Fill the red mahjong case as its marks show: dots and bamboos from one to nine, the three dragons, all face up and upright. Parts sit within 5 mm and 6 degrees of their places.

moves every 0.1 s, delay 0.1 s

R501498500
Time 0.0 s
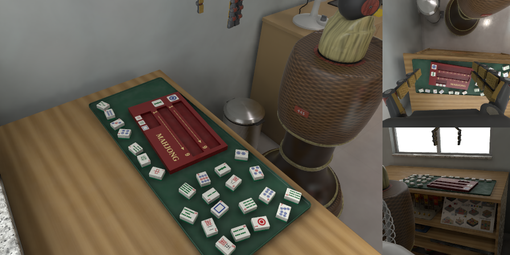C542 R519596481501600499567499425132e611479494

B503500500
B511499500
R501499499 B522498500
B529497500
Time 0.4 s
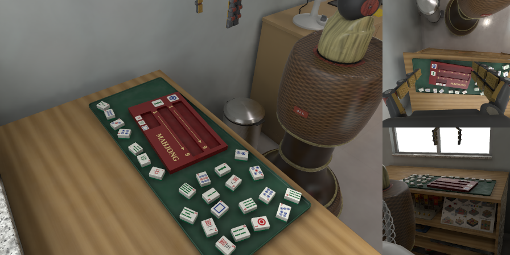C542 R516596479500600499567499425132e607479491

B532497500
B529498500
B522498500
B512499500
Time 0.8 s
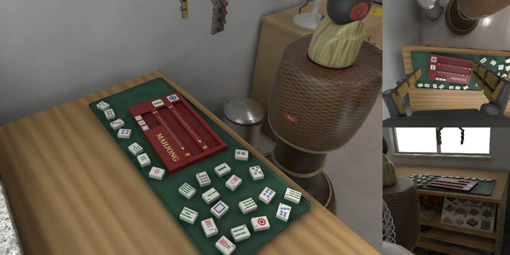C542 R505596471501600500567499426132e598479484

hold
hold
hold
hold
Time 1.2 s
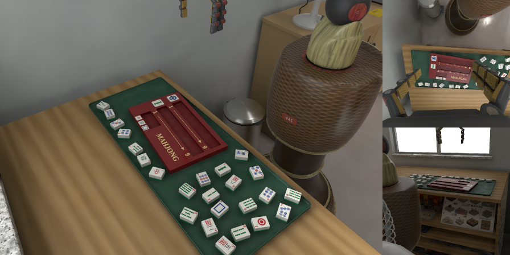C542 R506596471501600499567499425132e598479484

R501503493500499500460
R505506486500497500460
R511512474500494500460
R514518463500491500500
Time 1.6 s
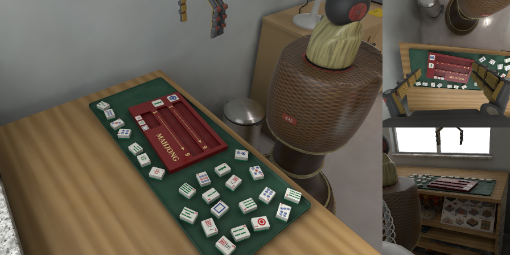C542 R507599465501600500570499429129e597479482

R517524452500488500460
R518527446499487500460
R519529444499487500460
R520530444499486500460
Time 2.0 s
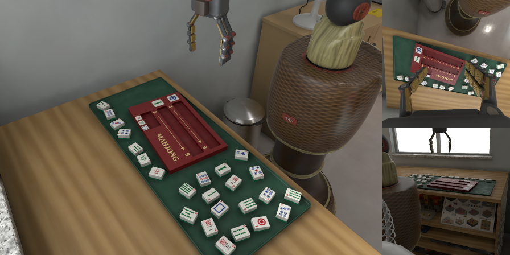C542 R514611443501600501582500442095e593482475

R520529444499486500460
R519529444498486500461
R518529444498486500500
R519529445498487500500
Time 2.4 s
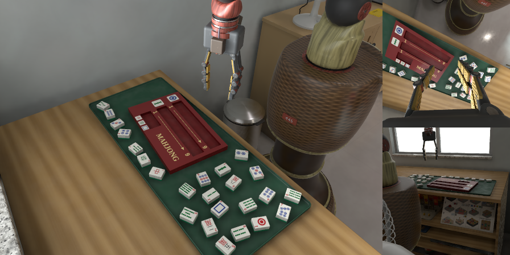C542 R522624419501600501592499460058e587487463

R519529444499487500500
R518529444499486500500
R518529444498486500500
R518529444498486500500
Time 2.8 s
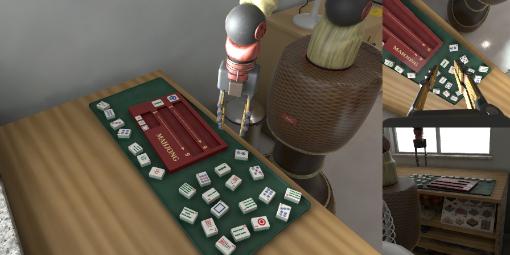C542 R531639391501600502598499482047e582495447

R519529445498486500500
R518529445498487500500
R518529445499487500500
R517528445499487500500
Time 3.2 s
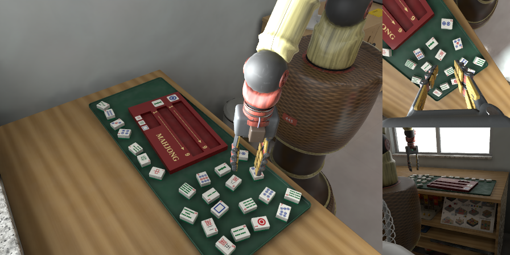C542 R539652367501600502600499502047e580506429

R516525450498488500500
R513521458498489500500
R509514471498492500500
R505509483499495500500
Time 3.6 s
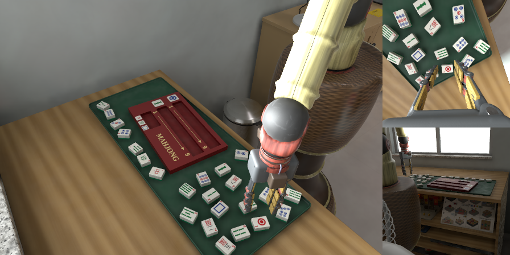C542 R543661352501600502599499515047e581517416

R502503492
hold
hold
R499498502499500500500
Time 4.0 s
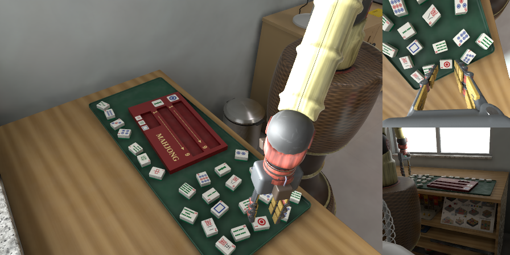C542 R544662350500600501599499516047e581518415

hold
hold
R500500503
R500503505499500500500
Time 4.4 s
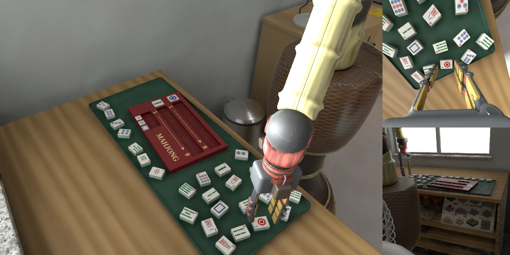C542 R544662350500600501599499516047e580518415

R499507506
R499509506499499499500
R500511504
R500511502
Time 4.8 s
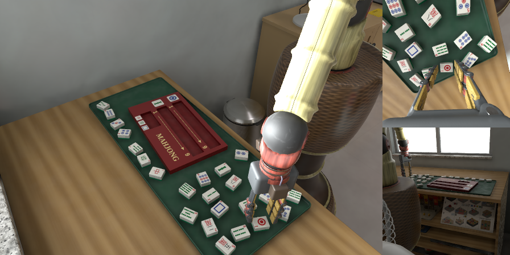C542 R543667352501600500599499517047e579520414

R501509501
R501504501500500501487
R500500501
R500498502499500500500
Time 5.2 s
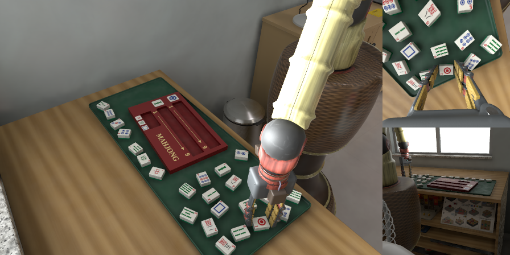C542 R544670351501600500598499517045e579522413

hold
hold
hold
R500497501
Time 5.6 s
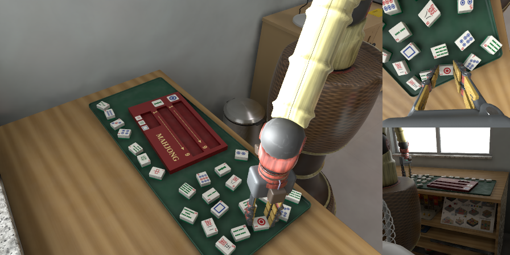C542 R544670352501600499599499517039e578522414

R500490501500500500493
R500482502500501500504
R498477507500504500500
R494477514500508500500
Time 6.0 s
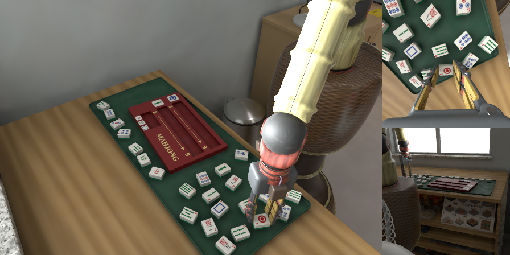C542 R543664353501600499599499515039e580518416

R488480526500517500500
R482483538500525500500
R478487548500531500500
R475491554501535500500
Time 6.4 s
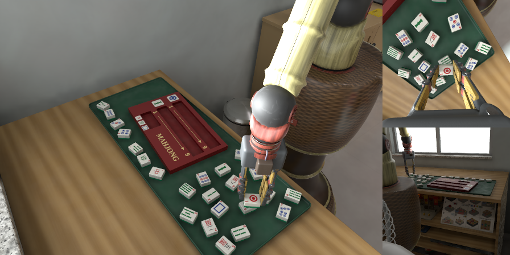C542 R535657370500600498597499474039e578510427

R475496557501537500500
R474498556501537500500
R474499556501537500500
R474499556501537500500
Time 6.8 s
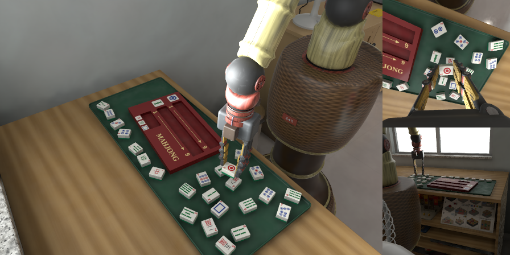C542 R525656391501600499573499432039e572506439

R475499556501537500500
R475499557501537500500
R474499557501537501500
R474499556501538500500
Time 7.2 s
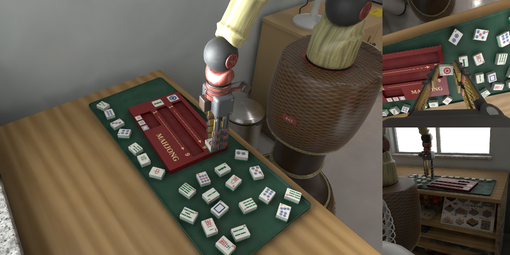C542 R514657415500600499527499404039e567503451

R474499556501538500500
R474499556501537500500
R474499556501537501500
R474499556501537501500
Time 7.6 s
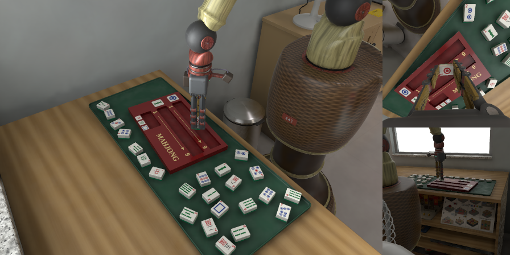C542 R503657438501600499471499404039e562503463

R474500556501537500500
R475502555501536500500
R477505550501533500500
R481507542501529500500
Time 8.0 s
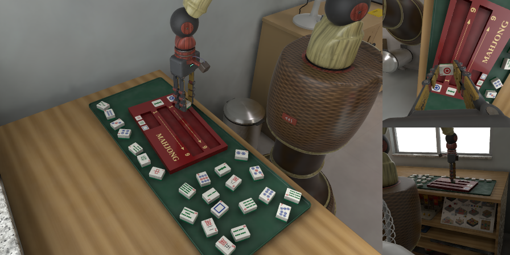C542 R492659464501600499423500436039e555505474

R486506529502521501500
R492505518502512501500
R497502508501505501500
R500500502500502500500
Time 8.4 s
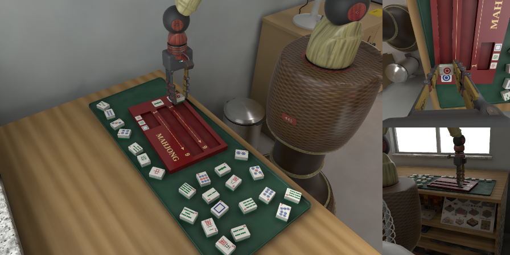C542 R488661470501600500414500449039e552508479

hold
hold
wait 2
R502497500
hold
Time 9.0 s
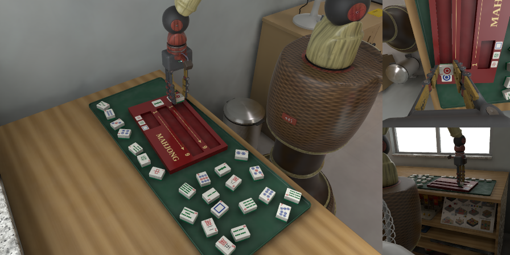C542 R488661470501600500413501450039e551508479

R502497500
hold
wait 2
R502500499
R502502498
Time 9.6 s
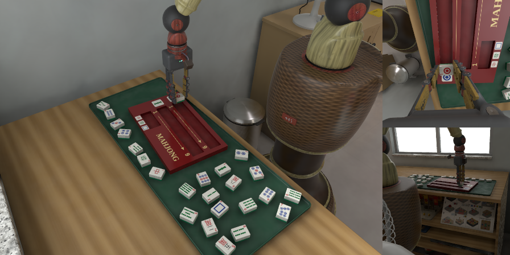C542 R488661470501600500414501450039e552508479

R502504498500500501500
R502504499
R502504500
R501504500
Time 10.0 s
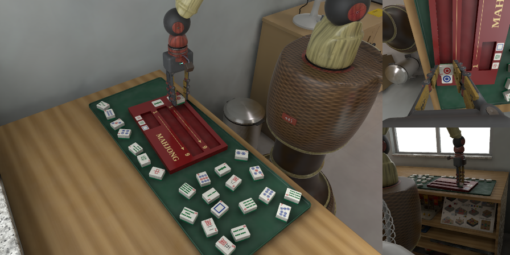C542 R489663470500600500413500450039e551509478

R500504500
R501503500
R501503501
R501503501
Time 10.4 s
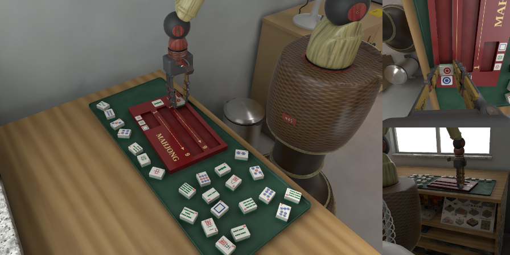C542 R489666470500600500413500450039e549511478

R501503501
R501502501500500500510
R501501500500500500508
R501499500
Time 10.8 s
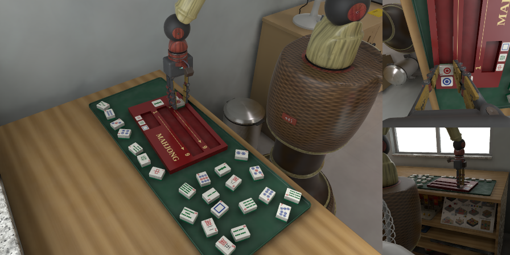C542 R488667470500600500414500450039e548512478

hold
hold
hold
hold
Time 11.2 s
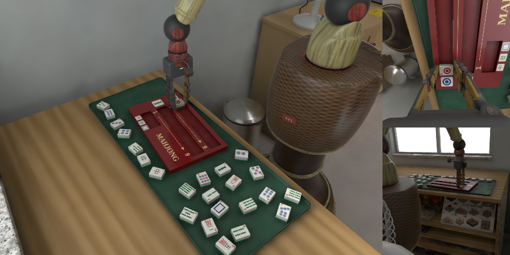C542 R488668470500600500413500450047e548512478

hold
R502490500
R502482499500499500500
R504477495500495500500
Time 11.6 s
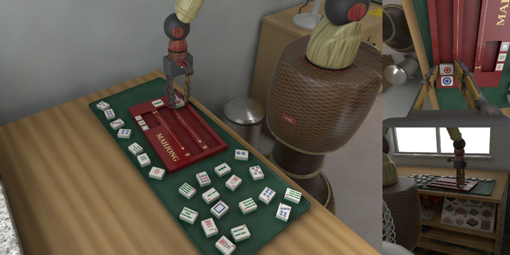C542 R489664470500600500414500449047e550510478

R509478490500489500500
R516485481500479500500
R524493472500469500500
R530498464500461500500
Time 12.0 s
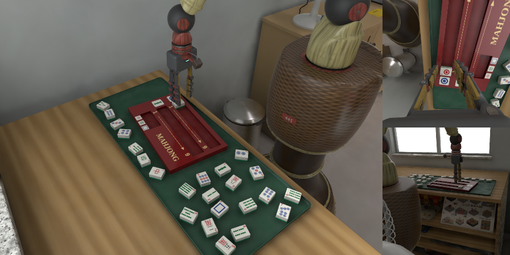C542 R495658462500600500432500426047e557505475

R533498460500456500500
R535498458500453500500
R535499458500453499500
R535499459500453499500
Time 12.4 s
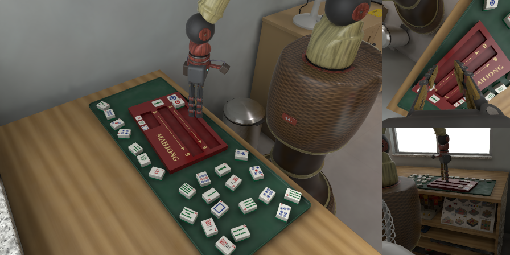C542 R509658445500600501494501400047e564502465

R535499458499453499500
R535498458499453500500
R535499458499454500500
R535502459499454499500
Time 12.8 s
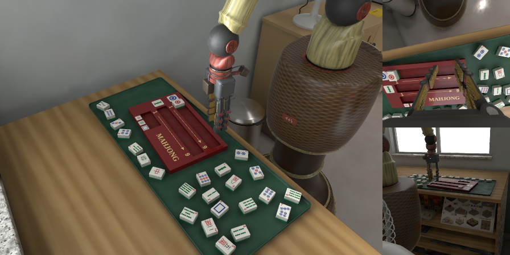C542 R523658427499600501559501419047e572500456

R534505459499454499500
R530507462500458499500
R526507468499464499500
R519507477499474499500
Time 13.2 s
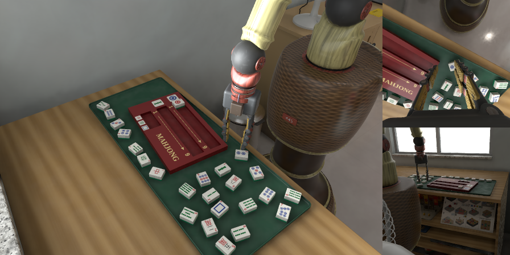C542 R536661411500600501595500469047e577502447

R512507487499484500500
R505504495499493500500
hold
hold
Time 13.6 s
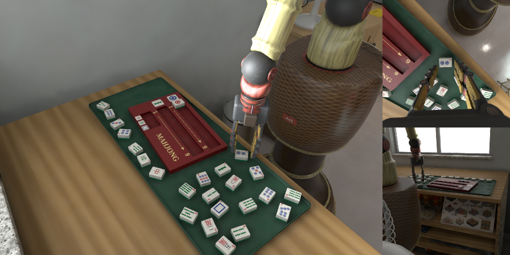C542 R540664407500600500599500483047e577503444

hold
R500499501
hold
R499499502
hold
R499499502
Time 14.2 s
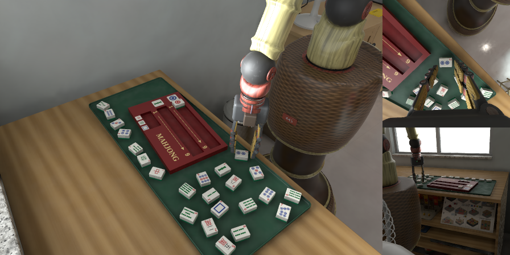C542 R539664407500600500599500483047e577503444

hold
hold
hold
R500504501
R500509502500500499500
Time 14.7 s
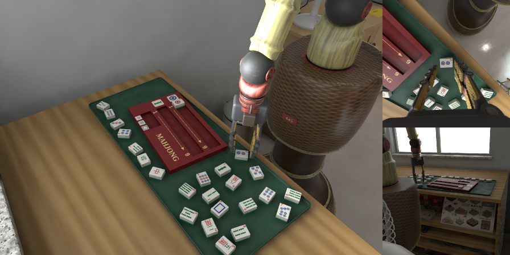C542 R539664407500600500599500483047e576504443

R500511502
R500508501
R501505501
R501503501
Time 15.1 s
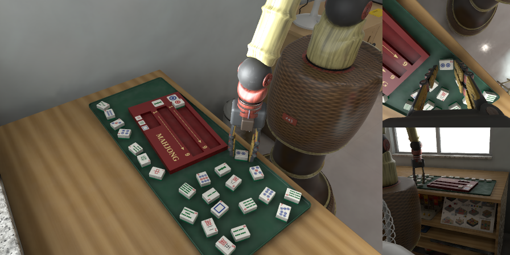C542 R539669407501600500598499483047e574507442

hold
hold
R500498501500500500486
hold
R500499501
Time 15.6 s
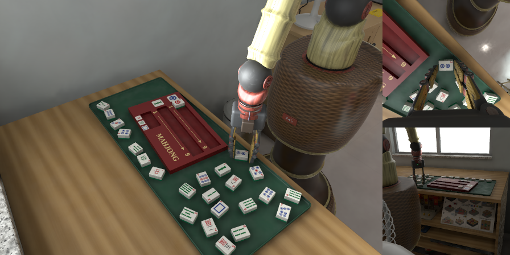C542 R539670407501600500599499483047e574507441

hold
hold
hold
hold
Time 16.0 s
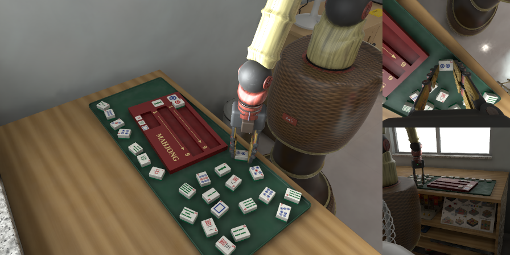C542 R539670407501600500599499483039e574507441

R500498502500500500492
R500497502
R500490501
R499482502
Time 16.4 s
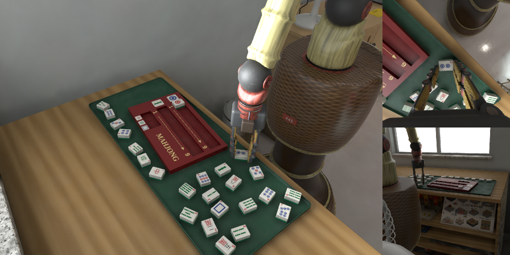C542 R539667407501600500599499483039e574506442

R496478506499498500500
R492478512500496500500
R484480521500493500500
R475483530500490500500
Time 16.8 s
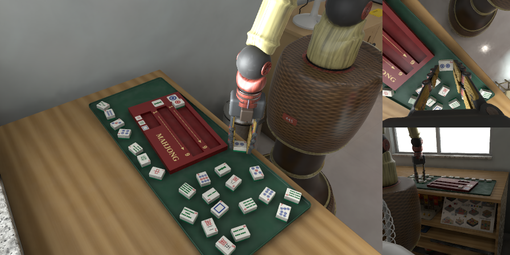C542 R535660412501600500599499489039e577501448

R468488538500487500500
R465492543501485500500
R464496545501485501500
R464498545501485501500
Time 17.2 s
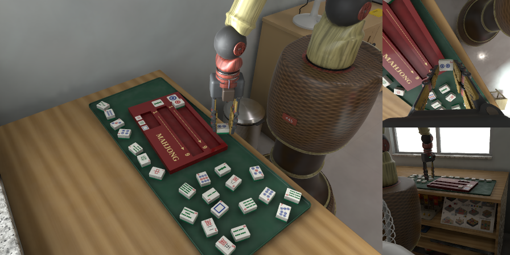C542 R521656429501600499600499510039e571500458

R464499545501484501500
R464499545501484501500
R464501545501485501500
R465503544501485501504
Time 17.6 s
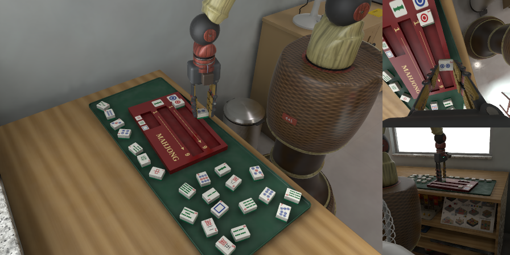C542 R503657450501600499594499535039e563502468

R468505540501486501500
R472506534501488501500
R481506524501491501500
R489506515501494501500
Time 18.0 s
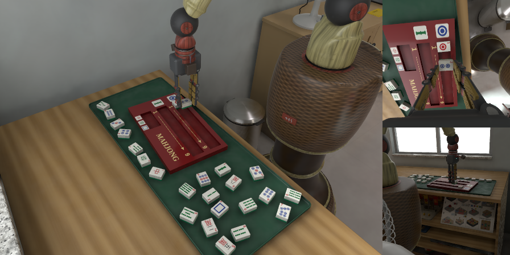C542 R493660463501600499587499549039e555506475

R496503506
hold
hold
hold
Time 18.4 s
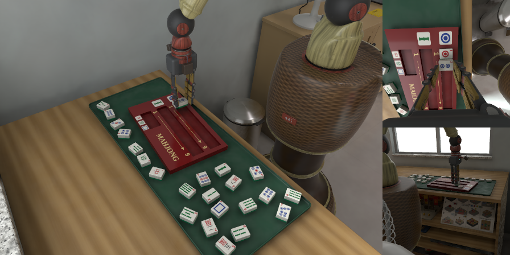C542 R492661464501600500586500551039e554507475

hold
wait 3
R502497499
hold
R502498500
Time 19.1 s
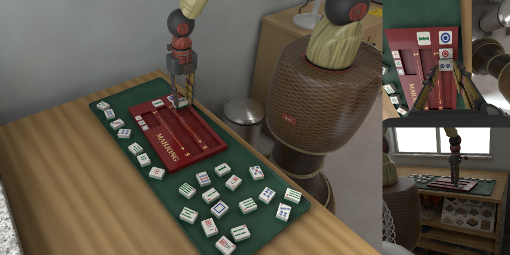C542 R492661463501600500586500550039e554507475

hold
hold
R502499499500501500500
R502501498500502500500
R502503498500502500500
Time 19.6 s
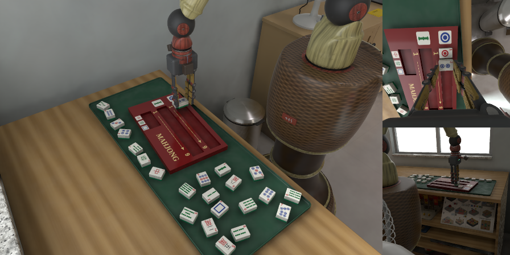C542 R492661463501600500587499549039e554507475

R502504499
R502504500
R501504500
R501504500
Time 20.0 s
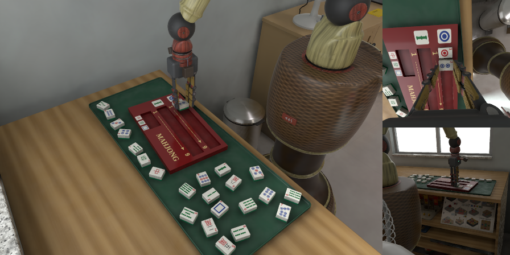C542 R493664463501600500587499548039e552509475

R501504501
R501503501
R501503501
R500503501
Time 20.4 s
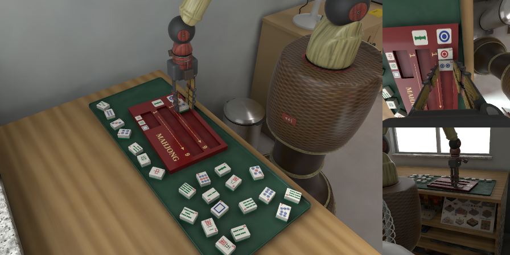C542 R493667463501600500587499548039e551510474

R501503501
R501502500500500500510
R501498500500500500508
hold
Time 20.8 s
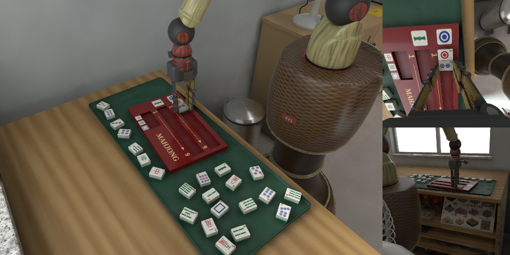C542 R492667463501600500587499548040e550511474

hold
hold
hold
hold
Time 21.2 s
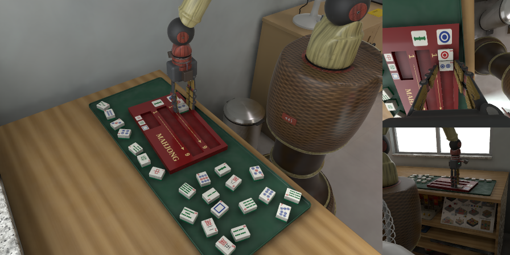C542 R492667463501600500588499548047e550511475

R502490500
R501482500
R496478498
R489480496500498500500
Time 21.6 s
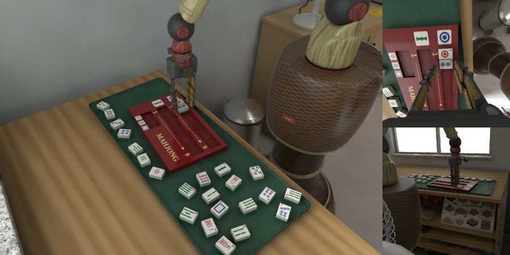C542 R492662463501600500588500548047e553508475

R477488491500497500500
R466495487500496500500
R457499484500495500500
R451498482500494500500
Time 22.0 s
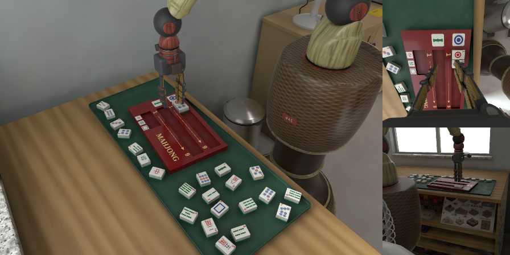C542 R478659458501600500584499554047e547512473

R450498481500493501500
R450498481500493501500
R451500482500494501500
R451503482500494502500
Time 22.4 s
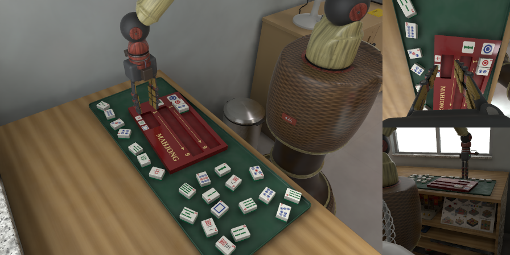C542 R455659450502600500579498562047e535524468

R455506484500494502500
R462507486500495501500
R473507490499497501500
R484507494499498502500
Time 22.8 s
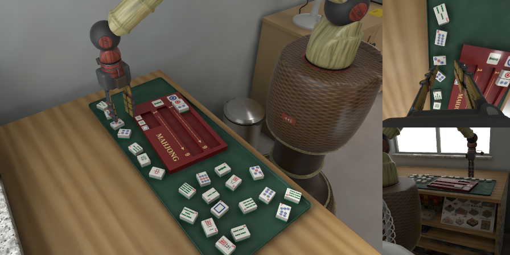C542 R437664444502600500574499567047e526539465

R494503498
R500499499
hold
hold
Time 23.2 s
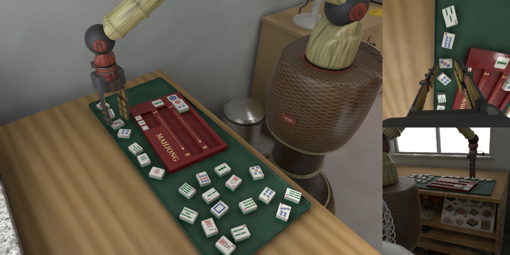C542 R436664443500600500574500568047e525540465

R502504499500499500500
R502508498
R502510499
R501508500
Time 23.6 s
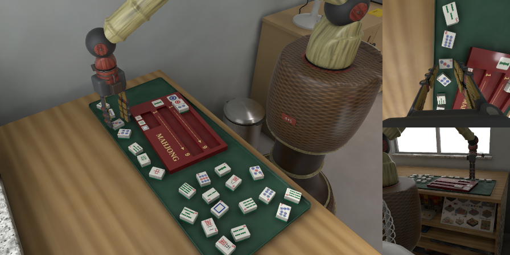C542 R436668443501600500573500568047e524543464

R501505500
R501502500
hold
hold
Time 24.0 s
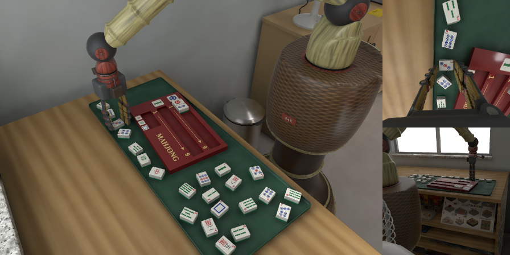C542 R436670443501600500573500568047e523544464

R502498500500500500486
hold
hold
hold
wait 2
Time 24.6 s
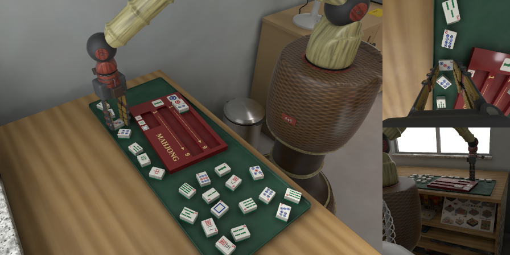C542 R436670443501600500573500568040e523544464

hold
R501498500500500500492
R501497500
R501490500
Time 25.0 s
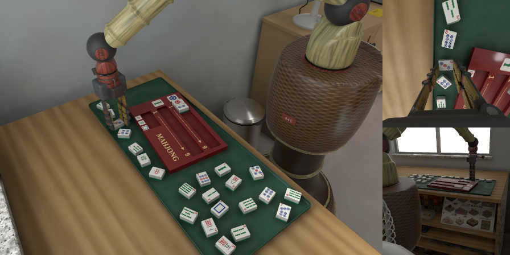C542 R436670443501600500573500568039e523544464

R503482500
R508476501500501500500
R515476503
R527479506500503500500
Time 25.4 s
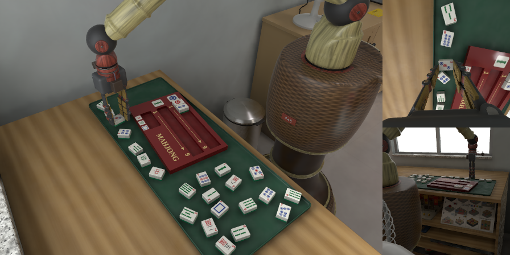C542 R439662443500600500574500568039e527537465

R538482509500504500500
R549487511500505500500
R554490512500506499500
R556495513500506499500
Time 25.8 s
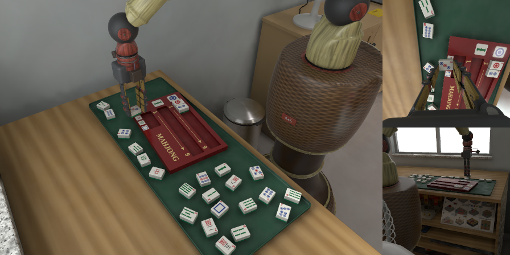C542 R458657448499600499578501562040e539521468

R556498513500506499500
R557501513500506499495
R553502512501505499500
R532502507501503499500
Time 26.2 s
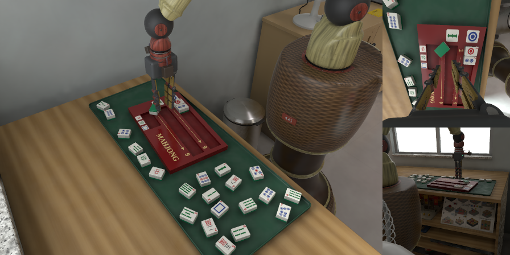C542 R482657453499600500583501555032e551510470

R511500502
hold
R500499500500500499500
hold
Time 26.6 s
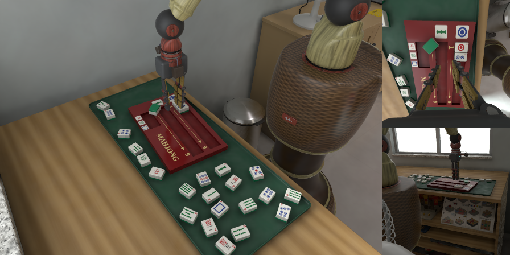C542 R484658454500600500584500554033e552509470

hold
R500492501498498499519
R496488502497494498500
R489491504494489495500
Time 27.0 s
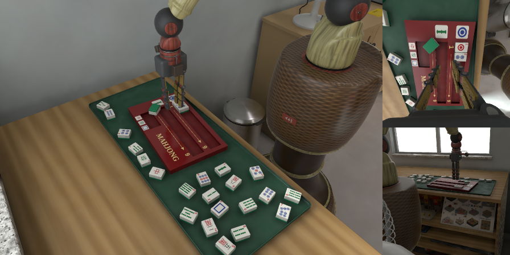C542 R483655454502600498582500557033e552508472

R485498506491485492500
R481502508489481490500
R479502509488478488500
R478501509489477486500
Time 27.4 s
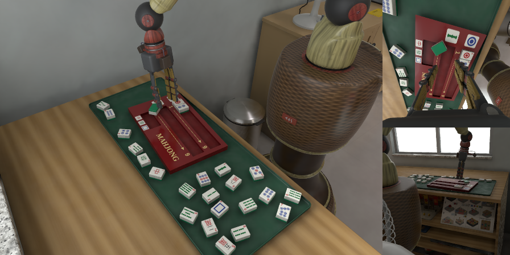C542 R475656457519597485563500577052e540518477

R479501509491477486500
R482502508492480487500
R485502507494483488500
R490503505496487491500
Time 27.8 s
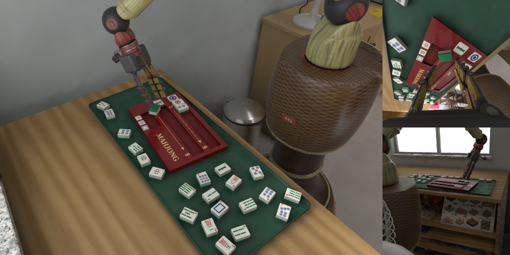C542 R466657461543589483537500593052e525537480

R495504503498492495500
R499508501
R501511500500499500500
R502513500
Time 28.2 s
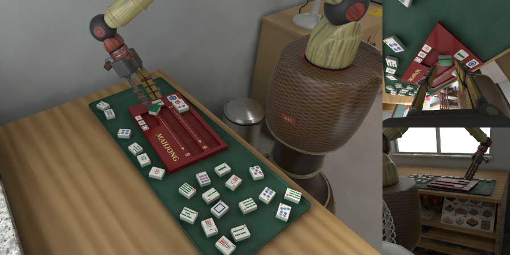C542 R464661462548586484530501595052e520545480

R501511500
R501507500
R501505500500500500481
hold
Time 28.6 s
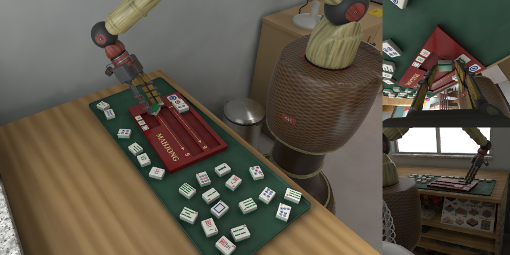C542 R464665462548586484530500595052e519548480

hold
hold
R502498500
hold
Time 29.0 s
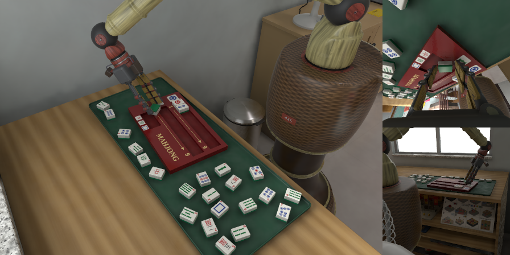C542 R464666462548586484530500595046e519548480

hold
hold
hold
R502498500500500500493
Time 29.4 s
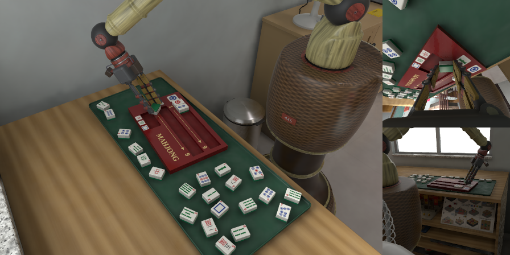C542 R464666462549586484530500595039e519548480

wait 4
R501492500
R501486500501501501500
R501482502501503503500
R501483506502506506500
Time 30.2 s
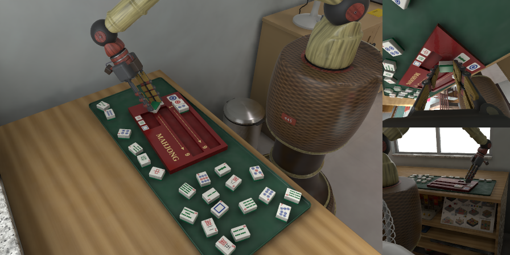C542 R464662462547587484532500595039e521544480

R498486511505512511500
R497490515508518516500
R496492519511523520500
R495493521514526521500
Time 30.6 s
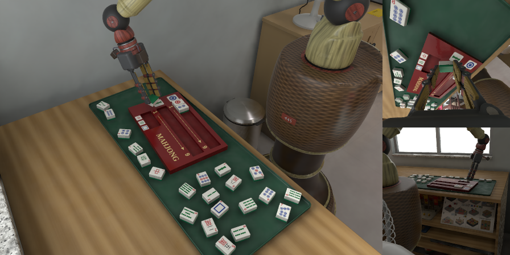C542 R462658468523596486555500584039e531527483

R494496521517526521500
R493499519520526519500
R492502517521526516500
R491503515521525514500
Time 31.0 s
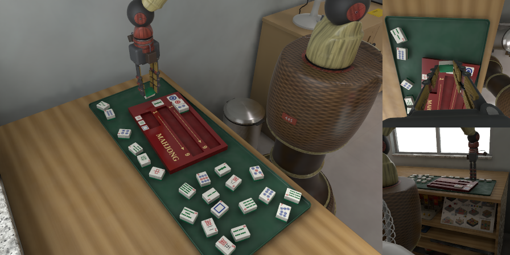C542 R459658478493599513585499552039e541518479

R491506515522524512500
R490508517523525510500
R489511517524524508500
R489512515523522506500
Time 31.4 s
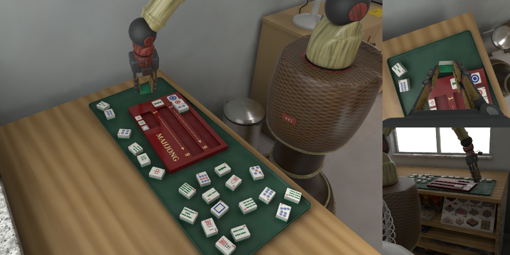C542 R455662484491590543597499523039e536527470

R492513512519517504500
R495512508513512503500
R499508505507506502500
hold
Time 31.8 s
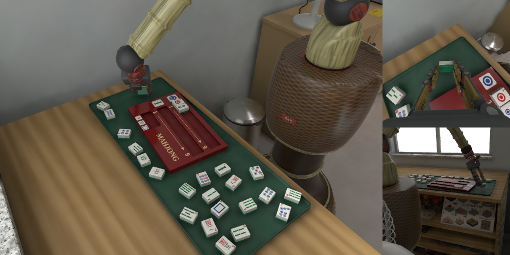C542 R452668487498579561600499504039e529541464

hold
hold
hold
R500500500
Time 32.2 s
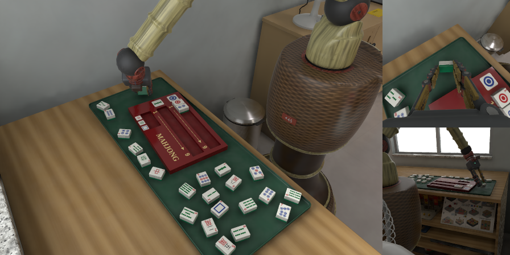C542 R453668488498579561600500504039e529541464

R500501500
R501502500
R502502500500500500512
R502501500
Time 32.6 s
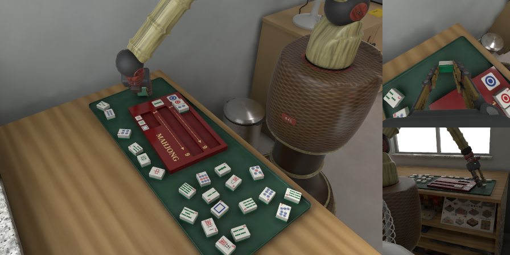C542 R452669488498579561600499504039e529542464

hold
hold
hold
hold
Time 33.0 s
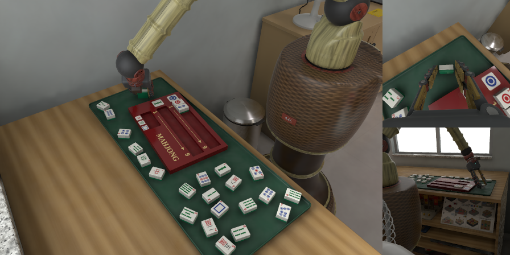C542 R452670488498579561600499504051e529542464

hold
hold
R501494500496500500500
R501490501491500499500
R501487503482500499500
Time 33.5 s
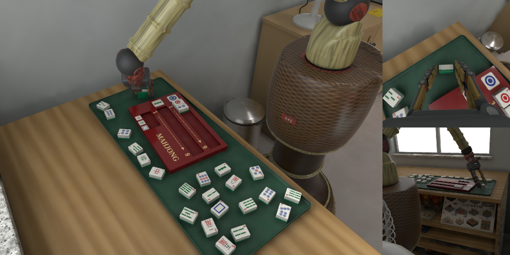C542 R452668488498582556600499504051e529539466

R503489505474500499500
R502491506467500498500
R502495506463500498500
R501498506461500498500
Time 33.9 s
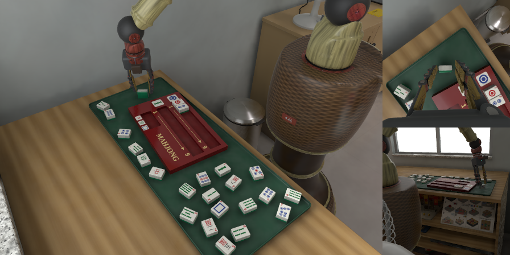C542 R453665490501600509600499504051e533528483

R501499506461500498500
R500500505464500499500
R500500504469500500500
R501500502477500500500
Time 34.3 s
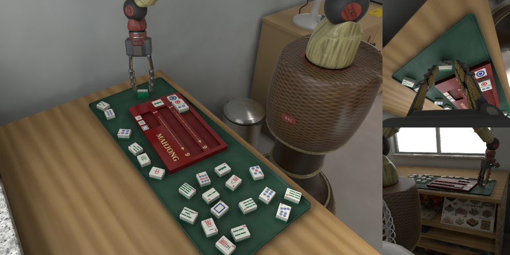C542 R452666492502594466600500504051e531532503

R501499501485500500500
hold
R503499500497500500500
R502498499499500500500
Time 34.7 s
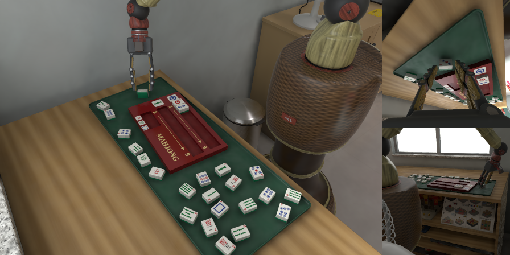C542 R452666492502588453600500504051e530536508

hold
R501499500
R501502499
R501505498500499500500
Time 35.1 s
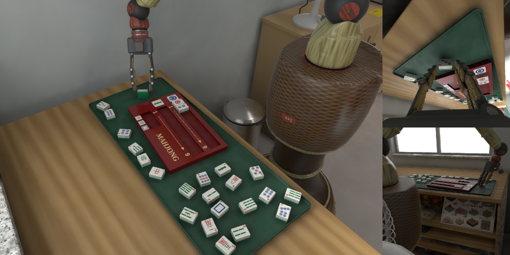C542 R452667492502588453600500504051e529537508

R501506498
R501505498
R501502499
R502500500500500500482
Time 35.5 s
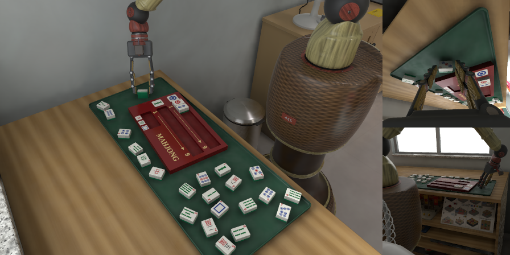C542 R452669491503588453600500505051e528539508

hold
hold
hold
hold
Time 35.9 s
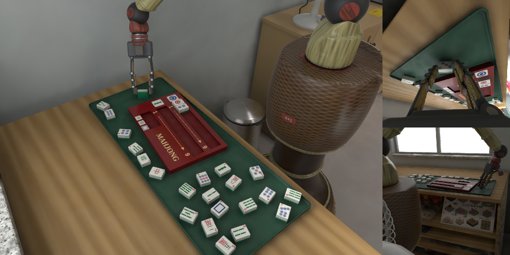C542 R452669492503588453600500505042e528539508

hold
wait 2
R501498500500500500493
R501495500
R501491500501501500500
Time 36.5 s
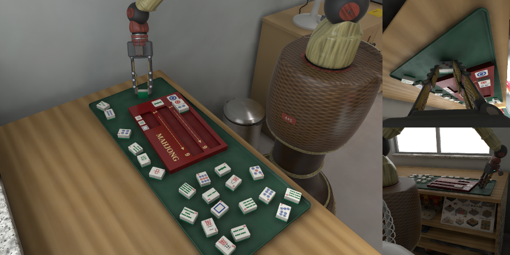C542 R452669492503588453600499505039e528539508

R501489499503502501500
R502490499506504501500
R502492498513507500500
R502493498519510499500
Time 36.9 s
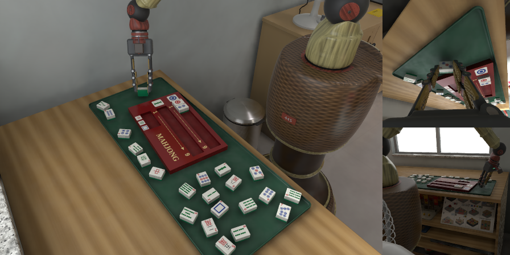C542 R452666491500591459600500500039e531533504

R501494496524513498500
R500495496527516497500
R499497496528516495500
R498498496528516493500
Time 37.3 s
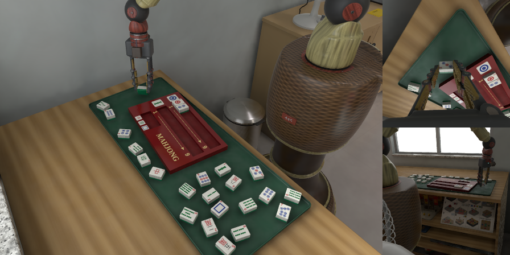C542 R452665490500600493598499480039e532527490

R498500498528517492500
R497501498528517491500
R498502499525515491500
R499503499521512491500
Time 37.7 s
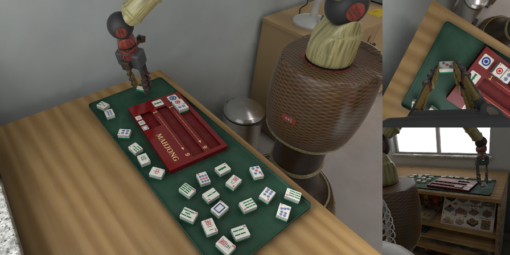C542 R451666489518593533589499455039e524540476

R500504500515509493500
R501504500509506495500
R502501501504503498500
hold
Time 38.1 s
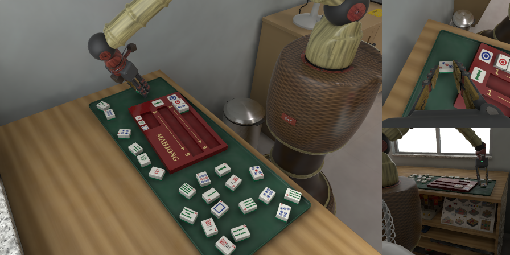C542 R450668488529585544585499447039e519552472

hold
hold
hold
R501500499
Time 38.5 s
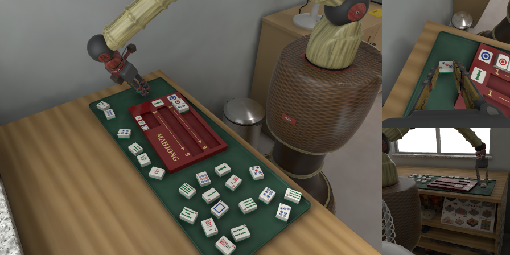C542 R450668489529585544585499447039e519552472

R501502500
R501502500
R501502500500500500510
R502500500
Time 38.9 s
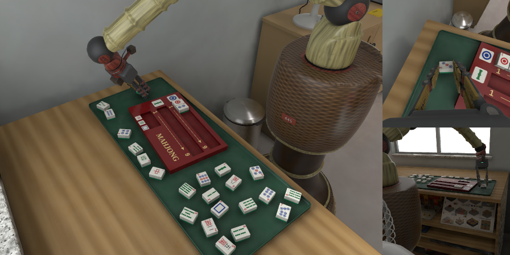C542 R450669488529585544585499447039e518554472

hold
hold
hold
hold
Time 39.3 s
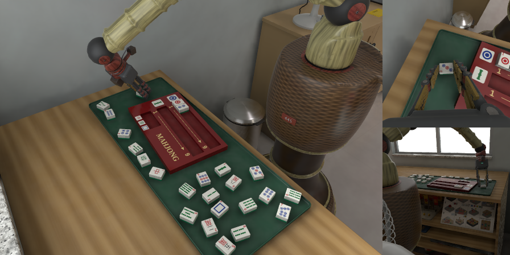C542 R450670488529585544585499447049e518553472

hold
hold
R502495501497500502500
R502492501493500505500
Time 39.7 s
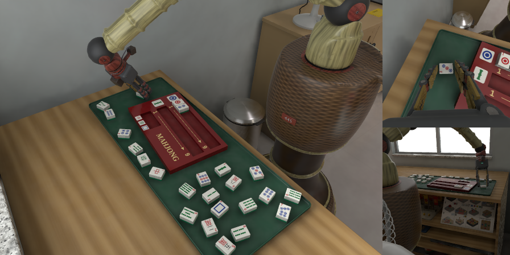C542 R450670488528586543585499447049e519552472

R503489503485500509500
R505489504479500513500
R504488505476500515500
R504490504477500514500
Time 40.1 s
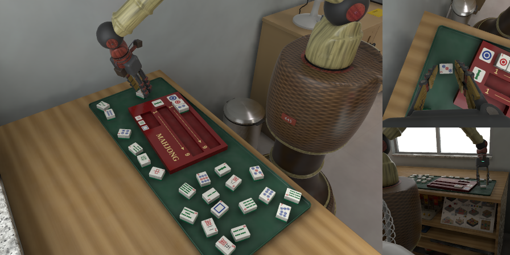C542 R451666490515596523585500447049e527534482

R503493502482500511500
R502496501488500507500
R501498500
R500498500498500501500
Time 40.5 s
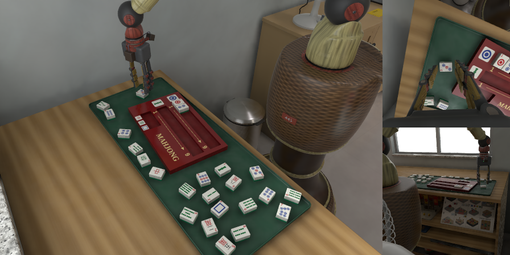C542 R452664491501600500585500447049e532527489

hold
hold
hold
R502498500
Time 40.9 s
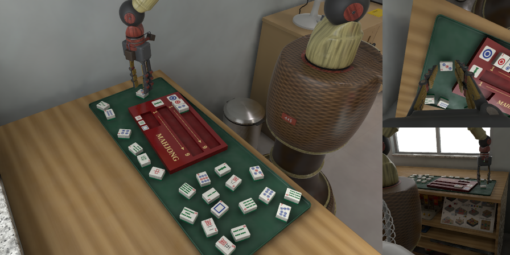C542 R451664491501600500585499447049e532527489

R502498500
R502498500
R502498500
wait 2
R502503502
R503507503
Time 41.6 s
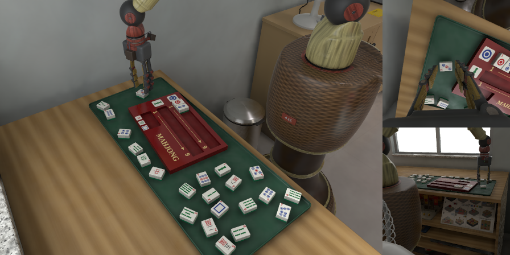C542 R452664491501600500585499447049e532527490

R503509502
R502508501
R501506500
R501503500500500500484
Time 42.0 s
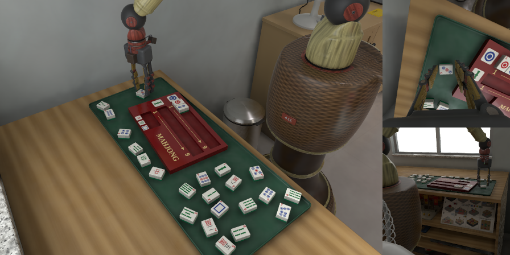C542 R452669492501600500585499447049e531530490

hold
hold
hold
hold
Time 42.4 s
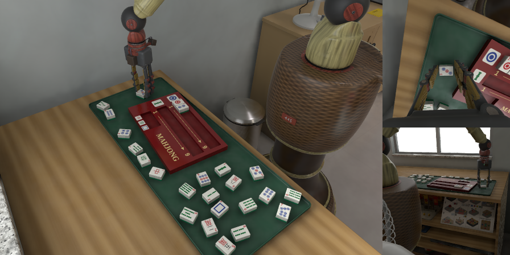C542 R452670492501600500585499447040e531530490

hold
R501497500
R501490500500500500493
R502482499500501500500
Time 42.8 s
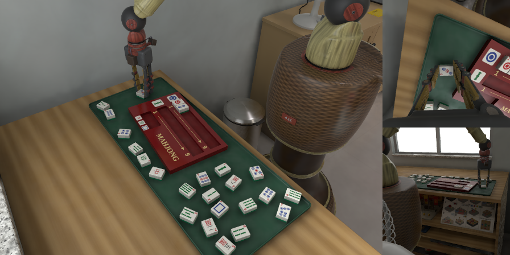C542 R452669492501600500585499447039e531529490

R505477497500505501500
R510478493500511500500
R517479487500520500500
R524482482500530500500
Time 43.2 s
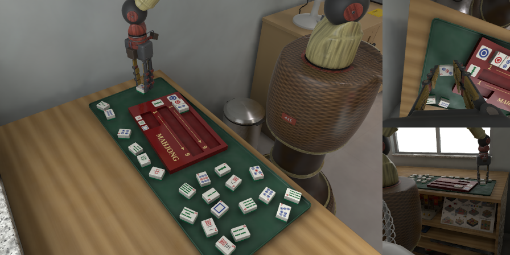C542 R455661490500600500578500437039e536522488

R530487477500538500500
R534490474500543500500
R536495473500545500500
R535497473499546500500
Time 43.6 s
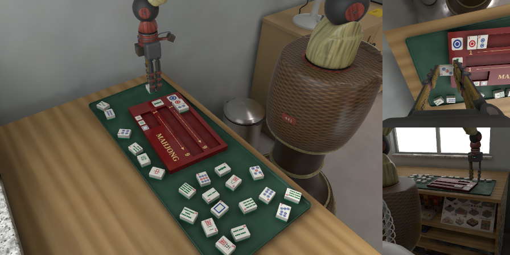C542 R467656480500600501531501405039e545513483

R535499474499546499500
R534500473499546499500
R536502473499546500500
R535503474499545500500
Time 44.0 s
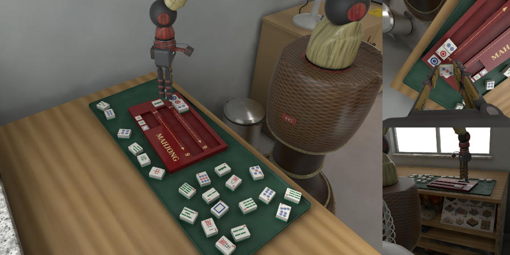C542 R482657468500600500464500407039e553508477

R532503476499541500500
R527504479499536499500
R519505485500526499500
R513505491500516499500
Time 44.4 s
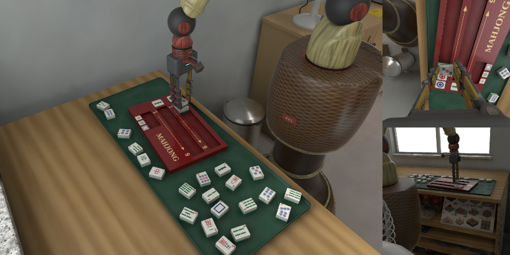C542 R495660458501600500417501444039e557507472

R506502496499507500500
hold
hold
hold
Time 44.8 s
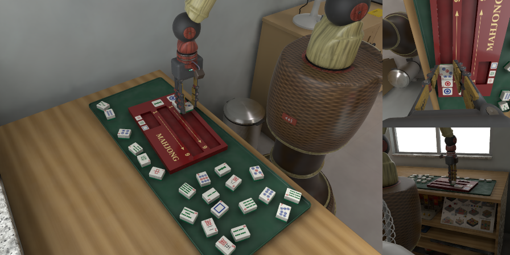C542 R497661457501600500414501450039e557507472

hold
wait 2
R500498500
hold
hold
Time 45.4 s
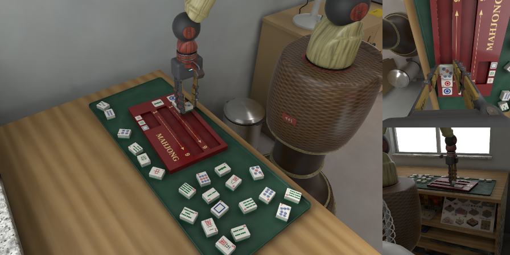C542 R496661457501600500414501449039e557507472

hold
R501499499
R501502499
R501504500501500501500
R501504500
R501504500
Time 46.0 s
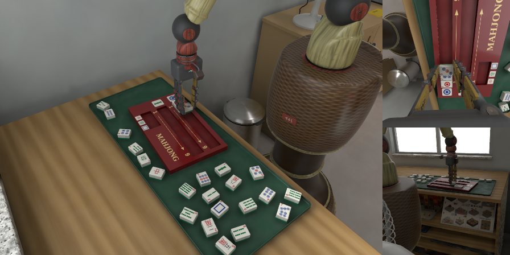C542 R496662457500600500414500449039e556508471

R501504500
R501504501
R501504501
R501504501
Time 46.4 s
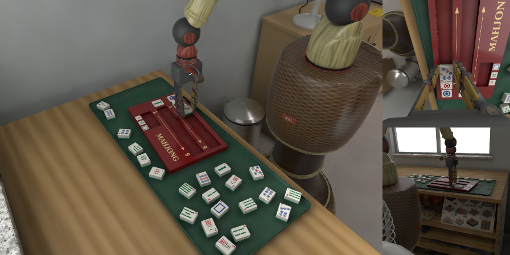C542 R496665457500600500414501449039e554509471

R501504500
R501503500
R501502501
R501501501499500500510
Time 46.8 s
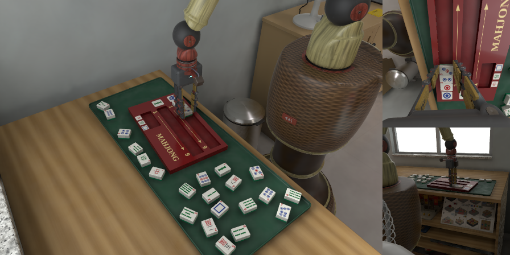C542 R496667457500600501414501449039e553511471

R501499500499500500508
R501499500
hold
hold
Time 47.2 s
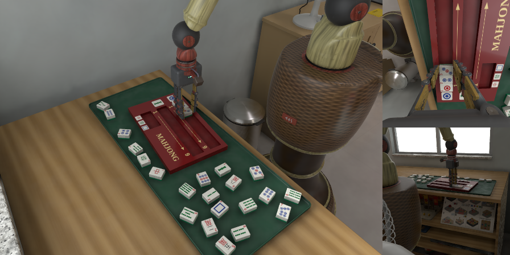C542 R496667457500600500414500449047e553511471

hold
hold
hold
R502490500
R501482500500499500500
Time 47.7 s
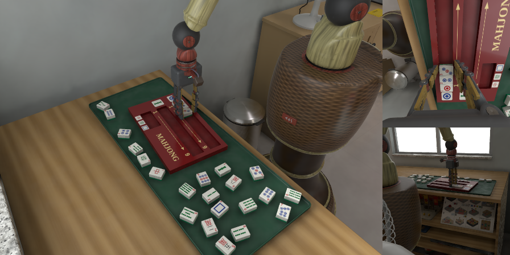C542 R496666457501600500414500449047e554510471

R497477498500495500500
R493479496501489500500
R485486493501478500500
R477494490500468500500
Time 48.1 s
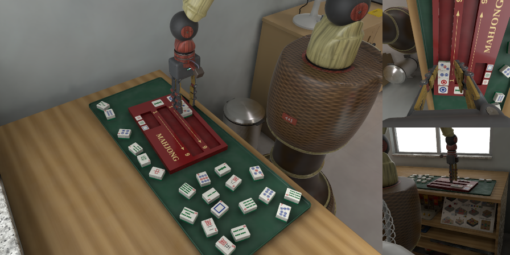C542 R492659455500600500424500435047e556507471

R472499488500460500500
R468499486500455500500
R467498485500452500500
R467498485500451501500
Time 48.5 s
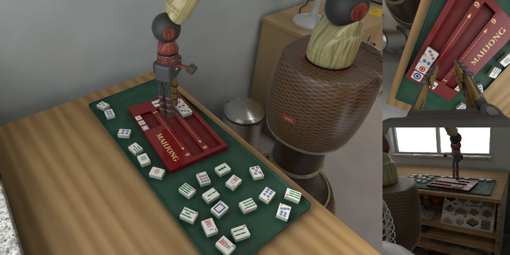C542 R478659450501600500479500402047e548513468

R467497485500452501500
R467498485500452501500
R466499485500452500500
R467501486500452500500
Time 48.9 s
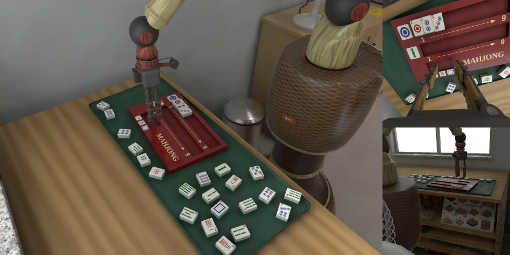C542 R462659442501600500556500417047e540521465

R467503486500452501500
R467504486499452501500
R470505486500456500500
R475506489500463501500
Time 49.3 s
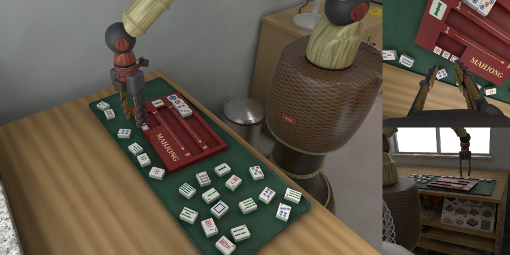C542 R449661437501600500593499464047e532532461

R483506492500474501500
R491504495499484501500
R497502498499492501500
hold
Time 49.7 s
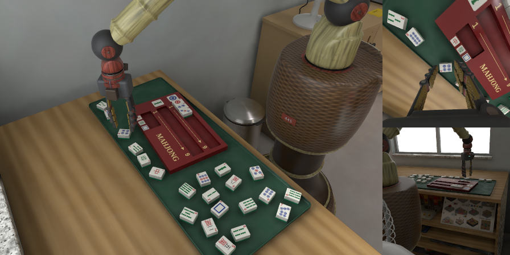C542 R443664435501600500600499492047e528537460

hold
hold
R501503499
R501508500
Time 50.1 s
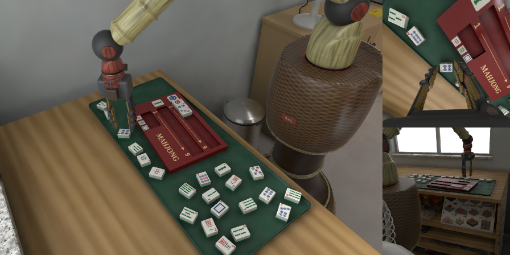C542 R443665435500600500600500491047e528538460

R502510500
R502508500
R502505500
R502503500500500500486
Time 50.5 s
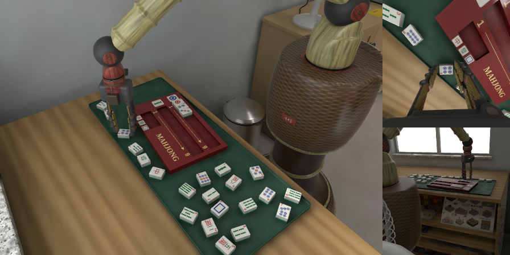C542 R443669435501600500600499491047e527540460

R501500500
hold
hold
hold
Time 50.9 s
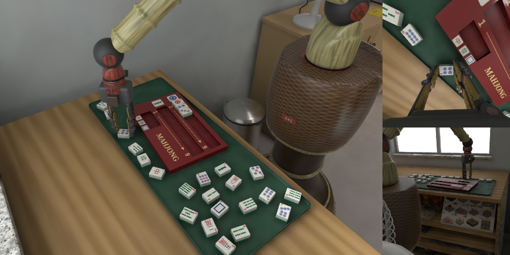C542 R443670435501600500600499491039e527541460

hold
R502497500
R502490500500500500493
R502482500500501500500
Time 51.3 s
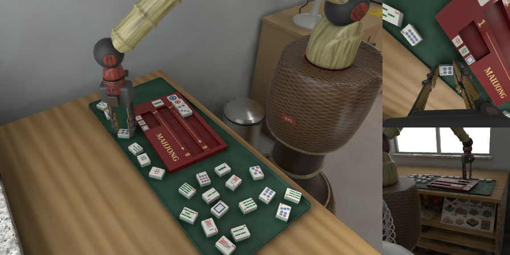C542 R443669435501600500600499491039e527540460

R505476501500505500500
R510477503500511500500
R519479505500522500500
R526482507500532500500
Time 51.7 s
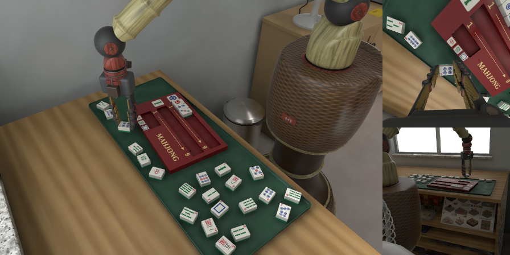C542 R447660436501600499596499473039e532532461

R533486508500540500500
R537490510500545500500
R539494510500548500500
R538497510500549499500
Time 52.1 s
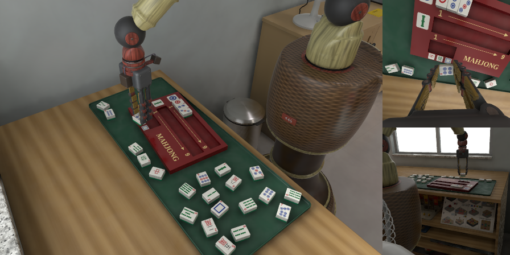C542 R462656440499600499561500421039e541520464

R539499510500548499500
R538499510500548499500
R539499510500548499500
R539500511500549499500
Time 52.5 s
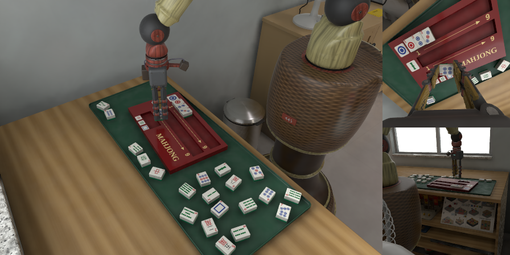C542 R478657444500600500493500400039e550512466

R538501511500549500500
R538503510500547500500
R535504509500543499500
R530504508500537499500
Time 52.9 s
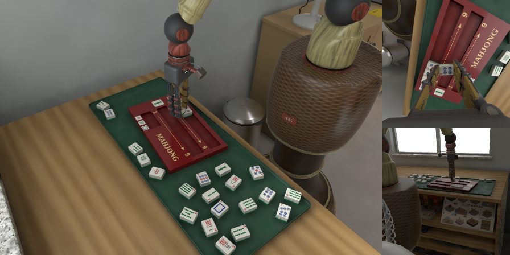C542 R495659449500600500426500432039e557507468

R521505505500527499500
R513504503500517500500
R506502501500508500500
hold
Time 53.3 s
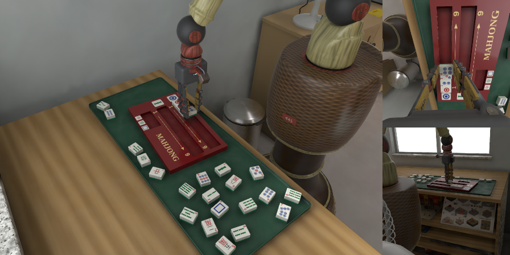C542 R500661450500600500413500450039e559506468

hold
hold
R502499501
R502502502
R501504502500501500500
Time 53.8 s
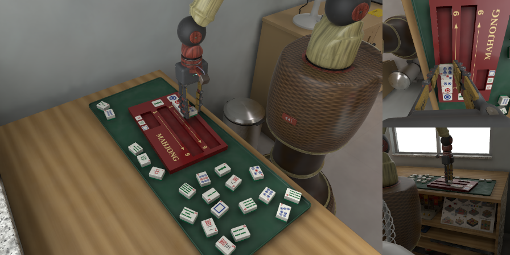C542 R500661450501600500413501450039e559507468

R501504501
R501504500
R501504500
R501503500
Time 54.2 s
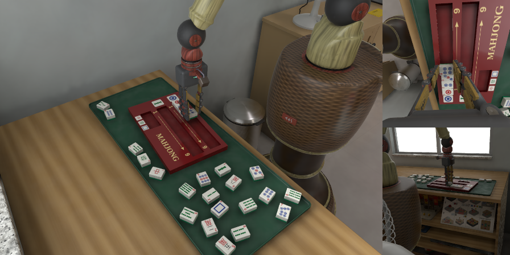C542 R500664451501600500413501451039e557508468

R501503500
R501504500
R500504501
R501504501
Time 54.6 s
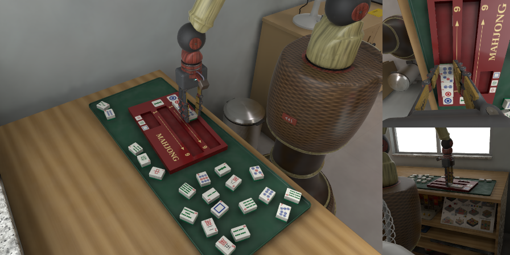C542 R500666451501600500413501451039e556510468

R501502501
R501501501500500500510
R501500501500500500508
hold
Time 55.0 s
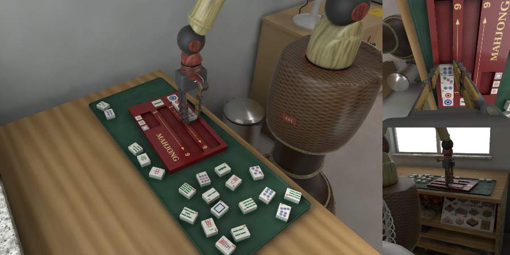C542 R500667451501600500413501451039e555510468

hold
R501499500
hold
hold
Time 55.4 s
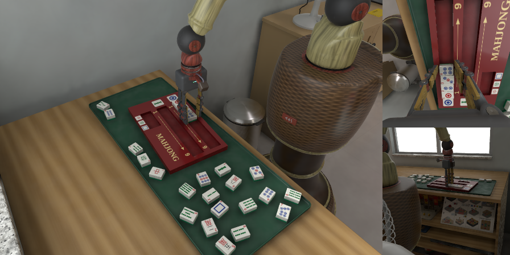C542 R500668451501600500413501451047e555511468

hold
R501490500
R502482499
R505477495500497500500
R511479489500493500500
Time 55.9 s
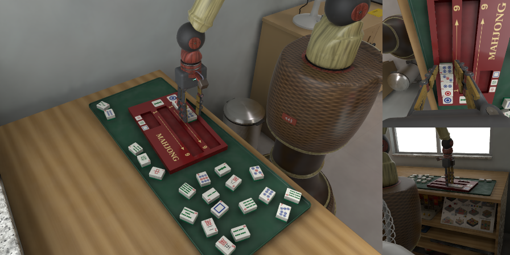C542 R500662450501600500414501449047e558507468

R518485478500487500500
R526492469500481500500
R532497460500476500500
R535498455500473500500
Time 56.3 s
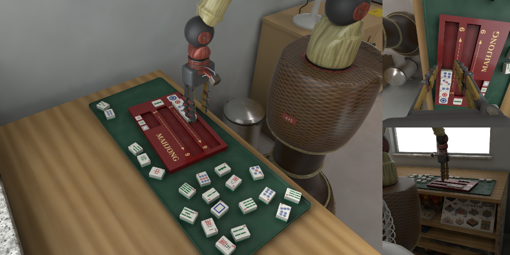C542 R508658440500600500427500432047e566503462

R537498453499471500500
R538498453499471499500
R538498454499471499500
R537500454499471499500
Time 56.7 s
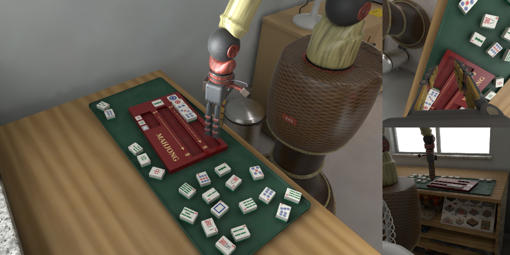C542 R524658420500600501461501408047e574502452

R537502453499471499500
R537504454499471499500
R533506459499474500500
R528508465499478500500
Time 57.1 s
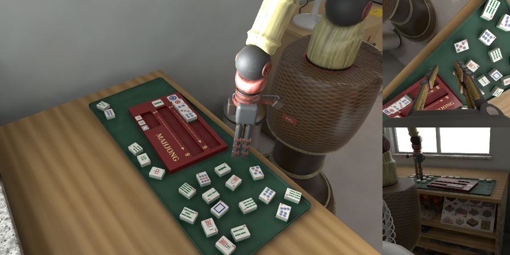C542 R541660398500600501507501400047e581504442

R520509475499484499500
R512508485499490499500
R505504494
hold
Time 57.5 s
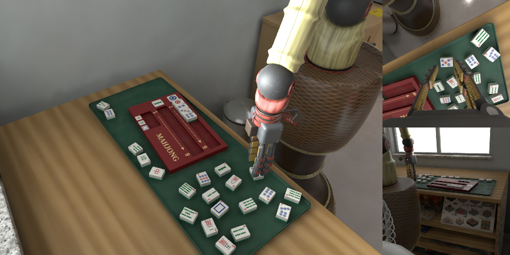C542 R547664390500600501524501403047e582506436

hold
hold
hold
hold
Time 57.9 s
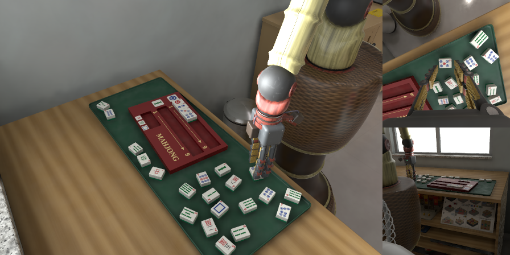C542 R547664390500600500524500403047e582506436

R499499502
hold
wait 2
R499504503500499500500
R499510504
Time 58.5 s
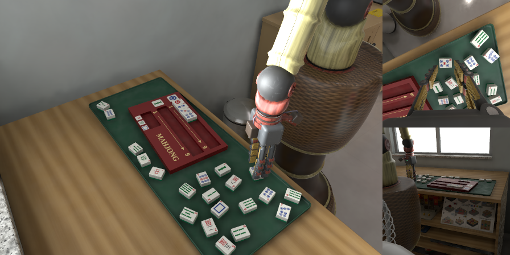C542 R547664390500600500524500403047e581507436

R499511503
R500508501
R500505501
R501503502499500500486
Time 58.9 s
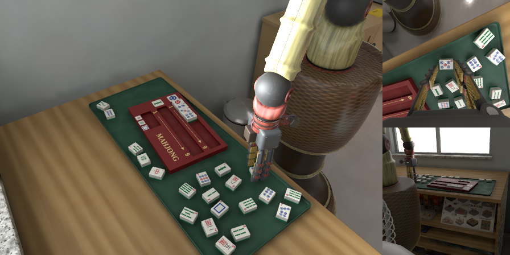C542 R546669391500600501524500403047e580510434

R500501502
hold
hold
hold
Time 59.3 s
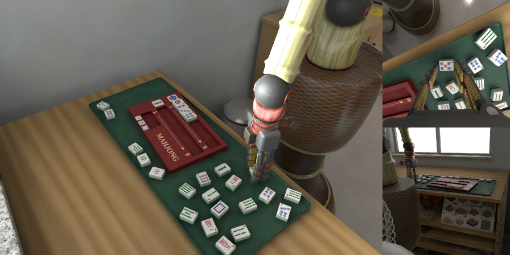C542 R546670391500600500524500403044e579510434

hold
R500498501
hold
R500497501500500500493
R500490501
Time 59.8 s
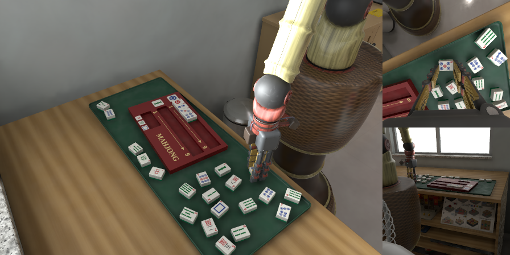C542 R546670391500600500524500403039e579510434

R500482502500499500500
R496478507500495500500
R491478513500488500500
R482480523501478500500
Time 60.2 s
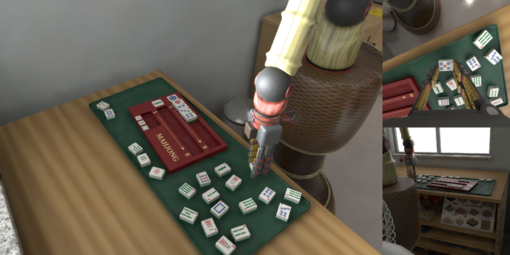C542 R545663392500600500530500405039e581505439

R473483534501468500500
R466487542500460500500
R463491546500455500500
R462495548501453501500
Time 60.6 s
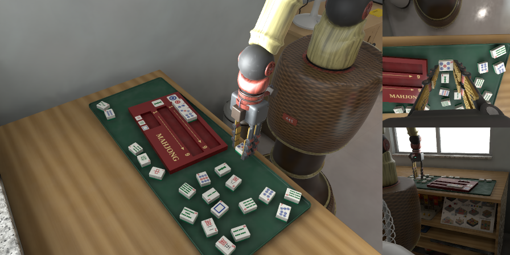C542 R533657407501600499572499431039e577501450

R462498548501452501500
R462501548501452501500
R462503549501453501500
R465504546501456501500
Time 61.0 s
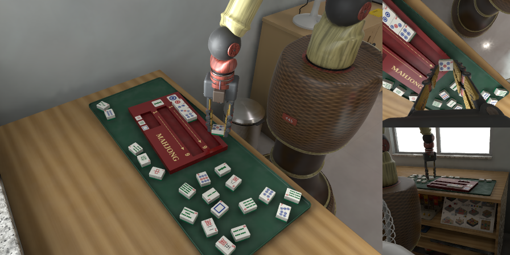C542 R517657427502600499600498494039e568502459

R468505541501460501500
R476506531501469501500
R484506520501480501500
R493504510501489501500
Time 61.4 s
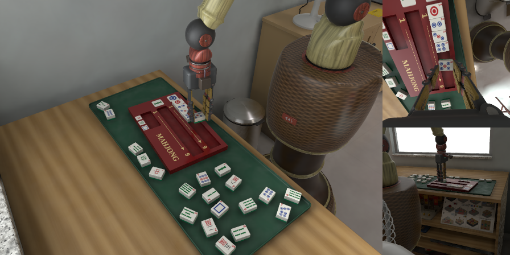C542 R504659443501600499589499545039e561505465

hold
hold
hold
hold
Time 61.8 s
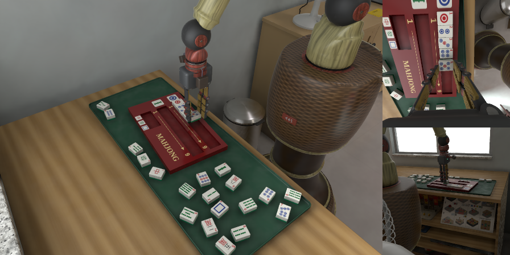C542 R503661444501600500586499550039e561506465

R501499500
R502499499
hold
hold
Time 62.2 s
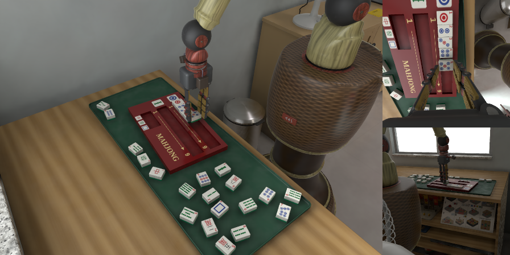C542 R504661444501600500586499550039e561506465

hold
hold
R501501499500501500500
R502503499
R502504500500501501500
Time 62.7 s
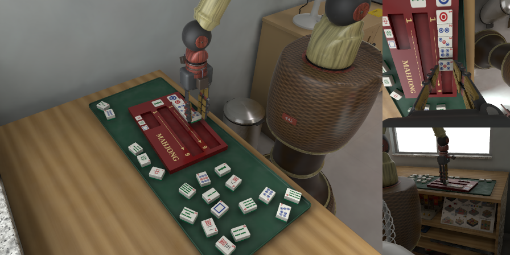C542 R504662444501600500587499550039e560507465

R501504500
R501504500
R501504500
R501504501
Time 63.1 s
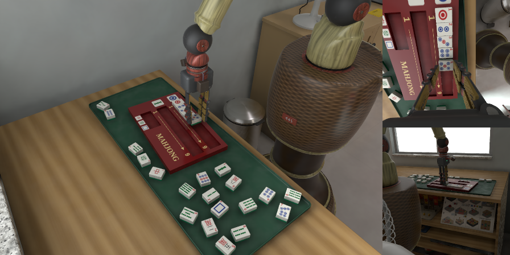C542 R504665443500600500587500549039e559508464

R501504501
R501504501
R501504501
R501503501
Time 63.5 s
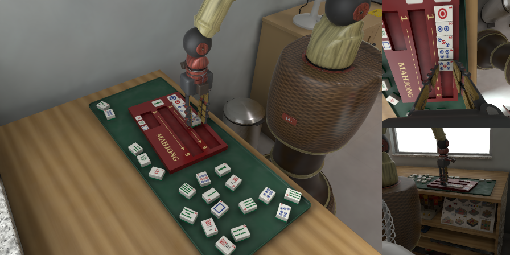C542 R504667444500600500587500549039e558509464

R501501501500500500510
R501500501500500500508
hold
hold
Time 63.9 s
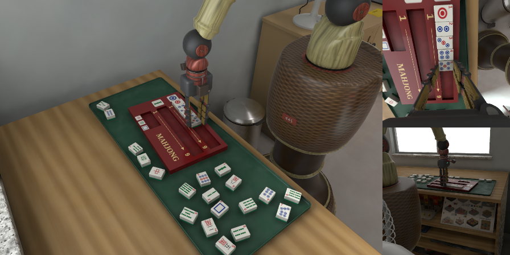C542 R504668444500600500587500549039e557510464

R501498500
hold
hold
hold
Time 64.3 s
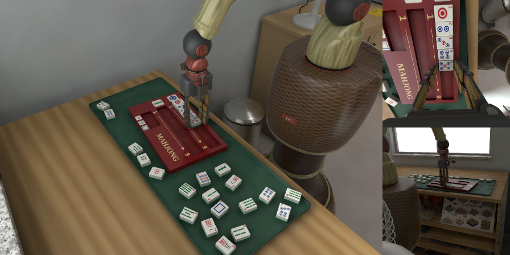C542 R504667444500600500587500549047e557510464

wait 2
R501490500
R502482499
R505477495500499500500
R510479488500498500500
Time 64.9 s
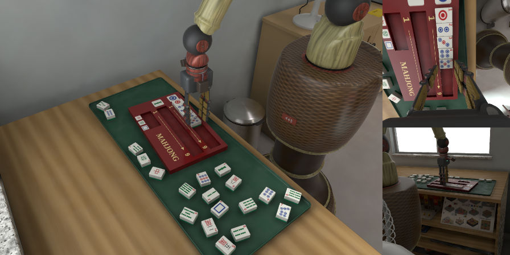C542 R505661443500600500587500550047e561506464

R517485474500496500500
R525493462500495500500
R533497452500493500500
R536498447499492500500
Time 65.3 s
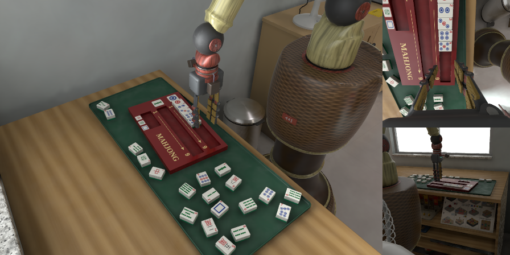C542 R514658428500600501583500556047e568503458

R538498445499492499500
R539499445499492499500
R538499444499492499500
R538499445499492499500
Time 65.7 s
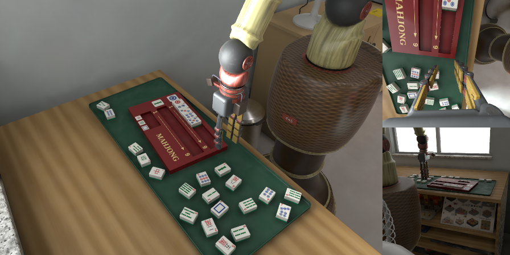C542 R530658404500600501576499565047e576504446

R537500445499491500500
R537503446499492500500
R534507451499493499500
R529508458498494499500
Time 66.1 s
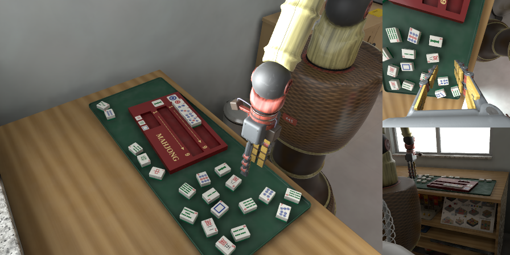C542 R547661379500600501567499574047e583507433

R520509471498495499500
R512508483499497499500
R505504493
R501500498
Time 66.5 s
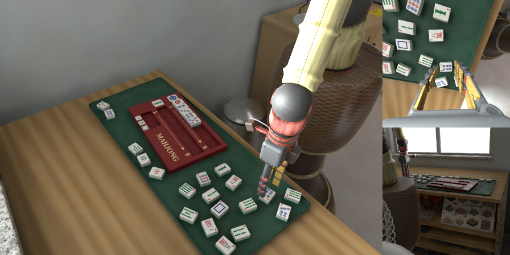C542 R552664372500600501564499577047e585510427

hold
hold
R500499501
hold
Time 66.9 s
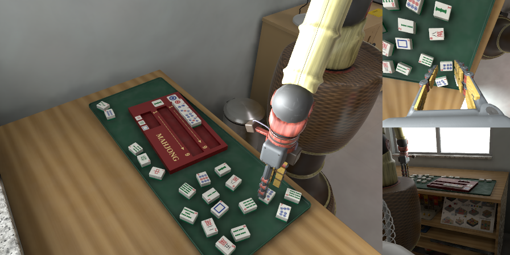C542 R551664372501600500564499577047e584511427

R500499502
R499499502
R499498502
hold
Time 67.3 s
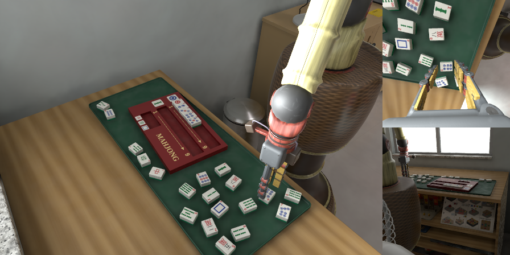C542 R551664372501600500564499577047e584511427

hold
hold
R500504502
R500510502
R500511502
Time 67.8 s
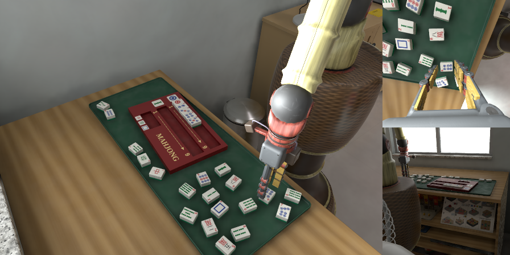C542 R551665372501600500564499577047e583512426

R500508501
R500506502
R500504502499500500486
hold
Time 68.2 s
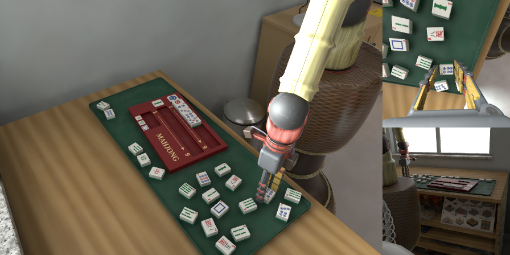C542 R551669372501600500564499577047e582514424

hold
hold
hold
hold
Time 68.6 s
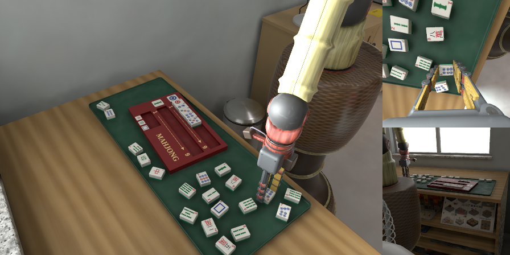C542 R551670372501600500564500577039e582514424

R500497501
R501490502500500500493
R500482502
R498478505500505500500
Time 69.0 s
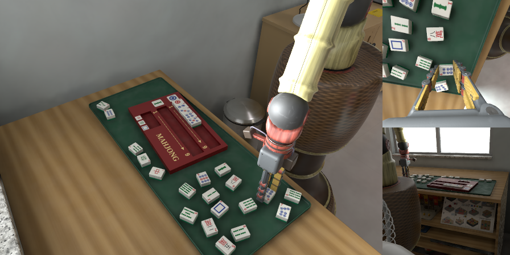C542 R551668372501600500564500577039e584512426

R495478509500512500500
R490480517500524500500
R484482523500534500500
R480487529500543500500
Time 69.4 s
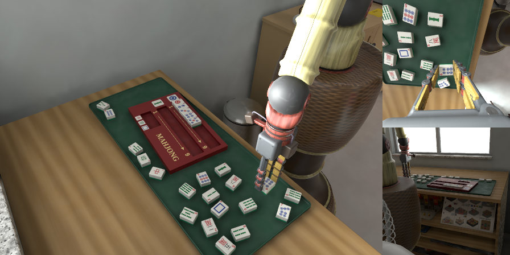C542 R548659377500600499582500558039e584506433

R478492533500549500500
R478496535500552500500
R478497535501552500500
R478498535501552500500
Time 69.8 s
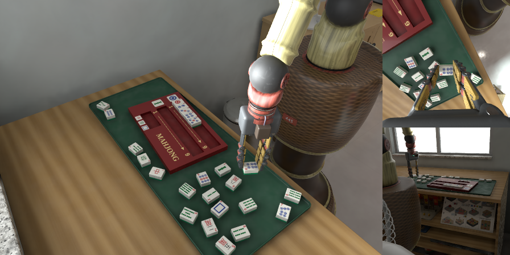C542 R539657391500600499599500489039e580503441

R477499534500552500500
R477499534500552500500
R478498535501552500500
R478498535501552500500
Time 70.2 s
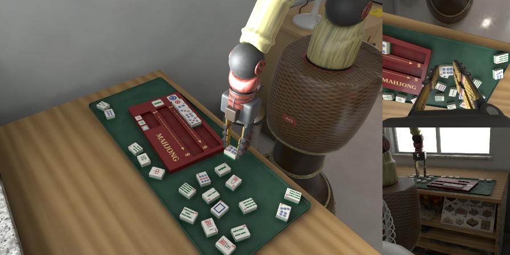C542 R529657405500600499563499422039e575503448

R478499535501552501500
R478500535500552501500
R478500534500551500500
R478501534500551500500
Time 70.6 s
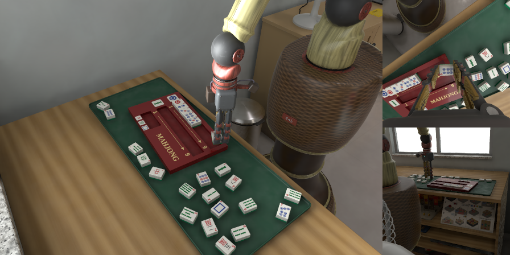C542 R519657420500600500490500400039e570503455

R478503533501551500500
R480504531501547500500
R483504526500540501500
R488504518500528501500
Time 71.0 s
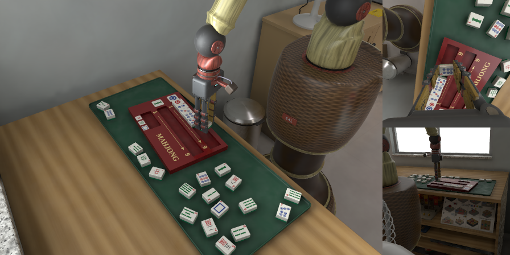C542 R510659433501600500427501431039e565504461

R494504511500517500500
R498502505501508500500
hold
R501498500500500501500
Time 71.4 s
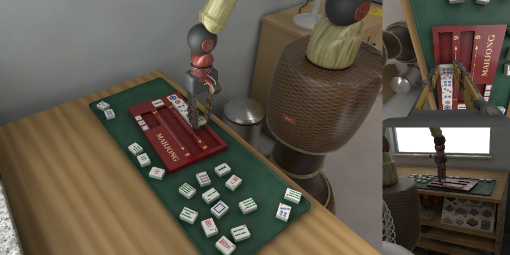C542 R507661438501600500414501450039e563506462

R501498500
hold
hold
hold
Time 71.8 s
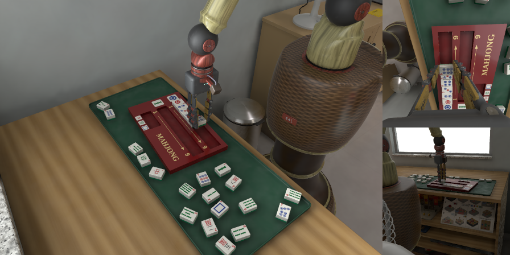C542 R507661437500600500414500450039e563506462

hold
R502498499
hold
R501498500
hold
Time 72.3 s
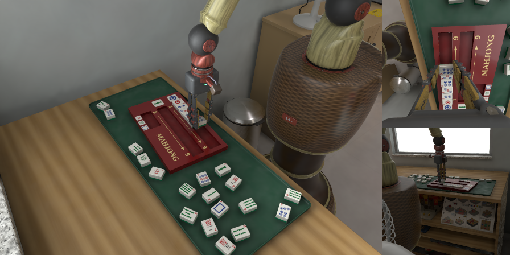C542 R507661437500600500414500450039e563505462

hold
R501500500
R501502500
R501503500500501500500
R501504501
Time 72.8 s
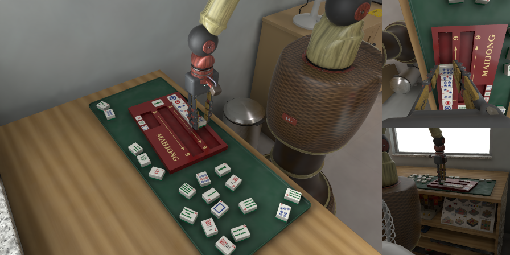C542 R507662437501600500413500450039e562506461

R501504501
R501504501
R501504500
R501504501
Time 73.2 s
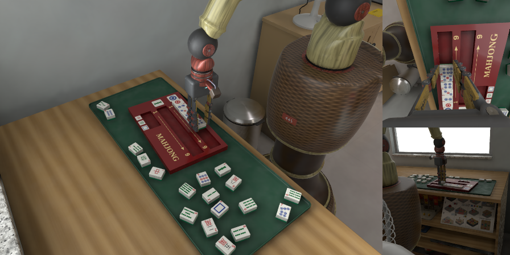C542 R507664437501600500413500450039e561508461

R501504501
R500504501
R500503501
R500502502
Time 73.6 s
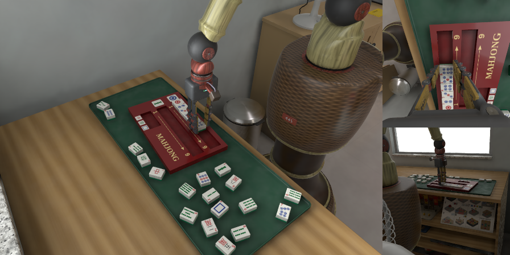C542 R507667437501600500413500450039e560509460

R501501502500500500510
R501499501500500500508
hold
hold
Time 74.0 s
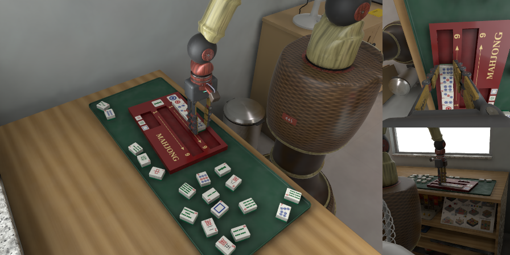C542 R507667438501600500413501450044e559510461

hold
R501499500
hold
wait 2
R501490501
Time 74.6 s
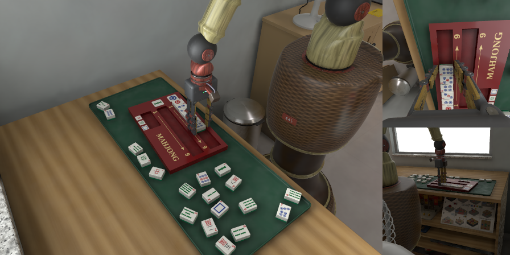C542 R507668438501600500413501450047e559510460

R502481500
R505477495500498500500
R510479488500497500500
R518486475500495500500
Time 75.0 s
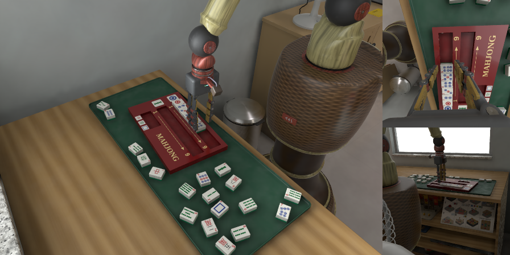C542 R509660435500600500414500448047e564505461

R525493464500493500500
R532497454500490500500
R536498449500489500500
R538499447499489500500
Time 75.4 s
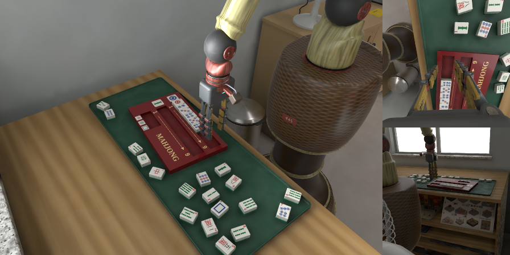C542 R521658417500600501422500437047e572503452

R538499447499489499500
R538499447499488499500
R538498447499488499500
R538498447499489499500
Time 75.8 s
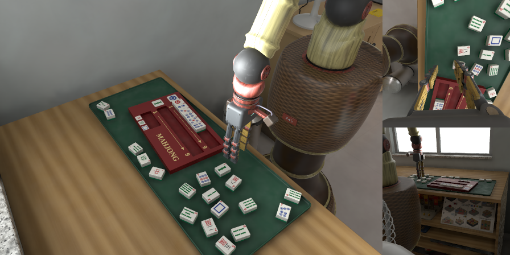C542 R540658391500600501435501424047e580504440

R537499447499489499500
R537501447499489499500
R537503448499489499500
R534506453498489500500
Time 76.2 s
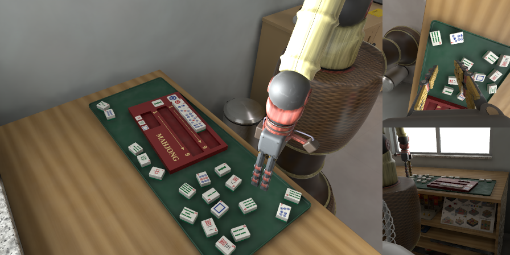C542 R553659371500600501447501415047e587508428

R528508460498491500500
R520509472499494499500
R512508483499496499500
R505505494
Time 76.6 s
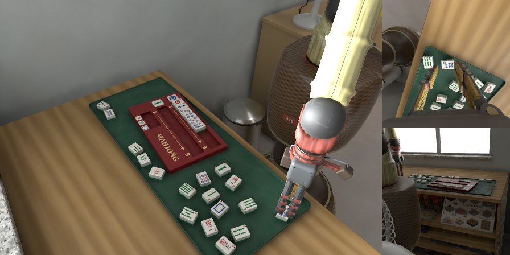C542 R563664357500600501456501410047e591513419

R501500499
hold
hold
hold
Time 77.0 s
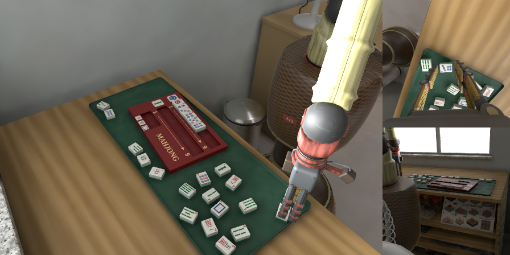C542 R563664357500600500456500410047e591513419

hold
R500499502
R500498503
hold
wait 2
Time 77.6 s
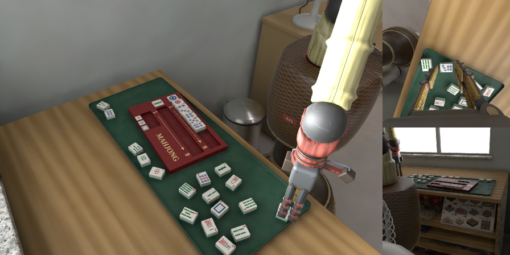C542 R563664357500600500456500410047e591513419

R499504502
R499509502
R499511502
R500508501
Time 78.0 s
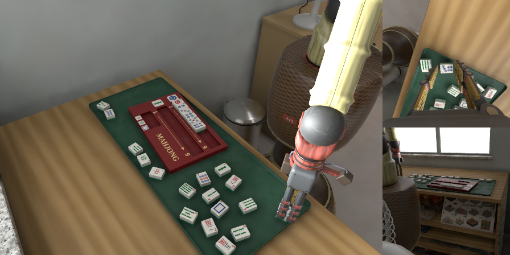C542 R562668357500600500456500410047e590516418

R500505501
R500503501500500500486
hold
hold
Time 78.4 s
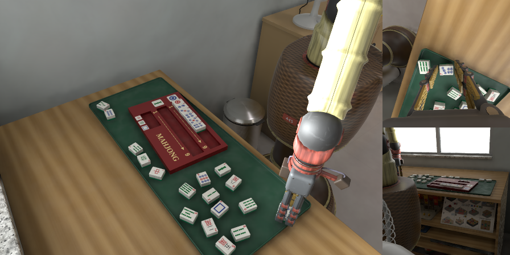C542 R562670357501600500456501410047e589517417

hold
hold
hold
hold
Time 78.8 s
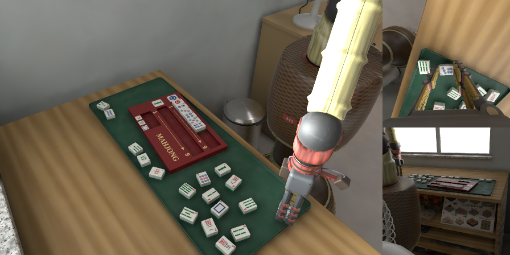C542 R562670357500600500456501410039e589517417

hold
R501497501500500500493
R501490502
R500482502
R496478506499501500500
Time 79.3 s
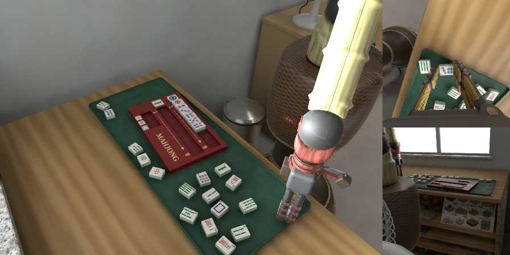C542 R562666357500600500456500410039e590515418

R492478513500503500500
R484480524500505499500
R476482534500508500500
R471488543500510500500
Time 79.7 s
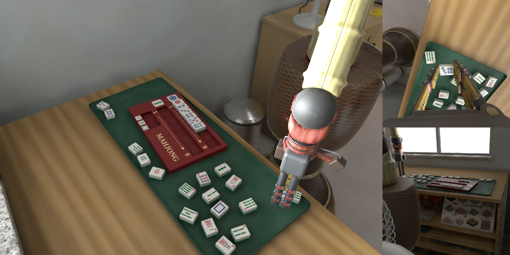C542 R556658366501600499449500414039e588508427

R468492548501510500500
R466496550501511500500
R465497549501511501500
R466498550501511501500
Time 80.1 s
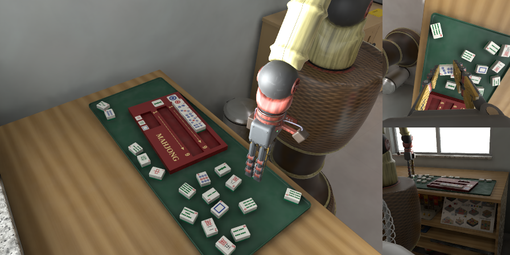C542 R540656389501600499435500424039e582504438

R466499550501511501500
R466499550501511501500
R466499550501511500500
R465501550501511500500
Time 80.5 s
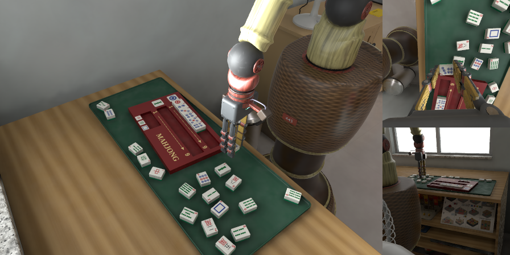C542 R527656408501600499424500435039e575503449

R465503549501511501500
R469505545501510501500
R474505539501509501500
R481506527501506501500
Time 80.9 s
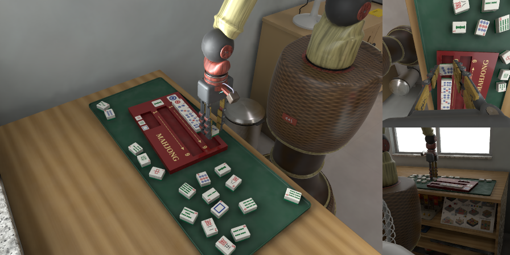C542 R514659427501600499415501447039e567504457

R488506516501504501500
R495503507
hold
hold
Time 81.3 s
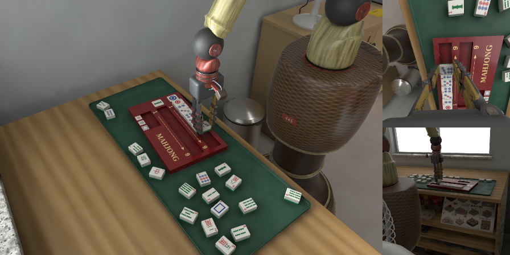C542 R511661431501600500414501450039e565505459

hold
hold
hold
R501499500
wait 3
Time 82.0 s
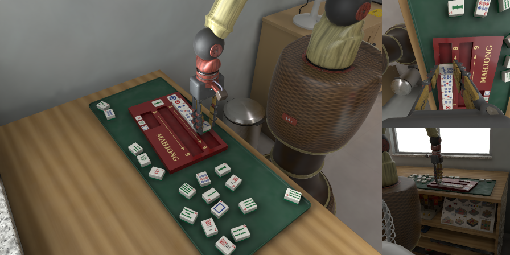C542 R511661431500600500414500450039e565505458

R501499501
R501502501
R501504501
R501504501
R501504501
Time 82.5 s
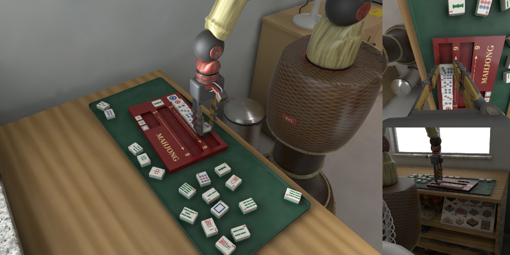C542 R511663431501600500414500450039e564506458

R501504501
R501504501
R500504500
R500504501
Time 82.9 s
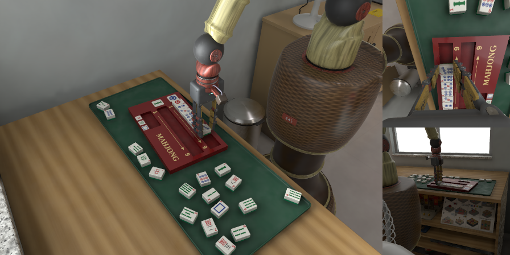C542 R511665431501600500414501450039e563508457

R500504501
R500503501
R501502501
R501501501500500500510
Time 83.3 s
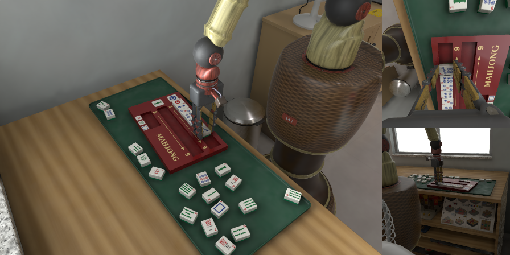C542 R511667431500600500414500450039e561509457

R501500501500500500506
hold
hold
hold
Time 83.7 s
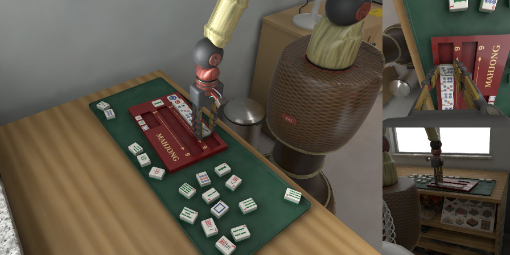C542 R511668431501600500414501450045e561510457

hold
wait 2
R501490501
R500481501
R495477502500497500500
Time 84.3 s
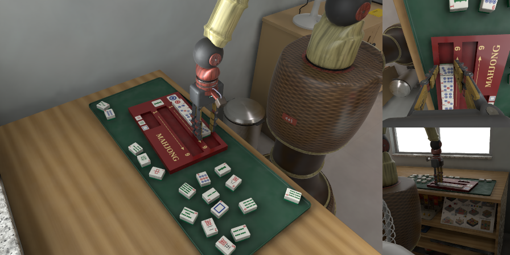C542 R511664431500600500414500450045e563507458

R488480505500493500500
R475488509500487500500
R462495513500481500500
R453499516500476500500
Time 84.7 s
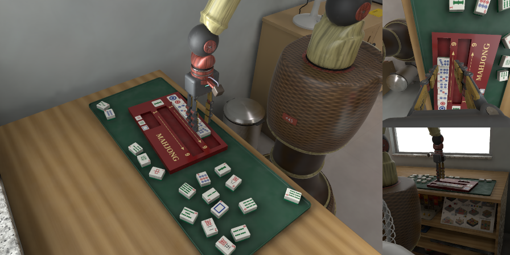C542 R503659434500600500422500438045e560507461

R448499518500472500500
R445498519501471500500
R445498520501471501500
R446498519500471501500
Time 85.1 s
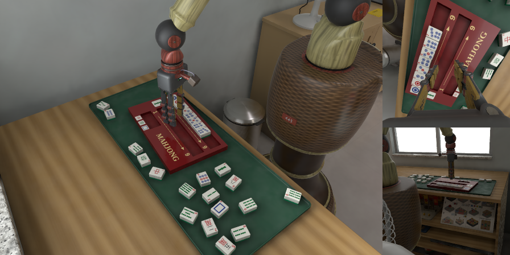C542 R480659441502600500453501412045e547515465

R446498519500471501500
R446498519500471501500
R446498518500471501500
R446500518500471501500
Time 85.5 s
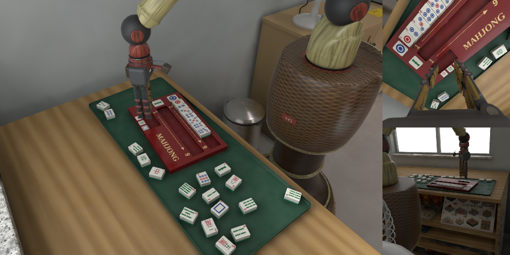C542 R456659450502600500494500400045e535526469

R447503518500471502500
R453506516500473502500
R460507514501478501500
R472508509501484501500
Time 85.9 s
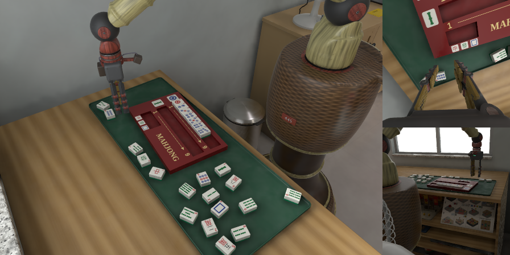C542 R434662457502600499535499406045e523542472

R483507506500490502500
R494503503
R500499501500499501500
hold
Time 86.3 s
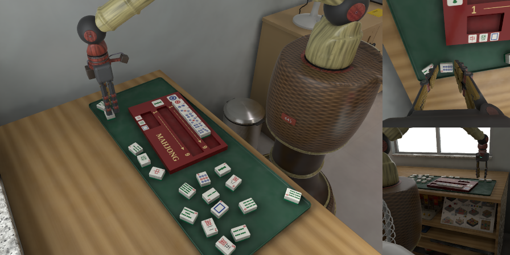C542 R427665460501600500546499411045e520547473

R501498499
R501499499
R501502499
R501506499
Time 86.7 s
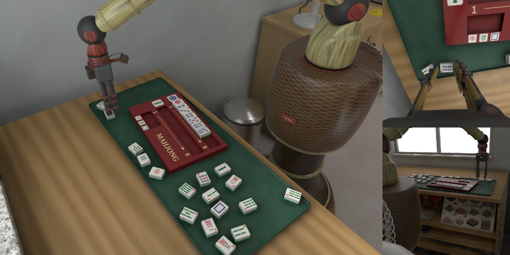C542 R427665459501600500546499411045e520548473

R501508500
R502508500
R502506500
R502503500499500501488
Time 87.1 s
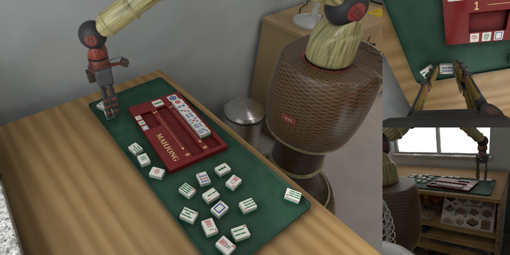C542 R427669459501600500546499411045e519551473

hold
R502498500500500500500
R502498500
hold
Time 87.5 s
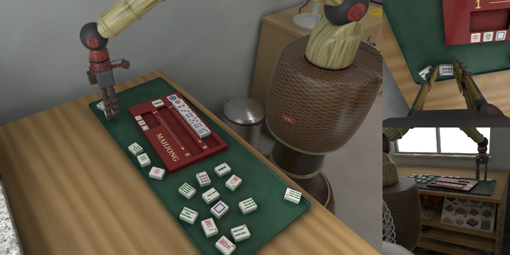C542 R427670459501600499546499411045e519551473

hold
hold
hold
R502496500500500500492
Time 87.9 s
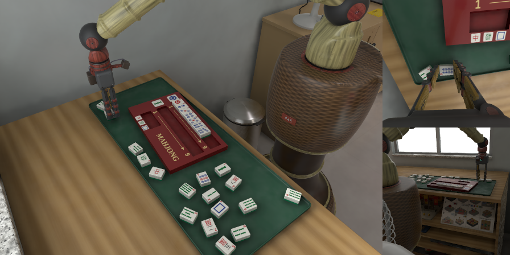C542 R427670459501600499546499411039e519551473

R502489500
R502482499
R507477497500503500500
R516477495500507500500
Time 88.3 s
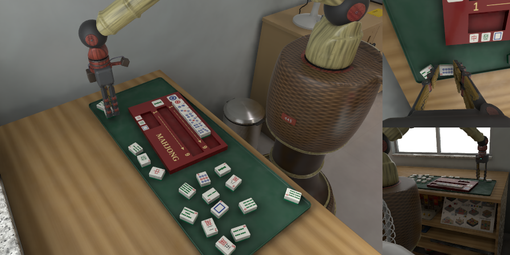C542 R428664459501600499545499411039e521546473

R529479490500513500500
R541482485500519500500
R551486480500524500500
R557490477500527500500
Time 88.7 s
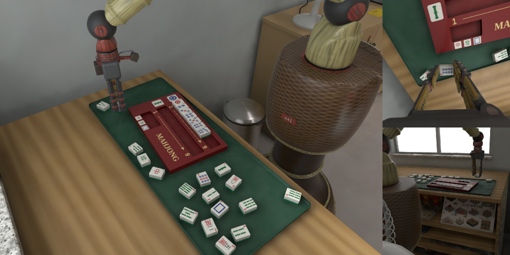C542 R443657452499600499520500402039e531530470

R559494477500529499500
R559497477500529499500
R559499477499529499500
R559499477499529499500
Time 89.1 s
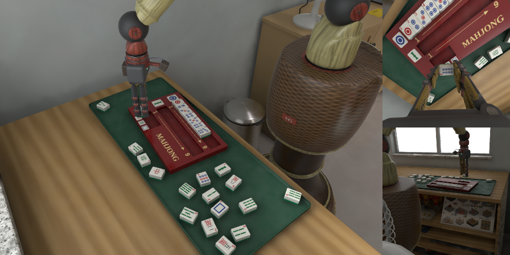C542 R465656444499600500482500402039e545517465

R559498478499529499500
R559498477500529499500
R559500477500529499500
R558503477499529499500
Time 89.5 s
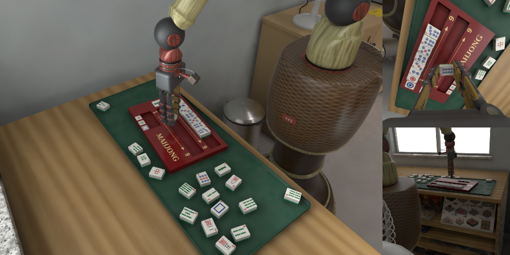C542 R490656434499600500442500418039e558508460

R554505479499527499500
R546505483499523499500
R532506488499516498500
R519506493499509499500
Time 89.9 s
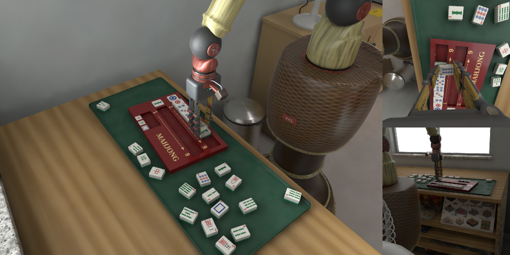C542 R513659425500600500416500446039e567505456

R508503497500504499500
hold
hold
hold
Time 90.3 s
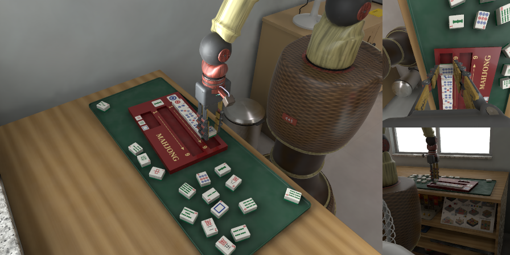C542 R515661424501600500414501449039e567505455

R501499501
R500501501
R500504501500501500500
R500505501
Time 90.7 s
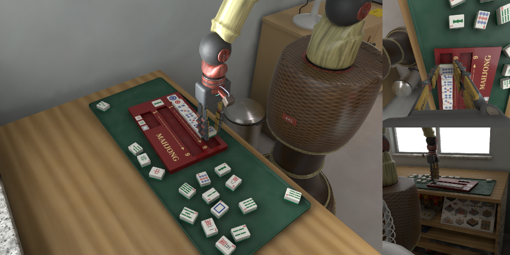C542 R515661424501600500414501449039e566506455

R500504501
R500504500
R501504500
R501504501
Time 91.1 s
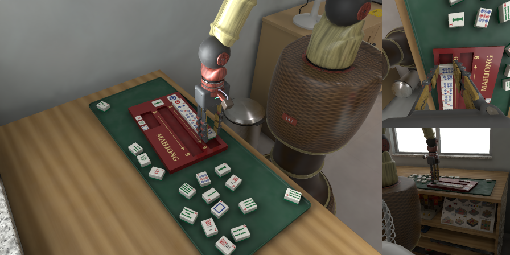C542 R515664424501600500413501450039e565508454

R500503501
R500504502
R500504502
R500503501
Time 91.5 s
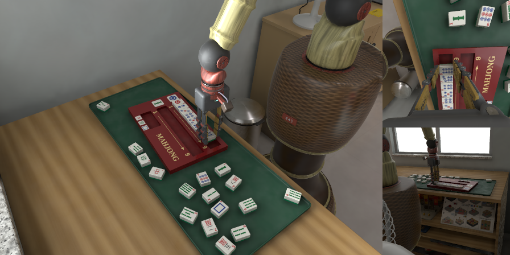C542 R515666425501600500413501450039e564509454

R500502501499500500510
R501500501499500500508
hold
hold
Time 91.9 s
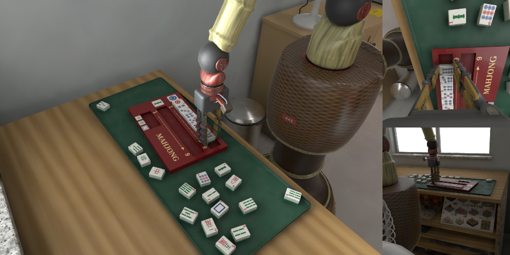C542 R515667425501600499413500450039e563509454

hold
hold
hold
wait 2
R500490501
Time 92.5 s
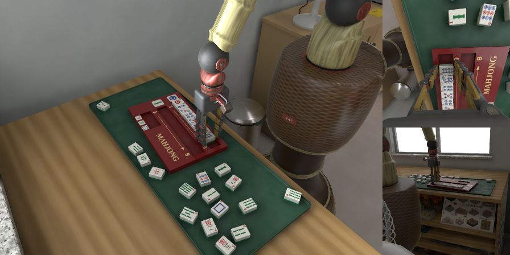C542 R515667425501600499413501450047e563509454

R500482500500499500500
R500477496500495500500
R500479490500489500500
R498486479500479500500
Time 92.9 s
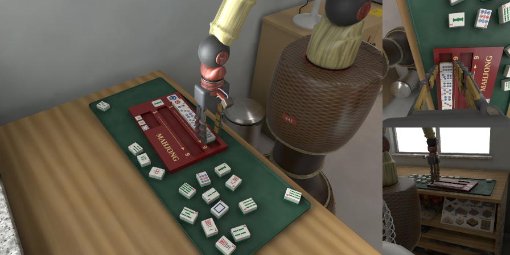C542 R514660423501600499416500446047e567505455

R497494469501469500500
R496499461501460500500
R496501457500455500500
R497502456499453500500
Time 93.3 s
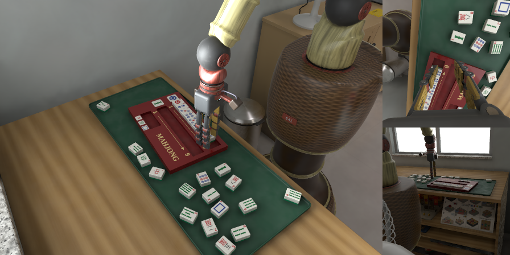C542 R512659407501600501460501408047e566509446

R497504457499454500500
R497505461499458500500
R497507466499464500500
R497507476499474500500
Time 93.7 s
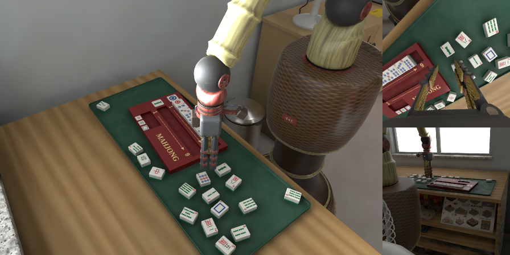C542 R511661391501600501516501401047e564515437

R499506487499484500500
R500503495499492500500
hold
hold
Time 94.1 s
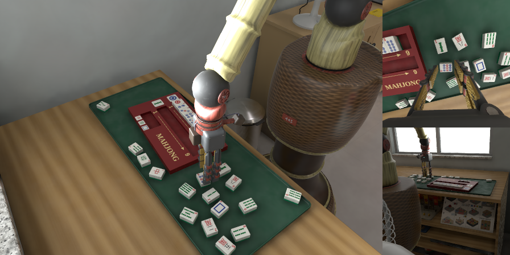C542 R511664385501600501537500407047e563517434

hold
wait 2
R500498502
hold
R500498502
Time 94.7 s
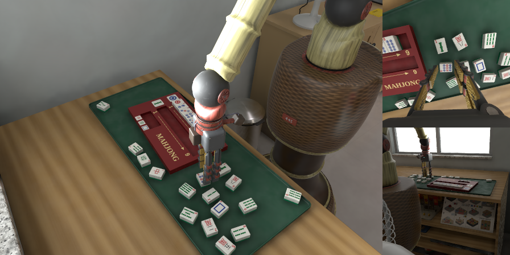C542 R510664386501600500536500407047e563517434

hold
hold
R500504502
R500509502
R500511502499500500500
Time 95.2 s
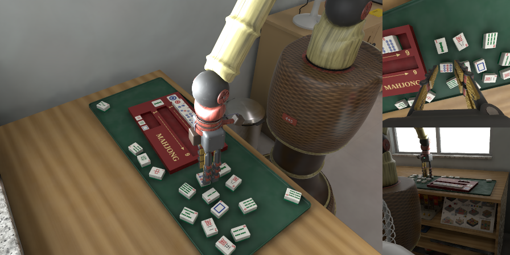C542 R511666386501600501536500407047e562519434

R499508501
R500506501
R500503501500500501486
hold
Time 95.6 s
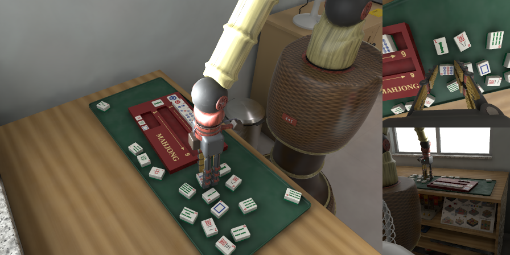C542 R510670386501600500536500407047e561521433

hold
hold
hold
hold
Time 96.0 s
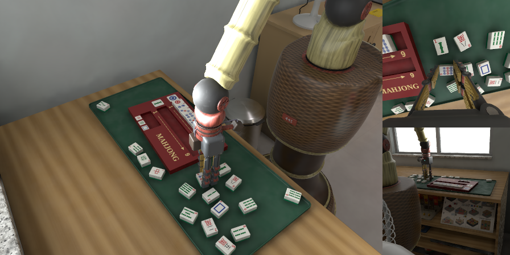C542 R510670386500600500536500407039e561521433

hold
R501499501500500500493
R501497501
R500491501
R500482502500501500500
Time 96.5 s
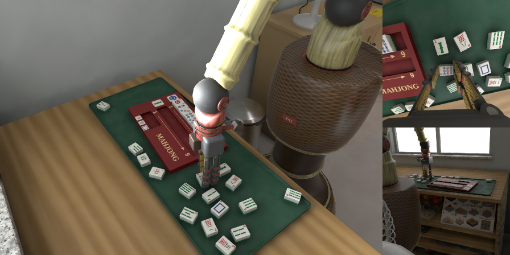C542 R510669386500600500536500407039e562520433

R501478505500505500500
R503477510500511500500
R505480519500521499500
R506483526500531499500
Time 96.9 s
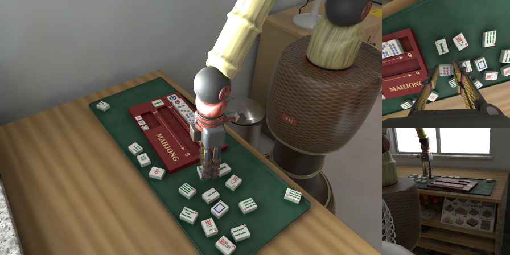C542 R511661388500600500525500403039e565513438

R507488533500540500500
R508493537500545500500
R510499538500547500500
R510503538500546500500
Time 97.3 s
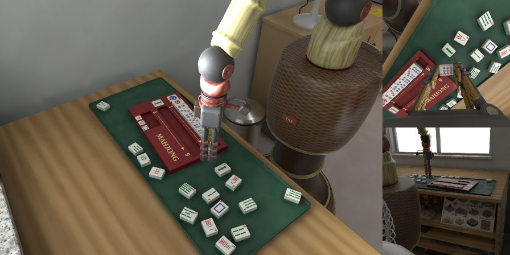C542 R514657403500600499465500406039e568507446

R509504534501542499500
R507504529501536499500
R505504521500526500500
R504504513500516500500
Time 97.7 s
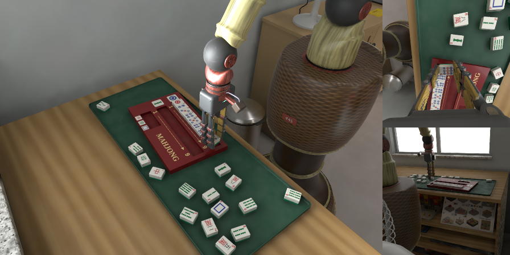C542 R518659416501600500419500441039e569505452

R502502507501507500500
hold
R500498500500500500500
hold
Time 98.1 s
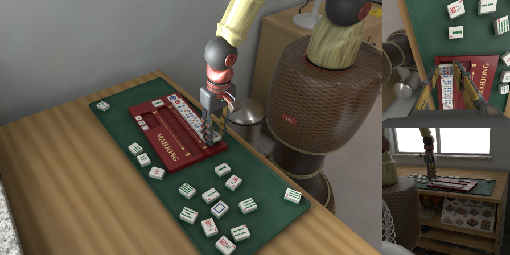C542 R518661418501600500414501450039e569506452

R501498501
hold
hold
R501500501
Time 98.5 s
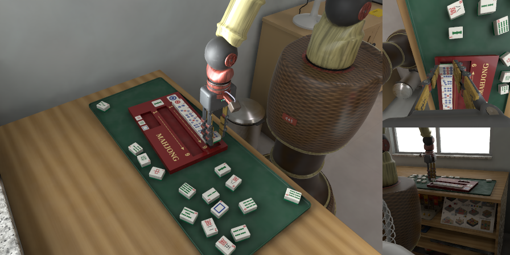C542 R518660418501600500414501450039e569505452

R501502501500501500500
R502504500
R501504500
R501504501
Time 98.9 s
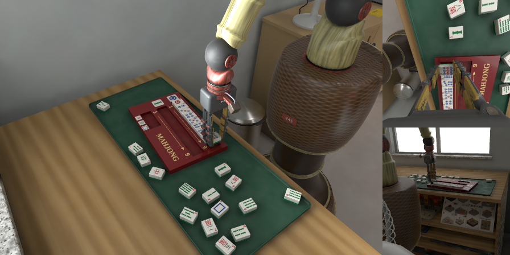C542 R519662418501600500413501450039e568507451

R500504502
R500504502
R500504501
R500504500
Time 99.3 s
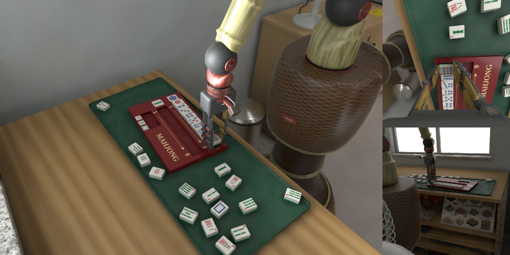C542 R519665418501600500413501450039e567508451

R501504500
R501503501
R501502501
R500502501500500501510
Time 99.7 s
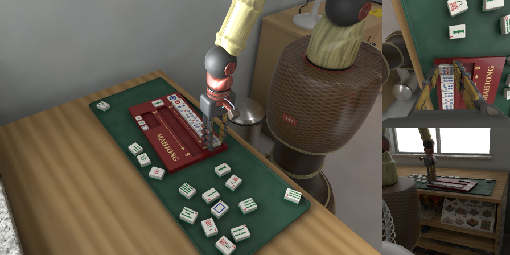C542 R519667418501600500413501450039e566509450

R501501501500500500508
R501499501
R500499501500500500500
hold
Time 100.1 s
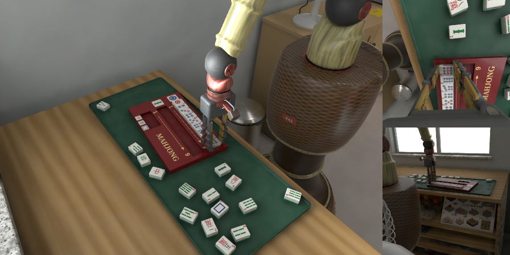C542 R519667418501600500413501450041e565510450

hold
hold
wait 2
R501490501
R501481500
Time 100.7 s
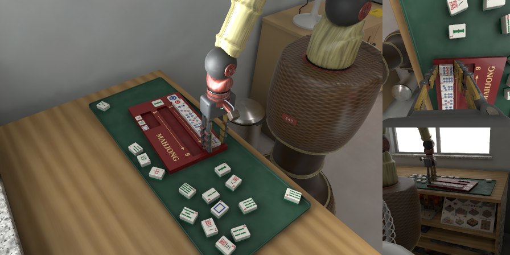C542 R519666418501600501413501450047e566509450

R502477494
R504479486500499500500
R507488473500498500500
R509498461500497500500
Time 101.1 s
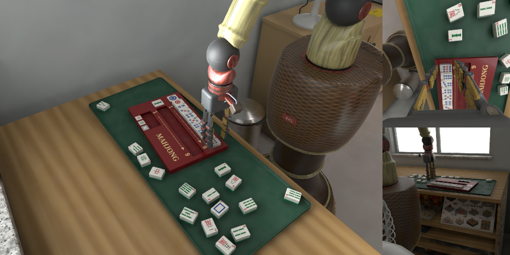C542 R520659412500600500414500449047e571505449

R511506455500497500500
R510508457499497500500
R508508469499497500500
R506507482
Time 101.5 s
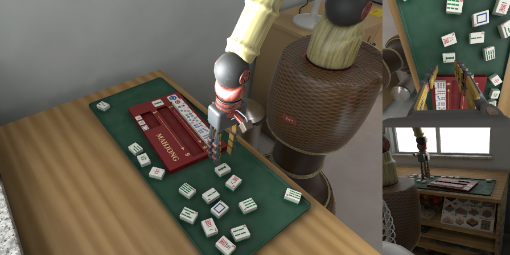C542 R523662395500600501416500446047e571510439

R503504493
R501500499
hold
R500498502499500500500
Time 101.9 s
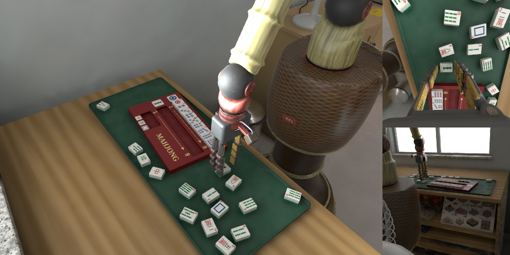C542 R525664392500600500416500445047e571511437

hold
R500499501
hold
hold
R500504502
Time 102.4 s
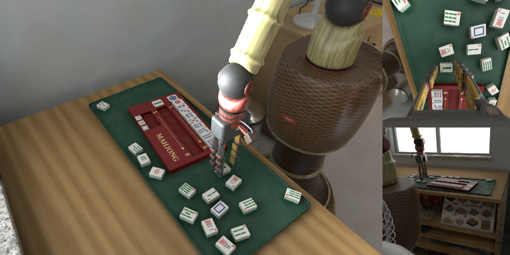C542 R524664392500600500417500445047e571511438

R500509502
R500511502
R499508501
R500506501
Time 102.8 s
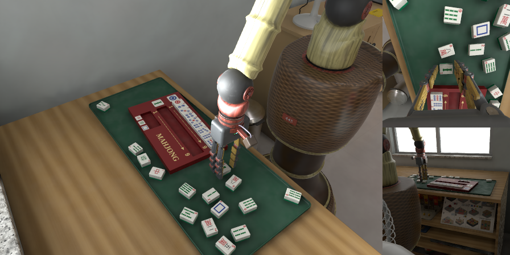C542 R524668392500600500416500445047e569514436

R500503501500500500486
hold
R500499501
hold
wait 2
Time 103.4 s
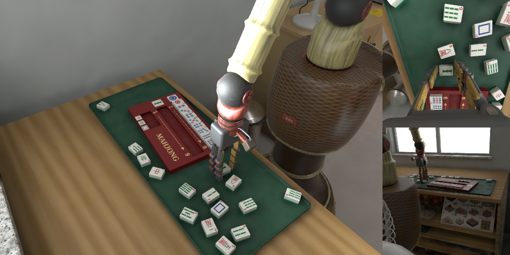C542 R524670392500600500416500445047e568515435

hold
hold
hold
hold
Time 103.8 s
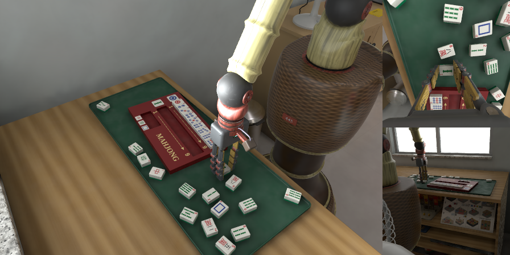C542 R524670392500600500416500445039e568515435

R500497501500500500492
R500490501
R500482502
R497477507
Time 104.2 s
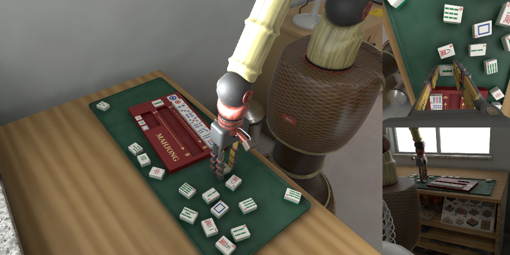C542 R524668392500600500416500445039e570513437

R491478515
R482480526
R474484538500501499504
R467487547
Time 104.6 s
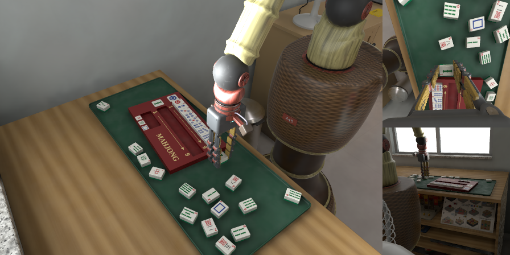C542 R519659400500600500416500445039e569508445

R463492553501501500500
R462495555501502501500
R462498555
R461498555501501501500
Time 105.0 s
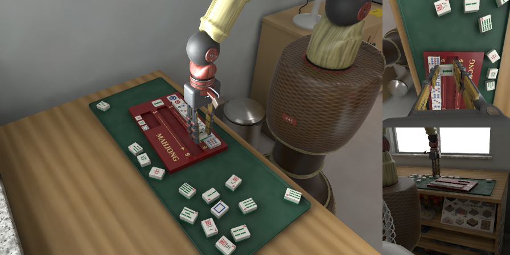C542 R503657422501600499415500447039e562507457

R461498555501501501500
R462500555501501501500
R463503554501501501500
R466505549501501501500
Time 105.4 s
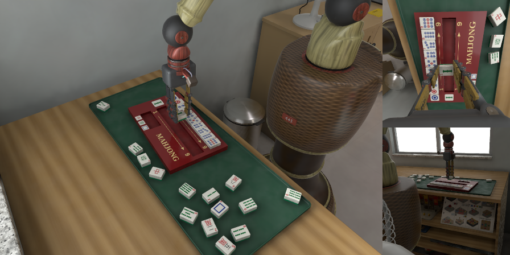C542 R487657445501600499414500448039e553510468

R471506542501501501500
R480506529
R488506517
R495503507
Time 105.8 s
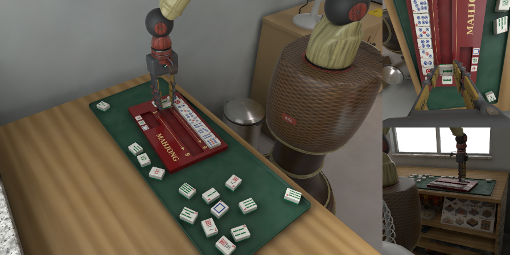C542 R475660461501600499414500450039e546515475

R500500502
hold
hold
hold
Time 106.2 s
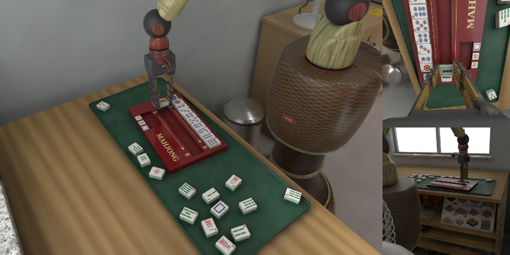C542 R474661462500600500414500449039e546515475

hold
R502498499
R502498498
hold
hold
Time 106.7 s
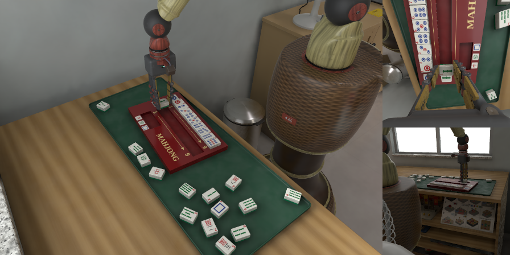C542 R475661462500600500414500449039e546515474

hold
R502499500
R503501499
R503503499
R502504499
R501504500
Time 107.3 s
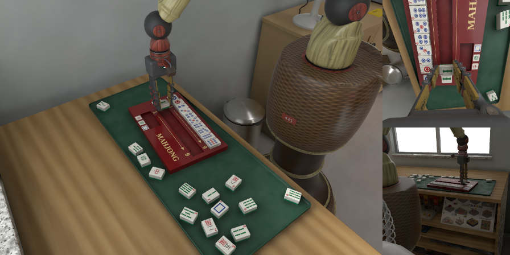C542 R475662461500600500414500449039e546516474

R501504500500500500500
R501503500
R501503500
R501504501
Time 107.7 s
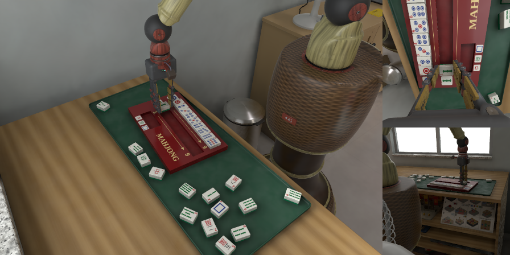C542 R475665461501600500414500449039e544517474

R501504501
R500503501
R500502501
R501501500500500500510
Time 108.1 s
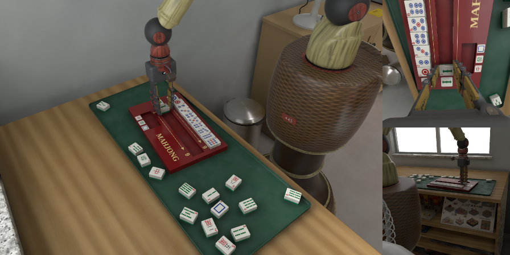C542 R475667462501600500414500449039e543519474

R502499500500500500508
hold
hold
hold
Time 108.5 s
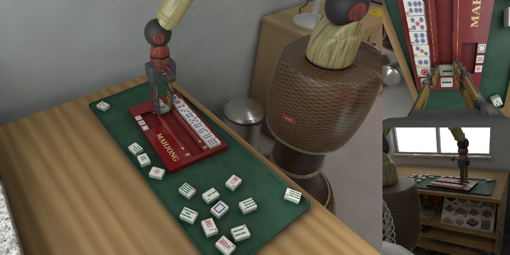C542 R475668462501600500414500449040e543519474

hold
hold
hold
R501490500
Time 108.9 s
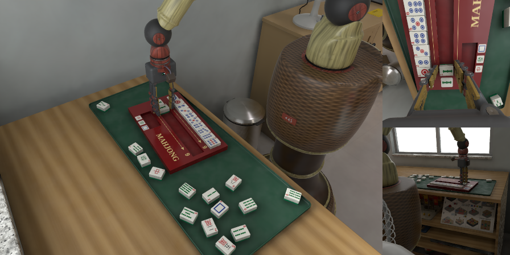C542 R475668462501600500414500449047e543519474

R502481499
R504476494
R508479486
R512486472500499500500
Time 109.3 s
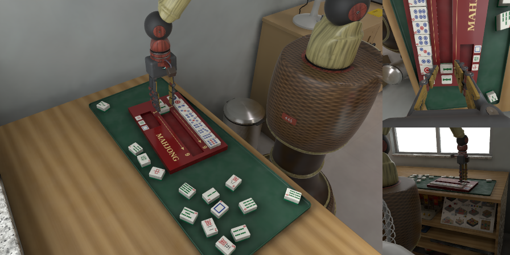C542 R477659458500600499414500449047e547514473

R518493460
R522497449500498500500
R525498443500498500500
R527499441500498500500
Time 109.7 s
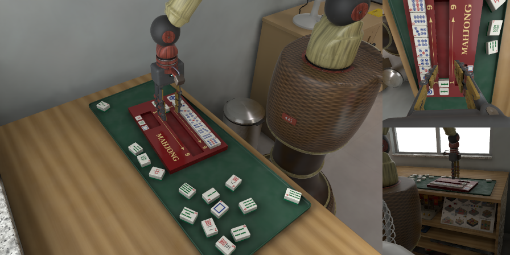C542 R484658438500600500415500447047e552512463

R527498440499498500500
R526498440499498500500
R526498441499498500500
R526498441499498500500
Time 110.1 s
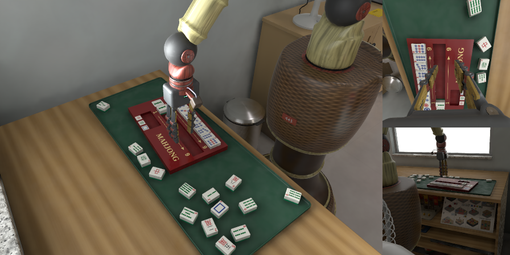C542 R495658413500600501417500445047e558512450

R526499440499498499500
R525501440499498499500
R525503442499498500500
R523505447499498500500
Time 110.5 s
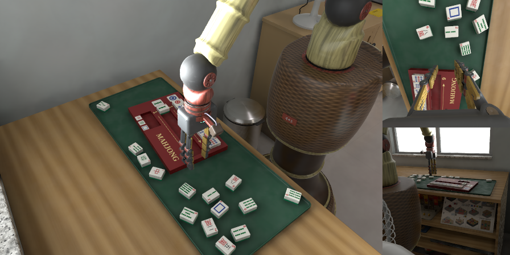C542 R506659387500600501418501442047e563516436

R520507455498498500500
R513509469
R507508482499499500500
R503504492
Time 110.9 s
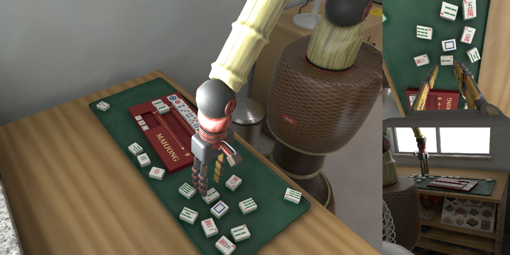C542 R512663372500600501420500440047e565520427

hold
hold
hold
hold
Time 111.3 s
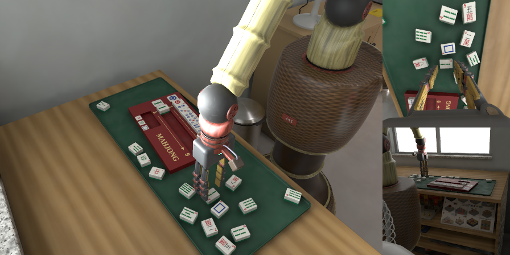C542 R513664371500600500420500440047e565521427

hold
R499499502
R499498503
hold
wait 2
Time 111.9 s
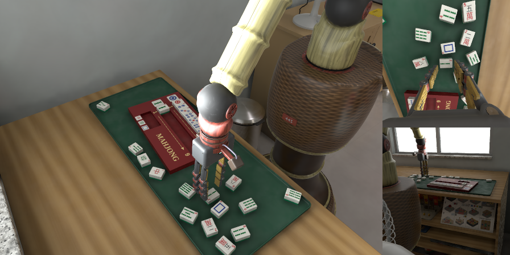C542 R512664372500600500420500440047e565521427

R500504502
R500509502
R500511502
R500509502
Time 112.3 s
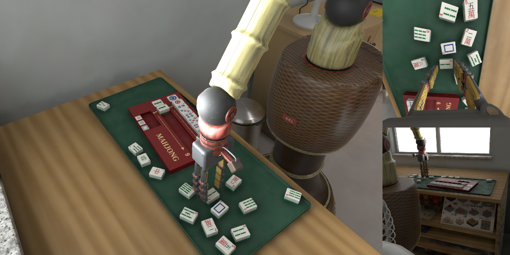C542 R512667372500600500420500440047e564523426

R500506502
R500503501500500500486
R500500501
hold
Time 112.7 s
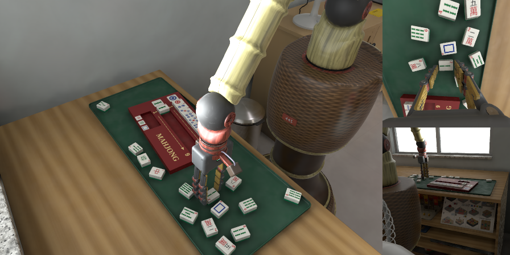C542 R512670372500600500420501440047e563524426

hold
hold
hold
hold
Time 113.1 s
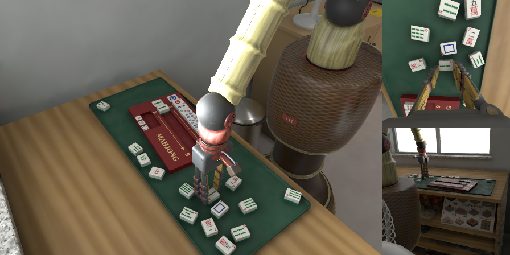C542 R512670372500600500420500440039e563524426

R500498501499500500492
R500497501
R500490502
R500482502500499500500
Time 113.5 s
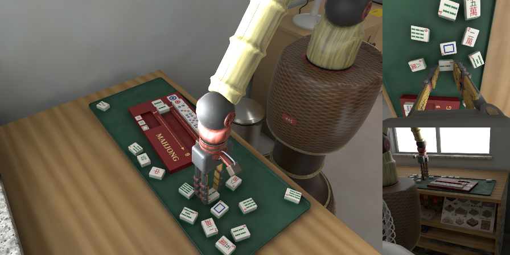C542 R512668372500600500420500440039e563523426

R498477506500495500500
R496478513501488500500
R491480524501477500500
R487483534501467500500
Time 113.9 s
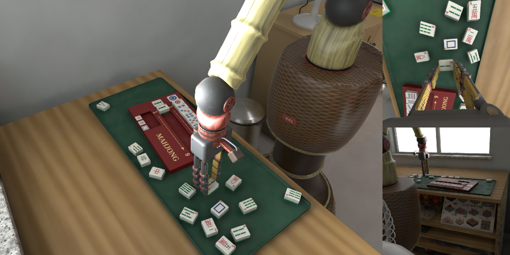C542 R509659379500600500437500422039e565517431

R483487542500458500500
R481492547501452500500
R481496549501450500500
R481498549501449500500
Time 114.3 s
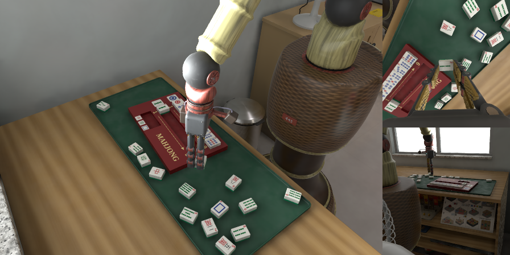C542 R501656399500600499503499400039e562512442

R480498549501449500500
R480498549501449501500
R481499549501449501500
R482499550501449501500
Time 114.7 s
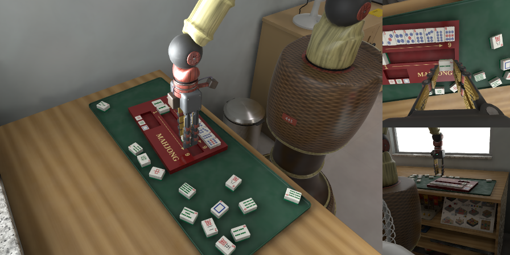C542 R494656417500600499564499423039e558511453

R481498549501449500500
R480499548501449500500
R480501548501448501500
R482503548501449501500
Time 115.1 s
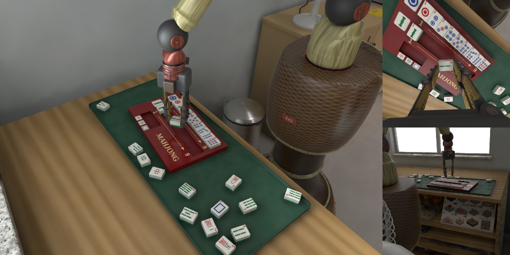C542 R484657440500600499600500497039e553511463

R484504544501454501500
R486505537501461500500
R490505525501472500500
R495505515501482501500
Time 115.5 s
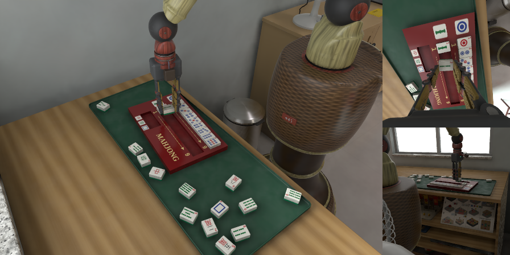C542 R479660454501600499590499543039e548513471

R498502506
R501499502501498501500
R501498500
R501498500500500500500
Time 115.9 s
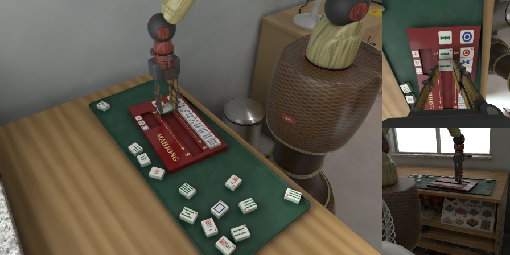C542 R478661456500600500587500550039e548514471

hold
hold
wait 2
R502498499
R503498498
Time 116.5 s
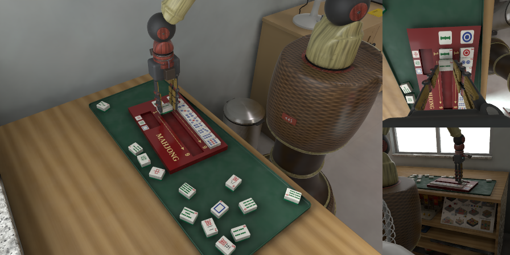C542 R478661456500600500587500550039e548514471

hold
hold
hold
R501499500
R502501499500501500500
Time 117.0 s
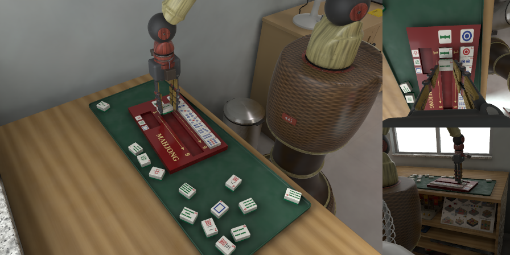C542 R479661455500600500587500550039e548514471

R502502498500502500500
R502503499
R501504500
R501504500
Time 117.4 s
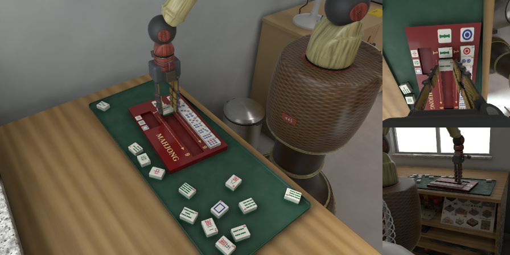C542 R479663455501600500587500548039e547515471

R501504500
R501504500
R501504501
R501503501
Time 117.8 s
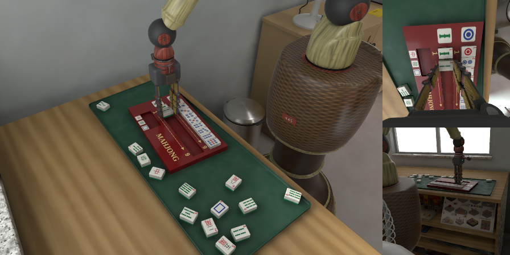C542 R479665455501600500587500548039e546517470

R501504501
R501503501
R501501501500500500510
R501499501500500500508
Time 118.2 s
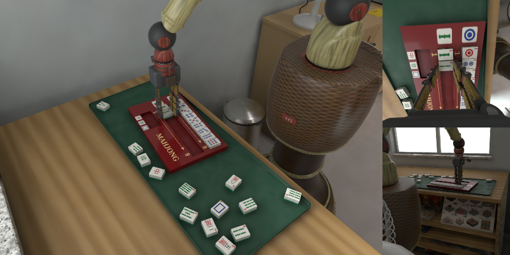C542 R478667455501600500587499548039e545518470

hold
hold
hold
hold
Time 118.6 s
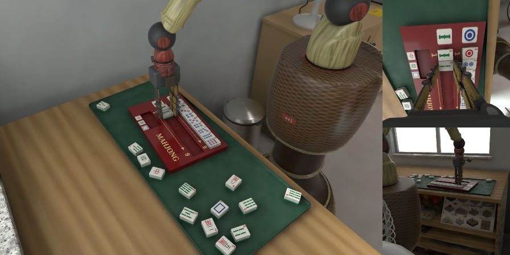C542 R478667455501600500587499548045e545518471

hold
hold
R502490500
R501482500
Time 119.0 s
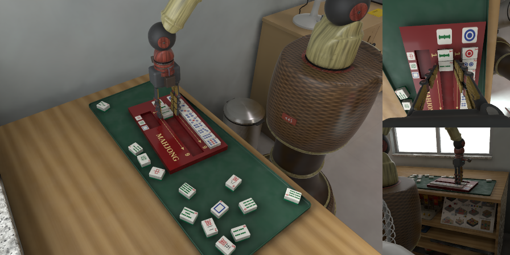C542 R479667455501600500587499548047e545517471

R495477501500503500500
R488479503500507500500
R474487506500513500500
R462495508500519500500
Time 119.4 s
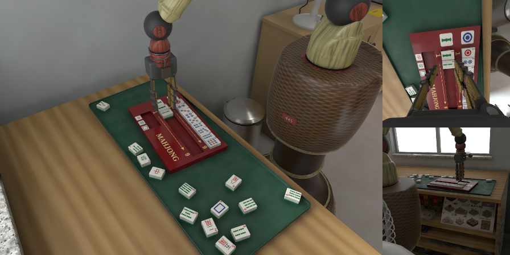C542 R473659457501600500592500539047e545515472

R451498510500524500500
R446498511500527500500
R444498512500528501500
R444498512501528502500
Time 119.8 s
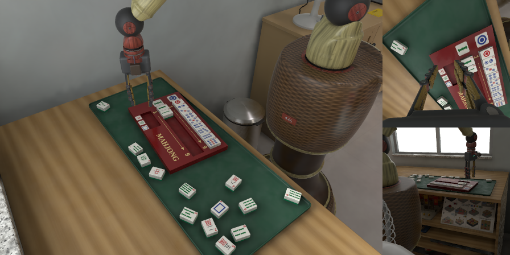C542 R449659461502600499600498502047e533527474

R445500512501528501500
R445503511500528501500
R450506511500525502500
R457507510500521502500
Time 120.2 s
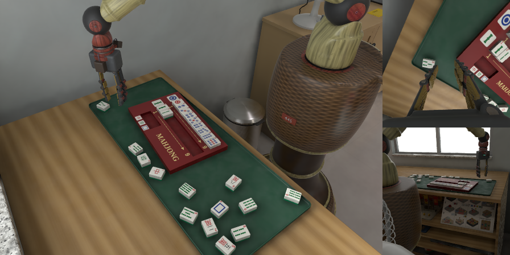C542 R426661466502600500593498462047e520546477

R470507506500515502500
R483507503500510501500
R494503501
hold
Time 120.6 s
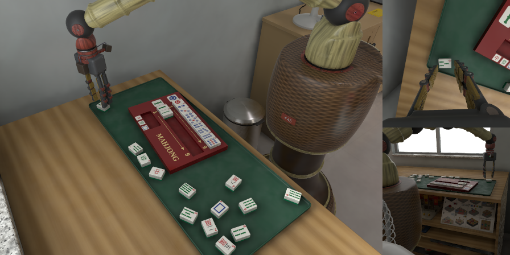C542 R416665468502600499585498447047e515559478

hold
R502498500500500501500
hold
R501499500
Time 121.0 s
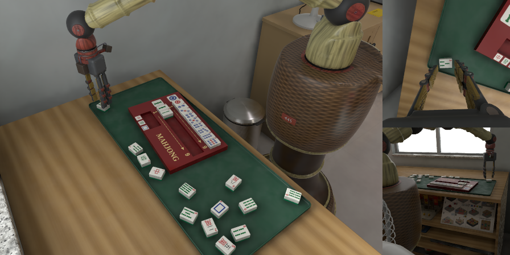C542 R416665468501600499585499447047e515559478

R501503500
R501507500
R502509500
R502508500
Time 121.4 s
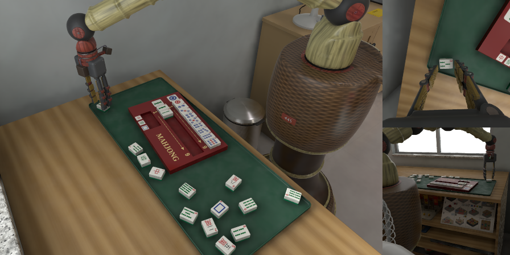C542 R416668468501600499585499447047e514561478

R502505500
R502502500500499501486
R502500500
R502498500500500500500
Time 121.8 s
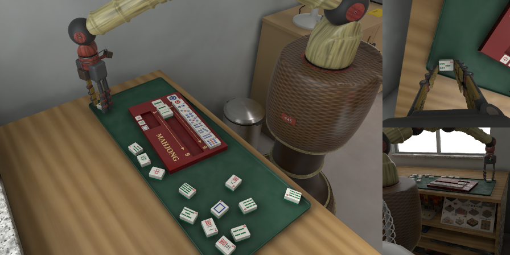C542 R416670468500600499586500448047e514562478

hold
hold
R502498500
R502497500
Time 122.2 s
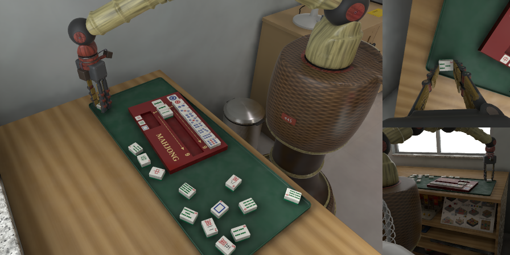C542 R416670468501600499585499448039e514563478

R502490500500500500493
R503482500
R509476498500497500500
R518476496500493500500
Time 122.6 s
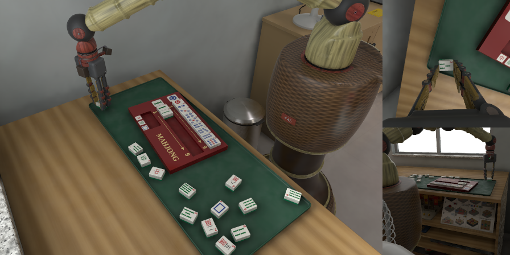C542 R418664468500600499587499451039e515557478

R530479492500487500500
R543482488500481500500
R554486484500476500500
R560488482500473499500
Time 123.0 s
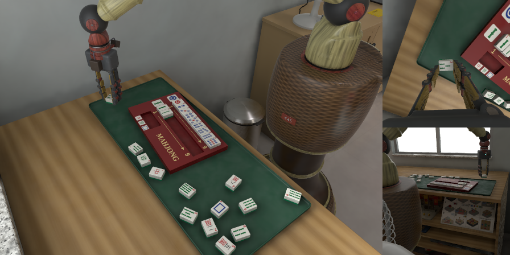C542 R433658463499600499596501474039e526536475

R563493482501471498500
R563498481501471499500
R563501482500471499500
R562502482500472499500
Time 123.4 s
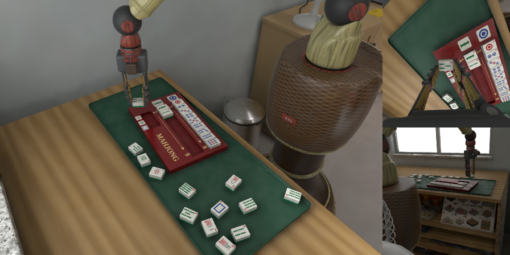C542 R460657455499600500599501516039e540520471

R556504484500474498500
R548506486500478498500
R534507490500484499500
R521506494500491500500
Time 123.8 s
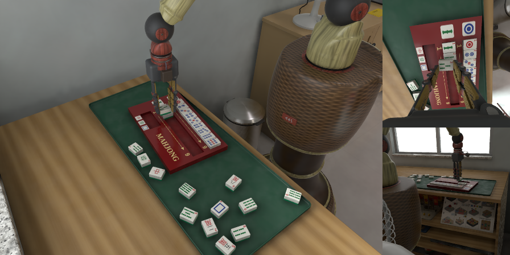C542 R480660449500600500588500547039e550513468

R510503497500496499500
hold
hold
hold
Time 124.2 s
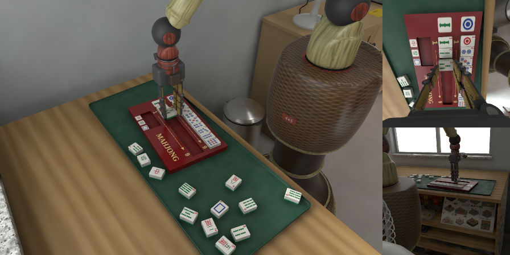C542 R482661449501600500586499550039e550513468

R502498500
R502500499
R502502499499501500500
R502504499
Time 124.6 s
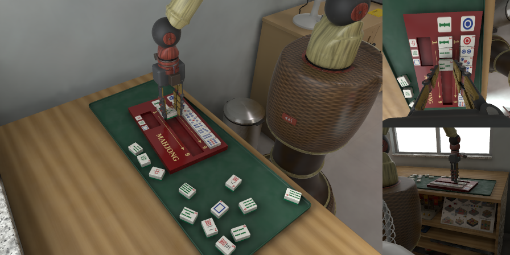C542 R483662448501600499587499549039e550514467

R501504500
R501504500
R501504500
R501504500
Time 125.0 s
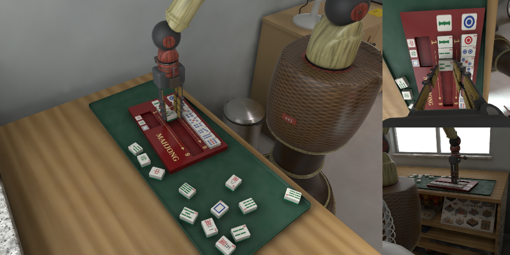C542 R483664448501600499587499549039e548515467

R501503501
R501503502
R500504502
R500503501
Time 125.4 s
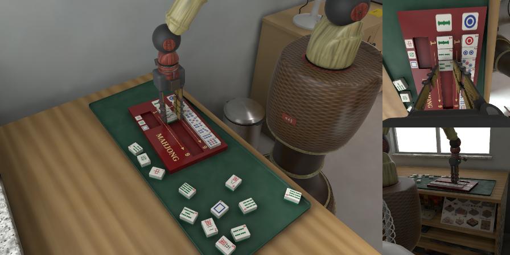C542 R482667449501600499587499549039e547517467

R500502501500500501510
R501500500500500501507
hold
R501498500
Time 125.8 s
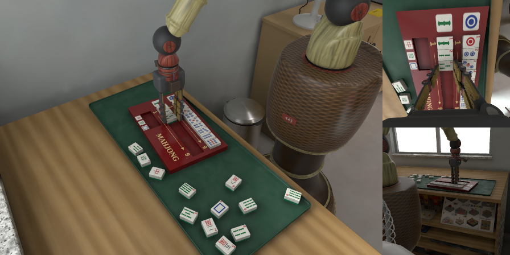C542 R482668449500600499587500549046e547517467

hold
hold
hold
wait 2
R502490500
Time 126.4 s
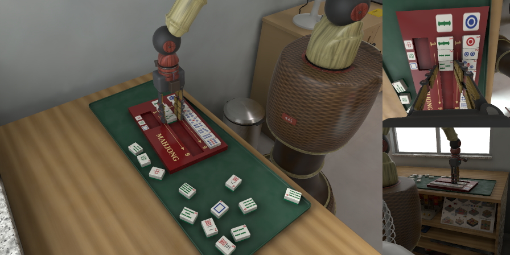C542 R482667449501600499587500549046e547517467

R502482499
R504477494
R508479486500501500500
R514485472
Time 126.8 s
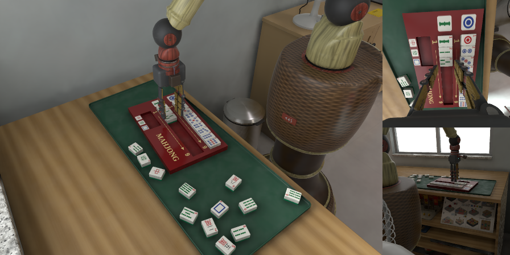C542 R483660446500600499587500549046e551512467

R520492459500502500500
R525497448500503500500
R528498442500503499500
R530498439500503499500
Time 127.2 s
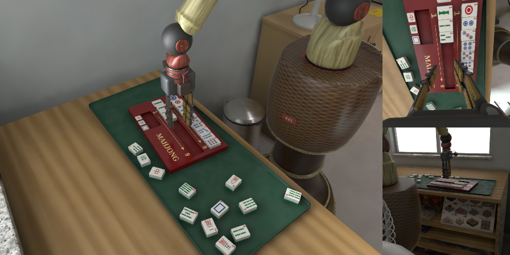C542 R493658425500600500589500546046e557511456

R530498439499503500500
R530499440499503500500
R529499440499503500500
R529498439499503500500
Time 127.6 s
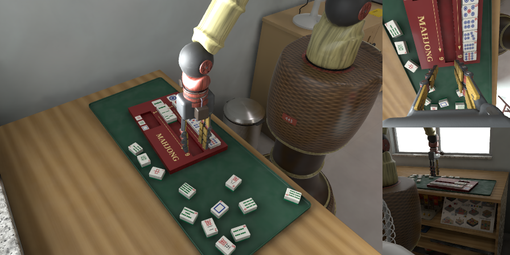C542 R505658399500600501591500541046e563512443

R529498439499502499500
R529498439499502499500
R528499440499503500500
R528500440499503500500
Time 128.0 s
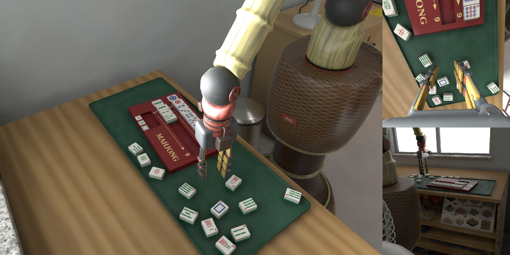C542 R517658373500600501593499538046e569516429

R528503441499503499500
R525506446498503499500
R521508455498502500500
R515508469
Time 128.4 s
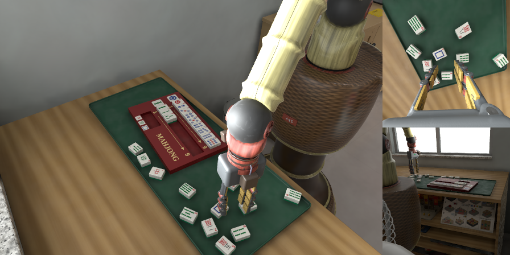C542 R529662348500600501594499534046e573523416

R509507481499501500500
R504504492
hold
hold
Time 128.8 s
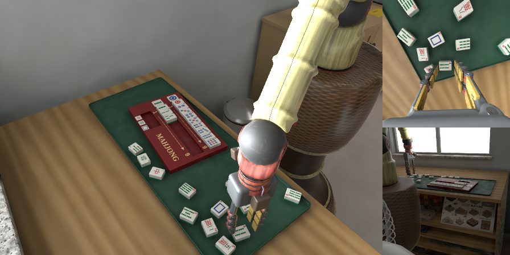C542 R531664344500600500594499533046e574526413

hold
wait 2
R499498502
R498498502
hold
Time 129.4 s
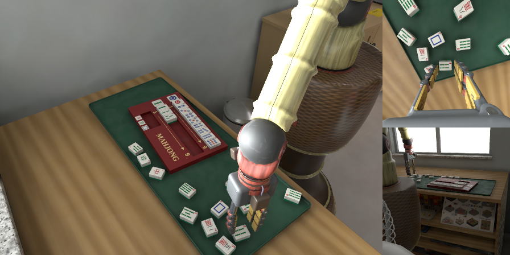C542 R531664344501600500594499533046e574526413

hold
R500498502
hold
R500501502
R499506502
R499510502
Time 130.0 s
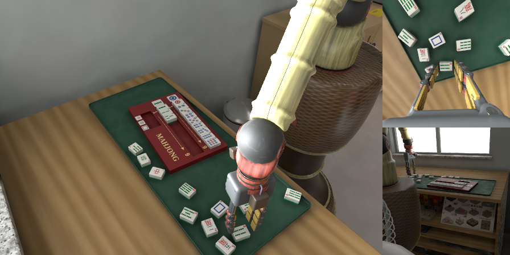C542 R530665344501600500594499533046e573527413

R500509501
R500506501
R500503501
R500501502499500500487
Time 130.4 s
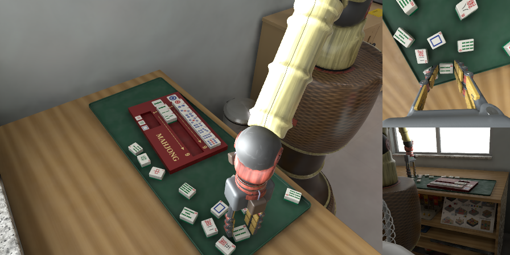C542 R530669344501600500594499533046e573530412

R501500502
hold
hold
hold
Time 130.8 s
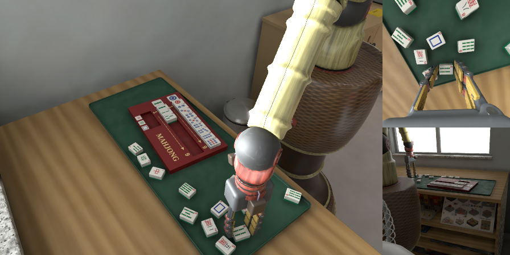C542 R530669345501600499594500533044e573530412

hold
hold
hold
R500494501500500500492
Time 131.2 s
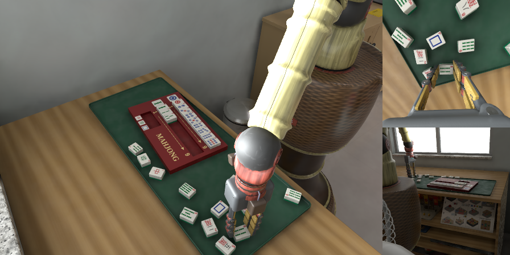C542 R530669344501600499594500533039e573530412

R500486501
R499479504
R496477511
R491478520500499499500
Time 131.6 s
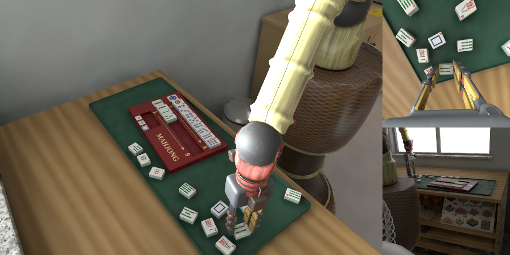C542 R530664345500600500594500533039e574525415

R485481533500498499500
R480485545500498500500
R476489554501497500500
R475493558501497500500
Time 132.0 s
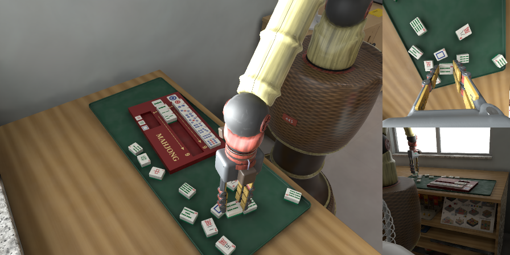C542 R523657360501600499593500536039e571517426

R474496559501497500500
R473498560501497500500
R473499560501497500500
R474499559501497501500
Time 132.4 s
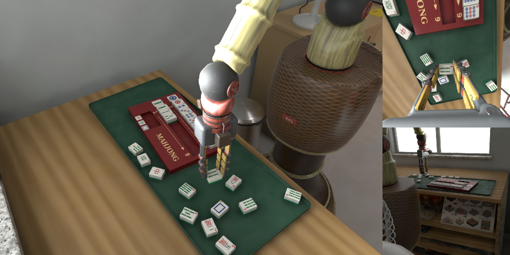C542 R511656385502600499592499540039e565512439

R474499559501497501500
R474499560501497501500
R473499560501497500500
R473499560501496500500
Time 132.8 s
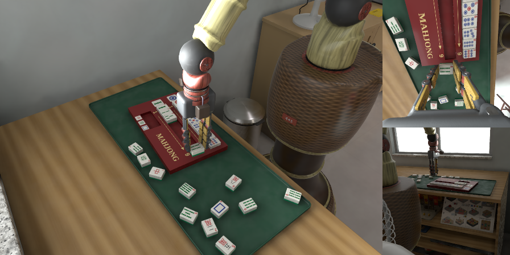C542 R500656411501600499590500544039e560510451

R473501559501496500500
R475503556501497501500
R478505551501498501500
R482506541501498501500
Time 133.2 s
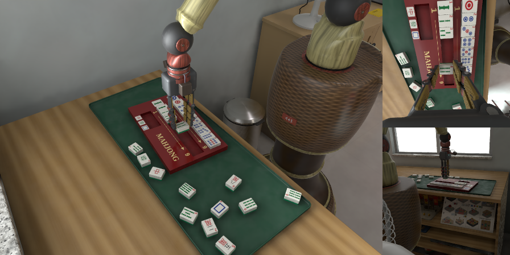C542 R489657435501600499587499549039e554511463

R488507527
R494505514
hold
hold
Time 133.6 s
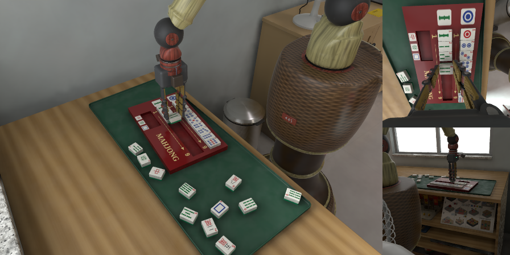C542 R484660445501600499587500550039e551512466

hold
R501499500
hold
hold
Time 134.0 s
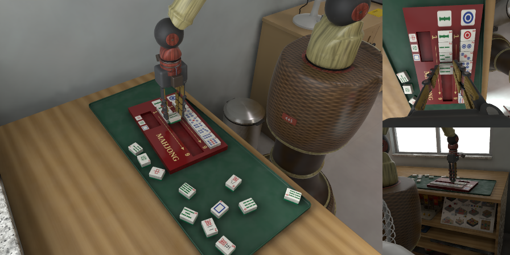C542 R484660445501600500587500550039e551513466

R502498499
hold
hold
hold
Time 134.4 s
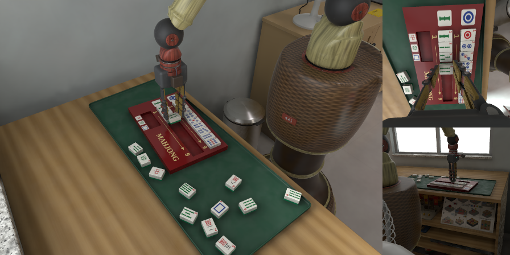C542 R484660445501600500587500550039e551512466

R501499500
R502501500500499500500
R502503499
R502503499
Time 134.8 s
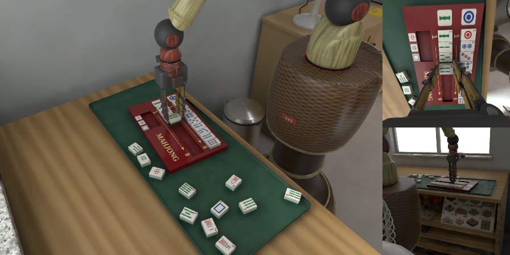C542 R484662445501600500586500551039e551513466

R502504500
R502504500
R502504500
R501503501
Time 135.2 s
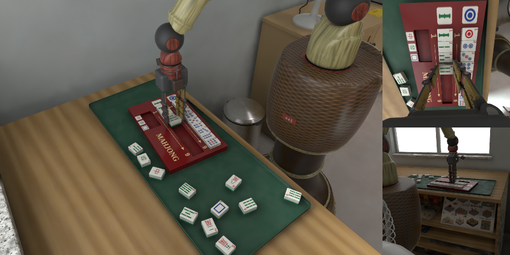C542 R485664445501600500586499551039e550514465

R501503501
R502501501
R503500501
R502500501
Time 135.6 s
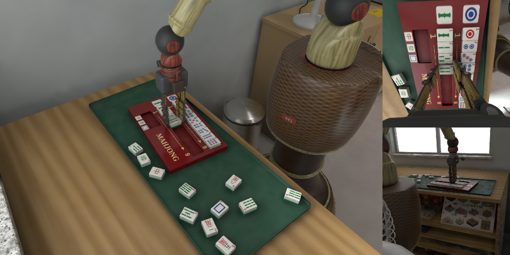C542 R485665445500600499586500551039e549515465

R502503501
R501504501
R501503501501500499510
R501500501500500500507
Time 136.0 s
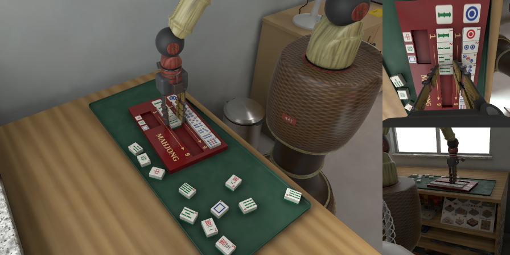C542 R484667445501600500586499551039e548516465

R502498500
hold
hold
R501498500
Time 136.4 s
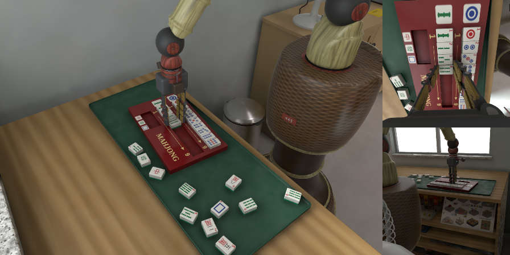C542 R485667445501600499586500551046e548516465

hold
hold
R501490500
R501482499
R502477493500502500500
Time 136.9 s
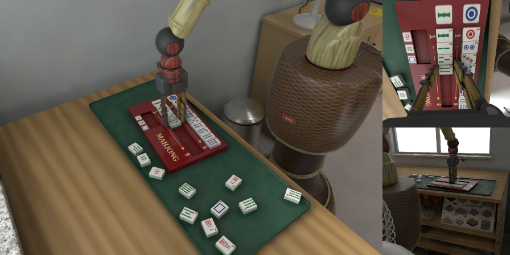C542 R484665445501600499586500551046e550514466

R504479486500505500500
R505487472500509500500
R507495459500512500500
R508499448500515500500
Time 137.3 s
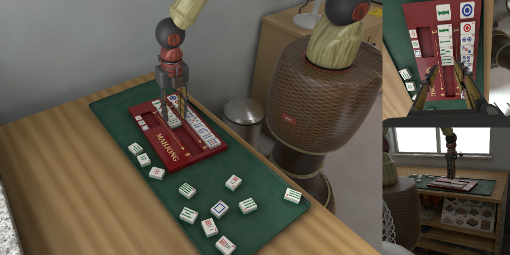C542 R486658434500600500592500540046e553512460

R509498442500518500500
R510498439500519500500
R511498439499519500500
R511498440499519500500
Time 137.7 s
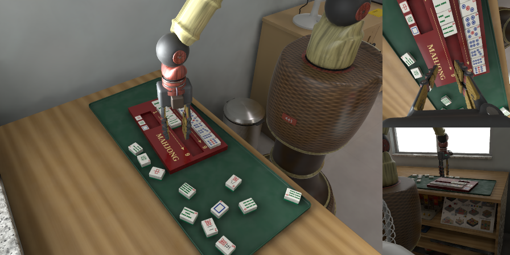C542 R489659412501600501599499517046e555516447

R509498440499519500500
R509499440499519500500
R509499440499519500500
R510501440499518500500
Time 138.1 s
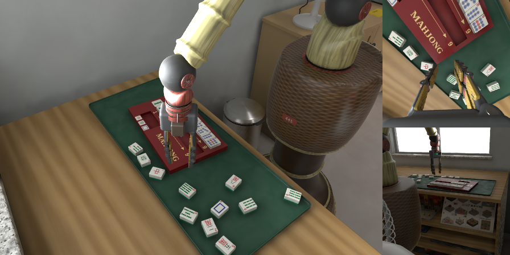C542 R493659385501600501599499488046e556522434

R510503441499518500500
R508506447499517500500
R506507455499515501500
R505508469499510500500
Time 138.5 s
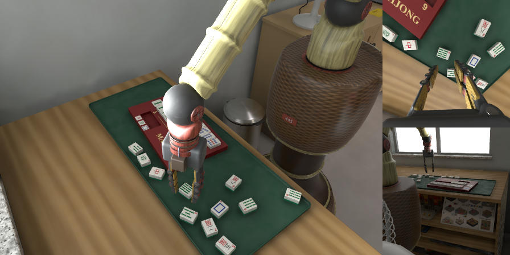C542 R497661361501600501593500463046e557531421

R503507482498506500500
R501504494
hold
hold
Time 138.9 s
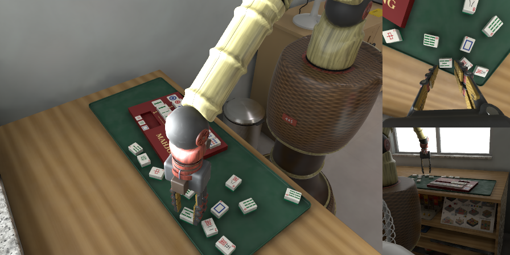C542 R498664353501600500590499456046e557535418

R500499501500500500500
R500499501
hold
hold
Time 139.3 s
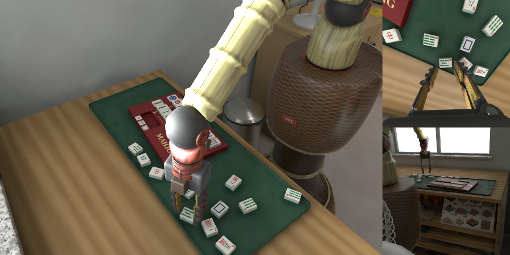C542 R498664353501600500590500456046e557535418

hold
R500497502
R500497503
hold
hold
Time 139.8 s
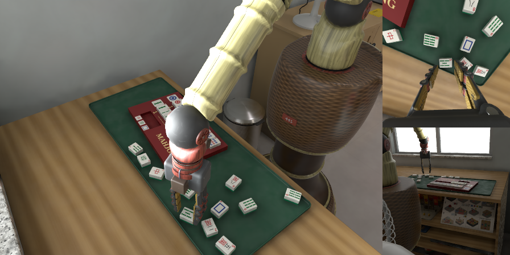C542 R498664354501600500590500456046e557534418

hold
R499504502
R499509502
R500511502
R500508501
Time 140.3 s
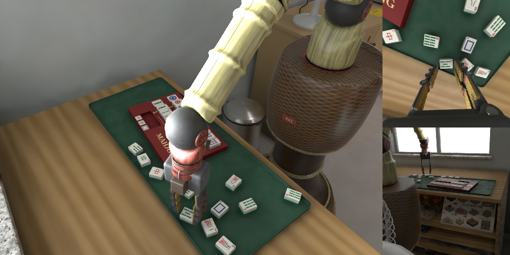C542 R497667354501600500590499456046e556537417

R500505501
R500503502500500500487
hold
hold
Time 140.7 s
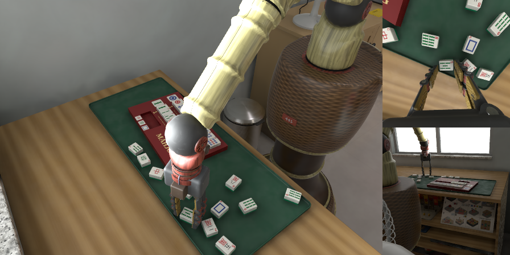C542 R497670354501600500590499456046e556538417

hold
hold
hold
hold
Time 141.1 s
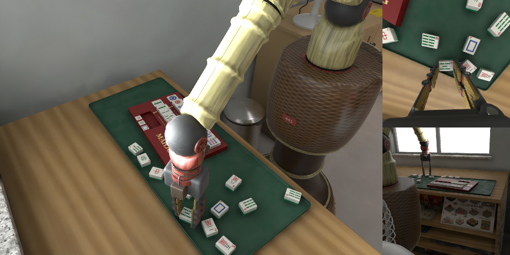C542 R497670354501600500590499456040e556538417

hold
R500497501499500500493
R500490501
R501482502500500500500
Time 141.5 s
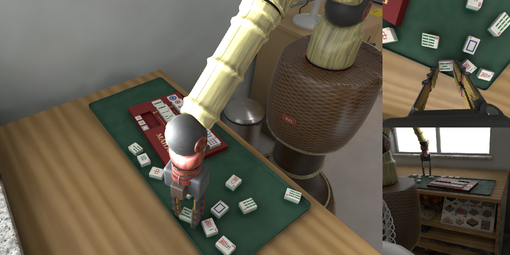C542 R497669354501600500590499456039e556537417

R500477508500498500500
R499477516500495500500
R497480531500490500500
R496483544500486500500
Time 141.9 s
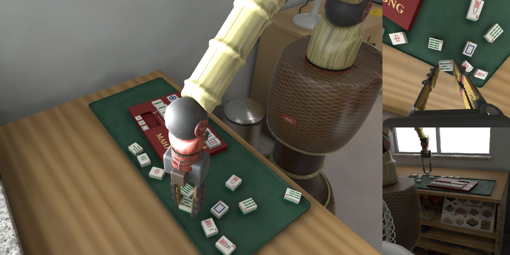C542 R497660361500600500593500463039e557529423

R495486555500482500500
R494490562501479500500
R494495565501478499500
R494498565501478499500
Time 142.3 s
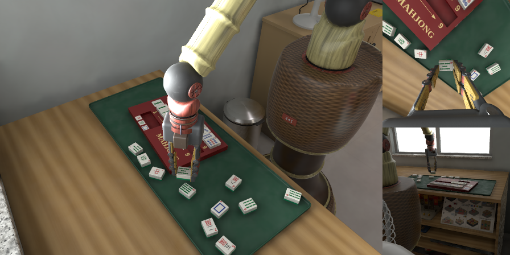C542 R494656389501600499600499496039e557518437

R494499564501478500500
R495499564501478500500
R494500564501478500500
R494502563501478501500
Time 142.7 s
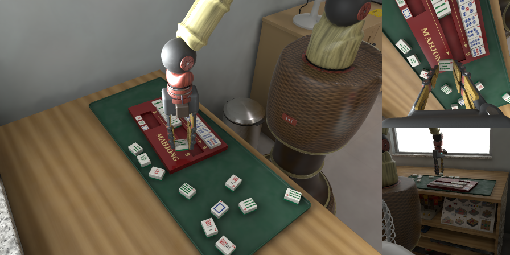C542 R492656413501600499597499525039e556513451

R495504558501480501500
R496506550501483500500
R497506535501488500500
R498506521501493500500
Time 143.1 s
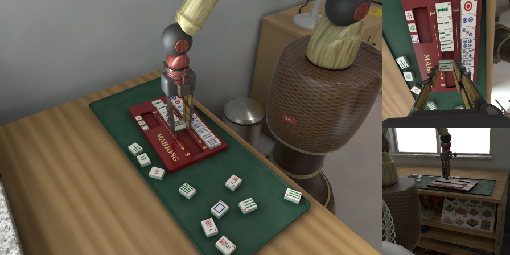C542 R490659434501600499588500548039e555511461

R500504509
R501501502501499500500
hold
hold
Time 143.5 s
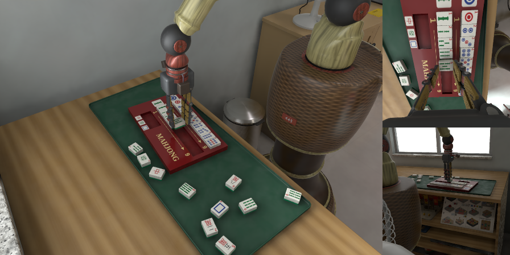C542 R490661436501600500586499551039e554512461

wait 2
R502498499
hold
R502498499
hold
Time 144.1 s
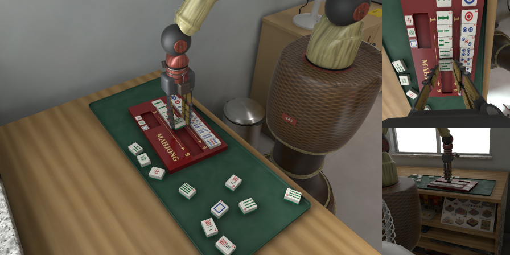C542 R490661436501600500586499550039e554512461

hold
hold
R501500500
R501502500500501500500
R502504500
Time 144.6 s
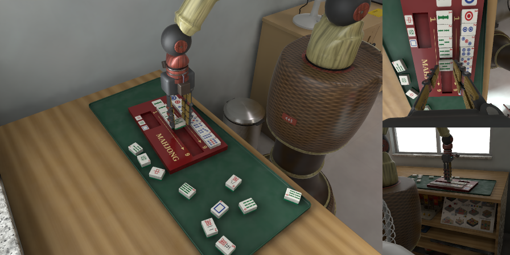C542 R490661436501600500586499550039e554512461

R501504500
R501503500500500501500
R501503500
R501504500
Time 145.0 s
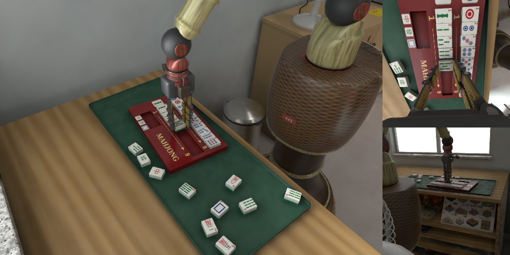C542 R490664436501600500587500550039e553513460

R501504501
R500504501
R500504501
R501503501
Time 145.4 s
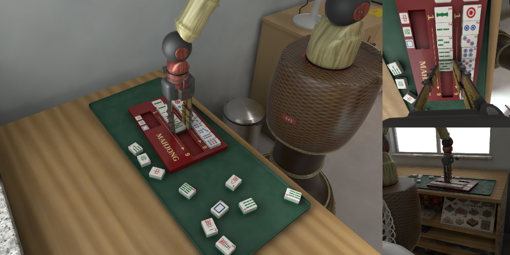C542 R490666436501600500587499550039e551515460

R501502502
R501501501500500500510
R501498500500500500508
hold
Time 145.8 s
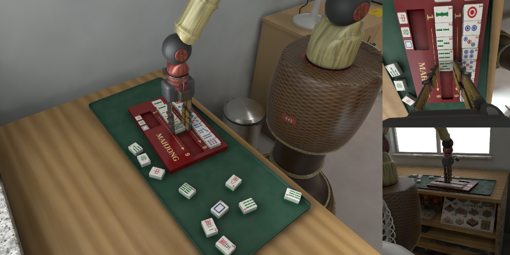C542 R490667436501600500587500550039e551516460

hold
hold
hold
hold
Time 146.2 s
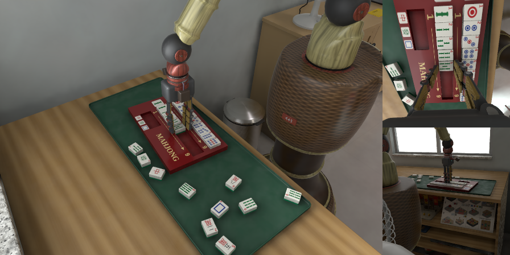C542 R490667436501600500587499550047e551516460

R501497500
R501490500
R502482500
R507478497500502500500
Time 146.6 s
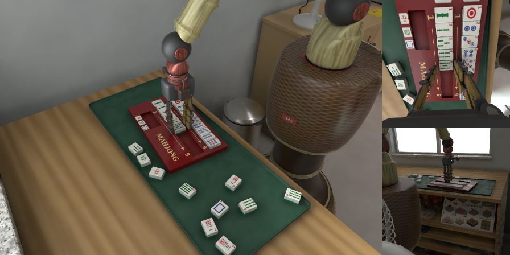C542 R490664436500600500587500550047e553513461

R513479492500504500500
R523486483500507500500
R532493474500511500500
R542498468500514500500
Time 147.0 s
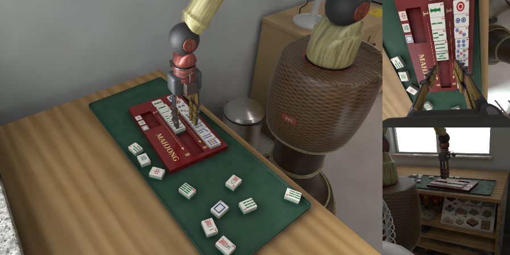C542 R501658427500600500593500537047e560508458

R546498465500515500500
R549499464500516500500
R549499463499516499500
R548498463499516499500
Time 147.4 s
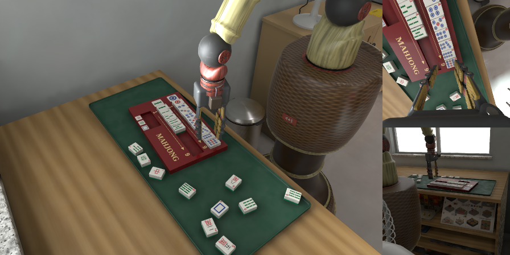C542 R519658414500600500598500518047e570505451

R548499464499516499500
R548499464499517499500
R548499465499517499500
R548498464499516499500
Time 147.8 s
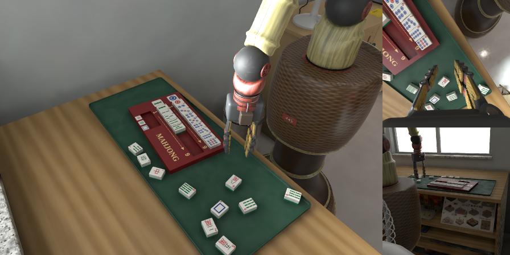C542 R539658398500600501600500493047e581503443

R548499464499516499500
R548502464499516499500
R547504464499516499500
R542506467499515499500
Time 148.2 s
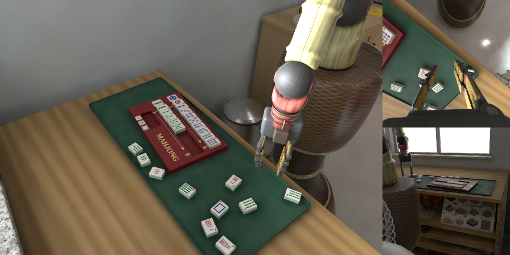C542 R559659382499600501595501469047e590504434

R536507472499513499500
R526509481499509499500
R516508489499505499500
R507504495
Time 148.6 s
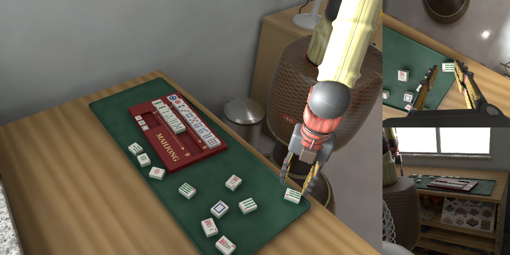C542 R571663373500600501590501456047e595507428

hold
R500498501499500499500
hold
hold
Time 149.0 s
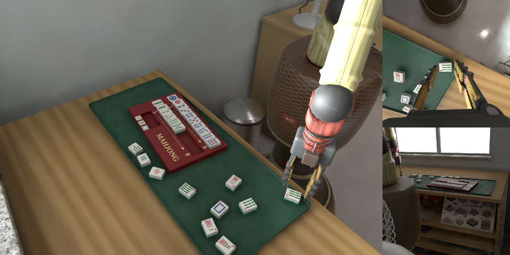C542 R571664372501600500590500455047e595507427

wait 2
R499498502
hold
R499499502
hold
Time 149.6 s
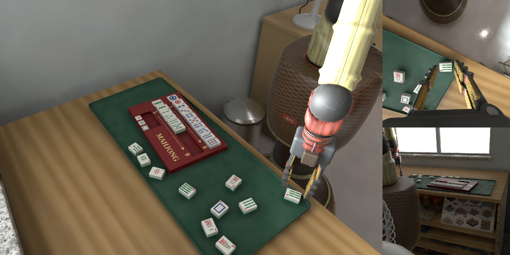C542 R571664373501600500590499456047e595507427

hold
hold
R500503502
R500509503
R500511503
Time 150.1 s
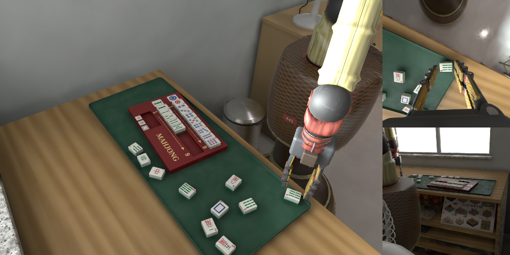C542 R571665373501600500590499456047e594509426

R500509501
R500506501
R500503502500500500486
R500500501
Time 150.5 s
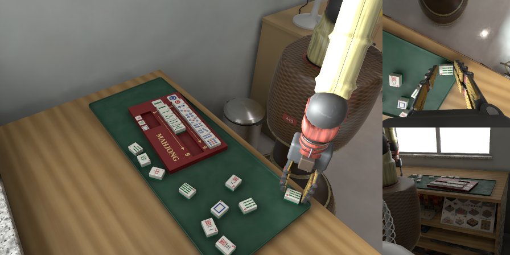C542 R571669373501600500590499456047e593511424

hold
hold
hold
hold
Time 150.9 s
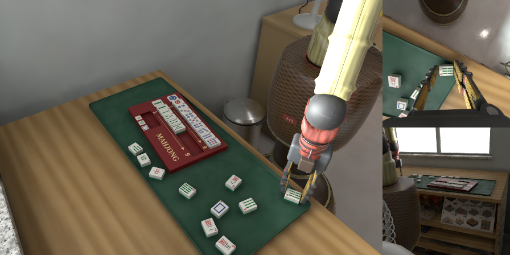C542 R571670373501600500590500456040e593511424

hold
hold
R500497502500500500493
R500490502
R499482502500501500500
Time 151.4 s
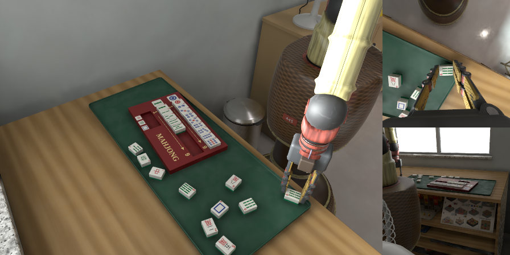C542 R571669373501600500590500456039e594510425

R495477505500505500500
R488478511500510500500
R476480518500518500500
R465483526500527500500
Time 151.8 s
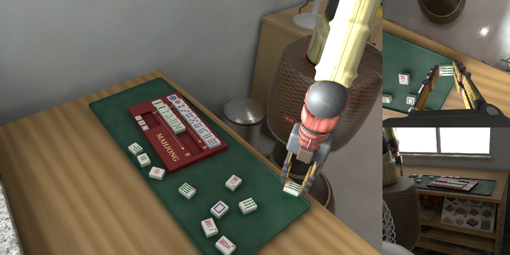C542 R567661376501600500584499446039e593505432

R456488533500535500500
R451492537500539501500
R449496539501541501500
R449498539501541501500
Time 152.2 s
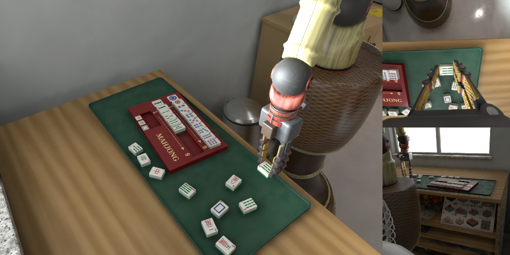C542 R548656389501600499546499411039e584502441

R449499539501541501500
R448499539501541501500
R448499539501541501500
R448499539501541501500
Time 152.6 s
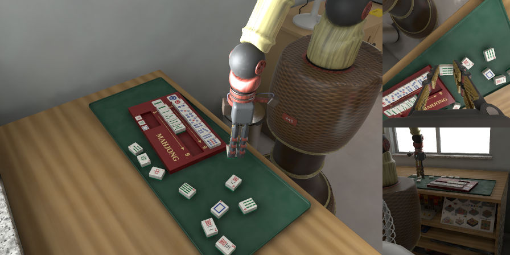C542 R526656406501600500486500401039e573504448

R448500539500542501500
R449502538500541501500
R453505535501537501500
R460506530501532501500
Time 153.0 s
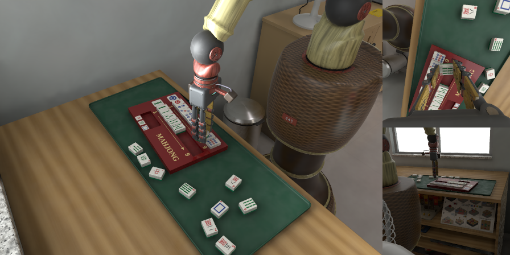C542 R504657421501600499432500426039e561508456

R472507521501523501500
R483506513500514501500
R494503506
R499499501500502501500
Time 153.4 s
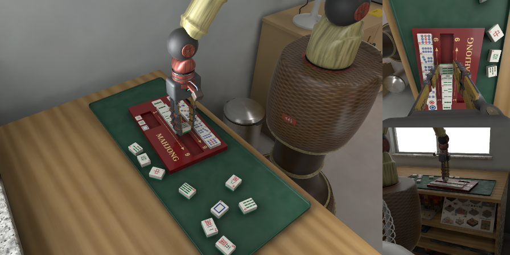C542 R493661430501600499414501450039e556511458

hold
hold
hold
hold
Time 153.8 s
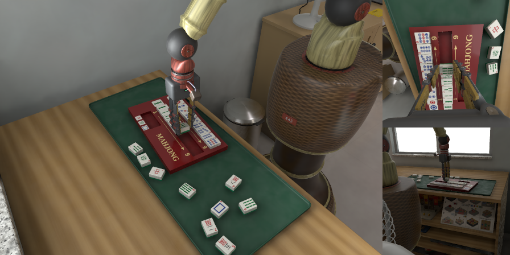C542 R493661430500600500413500450039e556511458

hold
R502499499
hold
hold
hold
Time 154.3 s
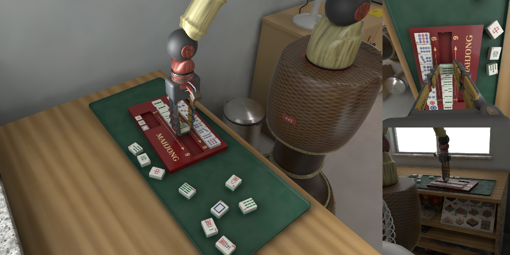C542 R494661429500600500413500450039e556511458

R501499501
R501501500500499500500
R502503500
R501504500
R501505500
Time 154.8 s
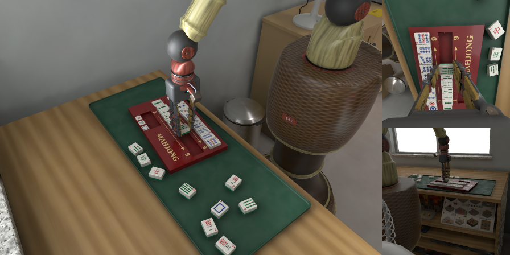C542 R494662429500600500414500449039e555512457

R501504501
R501504501
R501503501
R501504501
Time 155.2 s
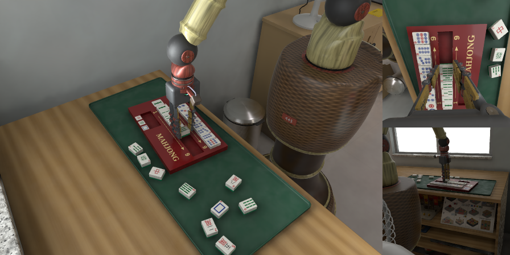C542 R494665429501600500414500449039e554514457

R501504501
R501504501
R501502501
R501498500500500500510
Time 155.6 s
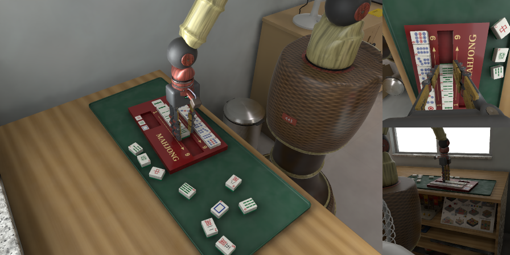C542 R494667429500600500414500449039e553515457

R501498500500500500506
hold
hold
hold
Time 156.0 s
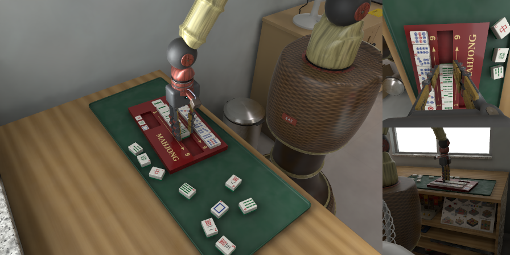C542 R493667429501600500414500449042e553515457

hold
R501490501
R501482500500501500500
R496479499500505500500
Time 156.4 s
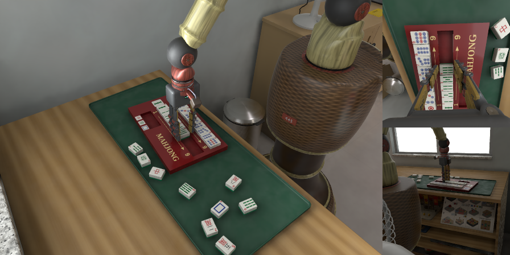C542 R493665429501600500414500450045e555513457

R491482497500510500500
R481489493500520500500
R472496490500529500500
R464499487500537500500
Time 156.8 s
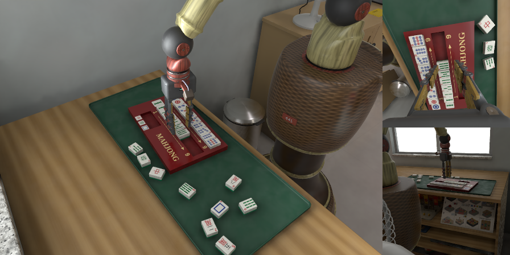C542 R488659427501600500405500470045e552514457

R460500485500542500500
R458502485500544501500
R459504486500544501500
R463505487500540501500
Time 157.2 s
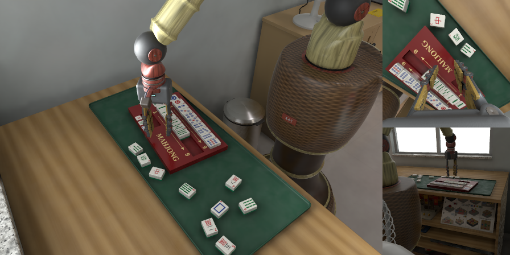C542 R470660421501600500405501531045e542524453

R469505488500534501500
R478506492499524501500
R488506495499515501500
R495503498500507502500
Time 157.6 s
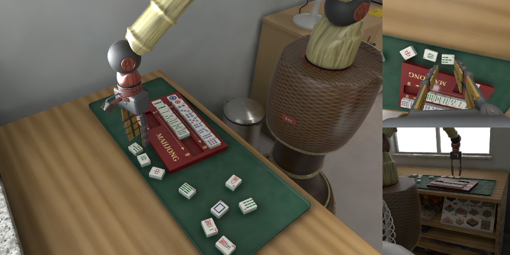C542 R457664417502600500427502569045e535533451

hold
hold
hold
R501498500500500500500
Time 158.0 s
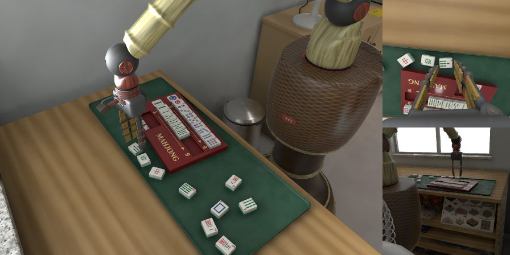C542 R456664416500600500430500571045e535533450

R501501500
R502505500
R503508500
R502508500
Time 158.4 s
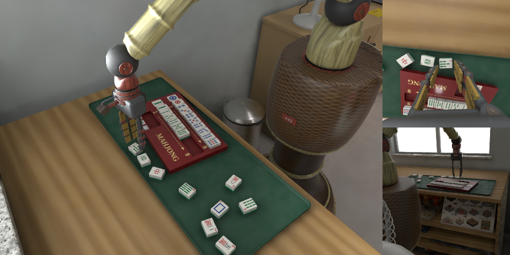C542 R456666416501600500430500571045e535535450

R501506500
R501504500
R501502500499499500488
hold
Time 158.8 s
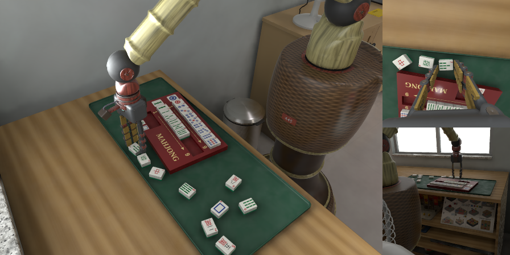C542 R456670416501600500430501571045e534537450

R501498500500500500500
hold
R502498500
hold
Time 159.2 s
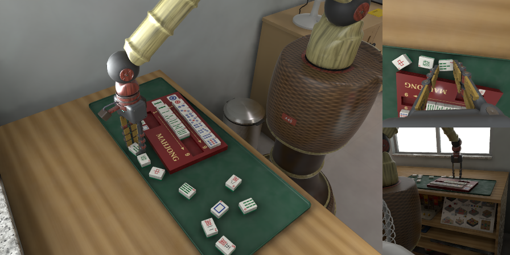C542 R456670416501600500429501571039e534537450

R502498500500500500492
R501498500
R501494500
R501486501
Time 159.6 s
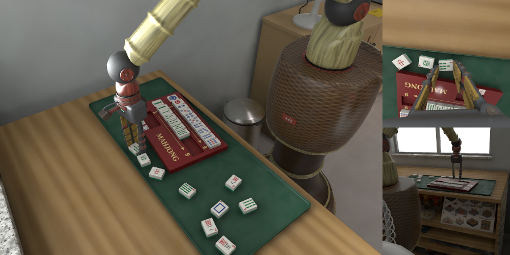C542 R457670416501600500429501571039e534537450

R502478501500497501500
R504476501500492500500
R507478501500484500500
R510481501501473500500
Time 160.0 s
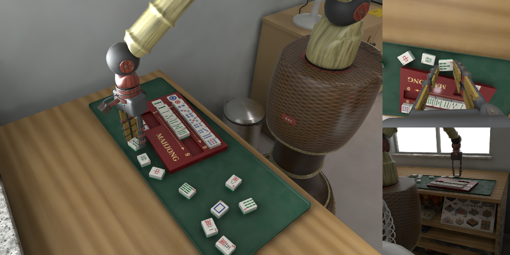C542 R457662416501600499424501565039e537530451

R514485501501462500500
R516489502501455500500
R517493503500452499500
R517496503500450499500
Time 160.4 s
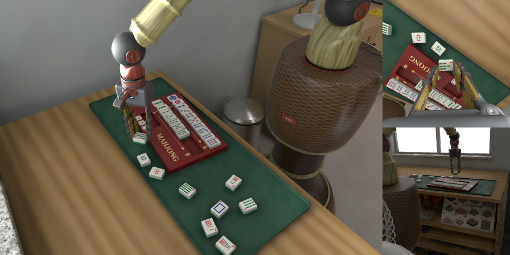C542 R464656417500600500400500503039e542524452

R517498503501450500500
R517498502501450500500
R517498502500450500500
R517499503500450499500
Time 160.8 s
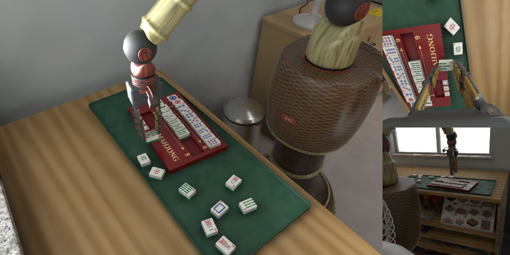C542 R470656418500600501419500442039e545520453

R516498503500451500500
R516498503500451500500
R517499503501450500500
R518500503501450500500
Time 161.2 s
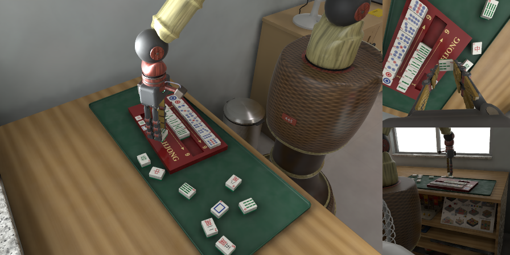C542 R476657419499600500479500402039e549517453

R517500502500450500500
R517500503500450499500
R516500503500450499500
R516501503500450500500
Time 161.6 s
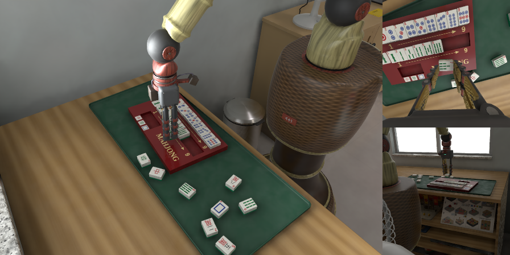C542 R483657421500600499551500414039e552514454

R516500502500450500500
R517500503501450500500
R517501503501450500500
R517502503500450500500
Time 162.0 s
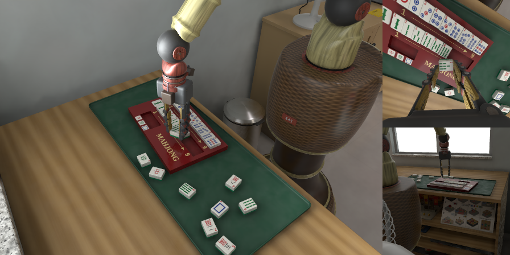C542 R490658422500600500596500471039e555512454

R516502503500453499500
R514501503500458500500
R511502502500467500500
R508503502500478500500
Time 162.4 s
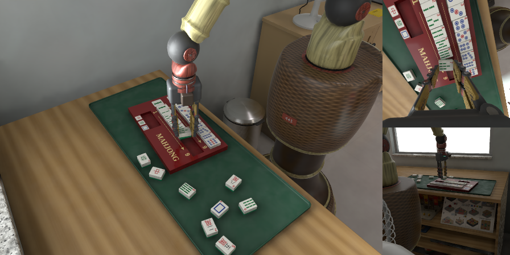C542 R496660423500600499593500536039e558511455

R504501501500488500500
R502499500
R501498500500499500500
hold
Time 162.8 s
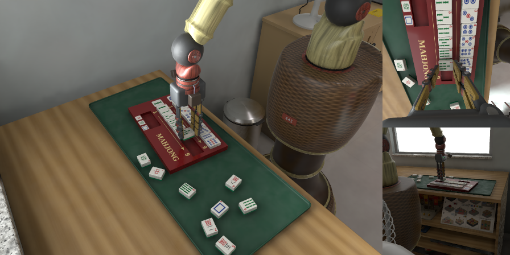C542 R497661423501600500586500550039e558511455

hold
R501499500
R502502499500502500500
R502504499
R501504500
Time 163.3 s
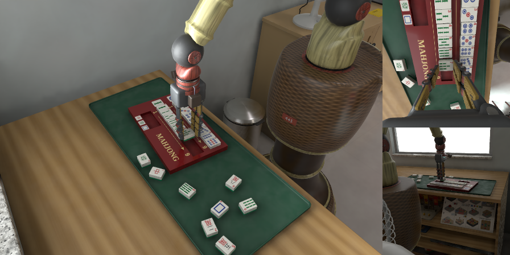C542 R498662422501600500587499549039e557512454

R501504500
R501504501
R501504501
R500503501
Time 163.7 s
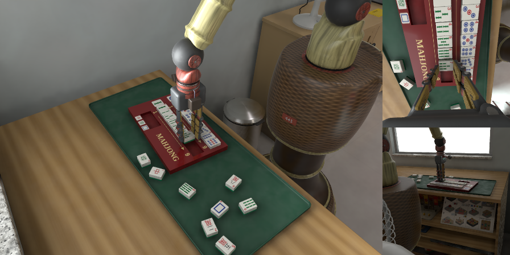C542 R498665422501600500587499549039e556513453

R500504501
R500504502
R500503503
R500502502
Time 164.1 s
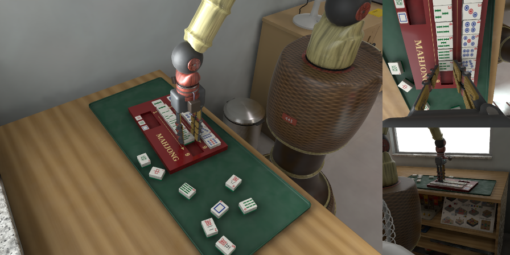C542 R497667423501600500587499549039e555515453

R501501501500500500510
R501500501500500500508
hold
R501499501
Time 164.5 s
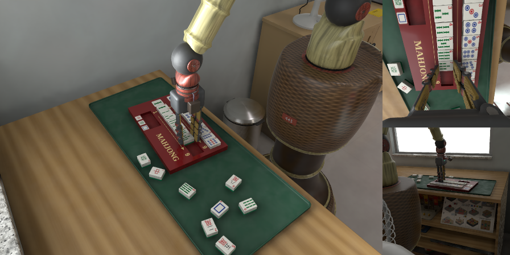C542 R497667423501600500587500549039e555515453

hold
hold
hold
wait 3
R501490500
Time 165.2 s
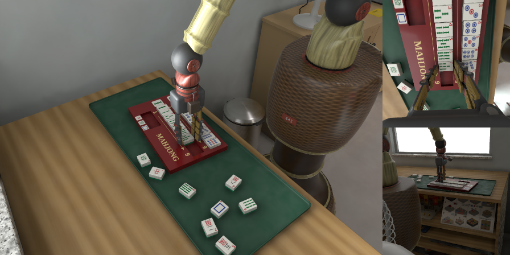C542 R497668423501600500587499549047e555515453

R501482500500501500500
R500477495500504501500
R500478487500509500500
R500485473500518500500
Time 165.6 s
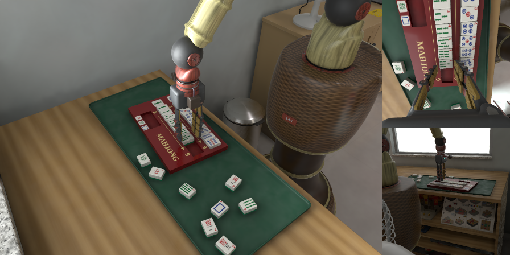C542 R497661422500600500589500545047e558511454

R500494460500527500500
R501499451500534500500
R500499445500538500500
R500501443500540500500
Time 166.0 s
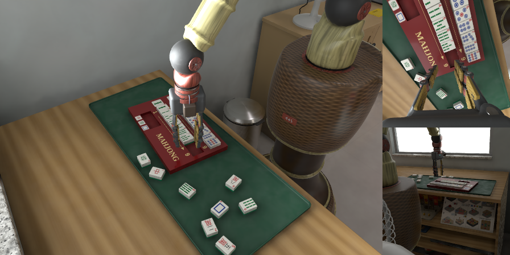C542 R497659404500600500600500504047e558515443

R500503444499540500500
R500505449499537500500
R500507456499532501500
R500508470499522501500
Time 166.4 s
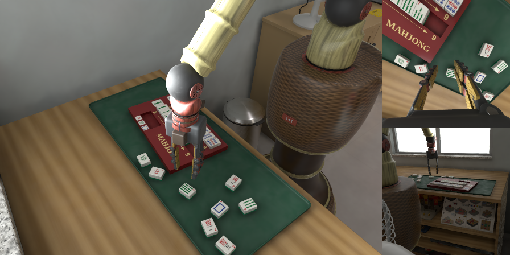C542 R496661380501600501587500450047e557524431

R500507483498513500500
R500503493498507500500
hold
hold
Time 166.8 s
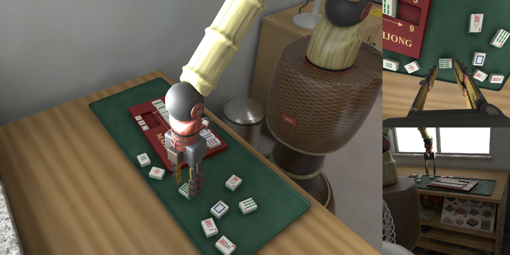C542 R496664373500600500576500435047e556527428

hold
hold
hold
R499499502
R499498503
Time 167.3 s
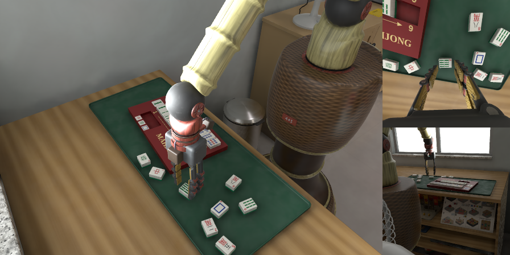C542 R496664373500600500576499435047e556527428

hold
hold
hold
R500504501
R500509501
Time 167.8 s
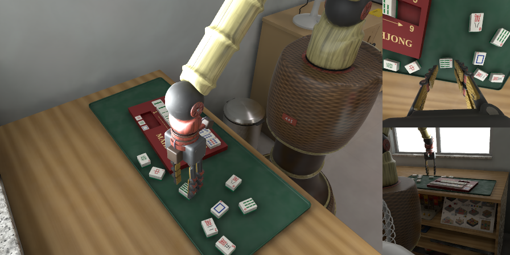C542 R496665373500600500576499435047e556527428

R500511501
R500508501500499500500
R501506502
R500503502500500500486
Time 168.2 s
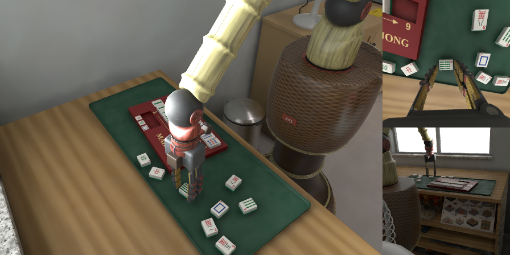C542 R496669373501600500577500436047e555530427

hold
hold
R501498501
hold
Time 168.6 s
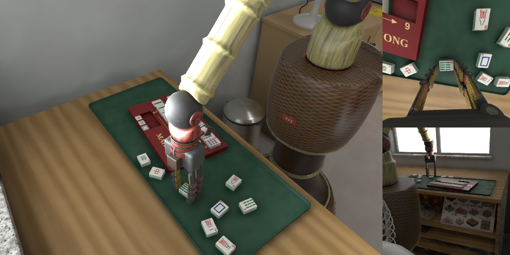C542 R496670373501600500577500436043e554530427

hold
hold
hold
R500497501500500500493
R500490501
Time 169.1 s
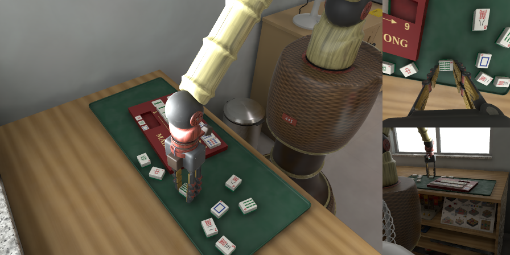C542 R496670373501600500577500436039e554530427

R500482502500499500500
R501477507500496500500
R502478513500491500500
R503480524500482500500
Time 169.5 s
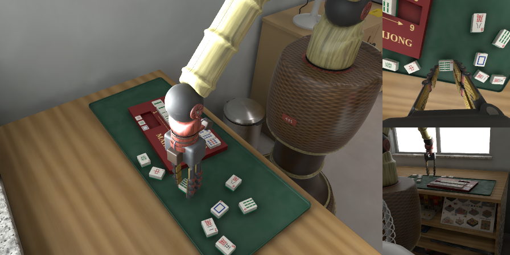C542 R496663375500600500579500439039e557524430

R504483535500473500500
R504487544500466500500
R506492549501461499500
R506498551501459499500
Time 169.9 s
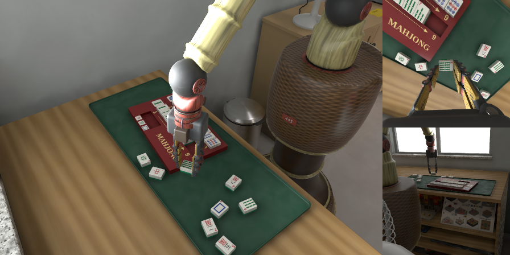C542 R498657390500600499597500478039e560515440

R506502550501459500500
R505505545501463500500
R505505539501468500500
R504506528501477500500
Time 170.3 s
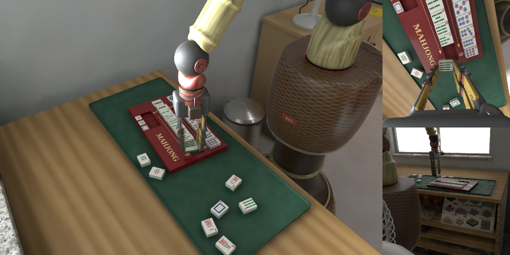C542 R500659410501600500594499534039e560511449

R502505517500486500500
R501503508
hold
R501498500
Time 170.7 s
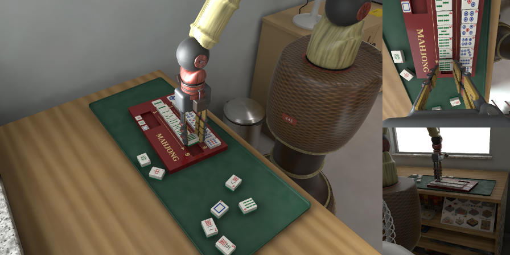C542 R501661417501600500587499550039e559511451

hold
hold
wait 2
R501498500500499500500
hold
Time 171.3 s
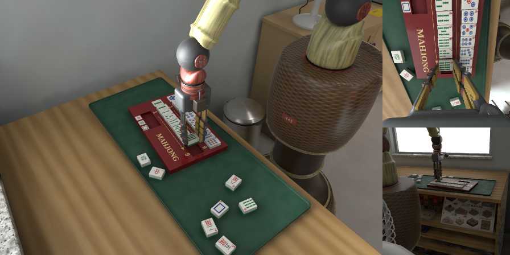C542 R501661416501600500587499550039e560511451

hold
hold
R501500501
R502502500500501501500
R502504500
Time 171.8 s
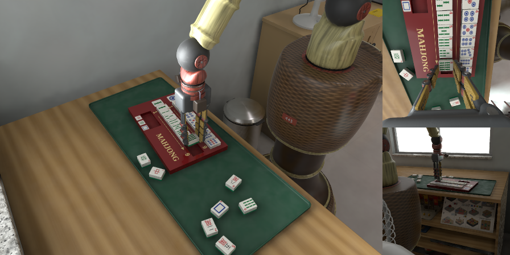C542 R501661416500600500586500550039e559511451

R501504500
R501504500
R501504501
R501504501
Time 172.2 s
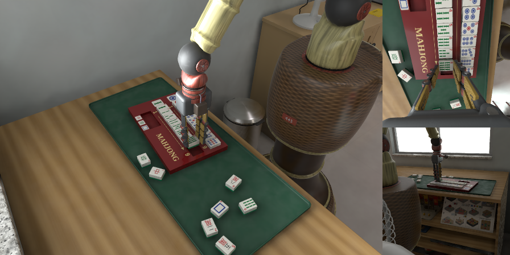C542 R501664416500600500587500550039e559513450

R500504501
R500504501
R500504502
R500503502
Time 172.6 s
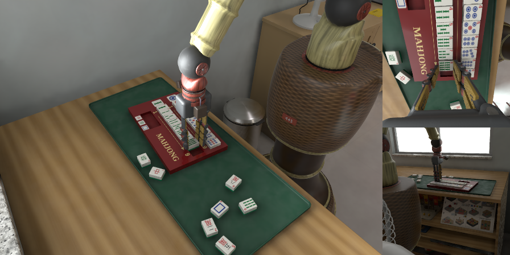C542 R501666416500600500587500550039e557514450

R500502502
R501501502500500500510
R501500501500500500508
R501499501
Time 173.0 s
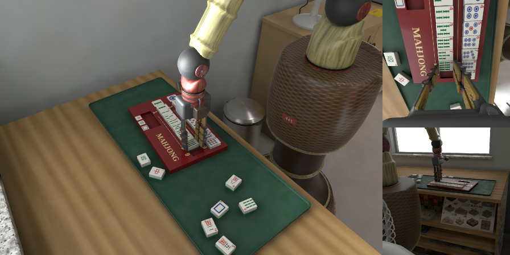C542 R501667417500600500587500550039e557515450

hold
hold
hold
hold
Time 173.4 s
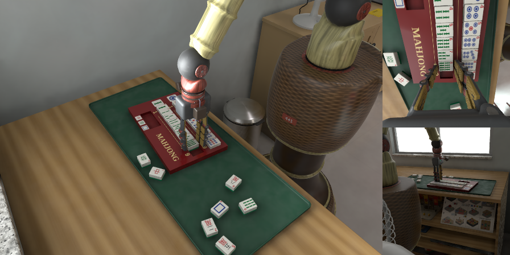C542 R501668417500600500587500550047e557515450

hold
R501490501
R501482500
R504477495
R509479489500501500500
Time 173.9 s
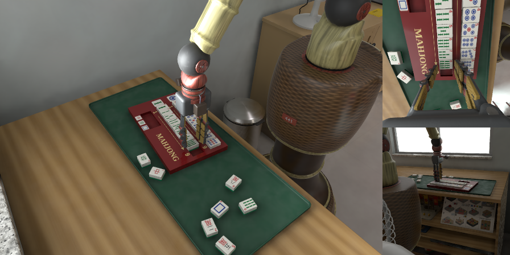C542 R502662416500600500587500550047e560511451

R516485478
R523492467500502499500
R530498459
R533499454500502500500
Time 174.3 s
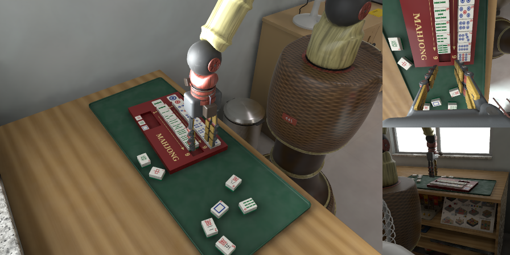C542 R510658403501600500588499548047e565509445

R535499452500502500500
R535499452499502500500
R535501453499502500500
R534503454499503499500
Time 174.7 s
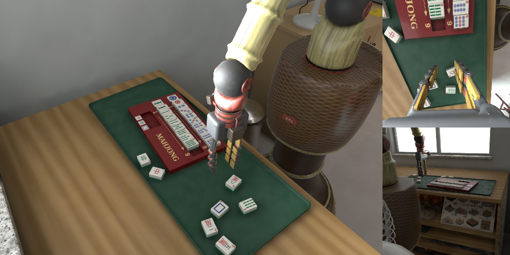C542 R525659382500600501589500545047e573511434

R531506458
R526508463499502499500
R518508474
R511507485
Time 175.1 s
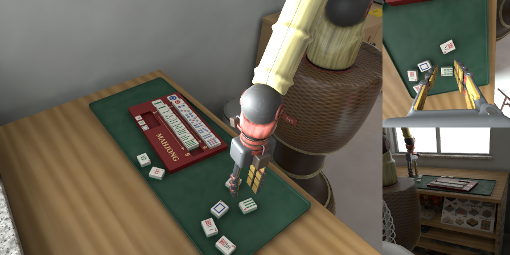C542 R536662366500600501591499542047e577515424

R505504495
hold
hold
hold
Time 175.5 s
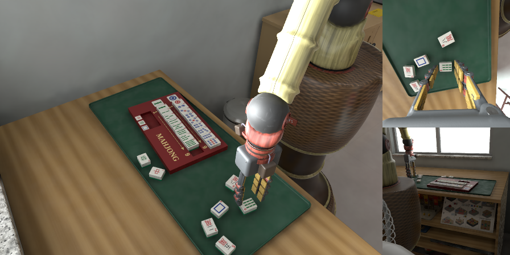C542 R538664364501600500591499542047e577516423

hold
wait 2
R499498502
hold
hold
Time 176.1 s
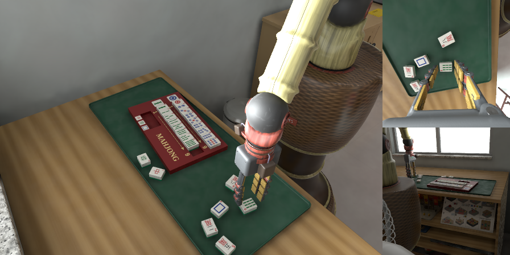C542 R537664365501600500591499542047e577516423

hold
R500504501
R499509502
R499511502
R499508501499501501500
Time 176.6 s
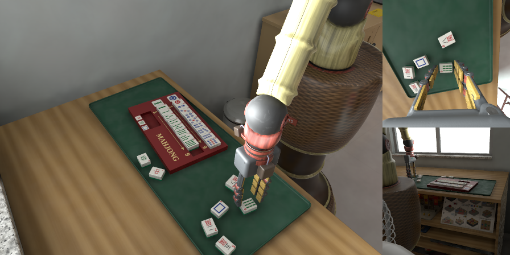C542 R537667365501600500591499542047e576519422

R500505501
R501503502500500500486
hold
hold
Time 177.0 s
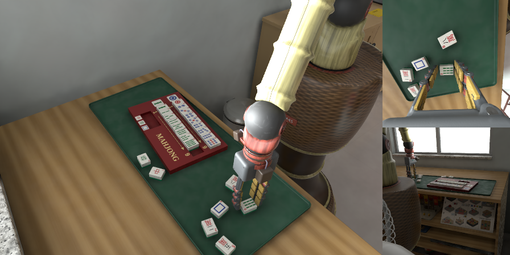C542 R537670365501600500591499542047e576520421

R500498501
hold
hold
hold
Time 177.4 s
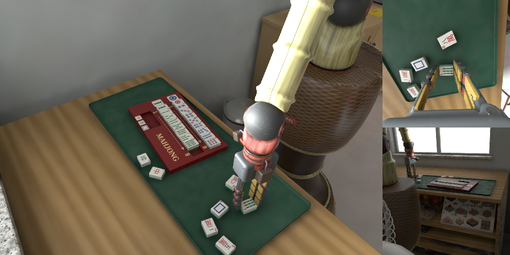C542 R537670365501600500591499542040e576520421

hold
R500497501499500500492
R500490501
R500482502500501500500
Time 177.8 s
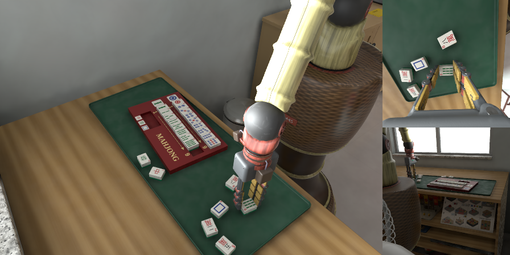C542 R537669365501600500591500542039e576519422

R498477504500505500500
R496478508500512500500
R491480513500523500500
R488483519500533500500
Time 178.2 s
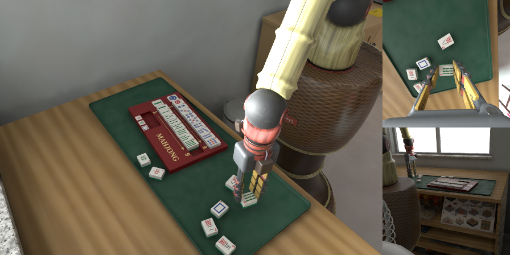C542 R536661367500600499596500530039e577513427

R484487523500542500500
R482491527500548500500
R481495527500551500500
R481497527500551500500
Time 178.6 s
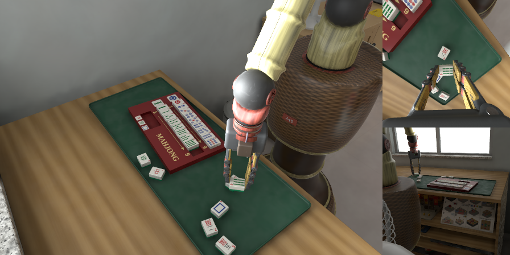C542 R529656376500600499594500466039e575510433

R482499527500551500500
R482498528500551500500
R482498528500551500500
R481499527500551500500
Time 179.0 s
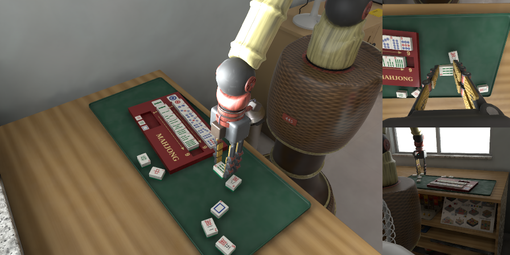C542 R521656388500600499545500410039e571509439

R482501527500551500500
R482502528500551500500
R482502528500551500500
R482503527500550500500
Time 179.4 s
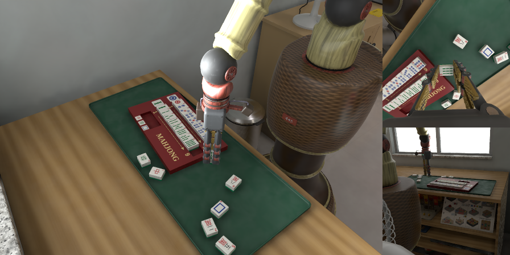C542 R513657399500600500470500404039e566509444

R484504524500545500500
R486504521500539500500
R490503515500528500500
R494503509500517500500
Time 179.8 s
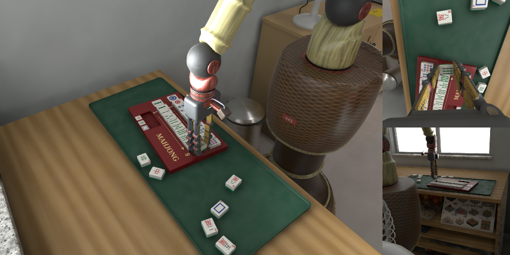C542 R506660409501600500420500441039e562511448

R498501505500508501500
hold
hold
R501498500
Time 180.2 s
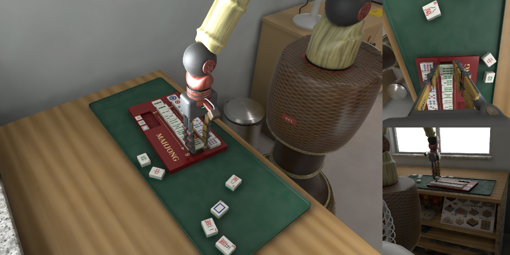C542 R505661410500600499414500450039e562511448

hold
hold
hold
R501498500
hold
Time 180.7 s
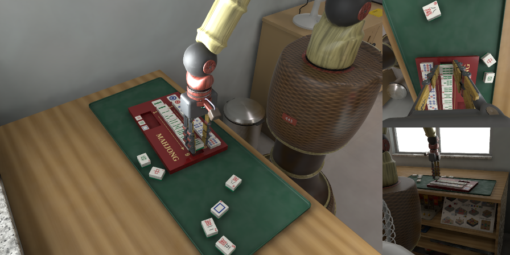C542 R505661410500600500414500449039e562511448

hold
hold
R501500501
R501502500501501499500
R501504500
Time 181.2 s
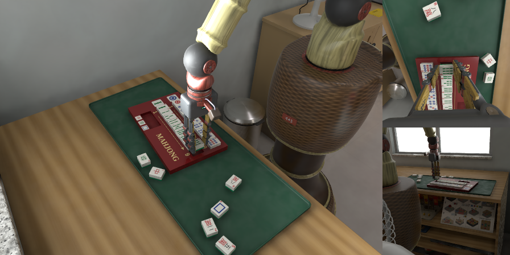C542 R505661410500600500414500450039e561512448

R500504500500501500500
R501504501
R501503502
R501504502
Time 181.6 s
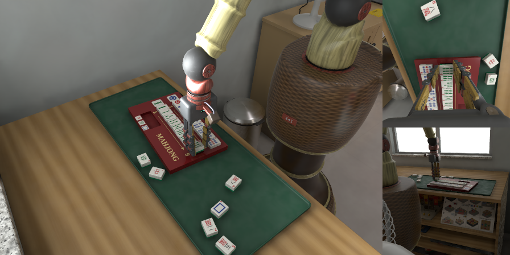C542 R505663410501600500413501451039e560513447

R500504501
R500504500
R501504500
R501504501
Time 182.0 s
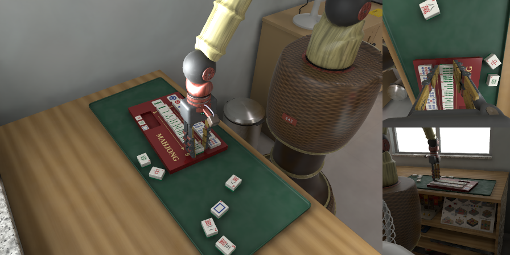C542 R505666410501600500413501451039e559514446

R501503501
R501501501500500500510
R501500501500500500508
hold
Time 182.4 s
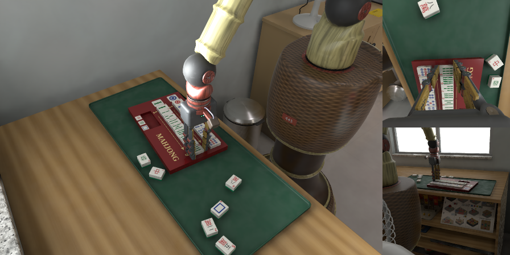C542 R505667410501600500413501451039e559515446

hold
hold
hold
hold
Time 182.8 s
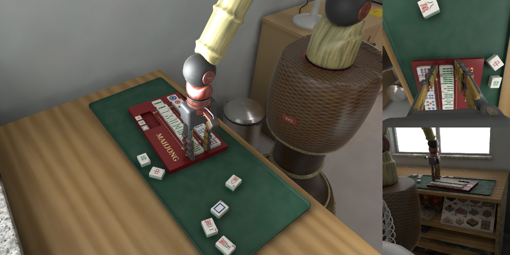C542 R505668410501600500413501451047e559515446

hold
R501490501
R500482500
R495477497500504500500
R489478493500509500500
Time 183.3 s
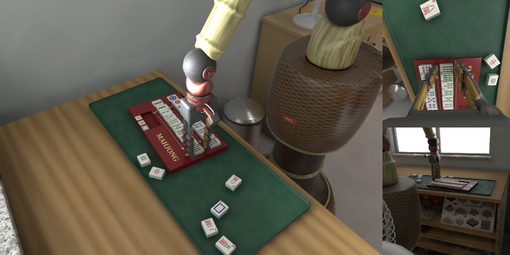C542 R504662409501600500412501452047e561512447

R478486485500517500500
R469496479500524500500
R460502473500531500500
R456504470500535500500
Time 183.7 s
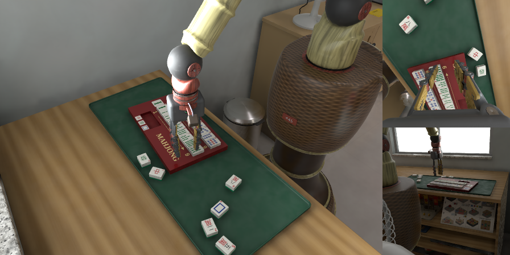C542 R491659400501600500401501485047e555518443

R458505472499533501500
R464506476499528502500
R475507483499520502500
R486506490499512501500
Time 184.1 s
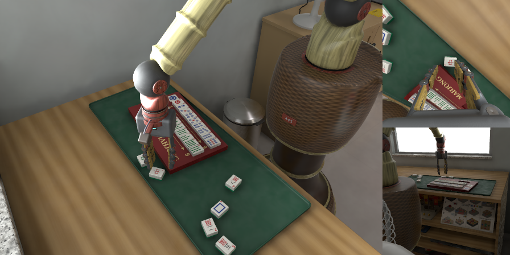C542 R475664389501600500404501528047e546530437

R494503496499506501500
hold
hold
hold
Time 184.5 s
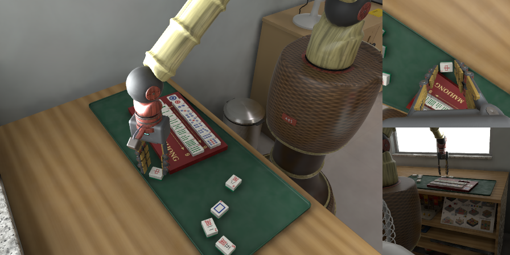C542 R474664389501600500405501531047e545532436

R501504501
R501509501
R501511501
R500508500
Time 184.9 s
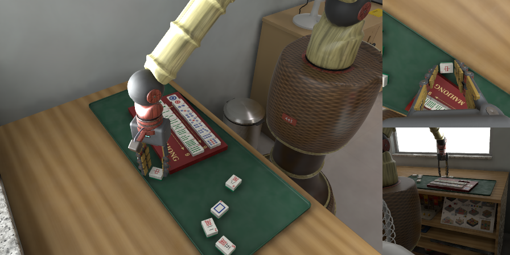C542 R474668389500600500405501531047e544534436

R501505501
R502503501500500500486
hold
hold
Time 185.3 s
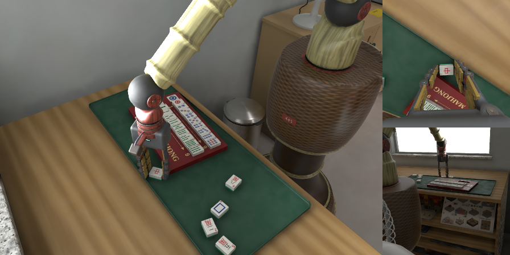C542 R474670389501600500405501531047e543535435

hold
hold
hold
hold
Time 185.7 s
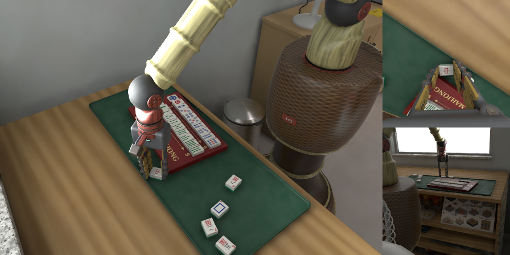C542 R474670389500600500405501531039e543535435

R500498501500500500493
R500497501
R501490501
R501482502500499500500
R500477507500497500500
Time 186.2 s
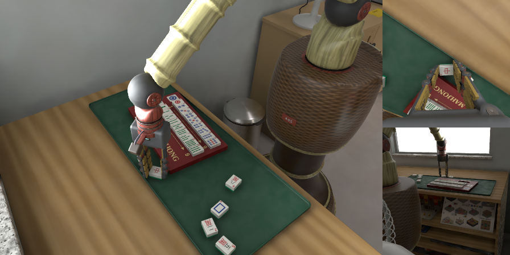C542 R474666389500600500405501530039e544533436

R498478515500495500500
R494480528500490500500
R492483541500485500500
R490487553500482500500
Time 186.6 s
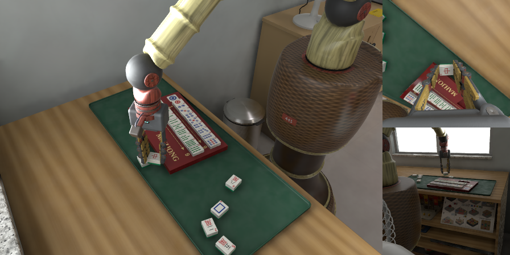C542 R472659400500600499401500516039e545526443

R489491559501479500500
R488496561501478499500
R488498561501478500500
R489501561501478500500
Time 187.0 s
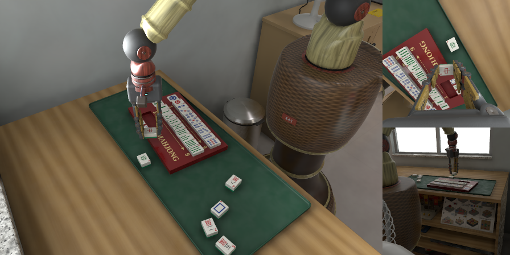C542 R466657429501600499402500480039e543521457

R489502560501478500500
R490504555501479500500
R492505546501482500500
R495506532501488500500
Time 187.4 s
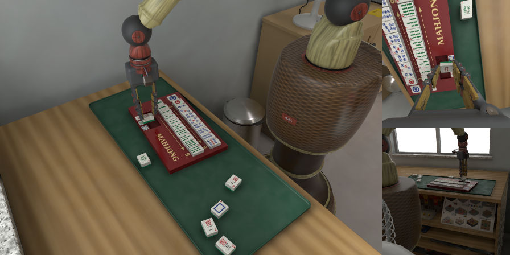C542 R462659449501600499410501456032e540521468

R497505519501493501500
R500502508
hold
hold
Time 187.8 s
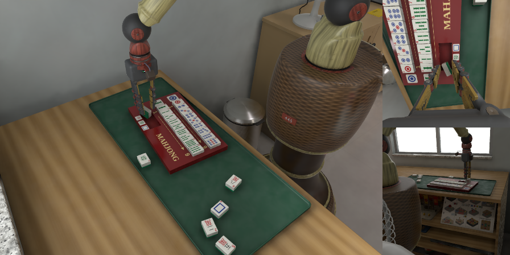C542 R461661454500600500413500450032e539522470

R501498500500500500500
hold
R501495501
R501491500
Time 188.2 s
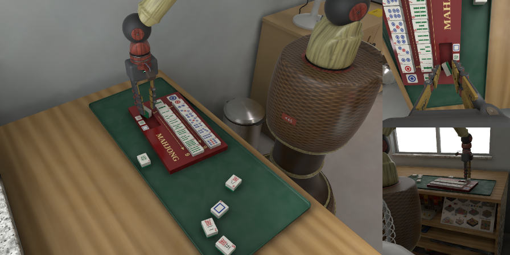C542 R461660454501600500413500450032e539522471

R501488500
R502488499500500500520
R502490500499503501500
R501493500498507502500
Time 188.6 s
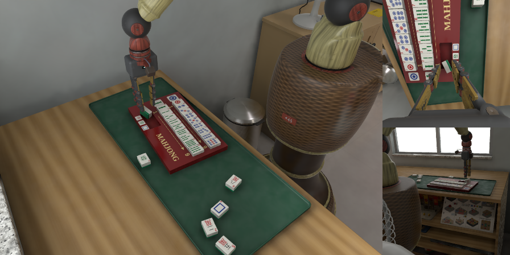C542 R461656454500600499413499451032e541519471

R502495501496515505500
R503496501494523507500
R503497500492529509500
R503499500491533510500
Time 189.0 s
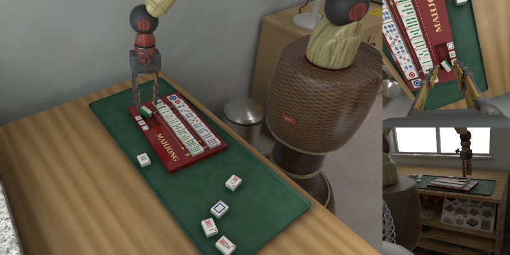C542 R461655454489599493403488481053e545515473

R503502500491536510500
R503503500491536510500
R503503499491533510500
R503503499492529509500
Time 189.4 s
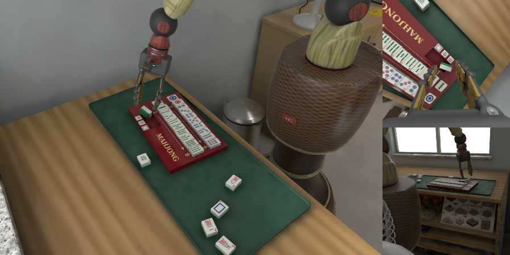C542 R462658454468594491412474539052e551512474

R502502499495521507500
R502501499497513504500
R501500499498507502500
hold
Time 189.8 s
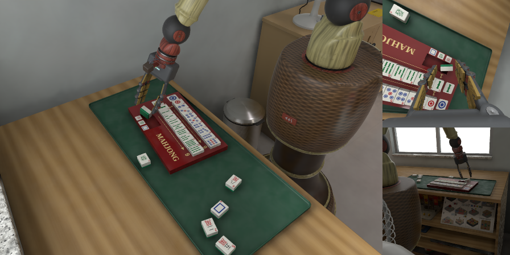C542 R462659454462592493422471555052e552512473

hold
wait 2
R502498500
R503497500
hold
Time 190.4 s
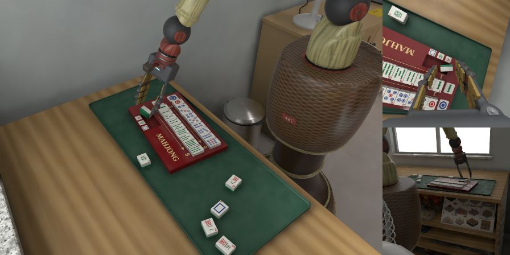C542 R463658454462592493422471555052e553512473

hold
hold
R500504503
R499509506
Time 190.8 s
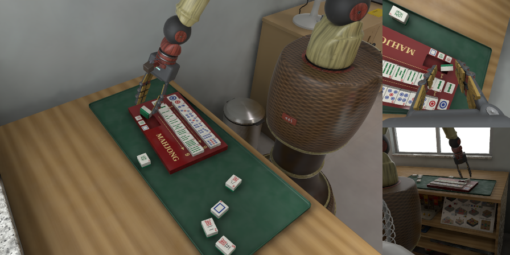C542 R462659454462592493422471555052e552512473

R499511506
R499509504
R500506502
R501504501500500500480
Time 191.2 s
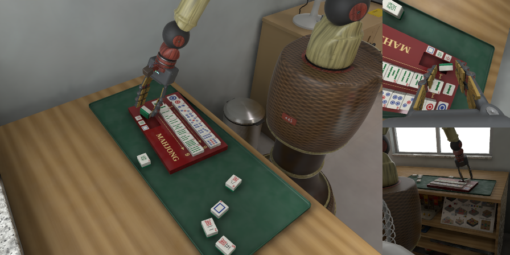C542 R461664456462592493422472555052e549515473

hold
R501499501
hold
hold
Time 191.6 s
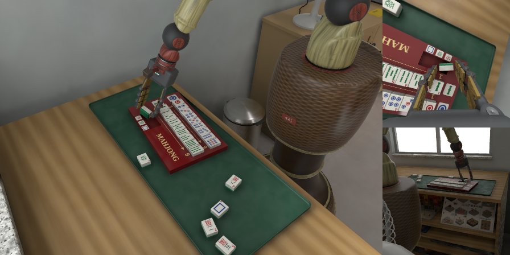C542 R461665456462592493422472556049e549516473

hold
hold
hold
R501497500
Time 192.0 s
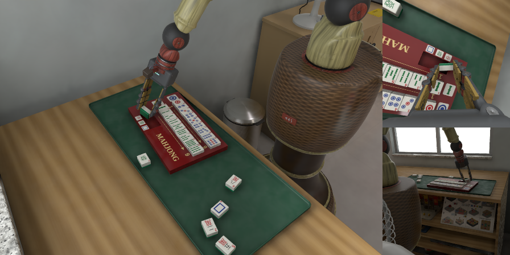C542 R461665456462592493422472556039e549516473

R502491500500500500491
R502485500501500500500
R500482502502500498500
R498483506504499496500
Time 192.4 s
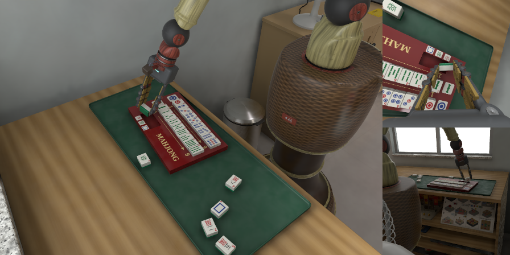C542 R461659457464593495421472555039e551513473

R494486513507497491500
R491490520511495487500
R489494526516491484500
R489496528519488483500
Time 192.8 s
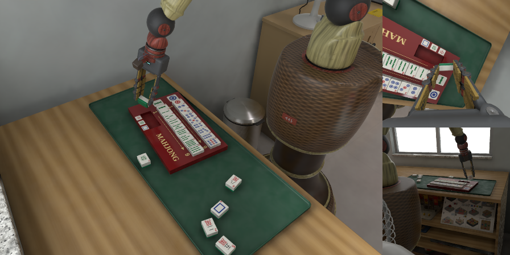C542 R458656464480598506413479544039e546515473

R490500529521484484500
R491503529522481485500
R492507528524479487500
R492511527525477490500
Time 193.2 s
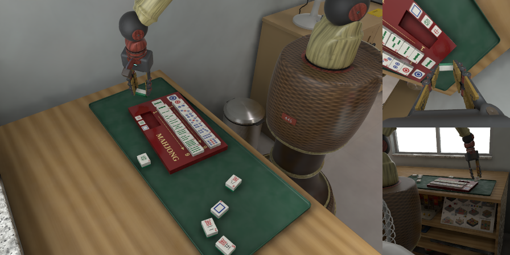C542 R453658477497594534401492515039e535526470

R494515524523477493500
R496516521520479496500
R498515515515484498500
R500514509510489499500
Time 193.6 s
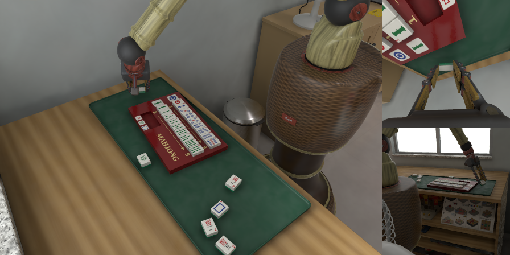C542 R451665485491581557401500484039e531535465

R501508504
hold
hold
R502499500
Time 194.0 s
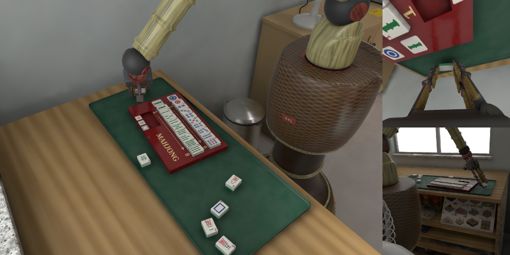C542 R451668487488579560402501480039e531537464

hold
hold
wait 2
R501499500
hold
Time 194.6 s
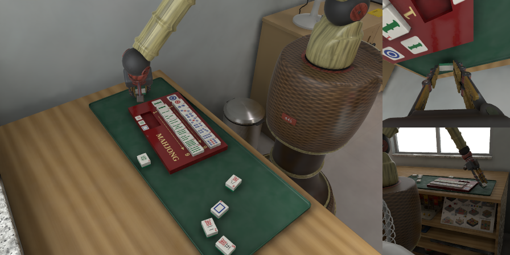C542 R451668487488579560402501480039e530538464

hold
hold
R502498500
R502500500
R502502499
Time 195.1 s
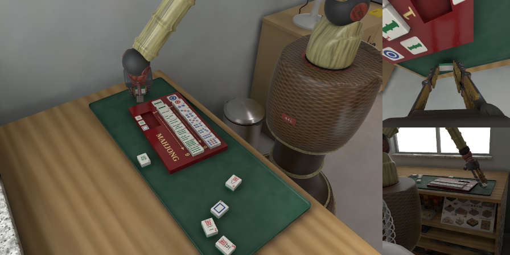C542 R451668487488579560402501480039e530538464

R501502499
R501500500501499501510
hold
R502499500500500500500
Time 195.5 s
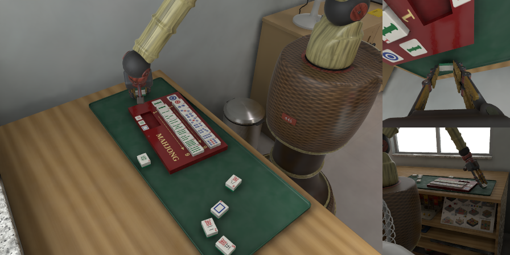C542 R451670486487579560402500479039e530539463

hold
hold
hold
hold
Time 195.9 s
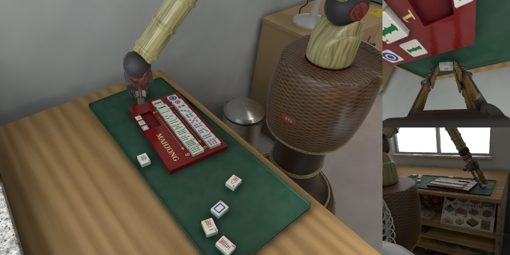C542 R451670486488579560402501479049e530539463

hold
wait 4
R501497500
hold
hold
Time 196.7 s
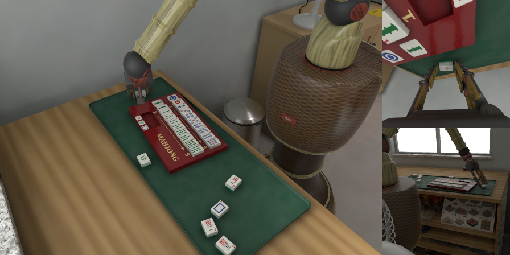C542 R451670486488579560402501479049e530539463

hold
R501495500495500499500
R501492500489500498500
R502489502480500496500
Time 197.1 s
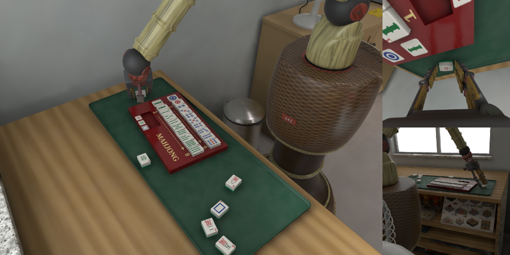C542 R450668486489583554402501479049e531536466

R503490503472500493500
R501489503468500493500
R501491502468500493500
R500493501475500495500
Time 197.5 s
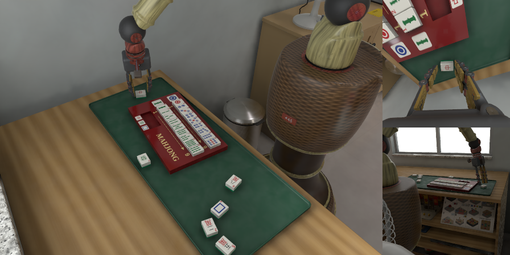C542 R451665487498599515402501479049e532527482

R500496500484500497500
R501497499492500499500
R501497499
hold
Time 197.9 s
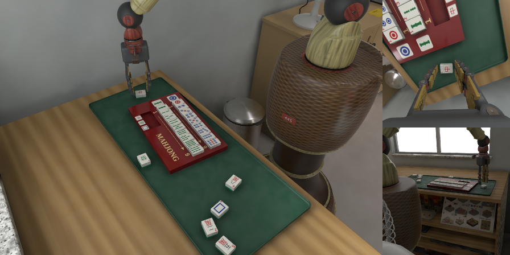C542 R450664487500600500402500479049e531527487

hold
hold
hold
R501499502
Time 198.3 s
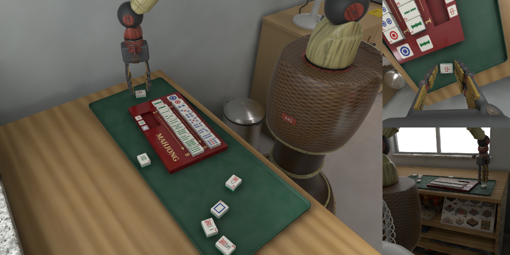C542 R450664487500600500402500479049e531527487

R501501503500499499500
R501502503
R500503503
R501507502
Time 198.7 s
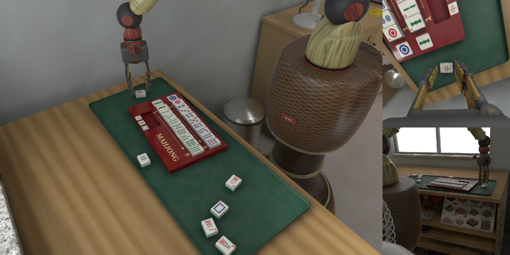C542 R450666488501600500402501478049e530528488

R502511500
R502509500
R501504500
hold
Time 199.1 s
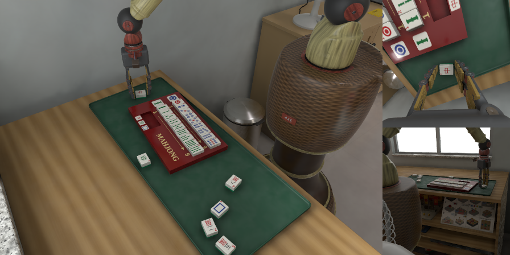C542 R450670488501600500402501478049e529531488

hold
R502498500500500500484
hold
R501498500
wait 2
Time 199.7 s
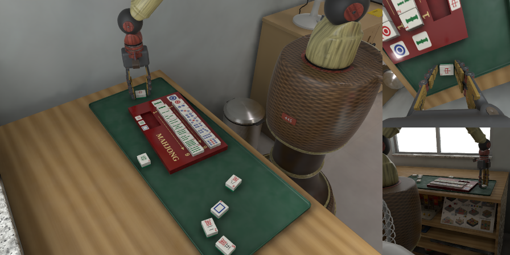C542 R450670488501600500402501478048e529531488

hold
hold
hold
R501497500500500500492
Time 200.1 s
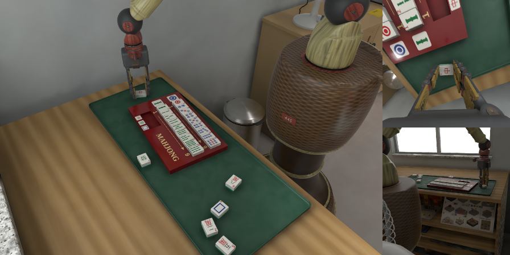C542 R450670488501600500402501478039e529531488

R501490500
R502482499
R504477494500499501500
R506477487500497500500
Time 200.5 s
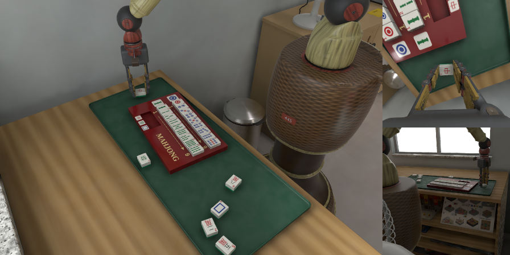C542 R450664487501600500403501477039e531527488

R509479475500493500500
R512482464500491500500
R516489454500489500500
R517495450500487500500
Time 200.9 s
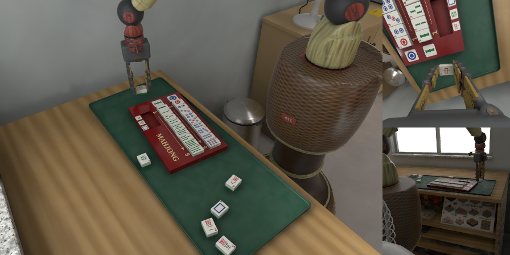C542 R455658473500600500406500465039e536521480

R517501453500488500500
R514504459499490500500
R510505471499492500500
R507504483499495500500
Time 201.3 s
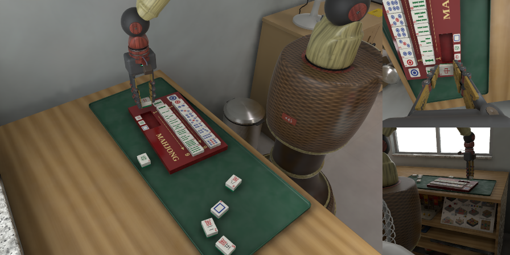C542 R460660456500600501413501451039e538520471

R504502493
hold
hold
R501498500500500500500
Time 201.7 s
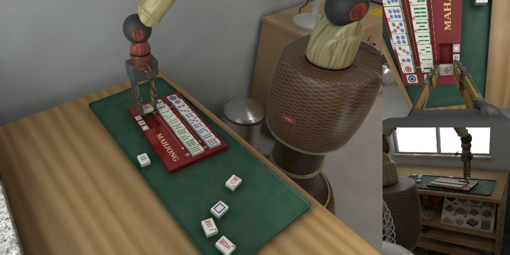C542 R461661454500600500414500450039e538521470

hold
R501500500
R501502501
R501504501
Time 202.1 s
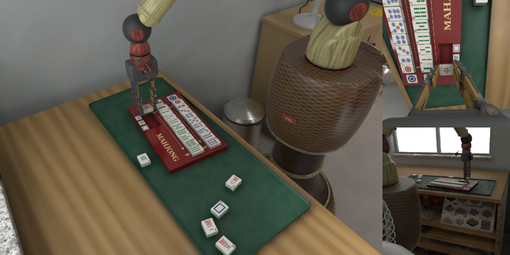C542 R461661454501600500414500450039e537521470

R501504500
R501504500
R502504500
R502504500
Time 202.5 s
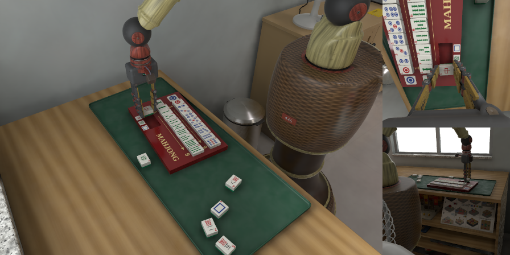C542 R461664454501600500414501450039e536523470

R501503500
R500503501
R501503501
R501503501
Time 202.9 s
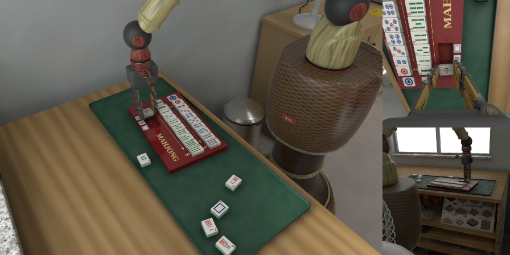C542 R461666454501600500414501450039e535524470

R501502500500500500510
R501500500500500500508
hold
hold
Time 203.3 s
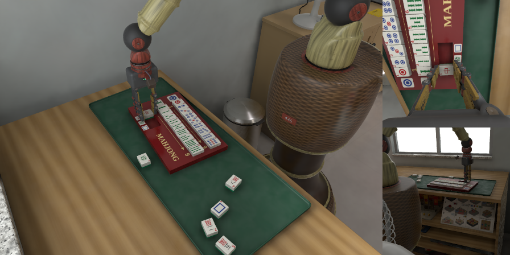C542 R461668454501600500414501450042e535525470

hold
hold
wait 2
R502490500
R502481499500499500500
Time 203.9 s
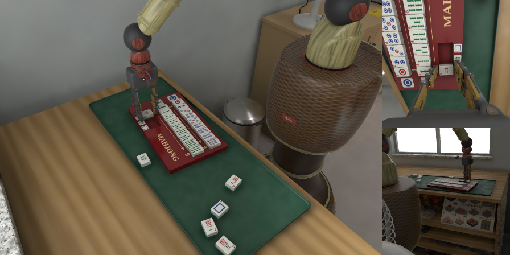C542 R461668454501600500414501450047e535524470

R501476494500495500500
R502479486500488500500
R502486472500476500500
R502494460500465500500
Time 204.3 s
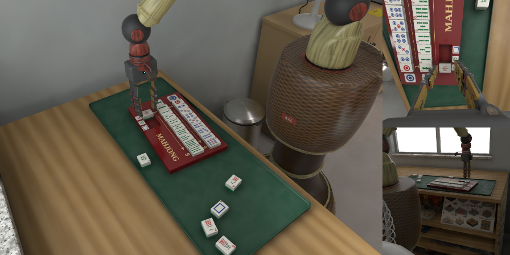C542 R461659448501600500425500434047e538521467

R502498448500457500500
R502499442500451500500
R503500440500448500500
R503503441500449500500
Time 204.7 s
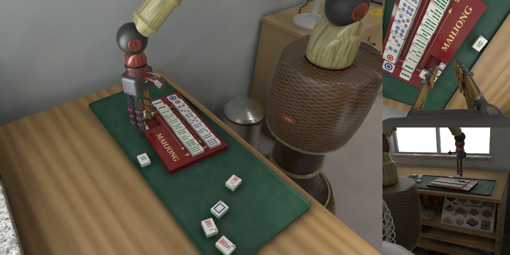C542 R461659427501600500476501403047e538525455

R503505446499453500500
R502507454499460500500
R502508468499472500500
R502507480499483500500
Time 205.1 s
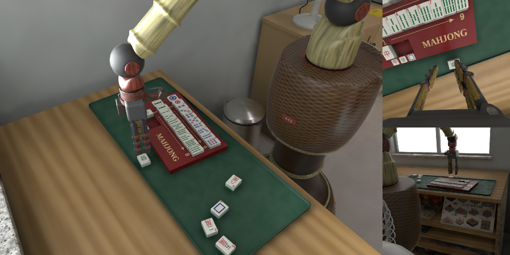C542 R462662406501600501539500408047e538532444

R501503492499492501500
R501499498499497501500
R501498501
hold
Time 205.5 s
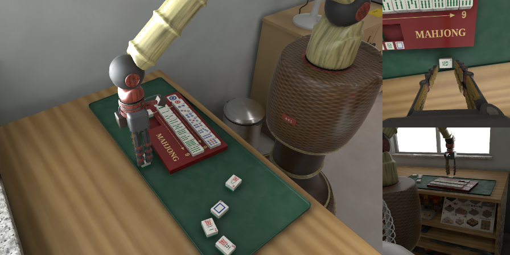C542 R462664402501600500550500413047e538533443

hold
hold
R500503501
R500508501500501500500
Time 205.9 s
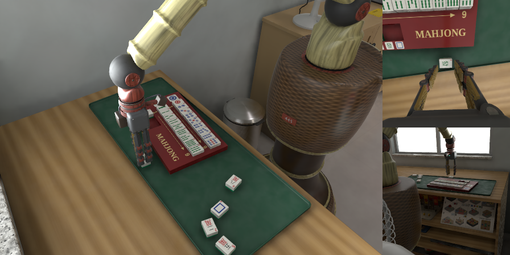C542 R462665402500600500550500413047e537534443

R500511501
R501509500
R502506501
R502502501499500500486
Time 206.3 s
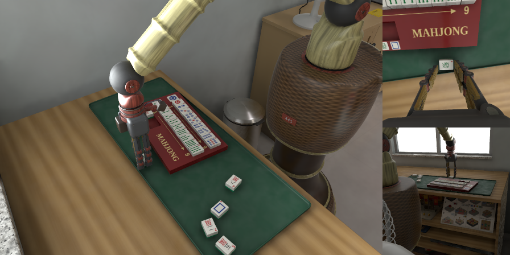C542 R461669402501600500549500413047e536536442

R501500501
R501499500
hold
hold
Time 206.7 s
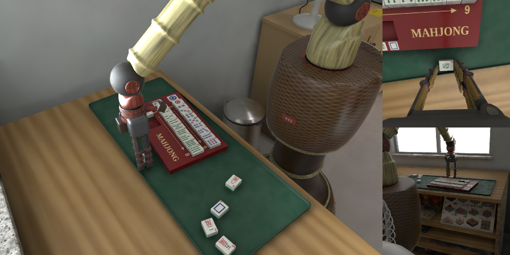C542 R461670402501600499549499413041e536537442

hold
hold
hold
R501497501500500500493
R501490501
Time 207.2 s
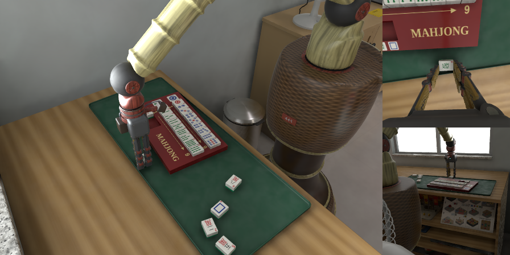C542 R461670402501600499549499413039e536537442

R501482501500499501500
R502477505500494501500
R503477512501488500500
R503479524501476499500
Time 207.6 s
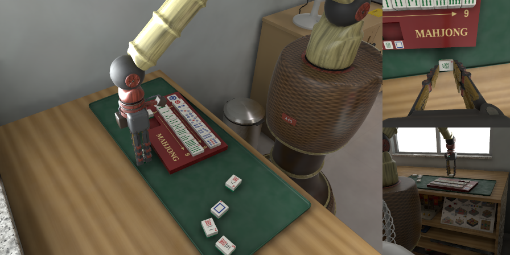C542 R462663404500600499554499416039e538531445

R503483536500465499500
R503487546500456500500
R504491551500450500500
R505497552501447500500
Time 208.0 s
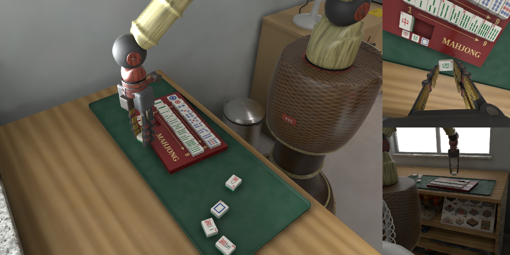C542 R463657420500600499590499457039e540523455

R505502551501447500500
R504505546501452500500
R504505539501459500500
R504505528501470500500
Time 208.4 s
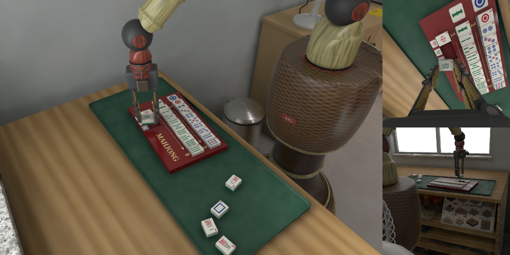C542 R464659441501600499596499528039e540520465

R503504517501482500500
R502502507501492500500
hold
hold
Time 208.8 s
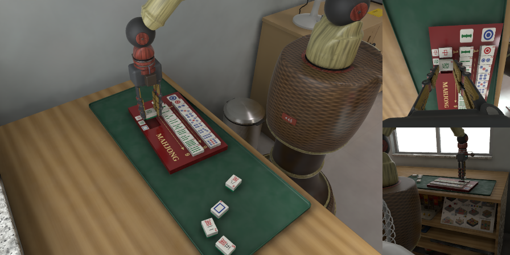C542 R465661447501600500587499550039e540520467

R501498500
hold
R501500500
R501503499499500500500
R501504499
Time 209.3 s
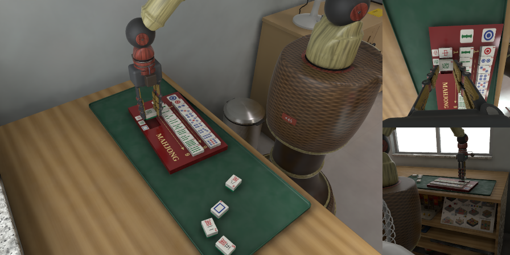C542 R465661447501600500587499550039e539521467

R501504500
R501503500500501501500
R502504500
R502503500
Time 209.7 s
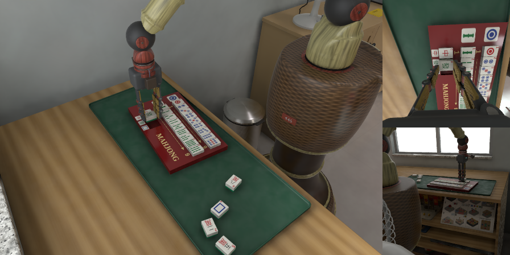C542 R465664447501600499587500549039e538522466

R501504501
R500504501
R501504501
R501502501
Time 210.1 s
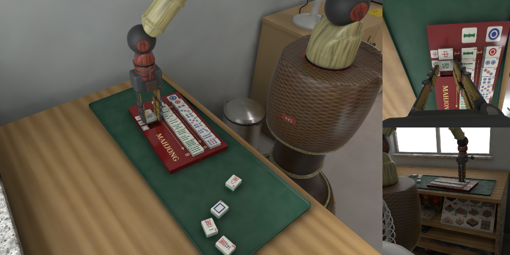C542 R465667447501600500587500549039e537524466

R501501501500500500510
R501500500500500500505
hold
hold
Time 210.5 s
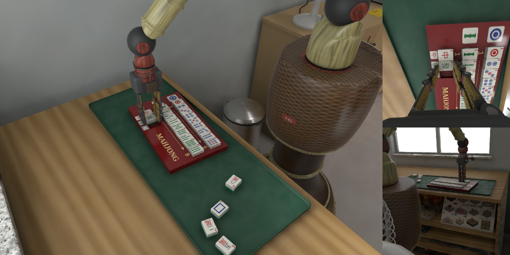C542 R464668447501600500587499549040e537524466

hold
hold
hold
hold
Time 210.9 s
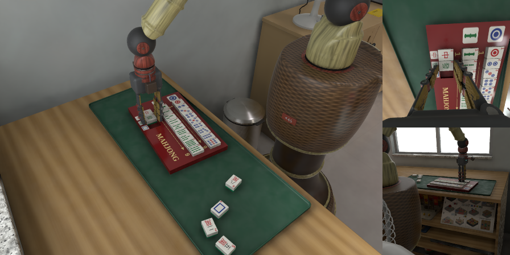C542 R464668447501600500587500549044e537524466

R501490500
R502481499
R505476495500499500500
R510479489
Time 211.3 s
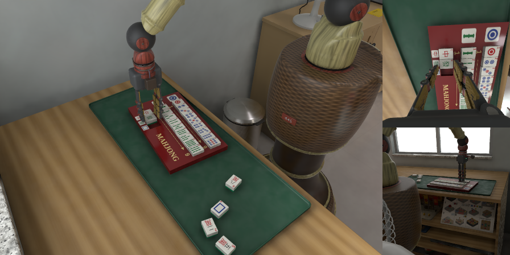C542 R465662447501600499587500550044e540520466

R516485476500498500500
R523492465500497500500
R529496456500497500500
R533498451500496500500
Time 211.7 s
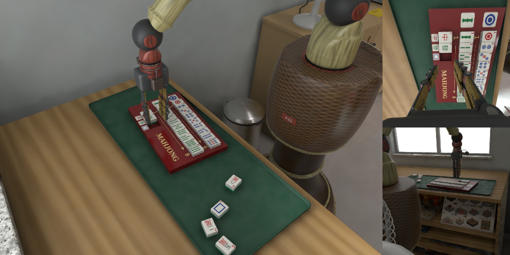C542 R474658433501600500585500553044e546516460

R533498448500496500500
R534498448500496500500
R534498449499496500500
R534498449499496500500
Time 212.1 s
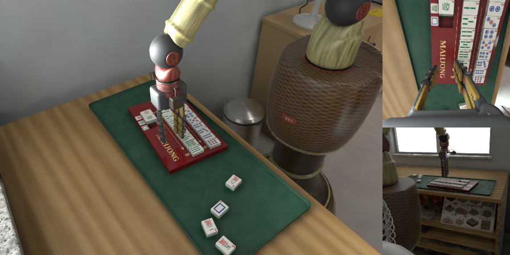C542 R488658411500600500582500558044e553514448

R534499449499496499500
R533499449499495499500
R533499449499495500500
R533499449499496500500
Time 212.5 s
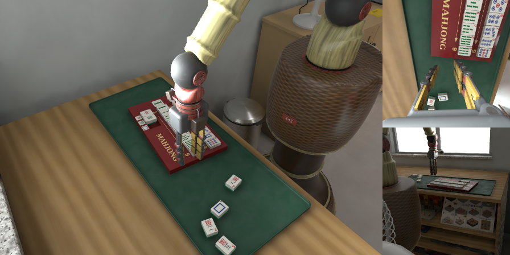C542 R504658386500600500577500564044e560515437

R533501450499496499500
R532503451499496499500
R529506455499496500500
R525507461499497500500
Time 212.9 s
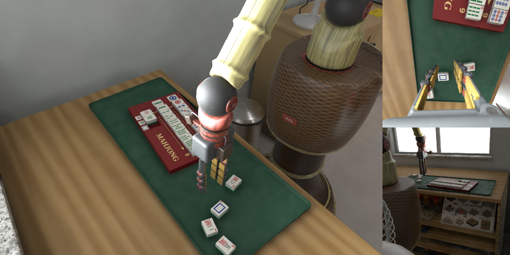C542 R515660367500600501574500568044e566519425

R518508473499498500500
R510507485
R504504495
hold
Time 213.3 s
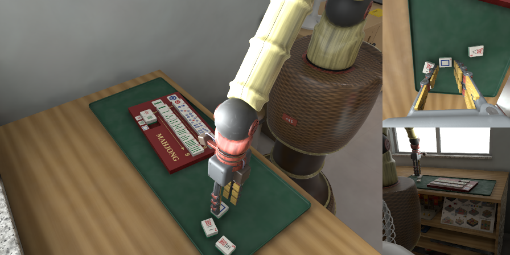C542 R521664358500600500573500569044e568522420

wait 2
R500498501
hold
R499498502
hold
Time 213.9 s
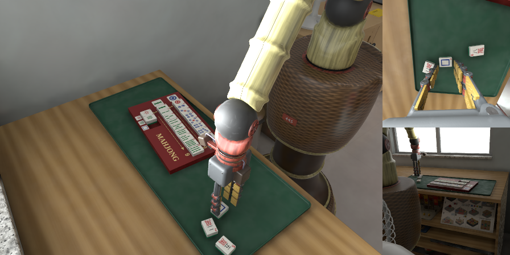C542 R521664358500600500573500569044e568522420

hold
hold
R499504502500499499500
R498509502
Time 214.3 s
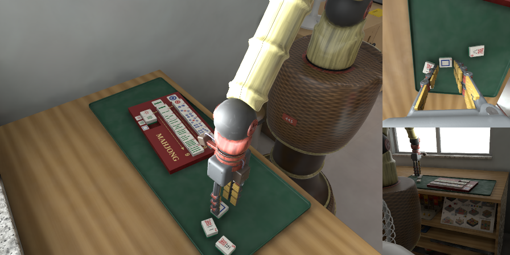C542 R520665359501600500572499569044e568523420

R499511502
R500509501
R500505501
R500502501500500501489
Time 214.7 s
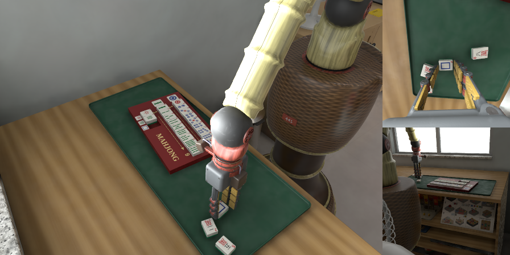C542 R520669359501600500572499569044e566526418

hold
hold
hold
hold
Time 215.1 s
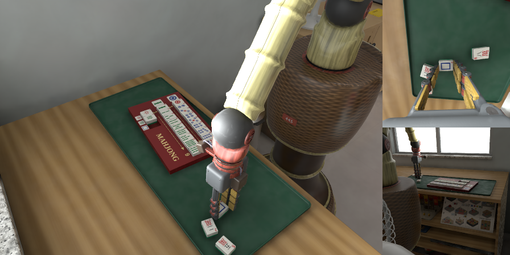C542 R520670359500600500572499569040e566526418

hold
R500497502499500500492
R500490502
R500482502
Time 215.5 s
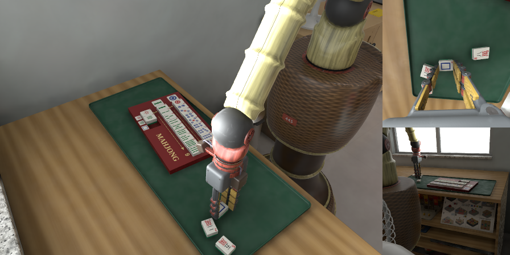C542 R520668359500600500572500569039e567525419

R497477507
R493478514501501499500
R484480526500503499500
R476483537500503500500
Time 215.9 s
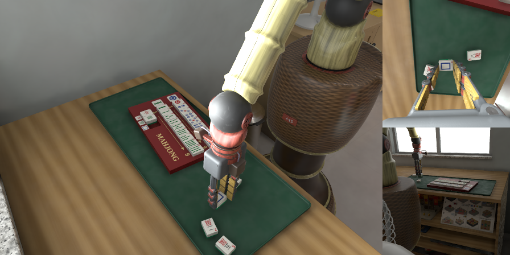C542 R516660365501600500573500568039e567519424

R471488548500504500500
R468492554501504500500
R466496556501504500500
R466498555501505500500
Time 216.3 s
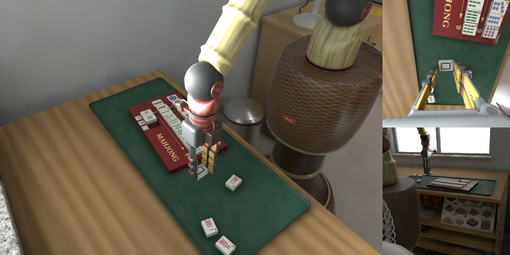C542 R503657386501600499577500564039e561515436

R466498555501505501500
R466499555501504501500
R466499555501504501500
R466499555501505500500
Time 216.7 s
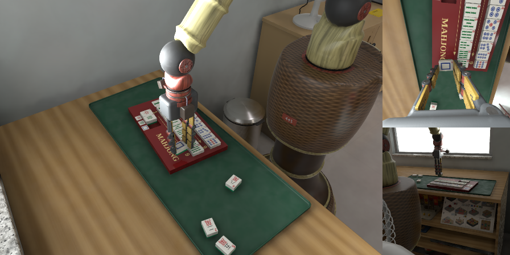C542 R488657409501600499581500558039e554514448

R466500555501505500500
R467502554501505501500
R470505549501504501500
R474505542501503501500
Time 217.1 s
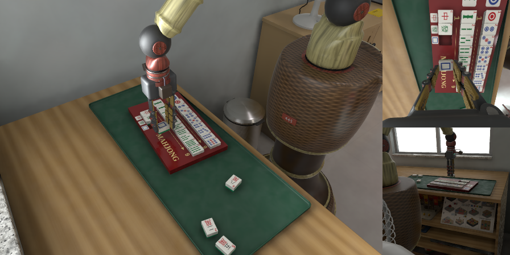C542 R472658434501600499585499552039e546517459

R482506530501502501500
R490505518500502501500
R496502507
R500500501
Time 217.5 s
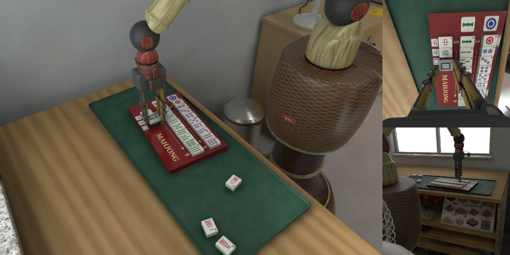C542 R468661441501600499587500550039e542519464

hold
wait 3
R502498500
R503498499
hold
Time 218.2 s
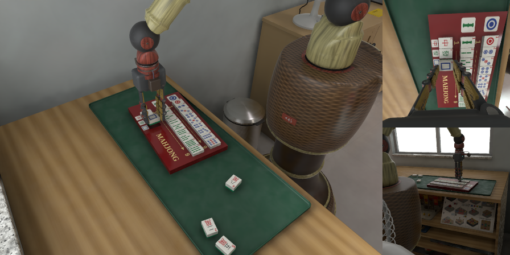C542 R468661441501600499587500550039e542519464

hold
hold
R501499500
R502501499500501500500
R502503499
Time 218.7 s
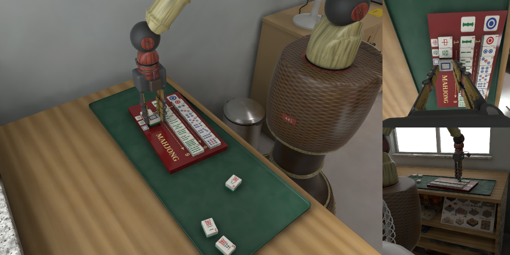C542 R468661441501600499587500550039e542520463

R502504500
R501503501
R501503501
R501503501
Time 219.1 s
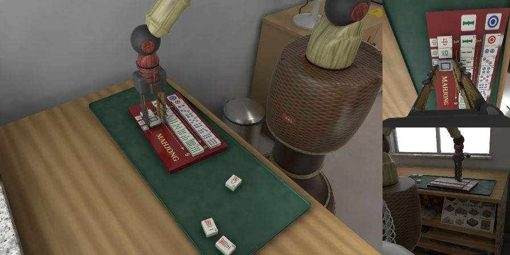C542 R468663441501600500587499549039e541521463

R501504500
R501504500
R501505500
R501498500
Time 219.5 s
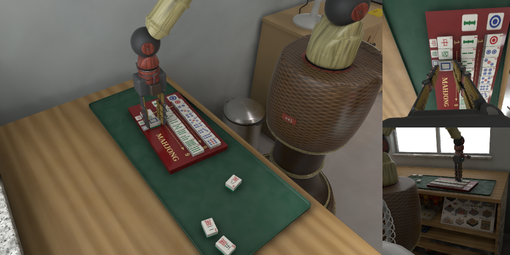C542 R468665441501600499587500549039e540522463

hold
hold
hold
hold
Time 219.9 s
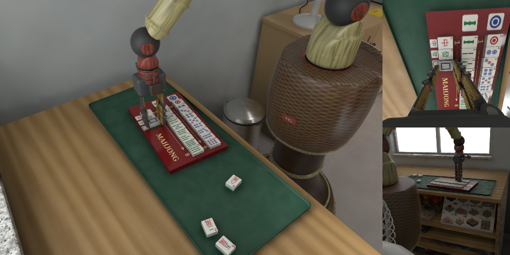C542 R468665441501600500587500549039e540522463

R502498500
R502498500
R502494500
R502490500
R501488500
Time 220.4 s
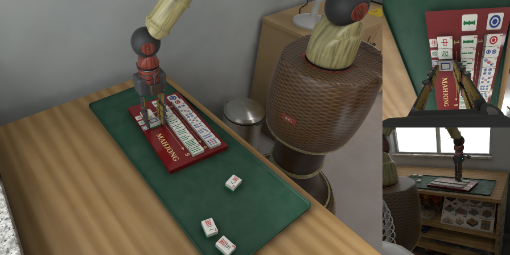C542 R468664441501600499587500549039e541520463

R501490500
R501493500
hold
hold
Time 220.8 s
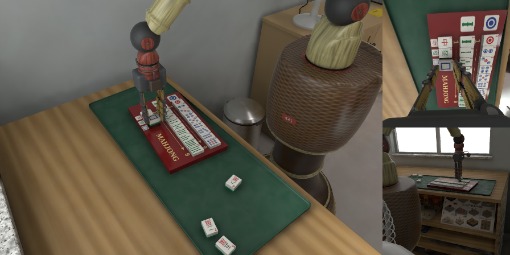C542 R468661441501600499587500549039e542519464

hold
R501499500500501500500
R502501500
R502503500
R501504500
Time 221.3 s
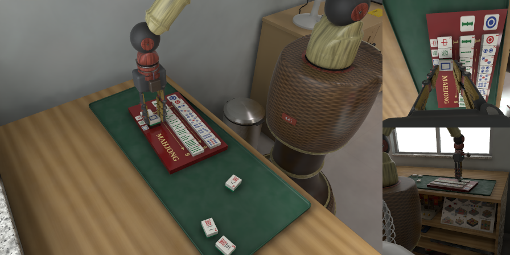C542 R469662441501600499587499549039e541520463

R501504501
R501503501
R501503501
R501503500
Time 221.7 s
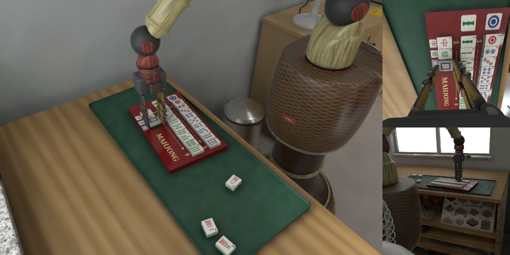C542 R468665441501600500587499549039e540521463

R501504500
R501504500
R502504500
R502502500500500500510
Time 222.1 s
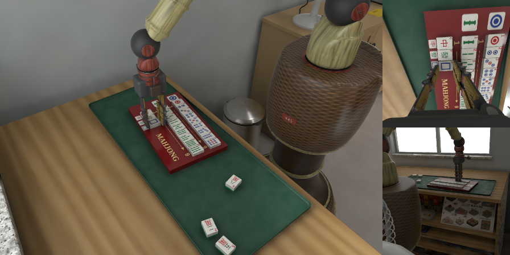C542 R468667441501600500587499549039e539523463

R502500500500500500507
hold
hold
hold
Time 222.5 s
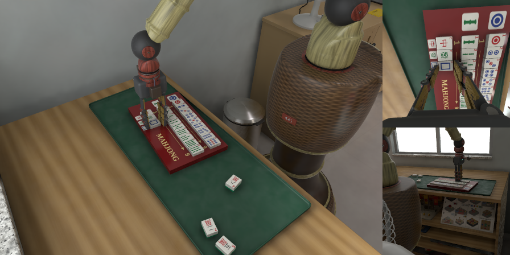C542 R468668441501600500587499549049e539523463

hold
R501498500
hold
hold
R501490500
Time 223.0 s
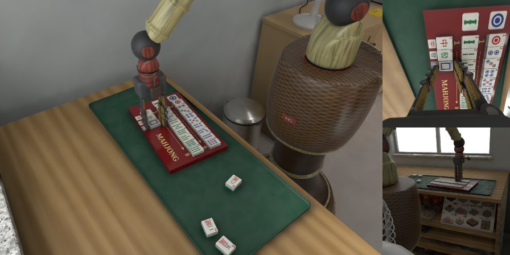C542 R468668441501600500587499549046e539523463

R501480500
R503469500
R507463502500500500540
R511456503500500500540
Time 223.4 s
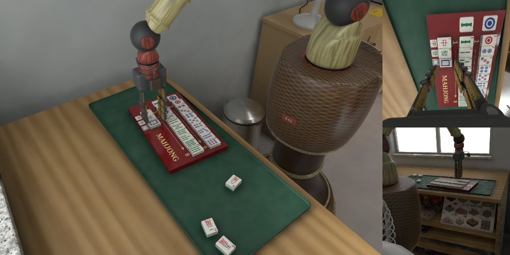C542 R469657441501600500587500549046e544516464

R516454505500500499540
R522455506501500499540
R525458507501500499540
R525465506500500500540
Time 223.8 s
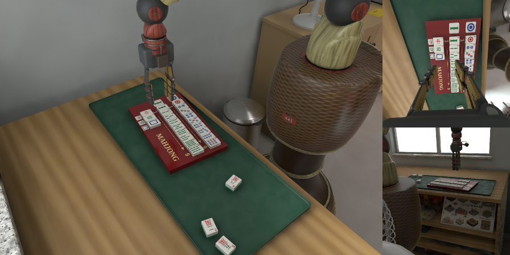C542 R477638444501600500587499549057e556503468

R523474506
R518483505
R512490503
R506495502
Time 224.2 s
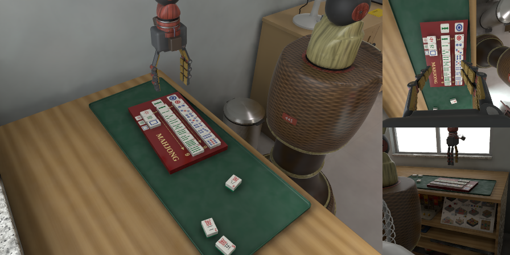C542 R485630446500600500587500549090e565497470

hold
hold
hold
hold
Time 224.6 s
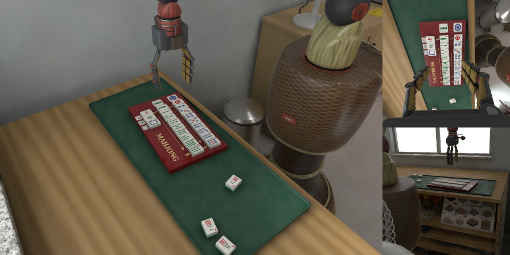C542 R485630446501600500587499549090e565497470

hold
hold
hold
hold
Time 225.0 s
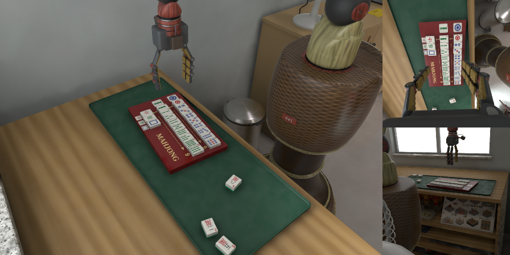C542 R485630446501600500587499549090e565497470

hold
hold
hold
hold
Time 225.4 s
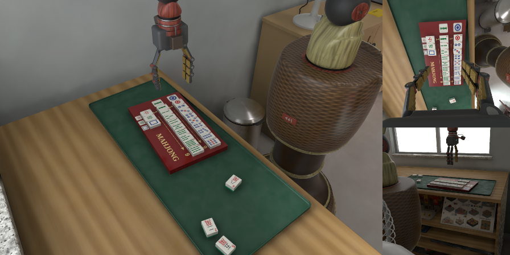C542 R485630446501600500587499549090e565497470

done
